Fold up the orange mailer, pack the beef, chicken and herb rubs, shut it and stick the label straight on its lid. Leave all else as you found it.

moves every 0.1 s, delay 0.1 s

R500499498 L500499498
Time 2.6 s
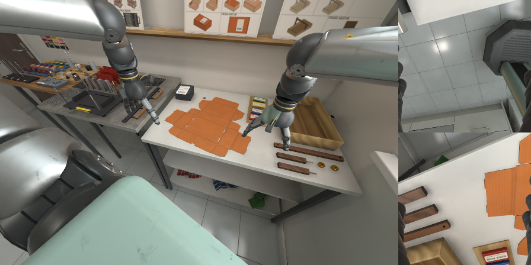C547 R561597333500600500417500556126t500425645i523574647m500574647r477574647e587507263 L441586358500600501583501444126t500576645i523426647m500426647r477426647e395497300 E535547

R500497498 L500496498
R500490499e499492502 L500490498e501491502
R500482499e499483502 L501482498e501482503
R501475498e499478501 L501476498e501477502
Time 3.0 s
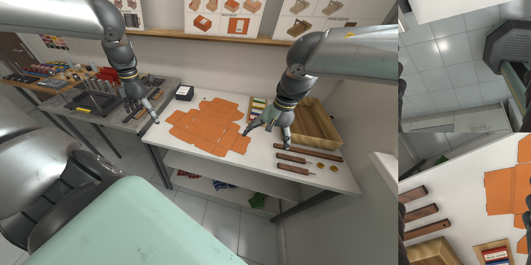C547 R561596333500600500417500556126t500425645i523574647m500574647r477574647e586508263 L441586358500600501583501444126t500576645i523426647m500426647r477426647e395498299 E535547

R501473497e498478500 L500473498e503477500
R500476498e498480501 L500475499e502479501
R500479499e498480502 L500478499e501480502
R500480499e498481502 L500480499e501480503
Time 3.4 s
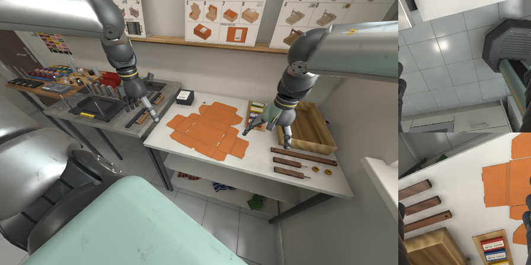C547 R561595333500600500417500556126t500425645i523574647m500574647r477574647e586507263 L441584358500600501582501443126t500576645i523426647m500426647r477426647e395497299 E535547

R500482498e499482502 L500482498e501481503
R500487498e500485503 L501487498e500484504
hold
L500499498
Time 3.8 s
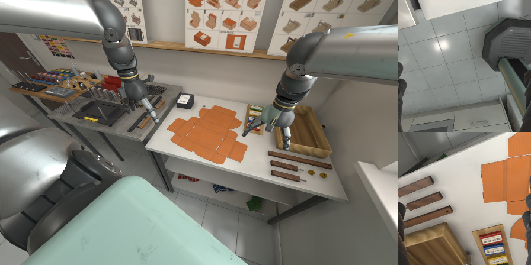C547 R561597333500600499417500556126t500425645i523574647m500574647r477574647e586507263 L441586358500600501583501444126t500576645i523426647m500426647r477426647e395497300 E535547

hold
hold
hold
R510503494501489498500t500502500i500498500m500498500r500498500
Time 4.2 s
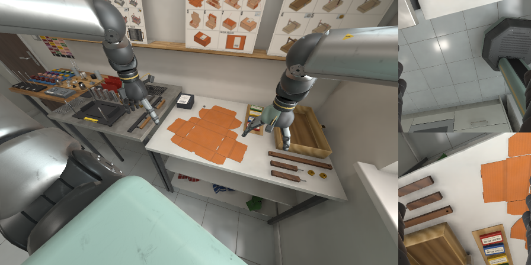C547 R561597333500600499417500556126t500425645i523574647m500574647r477574647e586507263 L441586358500600501583500443126t500576645i523426647m500426647r477426647e395497300 E535547

R521507491501478496500t500506500i500494500m500494500r500494500
R525508489500474495500t500509500i500491500m500491500r500491500
R524508489500474495500t500511500i500490500m500490500r500490500
R524508490501474494500t500510500i500489500m500489500r500489500
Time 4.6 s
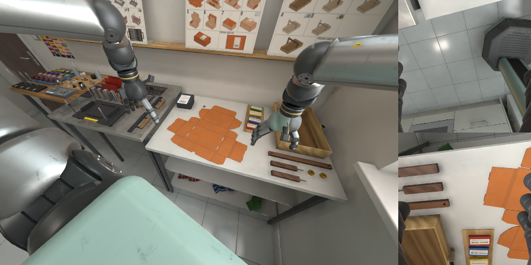C547 R569600330506600501404505528117t500432645i523566647m500566647r477566647e589505261 L441586358500600501583501443126t500576645i523426647m500426647r477426647e395497300 E535547

R523508490501474494500t500508500i500489500m500489500r500489500e504492491
R523507489500474495500t500506499i500489499m500489499r500489499
R524508489500473495500t500506499i500490499m500490499r500490499
R525508489501473495500t500506500i500496500m500496500r500496500
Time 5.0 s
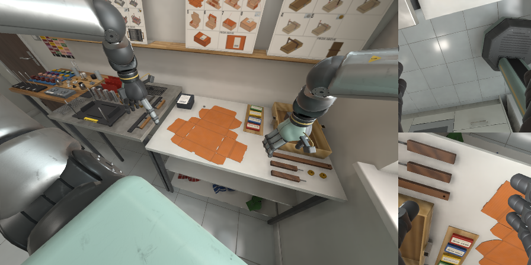C547 R580604326513599505402513489095t500441645i523553647m500553647r477553647e592502256 L441586358500600501583500443126t500576645i523426647m500426647r477426647e395497300 E535547

R525508489501474495500t500507499i500496500m500496500r500496500e518505489
R524509489500474495500t500502500e524512489
R524509490500474495500t500510501i500491500m500491500r500491500e523512488
R525508490501474494500t500499500i500499500m500499500r500499500e524511485
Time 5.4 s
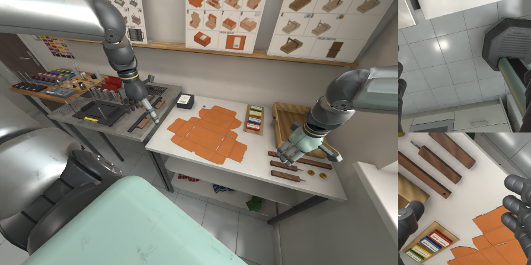C547 R590608323516598512415520451084t500446645i523548646m500548646r477548646e600503251 L441586358500600501582501443126t500576645i523426647m500426647r477426647e395497300 E535547

R524508489501474494500t500503499e527515484
R523508489500474495500t500501499e526516482
R524509489500474495500e522512481
R525509489501474495500e522513479
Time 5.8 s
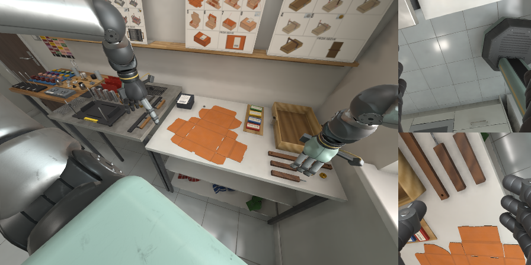C547 R601612319518596519442526423080t500449645i523547646m500547646r477547646e611509243 L441586358500600501582500443126t500576645i523426647m500426647r477426647e395497300 E535547

R523507490501475495500t500501500e521513479
R514505493500484496500e512509488
R505501497
hold
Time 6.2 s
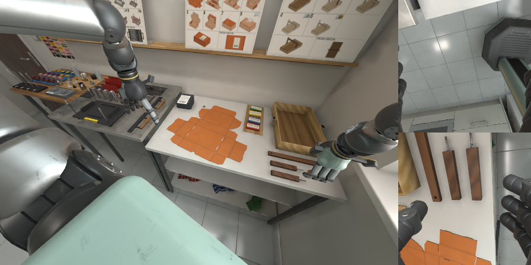C547 R608615316517595525468530410080t500450645i523547646m500547646r477547646e618514235 L441586358500600501582501443126t500576645i523426647m500426647r477426647e394497300 E535547

hold
hold
hold
R501498497
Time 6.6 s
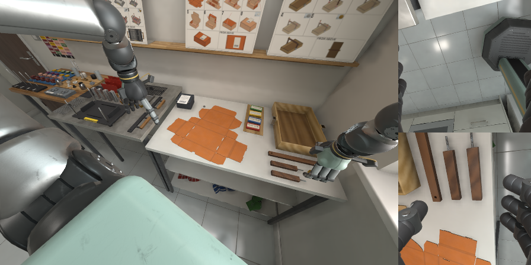C547 R608615316518595525468530410079t500450645i523547646m500547646r477547646e619514235 L441586358500600501583500443126t500576645i523426647m500426647r477426647e395497300 E535547

hold
hold
hold
hold
L500500499500499499500
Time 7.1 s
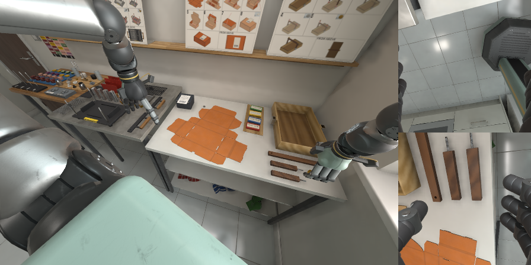C547 R608614316517595525468530410079t500450645i523547646m500547646r477547646e619513235 L441586358500600501582501443126t500576645i523426647m500426647r477426647e395497300 E535547

L500501499500498498500
L499503499500498497500
L498506500500497496500
L498509501500496495500
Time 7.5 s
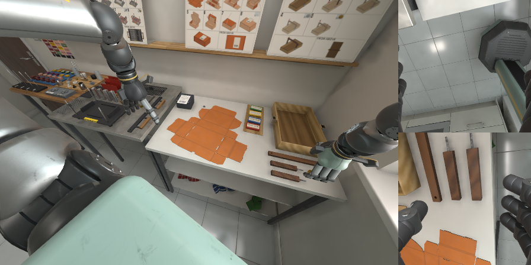C547 R608614316517595525468530410079t500450645i523547646m500547646r477547646e619513235 L440587359503600500584497446126t500576645i523426647m500426647r477426647e393499300 E535547

L499510501500495493500e485521503
L501513501499494492500e482525503
L503516501499494491500e484527504
L506518502499494491500e484530506
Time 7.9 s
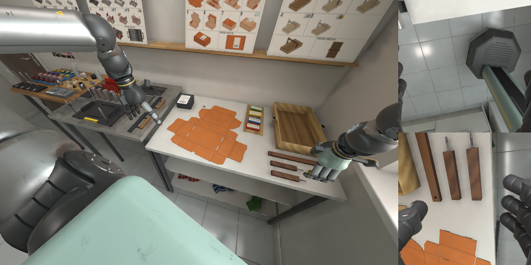C547 R608614316517595525468530410079t500450645i523547646m500547646r477547646e619513235 L440593360514599500587487453126t500576645i523426647m500426647r477426647e386507300 E535547

L510519502498494490500e485533508
L515522501497494489500e487537510
L520524501497495489500e491539513
L526524501496496489500e493542516
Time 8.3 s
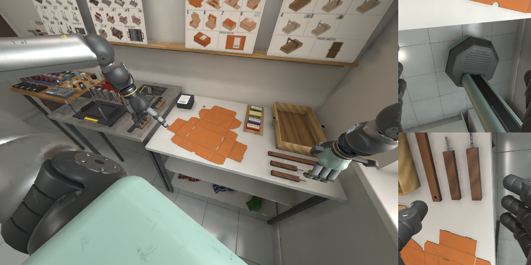C547 R608614316517595525468530410079t500450645i523547646m500547646r477547646e619513235 L446603361530595498588472462126t500576645i523426647m500426647r477426647e380521303 E535547

L532524501496497489500e497542519
L538523500496498490500e502541522
L543522498496499491500e508541525
L549520497496501491500e513539528
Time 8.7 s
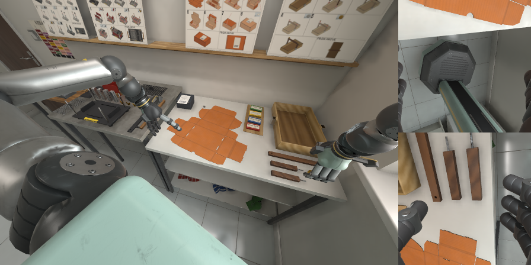C547 R608614316518595525468530410079t500450645i523547646m500547646r477547646e619513235 L461614362545589494584456468126t500576645i523426647m500426647r477426647e378539310 E535547

L553516496496502492500e519533530
L555513494497504494500e523529532
L557510492498505496500e529525534
L558507491499505497500e533518534
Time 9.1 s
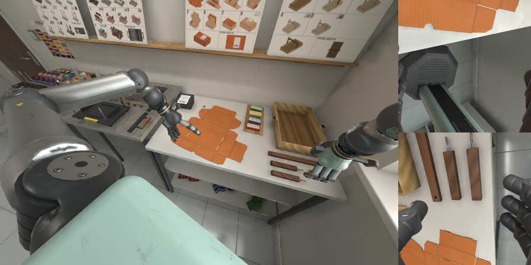C547 R608614316518595525468530410079t500450645i523547646m500547646r477547646e619513234 L484621360554583486577445467126t500576645i523426647m500426647r477426647e386554323 E535547

L556504490500506498500e536509533
L554502488502507500500e540503533
L550500488503507502500e543497531
L545499489505507503500e542492526
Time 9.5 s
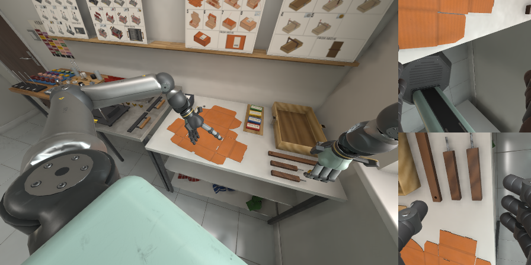C547 R608614316518595525468530410079t500450645i523547646m500547646r477547646e619513234 L508623357553583481573444460126t500576645i523426647m500426647r477426647e401558337 E535547

L541498491506506504500e543485524
L535497493507505505500e540480521
L531495495509505505500e539475516
L526495498510505505500e537476512
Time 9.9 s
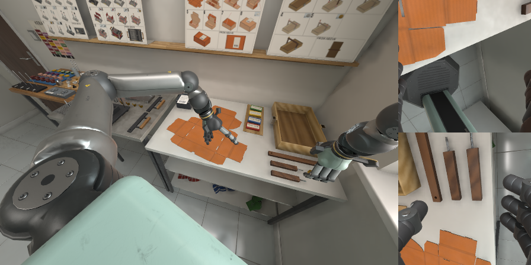C547 R608614316517595525468529410079t500450645i523547646m500547646r477547646e618513234 L525623354546587484572453449126t500576645i523426647m500426647r477426647e419552347 E535547

L521494501510504506500e535473509
L516495504510503506500e534471505
L513493507511502506500e530471502
L510493508511501505500e528473499
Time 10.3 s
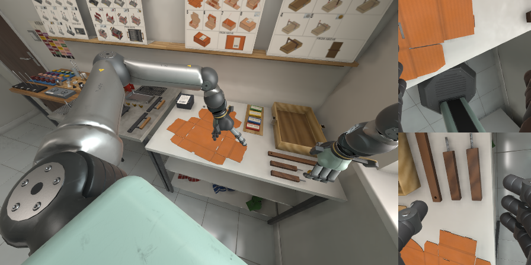C547 R608615316517595525468530410079t500450645i523547646m500547646r477547646e618513234 L534621356537593495572468438126t500576645i523426647m500426647r477426647e434540351 E535547

L507492509510501505500e526473497
L505491510509501505500e523475496
L503491510509500504500e519480496
L502492509508500503500e515484496
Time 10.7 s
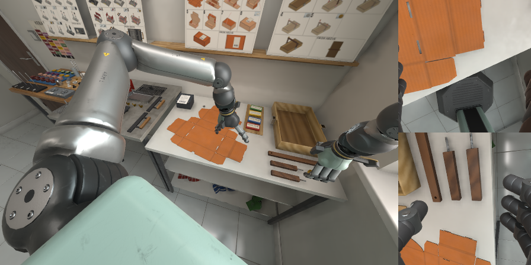C547 R608614316517595525468530410079t500450645i523547646m500547646r477547646e618513234 L537618361530595509573483434126t500576645i523426647m500426647r477426647e444528350 E535547

L501494507506500502500e513487496
L501495506505500502500e510490497
L500495504e507494498
Le505497499
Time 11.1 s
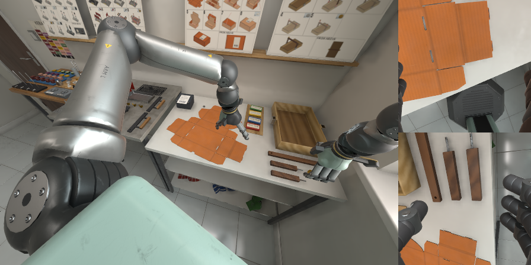C547 R608614316517595525468530410079t500450645i523547646m500547646r477547646e618513234 L538615364527595517573491433126t500576645i523426647m500426647r477426647e449522348 E535547

L500499500501500500500
hold
hold
L499499498
hold
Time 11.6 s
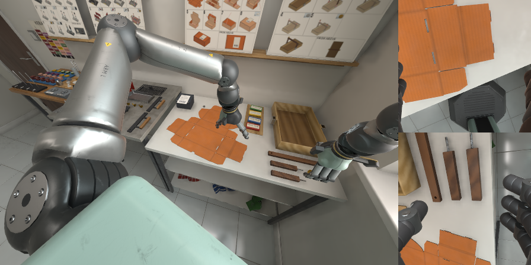C547 R608614316517595525468530410079t500450645i523547646m500547646r477547646e618513234 L538615365527595518573492433126t500576645i523426647m500426647r477426647e449521347 E535547

B500501503
B499507514
B497515531
R496498501500500500500 B494523548
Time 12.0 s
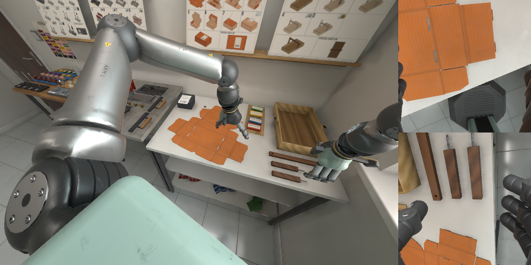C547 R608614316517595525468530410079t500450645i523547646m500547646r477547646e617513235 L538615365526595518573492433126t500576645i523426647m500426647r477426647e448521348 E535547

B493528559
B493531563
R497499499 B493530562
R501500497 B494525553
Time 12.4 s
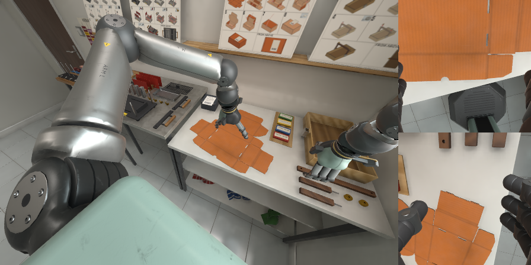C547 R607614316517595525468530410079t500450645i523547646m500547646r477547646e618513234 L537615365527595518573492433126t500576645i523426647m500426647r477426647e448521347 E535547

B495517539
B497509522
hold
hold
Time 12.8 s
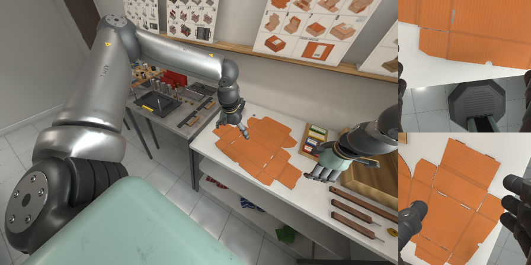C547 R609614315518595525468529410079t500450645i523547646m500547646r477547646e620513233 L539615364527595517573491432126t500576645i523426647m500426647r477426647e451521346 E535547

hold
hold
hold
hold
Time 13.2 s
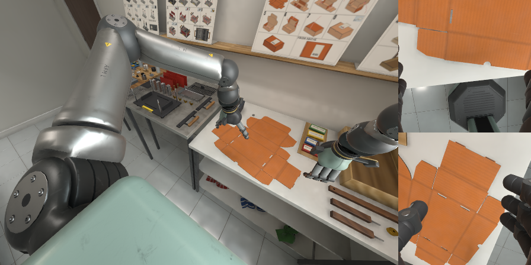C547 R608615316517595525468529410079t500450645i523547646m500547646r477547646e617513234 L538615365527595518573492433126t500576645i523426647m500426647r477426647e448521348 E535547

hold
hold
hold
E491500
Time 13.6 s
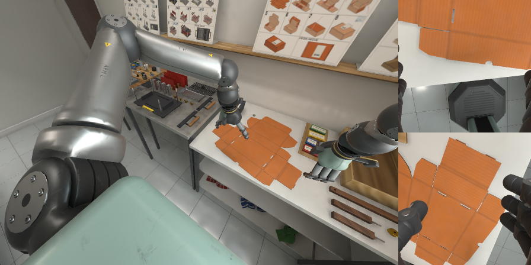C547 R608614316517595525468530410079t500450645i523547646m500547646r477547646e619513234 L538615365527595518573492433126t500576645i523426647m500426647r477426647e449521347 E535547

E467498
E435497
E406495
E393495
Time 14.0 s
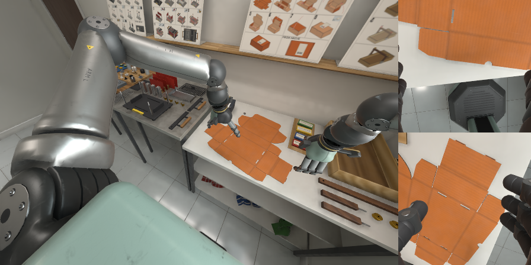C547 R597614328514595527478530407079t500450645i523547646m500547646r477547646e617513248 L522615368525595521581492441126t500576645i523426647m500426647r477426647e436521341 E528546

E399495
E425497
hold
hold
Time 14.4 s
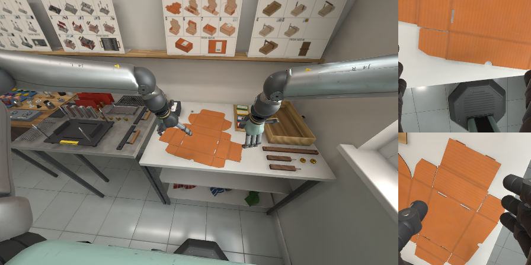C546 R548615360502595530519530406079t500450645i523547646m500547646r477547646e599514295 L463616365514595529598492480126t500576645i523426647m500426647r477426647e396522305 E504545

hold
hold
hold
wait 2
R500511515505503499500 L500510516504502499500t500496500i500504500m500504500r500504500
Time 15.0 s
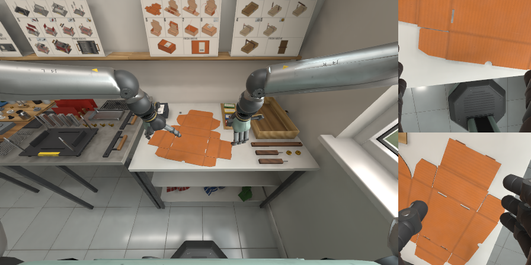C545 R540615363500595530525530408079t500450645i523547646m500547646r477547646e595514301 L454616363512595530599492486126t500576645i523426647m500426647r477426647e391522298 E500545

R501524531510506499500e492529519 L500521533508505498500t500493500i500507500m500507500r500507500
R501531538511508499500e495543522 L499527540509506498500t500490500i500510500m500510500r500510500
R502531538512508499500e491539520 L499527542509506498500t500496501i500501500m500501500r500501500
R502529537513508498500e484532518 L500525540509506497500t500486503i500506502m500506502r500506502
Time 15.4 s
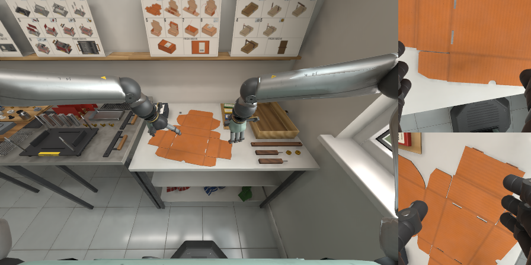C545 R540623374503591540518539410079t500450645i523547646m500547646r477547646e593524308 L454623375516592537598491480119t500569645i523433647m500433647r477433647e392528302 E500545

R501527535513508498500e479529517 L500524538510506497500t500501500i500501500m500501500r500501500
R501528535513507499500 L499525538510506498500t500499499i500504500m500504500r500504500
R501526534512506499500e482536514 L499524539510506498500t500502499i500499499m500499499r500499499
R501517521507504499500e489529509 L500525541510506497500t500486502i500506501m500506501r500506501
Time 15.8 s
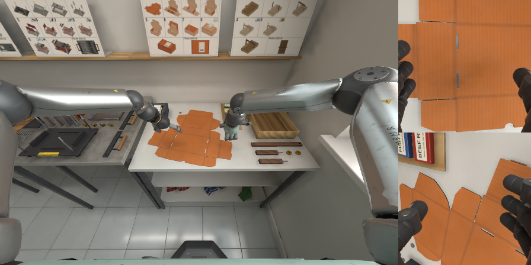C545 R541636390511583555509555417079t500450645i523547646m500547646r477547646e586537314 L454634392522586547595492470110t500565646i523437648m500437648r477437648e395538307 E500545

R501506507503502500500 L501524538509505497500t500501499i500499499m500499499r500499499
L500514522506503498500t500498500i500501500m500501500r500501500
L500503506t500491500i500505500m500505500r500505500
R500497497 Lt500503498i500499499m500499499r500499499
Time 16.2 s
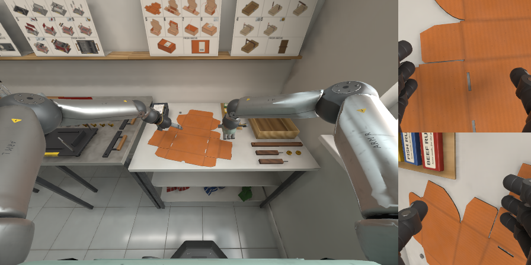C546 R541641396514579560506560420079t500450645i523547646m500547646r477547646e583543315 L453644407528579554592493462106t500561646i523438647m500438647r477438647e400548310 E500545

hold
hold
Li500498500m500498500r500498500
R500500500
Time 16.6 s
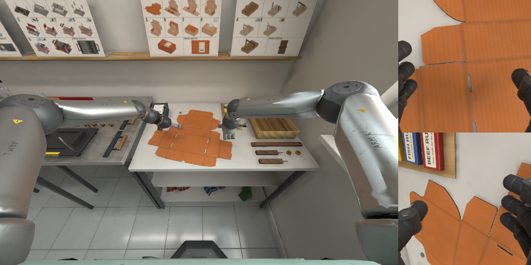C545 R541640396514579560506560420079t500450645i523547646m500547646r477547646e583543316 L453644408528579555592493462107t500562645i523438646m500438646r477438646e400549311 E500545

hold
R500499499
L500498498
hold
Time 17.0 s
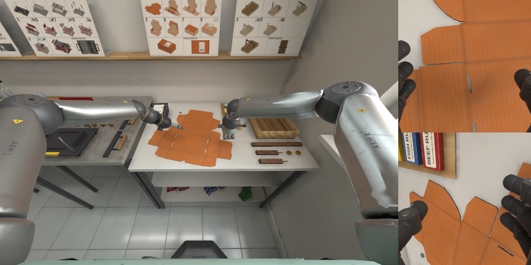C545 R541640397514579560506560420079t500450645i523547646m500547646r477547646e583543316 L453644408528579555592493462110t500564645i523437647m500437647r477437647e400549311 E500545

hold
R501506507503500499500 L500506510504500499500
R503513516507500498500 L499513520507500498500
R503518517507499498500 L498519521507500498500
R503518513506499499500e495520503 L499520517506500498500
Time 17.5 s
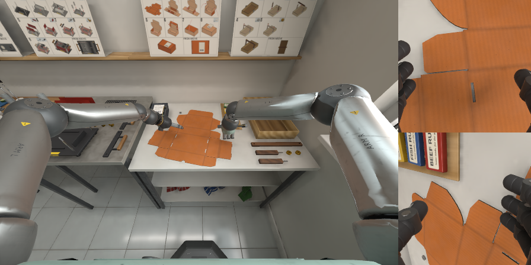C545 R541643400515576564507563423079t500450645i523547646m500547646r477547646e581546317 L453647412529575559592494462110t500564645i523437647m500437647r477437647e402553312 E500545

R501515505e499520502 L500516508
R501510500e500516499 L501509501
R501507498e499511501 L500506499
R501508497 L500508498
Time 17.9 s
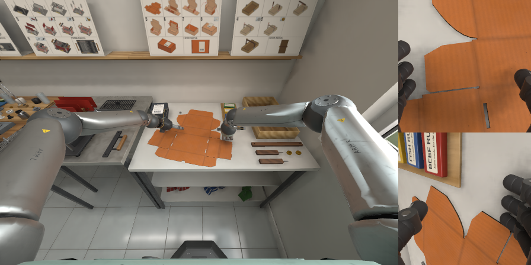C546 R541649404515572568508567426079t500450645i523547646m500547646r477547646e581553317 L453653417531572562592494461110t500564645i523437647m500437647r477437647e405560312 E500545

R500504499 L500505499
hold
Rr500503500
hold
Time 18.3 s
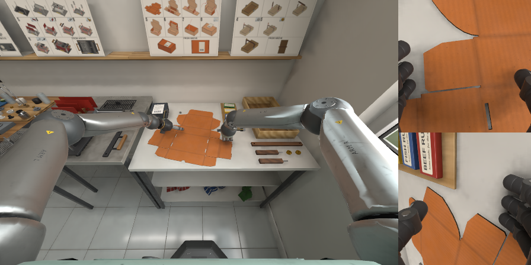C545 R542651404515572568508567427079t500450645i523547646m500547646r477546646e581555318 L453655418530572563592495462110t500564645i523437647m500437647r477437647e405561313 E500545

R500501499 L500502498
R499502496r500504501 L500503495
R499503493 L499503491
R500503491r500506501 L499503486499499499500
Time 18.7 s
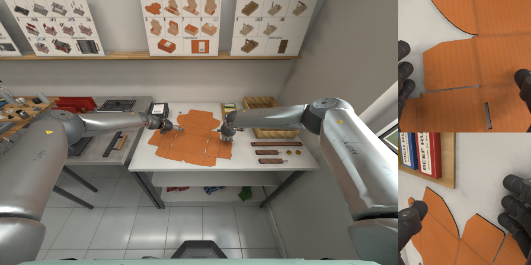C545 R541652403515572568508567426080t500450645i523547646m500547646r477544646e581555317 L453655417530572563592495461110t500564645i523437647m500437647r477436646e405561313 E500545

R502502489500498499500r500509500 L501503482499497499500r500502500
R505501485500496499500m500501500r500511500 L503503475499496498500
R507502482500496500500r500512500 L505503468499496498500r500503501
R508502480500496500500r500514499e520501494 L505503465499495499500r500504501
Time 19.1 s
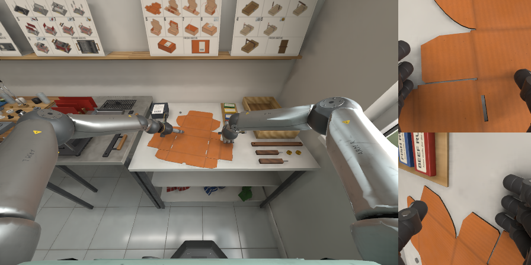C545 R542652399512572569511568427080t500450645i523547646m500547646r477542647e584554316 L453655409528571565594495465110t500564644i523437647m500437647r477434646e401559311 E500545

R508502480499495499500r500515499e523505492 L506503465498495499500r500505502
R508502481499495499500r500515499e521505491 L506502465498495499500
R508503481500495500500r500515499e518499493 L506502465499495499500r500506502
R507503480500494500500r500516499e518498492 L506503465499495499500
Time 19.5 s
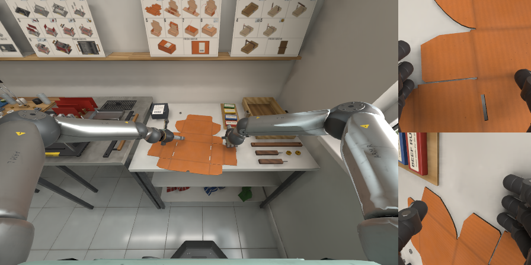C545 R545652392508572569515568428080t500450645i523547646m500548646r477544647e594554313 L456656396523571566596496472110t500564644i523437647m500437647r477435646e394557308 E500545

R507503479500494499500r500517499e519503489 L506502465499495498500e493498495
R507503479499495499500r500517499e521508488 L506502465499495498500r500506501e494499496
R507504480499495499500r500518498 L506502466499495498500
R506504482500496499500 L506503470499495499500
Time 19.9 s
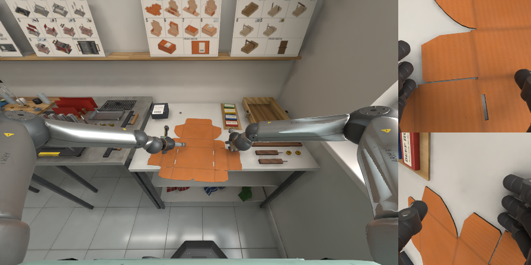C545 R548652384503572569520568429080t500450645i523547646m500548646r477545647e603554308 L458656382519571568598495478110t500565644i523437647m500437647r477437647e391556306 E500545

R505504484500496499500r500519498e515505492 L505503474499496499500
R504504488r500519498e512509492 L504502480498497499500
R504504491499498499500r500520498e508508494 L502502486r500503501
Re503506497 L501502493499499498500
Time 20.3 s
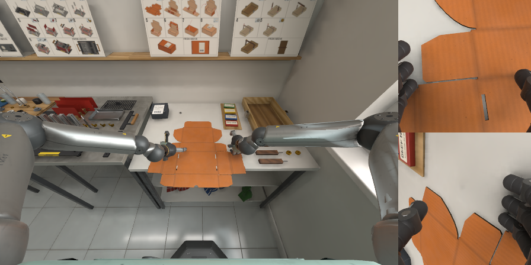C545 R549652380500572570523568430080t500450645i523547646m500548646r477545646e609556304 L460656373515572568598496483110t500565644i523437647m500437647r477438647e389557305 E500545

R501504496r500520498
R501504496500499499500r500521498 Lr500502500
hold
Rr500522498
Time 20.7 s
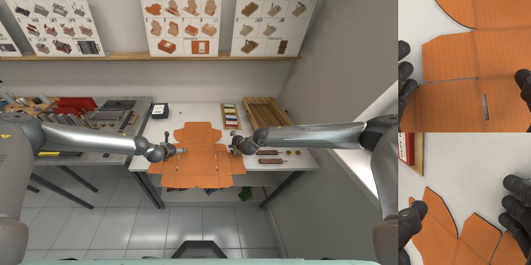C545 R549652379499572570524568431080t500450645i523547646m500548646r477546646e610557303 L460656372515572568599495483110t500565644i523437647m500437647r477439647e389557305 E500545

Lr500501501
R499502495t500502500i500498500m500498500r500509500 L501500498498500499500r500501501
R491490489498502500500t500506500i500494500m500494500r500497500 L503490499490499500500r500500501
R481477481497504502500t500509500i500491500m500491500r500491500 L505480500482498502500
R470476472498505503500t500511500i500489500m500489500 L508481496479496505500r500499500
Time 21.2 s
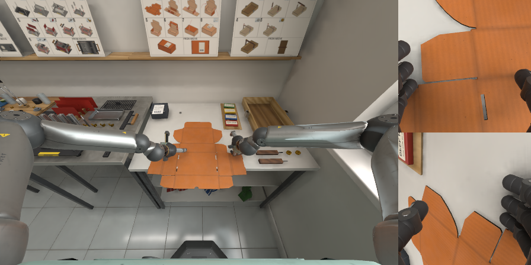C545 R548650377500573569523567429077t500452645i523546646m500546646r477549647e610556303 L461655372515576564599494484110t500565644i523437647m500437647r477438647e390555305 E500545

R463486462497505504500t500509500i500488500m500488500r500489500e475496518 L512491489478493506500
R460493458496506504500t500510500i500490500m500489500r500490500 L516497485478492507500r500499499
R459493459496506504500t500504500i500495500m500495500r500495500 L518501485479493507500
R459494459495506505500t500505500i500496500m500496500r500495500e453494523 L524508488482494506500
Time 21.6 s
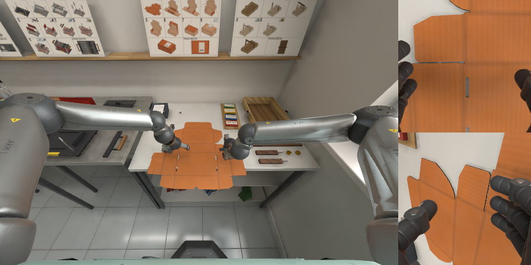C545 R533644363500576565514565425054t500462645i523533646m500533646r477535647e601555309 L466651368505593537600498493110t500565644i523437647m500437647r477438647e404548313 E500545

R460494459495506505500t500505500i500498500r500496500e443477522 L527515490486495505500
R464496456496505504500t500507499i500497499m500496499r500496499e436469519 L518517493492497503500
R470500452497504503500t500501500i500499500m500499500r500499500e431470513 L506515496
R480507448498503502500t500502500m500499500r500499500e431473506 L500515498
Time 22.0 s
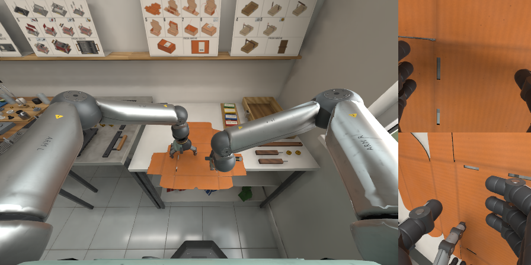C545 R516642344499580560503560420044t500467645i523530646m500530646r477530647e577547318 L475657363496598517600504500110t500565644i523437647m500437647r477437646e421551318 E500545

R491513446m500501500e430479500 L499514499
R498516445e420485492 L499512499t500500501
R500516450e419492485 Lr500500501
R500510470e448497487
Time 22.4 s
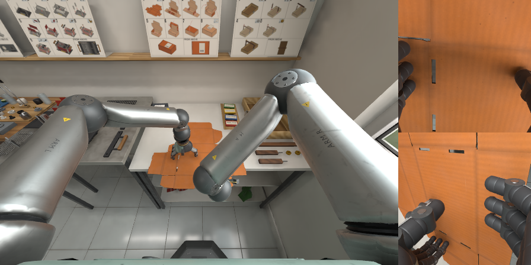C545 R512647322499581559500559419043t500469645i523529646m500529646r477529647e545537319 L476660365497598517600503500110t500565644i523437647m500437647r477437646e423554320 E500545

R500503491
hold
hold
R500512498501501500500
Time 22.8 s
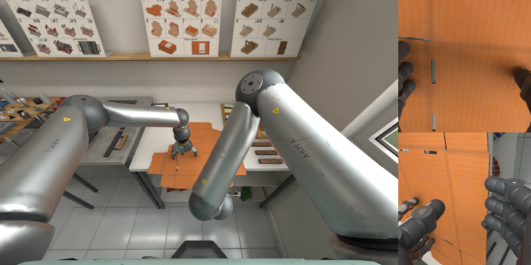C545 R512650315500581559500559419043t500469645i523529646m500530646r477529647e531537316 L476660365497599517600503500110t500564645i523437647m500437647r477437646e423554320 E500545

R499523497502501500500 Lr500501502
R498527499502500500500 Lt500502501
R500524504502500500500 Lr500502502
R501512512
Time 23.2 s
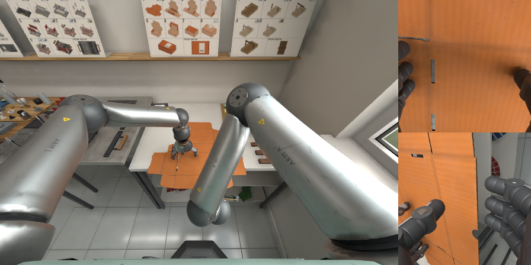C545 R512657314500579561499561421043t500469645i523529646m500530646r477529647e526545316 L476659365497599517600503500109t500564645i523437647m500437647r477436647e423554320 E500545

R501497518 Lt500502500
R501484515
R501477509
R500474510m500499501e513471499
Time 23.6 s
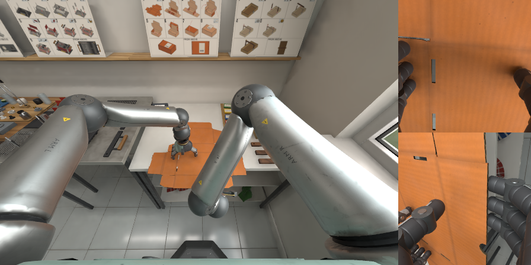C545 R512658320500579561499561421043t500469645i523530647m500530646r477530647e531544317 L476659365497599516600503500109t500564646i523437647m500437647r477437647e423553320 E500545

R500474514e518471499
R500476519m500497500e524474500 Lt500503499r500502500
R500480523i500496499m500496499r500496499
R500485527m500495499
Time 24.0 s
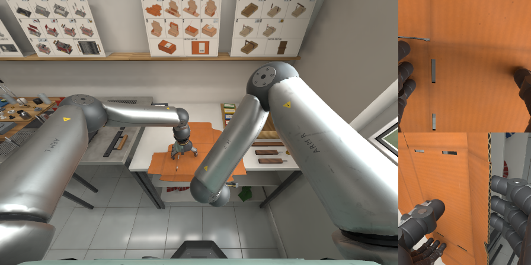C545 R512648325500579561499561421045t500469645i523532647m500532647r477532647e538532317 L476659365497599517600503501110t500564645i523437647m500437647r477437647e423553320 E500545

R500491529i500495499r500495499
R500497530499500500500i500496500m500495500e534501504
R501503529496500500500e539509505 Lr500501501
R501508528494500500500e536512504
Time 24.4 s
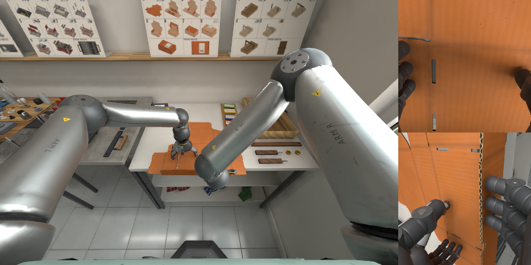C545 R512643336501580560500560420042t500469645i523529646m500529646r477529646e551529318 L476659365497599517600503501110t500565645i523437647m500437647r477437646e423554320 E500545

R501511526493500500500m500498500e533517504
R501514524493500501500e530523504
R502516522493500501500m500499500r500501500e521521503 Lt500502500
R501512514r500502501 Lr500501502
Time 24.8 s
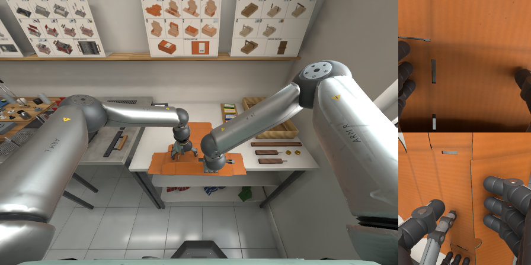C545 R512647345501585553500553415042t500469645i523528646m500529647r477528646e565535320 L476659365497599517600503501110t500565645i523437647m500437647r477437646e423554320 E500545

R501508508i500502501
Rm500500501r500504502 Lt500501500
Ri500504501m500501501 Lr500503501
R501505502500501499500t500501500i500500501m500499501r500502502 Lr500503501
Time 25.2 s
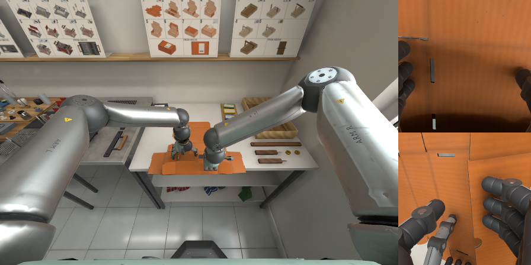C545 R512649349499588548500548412041t500469645i523526646m500528646r477527645e568537320 L476660366497598517600503502111t500565645i523437647m500437647r477436647e423554321 E500545

R500492487496501499500t500505500i500497501m500496501r500497501
R500478469493500500500t500508500i500493501m500493501r500494501
R503475457494494499500t500511500i500489500m500490500r500490500 Lt500500501
R507482455497487498500t500502500i500499500m500499500r500499500 Lr500504502
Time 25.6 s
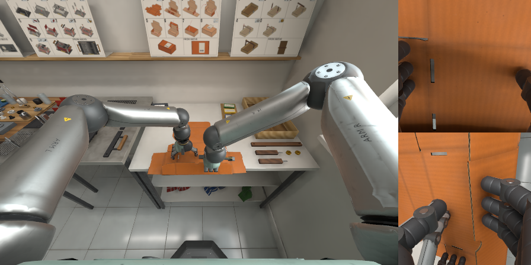C545 R512644342500591542500542409035t500473645i523524647m500525647r477525646e569533318 L476659364497599516600503501111t500566644i523437647m500437647r477436646e423553320 E500545

R511493464500480498500t500506499i500496499m500496499r500497500e519491493 Lr500504501
R514502475502475498500t500507498i500496499m500496499r500497499e528498493 Lt500499501
R515507480503473498500t500501500i500498500m500498500r500499500
R515507481504472498500t500502500i500497500m500496500r500497500e547519490
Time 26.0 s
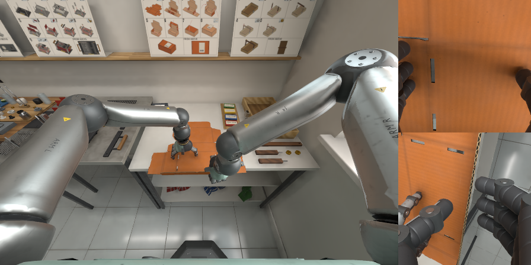C545 R516640327491591540526541413022t500479644i523519646m500519646r477520646e578528315 L476659365497599517600503501111t500566645i523437647m500437647r477436646e423553320 E500545

R515507481504472498500t500503500i500498500m500498500r500498500e559531484
R515508484504473498500t500516494i500492497m500492497r500492497e565540476 Lt500498500
R515510487504473498500t500501501i500499500m500499500r500499500e564539467 Lr500505502
R514511490505472498500t500503500i500498500m500498500r500498500e560537459
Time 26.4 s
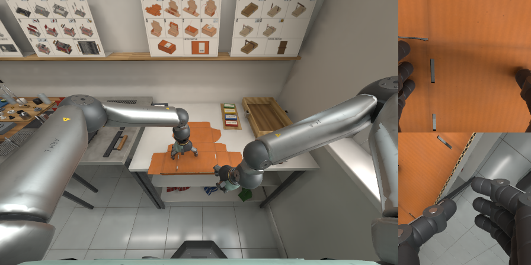C545 R522643319477589539560545433014t500484643i523515646m500515646r477517646e601540309 L476659365497599517600503501111t500566645i523437647m500437647r477436646e423553320 E500545

R514512493505472498500t500508497i500494499m500494499r500494499e553533457
R514513494505472498500t500496502i500502501m500501501r500500501
R513513496506471499500e535521457 Lr500507502
R513513496506471499500e527516462 Lt500499501
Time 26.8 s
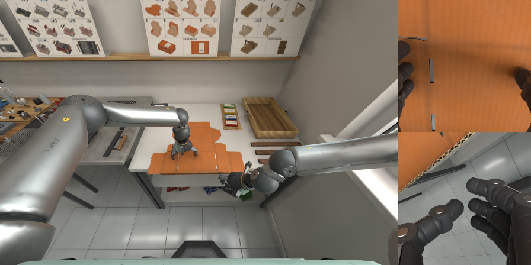C545 R528648315464587533582546466003t500490642i523511645m500511645r477512645e623553291 L476659365497599517600503501110t500565644i523437647m500437647r477435646e422553320 E500545

R514514496505472498500e518509473
R512513497505474498500 Lr500508502
R507508498503484499500 Lt500498501
R502502499501494500500
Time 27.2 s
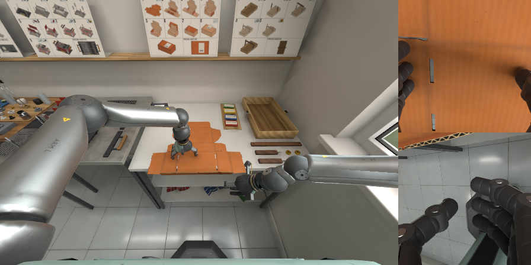C545 R533654313454586523589546506014t500483645i523515646m500515646r477515646e632558279 L476659365497599517600503501111t500565645i523437647m500437647r477436646e422554320 E500545

Lr500508503
Lt500498502r500509503
hold
hold
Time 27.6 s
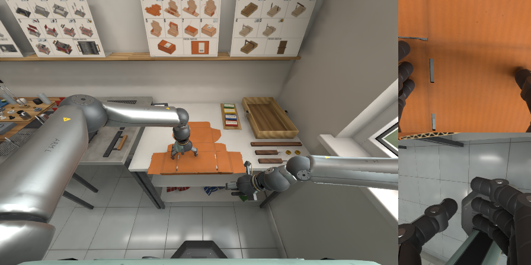C545 R534655313453586522588546511014t500483645i523515646m500515646r477515646e633558277 L476659365497599517600503501110t500565645i523437647m500437647r477436647e423553320 E500545

R498500501 Lr500509502
R497500501 Lt500497501
Lr500510502
Lt500497500
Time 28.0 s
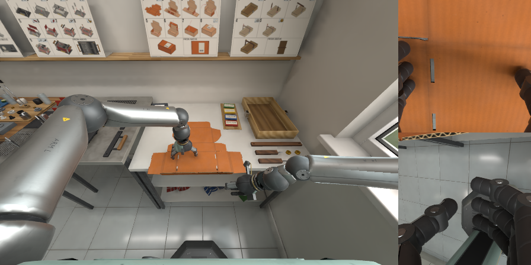C545 R534655313453586522588546511014t500483645i523515646m500515646r477515646e632559278 L476659365497599517600503501111t500565646i523437647m500437647r477436647e422553320 E500545

hold
Lr500510502
R501500511500499500500
R505501531500498500500 Lr500511502
R508502540500497500500
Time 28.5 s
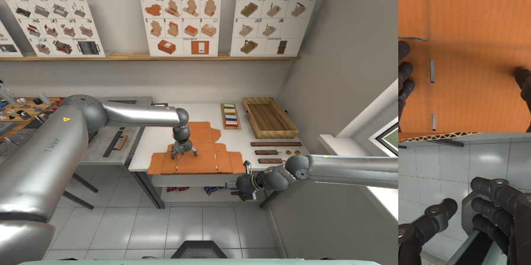C545 R534655315453586521588546511014t500483645i523515646m500515646r477515646e632558279 L476659365497599517600503501111t500565645i523437647m500437647r477436646e423554320 E500545

R509502536
R506500532499500500500 Lt500496501
R500499531497501499500e487493520 Lr500512502
R492499531496500499500
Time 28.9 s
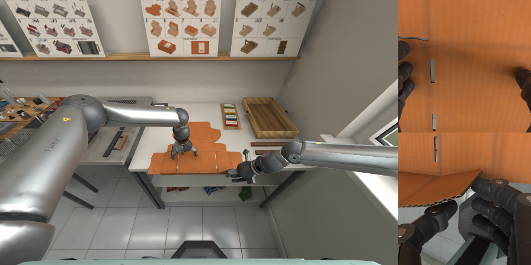C545 R538656331452586520588546513014t500483645i523515646m500515646r477515646e629557283 L476659365497599517600503501111t500565645i523437647m500437647r477436646e422553320 E500545

R487499530495500500500
R482499526495500500500 Lt500496502
R478500522496500500500 Lr500513503
R473500516497500500500
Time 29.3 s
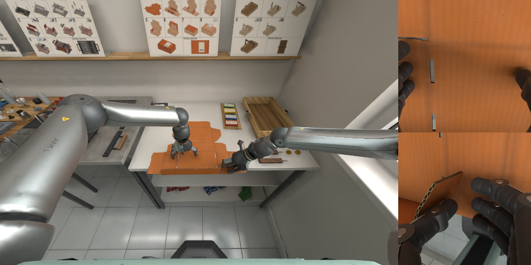C545 R533655343452587513588547510014t500483645i523516647m500515646r477515646e620555294 L476659365497599517600503501111t500565644i523437647m500437647r477436646e422553320 E500545

R470500511 Lt500495502
R469500505 Lr500513503
R469500499t500499500
R469500494
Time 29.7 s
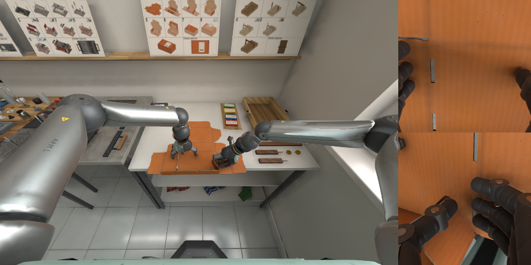C545 R521655348452587511588547508014t500483645i523516647m500515646r477515646e611556303 L476659365497599517600502501111t500566645i523437647m500437647r477436646e422553320 E500545

R470500489 Lr500514503
R478500490 Lt500494501
R490500495
R510499503e503495499
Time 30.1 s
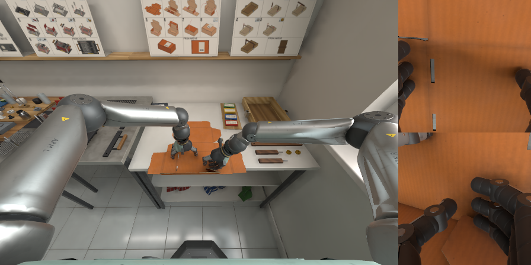C545 R509655345453587511588547509015t500482645i523516647m500515646r477516647e604558308 L476659365497599517600503501111t500566645i523437647m500437647r477436646e423553320 E500545

R533497510
R548493513 Lr500515504
R553486510498500500500
R547483512495500499500t500502499 Lt500493502
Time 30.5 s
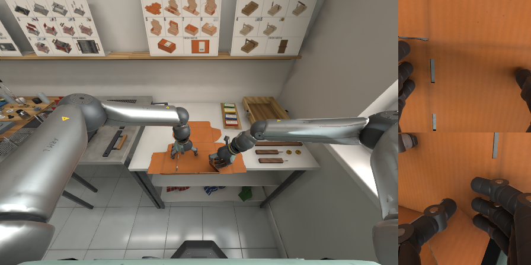C545 R520652348452587512588547509017t500481646i523516647m500515646r477516647e611554303 L476658365497599517600503501111t500566645i523437647m500437647r477436646e423553320 E500545

R536483524493500499500t500504499
R524486541493500499500
R515495551494500499500 Lr500516503
R512501556496500500500
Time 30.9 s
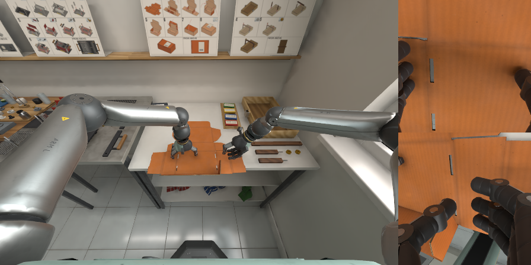C545 R537646359453588504588547504015t500482645i523516647m500515646r477516647e612550302 L476658365497598517600503501110t500565645i523437647m500437647r477436647e422553320 E500545

R511504555497500500500
R508503543498500499500 Lr500517502
R503500520
hold
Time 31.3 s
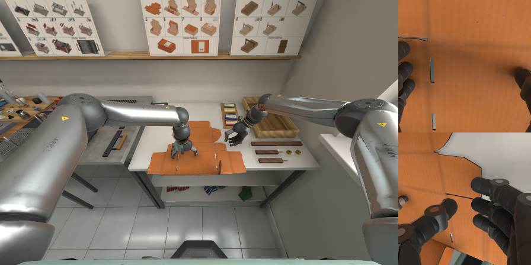C545 R541647380453588499588547502014t500483645i523516647m500515646r477516647e596552312 L476658364497599517600503501111t500565645i523437647m500437647r477436647e422553319 E500545

hold
Lt500492501
hold
R499503500
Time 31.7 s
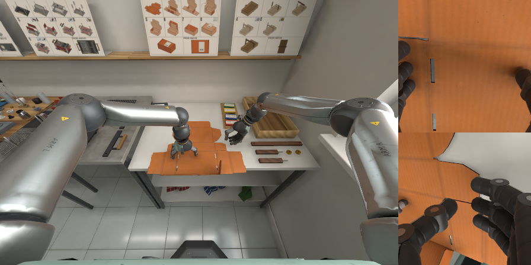C545 R542646382453588499588547502014t500483645i523516647m500515646r477516647e595552313 L476658365497599517600503501111t500566645i523437647m500437647r477436646e422553320 E500545

R498514497 Lt500492502r500517503
R497525495 Lr500518503
R497524496
R498517499
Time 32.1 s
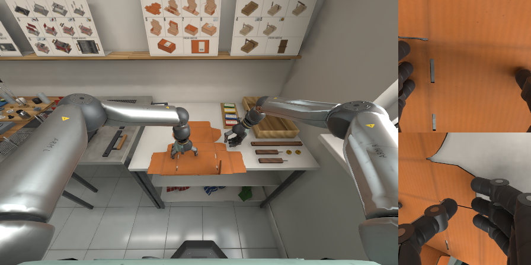C545 R541652381453588499588547502014t500483645i523516647m500515646r477516647e594555313 L476658364497599517600503501111t500565644i523437647m500437647r477436646e423553320 E500545

R499513500 Lt500491503
R500511500
R500507499
Rm500502501r500502501 Lt500491502r500519503
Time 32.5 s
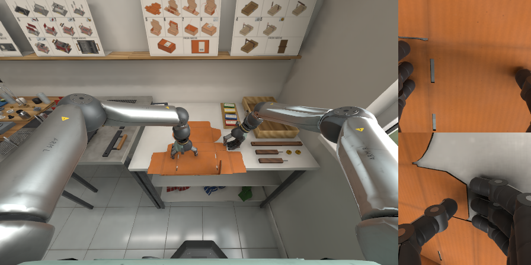C545 R541658381453588499588547502013t500483645i523514646m500513646r477514646e593558314 L476658365497599517600503501111t500565645i523437647m500437647r477436646e422553320 E500545

Rm500504501r500503501
Ri500504502r500504502
R498505499m500505502r500505502
R495504499i500505502m500506502 Lt500490502
R492503499i500506502r500506502
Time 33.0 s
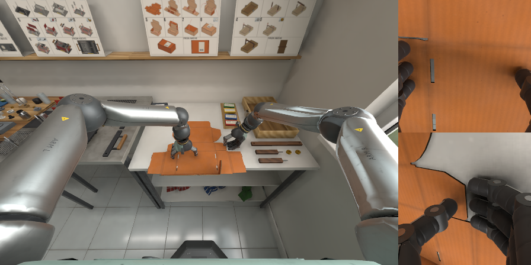C545 R541658381453588500588547502012t500483645i523513646m500513645r477513645e593559314 L476658365497598517600503501111t500565645i523437647m500437647r477436646e422553320 E500545

R490503499m500506502r500506502 Lr500520503
R490502498499500502500i500505502r500506502
R494499498499500508500m500505502 Lt500490501
R499496498499500514500m500504502r500504502
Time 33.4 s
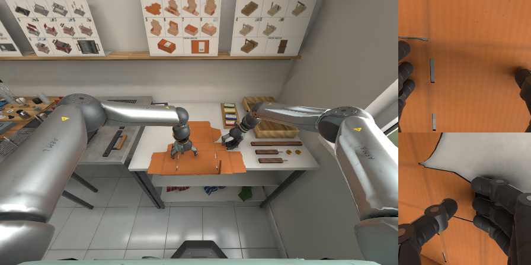C545 R538657381452587499587548502016t500483645i523516647m500517647r477517647e592559314 L476658365497599517600503501110t500565645i523437647m500437647r477436646e422553320 E500545

R501495499500500518500
R502493499500500518500m500500501r500500501 Lr500521503
R499489499500500513500i500498500m500498500r500498500 Lt500490502
R495486499500500507500i500496499m500496499r500496499
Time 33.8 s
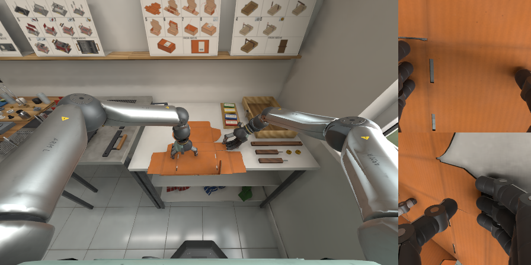C545 R538654380432573499573568501020t500483645i523520648m500521649r477521649e598564310 L476658364497599517600503501110t500565644i523437647m500437647r477436646e422553320 E500545

R491484499i500495498m500495498r500495498
R487482500i500494498m500494498r500494498
R484484499m500494498r500494498
R482486499i500496498m500495498r500494498 Lt500490503r500522503
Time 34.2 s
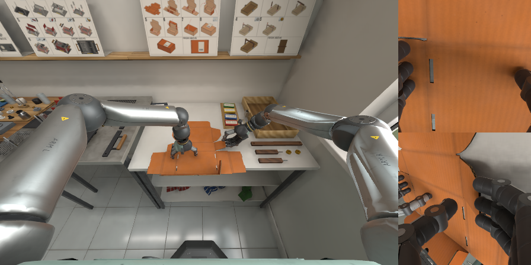C545 R536647380430571499571570501017t500483645i523517647m500517647r477518647e600562309 L475658365497599517600503501110t500565644i523437647m500437647r477436646e422553320 E500545

R475492499500500497500i500497499m500496499
R468496499500500494500
R465502499500500492500i500502501m500501501
R465509499499500491500i500506503m500505503r500505503
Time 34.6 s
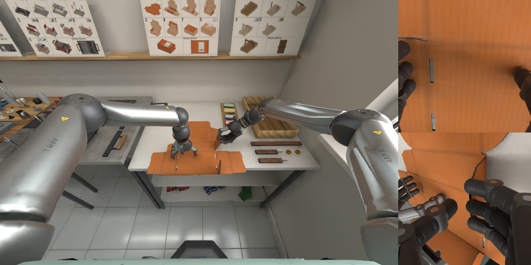C545 R527642381433575499575567502007t500483645i523508643m500508643r477508643e598558311 L475658365497598517600503501110t500564645i523437647m500437647r477437647e422553320 E500545

R468514500499500490500i500510504m500509504r500509505
R471518499500500489500i500513505m500512505r500512506 Lt500490502
R472514500501500491500i500505502m500508503r500505502
R475515499500501491500i500501500m500503501
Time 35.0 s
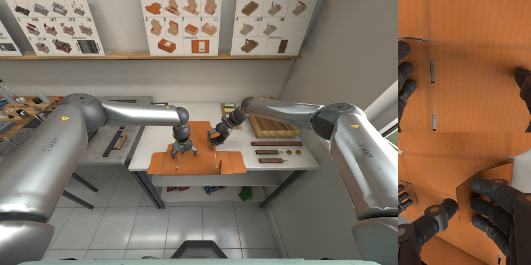C545 R514647380444583499583556502014t500483645i523516647m500515647r477515647e588557316 L476658364497599517600503501110t500565645i523437647m500437647r477438647e423553319 E500545

R481521499500501492500m500499500r500501500 Lr500520503
R486523500500500495500m500498499r500500499
R494515500500500497500i500499500m500498499 Lr500519503
R499503499r500501500
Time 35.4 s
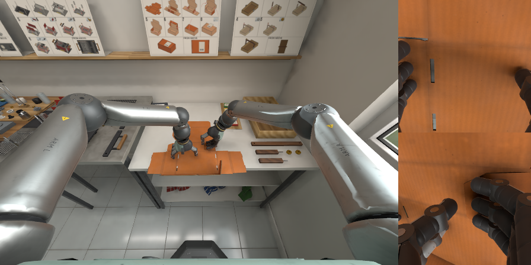C545 R507655380452588499588548501014t500483645i523515646m500515646r477515646e577560319 L476658365497599517600503501110t500565645i523437647m500437647r477438647e423553320 E500545

R499482499500500499500
R502460499500500498500i500502501m500502501
R517453499500500497500
R532461496500500497500
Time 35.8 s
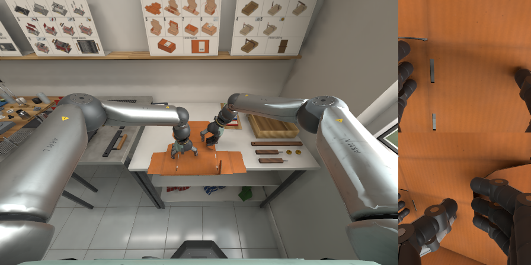C545 R508644379455589500589545501014t500483645i523515647m500515646r477515646e578554319 L476658364497599517600503501110t500565645i523437647m500437647r477438647e423553319 E500545

R545474494500500500500 Lr500518503
R552486491500499503500
R551498482501499505500
R545506471502500506500
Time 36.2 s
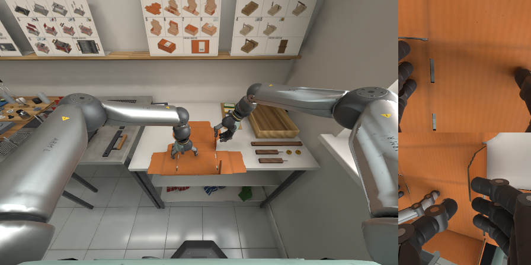C545 R528635376454589500589546502015t500483645i523516647m500515647r477516646e593545313 L476658364497599517600503501110t500565645i523437647m500437647r477438647e423553320 E500545

R537513463503500505500
R533516459504499505500 Lt500489501
R531518457504499505500 Lr500518503
R532519456504499505500 Lt500490501
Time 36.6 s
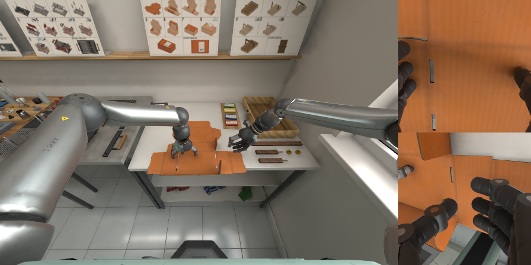C545 R544640360447585505585553505015t500483645i523516647m500515647r477516646e616549298 L476658365497599517600503501110t500564645i523437647m500437647r477437647e422553320 E500545

R531518457504499505500
R530517457504500505500
R530518457505500505500 Lr500518502
R529517460504499504500
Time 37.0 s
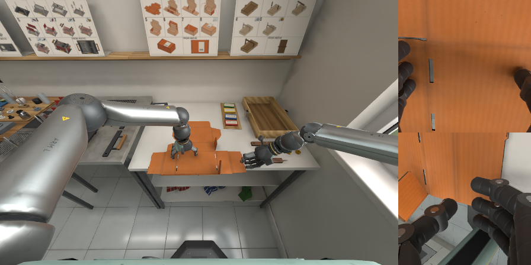C545 R558648342441580510581558510015t500483645i523516647m500515647r477516646e632554277 L476658365497599517600503501109t500564644i523437647m500437647r477437647e422553320 E500545

R518510476502499503500 Lt500491502
R505503492501500501500
R498500500
Lt500491503
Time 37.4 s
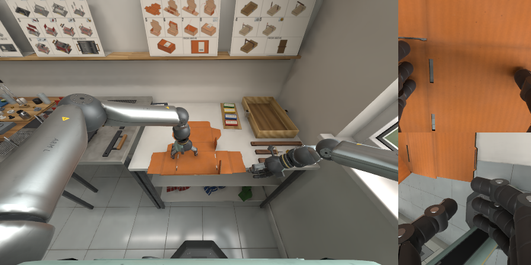C545 R565652333438577513578561512015t500483645i523516647m500515647r477516646e638557264 L476658365497599517600503501110t500564644i523437647m500437647r477437646e422553320 E500545

R499502501
R499517501 Lr500517503
R497531500
R486530500
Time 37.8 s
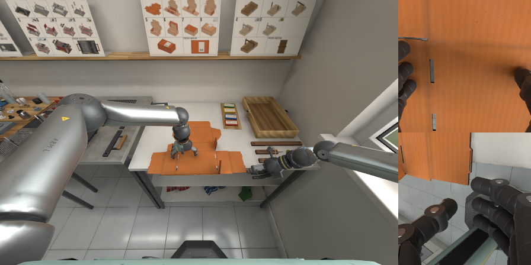C545 R565655333438578513579561512015t500483645i523516647m500515647r477516646e638558266 L476658365497599517600503501110t500565645i523437647m500437647r477438646e422553320 E500545

R476519500e491505519
R471501500
R473484500 Lr500517503
R480471500
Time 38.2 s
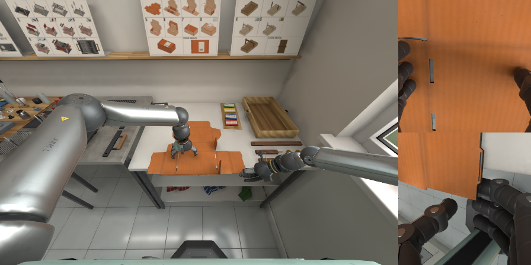C545 R555662333438577513578561512015t500483645i523516647m500515647r477516646e635560273 L476658365497599517600503501110t500564645i523437647m500437647r477437646e422553320 E500545

R487463500
R487461500i500499500
R482462500 Lt500491501
R476466500
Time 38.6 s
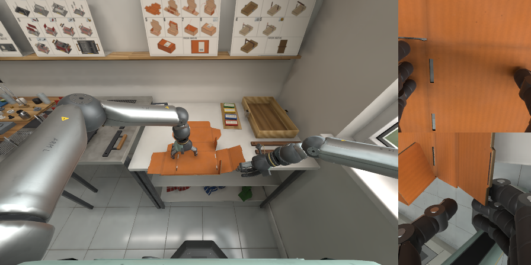C545 R549647333438578513579561512015t500483645i523518647m500515647r477516646e636556271 L476658365497599517600503501110t500564645i523437647m500437647r477437646e422553320 E500545

R472470501i500497499
R468474501
R465478500i500496498e488490520 Lt500492502
R462483500
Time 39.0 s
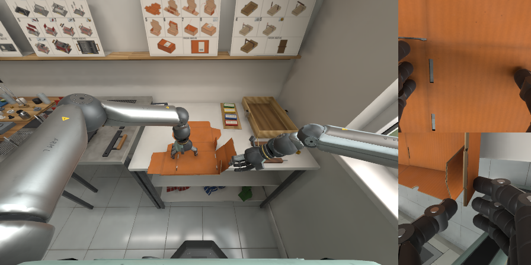C545 R536634333438578513579560512015t500483645i523517647m500515647r477516646e634553275 L476658365497599517600503501110t500564645i523437647m500437647r477437646e422553320 E500545

R466488500500500498500i500496498
R495495499500501492500
R527498499500502485500i500497499
R545496491500503483500 Lr500516504
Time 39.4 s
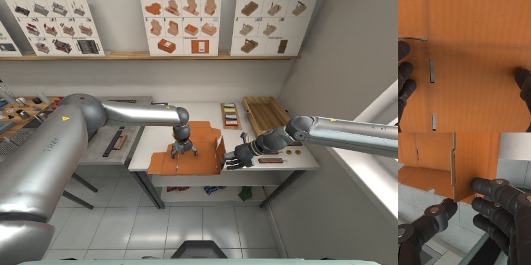C545 R531631332446583514584553511015t500483645i523515646m500515647r477516646e629549283 L476658365497599517600503501110t500565645i523437647m500437647r477438647e423553320 E500545

R546493484500503484500i500498500
R529495487500502490500
R509498496i500501501 Lr500516503
R500500500i500502501
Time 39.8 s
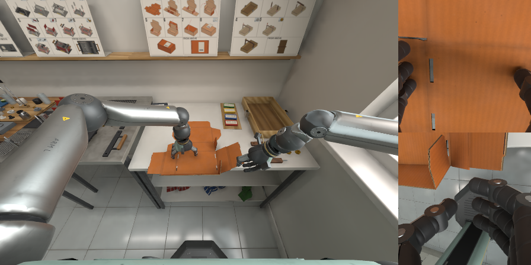C545 R546629328462591516592537508015t500483645i523513646m500515647r477516646e632545277 L476658365497598517600503501109t500564645i523437647m500437647r477437647e422553320 E500545

Lr500516502
R499500500t500498500i500503500m500502500r500502500 L496510497t500494501i500502500m500502500r500508501
Rt500495500i500506500m500505500r500505500 L496495497t500493500i500505500m500505500r500505500
R500499503t500491500i500509500m500509500r500508500 L497477497t500491500i500508500m500508500r500506500
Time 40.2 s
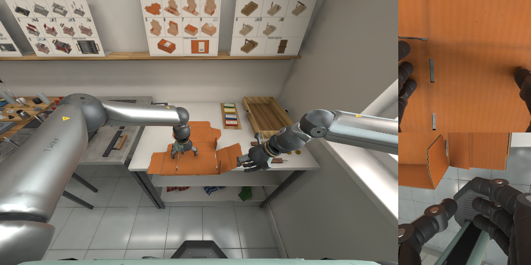C545 R546629328462591515593537508016t500482645i523516646m500516647r477516646e633545276 L476658364496599516600503501108t500564645i523438647m500438647r477439647e423553320 E500545

R502493516498500499500t500489500i500511500m500511500r500510500e491490512 L498461499t500490500i500510500m500510500r500506499
R503487530496500498500t500488500i500512500m500512500r500512500 L498456496i500511500m500511500r500508499
R501485537496500497500t500487500i500512500m500512500r500512500 L495461489501501497500t500494500i500512500m500512500r500510499
R495486538497501495500t500487500i500512500m500512500r500512500 L491467482501501495500t500495500i500512500m500512500r500510500
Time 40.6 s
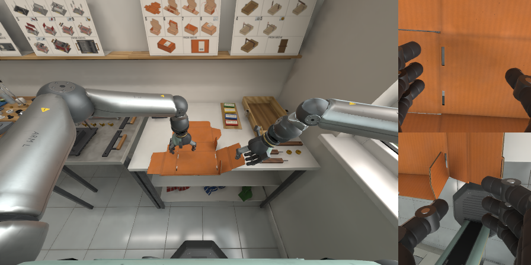C545 R547626335463592512593536507035t500473645i523526646m500526647r477526646e630541280 L475644363497598517600503500089t500554645i523447647m500447647r477447647e419544318 E500545

R481490531501502491500t500487500i500512500m500512500r500512500 L486479472501501493500t500494500i500512500m500512500r500511500
R467494523505503488500t500487500i500512500m500512500r500512500 L485488464501501490500t500493500i500512500m500512500r500511500
R459498514508503486500t500488500i500512500m500512500r500512500 L483494460501502489500t500492500i500512500m500512500r500512500
R456499508509503485500m500508500e443482539 L483496460501502489500t500491500i500512500m500512500r500512500
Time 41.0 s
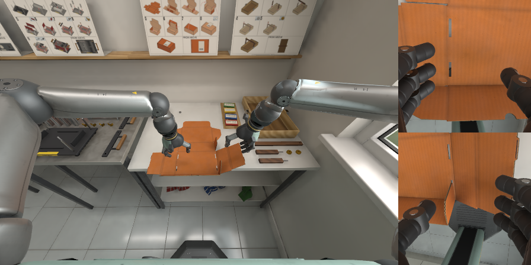C545 R538622350477596515597522504066t500457645i523542647m500542647r477541647e616535295 L470634350510598520600491499067t500548645i523463647m500463647r477461647e402540311 E500545

R455501506509503485500e435483537 L484498459501502489500t500491500i500512500m500512500r500512500
R456504506509503486500e430488533 L485498459501502489500t500491500i500512500m500512500r500512500
R458511505508503488500 L485499460501502489500t500490500i500512500m500512500r500512500
R462518503506502490500 L485499461501502489500t500488500i500505500m500505500r500512500
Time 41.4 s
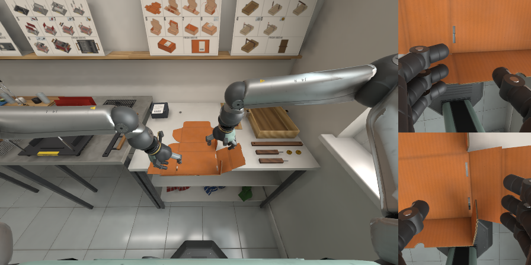C545 R520624353499596528600501501078t500451645i523548647m500548647r477548647e590528310 L464633333526594521597475495044t500539645i523477647m500477647r477475647e381544297 E500545

R470528501504501494500t500499500 L485498460501502489500t500488500i500505500m500505500r500505500
R477534500 L486500460501502490500t500487500i500504500m500504500r500505500
R482537499501500499500 L489509464501502491500t500487500
R485536499 L492520470500502492500t500493498i500504499m500504499r500505499
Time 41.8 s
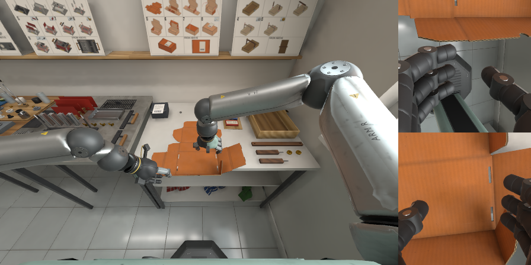C545 R508636355507594532600493499079t500451645i523548647m500548647r477548647e569534318 L458633316541588523591460492025t500526646i523483647m500483647r477483647e364551276 E500545

R490522499 L495531483500501495500t500483493i500510497m500510497r500510497e490515477
R498507499 L499534494t500497500i500500499m500500499r500500499e499511498
R501501499500500501500 L501523498t500496499i500501500m500501500r500501500
L501508499t500503503i500495502m500495502r500495502
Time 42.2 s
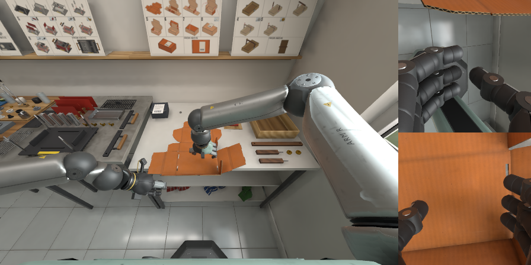C545 R504644355508594533600492499079t500451645i523548647m500548647r477548647e562541320 L456646310546586522589455491009t500515643i523488645m500488645r477488645e359557265 E500545

Li500497501m500497501r500497501
hold
hold
R501499499
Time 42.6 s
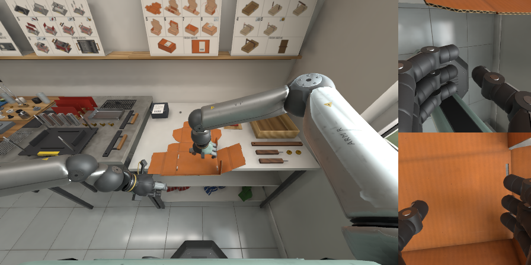C545 R504644355507594532600493499079t500451645i523548647m500548647r477548647e562541320 L456647310546586522589455491015t500517645i523485646m500485646r477485647e359558266 E500545

R502499499 L502499499
R504499498 L503498499
hold
hold
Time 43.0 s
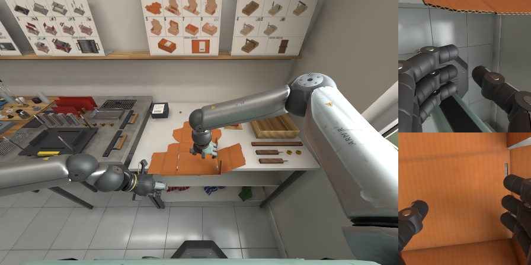C545 R504644354507594532600493499079t500451645i523548647m500548647r477548647e563541320 L456647310546586522589455491015t500517645i523485646m500485646r477485647e359558266 E500545

hold
R500520498 L501503501
R500539497 L501507503500501500500
R501537497 L501509505
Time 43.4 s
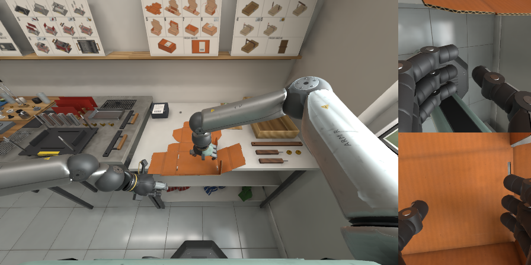C545 R504650354507594532600493499079t500451645i523548647m500548647r477548647e562543321 L456648310546586522589455491015t500517645i523485646m500485646r477485647e359558267 E500545

R501521499 L501509506
R501514499 L501509504
R502516498 L501509506
R503517499 L499507517
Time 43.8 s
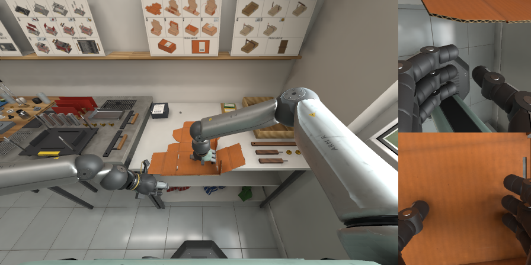C545 R504658355507594533600493499078t500452645i523548647m500548647r477550646e560550322 L456652313546586522589455490015t500517645i523485646m500485646r477485647e360560269 E500545

Rr500497502 L496505528
Rt500497501 L493502532
Rt500496501 L492500531
Rr500495503 L495499531498500500500e508496515
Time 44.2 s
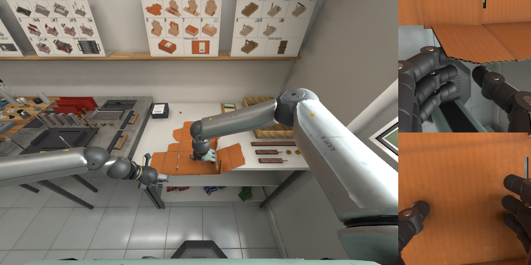C545 R504658355506594533600494499077t500453644i523548647m500548647r477551645e560550322 L454654323546586522589455490015t500517645i523485646m500485646r477485647e362560274 E500545

Rt500495501 L502499532496499500500e513493524
Rr500494503e495507500 L509499531494499500500e518495529
Rt500495501 L514499529494500500500
Rt500495501 L520499525496500500500
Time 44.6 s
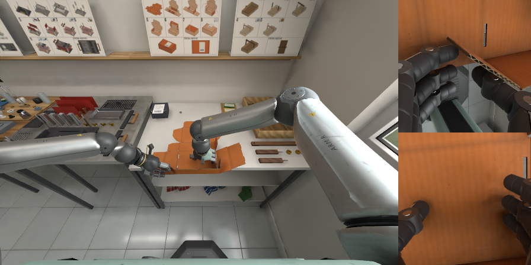C545 R504657355507594532600493499078t500452645i523548647m500548647r477550646e560549322 L455654338547587516588454493014t500516645i523485646m500485646r477485647e368558284 E500545

Rt500495501r500494503 L525499520497500501500t500501500
Rt500494501 L529499515
L531500510t500502500
Rr500494502 L531501504
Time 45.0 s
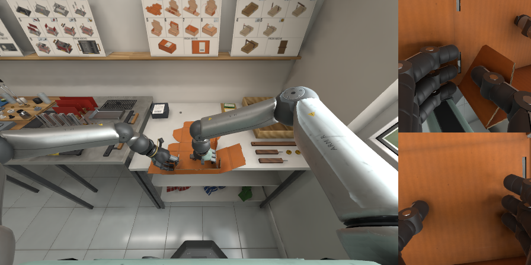C545 R504657355507594532600493499079t500451645i523548647m500548647r477549647e560549322 L465654345546588513589454495014t500516645i523485646m500485646r477485647e377559295 E500545

Rr500494502 L531500500
L530500494
Rt500494500 L527500491
L517500494
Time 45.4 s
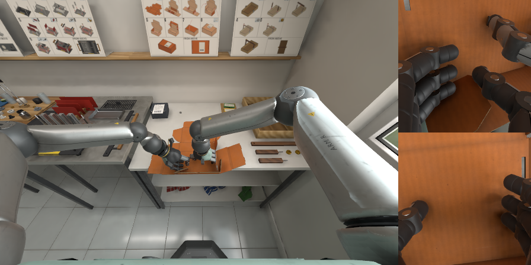C545 R504657355507594532600493499079t500451645i523548647m500548647r477548647e559549322 L478654344546588513589454495015t500517645i523485646m500485646r477484647e385560302 E500545

L503500499t500499500r500501500
L478499505
L456496510r500501500e476490481
L448489510498500499500
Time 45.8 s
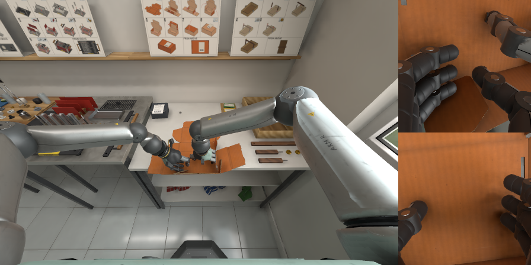C545 R504657355507594532600493499080t500450645i523548647m500548647r477548646e559549322 L474653344546588513589454495015t500517645i523485646m500485646r477485647e384561302 E500545

L451483511496500500500
L461481523495500500500
L473483537494500500500t500501500
L481491549494500501500
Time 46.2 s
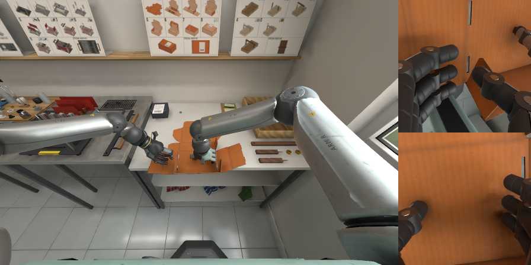C545 R504657356507594532600492499079t500450645i523548647m500548647r477548647e560549323 L455646352547588508588453497014t500517645i523485646m500485646r477485647e376555294 E500545

L486500555495500501500
L488504557495500500500
L489504552496500500500
L493502533
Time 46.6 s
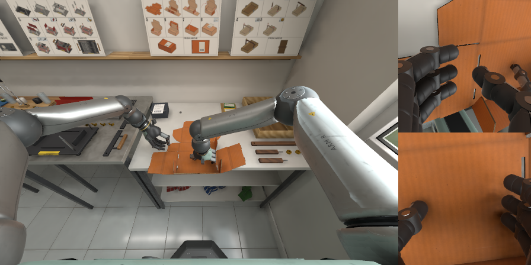C545 R504657355507594532600492499079t500450645i523548647m500548647r477548647e559549322 L448645375547588501588453501015t500517645i523485646m500485646r477485647e389553305 E500545

hold
hold
Rt500495501 L500500501
hold
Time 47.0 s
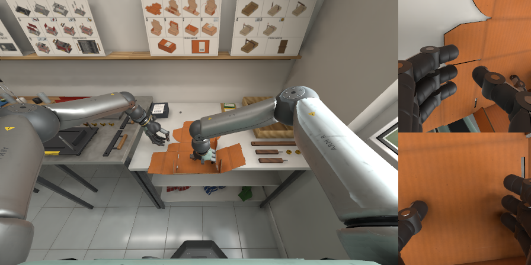C545 R504657355507594532600492499080t500450645i523548647m500548647r477548647e559549322 L447645380547588500588453501015t500518645i523485646m500485646r477485647e396554310 E500545

L501501501
L501503501
L502515504500499500500
L503526506
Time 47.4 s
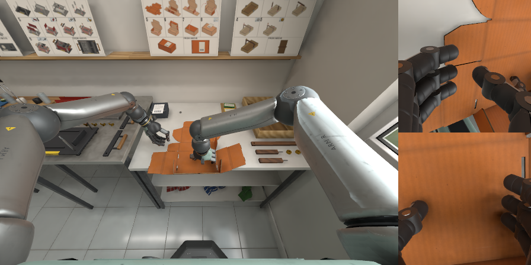C545 R504657355507594532600493499079t500451645i523548647m500548647r477548647e559549322 L447646380547588501588453501015t500518645i523485646m500485646r477485647e396554310 E500545

L502524505500499500500
Rt500494500 L501517503
L501513501
L501512500
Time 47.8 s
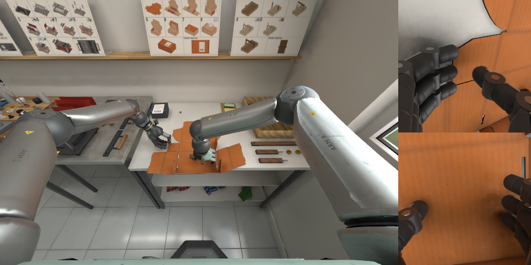C545 R504657355507594532600493499079t500451645i523548647m500548647r477548647e559549322 L447656382547588501588453502015t500518645i523485646m500485646r477485647e400559312 E500545

hold
L500503501
Lr500499500
hold
Rr500495501 Li500499501
L501503500m500499501
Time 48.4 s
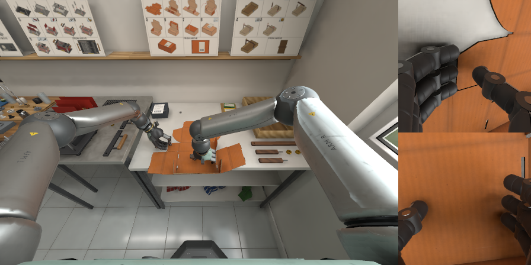C545 R504657355507594532600493499080t500450645i523548647m500548647r477548647e559549322 L447658382547588501588453502015t500518645i523485646m500485646r477486646e401561312 E500545

L501505500i500498501
Lm500498501r500498501
Rr500495502 L501505500r500497501
Li500496501
Lm500496501
L502505500i500496502m500496502r500496502
L504503500i500495502
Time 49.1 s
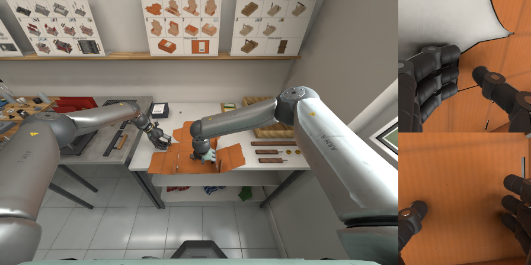C545 R504657355507594532600493499080t500450645i523548647m500548647r477548646e559549322 L447658382547588502588453502013t500518645i523486646m500486646r477486646e401561313 E500545

L508502501m500495502r500495502
Rr500495503 L510502501
L510501500499500499500i500496501
L507498500500500492500i500497501
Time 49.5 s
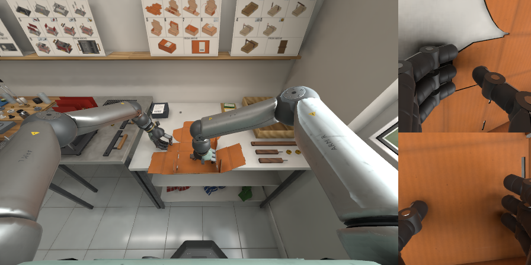C545 R504657355507594532600493499080t500450645i523548647m500548647r477548646e560549322 L449657382546589502588453502017t500518645i523483647m500483647r477483647e402561313 E500545

L504495500500500485500i500499500
L502494500500500482500i500502500m500503500r500503500
L502492500500500482500i500503499m500505499r500505499
L505489500500500487500m500507498r500508498
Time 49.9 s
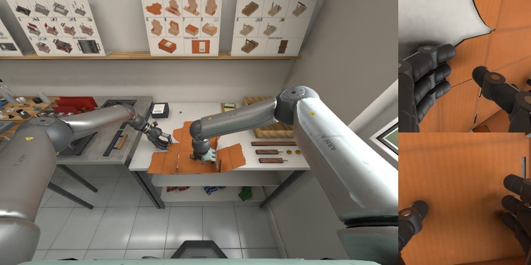C545 R504657355507594532600492499079t500451645i523548647m500548647r477549647e560549322 L449655382563578502578437503023t500518645i523482647m500477649r477477649e398564310 E500545

Rr500494502 L509486500500500492500m500509497r500509497
Rt500493500 L513483500m500510497r500510497
L516483500m500510497r500511497
L519485500500501498500m500509498r500510498
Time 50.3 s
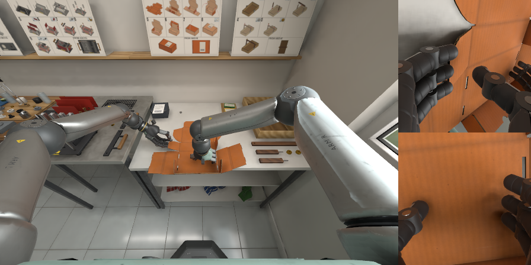C545 R505657355508594532600492499079t500451645i523548647m500548647r477549647e560549322 L451648382569572502572431503018t500518645i523484647m500482647r477482647e395565308 E500545

L520488501500501499500m500506499
Rt500493500 L525493501500500502500
L530496501500500506500m500499501r500499501
Rr500494501 L533501501500500508500m500495503r500495502
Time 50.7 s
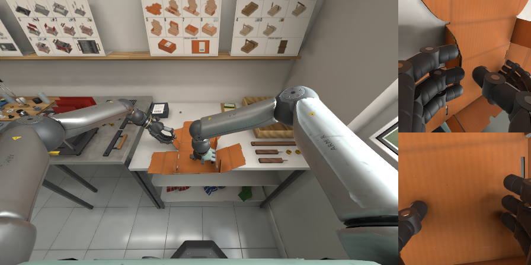C545 R504657355508594532600492499080t500450645i523548647m500548647r477548647e559549322 L458643382568573502573432502007t500518645i523484647m500493643r477493643e395562309 E500545

L532506501500500508500m500492504r500492503
L531511501499500509500m500489505r500489504
Rr500495502 L529514500499500510500m500487505r500487505
Rt500495501r500496502 L528513501500500510500m500491503r500495502
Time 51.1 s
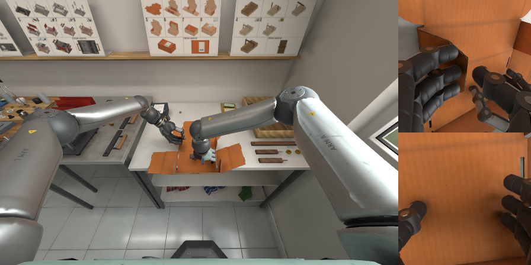C545 R504657355507594532600493499081t500449644i523548647m500548647r477547646e559549322 L471646382558581501581442502013t500517645i523484647m500487647r477487646e403560314 E500545

R501517498 L524516501500499510500r500499500
Rt500496501 L519522501500500508500m500496501
L513524501500500505500
L507517501m500500499
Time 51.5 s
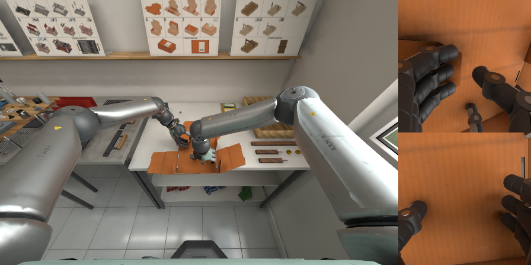C545 R504657355507594532600493499080t500450645i523548647m500548647r477548646e559549322 L480652383548587501587452503019t500518645i523484647m500481649r477484647e414561318 E500545

L502503500m500499500
L501483500500500501500
L498462501500500504500m500498501
L485455503497501509500
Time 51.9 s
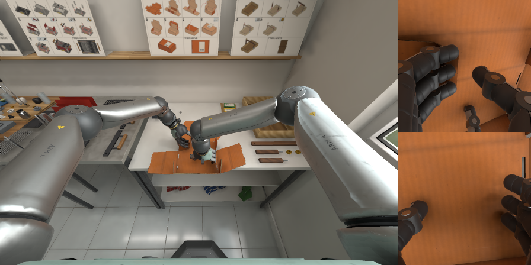C545 R504657355507594532600493499079t500450645i523548647m500548647r477548646e560549322 L481650383545589501589455503018t500518645i523485646m500482647r477485646e417560318 E500545

Rr500495503 L471466503494501514500m500502499
L467482506492501515500
L468496507490501515500m500502499
Rt500496500 L471501508490501514500
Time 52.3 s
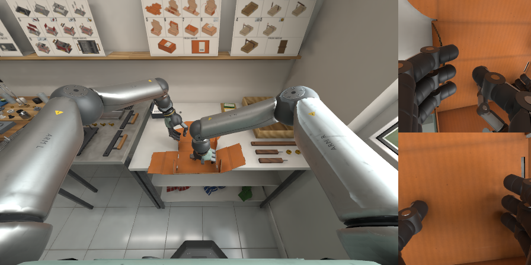C545 R504657355507594532600493499080t500450645i523548647m500548647r477548647e559549322 L471638384530595494595470504017t500518645i523485647m500483647r477485646e424547320 E500545

L484498506494501509500m500501500
hold
Rr500496502 L499500500
hold
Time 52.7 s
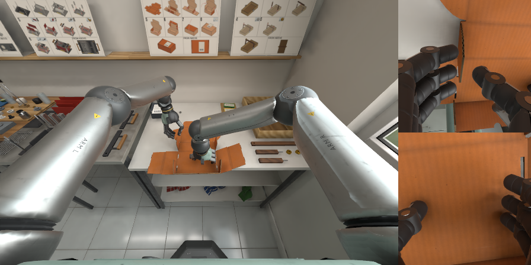C545 R504657355508594532600492499080t500450645i523548647m500548647r477547647e558549322 L463637385518597485598483505016t500518645i523485647m500484646r477485646e441548321 E500545

Lt500502500i500498500m500498500r500498500
L500502500t500505500i500494500m500494500r500494500
L499502500t500509500i500491500m500491500r500491500
Rr500496501 L498502500i500492500r500492500
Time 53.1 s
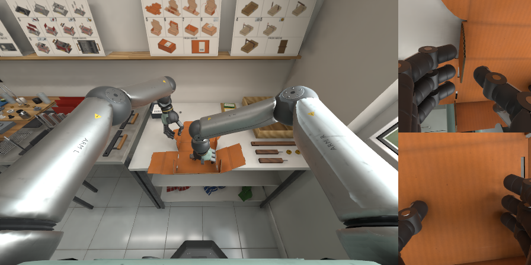C545 R504657355508594532600492499080t500450645i523548647m500548647r477548647e559549322 L463637385518597485598483505019t500519645i523483647m500483647r477483646e441549322 E500545

L499503500
L501509499
Rt500496501 L503516498
L503519497
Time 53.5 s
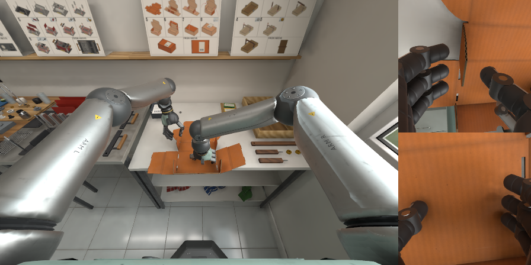C545 R504657355507594532600493499080t500450645i523548647m500548647r477548646e559549322 L463640385518597485598483505033t500526645i523475647m500475647r477475647e441550322 E500545

L503519497
Rr500496502 L504519497
L504518497
L502511499
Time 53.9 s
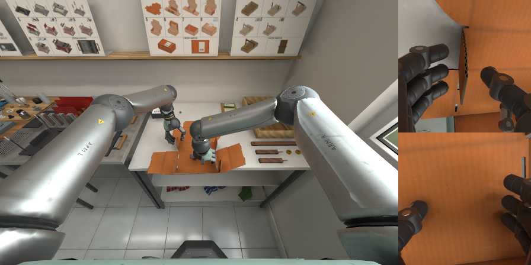C545 R504657355507594532600493499079t500450645i523548647m500548647r477548646e559549322 L464648383518597485598483505034t500527645i523475647m500475647r477475647e441554322 E500545

hold
L500501500
hold
Lt500499500i500502500m500502500r500502500
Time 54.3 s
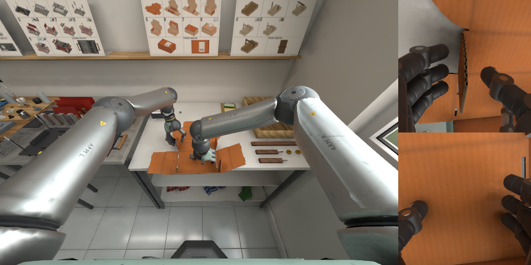C545 R504657355507594532600493499079t500451645i523548647m500548647r477548646e559549322 L464650383517597485598483505034t500527645i523475647m500475647r477475647e441556322 E500545

Lt500495500i500505500m500505500r500505500
Rr500496503
Li500505500m500505500r500505500
Lt500495500i500505500m500505500r500505500
Lt500496500i500505500m500505500r500505500
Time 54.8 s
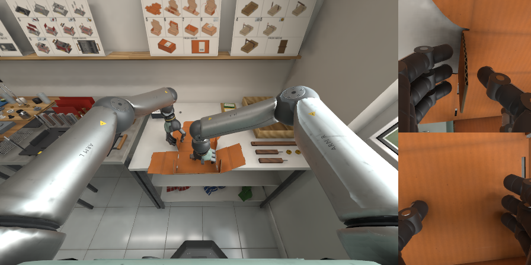C545 R504657355507594532600493499079t500451645i523548647m500548647r477548646e559549322 L464650383517597485598483505025t500523645i523480647m500480647r477480647e441556322 E500545

Rt500496500r500495502 Lt500496500i500505500m500505500r500505500
Lt500496500i500505500m500505500r500505500
Lt500496500i500505500m500505500r500505500
Lt500496500i500505500m500505500r500505500
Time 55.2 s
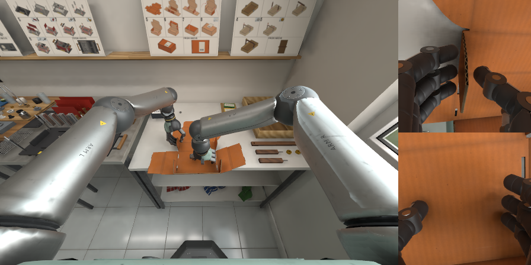C545 R504657355507594532600492499079t500451645i523548647m500548647r477548647e559549322 L464650383518597485598483505015t500518645i523485647m500485647r477485647e441556322 E500545

Lt500496500i500505500m500505500r500505500
Lt500496500i500505500m500505500r500505500
Lt500496500i500505500m500505500r500505500
Lt500496500i500505500m500505500r500505500
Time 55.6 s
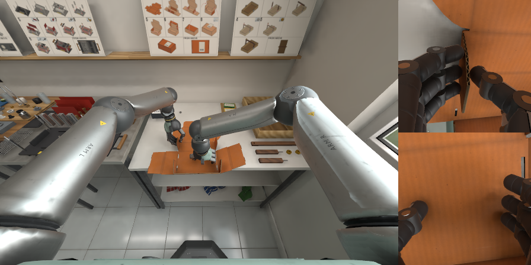C545 R504657355508594532600492499079t500450645i523548647m500548647r477548647e559549322 L464650383517597485598483505006t500514645i523491647m500491647r477490647e441556322 E500545

Lt500496500r500504500
Lt500497499i500502499m500502499r500502499
Lt500491496i500504498m500504498r500504498
Lt500485492i500507496m500507496r500507496
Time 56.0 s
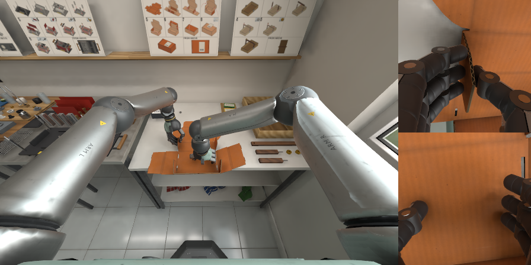C545 R504657355508594532600492499079t500450645i523548647m500548647r477548647e559549322 L464650383517597485598483505001t500512645i523494647m500494647r477494647e441556322 E500545

Lt500484492i500508496m500508496r500508496
Rr500496501 Lt500484492i500509496m500509496r500509496
hold
hold
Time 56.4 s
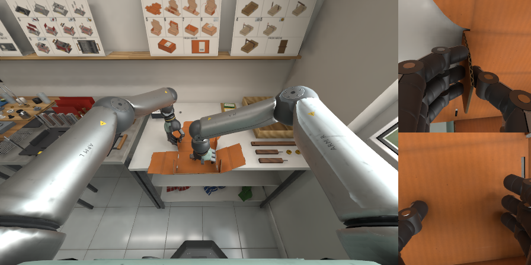C545 R504657355508594532600492499079t500450645i523548647m500548647r477548647e559549322 L464650383517597485598483505000t500510644i523494646m500494646r477494646e441556322 E500545

hold
Rr500495502
L500500501
L500501501
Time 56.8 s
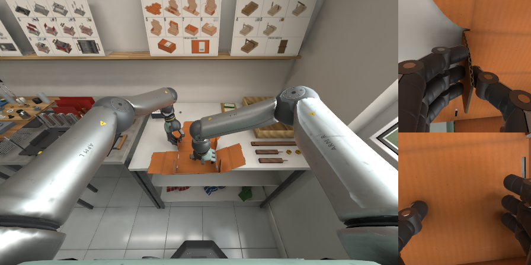C545 R504657355507594532600493499079t500451645i523548647m500548647r477548646e559549322 L464650383517597485598483505000t500510644i523494646m500494646r477494646e441556322 E500545

Rt500497501
hold
hold
L501500493504500500500
Rr500495503 L503496487509501500500
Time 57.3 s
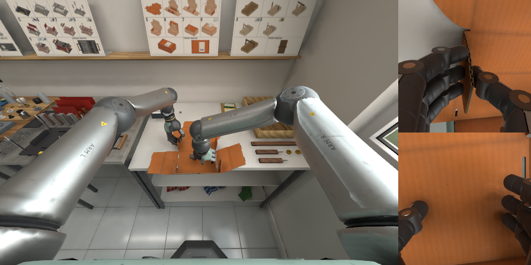C545 R504657355507594532600493499079t500451645i523548647m500548647r477548646e559549322 L464650383517597486598483505000t500510644i523494646m500494646r477494646e441556322 E500545

Rr500495503 L504493482512501500500e435492493
L504493479515501500500e437499488
Rt500496501 L503495477517501500500
L504497476517501499500
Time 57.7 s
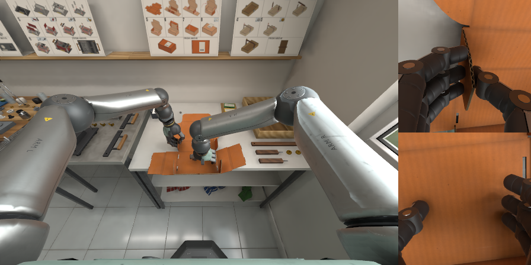C545 R504657354507595532600493500078t500452645i523548647m500548647r477549647e560549321 L465648377516598507599484502000t500511644i523495646m500494646r477494646e416552318 E500545

Rt500495501 L504500477517501499500e460508483
Rr500493502 L504504478517501500500e468513484
L504507478516501500500e473513486
Rt500495500 L504510477516502499500e477511486
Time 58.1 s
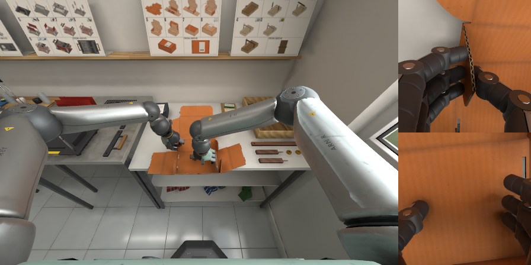C545 R504657355507594532600493500079t500451645i523548647m500548647r477549647e560549322 L466647371515593534599485498000t500511644i523495645m500494646r477495646e398554311 E500545

L503512477515502500500
Rt500494500 L503514480511501500500
L503514486507501500500
L503516489504502500500i500507498
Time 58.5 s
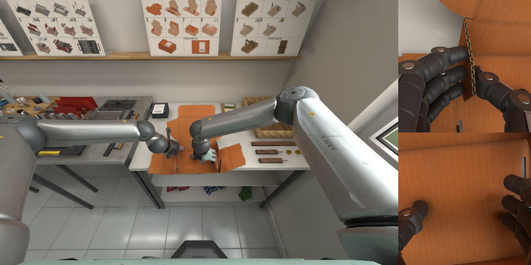C545 R504657355507594532600492499079t500451645i523548647m500548647r477549647e560549322 L466649365515583554599485495000t500511644i523495645m500495646r477495646e390558306 E500545

Rr500493501 L503516491502502500500
Li500509497
hold
hold
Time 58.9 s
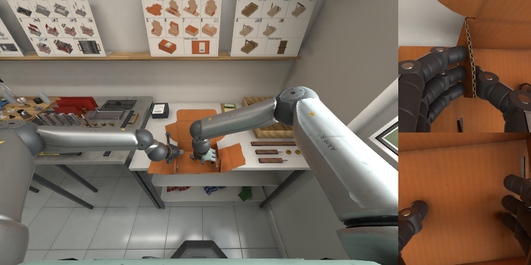C545 R504657356507594533600493499079t500450645i523548647m500548647r477548646e559549323 L466651363516580558599485493000t500511644i523494645m500495646r477496646e388561305 E500545

L502510499t500481490i500511496m500510495r500509495
L502512499t500473484i500516494m500515493r500514493
L502513499t500472483
L502514500i500516494m500515493r500514493
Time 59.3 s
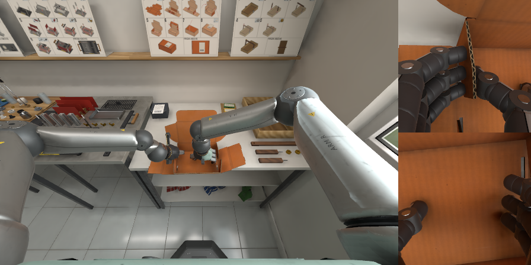C545 R504657356507594533600493499080t500450645i523548647m500548647r477548646e560549323 L466652363516580559599485493000t500511644i523494645m500495646r477496646e387562305 E500545

hold
hold
hold
R501495495t500491500i500504500m500504500r500498502
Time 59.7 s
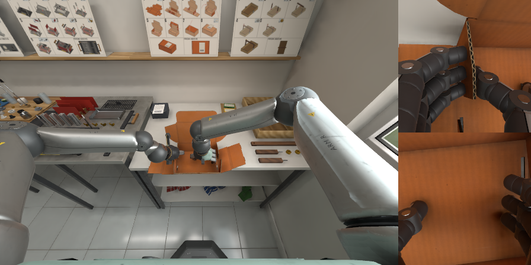C545 R504657356507594533600493499080t500450645i523548647m500548647r477548646e560549323 L466652363516579559599485493000t500511644i523495645m500495645r477496646e387562305 E500545

R501471491t500487500i500507500m500508500r500502503
R501450492t500489500i500510500m500510500r500510501
R504445487500502501500t500496500i500507500r500511499 L500508496498501501500
R513455484497509506500r500508498 L500507495
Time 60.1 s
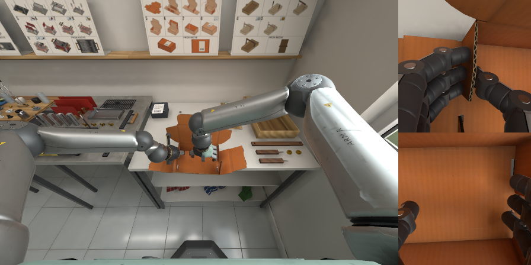C545 R504643350507594532600493499099t500439645i523555647m500556647r477552649e562541320 L466653361516580558599485493000t500510644i523497644m500496645r477494647e387562302 E500545

R523470484493516511500t500502500
R530482485491519513500
R531490486491520514500
R531494485491520515500
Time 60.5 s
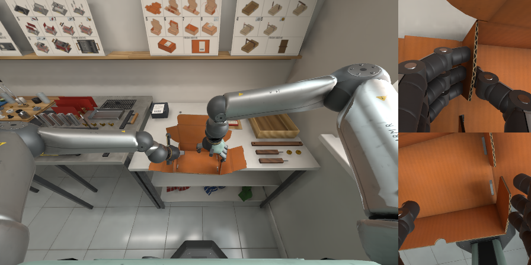C545 R512631345500597524598505480099t500441645i523557647m500558647r477557647e580534316 L466653362516579559599485493000t500510644i523498644m500496646r477494647e387562303 E500545

R530494485491520515500
R530494485491520515500e554509472
R530494486491520514500
R532497487493521513500
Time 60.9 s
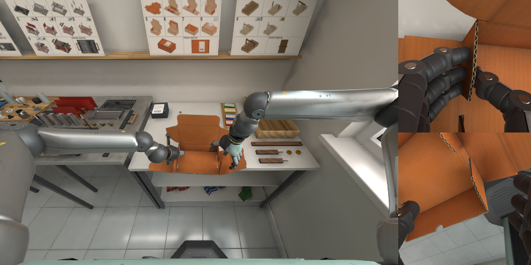C545 R526628338481597513581523446099t500441645i523557647m500558647r477558647e604538306 L466653362516579559599485493000t500510644i523498644m500496646r477494647e387562303 E500545

R534501489495523511500
R534506493497524508500
R534510496499525505500
R534512497501526504500
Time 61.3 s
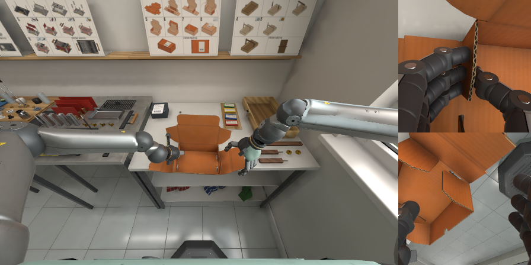C545 R539629334471595514557529423099t500441645i523557647m500558647r477558647e623544290 L466653362516579559599485493000t500510644i523498644m500496646r477494647e387562303 E500545

R534513497502526503500
R535512498501526503500
R533514498501526503500
R527523498501525502500e509509482
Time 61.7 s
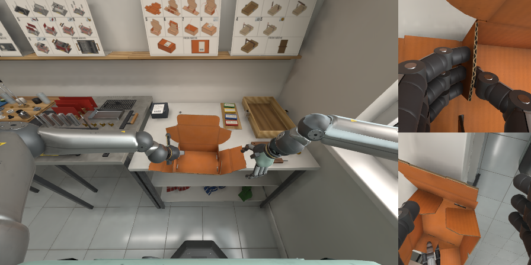C545 R556635334475593528516532407099t500441645i523557647m500558647r477558647e633550276 L466653362516579559599485493000t500510644i523498644m500496646r477494647e387562303 E500545

R519533499501524503500e505511491
R507544500501521503500
R495547500500516502500
R483526500501509501500
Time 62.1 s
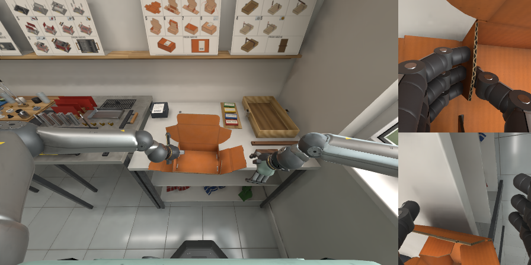C545 R562650334481591536483533407099t500441645i523557647m500558647r477558647e636555271 L466652362516579559599485493000t500510644i523498644m500496646r477494647e387562303 E500545

R475501499501504500500
R473484498501502498500
R474478499501503497500
R475477500501503498500
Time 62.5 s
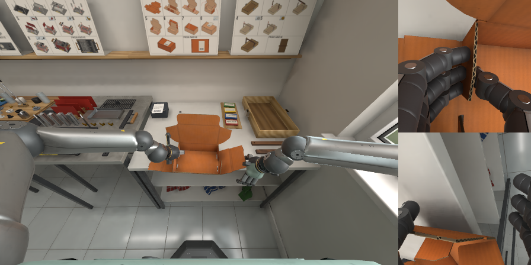C545 R553650334485591538476534409099t500441645i523557647m500558647r477558647e630557281 L466652362516579559599485493000t500510644i523498644m500496646r477494647e387562303 E500545

R475480500501503498500
R472485500503503497500
R468491500505503496500e459491541
R466493500506503496500e452492542
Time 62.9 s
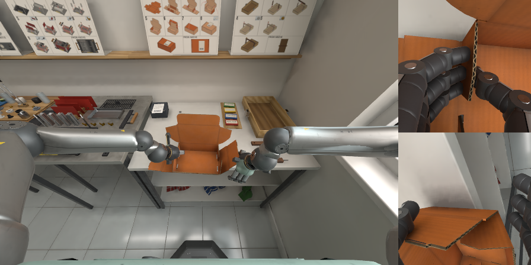C545 R541642334490590542473539412100t500440645i523557647m500558647r477558647e620553295 L466652362516579559599485493000t500510644i523498644m500496646r477494647e387562303 E500545

R468493499506503497500t500500499e449487539
R481496499503502498500e466489523
R494498500501501499500
Rt500499500
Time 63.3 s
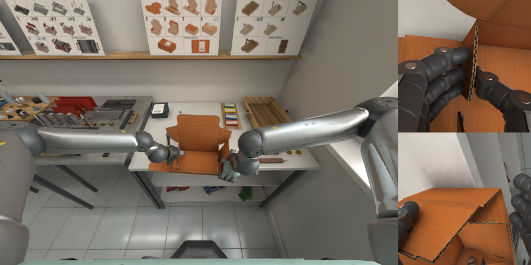C545 R532641334495587548472545415099t500441645i523557647m500558647r477558647e602549309 L466653362516579559599485493000t500510644i523498644m500496646r477494647e388562303 E500545

Rt500499500
hold
hold
R499500499
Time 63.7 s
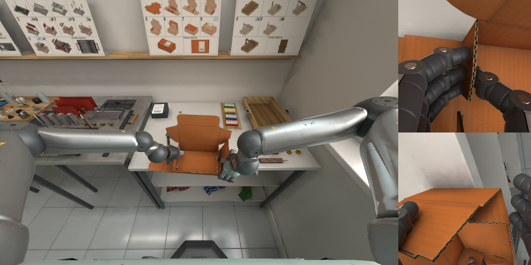C545 R531641334495587548472545415100t500440645i523557647m500558647r477558647e601549309 L466653362516579559599485493000t500510644i523498644m500496646r477494647e387562303 E500545

hold
hold
hold
R495500493500506499500t500504501i500497500m500498500r500497500e476490512
R491500487501511498500t500508501i500493500m500494500r500493500e455484521
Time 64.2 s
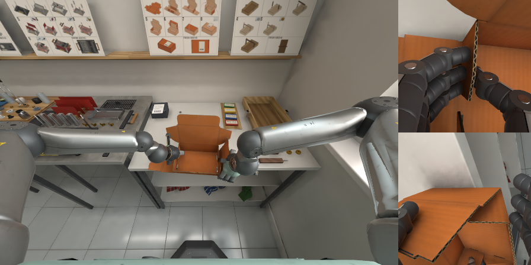C545 R531641334495587548472545415100t500440645i523557647m500558647r477558647e601549309 L466653362516579559599485493000t500510644i523498644m500496646r477494647e387562303 E500545

R490499492502508497500t500511500i500490500m500491500r500490500e458483517
R493500499502504497500t500511500i500489500m500489500r500501500e470488510
R496500502502502497500i500488500m500489500r500503500e476490507
R497500503t500506500i500488500m500489500e481491504
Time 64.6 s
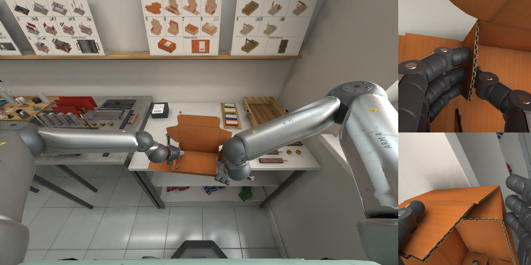C545 R529641331504587550464548420084t500448645i523549647m500550647r477552647e585543316 L467653362516579559599485493000t500510644i523498644m500496646r477494647e388562303 E500545

R496500503501501498500t500505500i500495500m500490500e481490503
R495500503502501497500t500506500i500495500m500495500e478492504
R495500503502501497500t500508500m500496500e477494504
R495501503502502497500t500508500e478493504
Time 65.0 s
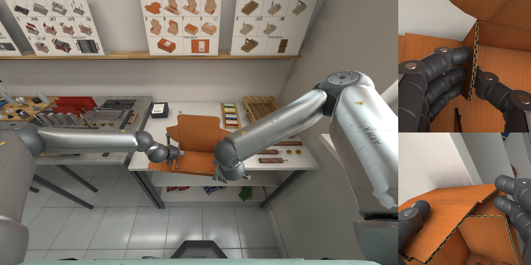C545 R527641333507585552464551422067t500454645i523539647m500539647r477557646e576538318 L466653362516579559599485493000t500510644i523498644m500496646r477494647e387562303 E500545

R495501503503502497500i500495499m500494499r500493501e476493503
R495501503503501497500t500521496i500487498m500487498r500482500e476495502
R494501503503501497500t500524495i500483497m500484497r500480500e475495501 Li500513494r500517491
R493501505504501497500t500517497i500489499m500489499r500486500e474494501
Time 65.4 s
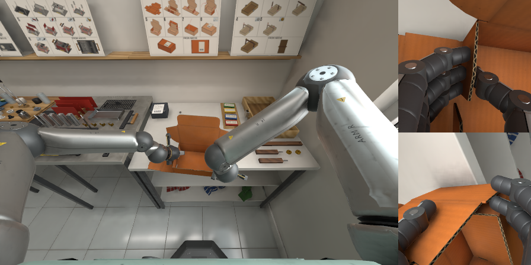C545 R525642334512583554465555424054t500462645i523533646m500533646r477553647e565536319 L466653362516579559599485493000t500510644i523498644m500496646r477494647e387562303 E500545

R493500505504502497500i500492500m500490499r500488500e472495500
R493500505504502498500t500501500i500499501m500494500r500493500e473496499 Li500515493
R494500504503501499500t500497501i500502501m500497500r500495500
Rt500494501i500505501m500499500r500498500 Li500517492r500515492
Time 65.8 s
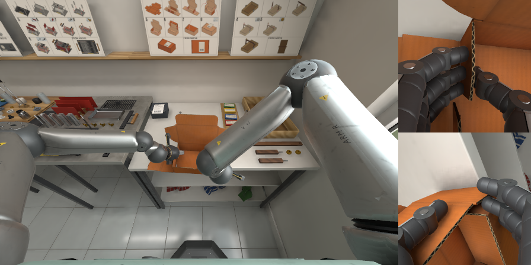C545 R524643335517580557467560427035t500472643i523521645m500526646r477545647e555533319 L465653363515579559599486494000t500510644i523496645m500495646r477495647e387562303 E500545

R496499503i500504501
hold
R496499503502500501500t500496500i500502500m500501500r500499500
Rt500495500r500499500
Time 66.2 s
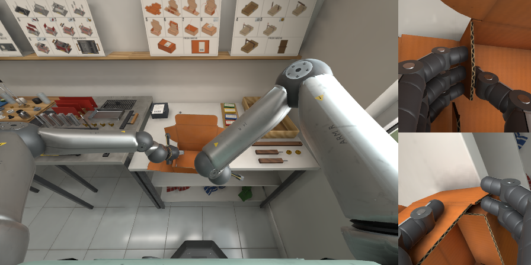C545 R524643335518580558467560427039t500468644i523525646m500525646r477545647e553533319 L465653363515579559599486494000t500510644i523496645m500495646r477495646e387562303 E500545

Ri500502500m500502500r500501500
Rt500496500
hold
Rr500499500 Lr500514493
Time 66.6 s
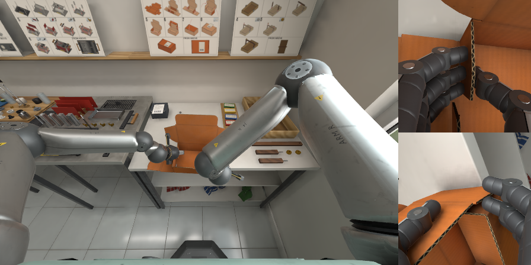C545 R524643335518579558467561427044t500465644i523527646m500527646r477546646e553533319 L465653363515579559599486494000t500510644i523496645m500495646r477495646e387562303 E500545

Rt500497501i500504501m500503501r500497501
Rt500497501i500508501m500508501r500494501
Ri500510500m500511500r500492500
Rt500498500i500508500m500511500r500490500
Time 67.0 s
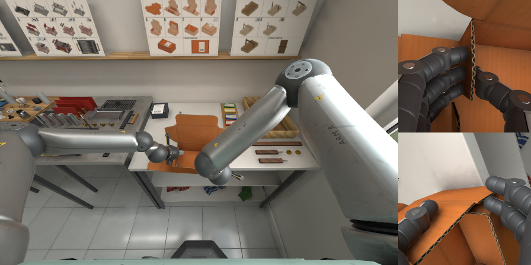C545 R524643335518579558468561427049t500462645i523530647m500528646r477547647e553533319 L465653363515579559599486494000t500510644i523496644m500495646r477495647e387562303 E500545

Rt500498500m500513500r500489499
R498500501500501501500t500498500m500510500r500490499
R498499500497500502500m500503500e506495498
R498498501495500503500t500499500i500501500m500499500r500492500e512490497
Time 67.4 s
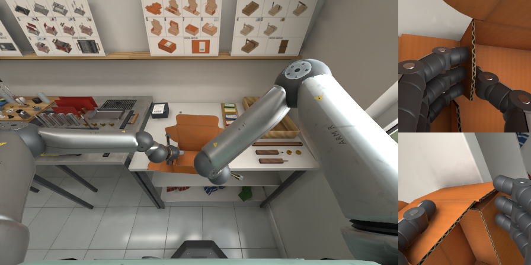C545 R524643335518579558467561428063t500460645i523538647m500540646r477541646e554533319 L466653362516579559599485494000t500510644i523496644m500495646r477495647e388562303 E500545

R498498501494500503500r500493500
R497498501493499503500m500498500r500494500
R497498501493499503500t500501500
R497498500493499503500
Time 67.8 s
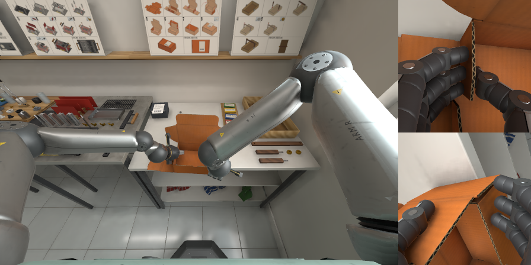C545 R522642336514585550465552422064t500458645i523538647m500540646r477536646e559529318 L466653362515579559599485494000t500510644i523496644m500495646r477495647e387562303 E500545

R498498500r500498500
Rt500502500
Rr500499500
Rr500501500
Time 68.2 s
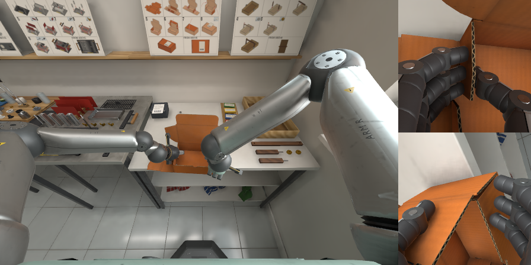C545 R521641336512588546465547419063t500459645i523538647m500539646r477535647e564528317 L466653362515579559599485494000t500510644i523496644m500495646r477495647e387562303 E500545

Rt500502500
R499500500r500501500
R496501500t500503500r500501500
R493501500499499499500r500501500 Li500517492r500513494
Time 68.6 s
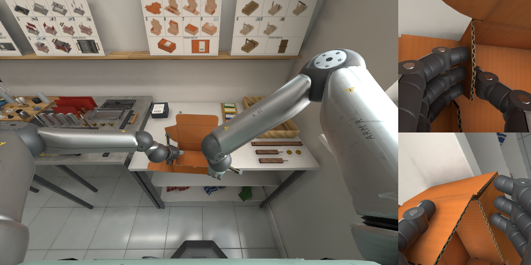C545 R521641336512588546464547419062t500459645i523538647m500539646r477536647e564528317 L466653362515579559599485494000t500510644i523496644m500495646r477495647e387562303 E500545

R492502500499499498500r500502500
R491504500500499498500
R493506500500499497500
R495508500499499497500
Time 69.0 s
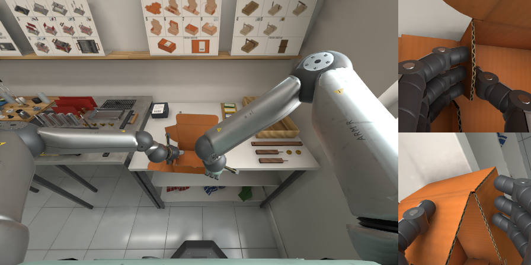C545 R518642336515587546466549419063t500459645i523538647m500539646r477538647e559529318 L466653362515579559599485494000t500510644i523496644m500495646r477495647e387562303 E500545

R497510499
R499511499498500499500
R500512499t500504501
R500512500497501500500t500505501
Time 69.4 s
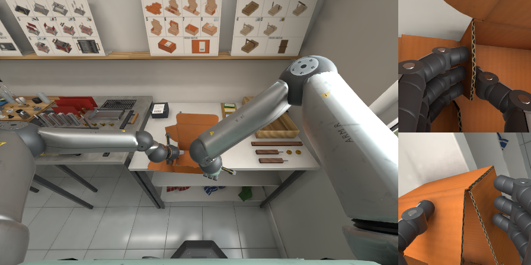C545 R517644336518587547468550420064t500458645i523538647m500539646r477539646e555532319 L466653363516579559599485494000t500510644i523496644m500495646r477495647e388562303 E500545

R500512500496501501500t500504501i500499500
R499510500496501501500t500506500i500497500m500497500r500497500
R497509499496502502500t500507500 Lt500473484i500518491m500516492
R494510500494500503500
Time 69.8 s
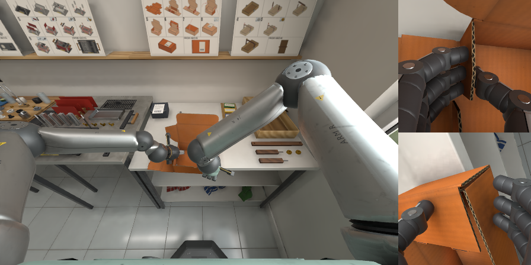C545 R516646337519587545466549419064t500457645i523537647m500538646r477539646e554534319 L466653363515579559599485494000t500510644i523496644m500495646r477495647e388562304 E500545

R492510500487492504500t500508500
R491511500480484506500
R493512500477479507500r500498500e542504499
R496513500477476506500t500514501m500499500r500498500e539505498
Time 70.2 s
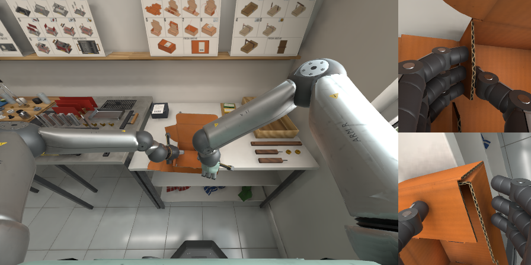C545 R514646337513592536473538412067t500452644i523536647m500537646r477537647e560533320 L465653363515579559599486494000t500510644i523496644m500495646r477495647e387563304 E500545

R504511502482475504500t500514500i500499500e534505497
R509504501488474504500t500502500i500503500m500502500r500503500e530500495 Lt500472483i500513495m500515493r500516492
R511502500493473504500r500503500e529504495
R512502501496472504500e533511495
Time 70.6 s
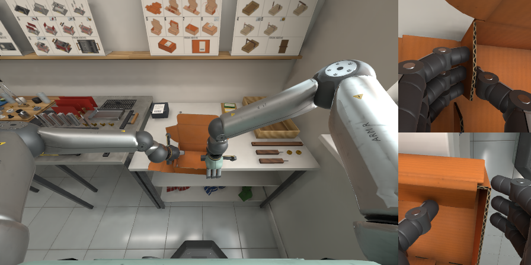C545 R514650336498599514510515402057t500462644i523536647m500537646r477536647e573533317 L466653362516579559599485493000t500510644i523497644m500496646r477495647e388562303 E500545

R512502502498472504500t500498501e529509494
R512502503498473503500t500498501
R511502503498473503500
R510502503499473502500e518505495 Li500514494r500515492
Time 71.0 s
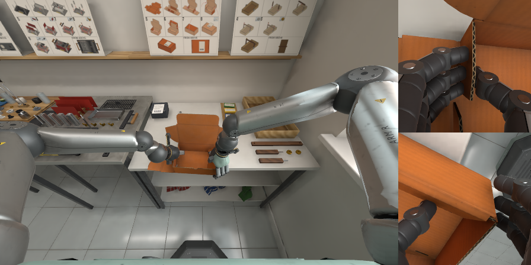C545 R518650337488599508549513414061t500460645i523538647m500538646r477538647e584535315 L466653362516579559599485493000t500510644i523496644m500496646r477495647e387562303 E500545

R508502505502473500500e511508498
R506502507505473498500
R505501507506473497500
R504500507507474496500e497501501
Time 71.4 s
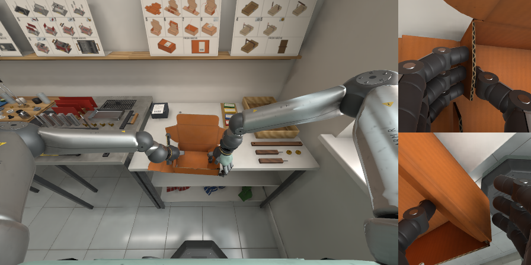C545 R521651340485599507579516441062t500459645i523538647m500538646r477538647e589537313 L466653362516579559599485493000t500510644i523496644m500496646r477495647e387562303 E500545

R504501508507475496500e505509500
R505501508507474496500t500501500e507514500
R505501508507474496500
R504501507506476497500
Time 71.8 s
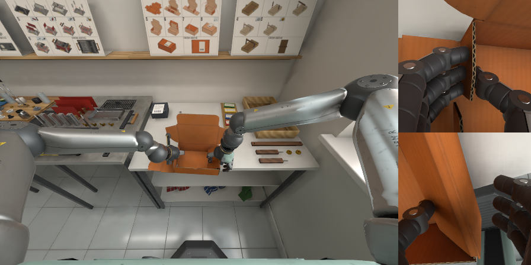C545 R523651343487598512596515478062t500458645i523538647m500538646r477538647e590539313 L466653362516579559599485493000t500510644i523496644m500496646r477495647e387562303 E500545

R503500504504486498500
Rt500502499
R501501499500500500500t500503499
hold
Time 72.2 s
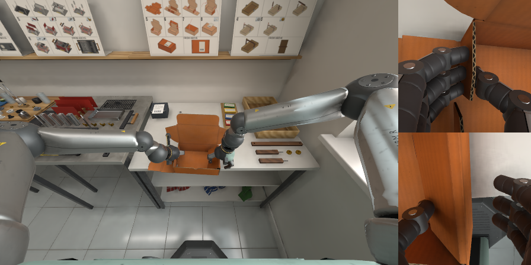C545 R523651345487598515599514496063t500458645i523538647m500538646r477538647e591538313 L466653362516579559599485493000t500510644i523496644m500496646r477495647e387562303 E500545

Rt500501500i500498500m500498500r500498500
R500501499t500500501i500495500m500495500r500495500
R500503500500500499500t500500501
R499504500i500495500m500495500r500495500 Li500515493
R499504500500499499500i500495500m500495500r500495500
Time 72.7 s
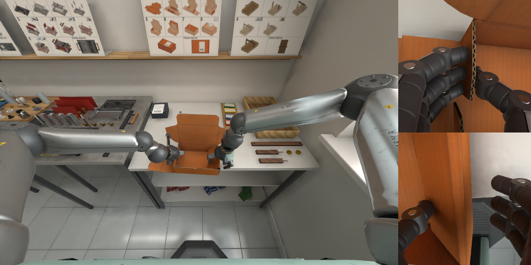C545 R523652345487598514599514496060t500457645i523535647m500535646r477535647e590538313 L466653362516579559599485493000t500510644i523496644m500496646r477495647e387562303 E500545

R499504499t500500499i500495500m500495500r500495500
R500504499i500495500m500495500r500495500
R500504500500500499500i500495500m500495500r500495500
R500504500i500494500m500495500r500495500e498508502
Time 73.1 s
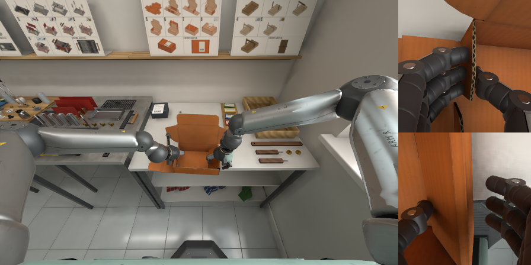C545 R523653345488598514599513497055t500457645i523530647m500530646r477530647e589539314 L466653362516579559599485493000t500510644i523497644m500496646r477495647e387562303 E500545

R501504499t500501500i500494500m500495500r500495500e502511501
R502504499500500499500i500495500m500496500r500495500e502511501
R502503500i500494500m500496500r500495500
R502504499i500494500m500496500r500495500
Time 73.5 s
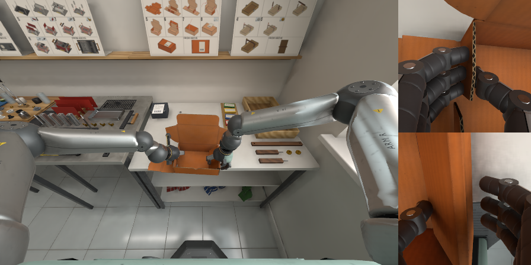C545 R523655345489598514599512497050t500456644i523523647m500524646r477524647e590543314 L466653362516579559599485493000t500510644i523497644m500496646r477495647e387562303 E500545

R502503499i500494500m500496500r500495500
R503503500500500499500i500494500m500496500r500495500
R503504500i500494500m500496500r500495500
R502504499500500499500i500494500m500496500r500495500
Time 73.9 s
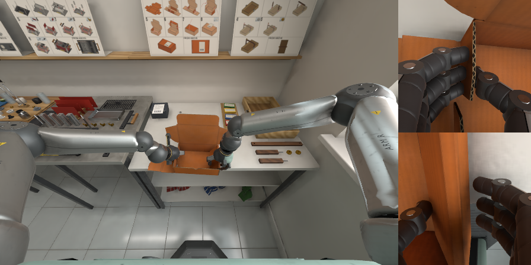C545 R523656345489598514599511497046t500456644i523517647m500520646r477518647e590544314 L466653362516579559599485493000t500510644i523497644m500496646r477495647e387562303 E500545

Ri500494500m500496500r500495500
Ri500494500m500496500r500495500
Ri500494500m500496500r500495500
Ri500494499m500496500r500495500
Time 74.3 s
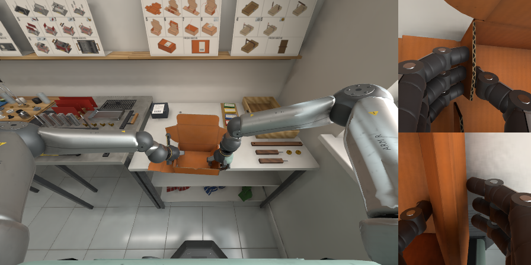C545 R524657345490598514599511497042t500456644i523510647m500516646r477513647e589544315 L466653362516579559599485493000t500510644i523497644m500496646r477495647e387562303 E500545

Ri500499499m500496500r500495500
Rm500496500r500495500
R500499500m500496500r500495499
R501498500m500495500r500499499
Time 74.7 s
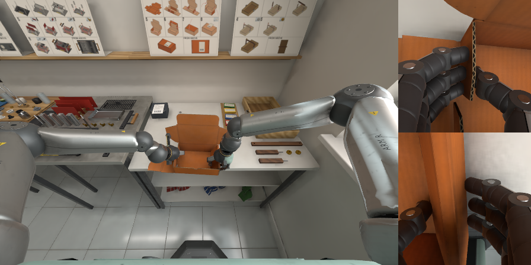C545 R524657345490598514599510497037t500456644i523509647m500511646r477508647e589544315 L466653362516579559599485493000t500510644i523497644m500496646r477495647e387562303 E500545

R501498500m500495500r500500499
R501498500t500501500m500495500
R501497500t500509500i500496499m500497499r500495499
R501497500t500522497i500490496m500492495r500489496
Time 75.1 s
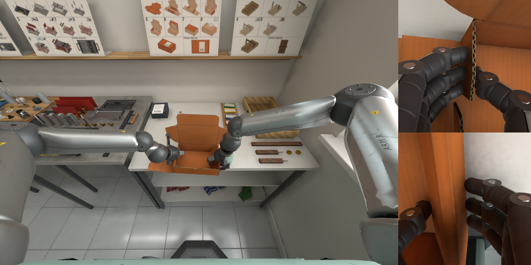C545 R524656345490599514599510497035t500455645i523509647m500508647r477508647e590544314 L466653362516579559599485493000t500510644i523497644m500496646r477495647e387562303 E500545

R501497499t500534492i500485493m500486492r500484493
R501497499t500532492i500485493m500485492r500484492
R500497500t500527491i500482492m500482492r500480491
hold
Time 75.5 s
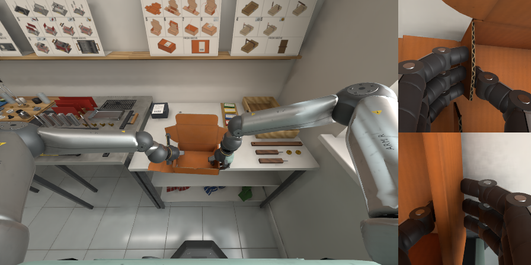C545 R524656345490599514599510497018t500468644i523504645m500504645r477503645e590543314 L466653362516579559599485493000t500510644i523496644m500496646r477495646e387562303 E500545

R500498500i500482493m500483493r500480492 Li500516492r500514493
R498498500
Rt500520493i500485494m500485494
Ri500485493
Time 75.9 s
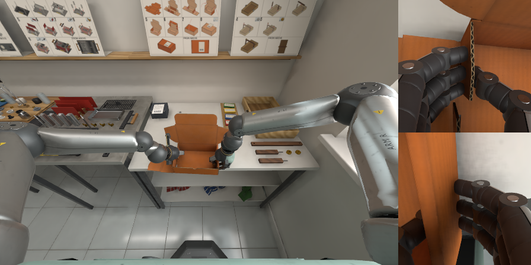C545 R525655345491599514599510497004t500476642i523498644m500498644r477497645e590543314 L465653362516579559599485494000t500510644i523496644m500496646r477495646e387562303 E500545

R496499501
R496503501t500521492m500486492
R497508501
R497510501
R497509501
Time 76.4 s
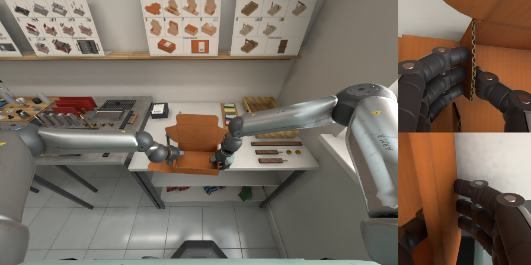C545 R525657345491599514600509497004t500475643i523497645m500497645r477496645e590544314 L466653362516579559599485493000t500510644i523496644m500496646r477495646e387562303 E500545

R497510501t500523491i500487493m500488493r500488493
hold
hold
R497504500499501498500t500516494i500491495m500491495r500491495
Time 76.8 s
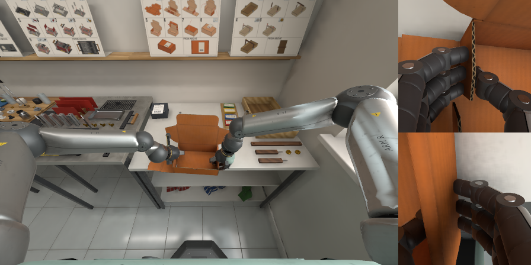C545 R525658346490598515599511497003t500475643i523497645m500497644r477496645e591545315 L466653363515579559599486493000t500510644i523496644m500496646r477495647e387563304 E500545

R498499500499501497500t500505499i500497499m500497499r500497499
R498496501500501497500t500499500i500501500m500500501r500499500
R497492501500500497500m500500499r500500499
R498488501500500497500t500499500i500500499m500500499r500500499
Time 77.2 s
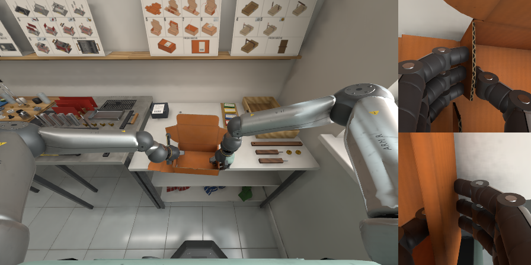C545 R526657345493599514600508496005t500475643i523498645m500498645r477497645e589544315 L466653362516579559599485493000t500510644i523496644m500496646r477495646e387562303 E500545

R499487501500501497500t500499500i500500499m500500499r500500499
R500486500500501497500t500497500i500502499m500502499r500502499
R502486500500500497500t500491501i500510500m500510500r500510500
R503487500500500497500t500487502i500515500m500518500r500518500
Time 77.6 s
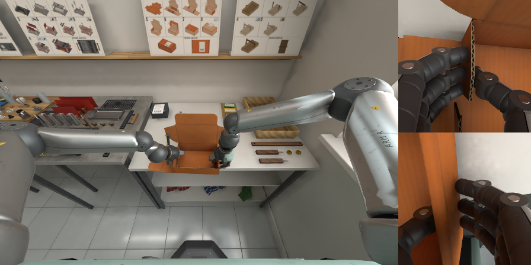C545 R526652345498599514600503495010t500473643i523500645m500500645r477500646e586540315 L466653362516579559599485493000t500510644i523496644m500496646r477495646e387562303 E500545

R505488499499501497500t500485502i500523501m500523501r500523501
R505489500500501497500t500489501i500523501m500523501r500522501
R506491500500500497500t500494500i500517501m500516501r500516501
R506493500500500497500t500498500
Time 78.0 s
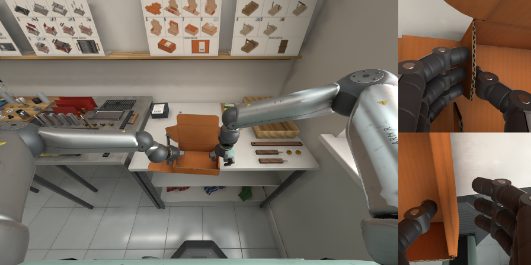C545 R527646345502599514600498495044t500459645i523520646m500521646r477521646e585536315 L466653362516580559599485493000t500510644i523496644m500496646r477495647e387562303 E500545

R505495500t500501500
R503498500500500498500
Rt500503500
Rt500503500
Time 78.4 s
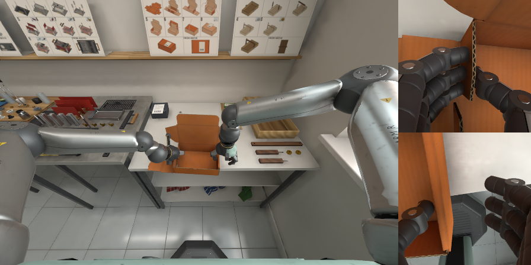C545 R529644346506599514600495495054t500458645i523529646m500530646r477529646e584534315 L466653362516580559599485493000t500510644i523496644m500496646r477495647e387562303 E500545

Rt500503500
Rt500503500
Rt500503500
Rt500503500
Rt500503500
Rt500504499
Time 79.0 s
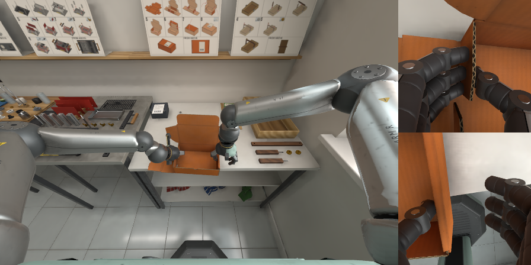C545 R529644346506599514600495495050t500462645i523529646m500530646r477530646e584534315 L466653362516580558599485493000t500510644i523497644m500496646r477495647e387562303 E500545

R501500499
hold
Rt500504500
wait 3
R497495499t500504500
R494491499
R496488500
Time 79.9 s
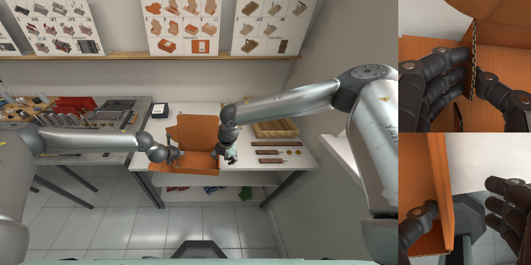C545 R528643346506599514600494495048t500464645i523529646m500530646r477530646e584534315 L466653362516580558599485493000t500510644i523497644m500496646r477495647e387562303 E500545

R500486500t500500499 Lt500473484m500516492r500513494
R505489499t500499500
R509494499t500499500
R507498499t500501500
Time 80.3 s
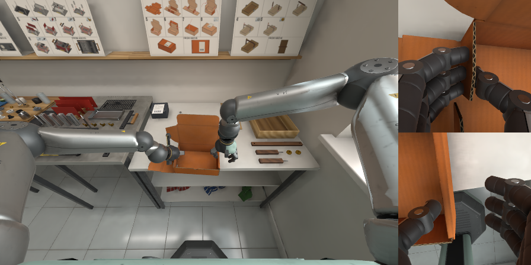C545 R528639346506599514600494495047t500465645i523529646m500530646r477530646e584531314 L466653362516580558599485493000t500510644i523497644m500496646r477495647e387562303 E500545

Rt500502500
Rt500503500
Rt500503500
hold
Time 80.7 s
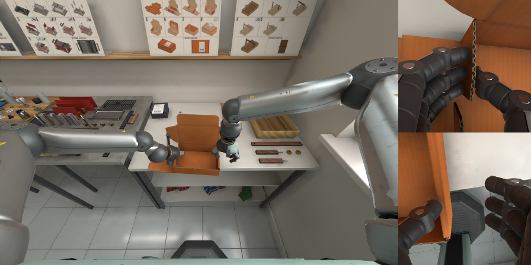C545 R530638346506599514600494495045t500467645i523529646m500530646r477530646e586531313 L466653362516580558599485493000t500510644i523497644m500496646r477495647e387562303 E500545

hold
R501503500
R501506499e498502501
R501508499e499502501
R501508499
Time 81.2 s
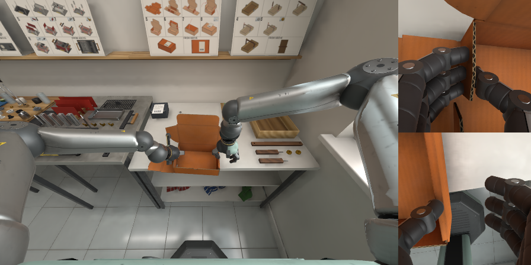C545 R530640346506599514600494495044t500468645i523529646m500530646r477530646e585531313 L466653362516580558599485493000t500510644i523497644m500496646r477495647e387562303 E500545

R503509499
R504512499
R505515499t500498501
R507517499t500497502
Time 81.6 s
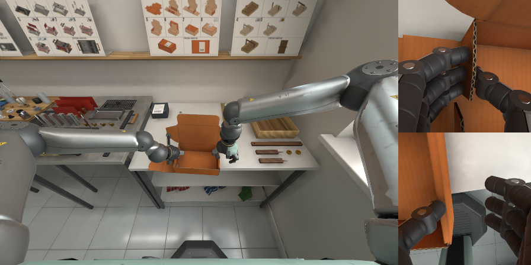C545 R530641346504599515600496495041t500471643i523529646m500530646r477530646e586532314 L466653362516580558599485493000t500510644i523497644m500496646r477495647e388562304 E500545

R507517499498501498500t500496503
Rt500494504
hold
Rt500492505
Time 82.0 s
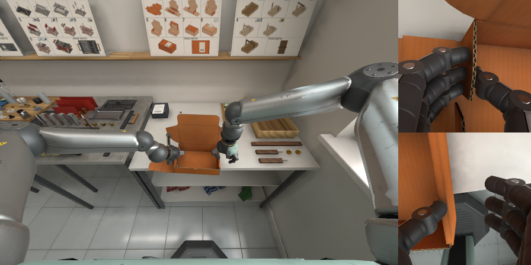C545 R530641347502599515600498495040t500472642i523529646m500530646r477530646e588533314 L466653363516580558599485493000t500510644i523497644m500496646r477495647e388563304 E500545

hold
R507516498t500491505
Rt500490505
R507518498t500489505
R508521498t500489505
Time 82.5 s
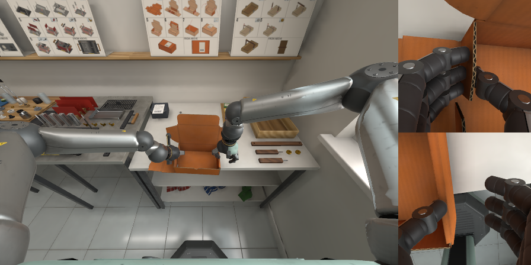C545 R530641347502599515600499495040t500472643i523529646m500530646r477530646e588533314 L466653363516580558599485493000t500510644i523497644m500496646r477495647e388562305 E500545

R508522498t500488505
R509523497
R509524497t500488504
hold
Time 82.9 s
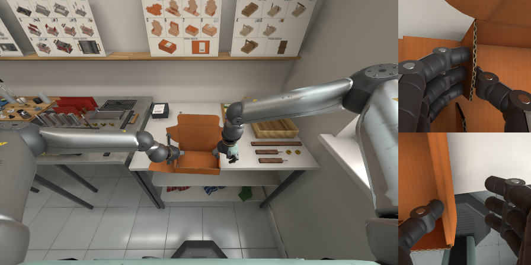C545 R531644347502599514600499495049t500463647i523529646m500530646r477530646e588534315 L467653363516580558599485493000t500511644i523497644m500496646r477494647e388563305 E500545

Rt500502500 Lt500472483i500513495m500515493r500516492
Rt500506499
Rt500508499
Rt500510498
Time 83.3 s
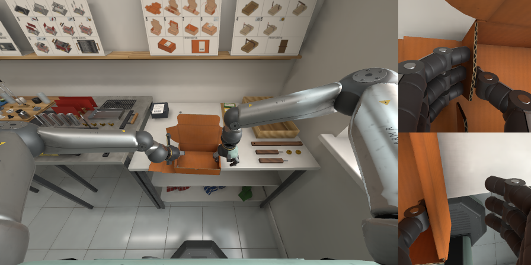C545 R531647346505599513600496494055t500457648i523529646m500530646r477530646e586536315 L466653361516580558599485493000t500510644i523497644m500496646r477494647e387562303 E500545

Rt500511498
Rt500512497
Rt500512497
Rt500513497
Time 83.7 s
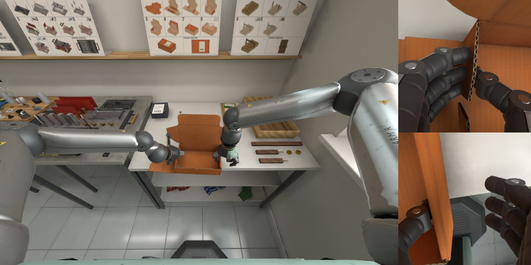C545 R531647346506599513600495494051t500461647i523529646m500530646r477530646e586536315 L467653361516580558599485492000t500511644i523498644m500496646r477494647e387562303 E500545

Rt500512497
Rt500512497
Rt500512497
Li500511495r500518491
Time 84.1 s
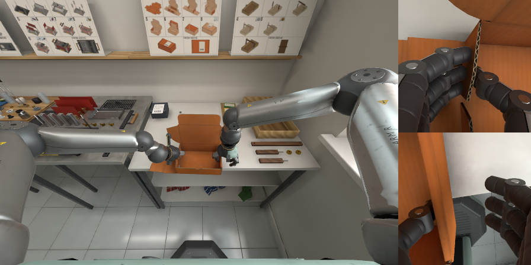C545 R531647346506599513600495494046t500466645i523529646m500530646r477530646e586536315 L467653361517580558599485492000t500511644i523499644m500496646r477493647e388562303 E500545

R501499499t500512498
R495498499
R490495499
R492490500
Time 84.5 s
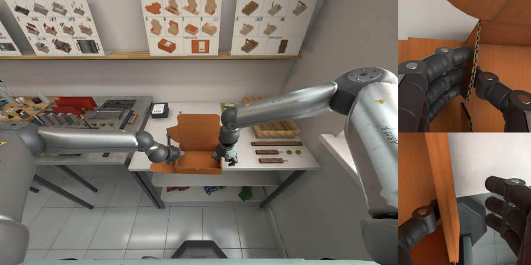C545 R529647346506599513600495494040t500472644i523529646m500530646r477530646e584536315 L467653361517580558599485492000t500511644i523498644m500496646r477493647e387562303 E500545

R496485500
R499483500t500501499
R503485499t500499500
R509488499t500497501
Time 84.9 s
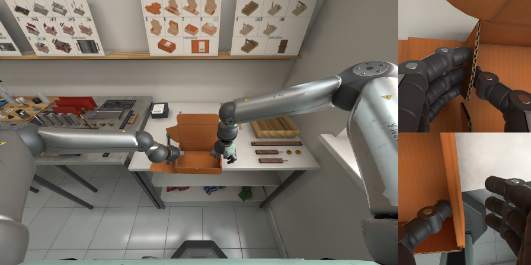C545 R528641346506599513600495494035t500477643i523529646m500530646r477530646e583533315 L466653361517580558599485492000t500511644i523498644m500496646r477493647e387562303 E500545

R511493499t500494501
R507498499t500493501
R502500500t500494501
hold
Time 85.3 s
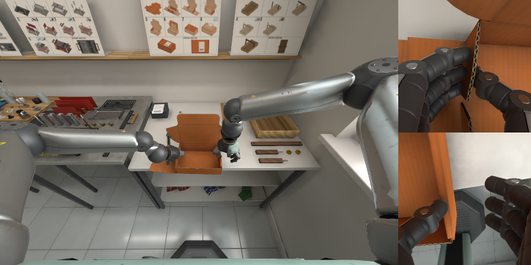C545 R531638346506599513600495494040t500472644i523529646m500530646r477530646e586531313 L466653361516580558599485492000t500511644i523498644m500496646r477493647e387562303 E500545

hold
hold
hold
R503500500
R505501500
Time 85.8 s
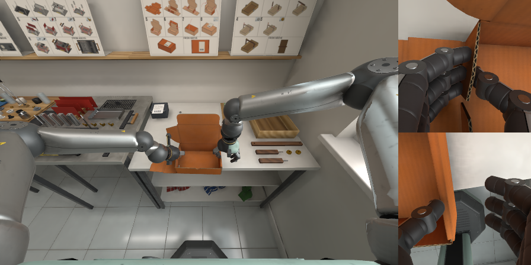C545 R531638346506599513600495494043t500469645i523529646m500530646r477530646e586531313 L466653361517580558599485492000t500511644i523498644m500496646r477493647e387562303 E500545

hold
R501501499
R500503499
R500506500
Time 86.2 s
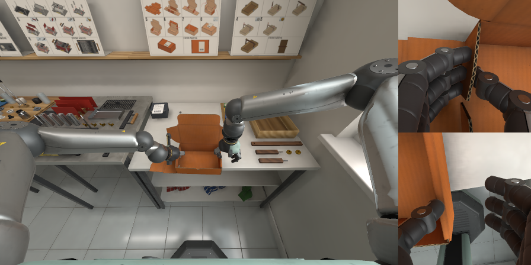C545 R532639346506599513600495494043t500469645i523529646m500530646r477530646e587531313 L466653361516580558599485492000t500511644i523499644m500496646r477493647e387562303 E500545

R500507500
R501508499
R502509499
R503511499t500498501
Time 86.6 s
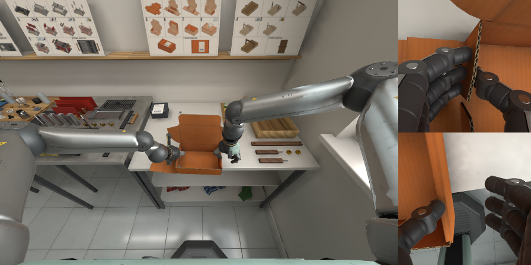C545 R532641346505599514600496494042t500470644i523529646m500530646r477530646e587532313 L467653362516580558599485492000t500511644i523499644m500496646r477493647e387562304 E500545

R504513499
R505513499
R505510499t500503501
hold
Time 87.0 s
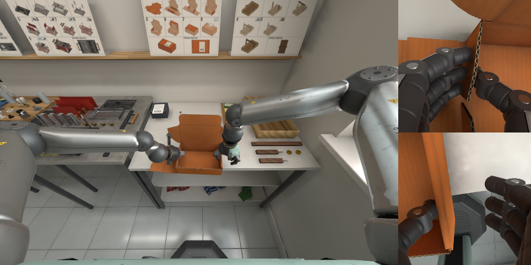C545 R532644346505599513600496494049t500463645i523529646m500530646r477530646e588535314 L467653362517580558599485492000t500511644i523499644m500496646r477493647e388562304 E500545

Rt500507500
Rt500508499
Rt500509499
Rt500510499
R504502499500500499500t500503499i500499500m500499500r500498500
R503504498502500500500t500501499i500496500m500496500r500495500
R502506497504499502500
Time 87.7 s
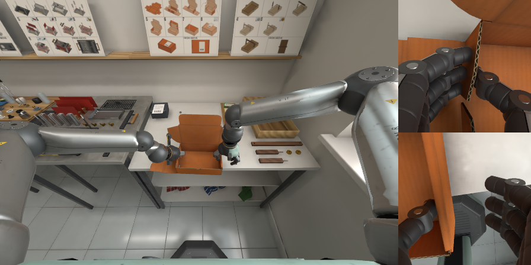C545 R532645346505599514600496495048t500464646i523529646m500530646r477529646e587535314 L467653361517580558599485492000t500511644i523499644m500496646r477493647e388562303 E500545

R500507497505499503500i500496500m500496500r500495500e507503498 Lt500472483i500512494m500514493
R499507497505499503500t500501500i500496500m500496500r500495500
R498506497505499503500i500496500m500496500r500495500
R497506498504499504500i500496500m500496500r500495500
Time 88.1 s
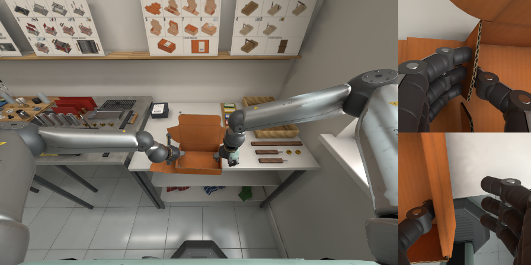C545 R531647345501598520600500496045t500463645i523525646m500525646r477524646e590536313 L467653361516580558599485492000t500511644i523499644m500496646r477493647e387562303 E500545

R497506498504498504500i500496500m500496500r500495500
R497506498505498504500i500496500m500496500r500495500
R497505497505499504500i500496500m500496500r500495500
R497505498505499503500i500496500m500496500r500495500
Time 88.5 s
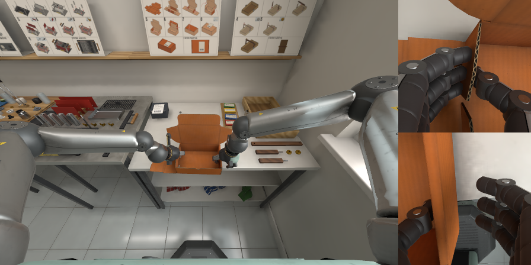C545 R530650344494596527600506498039t500463645i523520646m500521646r477518646e594539312 L466653361516580558599485492000t500511644i523499644m500496646r477493647e387562303 E500545

R497505498505499503500i500496500m500496500r500495500
R496505498505499504500i500496500m500496500r500495500
R497506497505498504500i500496500m500496500r500495500
R497506497505498504500i500496500m500496500r500495500
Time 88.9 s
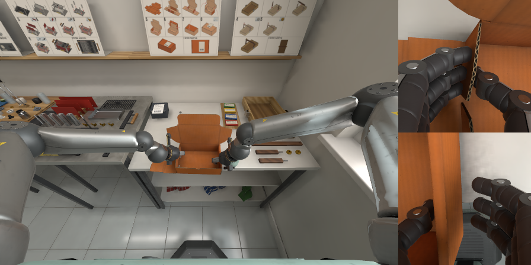C545 R528652344489593534599511500035t500463645i523516646m500516646r477512647e597542311 L466653361516580558599485492000t500511644i523499644m500496646r477493647e387562303 E500545

R497506498505499504500i500496500m500496500r500495500
R497505498504499504500i500496500m500496500r500495500e510513496
R498503498i500496500m500496500r500496500e508512497
R499501499i500496500m500496500r500499500e503506499
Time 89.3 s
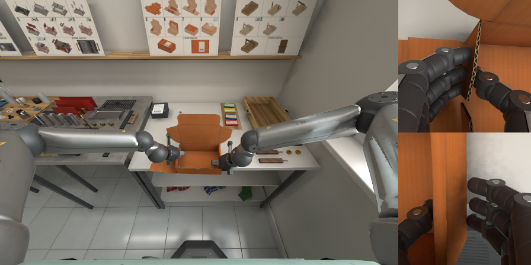C545 R527655343483590540598517504031t500463645i523512646m500512646r477507647e601547309 L466653361516580558599485492000t500511644i523499644m500496646r477493647e387562303 E500545

Ri500496500m500496500e500501500
R499500500i500496500m500496500
R499504500i500496500m500496500
R500508500t500504499i500499499m500499499r500496498e502512501
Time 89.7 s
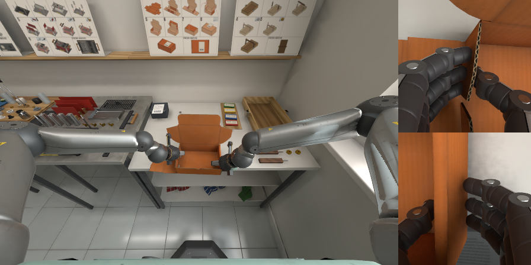C545 R527655343482590540598518504026t500464645i523507646m500508646r477507647e602548309 L466653361516580558599485492000t500511644i523499644m500496646r477493647e387562303 E500545

R499506500t500515497i500495497m500495497r500492496
R499503499t500525493i500490495m500490495r500487494
Rt500530489i500487493m500487493r500484492
Rt500522492i500489495m500489495r500487494
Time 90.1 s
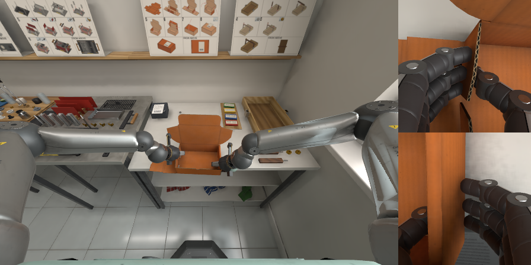C545 R527658343482590540598517504012t500474643i523504644m500504644r477503645e603551308 L466653361516580558599486492000t500511644i523499644m500496646r477493647e387562303 E500545

Rt500521492i500486495m500487495r500483494
Lt500479489i500510495m500511495r500513494
Rt500521491m500486494r500483492 Lt500492497i500503499m500504499r500505498
Lt500501500i500499500m500499500r500499500
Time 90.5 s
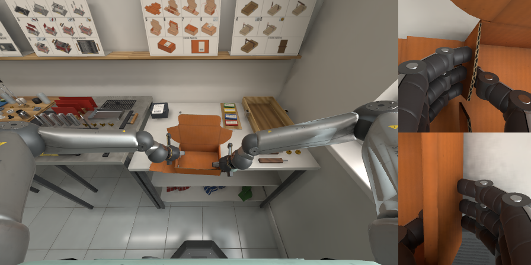C545 R527658343483590540598517504004t500478643i523501645m500501645r477500646e603551308 L466653362516580558599485492000t500511644i523499644m500496646r477493647e387562303 E500545

Ri500487493
Li500499500m500499500r500499500
Lt500500499i500499500m500499500r500499500
Lt500502500i500497500m500497500r500497500
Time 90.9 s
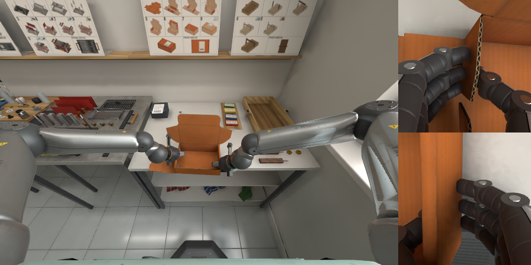C545 R527658343483590540598517504004t500478643i523500645m500500644r477499645e603551308 L466655361516581557599485493001t500513645i523497645m500494646r477492647e387563303 E500545

Lt500507500i500490501m500490500r500491500
Lt500512500i500483501m500485500r500488500
Lt500513500i500482501m500485500r500486499
Lt500513500i500484501m500486500r500482499
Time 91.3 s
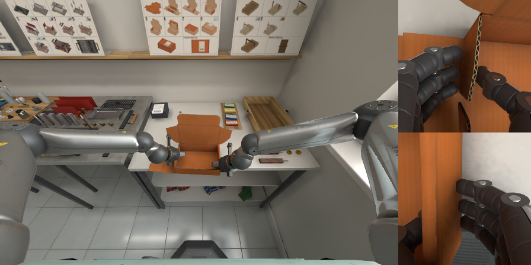C545 R527658343483590540598517504004t500478643i523500645m500500644r477499645e603551308 L466655361516581557599486492014t500518645i523489645m500487646r477487647e387563303 E500545

Lt500512500i500487501m500488501r500479499
Lt500512500i500488500m500488500r500476499
Lt500513500i500488500m500488500r500475499
Rt500523490m500489495 Lt500513500i500488500m500488500r500475499
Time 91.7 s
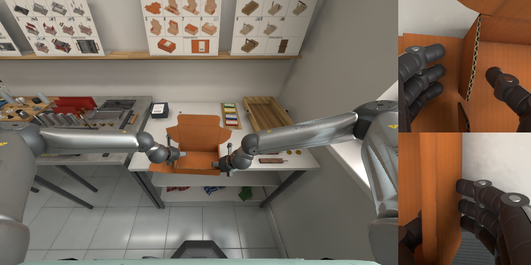C545 R527658343483590540598517504004t500478643i523500645m500500644r477499645e603551308 L466655361516581557599486492046t500534645i523470646m500470646r477467644e387563303 E500545

Lt500513500i500488500m500488500r500475499
Lt500513500i500488500m500487500r500475498
Lt500509500i500491500m500491500r500477499
Lt500505500
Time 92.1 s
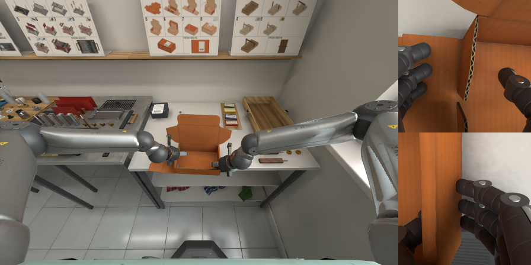C545 R527658343483590540598517504004t500478643i523500645m500500645r477499645e602551308 L466654361516581557599486492074t500548645i523456646m500456646r477448643e388562303 E500545

Lt500501500r500487500
Lr500490501
Lr500493501
L497500499r500495502
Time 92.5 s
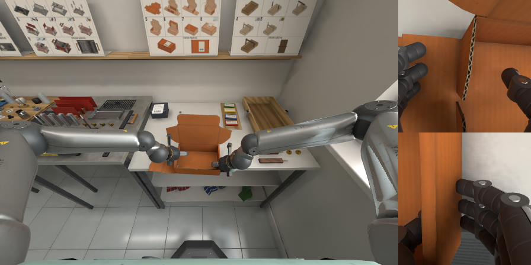C545 R527658343483590540598517504004t500478643i523500645m500500645r477499645e602551308 L467654361515581557599487492079t500550645i523452646m500453646r477443645e388562304 E500545

L497481499r500496502
L502460499499499499500r500499501
L520458496494495499500r500509501
L539470493488490499500r500512500
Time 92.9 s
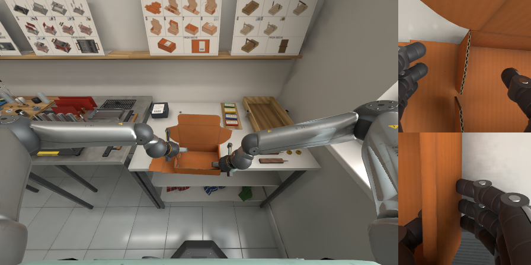C545 R527658343483590540598517504004t500478643i523500645m500500645r477499645e603551308 L468643360515582555599486494080t500550645i523452646m500452646r477440646e388558303 E500545

L550482492485487499500r500510500
L556488491483486499500r500506500e570485530
L556493490482486499500e573479523
R500499499501500500500 L554494490484486499500e570474514
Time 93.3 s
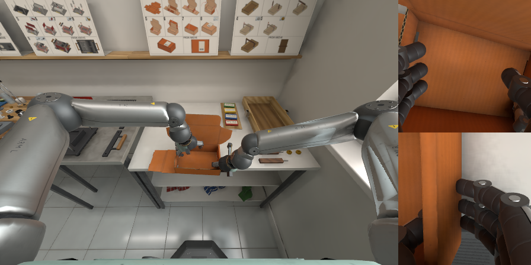C545 R527658342483590540598517504004t500478643i523500645m500500645r477499645e602551308 L489637357509592537597484516080t500550645i523452646m500452646r477451647e411550315 E500545

L553502491489490500500e566489509
R499499498 L548510493494495500500e554504504
L530509496e532509502
L508503499e508504500
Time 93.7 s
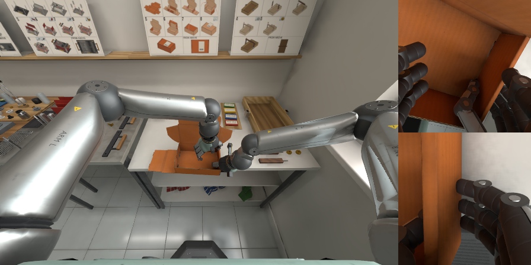C545 R526657343483590541598517504004t500478643i523500645m500500645r477499645e602550308 L511639354505597524594487531080t500550645i523452646m500452646r477452647e438544320 E500545

Le500500500
Ri500488494m500488494 L497500498
hold
hold
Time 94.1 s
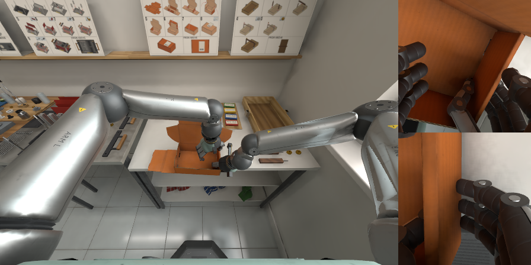C545 R527658342483590541598517504004t500478643i523500645m500500645r477499645e603551308 L512639354506597524594487531080t500550645i523452646m500452646r477452647e441546320 E500545

hold
hold
L498499498
hold
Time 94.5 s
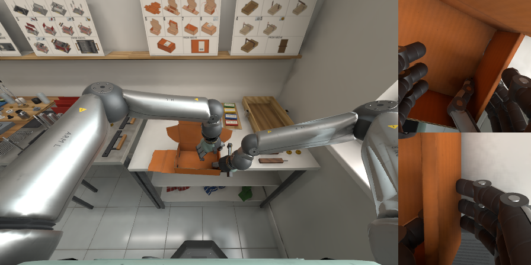C545 R527658342483590541598517504004t500478643i523500645m500499645r477499645e602551308 L512639354506597524594487531080t500550645i523452646m500452646r477452647e441546320 E500545

hold
hold
L500501500
L500503501
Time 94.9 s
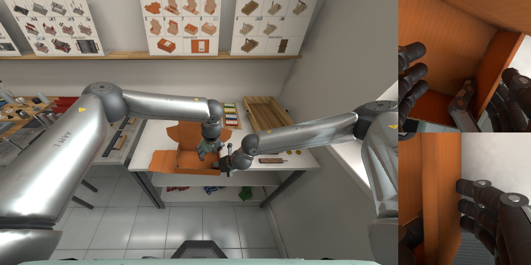C545 R527658342483590541598517504004t500478643i523500645m500499645r477499645e602551308 L512639354506597524594487531080t500550645i523452646m500452646r477452647e441546320 E500545

L500505500
L499506499
L499506499
L498506499
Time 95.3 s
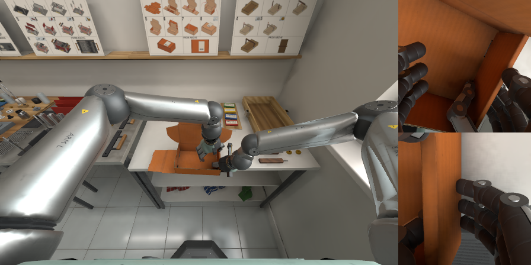C545 R527658342483590541598517504004t500478643i523500645m500499645r477499645e602551308 L512642354506597524594487531080t500550645i523452646m500452646r477452647e441547320 E500545

L497506499
L496507498
L496509499t500499500
L496511499
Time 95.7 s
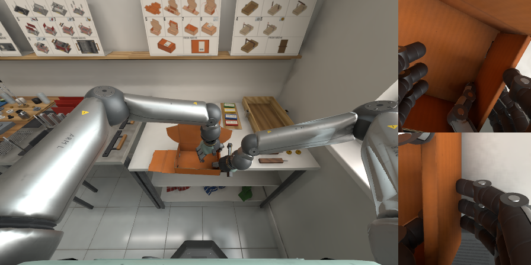C545 R527658343483590541598517504004t500478643i523500645m500500645r477499645e602551308 L512643354507597525594485531081t500551644i523452646m500452646r477452647e440548321 E500545

Lt500497501
hold
Lt500496502
Lt500495502
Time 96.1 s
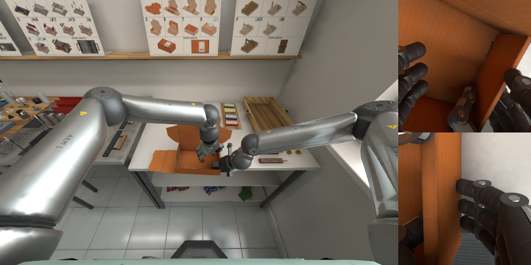C545 R527658343483590541598517504004t500478643i523500645m500500645r477499645e602551309 L511644355509596526594483530082t500552644i523452646m500452646r477452647e439549321 E500545

hold
Lt500495502
Rt500518493i500491495m500491495r500488494 Lt500495502
R499498499t500506498i500497498m500497498r500496498 L497511499t500495502
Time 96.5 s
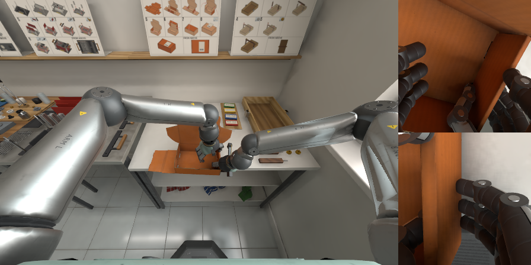C545 R527658343483590541598517504004t500478643i523500645m500500645r477499645e602551309 L512643355509596526594483530081t500551645i523452646m500452646r477452647e439549321 E500545

Rt500499500i500501500m500501500r500501500 L496513499t500494502
R499497499 L495514498
Ri500501500m500501500 L495515498
Rt500500499r500500499 L495517498
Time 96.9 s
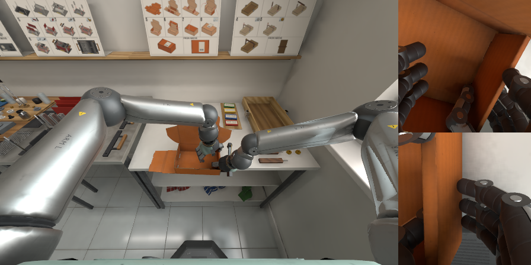C545 R527657343483590541598517504009t500475643i523502646m500502646r477502646e602551309 L512644355510596526594482530081t500551645i523452646m500452646r477452647e438549321 E500545

R500498501t500499499i500501499m500501499r500501499 L495518498
L495519498
L495520499t500493501
hold
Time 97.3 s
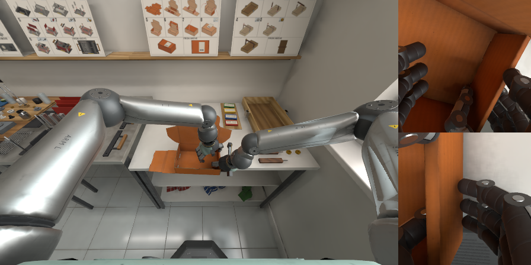C545 R527657344483590541598517504011t500474643i523503645m500503645r477503645e603551309 L512644356512596527593480530081t500551645i523452646m500452646r477452647e437550322 E500545

L494519498t500492502
hold
Lt500491502
R500500500
Lt500489503
hold
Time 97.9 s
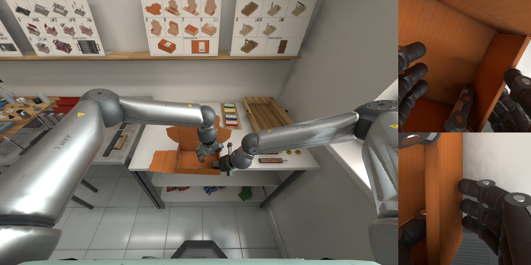C545 R527657344483590541598517504011t500474643i523503645m500503645r477503645e603551309 L512644356512595527593480530082t500552644i523452646m500452646r477452647e437550322 E500545

Lt500489503
Lt500488503
hold
R500500501 Lt500487502
hold
Lt500487502
R499500501 Lt500487502
Rt500501500 Lt500487502
hold
L494516499t500486502
L495511498
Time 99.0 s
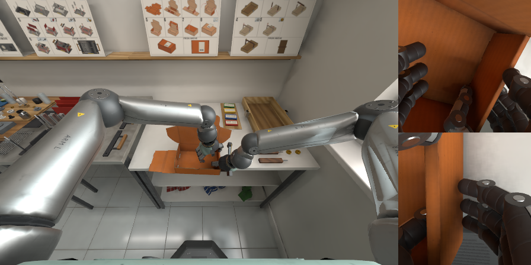C545 R527657344483590541598517504011t500474643i523503645m500503645r477503645e603551309 L512644356512595527593479530081t500551645i523452646m500452646r477452647e436550322 E500545

L497507498
R500500500 L498503498t500487501
L497499498
Rt500501501 L496495498
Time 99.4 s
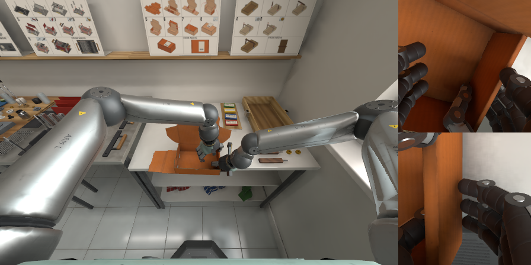C545 R526657343482590541598517504011t500474643i523503645m500503645r477503645e602550308 L512643355510596526594482530077t500547646i523452646m500452646r477452647e438549321 E500545

Rt500502501 L496494498t500492500
Lt500496499
Lt500500499
Rt500502500 Lt500507499
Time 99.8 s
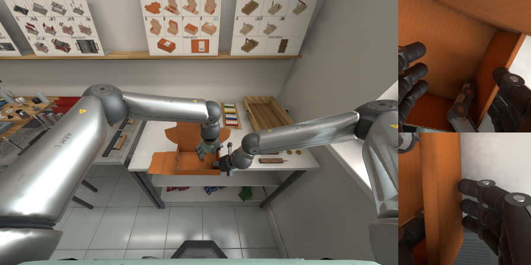C545 R527657343482590541598517504011t500474644i523503645m500503645r477503645e603550308 L511641354507597524594486531070t500540646i523452646m500452646r477452647e440547320 E500545

Lt500509499
Rt500502499 Lt500509499
hold
Rt500498501i500504502m500504502r500502501
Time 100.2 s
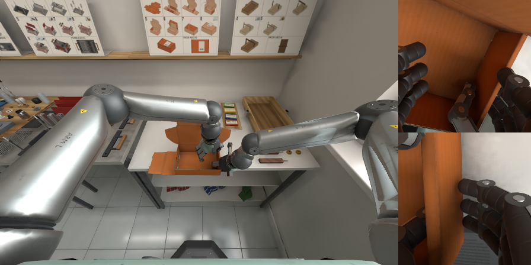C545 R527657343482590541598517504010t500475644i523503645m500503645r477503645e603550308 L511641354506597524594487531075t500545645i523452646m500452646r477452647e441547320 E500545

Rt500501500i500502501m500502501r500501500
Rt500504500i500500501m500500501r500499500
Rt500507499i500498499m500497499r500497499
hold
Rt500506499i500497499m500497499r500496499
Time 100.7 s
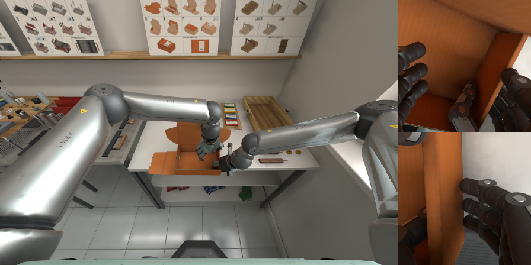C545 R527657343482590541598517504009t500477644i523504646m500504646r477504646e603550308 L511641354506597524594487531079t500549645i523452646m500452646r477452647e441547320 E500545

Rm500497499r500495499
Ri500497500m500496499
Rt500505498r500495498
Rt500506498
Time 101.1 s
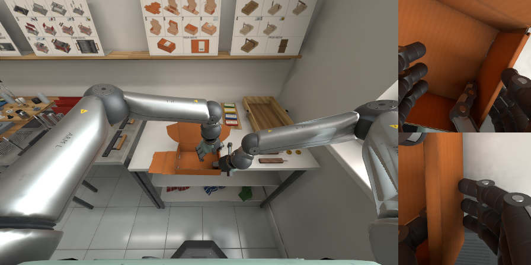C545 R527657343483590541598517504007t500478644i523503645m500503646r477503646e602550308 L511641354506597524594487531079t500549645i523452646m500452646r477452647e441547320 E500545

Ri500497499r500495498
hold
hold
R498499498
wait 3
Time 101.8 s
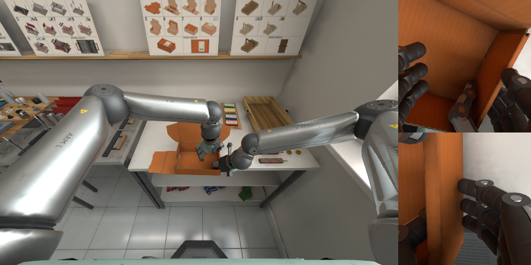C545 R526657342483590541598517504006t500478644i523502646m500502646r477502646e602550308 L511641354506597524594487531079t500549645i523452646m500452646r477452647e441547320 E500545

L499502498
L498506498
L498507499
L497507500
L496510499
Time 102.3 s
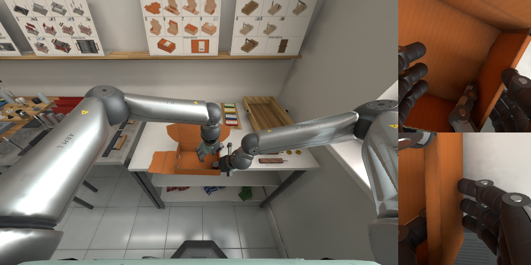C545 R526657343483590541598517504006t500478644i523502646m500502646r477502646e602550308 L511643354506597524594486531079t500549645i523452646m500452646r477452647e440548320 E500545

L496512499t500500501
L496514499
L495516500
L494519500t500496502
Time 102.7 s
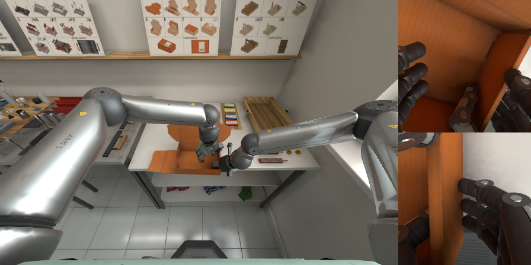C545 R527657343483590541598517504007t500478644i523502646m500502646r477502646e602551309 L511644355509596526594484530082t500552644i523452646m500452646r477452647e438549321 E500545

L493520500t500494502
L493520501t500491502
Ri500494497 L493518501t500488503
Lt500484503
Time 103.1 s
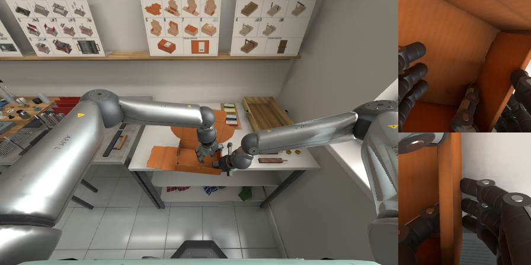C545 R527657344483590541598517504006t500479644i523504646m500503646r477502646e602551309 L511645355512596527594480529090t500560643i523452646m500452646r477452647e436551322 E500545

Lt500481503
Rt500505499 Lt500478503
Ri500493497 Lt500475503
Lt500473502
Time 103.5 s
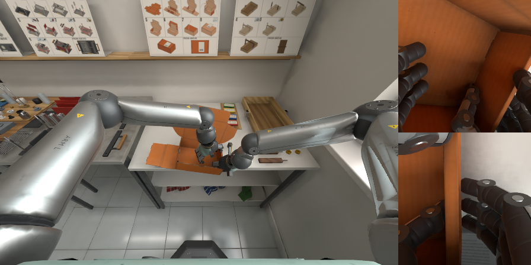C545 R527657344483590541598517504006t500479644i523504646m500503646r477501646e602551309 L511645355513596527594479529092t500562643i523452646m500452646r477452647e435551322 E500545

Rr500497499 L493513501t500471502
L493510501t500470501
L493508500t500471501
Rt500507498m500496499r500495498 L494507500t500473500
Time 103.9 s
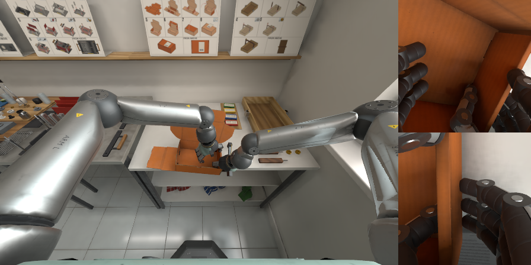C545 R527657344483590541598517504006t500479644i523503646m500503646r477502646e602551309 L511644355513595527593479529084t500554645i523452646m500452646r477452647e435550322 E500545

L496506498t500478499
L496504498497499507500
L496502498t500482499
Rm500499499 L496500497
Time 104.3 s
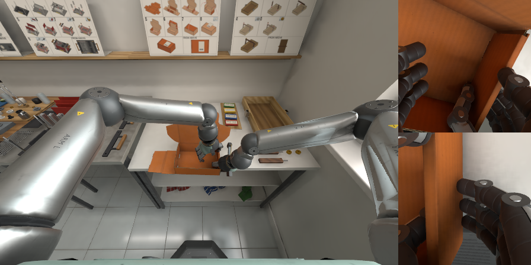C545 R526657343482590540598517504006t500478645i523501645m500501646r477501646e602550308 L511643355510596525594482530075t500545646i523452646m500452646r477452647e437549321 E500545

Ri500497499m500499500r500496499 L496497497t500486499
L496495497t500489498
L498494499t500495499
L500492499t500512500
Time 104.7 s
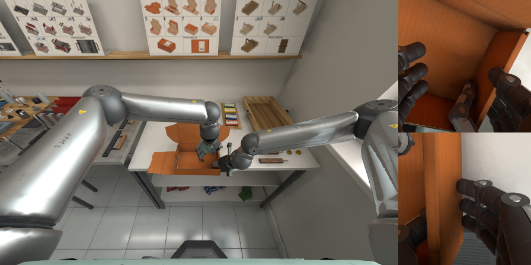C545 R526657342483590541598517504007t500477645i523501645m500502646r477502647e602550308 L511641354507597524594486531063t500533645i523452646m500452646r477452647e439548320 E500545

Lt500517500
L499498499t500516500
hold
hold
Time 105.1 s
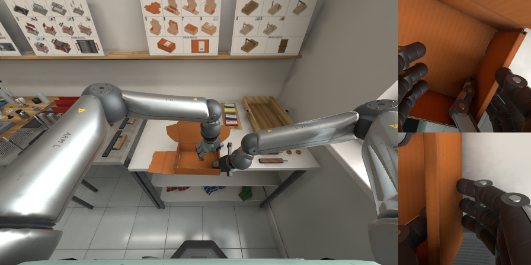C545 R526657342483590541598517504007t500478645i523501646m500502647r477501647e602550308 L511639354506597524594487531074t500545645i523452646m500452646r477452647e440546320 E500545

hold
L499499498
L497496497t500497500i500502500m500502500r500502500
L490483489501502499500t500494500i500506500m500506500r500505500
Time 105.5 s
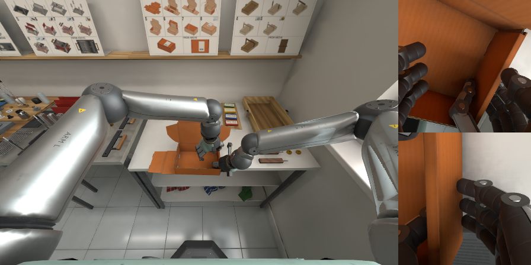C545 R526657342483590541598517504007t500478645i523501646m500502647r477501647e602550308 L511639354506597524594487531079t500549645i523452646m500452646r477452647e440546320 E500545

L479472481501504498500t500490500i500509500m500509500r500508500e468477496
R501499498 L464476480502507496500t500489500i500511500m500511500r500510500e451481493
R503499498500499500500 L451486482502510495500t500491500i500512500m500512500r500512500e433492488
R504499499 L447494484502511494500t500491500i500512500m500512500r500512500e426499481
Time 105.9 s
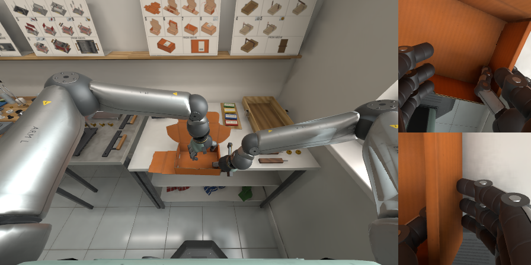C545 R527657342482590541598517504006t500478645i523501646m500502647r477501647e602550308 L500630347512596526596482522061t500540645i523462646m500462646r477460647e426539318 E500545

R504499499500499500500 L446495484502511494500t500490500i500512500m500512500r500512500
R505499498 L448495484502511494500t500488500i500512500m500512500r500512500
R505499498500499500500 L449494484502511494500t500488500i500512500m500512500r500512500
R505499498 L448495484502512495500t500488500i500511500m500511500r500512500
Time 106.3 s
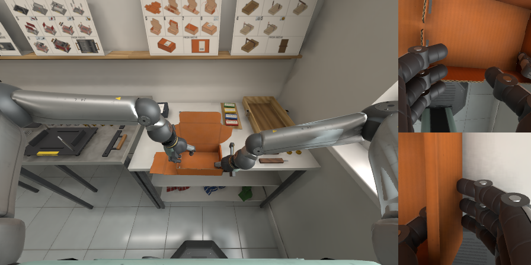C545 R530657342482590540598517506006t500478645i523501646m500502647r477501647e606550306 L477628340525593526596473505036t500529645i523475647m500476647r477474647e395540307 E500545

R505499499500499501500 L451495485502511495500t500489500i500505500m500505500r500505500
L469497490501506496500t500495500i500504500m500504500r500505500
L490499496500502499500t500499500i500501500m500501500r500501500
Lt500495498i500504499m500504499r500505499
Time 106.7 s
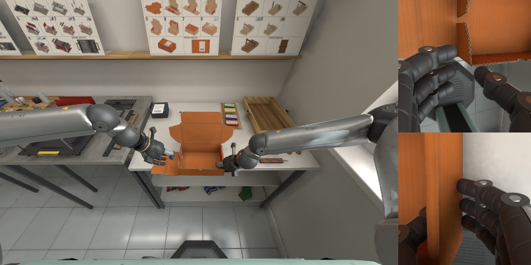C545 R531656342481590540598518507007t500477645i523501646m500502647r477501647e609550305 L461626336534591525594467493018t500519645i523483647m500483647r477482647e373544288 E500545

Lt500498500i500501500m500501500r500502500
L501499500500500500500t500496498i500502499m500502499r500502499
Rt500509496i500498499 Lt500492498i500504499m500504499r500504499
R500499498 Lt500500501i500499500m500499500r500499500
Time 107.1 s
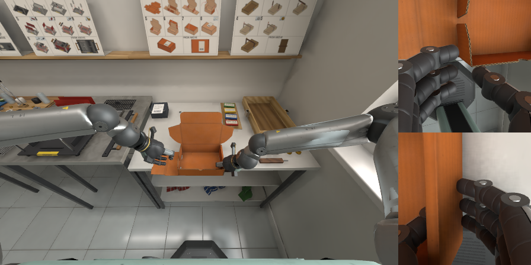C545 R531657342481590540598518507006t500477645i523501646m500502647r477501647e608550304 L461626336534591525594467493014t500517644i523485646m500485646r477485646e372544288 E500545

R501498498 Li500499501r500499501
Lr500498501
Lm500499501
Lt500501500
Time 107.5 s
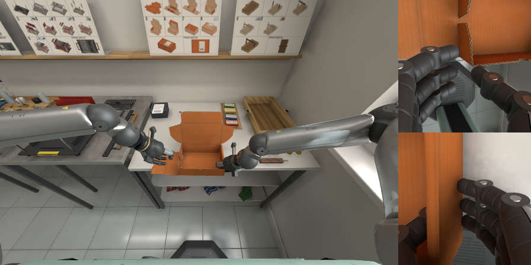C545 R531656342481590540598518507006t500478645i523501646m500502647r477501647e608550304 L461626336534591525594467493014t500516645i523485647m500485646r477485647e372544288 E500545

hold
Rt500505499i500499500m500499500r500498499
Rt500500501i500499500m500499500r500499500
Rt500499500i500501500m500501500r500501500
hold
Rt500500499i500502500m500502500r500502500
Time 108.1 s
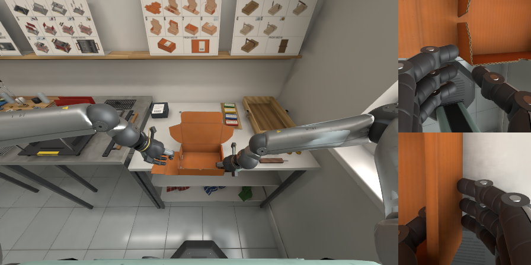C545 R531656342481590540598518507009t500476645i523502646m500502647r477502647e608550304 L461626336534591525594467493015t500517645i523485647m500484647r477485647e372544288 E500545

Rt500499499i500502500m500502500r500502500
Rt500495499i500506500m500506500r500506500
Rt500490500i500513501m500512500r500512500
Rt500488500i500517501m500517500r500516500
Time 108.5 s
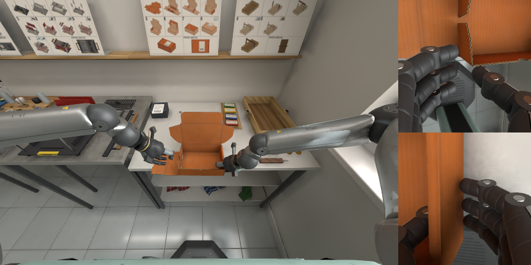C545 R531656342481590540598518507014t500474644i523506646m500506647r477505647e608550304 L461626336534591525594467493015t500517645i523485647m500484647r477485647e372544288 E500545

Rt500488501i500519501m500518500r500517500
Rt500491500i500517500m500517500r500518500
Rt500495500m500512500
Rt500498500
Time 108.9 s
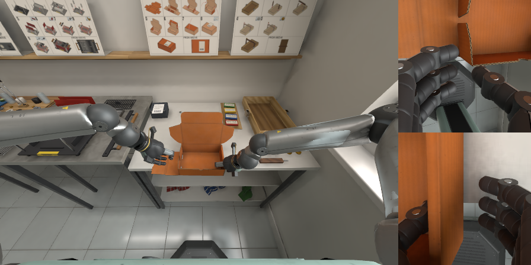C545 R531656342481590540598518507046t500462645i523526647m500525647r477525647e608550304 L461626336534591525594467493015t500517645i523485647m500484647r477485647e372544288 E500545

Rt500501500
Rt500502500
Rt500503500
Rt500503500
Rt500503500
Rt500504500
hold
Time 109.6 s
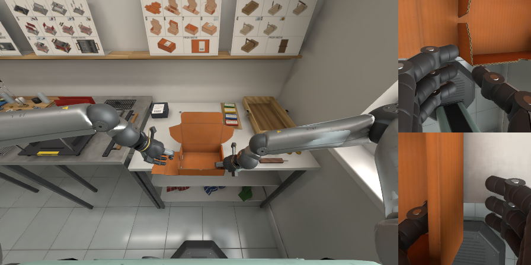C545 R531656342481590540598518507048t500464645i523530647m500530647r477530647e608550304 L461626336534591525594467493015t500517645i523485647m500484647r477485647e372544288 E500545

Rt500504500
hold
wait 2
R500490499500500499500
R500473499
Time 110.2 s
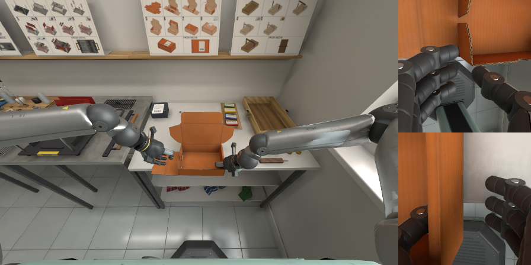C545 R531656342481590540598518507045t500468645i523530647m500530647r477530647e608550304 L461626336534591525594467493015t500517645i523485647m500484647r477485647e372544288 E500545

R499460499498500497500
R499457499495502494500e483464506
R494459502493503490500
R487463505492503488500
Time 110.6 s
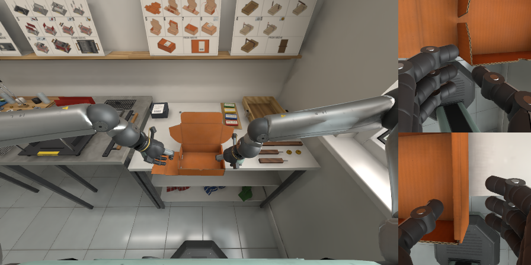C545 R531642342485592537599513505045t500468645i523530647m500530647r477530647e606539305 L461626336534591525594467493015t500517645i523485647m500484647r477485647e372544288 E500545

R478473509492503489500 L493503499499500498500
R468489512493503491500 L482509497498501494500
R462502513495502493500 L474513495498502492500
R461509512496501494500 L472514494498502491500
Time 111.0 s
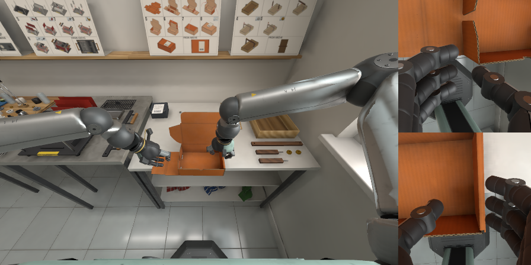C545 R520632346503597526600497500045t500468645i523530647m500530647r477530647e585529312 L456629335539589523592462492015t500517645i523485647m500485647r477485647e368547283 E500545

R471518510497501496500 L473514494498502491500
R486531505499501498500 L474514495498502491500
R498541501e485524507 L475514496498502491500
R502546500 L476515496498502491500
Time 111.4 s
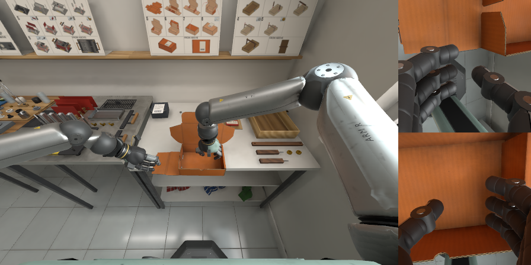C545 R511642350509597522600491499045t500468645i523530647m500530647r477530647e568535318 L445636333551584519586450491015t500517645i523485647m500485647r477485647e361553268 E500545

R502541499 L477517495498502492500
R501528499 L478520496498502494500e497503493
R500516499 L483523497498501496500
R501514499 L488527499
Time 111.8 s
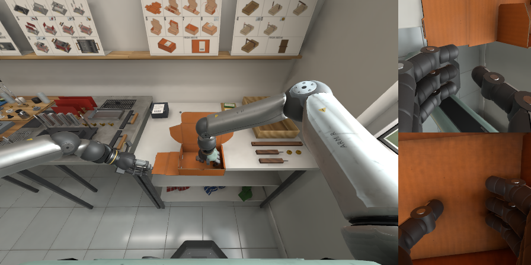C545 R510657350508597522600492499044t500469645i523530647m500530647r477531647e564545320 L434644331560578515580441490015t500517645i523485647m500485647r477485647e357556260 E500545

R502515498 L494523499
R503515498r500497501 L499511501500500500500
L501502502
R504515498t500496502r500495502
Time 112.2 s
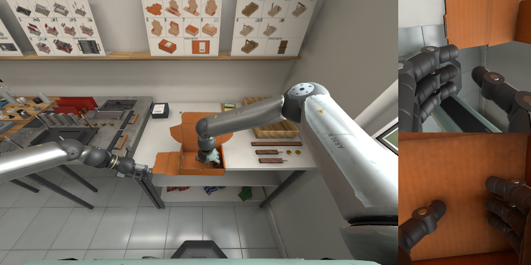C545 R510658352508597522600492499042t500471644i523530647m500530647r477533645e564546322 L432652332561578514579439490015t500517645i523485647m500485647r477485647e358558263 E500545

hold
Rr500494502
Rt500495502r500494502
Rr500493502 L503499502
Rt500495503
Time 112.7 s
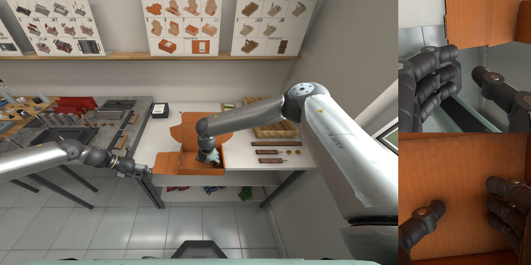C545 R510658352508597522600492499042t500470644i523530647m500530647r477532646e564546322 L432652332561578514579440490015t500517645i523485647m500485647r477485647e358558264 E500545

Rt500495503r500493502
Rt500495503
Rt500494502r500493501
Rt500494502r500493501 L501501501
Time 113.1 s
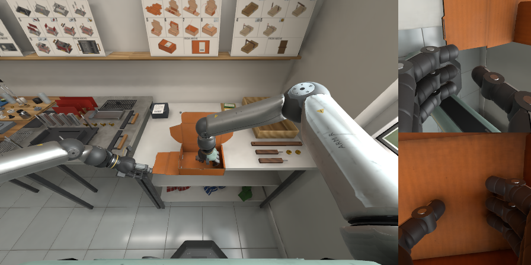C545 R510657352508597522600492499043t500470645i523530647m500530647r477532647e564546322 L432652333561578514579440490015t500517645i523485647m500485647r477485647e358558264 E500545

Rr500492501 L501514502
Rt500494502 L503530502
Rt500494502 L513530502
L523520501
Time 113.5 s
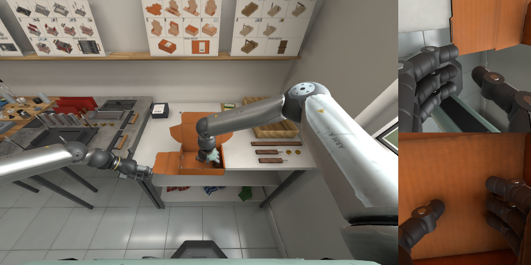C545 R510657352508597522600492499043t500469645i523530647m500530647r477531647e564546322 L432658333561578514579440490015t500517645i523485647m500485647r477485647e359561267 E500545

Rr500492500 L528502501
Rt500493502 L528486500
L520472500
Rr500492500 L513464500
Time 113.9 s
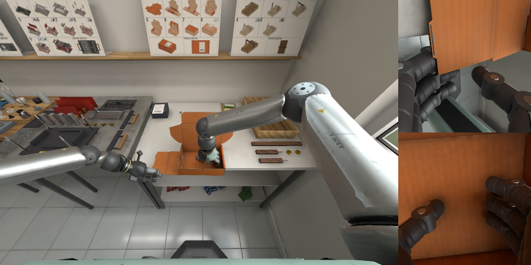C545 R510657352508597522600492499043t500469645i523530647m500530647r477531647e564546322 L443661333561578514579440490015t500517645i523484647m500485647r477485647e362563272 E500545

Rr500492500 L512463501e498484498
L516463501e499486502
L522466501i500502499
Rr500491500 L526469500
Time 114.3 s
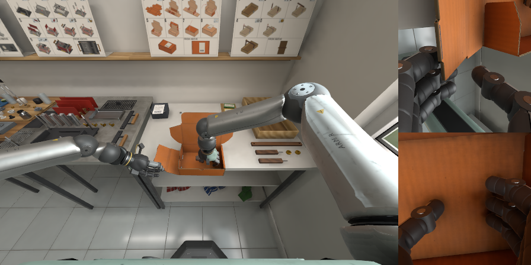C545 R510657352508597522600492499044t500469645i523530647m500530647r477531647e564546322 L449645333561578514579440490015t500517645i523483648m500485647r477485647e361557272 E500545

L531472501i500503498
L534479501i500504498
L537484501
Rt500493501 L537488500500500501500
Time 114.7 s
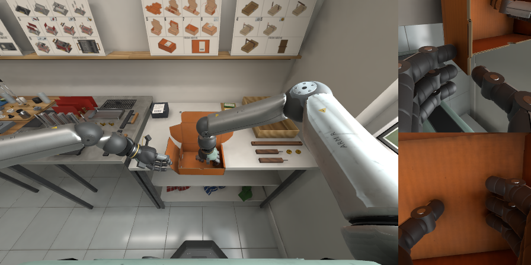C545 R510657352508597522600493499044t500469645i523530647m500530647r477531647e564545322 L462632334561578514579439491015t500517645i523483647m500485647r477485647e364553277 E500545

L525494500i500503499
Li500503499
L501500501
Rt500494502
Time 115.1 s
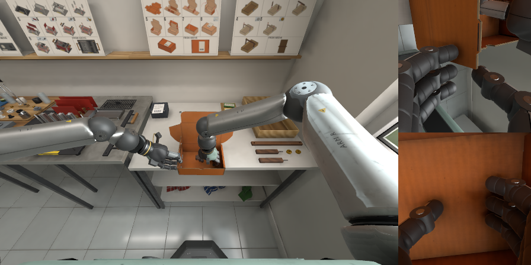C545 R510657352508597522600492499045t500468644i523530647m500530647r477530646e563545322 L472629333560578514580440491015t500517645i523485646m500485647r477485647e368552284 E500545

hold
Rt500494502 Li500502500
L501501501
L501502501
hold
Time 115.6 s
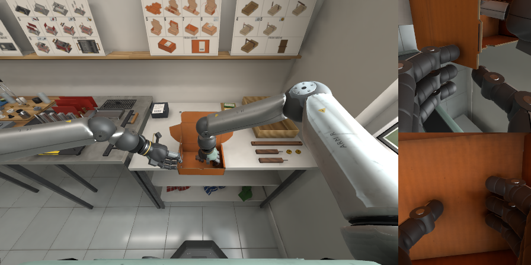C545 R510657352508597522600492499045t500468644i523530647m500530647r477530646e564545322 L472629334561578514579440491015t500517645i523486646m500485647r477485647e368553284 E500545

Rt500495503
Li500500501
Li500499501
Rt500495502 L491501501500500504500t500503500i500496501m500497500r500497500
L472502501500498511500t500507500i500491501m500494500r500494500
L458504500500497515500t500510500i500487500m500491500r500491500e495485491
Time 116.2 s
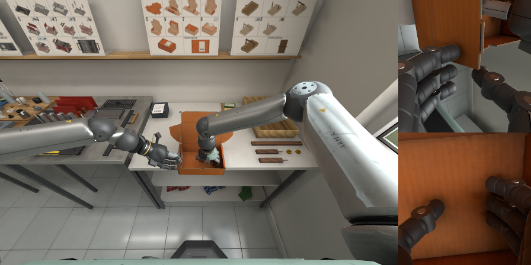C545 R510657352507597522600493499044t500469645i523530647m500530647r477531647e564545322 L470630334559580514581442491015t500517645i523486647m500484647r477484647e368552284 E500545

L454509500500498515500t500512500i500483500m500489500r500489500
L454514500499498514500t500512500i500485499m500488500r500488500
L455519498498498511500t500512500m500488500r500488500
Rr500491500 L456521498498499509500t500510500i500494500m500490500r500490500
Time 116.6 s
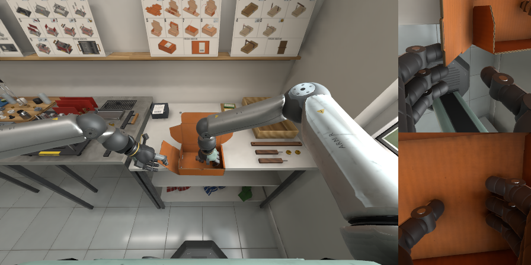C545 R510658352507597522600493499044t500469645i523530647m500530647r477531647e564546322 L450635333540590516591460494037t500528645i523469647m500473647r477473647e365549280 E500545

L457522498499499509500i500497500
Rt500495501 L460521503499499508500
L466520512499499507500
Rr500490500 L477517526499499505500
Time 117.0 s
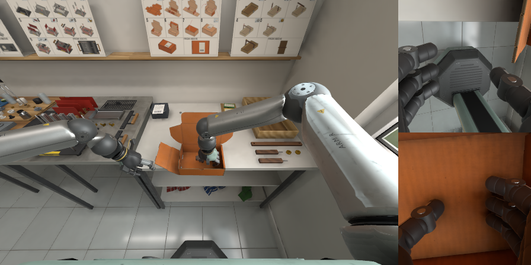C545 R510658352508597522600493499044t500469645i523530647m500530647r477531647e564546322 L431644332529595514596472496056t500537645i523463647m500464647r477464647e362552274 E500545

L491512540499499503500e515498528
L501507539t500501500e517498529
Rt500496502 L503503521e511498516
Le503498504
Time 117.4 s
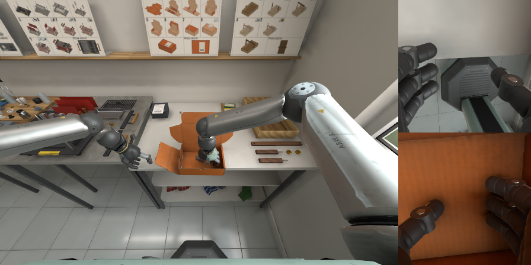C545 R510657352508597522600492499044t500468645i523530647m500530647r477530646e564546322 L425649346524596513597476498057t500538645i523463647m500464647r477463647e367551282 E500545

L500499500
hold
hold
hold
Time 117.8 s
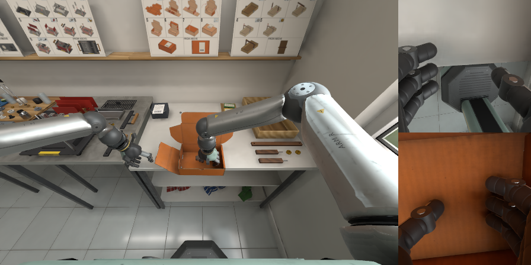C545 R510658352508597522600492499044t500469645i523530647m500530647r477531647e564546322 L425650347524596514597476498057t500538645i523463647m500464647r477463647e368551284 E500545

L514496502500502495500
L525490503500503491500
L528485502500502493500
L527482501500501495500
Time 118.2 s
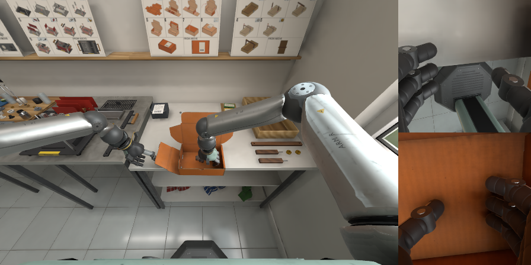C545 R510658352508597522600492499044t500469645i523530647m500530647r477531647e564546322 L432647348532594513595468495057t500538645i523463647m500464647r477463647e368551284 E500545

L528483501500501496500
L529487501500500497500
L532492500500500497500
Rr500489500 L533496500500501497500
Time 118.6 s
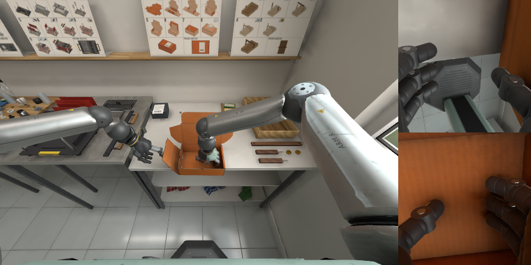C545 R510658352508597522600492499044t500469645i523530647m500530647r477531647e564546322 L442641348536592513593464495057t500538645i523463647m500464647r477463647e370550287 E500545

L532501500499501498500
L531505500499500498500
L522505500500500500500
L513502500501500502500
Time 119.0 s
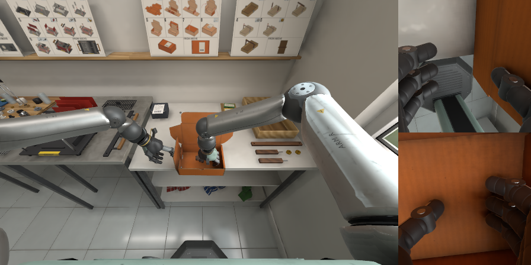C545 R510657352508597522600492499044t500469645i523530647m500530647r477530647e563546322 L457641348540591512592460494057t500538645i523463647m500464647r477463647e375552293 E500545

Rt500497501r500489499 L510500500500499503500
L510500500500499504500
L510500501500500505500t500501500
L510500500500499507500e515491514
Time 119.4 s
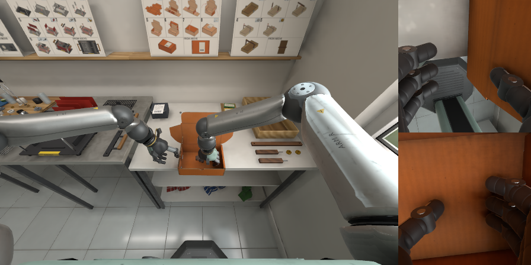C545 R510658352508597522600492499044t500469645i523530647m500530647r477531646e564546322 L461641348535593513594465495055t500536645i523463647m500464647r477463647e379551297 E500545

L511502500500498510500t500505500
L511504500500499512500
L508508501500499512500t500509501
L505512500500498511500t500510502
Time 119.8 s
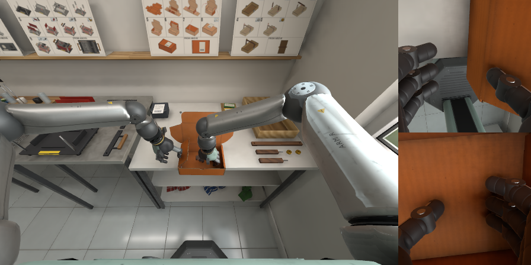C545 R510657352508597522600492499044t500469644i523530647m500530647r477531646e564546322 L464640348523596514597478496052t500533643i523463647m500464647r477463647e387547304 E500545

Rt500497502 L503512500500498509500t500510502
L503511501500499507500
L505509501500500505500t500506501
L508508500
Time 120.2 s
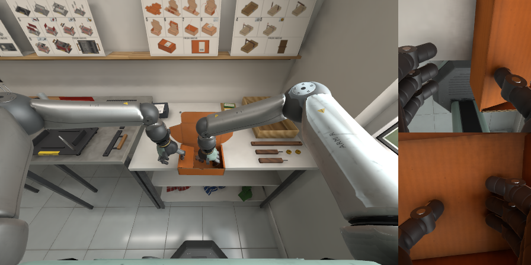C545 R510657352508597522600492499044t500468645i523530647m500530647r477530646e563546322 L466644348512598514599488498061t500542645i523463647m500464647r477463647e395546309 E500545

L510510499500500501500t500501501
L513513500499500499500
L513516500499500499500t500499501
L512516500500500499500t500498500
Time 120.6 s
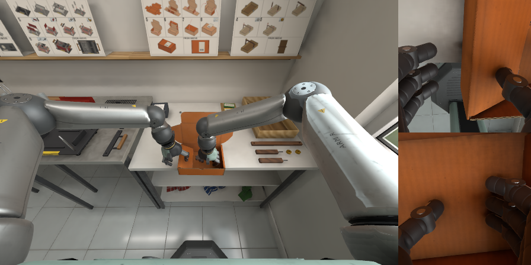C545 R510657352507597522600493499044t500468645i523530647m500530647r477530646e564546322 L470647348513598514599487498062t500543645i523463647m500464647r477463647e399548312 E500545

L507511500t500497500
Rr500488500 L502505501500500500500t500496500
Lt500496500
Rt500498502
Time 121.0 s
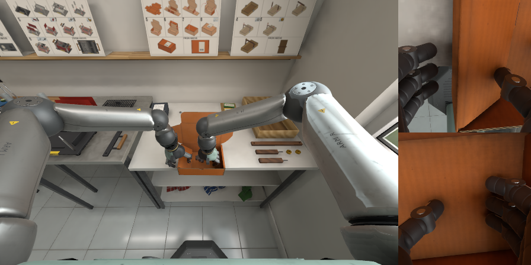C545 R510657352507597522600493499044t500468645i523530647m500530647r477530646e563546322 L473650347514598514599486498060t500542645i523463647m500464647r477463647e401551313 E500545

Rr500489500 L499503501t500500499i500502500m500502500r500502500
L499504501i500505500m500505500r500505500
L499506501500500501500
L499507500i500505500m500505500r500505500
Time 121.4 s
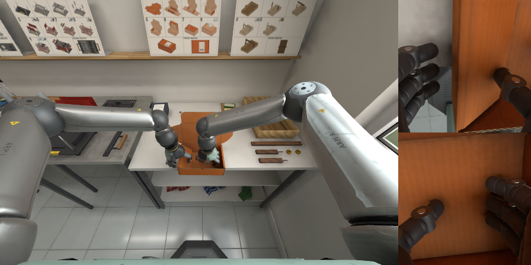C545 R510657352508597522600492499044t500468645i523530647m500530647r477530647e563546322 L473651348514598514599486498057t500541645i523465647m500466647r477466647e401551313 E500545

L500508500499500502500i500505500m500505500r500505500
L500507501i500505500m500506500r500506500
L500507501i500505500m500506500r500506500
L499507500500499501500i500505500m500506500r500506500
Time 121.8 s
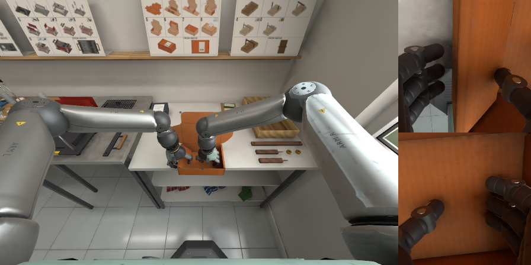C545 R510657352508597522600493499044t500469645i523530647m500530647r477530647e563546322 L473653348513598513599487498052t500542644i523471647m500472647r477472647e402552314 E500545

L498507500i500505500m500506500r500506500
Rt500498501 L497507500500500501500i500505500m500506500r500506500
L496506501500500502500i500505500m500506500r500506500
L496506501i500505500m500506500r500506500
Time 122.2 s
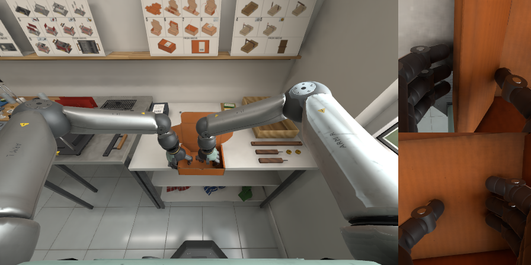C545 R510657352508597522600492499044t500469645i523530647m500530647r477530647e563546322 L473655347512598514599488498045t500542644i523477647m500479647r477478647e403553314 E500545

L496506501i500505500m500506500r500506500
L496506501500500501500i500505500m500506500r500506500
L497505501i500505500m500506500r500506500
Li500505500m500506500r500506500
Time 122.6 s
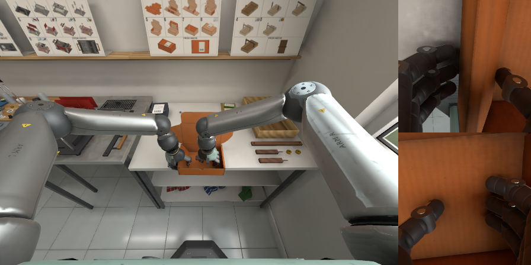C545 R510657352508597522600492499044t500468645i523530647m500530647r477530647e563546322 L471657347510598514599490498039t500542644i523482647m500485647r477485647e403554314 E500545

Rr500489499 L499502500i500505500m500506500r500506500
Li500505500m500506500r500506500
Li500505500m500502500r500506500
Li500506500r500501499
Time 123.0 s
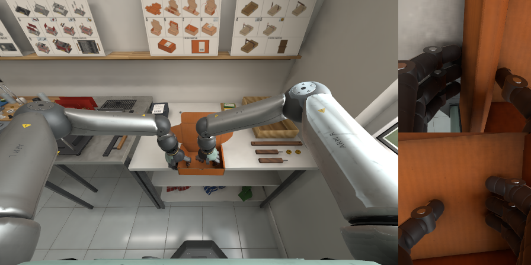C545 R510657352508597522600492499044t500468645i523530647m500530647r477530647e563546322 L471658347510599514599490498034t500542644i523488647m500491648r477491648e403554314 E500545

Li500506500m500500499
Rt500498501 Li500506500
L501500501t500493500i500503498m500505498r500506498
L500499501t500480497i500509495m500511495r500512495
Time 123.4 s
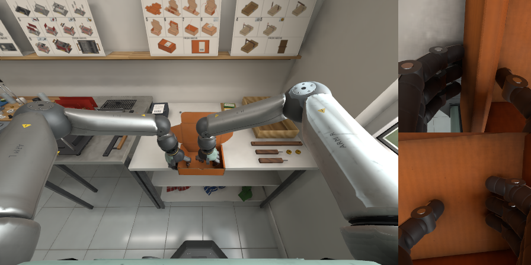C545 R510657352508597522600493499044t500468645i523530647m500530647r477530646e564546322 L471658347510599514599490498034t500542644i523491648m500490647r477490647e403554314 E500545

L500498501t500469493i500514492m500517493r500517493
L501497501t500468491i500516492m500517492r500517492
Rr500488499 L502496500t500472491i500518492m500519492r500520492
L501495500t500473491i500519492m500520492
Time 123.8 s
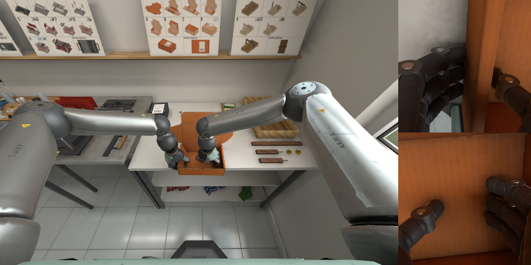C545 R510657351508597522600492499044t500469645i523530647m500530647r477530646e564546321 L470658347510599513600490498019t500531644i523494645m500495646r477495646e403554313 E500545

Lt500475491i500520491m500521491r500521491
L504493501t500478492i500519492m500520491r500520491
Li500518492r500518491
L505493501t500480492i500518491
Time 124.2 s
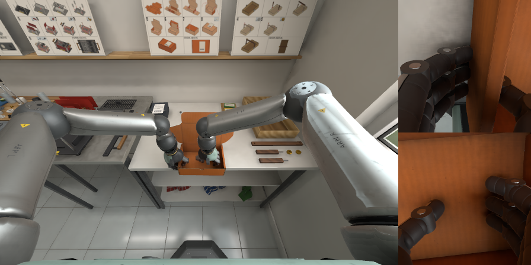C545 R510657351508597522600492499043t500469644i523530647m500530647r477531646e564545321 L470657347509599513600491498004t500522642i523500646m500500646r477500646e403554313 E500545

hold
Lr500517490
Rr500487499
L506494501
Rt500497502 L506498501
L505503501
Rr500486499 L504507500
L504510500
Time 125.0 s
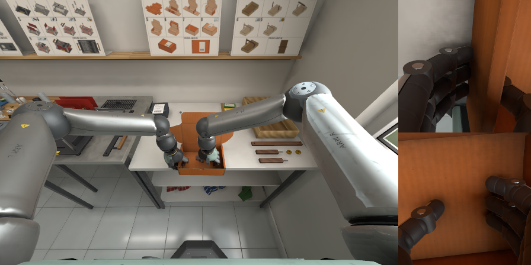C545 R510657352508597522600492499043t500469645i523530647m500530647r477531646e564546322 L469658347509599514600491498004t500522643i523501646m500501646r477501646e403554314 E500545

L504510501t500478491i500515492m500515492r500515492
hold
L505510500
hold
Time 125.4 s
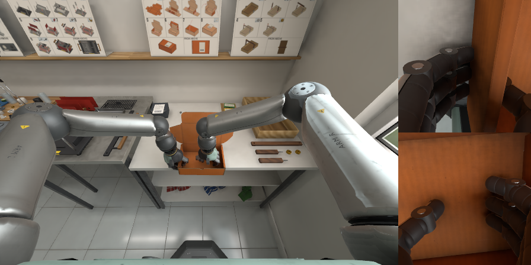C545 R510657352508597522600492499043t500469645i523530647m500530647r477531647e564546322 L469658348510598514599490498003t500523643i523502645m500502646r477502646e402555314 E500545

hold
L506507500t500483493i500511494m500511494r500511494
L507505500t500494498i500504498m500504498r500504498
L508502500t500501500i500499500m500499500r500499500
Rr500485499 L508501500
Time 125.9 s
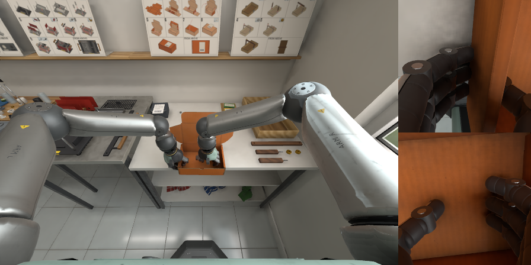C545 R510657352508597522600492499043t500469645i523530647m500530647r477531647e564546322 L469658348510598514600490498004t500523643i523501645m500501646r477501646e402555314 E500545

L507501500t500501500
L506499501499500500500t500502500i500501499m500501499r500501499
L506490501497500500500t500504500i500500499m500500499r500500499
L505479501496500500500i500499498m500499498r500499498e503486501
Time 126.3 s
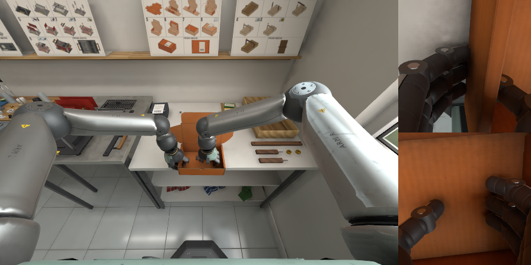C545 R510657352508597522600492499044t500469645i523530647m500530647r477530647e564546322 L470657348509599513600491499009t500524643i523497647m500497647r477497647e403554314 E500545

L504471502495500500500e503480501
L503469501494500500500t500501500
Rr500486498 L503470502494500500500t500499500
L504474501495500500500t500497500i500503498m500503498r500503498
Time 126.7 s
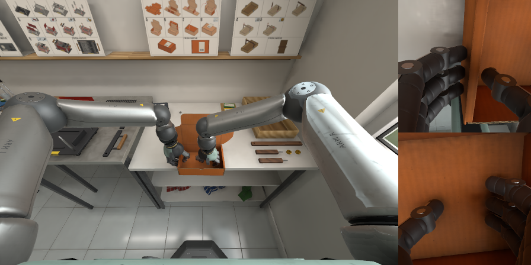C545 R510658352508597522600492499044t500468645i523530647m500530647r477530647e563546321 L471647348510599506600490499016t500527643i523493646m500493646r477494646e404548314 E500545

L513480502496500500500i500504498m500504498r500504498
Rr500487498 L520490501497500500500t500497500i500502499m500502499
L514496501t500499501i500495501m500496501r500496501
L505499501t500500502i500490502m500491502r500491502
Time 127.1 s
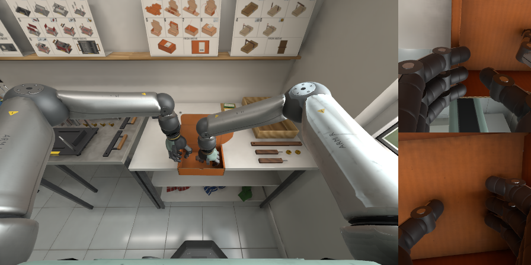C545 R510657352507597522600493499044t500468645i523530647m500530647r477529646e563546322 L475639348510600500600490500011t500525643i523496644m500496645r477497645e408544315 E500545

Rr500488499 Li500487502m500488502r500487502
Rt500499501 Lt500500501i500489501m500488501r500488501
Rr500489499 Lt500499501
Rt500499501 Lt500498500
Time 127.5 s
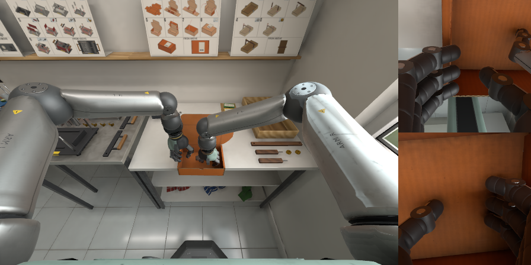C545 R510657352507597522600493499044t500468645i523530647m500530647r477529646e564546321 L477639348510600500600490500021t500525644i523485646m500486646r477486646e409544316 E500545

Rr500489499 Lt500497500
Lt500497500
Rt500499501r500490499 Lt500497500
L499500500
hold
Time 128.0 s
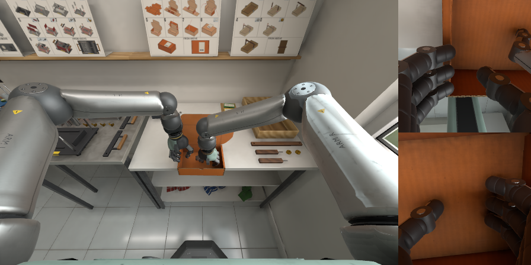C545 R510658352507597522600493499044t500468645i523530647m500530647r477529646e563546321 L477639348510600500600490500023t500522645i523482646m500481646r477481646e409544316 E500545

hold
Rr500490500 L500501501
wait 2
L502502500
L503505500
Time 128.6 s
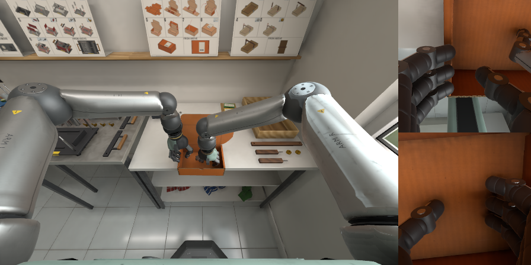C545 R510658352507597522600493499044t500469645i523530647m500530647r477530646e563546321 L476639348510600500600490500022t500521645i523482646m500481646r477481646e409544316 E500545

Rr500490500 L502507501
L501508501
L500509501
Rr500491500 L499512500i500499501r500499501
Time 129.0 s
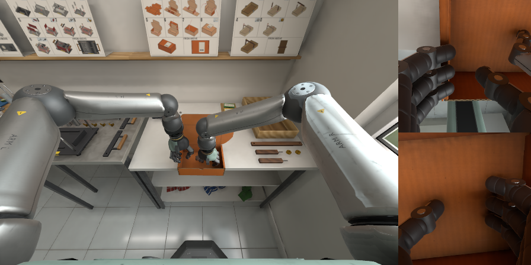C545 R510658352508597522600492499044t500469645i523530647m500530647r477530646e563546322 L477641348510600500600490500021t500521645i523482646m500482646r477482646e410545316 E500545

L499514500i500498501m500498501r500498501
L500515500i500497502m500497502r500497502
Li500496502r500496502
Li500495503m500495503r500495503
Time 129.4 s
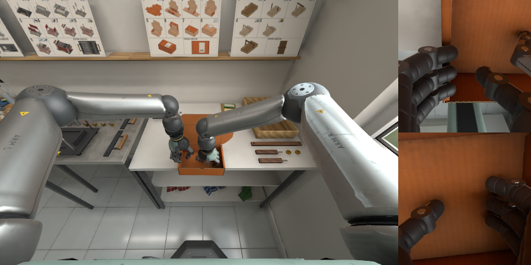C545 R510658352508597522600492499044t500469645i523530647m500530647r477530646e563546322 L477642349509600501600491500019t500521645i523484645m500484645r477484645e410546317 E500545

Lr500494503
Li500494503m500494503
Rt500498502r500491501 Li500493504m500494504r500493504
Lm500493504
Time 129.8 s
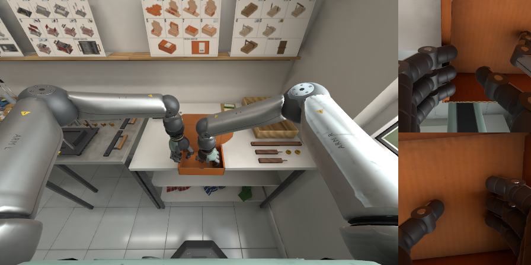C545 R510658353508597522600492499044t500469645i523530647m500530647r477530646e563546323 L477642349509600501600491500020t500521645i523484645m500483645r477484645e411546317 E500545

L500512500i500493504m500493504r500493504
Rr500492500 L499508500i500493503m500493503r500493503
Rr500492500 L498503500i500493503m500493503r500493503
L498498500
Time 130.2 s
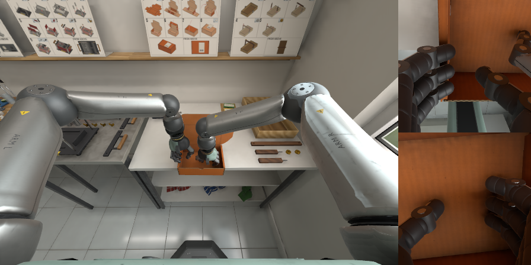C545 R510657352508597522600492499044t500469645i523530647m500530647r477529647e563546322 L477641348509600500600491500022t500521645i523481647m500481647r477481647e410545317 E500545

L493490500i500494501
Rr500493500 L484480498501500497500
R499514501504501498500 L477477496503500496500i500501498m500502498r500502498
R495511507509502496500 L471482493504501497500i500504498m500504497r500504497
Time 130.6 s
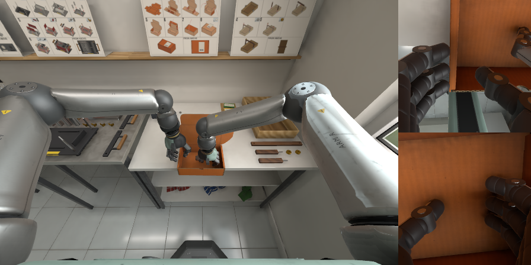C545 R510657351507597522600493499044t500469645i523530647m500530647r477529647e563546321 L473635347512599502599488500027t500521645i523476649m500476649r477476649e405543314 E500545

R491509517512503496500 L468487492504501498500i500505499m500504498r500504498
R489509525512503496500t500496501 L467488492505500498500i500503499e463493475
R488509528510502496500t500495501r500496501 L468488491505500498500m500501500r500501500
R489509528509501497500t500494501r500497501 L468488490505500498500
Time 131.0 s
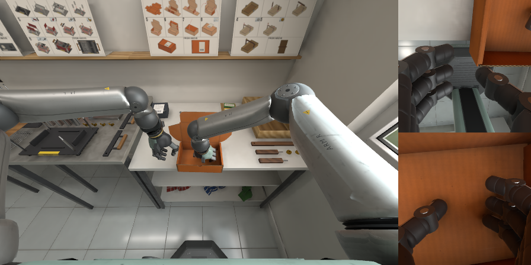C545 R506657359514592535599487495040t500472645i523530647m500530647r477526646e555546321 L460628343515598509599485498023t500521645i523480647m500480647r477480647e390539304 E500545

R491509530508501498500t500493501r500498501 L475491493504500499500
R492509530506501499500t500492501r500499501 L489497497
R493509531506501500500t500492501r500500502 L500500501500500500500
R493509531506500500500t500492501r500501502e486518499
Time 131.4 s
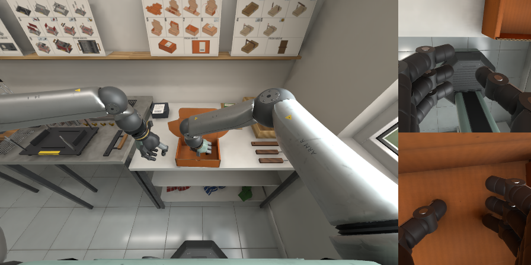C545 R502657372518588543598484492042t500471645i523530647m500530647r477526646e546549321 L451625341517598514599483497023t500521645i523481647m500480647r477480647e379539295 E500545

R495509524505500500500r500501502e491521499 Le501500501
R498510511t500493501r500501502
R500510503
Rt500495501r500501502
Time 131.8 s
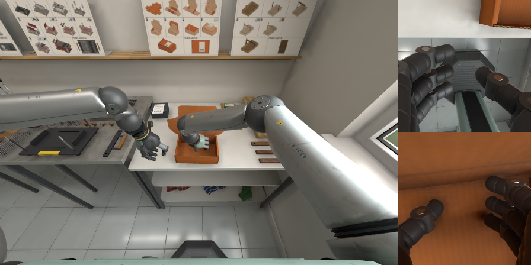C545 R499657379519586547598483491045t500468645i523530647m500530647r477528646e542554320 L451625341517598513599483497023t500521645i523481647m500480647r477481647e379539295 E500545

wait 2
Rr500502502
Rt500496501
L502500500
Rr500502502
Rt500496501r500503502
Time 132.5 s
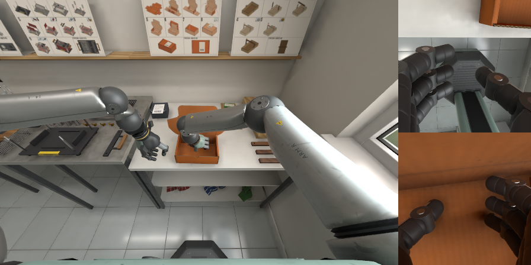C545 R499657379519586548598483491044t500468645i523530647m500530647r477529646e542554320 L452625341517598513599483497023t500521645i523481647m500480647r477481647e379539295 E500545

hold
R502506499t500494501i500502500m500502500r500505502 L500499498499499500500
R502487493t500490501i500506500m500505500r500509502 L499491489497495499500
R502465487t500485500i500509500m500509500r500515501 L499482481495490497500
R502447484i500511500m500511500r500513499 L499481484492484495500
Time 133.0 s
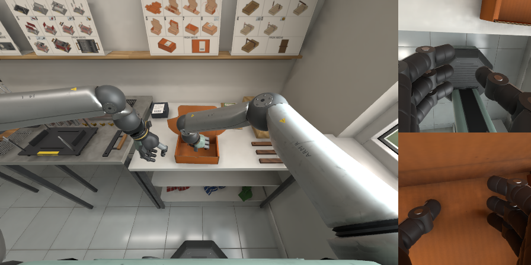C546 R499653376518586547598484491052t500463646i523533647m500533647r477534648e543552319 L451623337518598511598482503023t500521645i523481647m500480647r477481647e378538292 E500545

R503445481t500491499i500511500m500512500r500510498 L499485493490480494500
R513453480499502501500t500492500i500512500m500512500r500509499e514460495 L498489502489478493500
R526463479498504501500t500490500i500512500m500512500r500509500e523463494 L498491507489478493500
R540478479497506501500t500489500i500512500m500512500r500511500e531469493 L498492508489478493500
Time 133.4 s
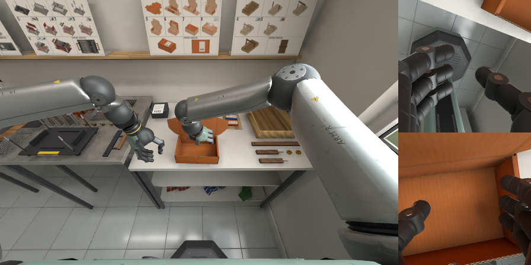C545 R501633370518586548598485490074t500453645i523544647m500544647r477546647e550535319 L450617335524597504592476531023t500521645i523481647m500480647r477481647e375538290 E500545

R549490478497507502500t500488500i500512500m500512500r500511500e537474492 L499492507488477493500
R552495478497507502500e542483492 L499492507489478494500
R553496477497507502500 L498492507489478494500
R552497478497507502500 L498493507489478493500
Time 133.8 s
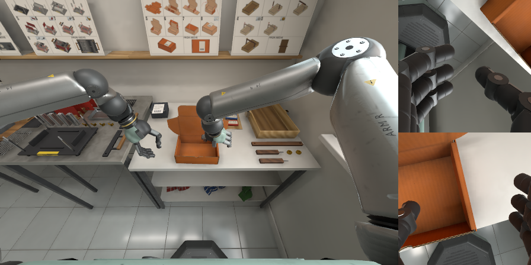C545 R523627360520589542597488480100t500441645i523559647m500559647r477559647e566524315 L449613339535594497570476567023t500521645i523481647m500480647r477481647e373539288 E500545

R551497478497508502500 L498492507489478493500
R551496478497507502500 L498492507489478493500
R551496478497507502500 L498492507489478493500e497502496
R553497478497507502500 L498492507489478493500e496502495
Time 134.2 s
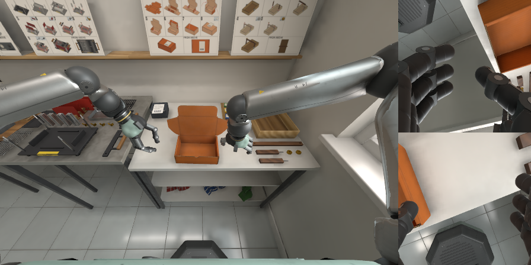C545 R545625350521591536595490471103t500439645i523560647m500559647r477559647e588522309 L448610343547588495541483590023t500521645i523481647m500480647r477481647e371542286 E500545

R551496478497507502500 L499492506489478494500e494507495
R551496478497507502500 L498493506489478493500e495508494
R551496478497507502500 L498493506490480493500e495507494
R551497478497507501500 L499495504494488496500
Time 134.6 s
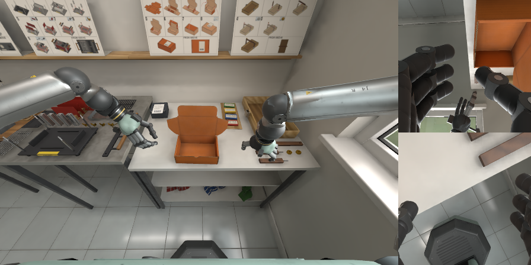C545 R568624341521593530592492461103t500439645i523560647m500559647r477559647e609522296 L447606346557582498508497600023t500521645i523481647m500480647r477481647e368544283 E500545

R551497478497507501500e538509461
R552497478497508502500e536512457 L501500499500499500500
R547496480497507502500
R529497486498504501500 L500499499
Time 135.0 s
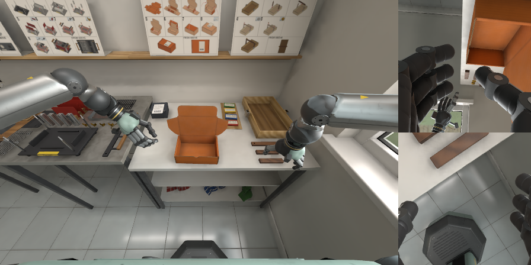C545 R590623332521595524587493452103t500439645i523560647m500559647r477559647e627527278 L446606347559581499500501600023t500521645i523481647m500480647r477481647e367545282 E500545

R510499495
hold
hold
R499499499
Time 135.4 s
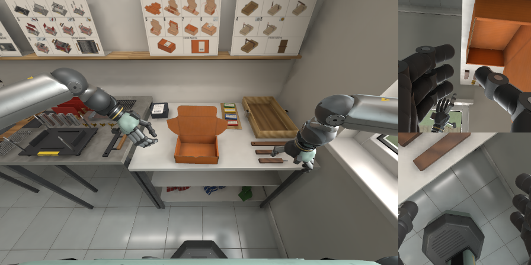C545 R594622330521595522586493450103t500439645i523560647m500559647r477559647e632530271 L446606347559581499500501600023t500521645i523481647m500480647r477481647e367545282 E500545

hold
L501498496
R501500498 L500498496
L499498497
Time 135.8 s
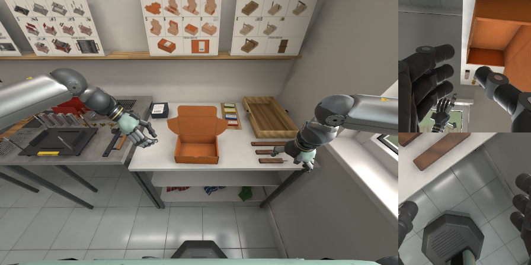C545 R594622330521595522586492450103t500439645i523560647m500559647r477559647e632530271 L446606347559581499500501600023t500521645i523481647m500480647r477481647e367545282 E500545

hold
hold
hold
B500498503
B501491510
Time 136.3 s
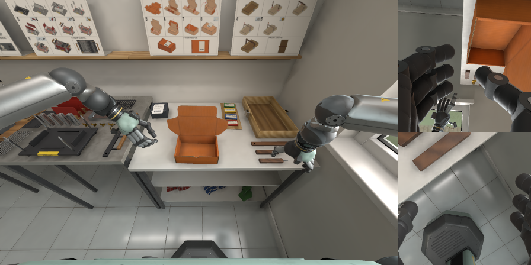C545 R595622330521595522586492450103t500439645i523560647m500559647r477559647e632530271 L446605346559581499500501600023t500521645i523481647m500480647r477481647e367545281 E500545

B503481522
B506471534
B508461545
B510452555
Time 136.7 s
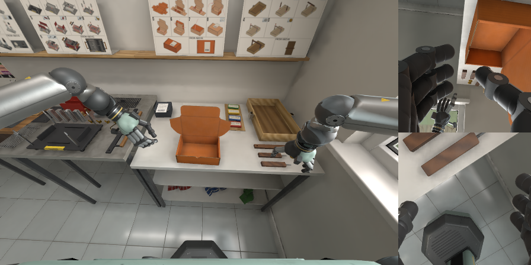C545 R595622330522595522586492450103t500439645i523560647m500559647r477559647e634530271 L447606347559580499500501600023t500521645i523481647m500480647r477481647e368545282 E500545

B511445563
B513441569
B514437574
B515436575
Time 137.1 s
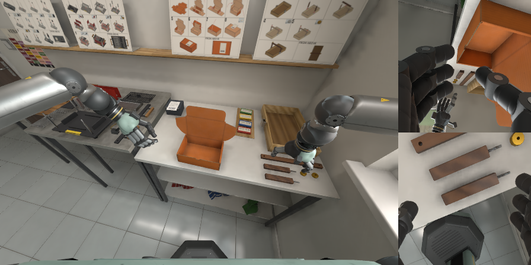C545 R595622330521595522586492450103t500439645i523560647m500559647r477559647e632530271 L446605347559581499500501600023t500521645i523481647m500480647r477481647e367545282 E500545

B515435576
B514437574
B513441570
B512446564
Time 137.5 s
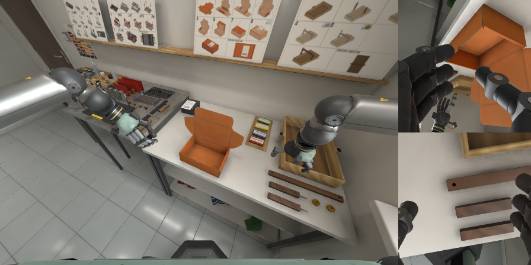C545 R595623330521595522586492450103t500439645i523560647m500559647r477559647e632530271 L446605347559581499500501600023t500521645i523481647m500480647r477481647e366545281 E500545

B510453555
B507461545
B505470535
B504480524
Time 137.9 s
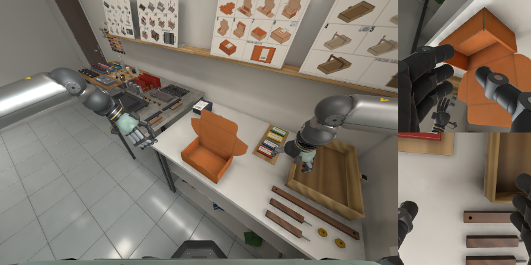C545 R594623330521595522586492450103t500439645i523560647m500559647r477559647e631530271 L446605346559581499500501600023t500521645i523481647m500480647r477481647e366545281 E500545

B502491511
L498500499
hold
hold
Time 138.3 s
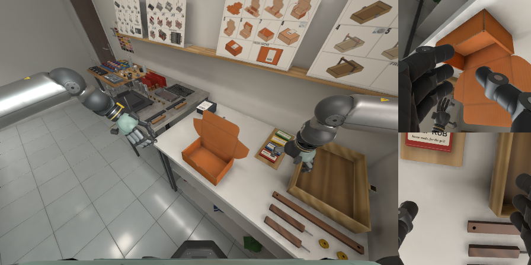C545 R594623330521595522586492450103t500439645i523560647m500559647r477559647e631530271 L446605346559581499500501600023t500521645i523481647m500480647r477481647e366545281 E500545

hold
hold
hold
hold
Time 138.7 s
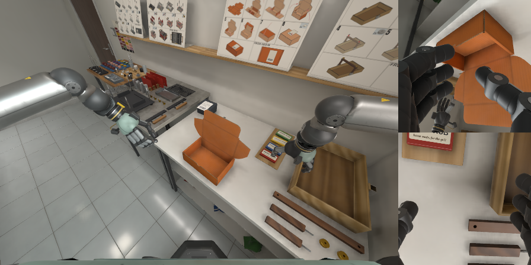C545 R595622330521595522586492450103t500439645i523560647m500559647r477559647e632530271 L446606346559581499500501600023t500521645i523481647m500480647r477481647e367545281 E500545

hold
hold
E488500
E462500
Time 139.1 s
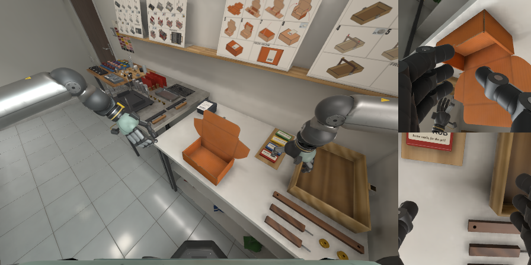C545 R595622330521595522586492450103t500439645i523560647m500559647r477559647e632530271 L446606346559581499500501600023t500521645i523481647m500480647r477481647e367545281 E500545

E430500
E408500
E405500
E423500
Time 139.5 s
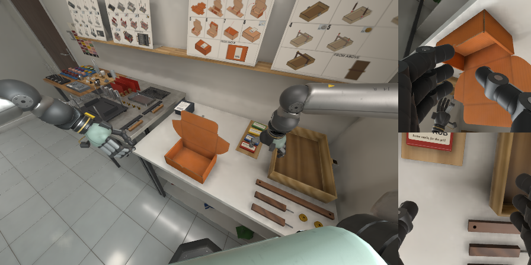C545 R575622346517595526594492466103t500439645i523560647m500559647r477559647e623530295 L426606335558581510482501598023t500521645i523481647m500480647r477481647e360545256 E489545

hold
hold
hold
hold
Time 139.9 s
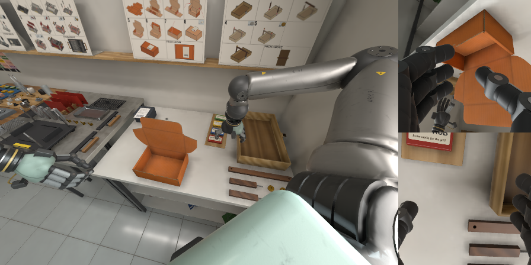C545 R536622364508595530600492497103t500439645i523560647m500559647r477559647e597530330 L397606308552581527453501588023t500521645i523481647m500480647r477481647e358546213 E472545

hold
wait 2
R492513517
R483527536
R479533544e465512523
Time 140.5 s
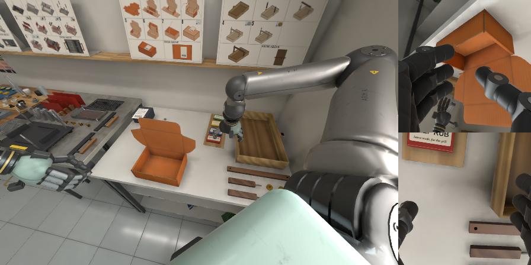C545 R532625367508595530600492498103t500439645i523560647m500560647r477559647e593530333 L396605307552581528452500588023t500521645i523481647m500480647r477481647e358546211 E471545

R478532544501499500500e468524522
R479532543e468526520
R482529538e470523516
R489517523e480517510
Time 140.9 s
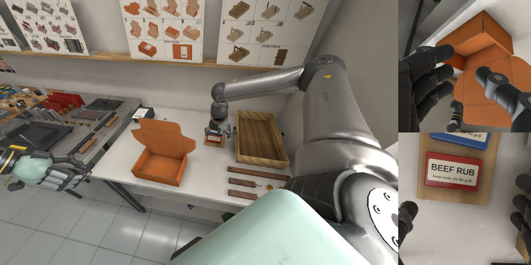C545 R523639386508595529600492499103t500439645i523560647m500560647r477559647e579538341 L396606306552581528452501588023t500521645i523481647m500480647r477481647e359545210 E471545

R496505507
hold
hold
hold
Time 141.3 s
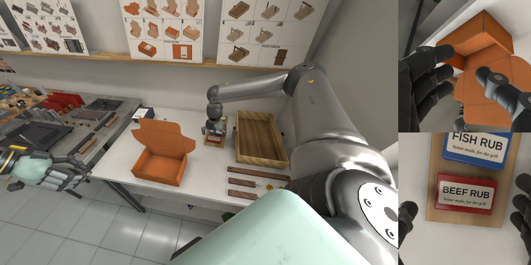C545 R520644392508595530600492499103t500439645i523560647m500560647r477559647e575542344 L396606306552581528452501588023t500521645i523481647m500480647r477481647e359545210 E471545

hold
R500500501
hold
R500499499
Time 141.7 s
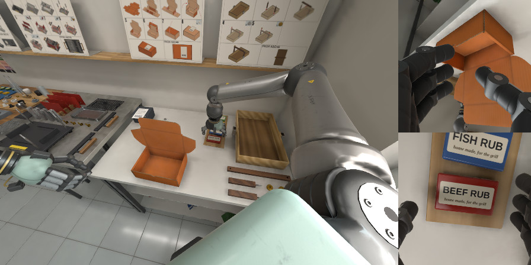C545 R520644392508595530600492499103t500439645i523560647m500560647r477559647e575542344 L396606306552581528452501588023t500521645i523481647m500480647r477481647e359545211 E471545

hold
R500499499
hold
R502505502
R504515506500501500500
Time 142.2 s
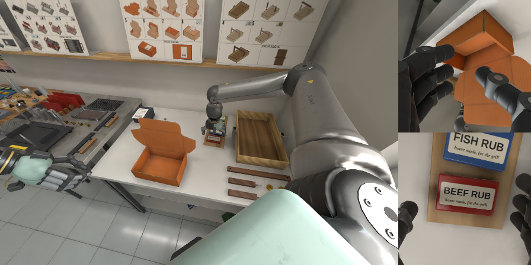C545 R520644393508595530600492499103t500439645i523560647m500560647r477559647e575542344 L396606306552581528452501588023t500521645i523481647m500480647r477481647e359545211 E471545

R505523507
R503527505500501500500
R501521502
hold
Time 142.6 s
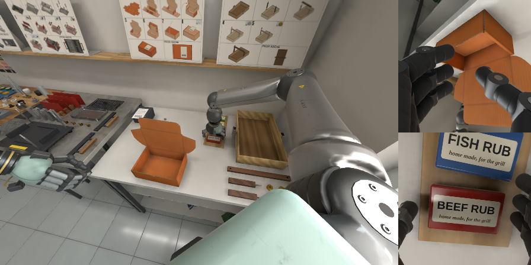C545 R521655396508595530600492497103t500439645i523560647m500560647r477559647e572547345 L396606306552581528452501588023t500521645i523481647m500480647r477481647e358545211 E471545

hold
R501498498
hold
hold
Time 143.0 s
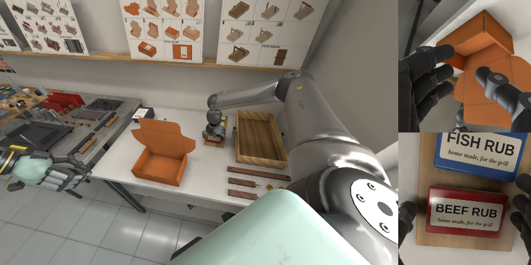C545 R521656396508595530600492497103t500439645i523560647m500560647r477559647e572548345 L396606306552581528452501588023t500521645i523481647m500480647r477481647e359545211 E471545

Rt500507500r500494500
Rt500520503r500487502
hold
Rt500518501r500487501
Rt500517500r500487501
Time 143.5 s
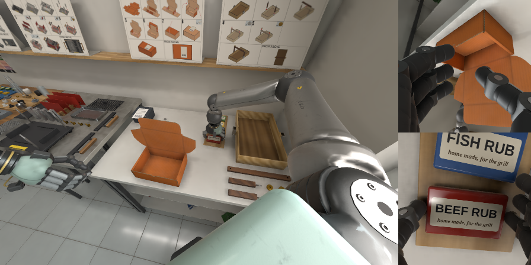C545 R521656396508595530600492497092t500450647i523560647m500560647r477552648e572548345 L396606306552581528452501588023t500521645i523481647m500480647r477481647e359545211 E471545

R501500499t500520500r500487501
hold
Rt500520499
Rt500520499
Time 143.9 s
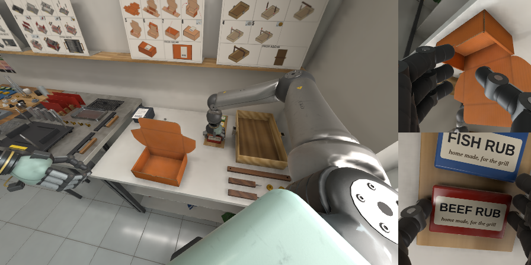C545 R521655396508595530600492497086t500456648i523560647m500560647r477556648e572548345 L396606306552581528452501588023t500521645i523481647m500480647r477481647e359546211 E471545

hold
hold
R501479491
R500460481
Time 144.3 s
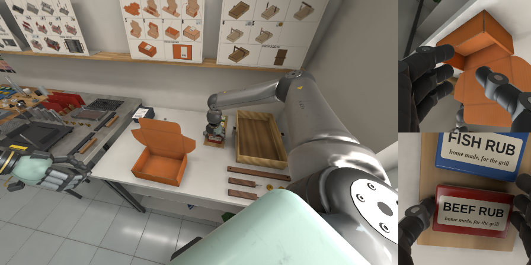C545 R521655396508595530600493497084t500459649i523560647m500560647r477559648e572548345 L396606306552581528452501588023t500521645i523481647m500480647r477481647e359545211 E471545

R497463464499500500500
R496479448498500500500
R495488442498499500500
R494491443498499501500
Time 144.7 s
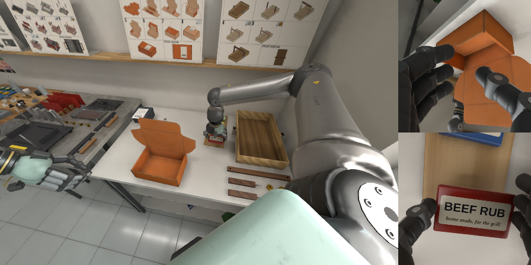C545 R520643381508595529600493498083t500460649i523560647m500561647r477560648e578542343 L396605306552581528452501588023t500521645i523481647m500480647r477481647e358545211 E471545

R492492443497499501500
R490492442e485485503
R485492444498500500500e472480506
R478492444498500500500e459478508
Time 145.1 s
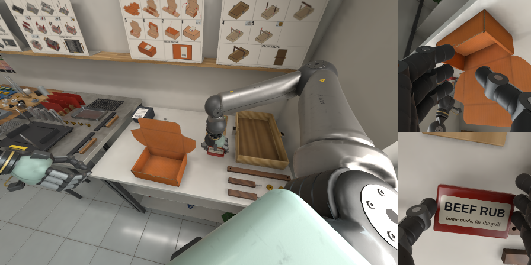C545 R517639356506596526600494499082t500460649i523560647m500561647r477560648e578539342 L396606306552581528452501588023t500521645i523481647m500480647r477481647e358545211 E471545

R474492446498500500500e447477507
R469492450e440480506
R460494465e434479500
R451496482e436482495
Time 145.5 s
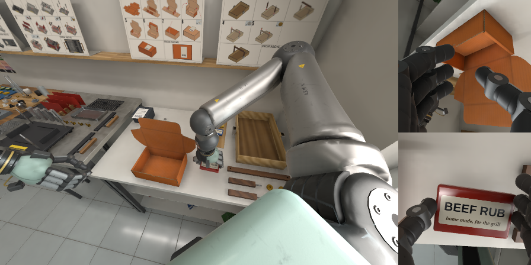C545 R508636336506597525600493499082t500460649i523560647m500561647r477560648e556530345 L396605306552581528452501588023t500521645i523481647m500480647r477481647e359545211 E471545

R445496498e445491493
R444498508e454501493
R443498512500500500500
R445498513501500500500
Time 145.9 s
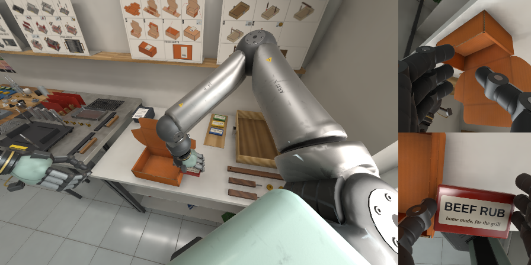C545 R487635330507597525600493499082t500460649i523560647m500561647r477560648e532525343 L396606307552581528452501588023t500521645i523481647m500480647r477481647e359546211 E471545

R445498515502500501500
R447500516502500501500
R450510517502500501500
R459523516503500500500
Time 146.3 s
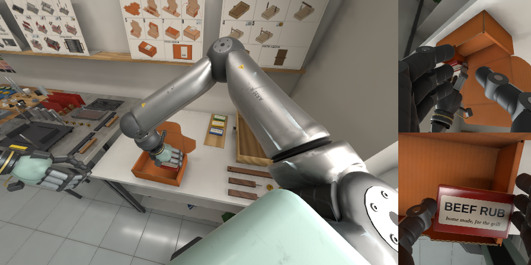C545 R459635337508596526600493499082t500460649i523560647m500561647r477560648e513528337 L397606306552581528452501588023t500521645i523481647m500480647r477481647e359545211 E471545

R477538514503499500500
R493548510503499500500
R503539506
R504522501
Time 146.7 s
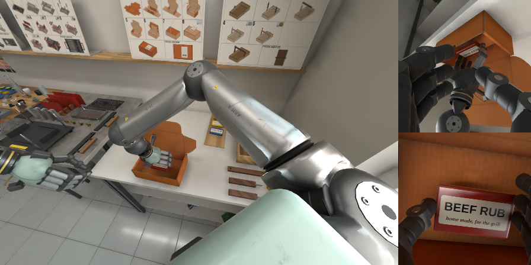C545 R447650343509595529600491499082t500460649i523560647m500561647r477560648e501540333 L397606306552581528452501588023t500521645i523481647m500480647r477481647e359545211 E471545

R503509499
R502502499
hold
hold
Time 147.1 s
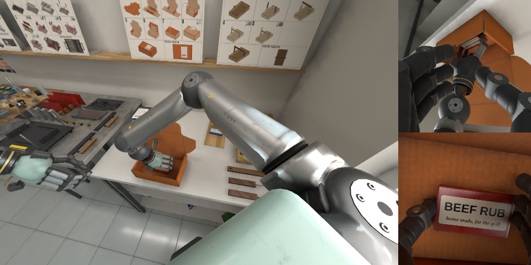C545 R447656344508595530600492499082t500460649i523560647m500561647r477560648e499544333 L397605306552581528452501588023t500521645i523481647m500480647r477481647e359545211 E471545

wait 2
Rt500508499r500490501
Rt500501500r500500501
Rt500499500m500501500r500501500
Ri500501500
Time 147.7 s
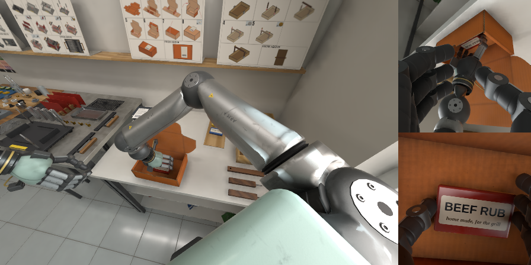C545 R447656344508595530600492499083t500460649i523560647m500561647r477561647e500544334 L397606306552581528452501588023t500521645i523481647m500480647r477481647e359545211 E471545

Rt500498500i500502500m500502500r500499500
Ri500503500m500502500r500500501
Rt500493501i500506500m500505500r500504501
Rt500480499r500506500
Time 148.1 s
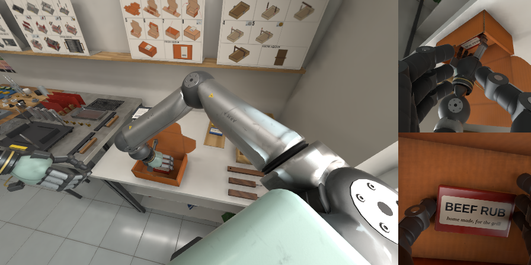C545 R447656344508595530600492499086t500459649i523561647m500562647r477563647e500544334 L397606306552581528452501588023t500521645i523481647m500480647r477481647e359545211 E471545

Rt500473496i500502500r500505499
Rt500472493i500499500m500499500r500502499
Rt500485495i500498500r500500499
Rt500496498m500498500r500498499
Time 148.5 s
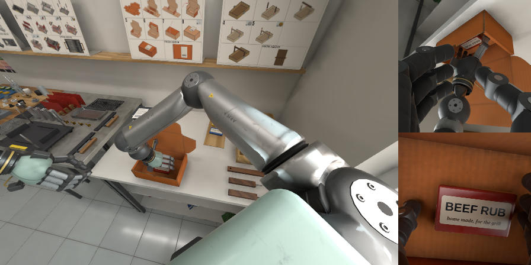C545 R447656344508595530600492499111t500437647i523565647m500566647r477568647e500544334 L397606306552581528452501588023t500521645i523481647m500480647r477481647e359545211 E471545

Rt500502500
Rr500498500
R502493499r500498500
R502481499
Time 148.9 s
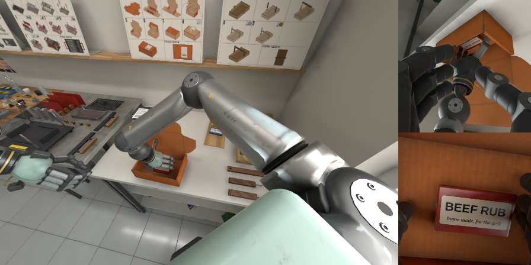C545 R447656344508595530600492499113t500434645i523564647m500564647r477566647e500544333 L397606306552581528452501588023t500521645i523481647m500480647r477481647e359545211 E471545

R502466498
R503453493498500501500
R515454488497500501500e518462501
R535469484e528466506
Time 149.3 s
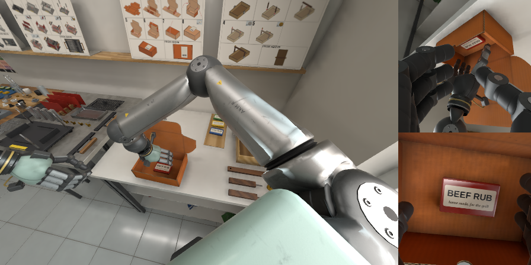C545 R448640342507596528600493499112t500434645i523564647m500564647r477564647e503535334 L397606306552581528452501588023t500521645i523481647m500480647r477481647e359545211 E471545

R550485482498500500500e536480512
R555495483497500500500e540490514
R557500485
R557501486499501500500
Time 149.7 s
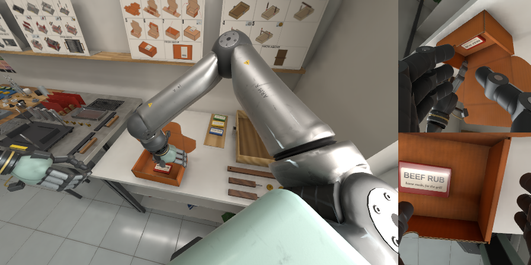C545 R469634334506596526600494499112t500434645i523564647m500564647r477564647e518524339 L397605306552581528452501588023t500521645i523481647m500480647r477481647e359545211 E471545

R557501486499501500500
R558501486498500500500
R556501494
R556503507
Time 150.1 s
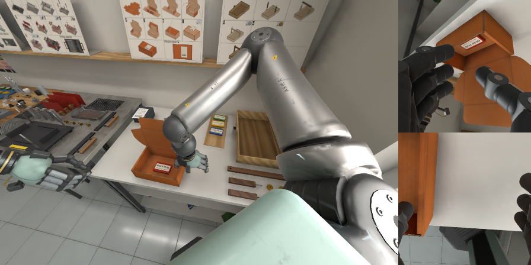C545 R493635329506597524600494499112t500434645i523564647m500564647r477564647e537523343 L396605306552581528452501588023t500521645i523481647m500480647r477481647e359545211 E471545

R548505523
R537506539
R529506549501500499500
R524505552502500499500
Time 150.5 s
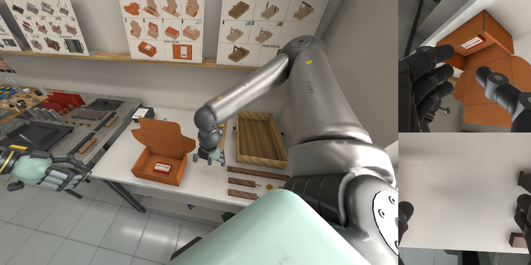C545 R511637341506597524600494499112t500434645i523564647m500564647r477564647e563527344 L396605306552581528452501588023t500521645i523481647m500480647r477481647e358545211 E471545

R520504554
R516502554502500500500e521512496
R513501556502500499500e513519500
R510501555
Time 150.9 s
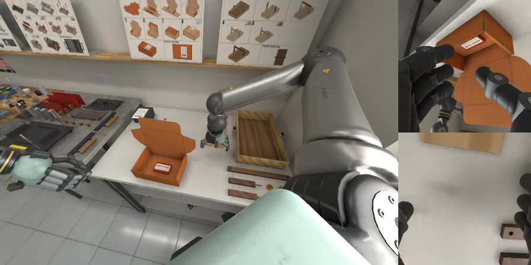C545 R519639365507596526600493499112t500434645i523564647m500564647r477564647e578533341 L396605306552581528452501588023t500521645i523481647m500480647r477481647e359545211 E471545

R509501556502500500500
R508500557e496512504
R508500555502500500500e490512506
R509500555502500499500e484509507
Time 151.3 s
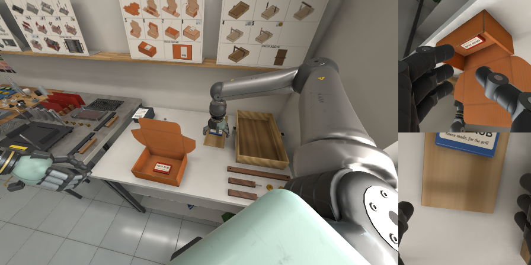C545 R523640391507596527600493499112t500434645i523564647m500564647r477564647e579539342 L396606306552581528452501588023t500521645i523481647m500480647r477481647e359546211 E471545

R508499556503500500500e482513508
R508500556
R510505554502500500500
R510510554
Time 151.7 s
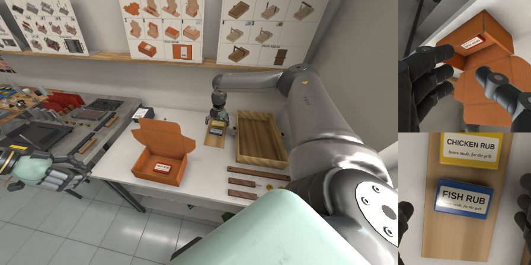C545 R527641416507596529600493499112t500434645i523564647m500564647r477564647e571544345 L396606306552581528452501588023t500521645i523481647m500480647r477481647e358545211 E471545

R508510541
R503504519
hold
hold
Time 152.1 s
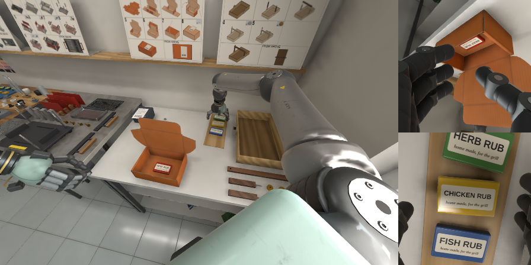C545 R530644429507595529600493499112t500434645i523564647m500564647r477564647e560549347 L397606306552581528452501588023t500521645i523481647m500480647r477481647e359545210 E471545

hold
hold
R503510504500499500500t500501500i500499500m500499500r500499500
R505521508500497500500t500504500i500496500m500496500r500496500
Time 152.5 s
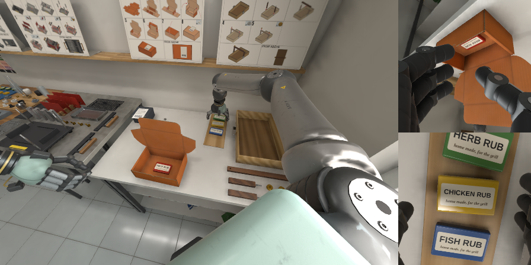C545 R529644430507595530600493499112t500434645i523564647m500564647r477564647e560549348 L396605306552581528452501588023t500521645i523481647m500480647r477481647e358545211 E471545

R504527505t500505501i500498500m500497500r500497500
R502524502t500501500i500500499m500499500r500499500
R501514499t500501500i500501500
Rt500508502i500495501m500495501r500495501
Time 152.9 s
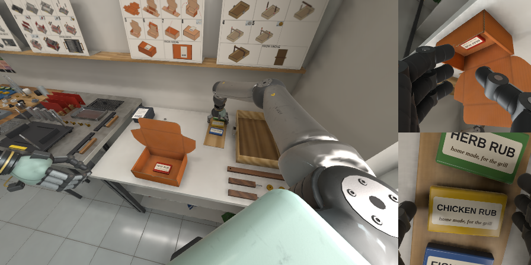C545 R530655432507595530600493501107t500437645i523562647m500561647r477561647e556555348 L396606306552581528452501588023t500521645i523481647m500480647r477481647e359545210 E471545

R501499498t500500499i500498500m500499500r500499500
Rt500502500m500499500r500499500
Rt500503499i500498500m500498500r500494500
Rt500518502r500487501
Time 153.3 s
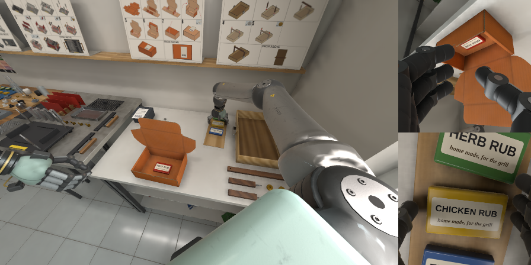C545 R531656432507595530600493501102t500440646i523559647m500560647r477560647e556556348 L396606306552581528452501588023t500521645i523481647m500480647r477481647e359545210 E471545

Rt500519502r500487501
Rt500518501r500487500
Rt500517500r500487500
Rt500520499r500487500
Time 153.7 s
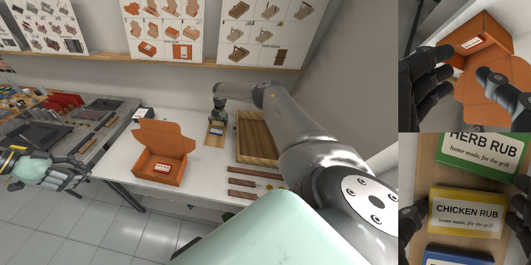C545 R531656432507595530600493501089t500451647i523558647m500558647r477552647e556556348 L396606306552581528452501588023t500521645i523481647m500480647r477481647e359545210 E471545

hold
Rt500520499
Rt500520499r500484501
Rt500520498
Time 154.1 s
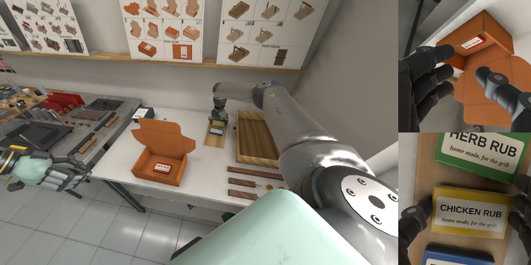C545 R531656432506595530600493501085t500456648i523558647m500559647r477556647e556556348 L396606306552581528452501588023t500521645i523481647m500480647r477481647e359545210 E471545

hold
hold
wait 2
R501499498
hold
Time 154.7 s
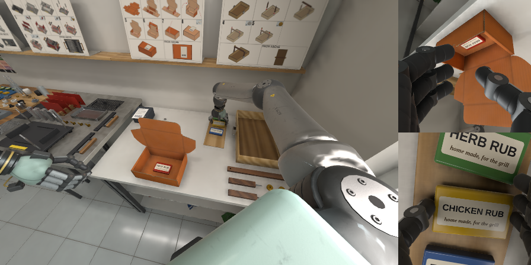C545 R531656432506595530600493501083t500459648i523558647m500560647r477558647e556556348 L396606306552581528452501588023t500521645i523481647m500480647r477481647e359545210 E471545

hold
hold
R499478490
R497460480
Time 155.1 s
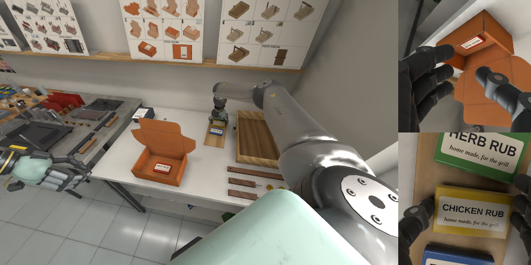C545 R531655432507595530600493501083t500459648i523558647m500560647r477558647e556556348 L396606306552581528452501588023t500521645i523481647m500480647r477481647e359545210 E471545

R495465464
R493483449499500500500
R491492444498501500500
R490495444498501500500
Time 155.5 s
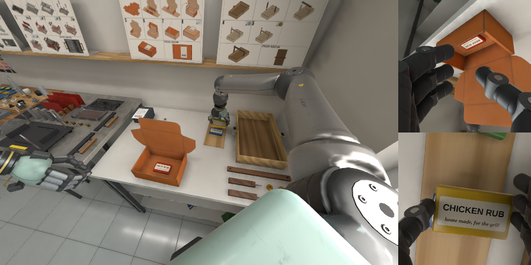C545 R528643415507595530600493501083t500459648i523558647m500559647r477558647e570546346 L396605306552581528452501588023t500521645i523481647m500480647r477481647e358546211 E471545

R490497443498501500500
R490496441e515496494
R491496442498500500500e509496496
R491496442498501500500e506495497
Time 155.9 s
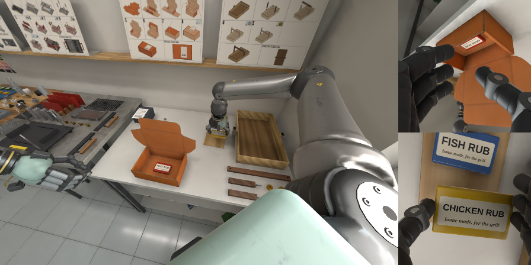C545 R524641390507596529600493500082t500459648i523558647m500559647r477558647e580544342 L396606306552581528452501588023t500521645i523481647m500480647r477481647e359546210 E471545

R490496442498501501500
R490495444
R489495444498500500500e490491503
R487495443498501500500e478486506
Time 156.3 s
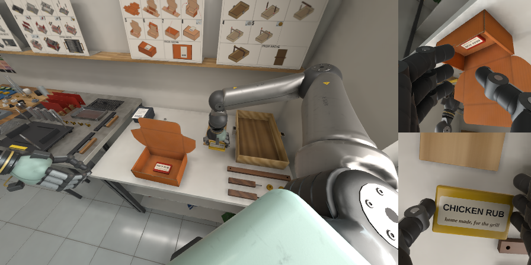C545 R520639366506596527600494500082t500459648i523558647m500559647r477559647e583542341 L396605306552581528452501588023t500521645i523481647m500480647r477481647e358545211 E471545

R483494445498501500500e469482508
R479494447498500500500e459478508
R475493448e451479508
R472493451498500500500e441476504
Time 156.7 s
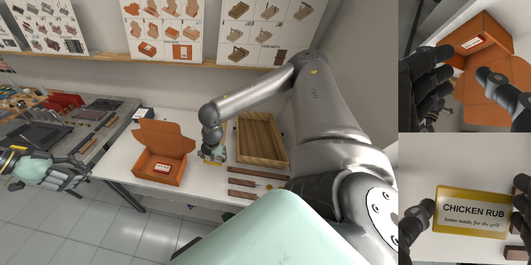C545 R512637342506597525600494499082t500459648i523558647m500559647r477559647e571534344 L396606306552581528452501588023t500521645i523481647m500480647r477481647e358545211 E471545

R463494463e435478500
R453495478
R447497494500500500500
R445497506
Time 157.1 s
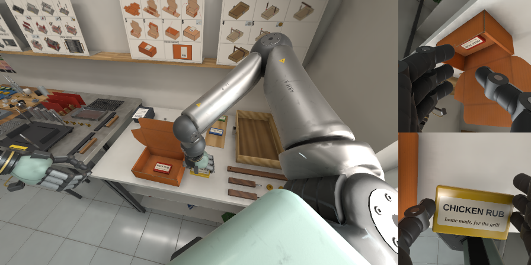C545 R495635329507597524600493499082t500459648i523558647m500559647r477559647e544526345 L396606307552581528452501588023t500521645i523481647m500480647r477481647e359546211 E471545

R445498512e453492488
R445498513501500501500e453489484
R445497514502500501500e456498485
R447499515502500500500e460508487
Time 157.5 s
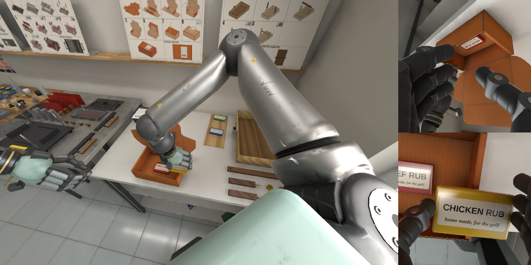C545 R473635333507597525600493499082t500459648i523558647m500559647r477559647e523524340 L396606306552581528452501588023t500521645i523481647m500480647r477481647e359546211 E471545

R450504517502500500500e460513486
R454513518502499501500e461517485
R470530515503499501500e469528491
R489543511503500500500e481538499
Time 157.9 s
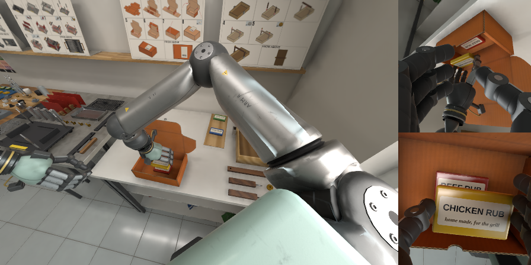C545 R448639341508596528600492499082t500459648i523558647m500559647r477559647e506528333 L397606306552581528452501588023t500521645i523481647m500480647r477481647e359545211 E471545

R500538506
R503522502
R503508500501500501500
hold
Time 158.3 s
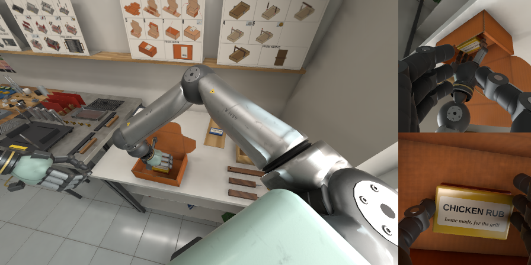C545 R447652343508595529600492499082t500459648i523558647m500559647r477559647e500540333 L397606306552581528452501588023t500521645i523481647m500480647r477481647e359545211 E471545

R502499499
hold
hold
hold
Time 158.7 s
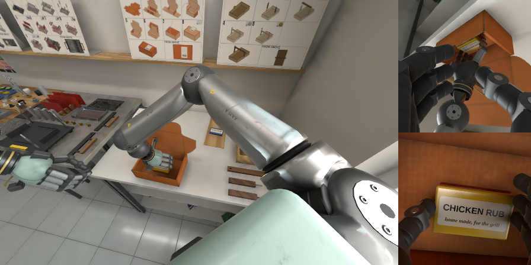C545 R447653343508595530600492499082t500459648i523558647m500559647r477559647e500541333 L397606306552581528452501588023t500521645i523481647m500480647r477481647e359546211 E471545

R502499500
R502499500
R502499500
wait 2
Rt500508499m500499500r500490501
Rt500499500m500500501r500500501
Ri500501500m500501500r500501500
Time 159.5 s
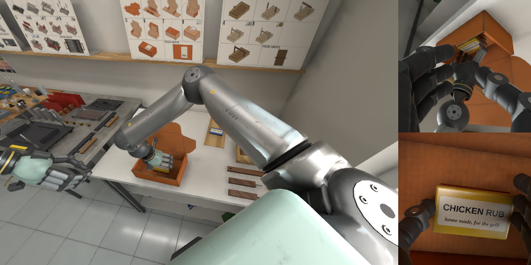C545 R447653344508595530600492499082t500459648i523558647m500559647r477559647e500541333 L397606306552581528452501588023t500521645i523481647m500480647r477481647e359546211 E471545

Rm500501500
Rt500499500i500502500m500501500r500499500
Rt500499500i500502500m500502500r500501500
Rt500494501i500506500m500506500r500504500
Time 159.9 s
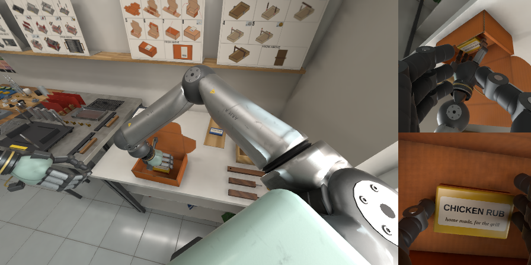C545 R447653344508595530600492499085t500458648i523558647m500560647r477561647e500541333 L397606306552581528452501588023t500521645i523481647m500480647r477481647e359546211 E471545

Rt500480499i500507500m500508500r500508500
Rt500481498m500505500r500506500
Rt500484497i500502499r500502500
Rt500491498i500499500m500498500r500498500
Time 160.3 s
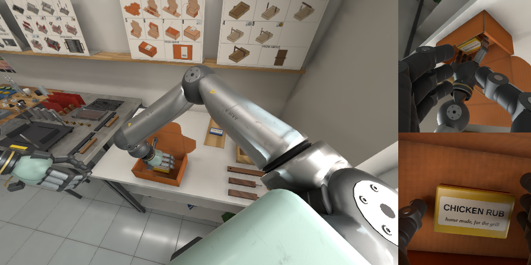C545 R447653344508595530600492499105t500445648i523565647m500568647r477568647e500541333 L397606306552581528452501588023t500521645i523481647m500480647r477481647e359546211 E471545

Rt500494498m500497500r500497500
Ri500499500r500497500
Rm500498500
hold
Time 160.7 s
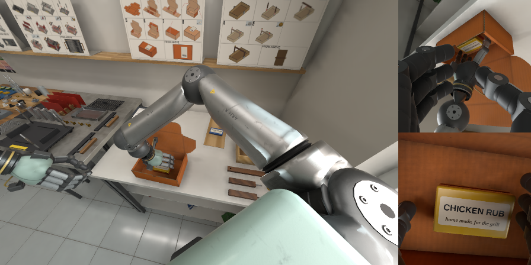C545 R447653344508595530600492499111t500437646i523565647m500565647r477566647e500541333 L397606306552581528452501588023t500521645i523481647m500480647r477481647e359546211 E471545

hold
R501493500
R501481500
R505468496
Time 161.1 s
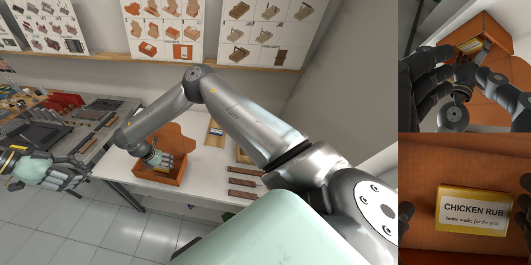C545 R447651344508595530600492499111t500435645i523564647m500564647r477564647e501540333 L397606306552581528452501588023t500521645i523481647m500480647r477481647e359546211 E471545

R511457490498500500500
R523461485497500501500
R541478482497500501500
R555492482497500500500
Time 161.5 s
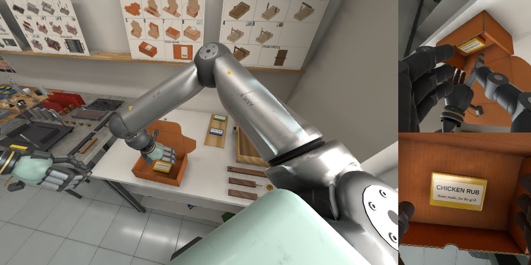C545 R452636340507596528600493499111t500435645i523564647m500564647r477564647e508529335 L397606306552581528452501588023t500521645i523481647m500480647r477481647e359546211 E471545

R558499484
R558501485498500500500e540494511
R558501485
R558500486
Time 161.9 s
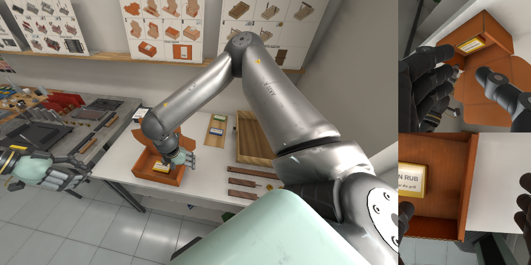C545 R479635332506597525600494499111t500435645i523564647m500564647r477564647e526525341 L397606306552581528452501588023t500521645i523481647m500480647r477481647e359546211 E471545

R559501489
R556503500499500500500
R550504518
R542505535e560508497
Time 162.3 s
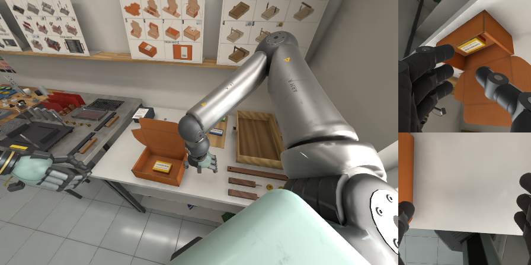C545 R503636331506597524600494500111t500435645i523564647m500564647r477564647e547526345 L396606306552581528452501588023t500521645i523481647m500480647r477481647e359546211 E471545

R533506546501500499500e550507494
R526506551
R522505554502501499500
R519503554504500499500e525519497
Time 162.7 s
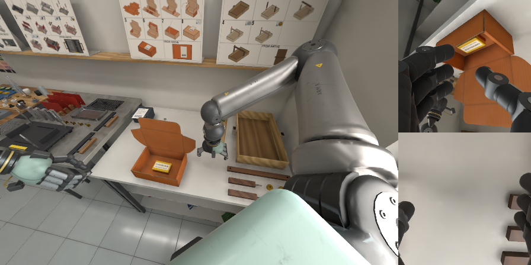C545 R516638351506597525600494499111t500435645i523564647m500564647r477564647e571529342 L396605306552581528452501588023t500521645i523481647m500480647r477481647e358545211 E471545

R515501555505500499500
R513500556505500499500
R511499556506500499500e502514502
R510500556506500499500e500514503
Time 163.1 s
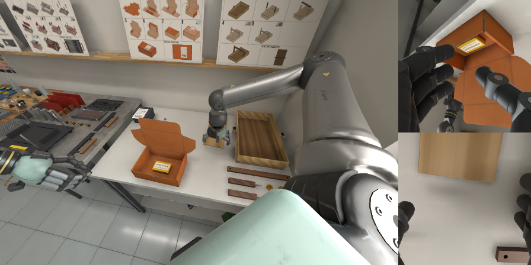C545 R521639373508595530600492499111t500435645i523564647m500564647r477564647e579535341 L396606306552581528452501588023t500521645i523481647m500480647r477481647e358546211 E471545

R510500556506500499500e497515504
R510499557506500499500e493513505
R511500556506500499500
R509499557507500499500
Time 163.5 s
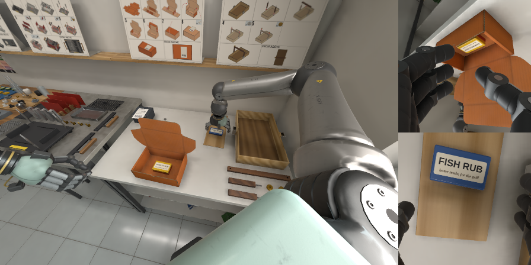C545 R527640401510592538600490498111t500435645i523564647m500564647r477564647e579541342 L396606306552581528452501588023t500521645i523481647m500480647r477481647e358545211 E471545

R509499556506500499500e481512508
R509500556506499499500e480515508
R510501555506499499500
R509503553505500499500
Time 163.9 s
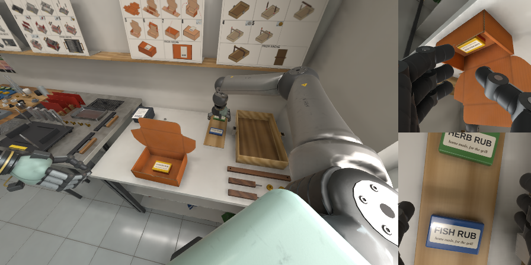C545 R531640427511589545599489497111t500435645i523564647m500564647r477564647e573546345 L396606306552581528452501588023t500521645i523481647m500480647r477481647e359546211 E471545

R508507548
R506509541503500500500
R503506524
hold
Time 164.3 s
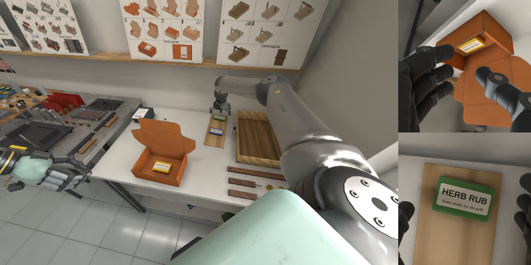C545 R535644447512587548599488497111t500435645i523564647m500564647r477564647e558553348 L396606306552581528452501588023t500521645i523481647m500480647r477481647e359546210 E471545

hold
hold
hold
hold
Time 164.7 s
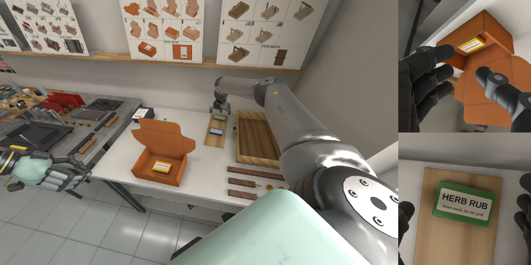C545 R535644447512586549599488497111t500435645i523564647m500564647r477564647e556554349 L396606306552581528452500588023t500521645i523481647m500480647r477481647e358546210 E471545

R498500499
R498499498
R498499497
hold
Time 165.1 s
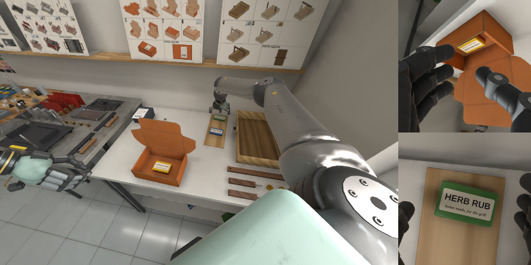C545 R534644447512586549599488497111t500435645i523564647m500564647r477564647e556554348 L396606306552581528452501588023t500521645i523481647m500480647r477481647e359546210 E471545

hold
hold
R503510503500506500500t500502500i500498500m500498500r500498500
R505520505500511500500t500503500i500496500m500496500r500496500
R503526503500509500500t500501500i500501500m500501500r500501500
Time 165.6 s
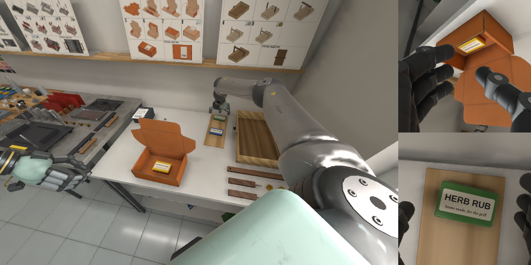C545 R534646448513586548599489493111t500435645i523564647m500564647r477564647e553556349 L396606306552581528452501588023t500521645i523481647m500480647r477481647e358546211 E471545

R502524501t500505501i500498500m500498500r500498500
R501514498t500499500i500499500m500500499r500499500
R501503497t500501500i500499500m500500499r500499500
Rt500510501i500495501m500496501r500495501
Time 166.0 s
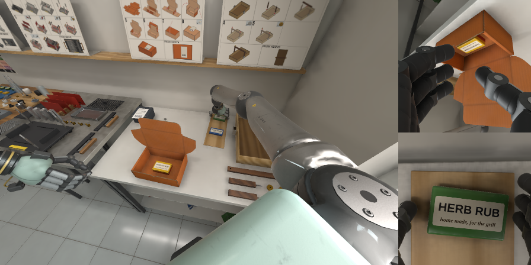C545 R536655449517587547598488485106t500438646i523562647m500562647r477562647e544566347 L397606306552581528452501588023t500521645i523481647m500480647r477481647e359545210 E471545

R501498497500501500500t500500499i500500499m500499500r500499500
Rt500503500i500498500m500497500r500498500
Rt500509501i500495501m500493501r500495501
Rt500497500i500501500m500501500r500501500
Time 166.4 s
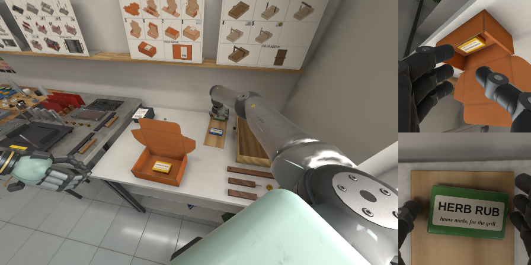C545 R535656449518587547598489484101t500441646i523559647m500559647r477559647e542566348 L396606306552581528452501588023t500521645i523481647m500480647r477481647e359546210 E471545

Rt500496499
R503498497i500503499r500503499
R504498497
R503498497
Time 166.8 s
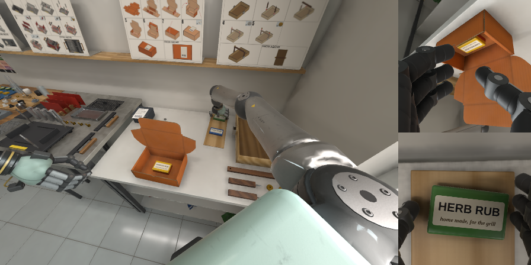C545 R535656449518587547598488484102t500440645i523559647m500559647r477559647e543566348 L396606306552581528452501588023t500521645i523481647m500480647r477481647e359546210 E471545

hold
hold
Rt500505500r500495500
Rt500520503r500487502
hold
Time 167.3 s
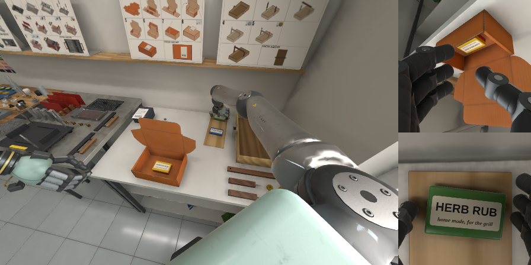C545 R536655449518587547598488484102t500440645i523560647m500560647r477558647e544566348 L396606306552581528452501588023t500521645i523481647m500480647r477481647e359546210 E471545

Rt500519502r500487501
Rt500516500r500487501
Rt500520500r500487501
hold
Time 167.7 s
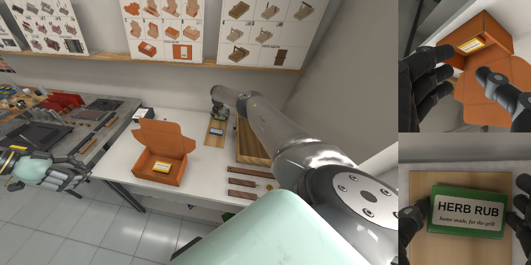C545 R536655449518587547598488484090t500453647i523560647m500560647r477553648e544566348 L396606306552581528452501588023t500521645i523481647m500480647r477481647e359546210 E471545

Rt500520499
Rt500520499
hold
hold
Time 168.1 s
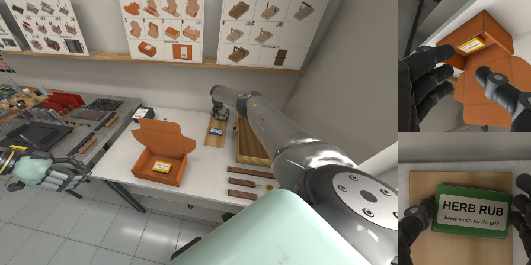C545 R536655449518587547598489484083t500459649i523560647m500560647r477559648e544566348 L396606306552581528452501588023t500521645i523481647m500480647r477481647e359546210 E471545

R501479489
R498461479500499500500e542467503
R496466465e549476498
R493482452499498500500e545487494
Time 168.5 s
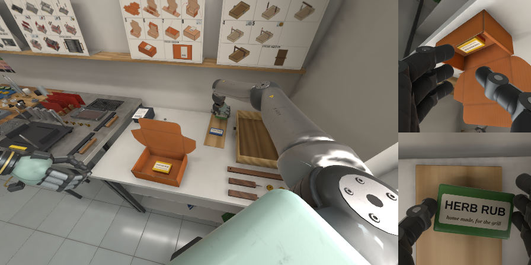C545 R535646443517586547598489485082t500461649i523560647m500560647r477560647e555558348 L397606306552581528452501588023t500521645i523481647m500480647r477481647e359546210 E471545

R490492447498498500500e535491494
R488495444498498501500 Le500499503
R488498442499498500500e523495493
R489498441499498500500e517491494
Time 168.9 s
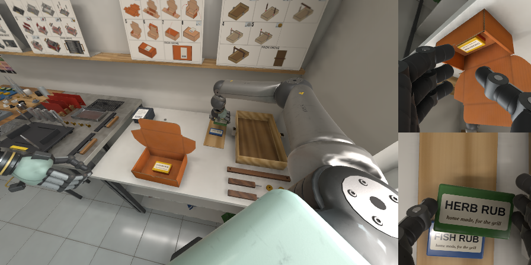C545 R531642420516587546599489488081t500461649i523560647m500560647r477560647e573553345 L396606306552581528452501588023t500521645i523481647m500480647r477481647e358545211 E471545

R489494442498498501500e514490494
R490496441498498500500
R489497441499498500500e503492498
R488497442498498500500e495486501
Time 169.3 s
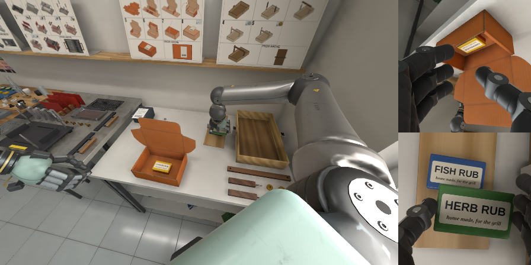C545 R526640396514588546599489492081t500461649i523560647m500560647r477560647e581549342 L396605306552581528452501588023t500521645i523481647m500480647r477481647e358545211 E471545

R488496441498498500500e488482503
R489496441498498500500e483480504
R489496442498498500500e477478505
R488497442498498500500e467473506
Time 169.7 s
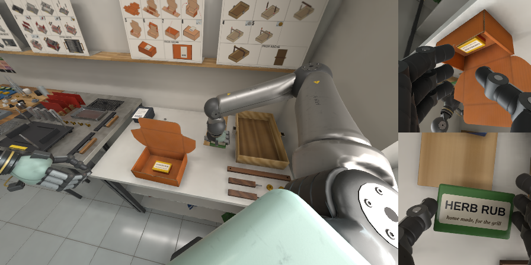C545 R521639371512588545599489495081t500461649i523560647m500560647r477560647e578542343 L396606306552581528452501588023t500521645i523481647m500480647r477481647e359545211 E471545

R486496443496499501500e461473505
R482494445493500501500e459473503
R478494445490500502500e462478501
R476494448488500502500e468487500
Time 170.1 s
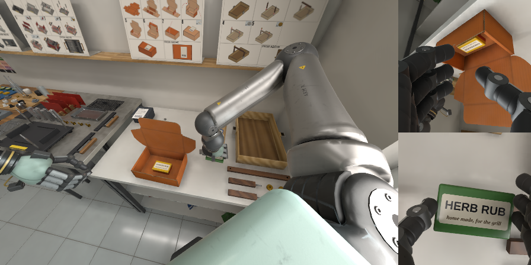C545 R514637346509591539600491498081t500461649i523560647m500560647r477560647e563531345 L396606306552581528452501588023t500521645i523481647m500480647r477481647e359545211 E471545

R469494455489500502500e468493501
R460494463490500502500e462496500
R452496480493500501500e457497498
R446497498e453494494
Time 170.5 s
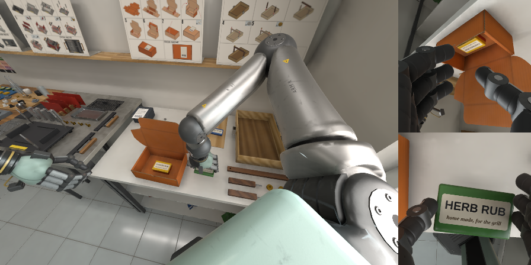C545 R502635330507596527600493499081t500461649i523560647m500560647r477560647e547527345 L396606306552581528452501588023t500521645i523481647m500480647r477481647e358545211 E471545

R444498508e452490489
R443498512501500500500e452492487
R444498513503500500500e452500486
R446498513505500500500e453505485
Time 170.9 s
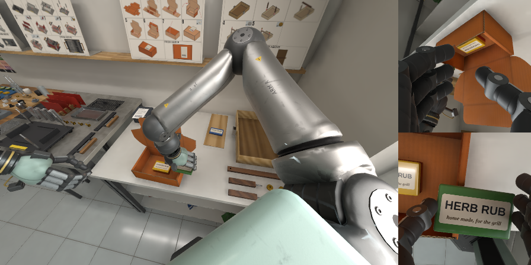C545 R475635333508596525600492499081t500461649i523560647m500560647r477560647e526523340 L397606306552581528452501588023t500521645i523481647m500480647r477481647e359545211 E471545

R447500515507500499500e451508481
R447503517509499499500e448511476
R460518515513499498500
R477535512516500498500
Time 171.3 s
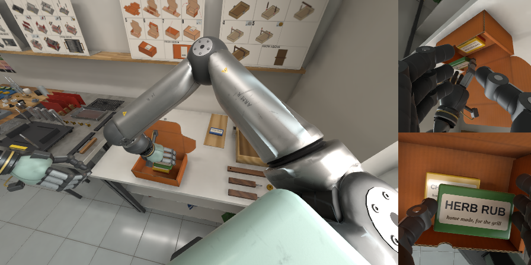C545 R451636340510593536600490498081t500461649i523560647m500560647r477560647e505526332 L397606306552581528452501588023t500521645i523481647m500480647r477481647e359545211 E471545

R492535508513500498500
R500522503
R504510501
R504503500
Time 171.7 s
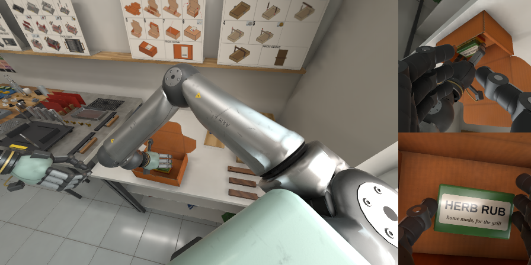C545 R447648343512587549599488496081t500461649i523560647m500560647r477560647e491537325 L397606307552581528452501588023t500521645i523481647m500480647r477481647e360545211 E471545

hold
hold
hold
hold
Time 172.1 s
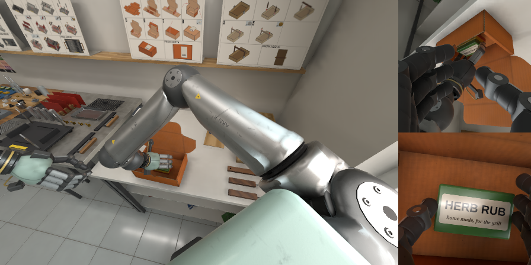C545 R447649343512586549599488497081t500461649i523560647m500560647r477560647e490538325 L397605306552581528452501588023t500521645i523481647m500480647r477481647e359545211 E471545

hold
R502500501
hold
hold
R501500500t500514499r500481502
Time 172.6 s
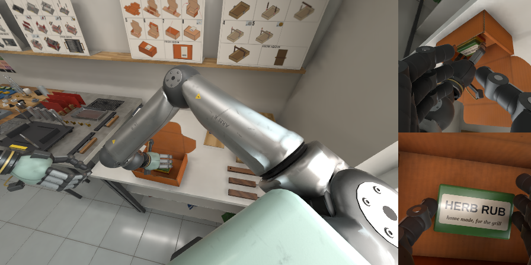C545 R447649343512586549599488497081t500461649i523560647m500560647r477561647e490538325 L397605307552581528452501588023t500521645i523481647m500480647r477481647e359545211 E471545

Rt500506500r500492501
Rt500499500r500499500
Ri500501500m500501500r500501500
Rt500499500
Rt500499500i500502500m500502500
Rt500498501i500503500m500503500r500501501
Rt500490500i500506500m500506500r500505500
Rt500481498i500504500r500506500
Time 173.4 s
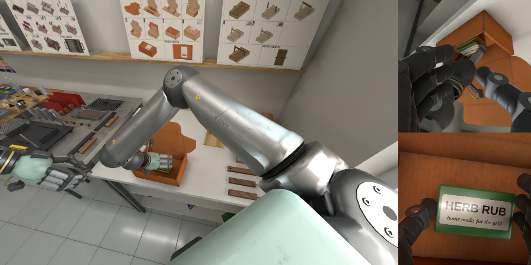C545 R447649343512586549599488497085t500459649i523562647m500562647r477563647e490538325 L397606306552581528452501588023t500521645i523481647m500480647r477481647e359545211 E471545

Rt500481497i500502500m500502500r500504500
Rt500484497i500499500m500499500r500501500
Rt500490497i500498500m500498500r500498500
Rt500493498m500498500r500497500
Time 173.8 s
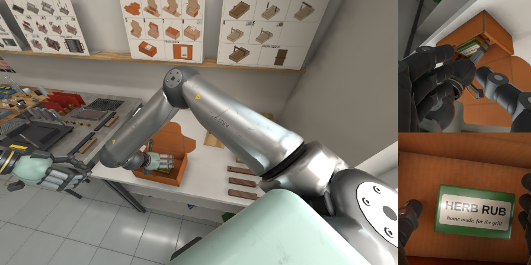C545 R447649343512586549599488497107t500442647i523565647m500566647r477569647e490538325 L397605306552581528452501588023t500521645i523481647m500480647r477481647e359545211 E471545

Rr500497499
R501498500t500497499
R501490500r500498499
R502478499r500499500
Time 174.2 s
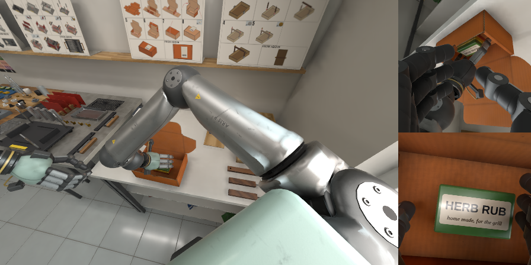C545 R447649343512586549599488497111t500436646i523564647m500564647r477565647e490538325 L397605306552581528452501588023t500521645i523481647m500480647r477481647e359545211 E471545

R501464495495500502500
R499453489488500503500e522460504
R500448487486504505500e525457502
R501448487488509507500e528465504
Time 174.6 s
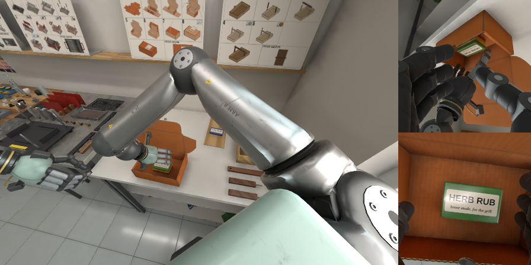C545 R447635341510590542599490497111t500435645i523564647m500564647r477564647e497526326 L397606306552581528452501588023t500521645i523481647m500480647r477481647e359545211 E471545

R503454493488514509500
R505460500487518510500
R507465504486519511500
R508467505485520512500
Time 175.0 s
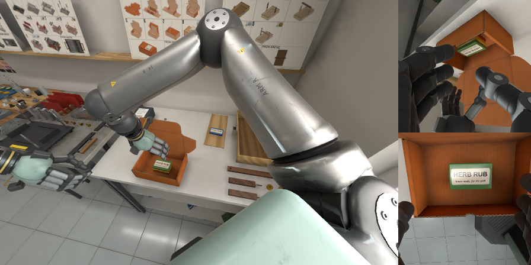C545 R447615338504597523598501479112t500435645i523564647m500564647r477564647e511515331 L397606307552581528452501588023t500521645i523481647m500480647r477481647e359545211 E471545

R508468505486520512500
R508468504486519512500
R508469505486519512500
R509470508486519511500
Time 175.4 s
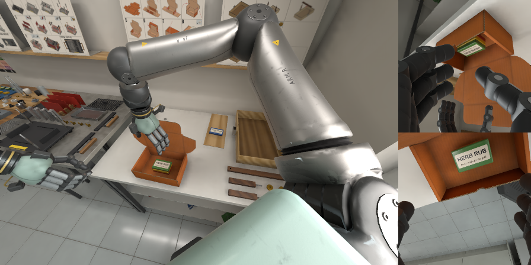C545 R449601339490599502586510450112t500435645i523564647m500564647r477564647e530514337 L397606306552581528452501588023t500521645i523481647m500480647r477481647e359545211 E471545

R510471513486519511500
R511473517486519512500
R513475524485520512500
R514477530486519512500e535514504
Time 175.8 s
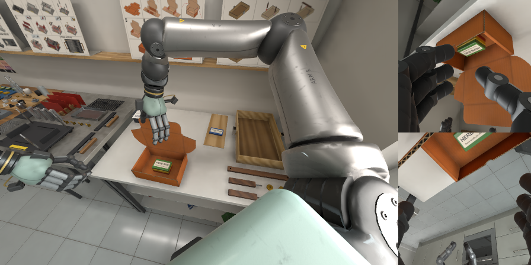C545 R452588344471595487566510425112t500435645i523564647m500564647r477564647e548518342 L396606306552581528452501588023t500521645i523481647m500480647r477481647e359545211 E471545

R511484523491513508500e524508501
R506493509496506503500
hold
R499500498
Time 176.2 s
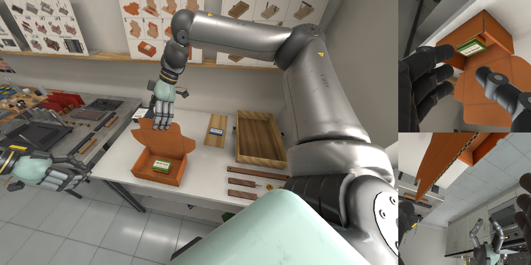C545 R456581353457588481548505413112t500435645i523564647m500564647r477564647e558522342 L396605306552581528452501588023t500521645i523481647m500480647r477481647e358545210 E471545

hold
hold
B500501499
B500507492
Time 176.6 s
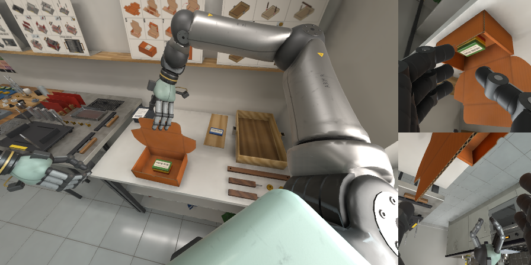C545 R456581353457588481548505413112t500435645i523564647m500564647r477564647e559522342 L396606306552581528452501588023t500521645i523481647m500480647r477481647e359545211 E471545

B500516481
B500526469
B500536458
B501545448
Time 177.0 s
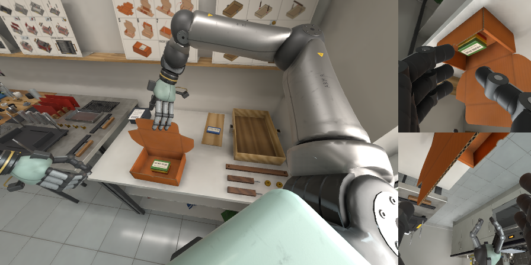C545 R455581353457588481548505413112t500435645i523564647m500564647r477564647e558522342 L396605306552581528452501588023t500521645i523481647m500480647r477481647e358545210 E471545

B502552440
B502557434
B502561428
B503563425
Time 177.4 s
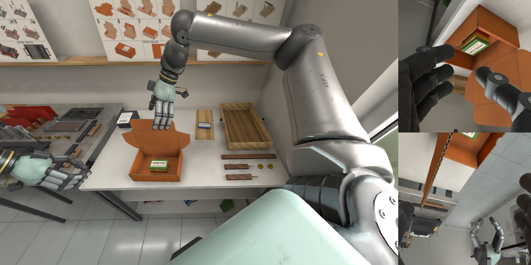C545 R456581353457588481549505413112t500435645i523564647m500564647r477564647e558522343 L396605306552581528452501588023t500521645i523481647m500480647r477481647e358545211 E471545

B504563425
B504563425
B503560428
B502556433
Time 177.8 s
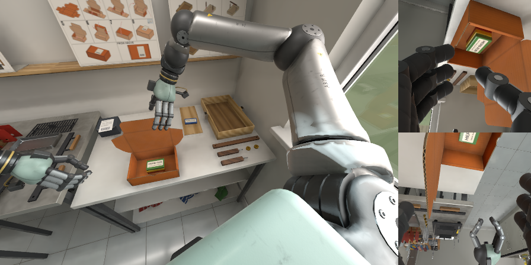C545 R456581353457588481549505413112t500435645i523564647m500564647r477564647e559522343 L396606307552581528452501588023t500521645i523481647m500480647r477481647e359545211 E471545

B502551439
B501544448
B500537457
B500527468
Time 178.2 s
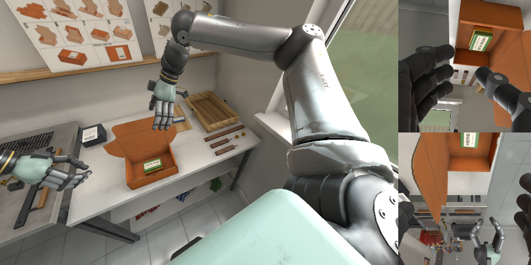C545 R456581353457588481548505413112t500435645i523564647m500564647r477564647e559522343 L397606307552581528452501588023t500521645i523481647m500480647r477481647e359545211 E471545

B500517479
B500507491
hold
hold
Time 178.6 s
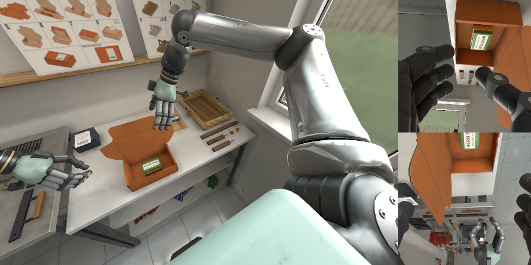C545 R456581353457589481548505413112t500435645i523564647m500564647r477564647e560522343 L397606307552581528452501588023t500521645i523481647m500480647r477481647e360545212 E471545

hold
hold
hold
hold
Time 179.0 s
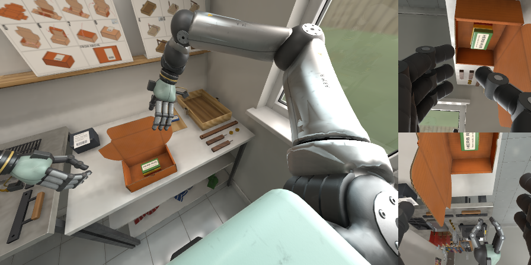C545 R456581353457588481549505413112t500435645i523564647m500564647r477564647e558522342 L396605306552581528452501588023t500521645i523481647m500480647r477481647e358545210 E471545

hold
hold
E501500
E516498
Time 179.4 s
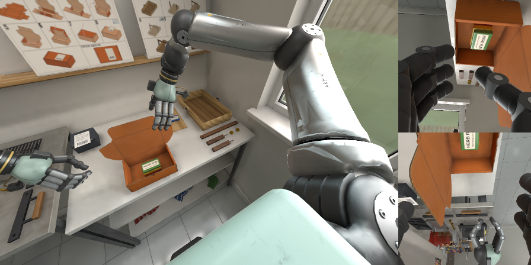C545 R456581353457588481549505413112t500435645i523564647m500564647r477564647e559522342 L396606306552581528452501588023t500521645i523481647m500480647r477481647e359545211 E471545

E545495
E576492
E595490
E593490
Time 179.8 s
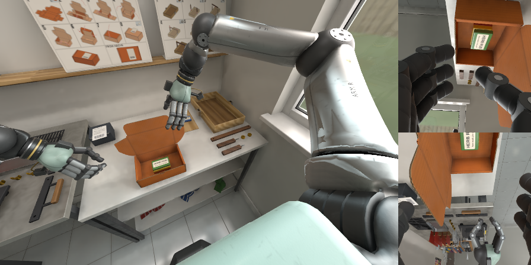C544 R475582358455588488535505406112t500435645i523564647m500564647r477564647e575522332 L409606321556581520465501594023t500521645i523481647m500480647r477481647e357545232 E480544

E571493
hold
hold
hold
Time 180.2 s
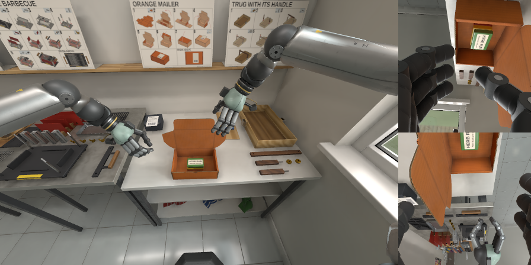C542 R518582358453588503502505400112t500435645i523564647m500564647r477564647e604523300 L444607345559581500498501600023t500521645i523481647m500480647r477481647e366546278 E499542

hold
hold
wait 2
R493501509t500503500i500497500m500498500r500497500 L500498523t500504500i500496500m500496500r500496500
R485502519t500507500i500493500m500494500r500493500 L500497547501500500500t500506500i500494500m500494500r500494500
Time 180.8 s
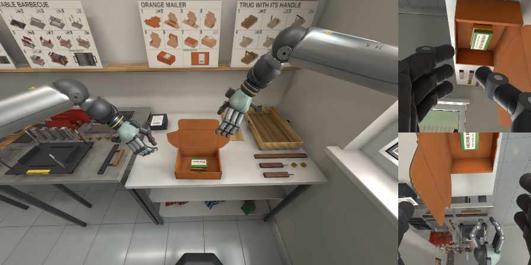C542 R521582358454588504500505400112t500435645i523564647m500564647r477564647e606523298 L447607346559581499500501600023t500521645i523481647m500480647r477481647e367546280 E500542

R482504525t500510500i500490500m500491500r500490500 L500497558
R483505525t500510500i500489500m500489500r500489500 L501500554501499501500
R483503522501500501500i500489500m500489500r500489500 L510510542
R484501518t500506500i500489500m500489500r500488500 L518520527
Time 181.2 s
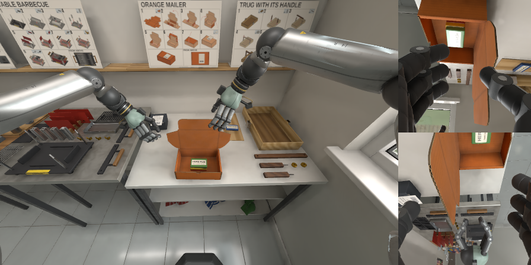C543 R514584367454588504500504400095t500443645i523554647m500556647r477555647e595523304 L446606368559581500500500600033t500526645i523475647m500475647r477475647e381543295 E500542

R491500509t500505500i500488500m500489500r500488500 L514515512
R497499502t500507500i500488500m500489500r500488500 L505505503
Rt500508500i500488500m500489500r500488500
Rt500509500i500488500m500488500r500488500
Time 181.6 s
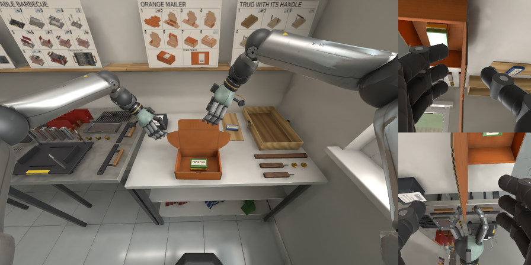C542 R509585373453588504500505400077t500449645i523541647m500543647r477541647e589523307 L451612376559581500500499600034t500527645i523475647m500475647r477475647e388545302 E500542

Rt500509500i500488500m500488500r500488500
Rt500510500i500495500m500489500r500495500
Rt500510500i500495500m500495500r500495500
Rt500511500i500497500m500496500r500497500
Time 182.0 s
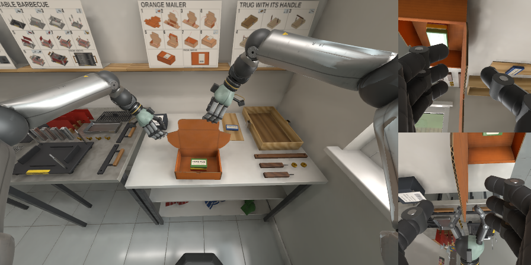C542 R509585373453588505500505400054t500458645i523528647m500530647r477529647e589523308 L451612376559581501500499600034t500527645i523475647m500475647r477475647e388545302 E500542

Rt500511500
Rt500503499i500497499m500496499r500497499
Rt500501500i500499500m500499500r500499500
R501500498t500503500
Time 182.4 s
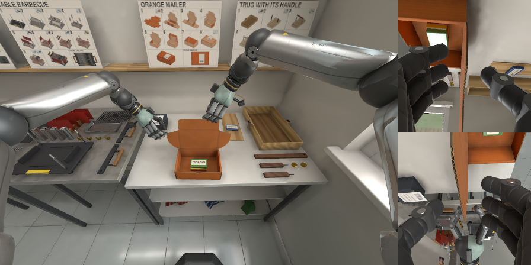C542 R509585373453588505500505400040t500468645i523526647m500526647r477526647e589523308 L451612376559581501500499600034t500527645i523475647m500475647r477475647e388545302 E500542

R499504497t500505499i500499500m500499500r500499500
R496509497t500512497i500495499m500494499r500495499
R493514498t500503500i500501500m500500499r500501500
R490518499i500501500m500502500r500501500
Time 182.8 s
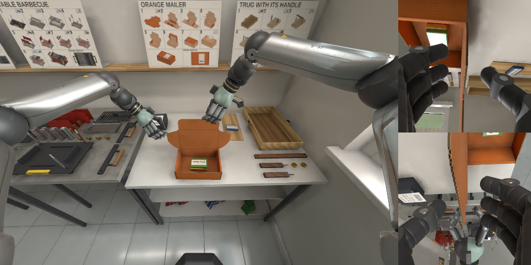C542 R508587373453588505500505400034t500472645i523524646m500524647r477524646e589524308 L451612376559581501500499600034t500527645i523475647m500475647r477475647e388545302 E500542

R489520500
R491518499
R495509499
R499502498
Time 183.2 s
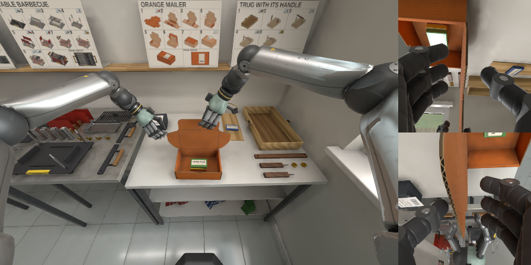C542 R504595373453588505500505400035t500473645i523525646m500525647r477525646e587529310 L451612376559581501500499600034t500527645i523475647m500475647r477475647e388545302 E500542

hold
hold
Rt500503500i500499500m500498500r500499500
Rt500506500i500496500m500495500r500496500
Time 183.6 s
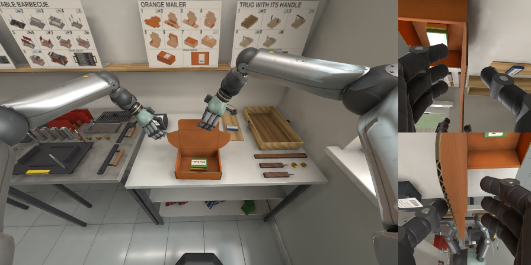C542 R503596373453588505500505400035t500473645i523525646m500526647r477525646e587529311 L451612376559581501500499600034t500527645i523475647m500475647r477475647e388545302 E500542

hold
Rt500506500i500496500m500495500r500496500
Rt500506500i500496500m500495500r500496500
Rt500505500i500496500m500495500r500496500
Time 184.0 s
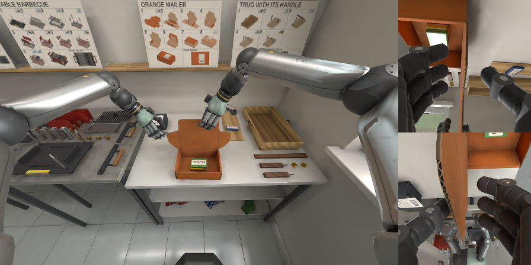C542 R503596373453588505500505400025t500478645i523521646m500521647r477521646e587529311 L451612376559581501500499600034t500527645i523475647m500475647r477475647e388545302 E500542

Rt500505500i500496500m500495500r500496500
Rt500506500i500496500m500495500r500496500
Rt500506500i500496500m500495500r500496500
Rt500506500i500496500m500495500r500496500
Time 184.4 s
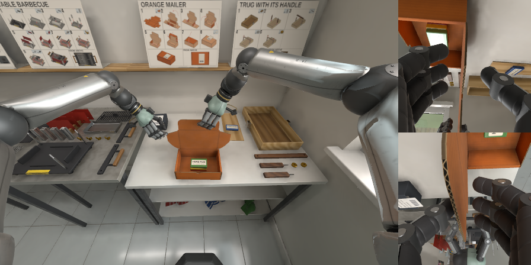C542 R503596373453588505500505400014t500484645i523517646m500516647r477517646e587529311 L451612376559581501500499600034t500527645i523475647m500475647r477475647e388545302 E500542

Rt500506500i500496500m500495500r500496500
Rt500506500i500496500m500495500r500496500
Rt500506500i500496500m500495500r500496500
Ri500496500m500495500r500496500
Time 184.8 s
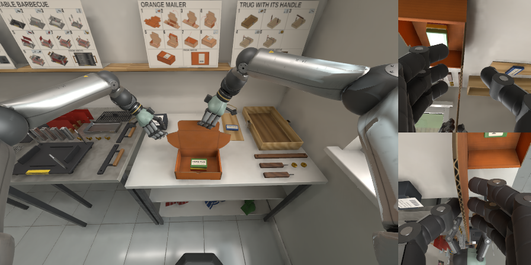C542 R503596373453588505500505400004t500489645i523513646m500511647r477513646e587529311 L451612376559581501500499600034t500527645i523475647m500475647r477475647e388545302 E500542

Rt500500499i500496500m500499499r500496500
Ri500495500r500496500
Ri500501500m500500499r500495500
Rt500503499i500499500m500499500r500501500
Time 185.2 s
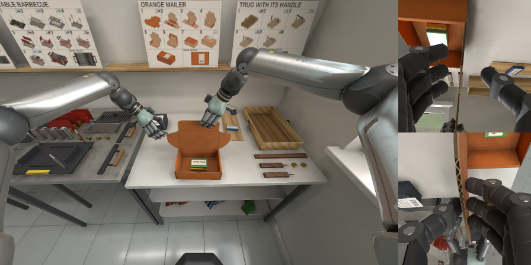C542 R503596373453588505500505400001t500491646i523509647m500509647r477509647e587529311 L451612376559581501500499600034t500527645i523475647m500475647r477475647e388545302 E500542

Rt500513494i500495498m500494498r500497498
Rt500522489i500489496m500489496r500492496
Rt500526485i500486494m500486494r500487494
hold
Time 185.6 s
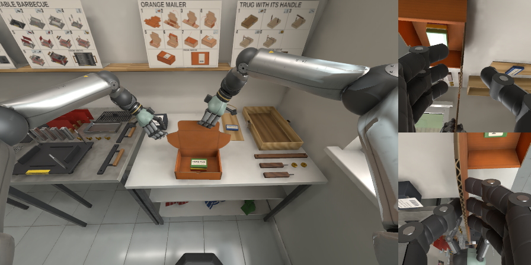C542 R503596373453588505500505400000t500492645i523508647m500508647r477508646e587529311 L451612376559581501500499600034t500527645i523475647m500475647r477475647e388545302 E500542

hold
R501501495508500500500i500487494m500486494
R501503492515501500500
R502504489518501500500
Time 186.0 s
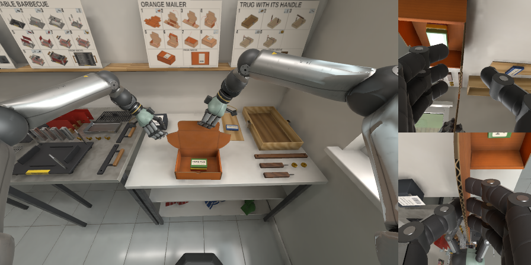C542 R503596372453587512500513401000t500493645i523508646m500508646r477507646e589529310 L451612376559581501500499600034t500527645i523475647m500475647r477475647e388545302 E500542

R502506488518500499500e522504490
R501508488518500499500e520504490
R501509488518500500500
R501511488518500500500
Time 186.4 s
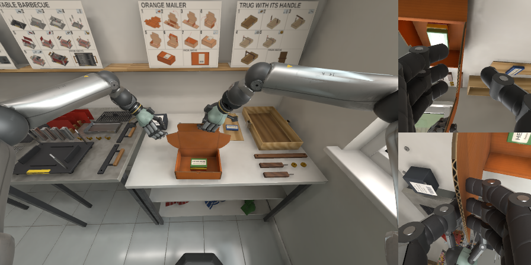C542 R503597369453581535499539408000t500493645i523508646m500507646r477506646e600531306 L451612376559581501500499600034t500527645i523475647m500475647r477475647e388545303 E500542

R501513488518500499500
R501514488518500499500
R501515488518500499500
R501516490517500499500
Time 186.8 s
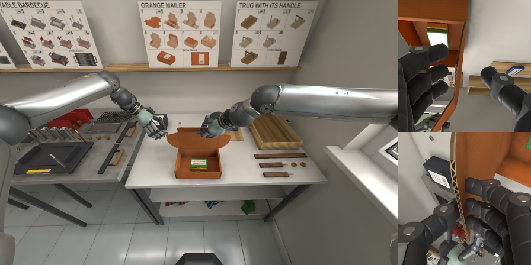C542 R503599364453568556499563422000t500492645i523508646m500507646r477506645e607534302 L451612377559581501500499600034t500527645i523475647m500475647r477475647e388545303 E500542

R501517492517500499500
R501517493518499499500
R501516493518499499500e510529497
R500515493517500500500
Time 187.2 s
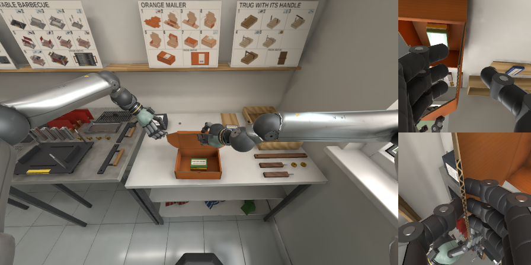C542 R503602361453554570500579439000t500492645i523506646m500507646r477508646e612543301 L451612377559581501500499600034t500527645i523475647m500475647r477475647e388545303 E500542

R500514494516501500500e509540496
R500514495515501500500e505547495 Le503500502
R501514497515500499500t500524486i500491495m500487493r500485493e499548498
R501514498515500499500e493548499
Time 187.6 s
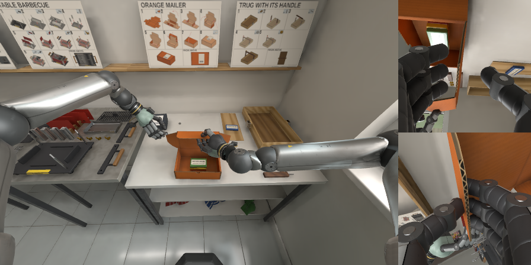C542 R502607359452533582500593463000t500493644i523505646m500507646r477509647e615559298 L451612377559581501500499600034t500527645i523475647m500475647r477475647e388545303 E500542

R502515498516501500500e486552500 L500500499
R502516498518501500500e482548501
R502515500519501500500
R502515501519501500500
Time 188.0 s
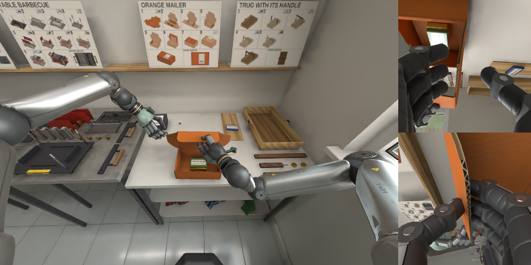C542 R503611359452511587500599487000t500493644i523505645m500507646r477510647e611578298 L451612377559581501500499600034t500527645i523475647m500475647r477475647e388545303 E500542

R502515501518501500500i500492497r500483492e485539492
R502515501518501500500e488538488
R502515501518501500500e488536486
R502513501514501500500e490528488
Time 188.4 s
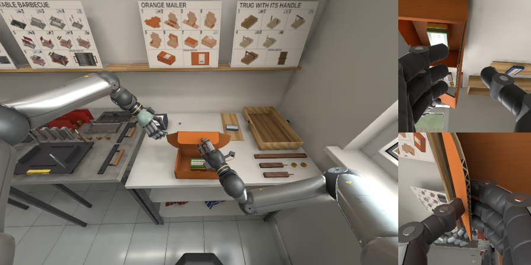C542 R503615360453490588500599512000t500493644i523505646m500507646r477510647e605594295 L451612377559581501500499600034t500527645i523475647m500475647r477475647e388545303 E500542

R503509500507500500500
Rt500523487i500493496m500486493r500482491
R502504499
hold
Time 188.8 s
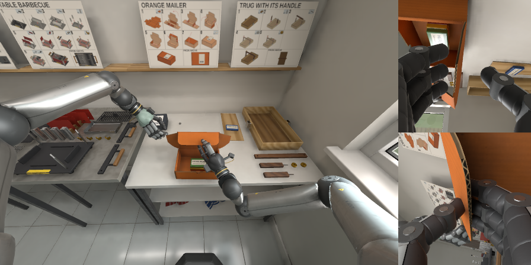C542 R503617360453477585500597526000t500493644i523504646m500507646r477510647e602601293 L451612377559581501500499600034t500527645i523475647m500475647r477475647e389545303 E500542

Rt500513493i500496498m500492496r500489495
Rt500501500i500499500m500499500r500499500
Rt500499500i500501500m500501500r500501500
hold
Rt500501499i500502500m500502500r500501500
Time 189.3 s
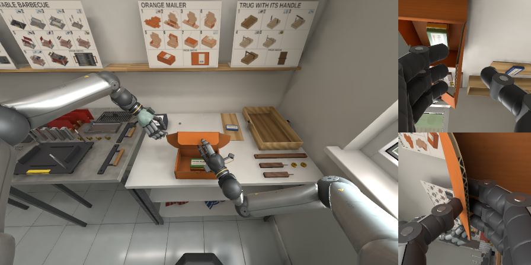C542 R503617360453478585500597525001t500489646i523505646m500508647r477511648e602601292 L451612376559581501500499600034t500527645i523475647m500475647r477475647e388545303 E500542

Rt500501499i500502500m500502500r500502500
Rt500499498i500505500m500505500r500505500
Rt500494498i500510500m500508500r500507499
Rt500490498i500513501m500511500r500509499
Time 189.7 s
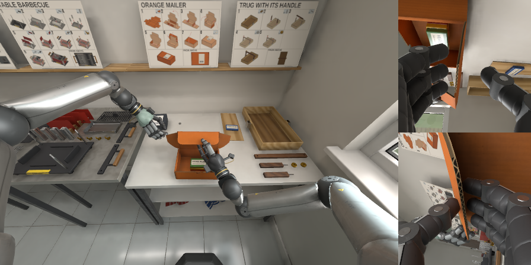C542 R503617360453478585500597525008t500485646i523508646m500511646r477514647e602601292 L451612376559581501500499600034t500527645i523475647m500475647r477475647e388545303 E500542

Rt500487498i500514501m500512500r500511499
Rt500487498i500512501m500510500r500509500
Rt500490498r500505500
hold
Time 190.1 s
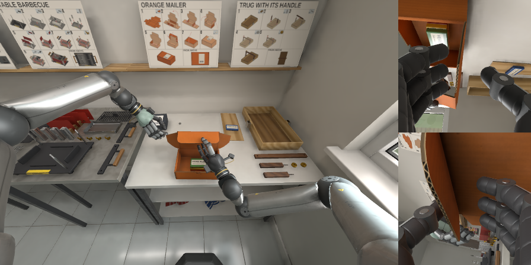C542 R503618360453478586500597525032t500472644i523521647m500522646r477524646e602601292 L451612376559581501500499600034t500527645i523475647m500475647r477475647e388545303 E500542

Rt500498499
Rt500502500
Rt500504500
Rt500506501
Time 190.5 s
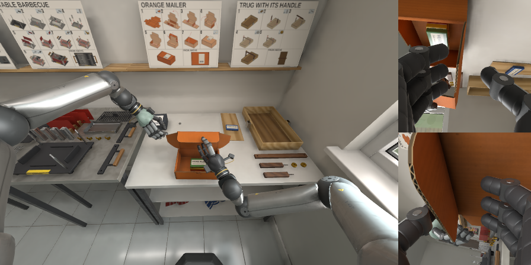C542 R503618360453478586500597525042t500465644i523525647m500525646r477525646e602601292 L451612376559581501500499600034t500527645i523475647m500475647r477475647e388545303 E500542

Rt500507501
Rt500508501
R501500499t500508500
Rt500508500
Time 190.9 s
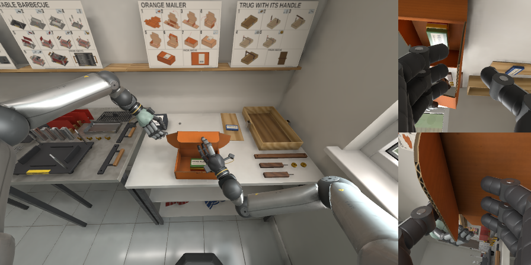C542 R503618360453478586500597525039t500469645i523525647m500525646r477525646e602601292 L451612376559581501500499600034t500527645i523475647m500475647r477475647e388545303 E500542

Rt500508499
hold
Rt500506499
R505499492494500500500
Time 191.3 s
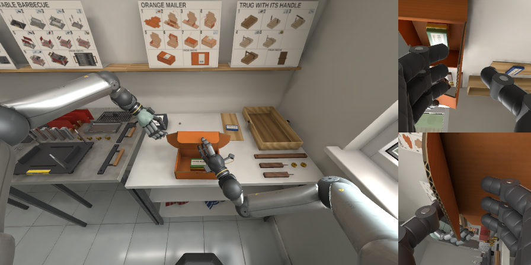C542 R503618360453478586500597525035t500473645i523525647m500525646r477525646e602601292 L451612376559581501500499600034t500527645i523475647m500475647r477475647e388545303 E500542

R514498478483500500500
R523495471476499501500
R528492476473497501500
R528490486474496502500t500502499e548441482
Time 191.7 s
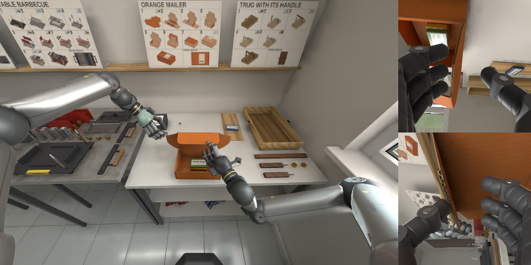C542 R509617353453497588499600503033t500475645i523526647m500525646r477525646e612595288 L451612376559581501500499600034t500527645i523475647m500475647r477475647e388545302 E500542

R527489494476495503500t500499500
R525489498478495503500t500497500
R526489499478495502500t500496501
R526489498478494502500
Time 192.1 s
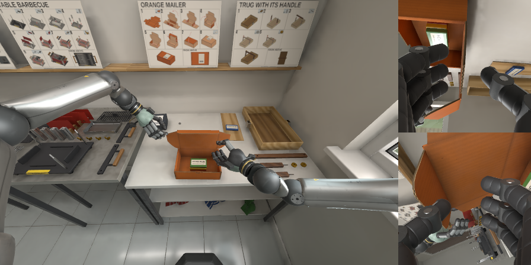C542 R521613349446529579497593464032t500476644i523526647m500525646r477525646e631570277 L451612376558581501500499600034t500527645i523475647m500475647r477475647e388545303 E500542

R527489499477494503500
R530490500475494503500t500499500
R529490505473495502500
R525491513471496501500
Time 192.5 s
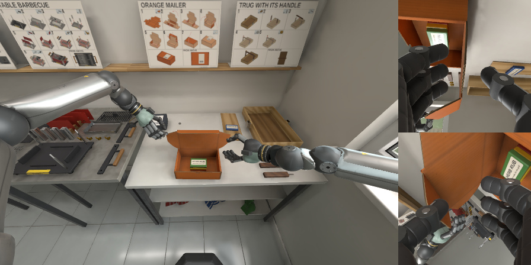C542 R533610348438551560498575434034t500473645i523526647m500525646r477525646e639555264 L451612377559581501500499600034t500527645i523475647m500475647r477475647e388545303 E500542

R520492522471498500500e487476528
R514494531472500498500
R511495536472500497500
R510496536472500497500
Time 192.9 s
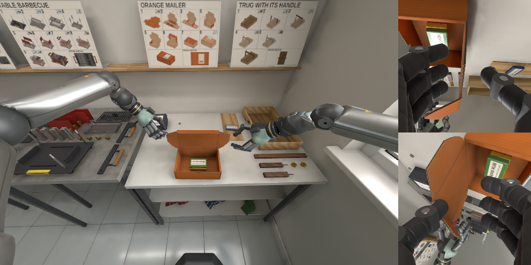C542 R541608358438572532500541409035t500473645i523526647m500525646r477525646e634546273 L451612377558581501500499600034t500527645i523475647m500475647r477475647e388545303 E500542

R507499535473501498500
R500507531477501498500
R496510522483501498500
R497506510
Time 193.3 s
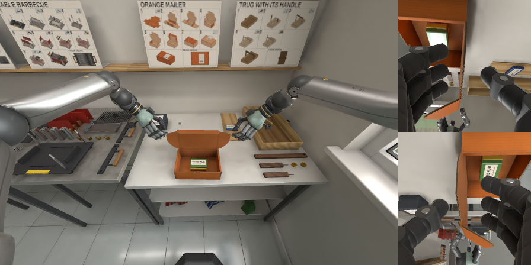C542 R544609371440580506500507400035t500473645i523526647m500525646r477525646e616539295 L451612376558581501500499600034t500527645i523475647m500475647r477475647e388545302 E500542

R500501501
hold
R502498498500500500500
hold
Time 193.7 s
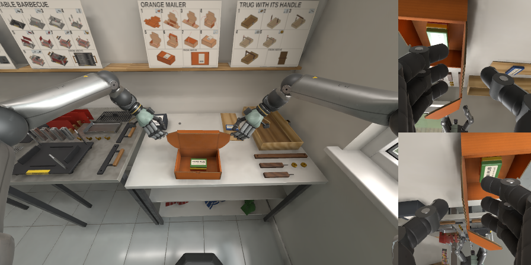C542 R543611374441581501500500400035t500473645i523526647m500525646r477525646e611539300 L451612376558581501500499600034t500527645i523475647m500475647r477475647e388545302 E500542

R499500500
hold
hold
R499499497
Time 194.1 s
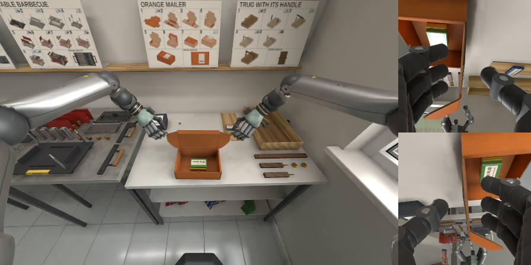C542 R543611374441581500500500400035t500473645i523526647m500525646r477525646e610538300 L451612376559581501500499600034t500527645i523475647m500475647r477475647e388545302 E500542

hold
hold
hold
R493507499501500500500 L505507498
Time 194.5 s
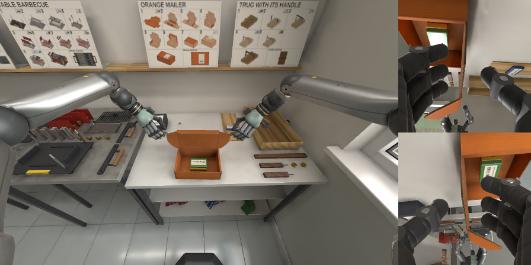C542 R543611374441581500500500400035t500473645i523526647m500525646r477525646e610539300 L451612376558581501500499600034t500527645i523475647m500475647r477475647e388545302 E500542

R487515498502499500500 L510515497501500500500
R486519498 L513519497
R486518499501500500500 L513518498
R486517499 L514517499
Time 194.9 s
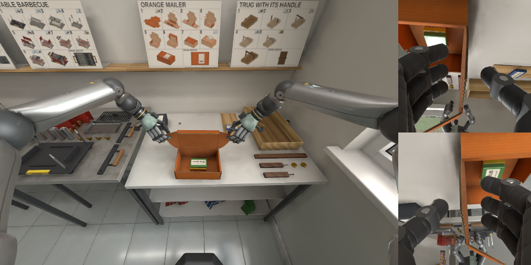C542 R538618374441581501500502400035t500473645i523526647m500525646r477525646e610542301 L455619376558581501500498600034t500527645i523475647m500475647r477475647e388549303 E500542

R487516499 L512516499
R492510499 L508509498
L503502498e504500503
Le502497503
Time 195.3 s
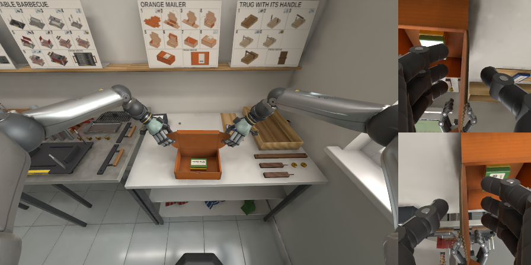C542 R534624374441581501500502400035t500473645i523526647m500525646r477525646e608545303 L459624376558581501500498600034t500527645i523475647m500475647r477475647e390552304 E500542

hold
hold
hold
hold
L500500499
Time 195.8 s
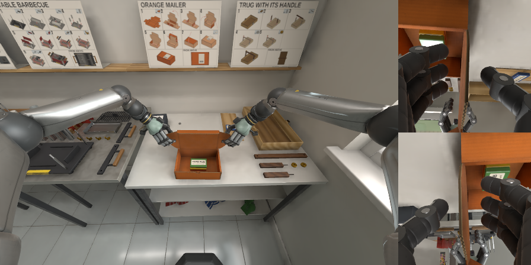C542 R534624374441581501500502400035t500473645i523526647m500525646r477525646e608546303 L459624376558581502500498600034t500527645i523475647m500475647r477475647e390552304 E500542

R501499498 L500500499
hold
L500499499
R500499499
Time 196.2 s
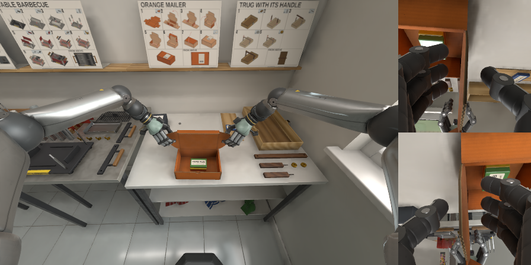C542 R534624374441581501500502400035t500473645i523526647m500525646r477525646e608546303 L459625376558581502500498600034t500527645i523475647m500475647r477475647e390552304 E500542

hold
Rt500504500i500496500m500497500r500497500 Lt500497500i500503500m500504500r500504500
Rt500505500i500495500m500495500r500495500 Lt500496500i500505500m500506500r500506500
Rt500505500i500495500 Lt500496500
Rt500505500i500495500m500495500r500495500 Lt500496500i500505500m500506500r500506500
Rt500505500i500495500m500495500r500495500 Lt500496500i500505500m500506500r500506500
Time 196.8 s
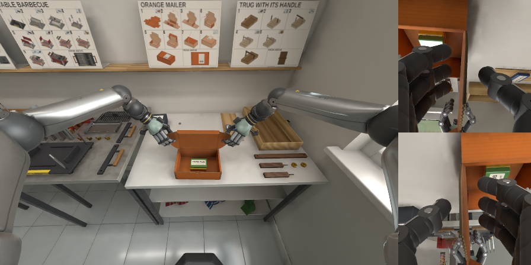C542 R534624374441581501500502400027t500477645i523522647m500522646r477522646e608546303 L459625376558581502500498600027t500524645i523478647m500479647r477479647e390552305 E500542

Rt500505500i500495500m500495500r500495500 Lt500496500i500505500m500506500r500506500
Rt500505500i500495500m500495500r500495500 Lt500496501i500505500m500506500r500506500
Rt500505500i500495500m500495500r500495500 Lt500496501i500505500m500506500r500506500
Rt500505500i500495500m500495500r500495500 Lt500496500i500505500m500506500r500506500
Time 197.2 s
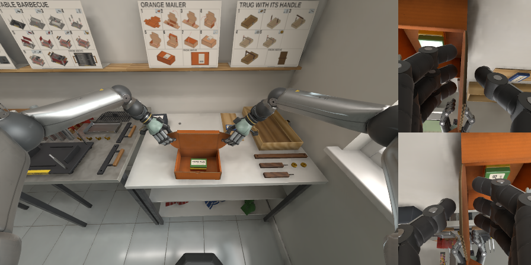C542 R534624374441581501500502400017t500482645i523516647m500516647r477516646e608546303 L459625376558581502500498600017t500520645i523484647m500485647r477486647e390552305 E500542

Rt500505500i500494500m500495500r500495500 Lt500494500i500505500m500506500r500506500
Rt500505500i500494500m500495500r500495500 Lt500494500i500505500m500506500r500506500
Rt500505500i500494500m500495500r500495500 Lt500495500i500505500m500506500r500506500
Rt500505500i500494500m500495500r500495500 Lt500494500i500505500m500504499r500504499
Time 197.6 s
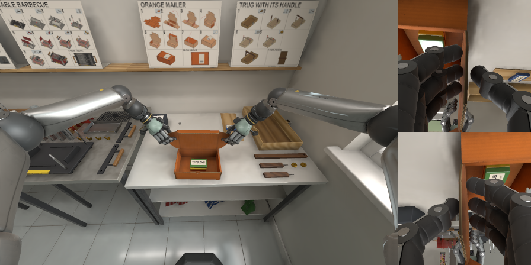C542 R534624374441581501500502400006t500487645i523510647m500511647r477511647e608546303 L459625376558581502500498600005t500515645i523489647m500492647r477492647e390552305 E500542

Rt500503500m500495500r500495500 Lt500494500i500505500r500502499
Rt500506497i500496498m500498499r500498499 Lt500493497i500503499m500505498r500505498
Rt500517491i500491495m500493496r500493496 Lt500483491i500507496m500511495r500511495
Rt500527483i500485492m500488493r500488493 Lt500474483i500513492m500517491r500517491
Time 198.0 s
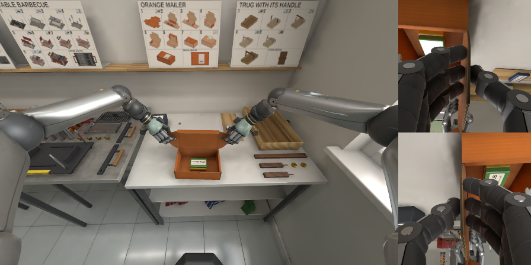C542 R534624374441581501500502400000t500489646i523507648m500507647r477507647e608546303 L459625376558581502500498600000t500511646i523494647m500494647r477494647e390552305 E500542

Rt500529482i500484492m500486493r500486493 Lt500472482i500514493m500518491r500518491
Ri500483491m500486493 Lt500472482i500515493m500519491r500518491
Ri500483492
R500499498500504500500t500527483 L499499497500496500500
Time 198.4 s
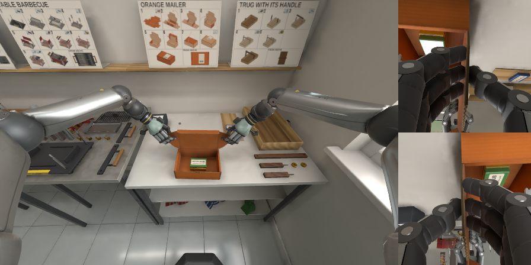C542 R534624374441581501500502400000t500491644i523506646m500506646r477506646e608546303 L459625376558581501500498600000t500509644i523494646m500495647r477495647e390552304 E500542

R500499496500512500500e511502492 L500499496500488499500i500514493
R500499494500518500500 L500499495500482499500
R500499493501519500500 L500499494501481500500
R500499494501519501500 L501499494501481500500
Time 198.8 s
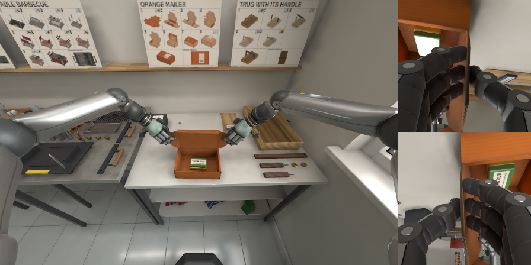C542 R534624373442581508489501401000t500491644i523506646m500506646r477506646e613546299 L459625375558581508488499599000t500509644i523495646m500495647r477495647e385554300 E500542

R500500494500520501500 L501500493500480500500
R499499493500520500500 L501499493500480499500
R498499492500519500500i500486493r500483492 L501499492500480499500
R497499491500520500500 L502499491500480500500
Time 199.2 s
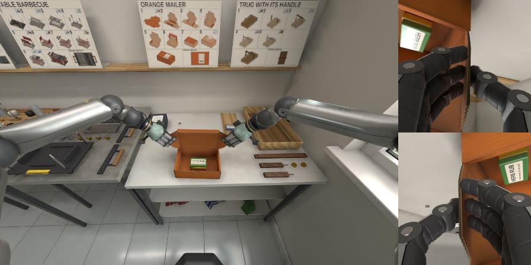C542 R533624371447580526458502409000t500491644i523504646m500506646r477508646e619549294 L460625373553581526458498591000t500509644i523495646m500495647r477495647e378558294 E500542

R497499491500520500500 L503499491500480500500e497500497
R497499492499520500500 L503499492499480499500
R495500492498520501500 L504500492499480499500
R494500492498519502500 L505500492498481499500i500512494m500519490r500520490
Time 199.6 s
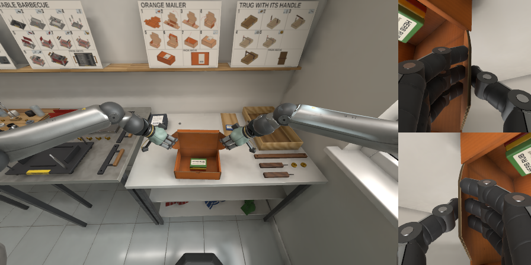C542 R532624368456580540434501425000t500491644i523504646m500506646r477508646e621551292 L461625370544580540434500575000t500509644i523496645m500495647r477494647e375559292 E500542

R494500493498519502500e492499508 L506500493498481498500
R493500494498519502500e488496512 L507500493498481498500
R492499494499519502500 L508500493498480498500
R491499495499519503500 L509499495498481497500
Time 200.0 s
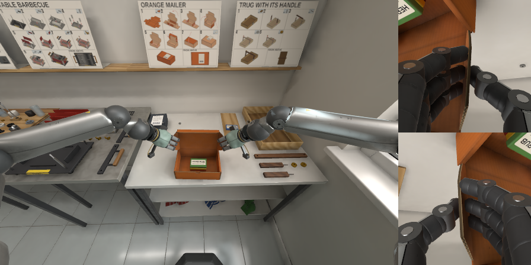C542 R529624366466580549415497447000t500491644i523504646m500506646r477508646e618550295 L464625368534580549415503553000t500509644i523496645m500495647r477494647e377560294 E500542

R490499495498519504500 L509499496499481496500
R490499496498519504500 L510499496499481496500
R490499497499519504500 L510499497499481496500
R490499498500519504500 L510499498499481496500
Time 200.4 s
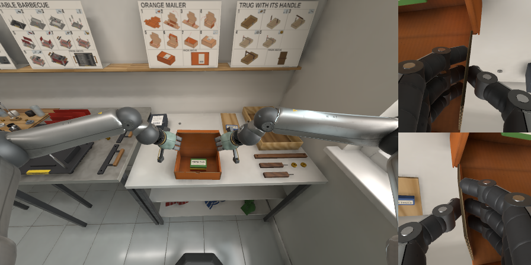C542 R526624364476580555405492469000t500491644i523504646m500506646r477508646e611550301 L467625367524580555405508530000t500509644i523495645m500495647r477495647e383560299 E500542

R490499499500519503500e471495519 L510499499499481496500e524496519
R492499499499515503500e475495516 L508499499500486498500
L504499499500493499500
R499499499500502500500
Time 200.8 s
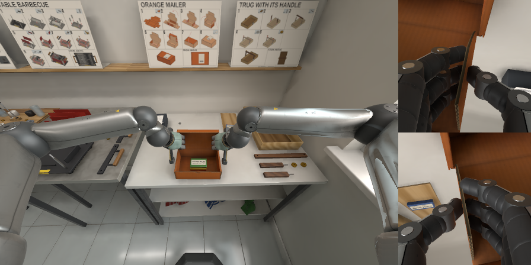C542 R522624364488580559401486499000t500492644i523505646m500506646r477507646e601548308 L470625366512580559401514501000t500509644i523494646m500495647r477496647e392559306 E500542

hold
hold
R500503495504499501500t500523487i500488494m500488495r500485493 L501503495504501499500t500476486i500511495m500517491r500517491
R500506491508498503500t500521489i500489495m500489496r500486494 L501506491508502498500t500479488i500510495m500516492r500515492
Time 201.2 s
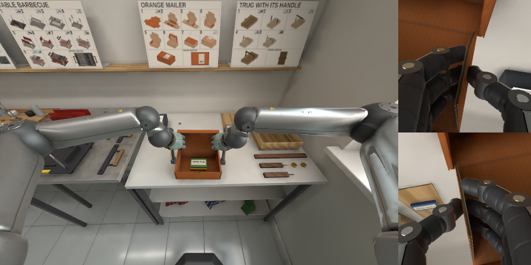C542 R522624364489580559401487500000t500492644i523505646m500506646r477507646e600548308 L471625366511580559401514500000t500509644i523494646m500495647r477496647e393559306 E500542

R501507488509497503500t500519490i500490495m500490496r500488494 L500507488509503497500t500481490i500509496m500515493r500514493
R501508489509496502500t500518491i500490495m500491496r500488495 L500508489509504497500t500482491i500509496m500514493r500513494
R500508490509497502500t500517492r500489495 L500508490509503497500t500483491i500508496r500512494
R500509490510498502500t500516492i500491495m500492496 L500509490509503498500t500483492m500513494r500511495
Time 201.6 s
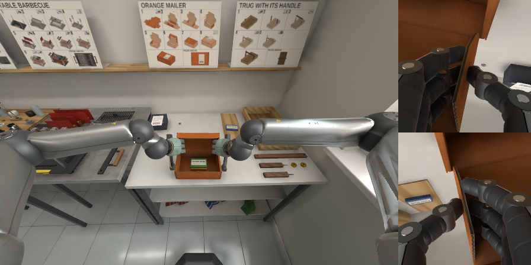C542 R522626361484571569402483494000t500492644i523506647m500506646r477507646e606553305 L471627363516571569402517505000t500510644i523494646m500495647r477496647e386564302 E500542

R500510490510498501500 L501510490510502498500t500484492i500508496
R501510490509498501500t500515493i500491496r500490496 L501511490510502498500
R500510492508499501500 L501510491508501499500
R500509493508499501500 L501510492507501499500
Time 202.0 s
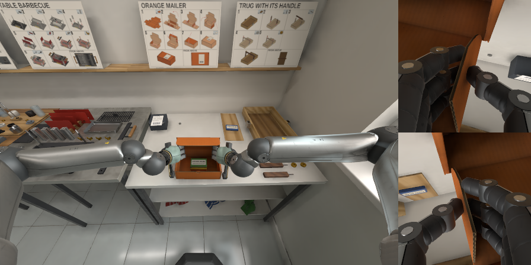C542 R522629357481559578402483489000t500491644i523506647m500507646r477507646e612560301 L471630360519559578402518511000t500510644i523493647m500495647r477496646e379571294 E500542

R499509493507499501500r500491496e497490503 L502510493507501499500t500485493r500510496e496501496
R500508494506499500500t500514493i500490495e484478514 L500509494506501500500r500509496e500498501
R499508495506498500500e471473522 L500508495506502500500m500512494e506503505
R500507495506498499500e470485521 L500508495506502501500e508508504
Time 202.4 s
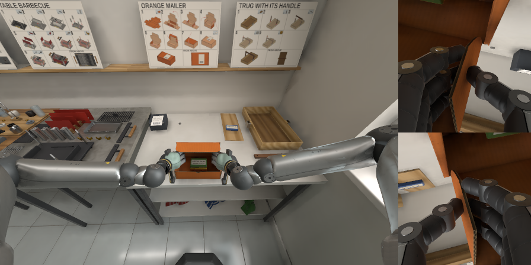C542 R522632355480550584402483487000t500491644i523506647m500507646r477507646e611556303 L471633358520551584402517513000t500510644i523493647m500495647r477497646e377572292 E500542

R501506495505498499500e485517510 L499508496505502501500e507512505
R502507495505498499500e497539501 L500508496505501501500e508514503
R504507495505499499500e496540500 L500508496505501501500e509517503
R503505497504499499500e494528501 L500507497504501500500e506513501
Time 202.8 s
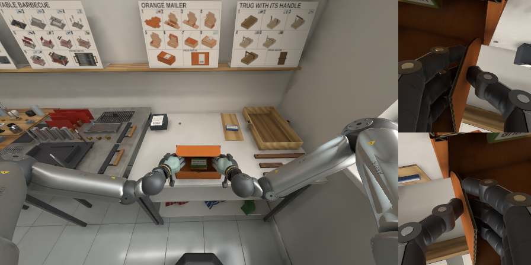C542 R522634354478544587403486483000t500491644i523507647m500507646r477506645e603559308 L471635356521543588402515516000t500510644i523493647m500495647r477496646e381576294 E500542

R501503498
R500502498501500500500
hold
hold
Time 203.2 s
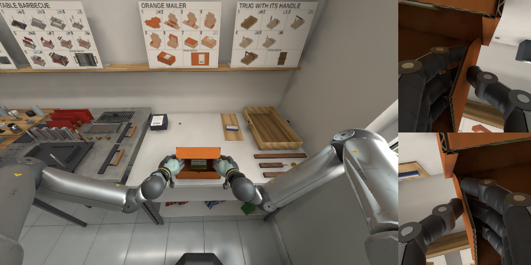C542 R523635353478540589403487482000t500491644i523506647m500507646r477507646e601567308 L470636356522540589403514518000t500510644i523493647m500495647r477496647e382579294 E500542

hold
Rt500513494m500493497r500491497
Rt500507497i500496498m500497498r500496498
Rt500499500i500501500m500500501r500499500
Rm500501500r500501500
R500500499t500499500i500501500
R500500499t500499500m500501500r500501500
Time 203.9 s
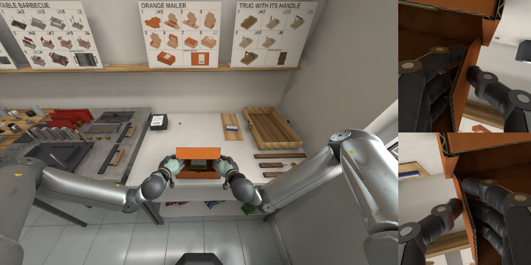C542 R523635353478540589402487482000t500490644i523507647m500508647r477508646e601567308 L470636356522540589403514518000t500510644i523493647m500495647r477496647e382579294 E500542

Rt500499500i500502500m500502500r500501500
Rt500495500i500506500m500506500r500506500
Rt500490500i500511500m500509500r500509500
Rt500485500i500513500m500512500r500512500
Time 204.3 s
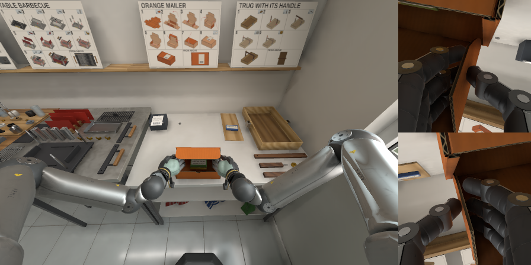C542 R523636353478540589402487482003t500488645i523508647m500509647r477510646e601567308 L470636356522540589403514518000t500510644i523493647m500495647r477496647e382579294 E500542

Rt500485500i500514500m500513500r500513500
Rt500487500i500513500m500513500r500513500
Rt500488500i500513500m500513500r500513500 Lt500486493i500510495m500513493r500509496
Rt500492500
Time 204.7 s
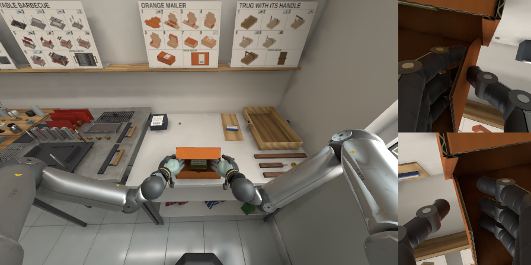C542 R523636353478540589402487482033t500473645i523523647m500524647r477524646e601567308 L470636356522540589403514518000t500510644i523493647m500495647r477496647e382579294 E500542

Rr500505500
Rt500498500
hold
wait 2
Re508507494
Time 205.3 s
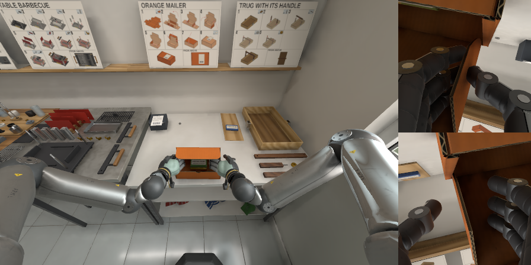C542 R523636353478540589402487482049t500466645i523532647m500533647r477533646e601567308 L470636356522540589403514518000t500510644i523493646m500495647r477496647e382579294 E500542

Re517518486
Re520525481
Re519527479
R500500498e517527478
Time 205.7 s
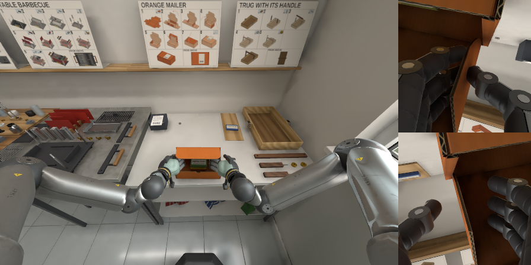C542 R523635353478540589402487482049t500466645i523533647m500533647r477533646e606573303 L470636356522540589403514518000t500510644i523494646m500495647r477496647e382579294 E500542

Re515525478
Re513524478
R500500499e511523479
Re509523479
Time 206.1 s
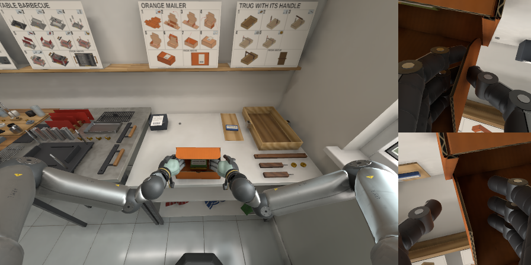C542 R523636353478540589402487482049t500466645i523533647m500533647r477533646e613585294 L470636356522540589403514518000t500510644i523494646m500495647r477496647e382579294 E500542

Re507523478
Re506522478 Lt500486495
Re504522478
Re503526474
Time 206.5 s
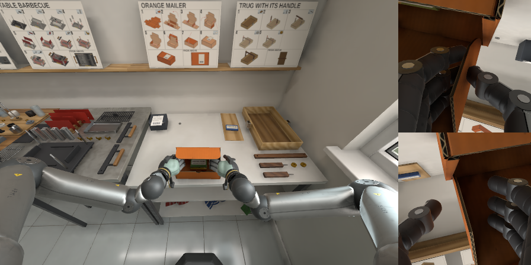C542 R523636353478540589402487482049t500466645i523533647m500533647r477533646e615594285 L470636356522540589403514518000t500510644i523494646m500495647r477496647e382579294 E500542

R500501498500500500500e501524476
Re500521478
Re498521478
Re496526472
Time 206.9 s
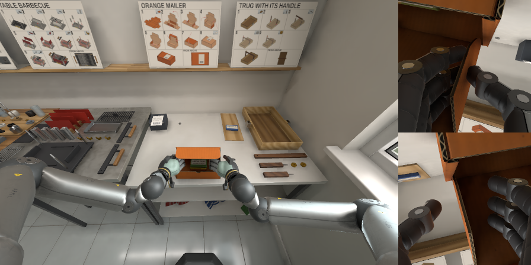C542 R523636353478540589402487482049t500466645i523533647m500533647r477533646e616603276 L470636356522540589403514518000t500510645i523494646m500495647r477496647e382579294 E500542

Re495524474
Re493521477
R500499499500500500500e491521476
Re489521475
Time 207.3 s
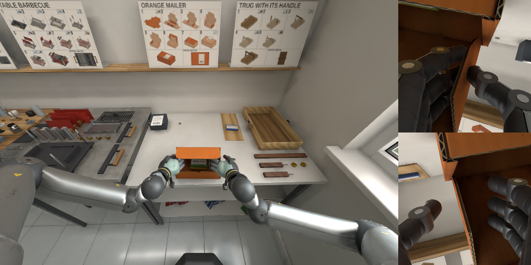C542 R523635353478540589402487482049t500466645i523533647m500533647r477533646e613614265 L470636356522540589403514518000t500510645i523494646m500495647r477496647e382579294 E500542

R499500499e487521475
Re484521474
Re482521473
R500499498e480520473
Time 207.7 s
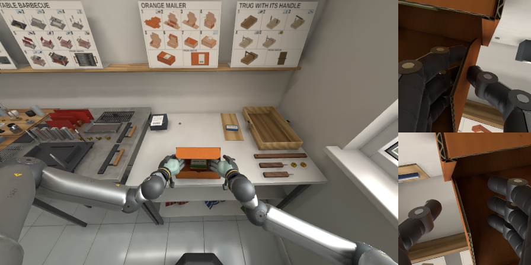C542 R523636353478540589402487482049t500466645i523533647m500533647r477533646e608623254 L470636356522540589403514518000t500510645i523494646m500495647r477496647e382579294 E500542

R502495490e488513476
R505489480e499504480
R507486473e505499483
R507485472500500500500e506499483
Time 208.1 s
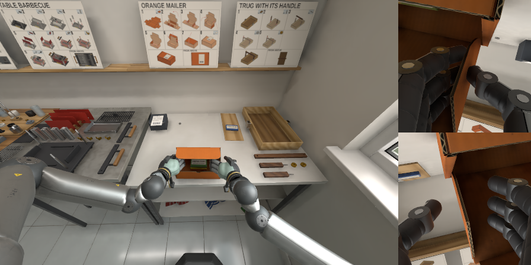C542 R524633349478540589402487482049t500466645i523533647m500533647r477533646e603628243 L470636356522540589403514518000t500510645i523494646m500495647r477496647e382579294 E500542

R505487479499498499500
R504489490497495497500
R502490497496493496500e533473520
R502490498496492495500e539463527
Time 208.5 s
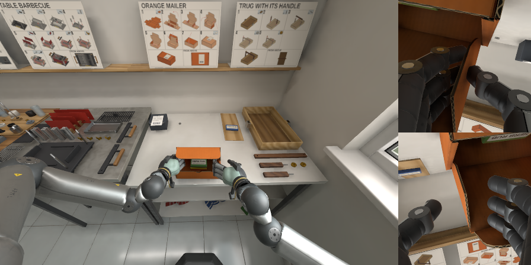C542 R526628341476543587403489479049t500466645i523533647m500533647r477533646e609625240 L470636356522540589403514518000t500510645i523494646m500495647r477496647e382579295 E500542

R502489498496492495500e540455531
R502490496496493496500e535453532
R502492495496493496500r500500501e525457532
R504493496496493496500e516462530
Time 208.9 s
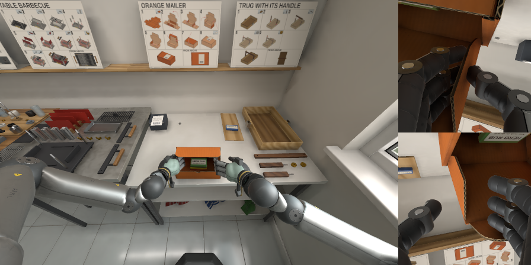C542 R526623340470549582405494468049t500466645i523533647m500533647r477533646e624608252 L470636356522540589403514518000t500510645i523494646m500495647r477496647e382579294 E500542

R504494497495494496500e508471531
R504494497495494495500e500482528
R504493497495493495500e490501521
R504491497494492495500e484511521
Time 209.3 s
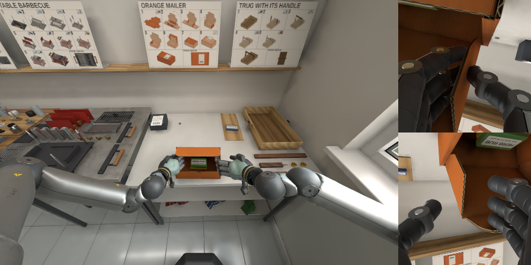C542 R528621338466556576408499460049t500466645i523533647m500533647r477533647e628596264 L470636356522540589403514518000t500510645i523494646m500495647r477496647e382579294 E500542

R506486496492488492500r500500499e486495532
R507481495490484488500e495470540
R505481496489483487500e499453540
R502482497489483488500e502445533
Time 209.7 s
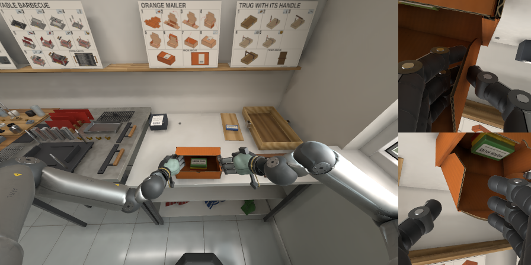C542 R530615336461567563417504444049t500466645i523533647m500533647r477533647e623593275 L470636356522540589403514518000t500510645i523494646m500495647r477496647e382579294 E500542

R497484499489483488500e499444531
R493486502489483488500e490446532
R487488506489482488500e481449534
R482490509489481487500e473451535
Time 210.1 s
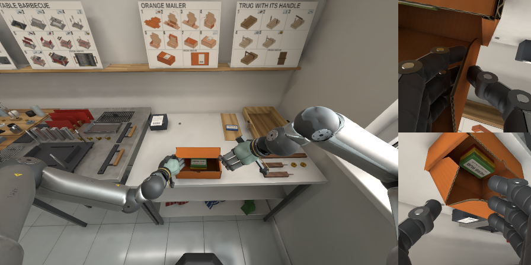C542 R529609335462583541435507424049t500466645i523533647m500533647r477533646e622570289 L470636356522540589403514518000t500510645i523494646m500495647r477496647e382579294 E500542

R478491511488480487500e464449536
R476493511488481487500e456451534
R476494511489481487500e449453530 L500502498
R476494512489481487500e444453525
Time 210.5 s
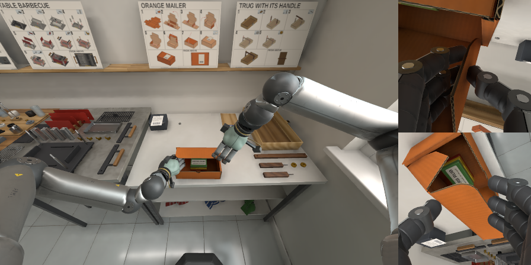C542 R520606339471595515461503408049t500466645i523533647m500533647r477533646e608548304 L470636356522540589403514518000t500510645i523494646m500495647r477496647e382579294 E500542

R475494512489481487500e434454521
R475496512489481487500e427457515
R472505513491483489500e423466510
R469518514494488492500e425480505
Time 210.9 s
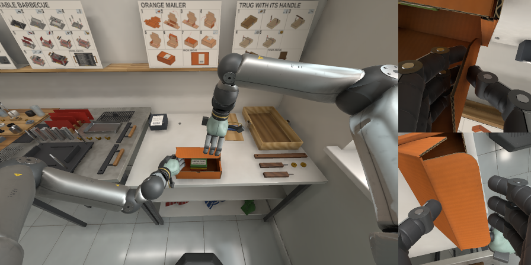C542 R510604344490599492489491401049t500466645i523533647m500533647r477533646e580528313 L470636355522540589403514518000t500510645i523494646m500495647r477496647e382579294 E500542

R477524511496493495500e443492502
R491524505499497498500e472500501
R501517501e494502501
R503507499
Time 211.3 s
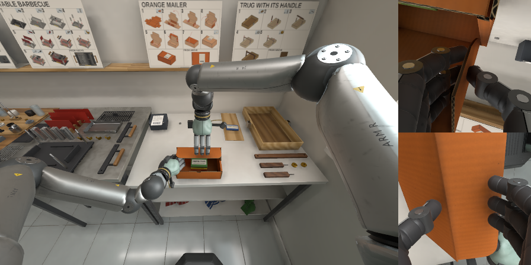C542 R501613349501599484500484401049t500466645i523533647m500533647r477533646e558522314 L471636355522540589403514518000t500510645i523494646m500495647r477494647e383579294 E500542

hold
hold
Ri500501500
hold
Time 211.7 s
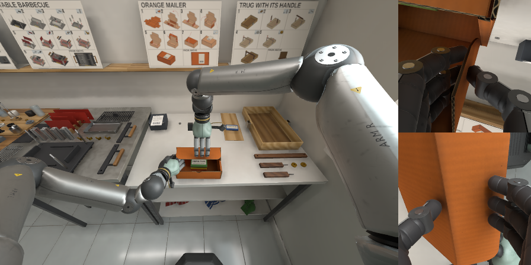C542 R501615349500599484500484401049t500466645i523533647m500533647r477533646e557522314 L470636355522540589403514518000t500510645i523494646m500495647r477495647e382579294 E500542

Lt500488494i500507496m500512494r500510496
Lt500494498i500503499m500506498r500504499
Lt500501500i500499500m500499500r500499500
hold
Lt500501500
Lt500501500i500499500m500499500r500499500
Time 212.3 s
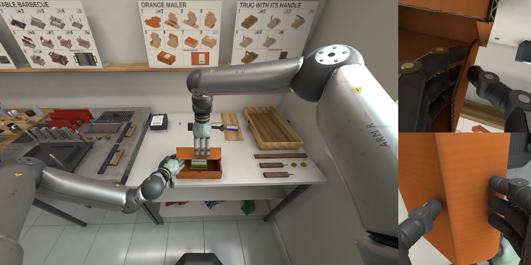C542 R501615349500599484500484401049t500466645i523533647m500533647r477533646e557522314 L470636355522540589403514518001t500512645i523493646m500493647r477493647e382579294 E500542

Lt500502500i500498500m500498500r500498500
Lt500505499i500494500m500494499r500493499
Lt500510499i500490500m500489499r500489499
Lt500514499i500488500m500487499r500488499
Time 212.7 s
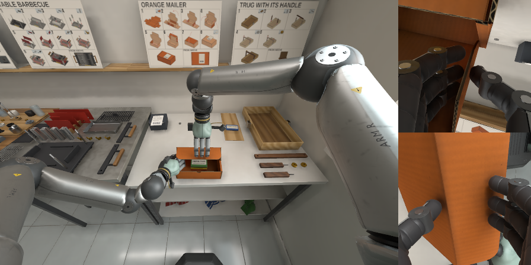C542 R501615348500599485500485401049t500466645i523533647m500533647r477533646e558522314 L470636355522540589403514518007t500515645i523490646m500490647r477490647e382579294 E500542

Lt500515499i500489500m500488500r500489500
Lt500507500
R501500498 Lt500501500
Lt500497501
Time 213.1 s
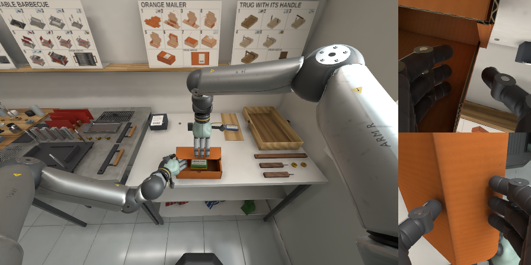C542 R501615348500599485500485401049t500466645i523533647m500533647r477533646e558522314 L470636355522540589403514518032t500528644i523479646m500478646r477478647e382579294 E500542

L501499498i500499501
L498491483e495511490
L492480463e489525476
Ri500499500 L475479466e474510465
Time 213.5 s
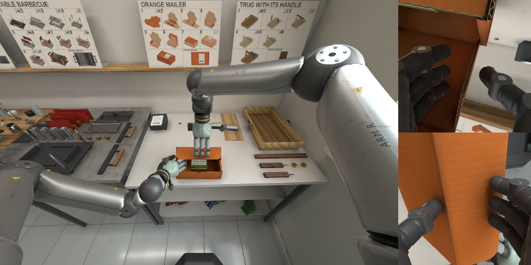C542 R501615348500599484500484401050t500465645i523534647m500533646r477533646e557522313 L469634350522541589403514518030t500525645i523477647m500477646r477477647e381581291 E500542

L459485485501500500500e459477459
L460492503501504502500e458456460
R501501500 L470499512500509506500
L478503516500513508500e475467465
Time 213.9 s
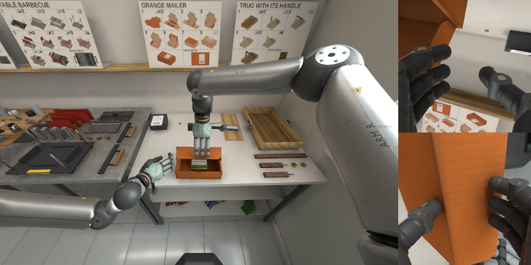C542 R501615349500599485500485401050t500465645i523533647m500533646r477533646e558523314 L454629346524540588403511522030t500525645i523477647m500477646r477477647e367576276 E500542

L486504516499518511500e483475472
L492503517499522514500e490479483
L496502518499523515500
L497503518498524516500
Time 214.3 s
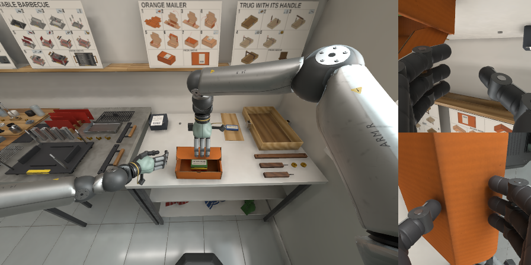C542 R501615349500599485500485401050t500465645i523533647m500533646r477533646e558523314 L449630353538545581410497544030t500525645i523477647m500477646r477477647e359564264 E500542

L498503519499524516500
L498502519499524515500
L499502518499524515500
L499501518499524515500
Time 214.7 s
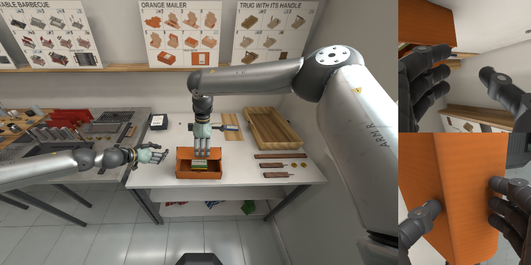C542 R501615349500599485500485401050t500465645i523533647m500533646r477533646e558523314 L448632362554558561438478575030t500525645i523477647m500477646r477477647e360559268 E500542

L499502519499524515500e517483533
L499502519500524516500
Rt500501500 L500501519500524516500
L501502519500523515500
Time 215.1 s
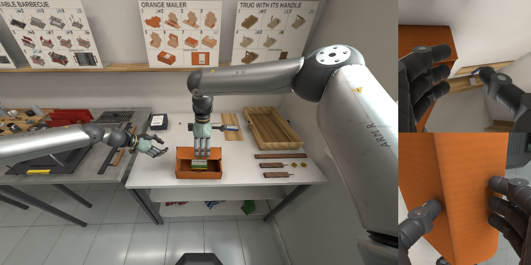C542 R501615348500599485500485401050t500465645i523533647m500533646r477533646e558523314 L447633370557572540475469592030t500525645i523477647m500477646r477477647e367552280 E500542

L504502518502523513500
L507504517504525512500
L512506516506525509500
L516509515509525506500
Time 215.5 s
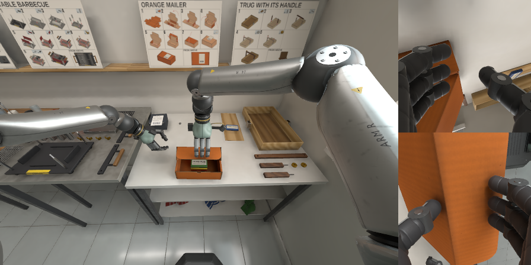C542 R501615348500599485500485401050t500465645i523533647m500533646r477533646e558522314 L449635378554581522516464592030t500525645i523477647m500477646r477477647e379546295 E500542

L518510513510525504500e533499525
L520510513511525503500e532506523
L521509514511525502500e533511522
L520510512511525502500e534512520
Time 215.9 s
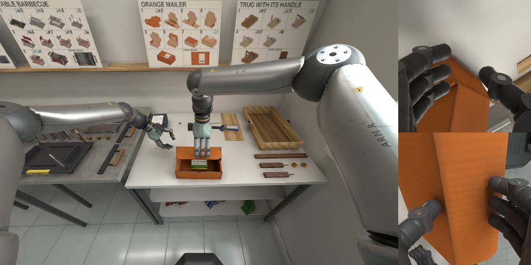C542 R501615348500599485500485401050t500465645i523533647m500533646r477533646e558522314 L457640384556582513550454573030t500525645i523477647m500477646r477477647e393546305 E500542

L520510513511525502500e536514520
Rt500501501 L521510513511525502500e540515519
L524510511511525503500e544513517
L529509509512525503500e544515516
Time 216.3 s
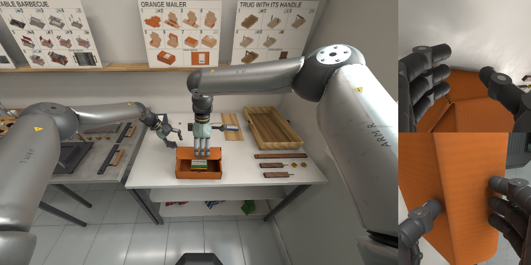C542 R501615348500599485500485401050t500465645i523533647m500533646r477533646e558522314 L465645390557582504574446540030t500525645i523477647m500477646r477477647e407551313 E500542

L540510502510522502500e544516511
Rt500501500 L550510495508519502500e543513510
L555509490508517502500e541511507
Rt500501499 L552507489507515501500e538509504
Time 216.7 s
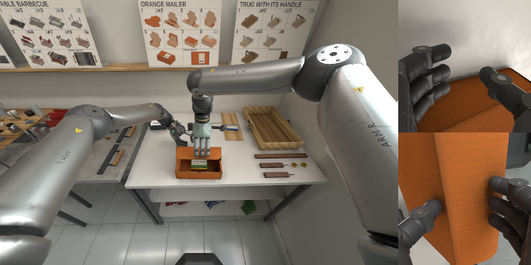C542 R501615348500599485500485401050t500465646i523533647m500533646r477533646e558522313 L481649392555584498584446510030t500525645i523477647m500477646r477477647e425555318 E500542

L533504490504509501500e525505501
L510502490e506503499
L500498491e496501499
L498498492e495503499
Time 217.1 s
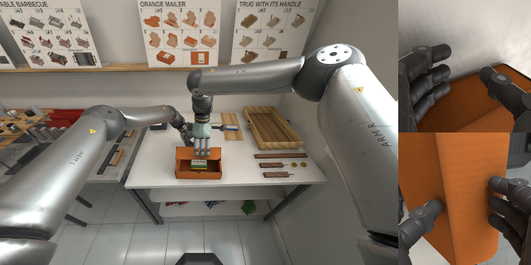C542 R501615348500599485500485401049t500466645i523533647m500533646r477533646e557522313 L495651388553585496585447494030t500525645i523477647m500477646r477477647e433556319 E500542

L499499494e499503499
L500499497
L501498499501500500500
hold
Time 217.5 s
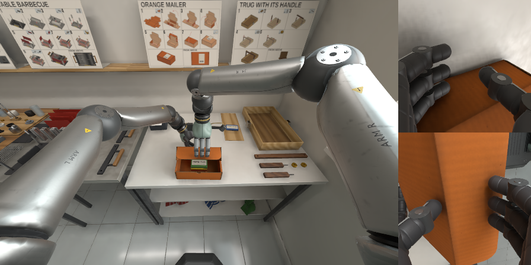C542 R501615348500599485500485401049t500466645i523533647m500533646r477533646e558522314 L495651386553585496585447494030t500525645i523477647m500477646r477477647e431556319 E500542

Rt500499500
hold
hold
R502507499505501500500t500497500i500503500m500503500r500503500
R503514501511502500500t500496500
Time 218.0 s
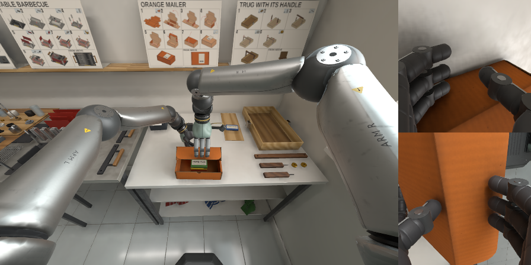C542 R501615348500599485500485401050t500465645i523533647m500533646r477533646e558522314 L495651386553585496585447494030t500525645i523477647m500477646r477477647e431556319 E500542

R503517502513502500500t500496500i500503500
R502517503513501500500i500502500m500502500
R500516506511500500500
R500514507509500500500i500501500
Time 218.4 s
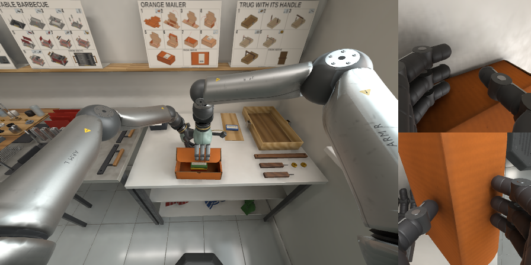C542 R501622350500600502498502400056t500462645i523536646m500536646r477536646e563524314 L495651386553585497585447494030t500525645i523477647m500477646r477477647e431556319 E500542

R500514501511500499500t500501500
R500514493514500499500
R500513489516500500500
R501513489516500500500
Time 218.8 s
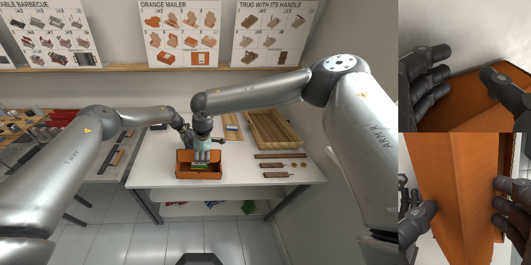C542 R501627351501599516498516401058t500461645i523537646m500537646r477537646e564526315 L495651386553585496585447494030t500525645i523477647m500477646r477477647e431556319 E500542

R501512491516500500500t500505500i500498500m500498500r500498500
R500512493515500499500t500506499i500497500m500497500r500497500
R500513494513500499500
R500514494509500500500t500506499i500497500m500497500r500497500e487507503
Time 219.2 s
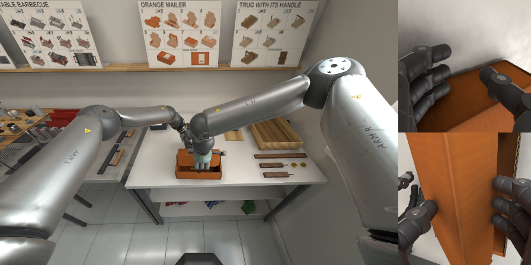C542 R501633348501591541498541409056t500462645i523536646m500536646r477536646e563528316 L495651386553585497585447494030t500525645i523477647m500477646r477477647e431556320 E500542

R500510495501500500500i500497500m500497500r500497500
R500506497493500500500t500504500
R500503499490500500500t500503500i500498500m500498500r500498500
R501503500489500500500t500502500i500499500m500499500r500499500
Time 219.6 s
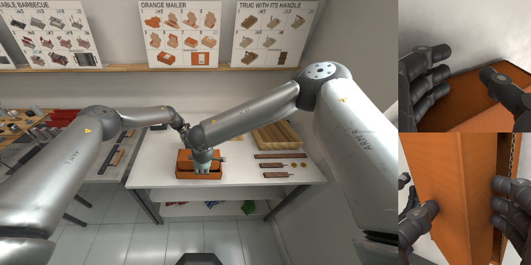C542 R501637346501589546498546411054t500464644i523535647m500535646r477535646e561530316 L495651386553585497585447494030t500525645i523477647m500477646r477477647e431556320 E500542

R501503500488500500500t500501501
R501503500489500500500t500500501m500499500r500499500
R500502499493500500500i500499500m500499500r500499500
R500501499
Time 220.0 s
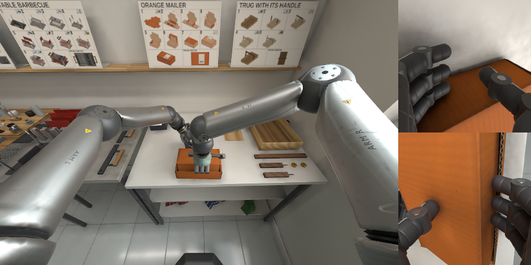C542 R501638346501595530498530405055t500463645i523536647m500536647r477536647e563531317 L495651386553585497585447494030t500525645i523477647m500477646r477477647e431556320 E500542

Ri500500499
Rt500501500
R500501498i500500499m500499500
R500502496496500500500t500501500i500500501m500500499r500499500
R500502493494500500500t500499500m500501500r500501500
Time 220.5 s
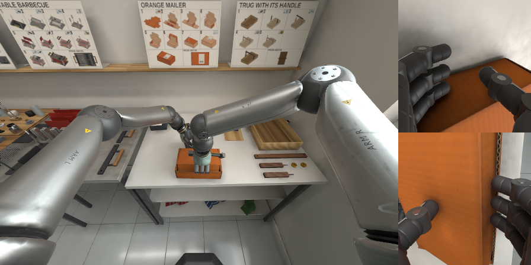C542 R501638346501596528498528404055t500463645i523535646m500536647r477536647e563531317 L495651386553585497585447494030t500525645i523477647m500477646r477477647e431556320 E500542

R500502491493500500500i500501501
R500502490493500500500i500501500m500502500r500502500
R501502492494500500500t500499500i500502500m500502500r500502500
R501502495494500501500t500498500i500504500m500504500r500504500
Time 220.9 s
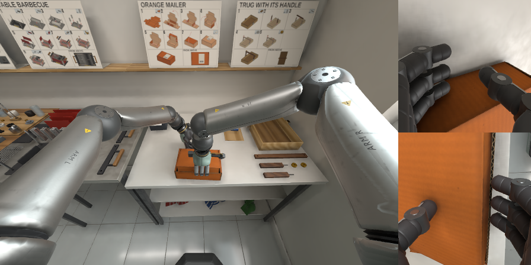C542 R501639343501598520498520402058t500460645i523536647m500536647r477536646e564532317 L495652386553585496585447494030t500525645i523477647m500477646r477477647e431556319 E500542

R501502496493500501500t500494500i500507500m500507500r500507500
R501502497493499500500t500490500i500510500m500510500r500510500
R501502498493500500500t500487500i500511500m500510500r500511500
R500503499493500500500t500487500 L498496499
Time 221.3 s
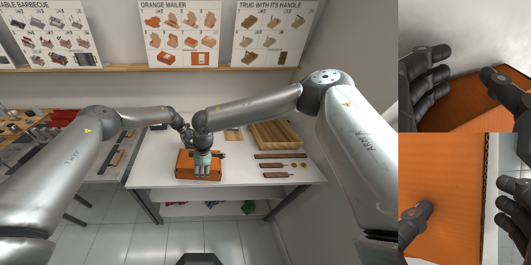C542 R501640341500599512498512401069t500456645i523542647m500543647r477542647e565533317 L495651386553585497585447494030t500525645i523477647m500477646r477477647e431556319 E500542

R500504499493500500500t500489499m500504500r500504500 L490480502500501500500
R501504499493500500500 L480463504
R501505499493500500500 L472456502498496500500
R501503500494500500500t500497500 L469460496495489500500
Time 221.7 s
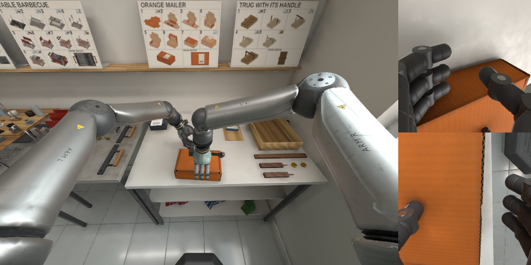C542 R501641341500600503498503400087t500445644i523550647m500549647r477550647e564535317 L490643387553585496585447493030t500525645i523477647m500477646r477477647e427550319 E500542

R505485506496500503500t500499500 L469471493493482501500
R512466513499500507500e523483493 L471481492491477502500
R521461524501500511500t500504501 L474486491490475501500
R528467532501500515500t500505501 L475485491490474501500
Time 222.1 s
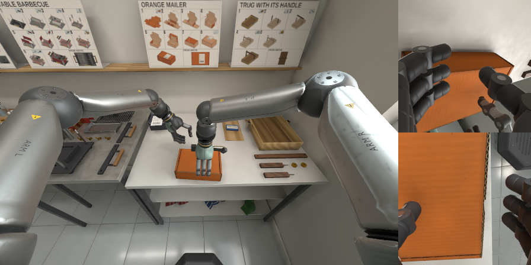C542 R504635344495600498498498400089t500443644i523550647m500549647r477550647e570532316 L478630386552585501583448519030t500525645i523477647m500477646r477477647e413541314 E500542

R530471536502500517500 L475486491491474502500
R528474534502500516500 L477488492491477502500
R518483521502501510500t500502500 L484492495494486501500
R506494507501501504500 L494497497498495500500
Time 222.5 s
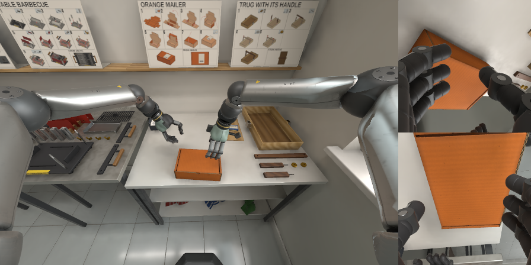C542 R513623357475597500498500400085t500447645i523550647m500549647r477550647e589531310 L467625383550586508572454552030t500525645i523477647m500477646r477477647e399539308 E500542

R499499499
hold
hold
hold
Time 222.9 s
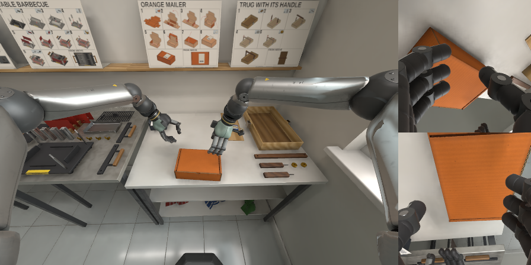C542 R516621361469595501498500400084t500448645i523550647m500549647r477550647e592531309 L464624382549587509567456560030t500525645i523477647m500477646r477477647e398539307 E500542

hold
L502499498
hold
hold
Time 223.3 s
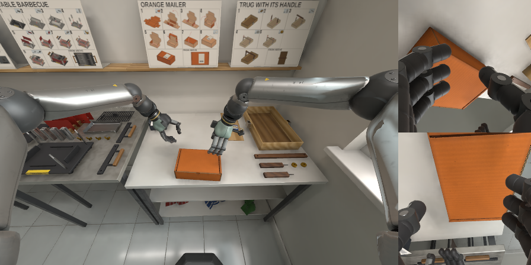C542 R516620361469595501498500400084t500448645i523550647m500549647r477550647e591531309 L464624382549587509567456560030t500525645i523477647m500477646r477477647e398539307 E500542

L500499499
hold
Rt500503500i500497500m500496500r500497500 L494499502503495500500t500499500i500501500m500501500r500501500
Rt500507500i500494500m500493500r500493500 L482499508509487499500
R500499498t500510500i500491500m500490500r500490500 L472498512513482498500
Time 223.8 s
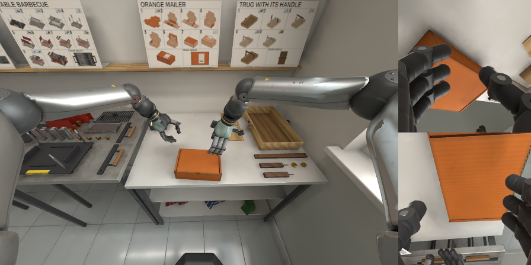C542 R516621361469595501498500400081t500449645i523549647m500548647r477549647e591531309 L463624383548586515564454562030t500524645i523478647m500477646r477477647e396539307 E500542

Rt500510500i500489500m500489500r500488500 L469498513515480498500
Rt500508500i500489500m500488500r500488500 L471498514515479498500
Rt500506500i500488500m500488500r500488500 L473500514514479498500
Rt500507500i500488500m500488500r500488500 L474502514514480498500
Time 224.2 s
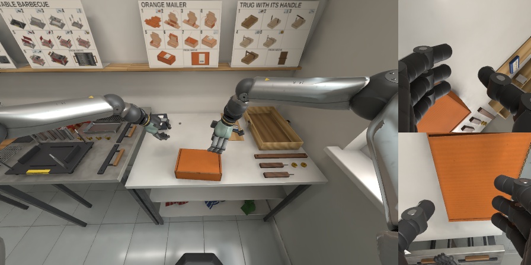C542 R516620361469595501498500400062t500458645i523539647m500537647r477537647e592531310 L451624390542580543545440566028t500524645i523478647m500478646r477478647e382544297 E500542

Rt500509500i500488500m500488500r500488500 L474503514515480498500
Rt500511500i500488500m500488500r500488500 L473505514514479499500
Rt500512500i500488500m500488500r500488500 L473507515514479499500
Rt500512500i500488500m500489500r500488500 L474509515515480498500e499515500
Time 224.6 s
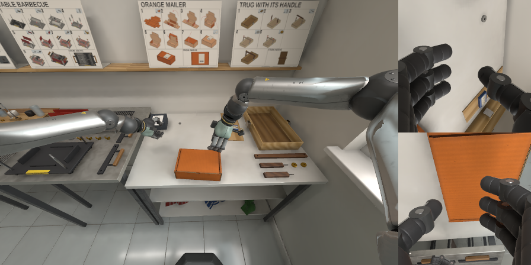C542 R516621361469595501498500400036t500468645i523523647m500522647r477522647e592531310 L437625398524565572520424562028t500524645i523478647m500478646r477478647e375550291 E500542

Rt500512500i500494500m500495500r500494500 L473511515515480498500e501518502
Rt500513500i500494500m500495500r500495500 L473511516515479498500e506522506
Rt500502499i500497499m500498499r500498499 L473512515514479498500e510521510
Rt500506497i500493498m500494498r500494498 L479509511511484499500e510517509
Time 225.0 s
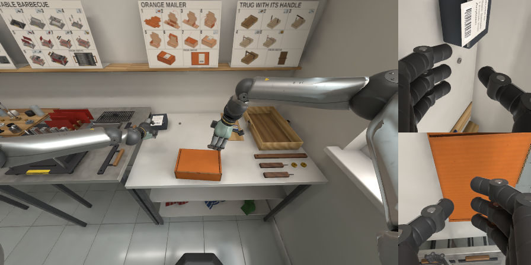C542 R516620361469595501498500400018t500479645i523515647m500514647r477514647e592531310 L426630404504550587503413550028t500524645i523478647m500478646r477478647e375558291 E500542

Rt500502500i500498500m500499500r500499500 L491503505506492500500
Rt500504500
Rt500502501
Rt500499500
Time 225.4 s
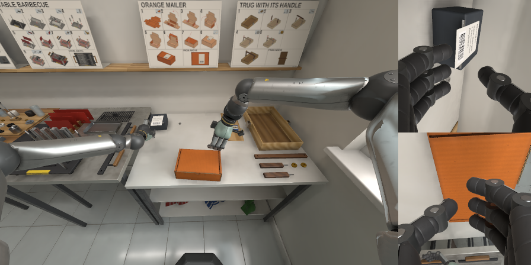C542 R516621361469595501498500400010t500484644i523512647m500512646r477511646e592531309 L419632407491541591496409541028t500524645i523478647m500478646r477478647e377562293 E500542

Rt500505498i500496498m500496499r500497499
Rt500500501i500500499m500501500r500501500
Rt500501500i500500499m500499500r500499500
R501499499t500504498i500498499m500498499r500498499
Rt500510496i500495499m500495498r500495498 L501498499
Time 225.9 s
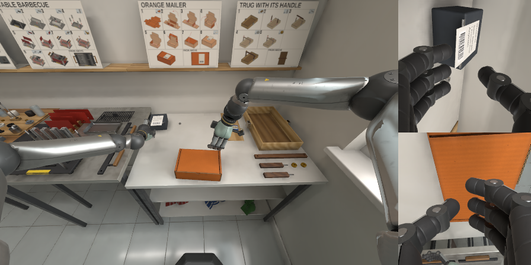C542 R516621361469595501498500400008t500485644i523511646m500511646r477511646e592531309 L420632407491541591496409541028t500524645i523478647m500478646r477478647e377562293 E500542

hold
Rt500506498i500497499
Rt500495504i500505502m500504502r500505502 L501500501
Rt500494504 L502507508
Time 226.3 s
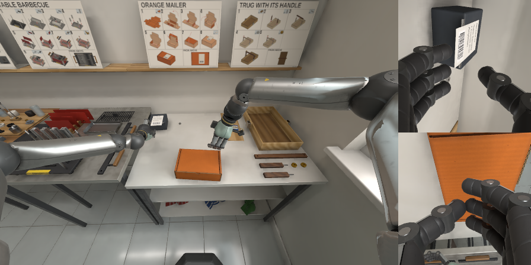C542 R516621361469595501498500400000t500493641i523506645m500508645r477507645e592531310 L420632407491541591496409541028t500524645i523478647m500478646r477478647e377562293 E500542

Rt500494503 L504514516501500500500
L504518521
Ri500501500m500501500 L504518521501499500500
L503515522502499500500
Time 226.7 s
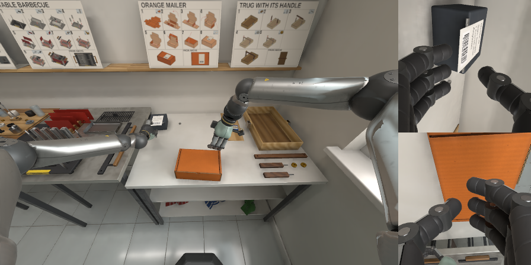C542 R516621361469595501498500400006t500487645i523512647m500511647r477512647e592531310 L421638414491540591496408540028t500524645i523478647m500478646r477478647e383566298 E500542

L502512523
L500508524502500501500
L499504524503500501500
L500502515502500500500
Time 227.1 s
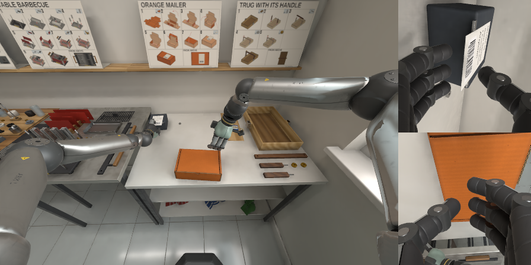C542 R516621361469595501498500400008t500486645i523512647m500512647r477512647e592531309 L421644425490538592496407538028t500524645i523478647m500478646r477478647e392572304 E500542

hold
hold
hold
hold
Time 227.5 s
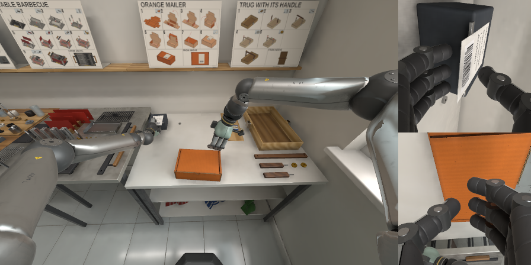C542 R516621361469595501498500400008t500486645i523512647m500512647r477512647e591531309 L421644429490536593496407536028t500524645i523478647m500478646r477478647e395574305 E500542

L500499499
L499499499
L499499499
hold
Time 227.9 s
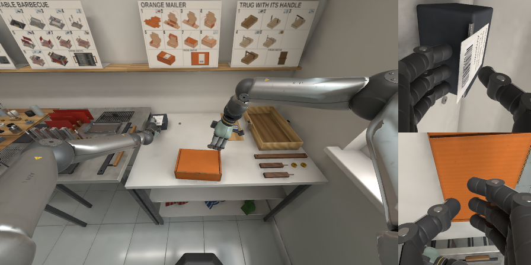C542 R516621361469595501498500400008t500486645i523512647m500512647r477512647e591531309 L421644429490536593496407536028t500524645i523478647m500478646r477478647e395574305 E500542

hold
hold
Lt500490500m500506500
Lt500485496m500510497
Lt500485495m500510497
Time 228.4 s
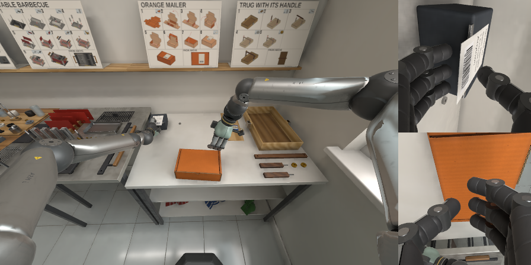C542 R516621361469595501498500400008t500486645i523512647m500512647r477512647e591531309 L420644429490536593496407536023t500521645i523478647m500480646r477478647e395574305 E500542

Lt500485494m500510497
Lt500487495m500509496
Lt500488496m500509496
Lt500489496m500509496
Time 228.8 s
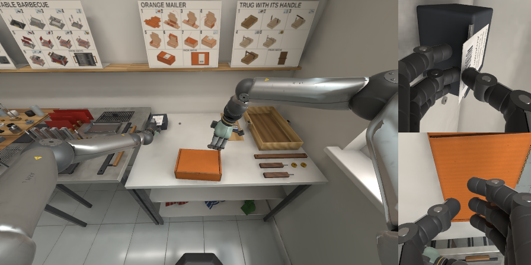C542 R516621361469595501498500400008t500486645i523512647m500512647r477512647e592531309 L420644429490536593496407536000t500505640i523478647m500490643r477478647e395574305 E500542

Lt500490497
Lt500490497
Lt500489496
Lt500489495
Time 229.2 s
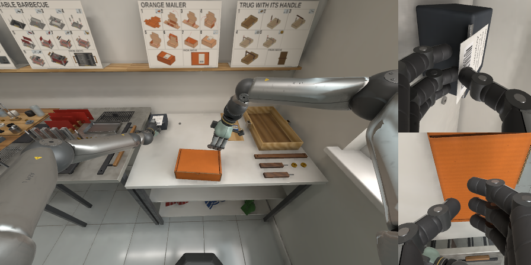C542 R516621361469595501498500400008t500486645i523512647m500512647r477512647e592531309 L420644429490536593496407536000t500502641i523478647m500489644r477478647e395574305 E500542

hold
L501499498m500511495
L501489495497500500500
L501478491495500500500
L502472486495500500500e486477495
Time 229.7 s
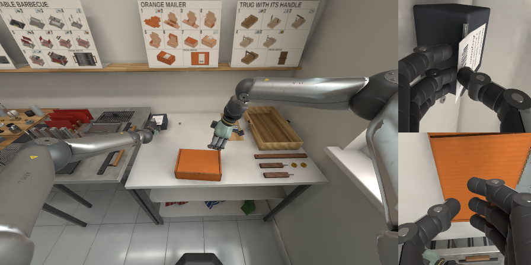C543 R516621361469595501498500400008t500486645i523512647m500512647r477512647e592531309 L420641428490538592496408538000t500500641i523478647m500488645r477478647e394572304 E500542

L501470484497500500500
L501472486
L501475485
L500475472500503500500
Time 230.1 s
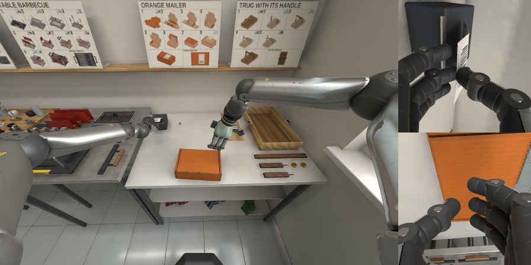C542 R516621361469595501498500400008t500486645i523512647m500512647r477512647e592531310 L421630422490542590496409542000t500500640i523478647m500487644r477478647e387564302 E500542

L500475458501505500500
L508479452501506500500
L520483454501505500500
R501499499 L535490462501504500500e495494496
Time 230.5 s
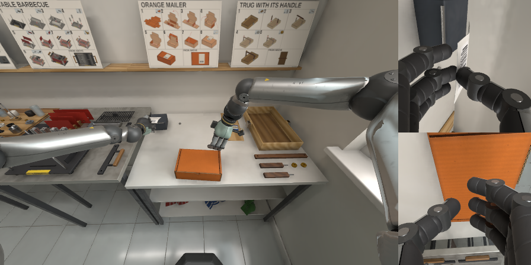C542 R516621361469595501498500400008t500486645i523512647m500512647r477512647e592531310 L424621405496541591499409541000t500500640i523478647m500487644r477478647e375558291 E500542

L546497470
L550500475500502500500
L550500475500502500500
L550499474
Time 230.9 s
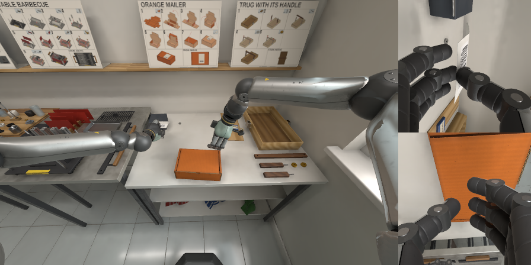C542 R516621361469595501498500400008t500486645i523512647m500512647r477512647e591531309 L442619393500541591500409541000t500500640i523478647m500487644r477478647e375557291 E500542

L549499473500502500500
L550499473
L549500474500502500500
L549500475
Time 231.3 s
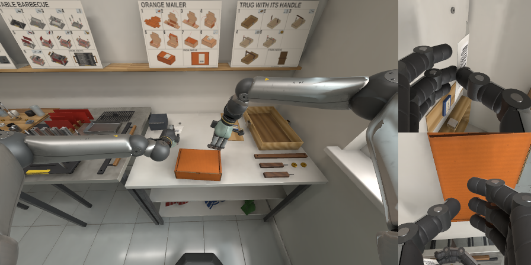C542 R516620361469595501498500400008t500486645i523512647m500512647r477512647e591531310 L464619382502541591501409541000t500500640i523478647m500487644r477478647e384562300 E500542

L549500474501501500500
L546501472501501500500
L543503467500502500500
L533509460
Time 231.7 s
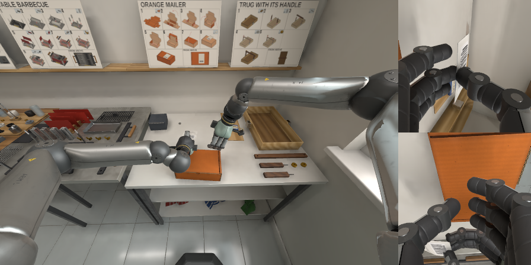C542 R516621361469595501498500400008t500486645i523512647m500512647r477512647e591531309 L485620370504541591502409541000t500500640i523478647m500487644r477478647e396575305 E500542

L523514454
L517518452
L513518454
L507510471
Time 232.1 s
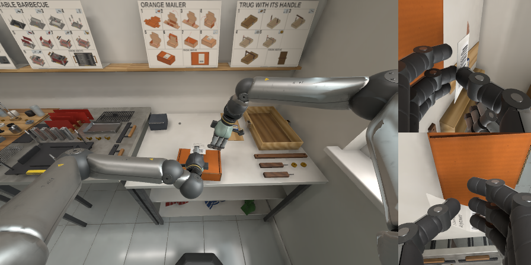C542 R516620361469595501498500400008t500486645i523512647m500512647r477512647e591531310 L495627351505541591502409541000t500500640i523478647m500487644r477478647e406586307 E500542

L502503490
hold
hold
hold
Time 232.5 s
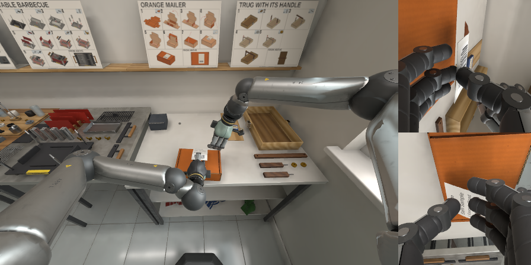C542 R516621361469595501498500400008t500486645i523512647m500512647r477512647e591531310 L496629346505541591502409541000t500500640i523478647m500487644r477478647e409588307 E500542

hold
R488502503503501494500 L499505498
R476506508505502488500 L498510497
R469508510506502485500 L496512497
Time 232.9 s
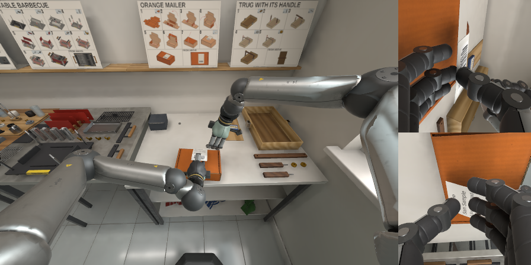C542 R512622363475597504497503400008t500486645i523512647m500512647r477512647e587531311 L496631346505541591503409541000t500500640i523478647m500487644r477478647e408588308 E500542

R469508510506502485500 L495511497
R472512509506502486500 L497507497
R478518506506502488500
R487524502504502493500e464511504 L501499499
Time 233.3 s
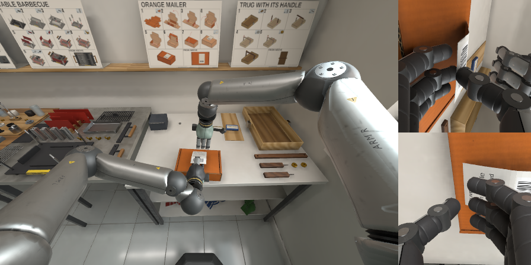C542 R501627367496599512495512401008t500486645i523512647m500512647r477512647e564529316 L495635345505541591502409541000t500500640i523478647m500487644r477478647e411585309 E500542

R495529498502501497500
R500524497
R501517497
R502513497
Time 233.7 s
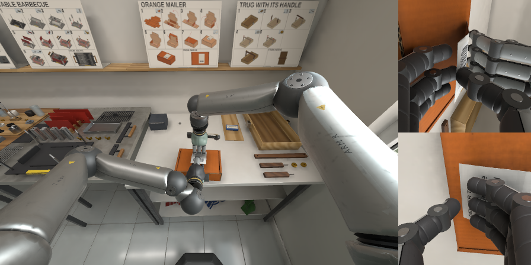C542 R498637367501599515495515401008t500486645i523512647m500512647r477512647e554535318 L495635345505541591502409541000t500500640i523478647m500487644r477478647e411585309 E500542

R501512496
R500507497
hold
hold
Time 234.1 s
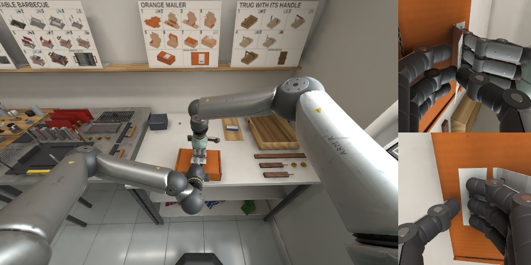C542 R498641367500599515495515401007t500486645i523511646m500511646r477511646e554537318 L495635346505541591502409541000t500500640i523478647m500487645r477478647e411585309 E500542

Ri500502501m500502501
hold
R501505498i500503501m500503501r500503501
R501507499
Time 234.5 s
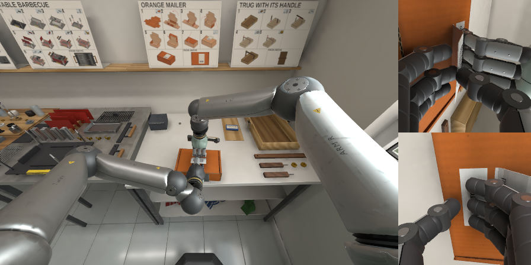C542 R498641367500599515495515401006t500486645i523510646m500510646r477510646e554537318 L495635346505541591502409541000t500500640i523478647m500487644r477478647e411585309 E500542

Ri500504502m500504502
R501506499r500504502
Ri500505503m500505503r500505503
hold
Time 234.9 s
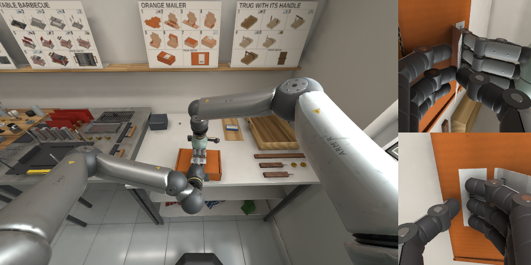C542 R498642367500599515495515401006t500486645i523510645m500510645r477510645e554538319 L495635346505541591502409541000t500500640i523478647m500487644r477478647e411585310 E500542

Ri500506503m500506503r500506503 Lt500494496m500510496
Lt500498499m500503499
Ri500506503m500506503 Lt500501500m500499500
Ri500507503m500507503r500507503 Lt500502500i500499500m500499500r500499500
Li500498500m500498500r500498500
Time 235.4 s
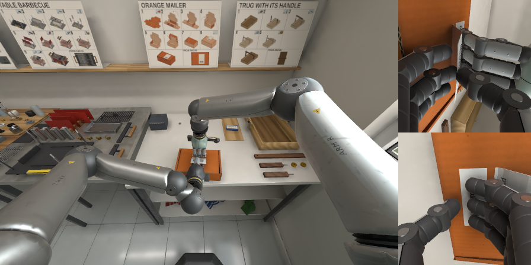C542 R498641367500599515495515401006t500486645i523510646m500510646r477510646e554538319 L495635346505541591502409541000t500500641i523478647m500486645r477478647e411585310 E500542

Ri500507503m500507503 Lt500502500
Lt500503500i500496500m500497500r500496500
Ri500508503m500508503r500508503 Lt500504500i500496500m500496500r500496500
Lt500503500i500498500m500495500r500498500
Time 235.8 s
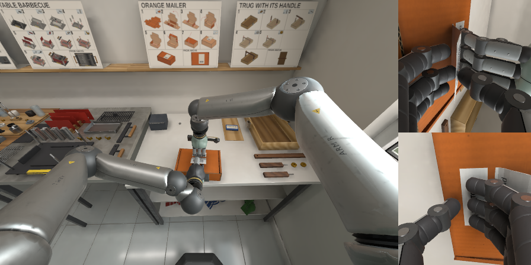C542 R498641368500599515495515401007t500486645i523511646m500511646r477511646e554538319 L495635346505541591502409541001t500502641i523476647m500484645r477476647e411585310 E500542

Ri500508503
Ri500508503m500508503 Li500502500r500502500
Li500503500r500503500
Ri500508503 L500499498i500503500r500503500
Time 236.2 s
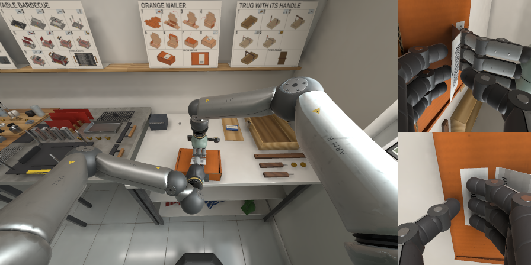C542 R498641368500599515495515401007t500486645i523511646m500511646r477511646e554538319 L495635346505541591502409541007t500505641i523474647m500480645r477473647e411585310 E500542

Rm500508503r500508503 L500499492i500503500r500503500
Ri500509503r500508502 L499499484i500503500m500501500r500503500
Rm500509503 L499498480t500502501i500503500r500503500
Rr500508502 L496498481t500509503m500501501r500503500
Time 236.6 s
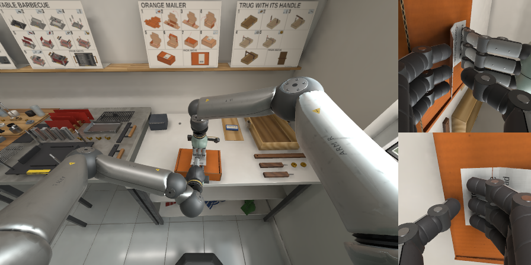C542 R498641368500599515495515401008t500486645i523512646m500512647r477512647e554538319 L495635344505541591502409541009t500505641i523477647m500479645r477477647e411587309 E500542

L484494488t500513504i500502500e486493497
L470491496t500513503
L464488501m500501501
R501506497 L463489503499500500500t500506501
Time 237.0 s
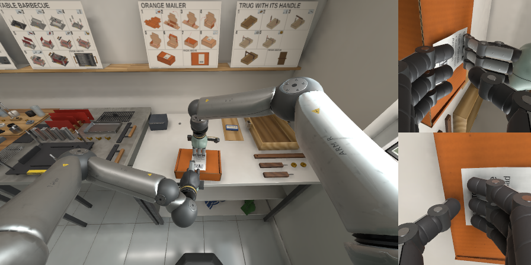C542 R498641368500599515494515401008t500486645i523512647m500512647r477513647e553538319 L488632337505541591502409541017t500515644i523480647m500480646r477480647e404585307 E500542

R501499495 L465488508498500500500
R501492492 L467488513496500501500
R500491485r500503502 L468487515496499501500
R500495480i500497499m500497499r500496499 L469488514496499500500
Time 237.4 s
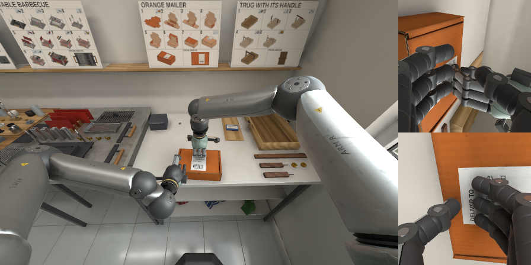C542 R499641366501599515495515401013t500486645i523516648m500516648r477517648e555536318 L474628340505543590502410543022t500520645i523480647m500481646r477480647e388576300 E500542

R500500484i500494498m500493498r500494498 L474489511497500500500
R501504493i500493498r500494498 L479491510497500500500e474499472
R501507499m500495498 L484492510497500500500e477519466
R501506500 L486493508498501500500e485533465
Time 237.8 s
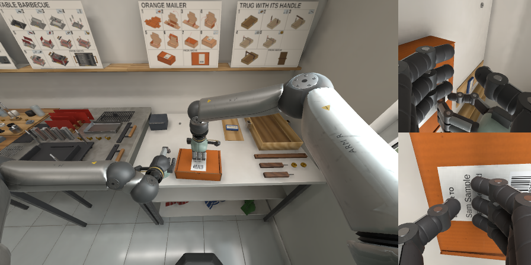C542 R498640361501599515495515401010t500486645i523515648m500514648r477514647e557536318 L460623346504549587502413549022t500520645i523480647m500481646r477480647e374572287 E500542

R501504499i500499499 L487493506499500500500e493536470
R501504499 L488492506499500500500e499531478
R502506499 L488492507e502520486
R502507500 L488493507499499501500e502512495
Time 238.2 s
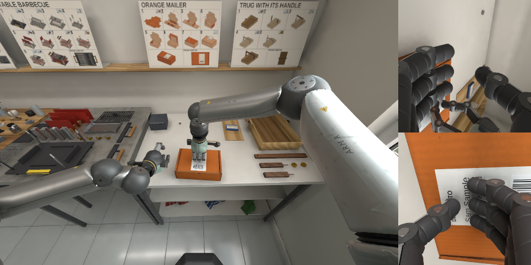C542 R498641361501599515495515401008t500486645i523512646m500512646r477512646e557537319 L454622349505552586503414551022t500520645i523480647m500481646r477480647e370586274 E500542

R502508500m500501501 L489496506e501505498
Rm500502501 Le500501500
R501504500i500503502m500503502
R501494498r500503502
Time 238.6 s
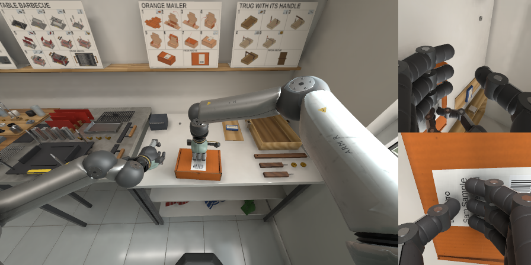C542 R498642361500599515495515401006t500486645i523510645m500510645r477510645e557537319 L449619352504553585503415553022t500520645i523480647m500481646r477480647e370589273 E500542

R501488493m500504502r500503502
R500490482m500501501 L501498498500500500500
R500497477i500499500r500500499
R500504485i500499500m500499500r500500499
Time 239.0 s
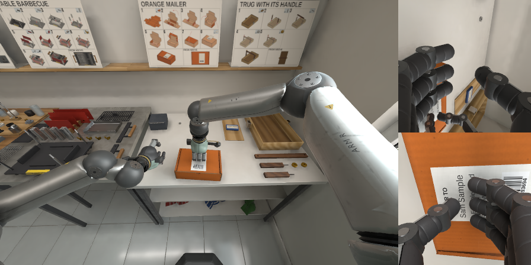C542 R498639357501599515495515401009t500486645i523513647m500513647r477513647e559534317 L449619351504553585503415553022t500521645i523480647m500481646r477480647e370589271 E500542

R501509495m500499499
R501512500
R500510500
Rr500500501
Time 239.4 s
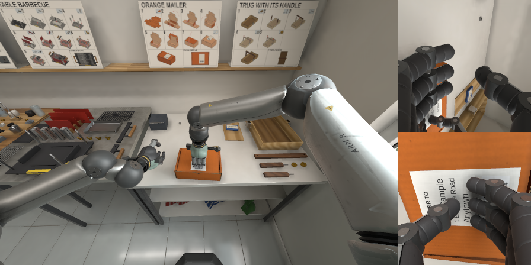C542 R498642354501599515495515401007t500486645i523511646m500511646r477512646e559536318 L449619352504553585503415553022t500521645i523480647m500481646r477480647e370589272 E500542

R501503500i500502501m500502501e497500500 L501499500
R501494498i500503502
R500488492i500504502m500503502r500502502
R500489481i500502501m500501501
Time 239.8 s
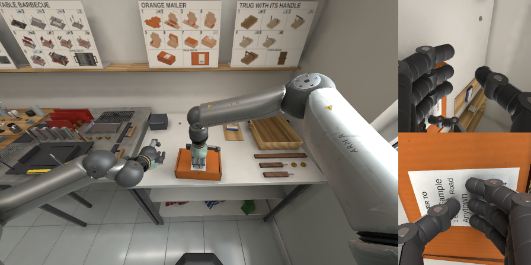C542 R498642354501599515495515401007t500486645i523510646m500511646r477511646e559535319 L449619352504553585503415553022t500521645i523480647m500481646r477480647e370589272 E500542

R500496477i500500499r500500499
R501505486r500499499
R501510495m500499499
R501512500
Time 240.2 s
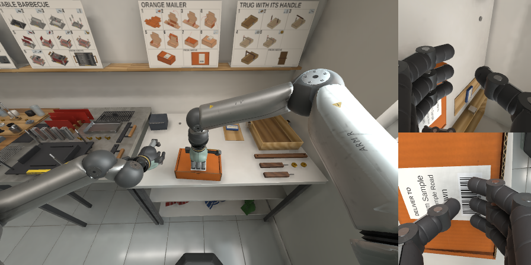C542 R498639347501599515495515401009t500486645i523512647m500513647r477512646e560534318 L449619352504553585503415553022t500521645i523480647m500481646r477480647e370589272 E500542

R501509500
R501506500m500501501
Ri500501501
Ri500502502r500502502
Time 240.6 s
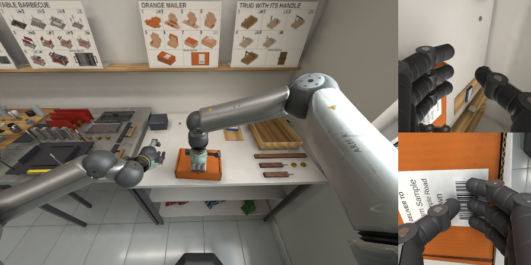C542 R497642347501599515495515401006t500486645i523511645m500510645r477510645e560536319 L449619352504553585503415553022t500521645i523480647m500481646r477480647e370589273 E500542

Rm500503502
Rr500503502
Ri500503502m500504502
Rr500503502
Ri500503502m500504502r500504502
L502500500
Ri500504502m500505502r500504502 L502500501
hold
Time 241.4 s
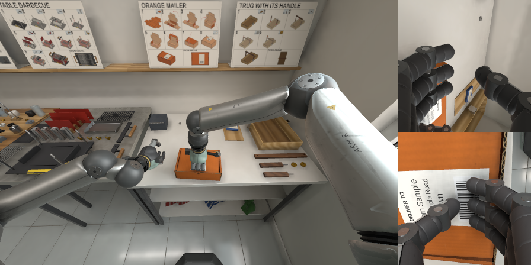C542 R497642347501599515495515401007t500486645i523511646m500511646r477511646e560536319 L449619352504553585503415553022t500521645i523480647m500481646r477480647e370589273 E500542

Ri500504503 L501499500
hold
Rt500499500i500505503m500506503r500506503 Lt500502500i500499500m500499500r500499500
R501493500t500496500i500509502m500510502r500510502 L499495501t500505500i500496500m500495500r500496500
R502477500t500492500i500514502m500515502r500514502 L496489503t500509500i500492500m500492500r500492500
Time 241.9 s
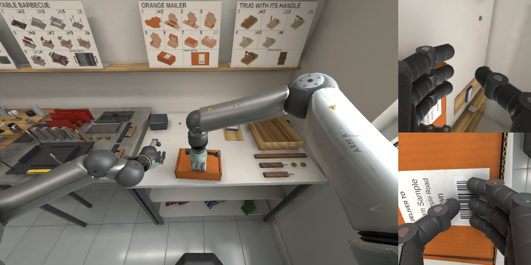C542 R497642347501599515495515401008t500486645i523512647m500512646r477512646e560536319 L449619352504553585503415553022t500521645i523480647m500481646r477480647e370589273 E500542

R508465500t500489500i500512499m500513499r500512499 L494485504t500511500i500489500m500489500r500490500
R515463498500500502500t500488500i500509499r500509499e521476492 L494484503t500512500i500488500m500488500r500488500
R524468497500500503500t500487500i500508499m500507499r500508499 L495484502t500512500i500488500m500488500r500488500
R532475498500500504500t500487500i500509499m500508499r500509499 L496485503t500513500i500488500m500488500r500488500
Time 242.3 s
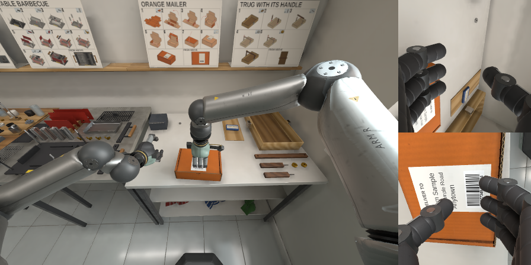C542 R501630346500599515495515401031t500477645i523525648m500526647r477525647e566528315 L447614353505553585503415553042t500531645i523470647m500470647r477471647e371587275 E500542

R536480500500500504500t500487499i500511499m500510499r500510499 L496486504t500513500i500488500m500488500r500488500e498485508
R537482501500500504500t500487499i500512499m500511499r500511499 L495486505t500513500i500488500m500488500r500488500e495479506
R536483500500500504500t500487500i500512500m500512500r500512500 L494486504t500513500i500488499m500488500r500488500e495479504
R536482499500500504500t500487500i500512500m500512500r500512500 L494486503t500513500i500488499m500488500r500488500e495480502
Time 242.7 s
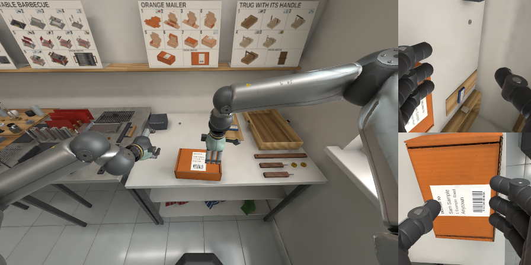C542 R513621347495599515494515401052t500465645i523534647m500534647r477534647e583523310 L444609356504553585503415553066t500542645i523458647m500458647r477458647e370581278 E500542

R537482499500500504500t500487500i500512500m500512500r500512500 L496490501t500513500i500488500m500488500r500488500e498487501
R537482500500500504500t500487500i500512500m500512500r500512500 L499495500t500513500i500488500m500488500r500488500
R537483499499500504500t500487500i500512500m500512500r500512500 Lt500513500i500488500m500488500r500488500
R536483500500500504500t500487500i500512500m500512500r500512500 Lt500510501i500488500m500488500r500488500
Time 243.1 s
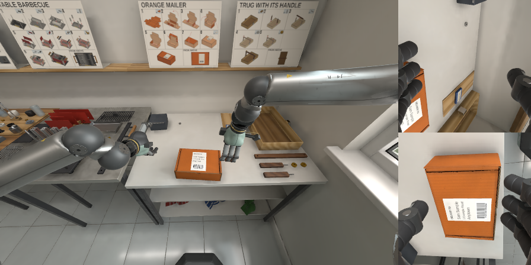C542 R530613347488598515493515401083t500449645i523550647m500550647r477550647e601521301 L442604357504553585503415553098t500558645i523442647m500442647r477442647e368575278 E500542

R524489499500500503500t500487500i500512500m500512500r500512500 Lt500513500i500491500m500488500r500490500
R510495499t500489500i500512500m500512500r500512500 Lt500508501i500492500m500491500r500491500
Rt500487500i500512500m500510500r500510500e498497500 Lt500506500i500495500
Rt500493501i500509500m500508500r500509500 Lt500504499m500499500
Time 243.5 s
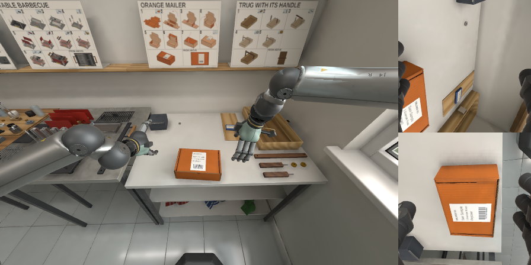C542 R540608347483597515492514401112t500435645i523565647m500565647r477565647e611522294 L442604357504553585503415553126t500572646i523429647m500427647r477428647e367575278 E500542

Rt500495501m500506500
Rt500496500
Rt500497499
L502498498
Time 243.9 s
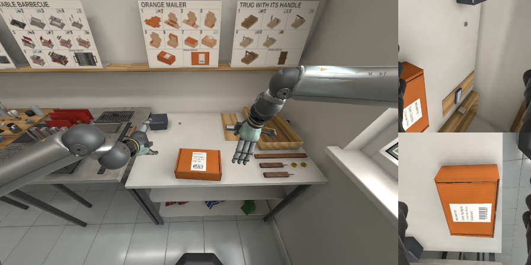C542 R540608347484598515492514401126t500427646i523574647m500574647r477574647e611521293 L442605357504553585503415553126t500575645i523426647m500426647r477426647e368575278 E500542

L501498497
hold
hold
hold
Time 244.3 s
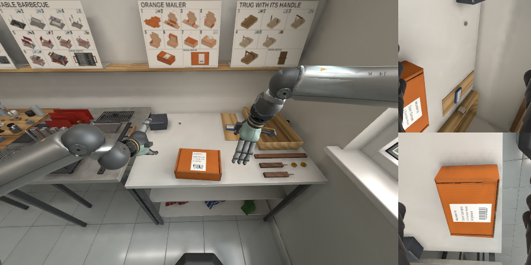C542 R540608347483597515492514401126t500425645i523574647m500574647r477574647e611521293 L442604357504553585503415553126t500575645i523426647m500426647r477426647e368575279 E500542

hold
hold
hold
hold
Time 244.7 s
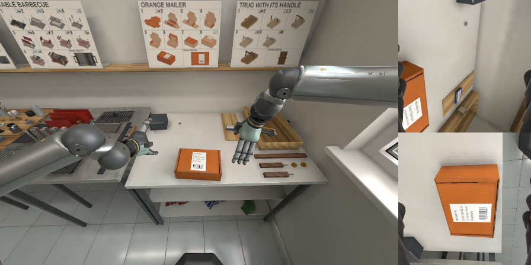C542 R540608347484597515492514401126t500425645i523574647m500574647r477574647e611521293 L442604357504553585503415553126t500576645i523426647m500426647r477426647e368575279 E500542

hold
hold
hold
hold
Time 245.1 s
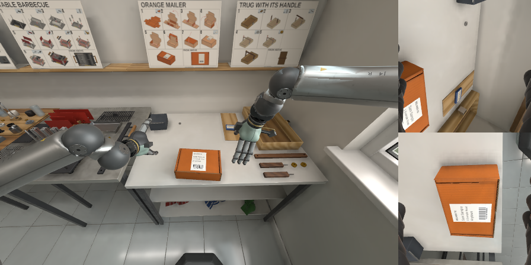C542 R540608347484597515492514401126t500425645i523574647m500574647r477574647e611521293 L442604357504553585503415553126t500576645i523426647m500426647r477426647e368575279 E500542

done
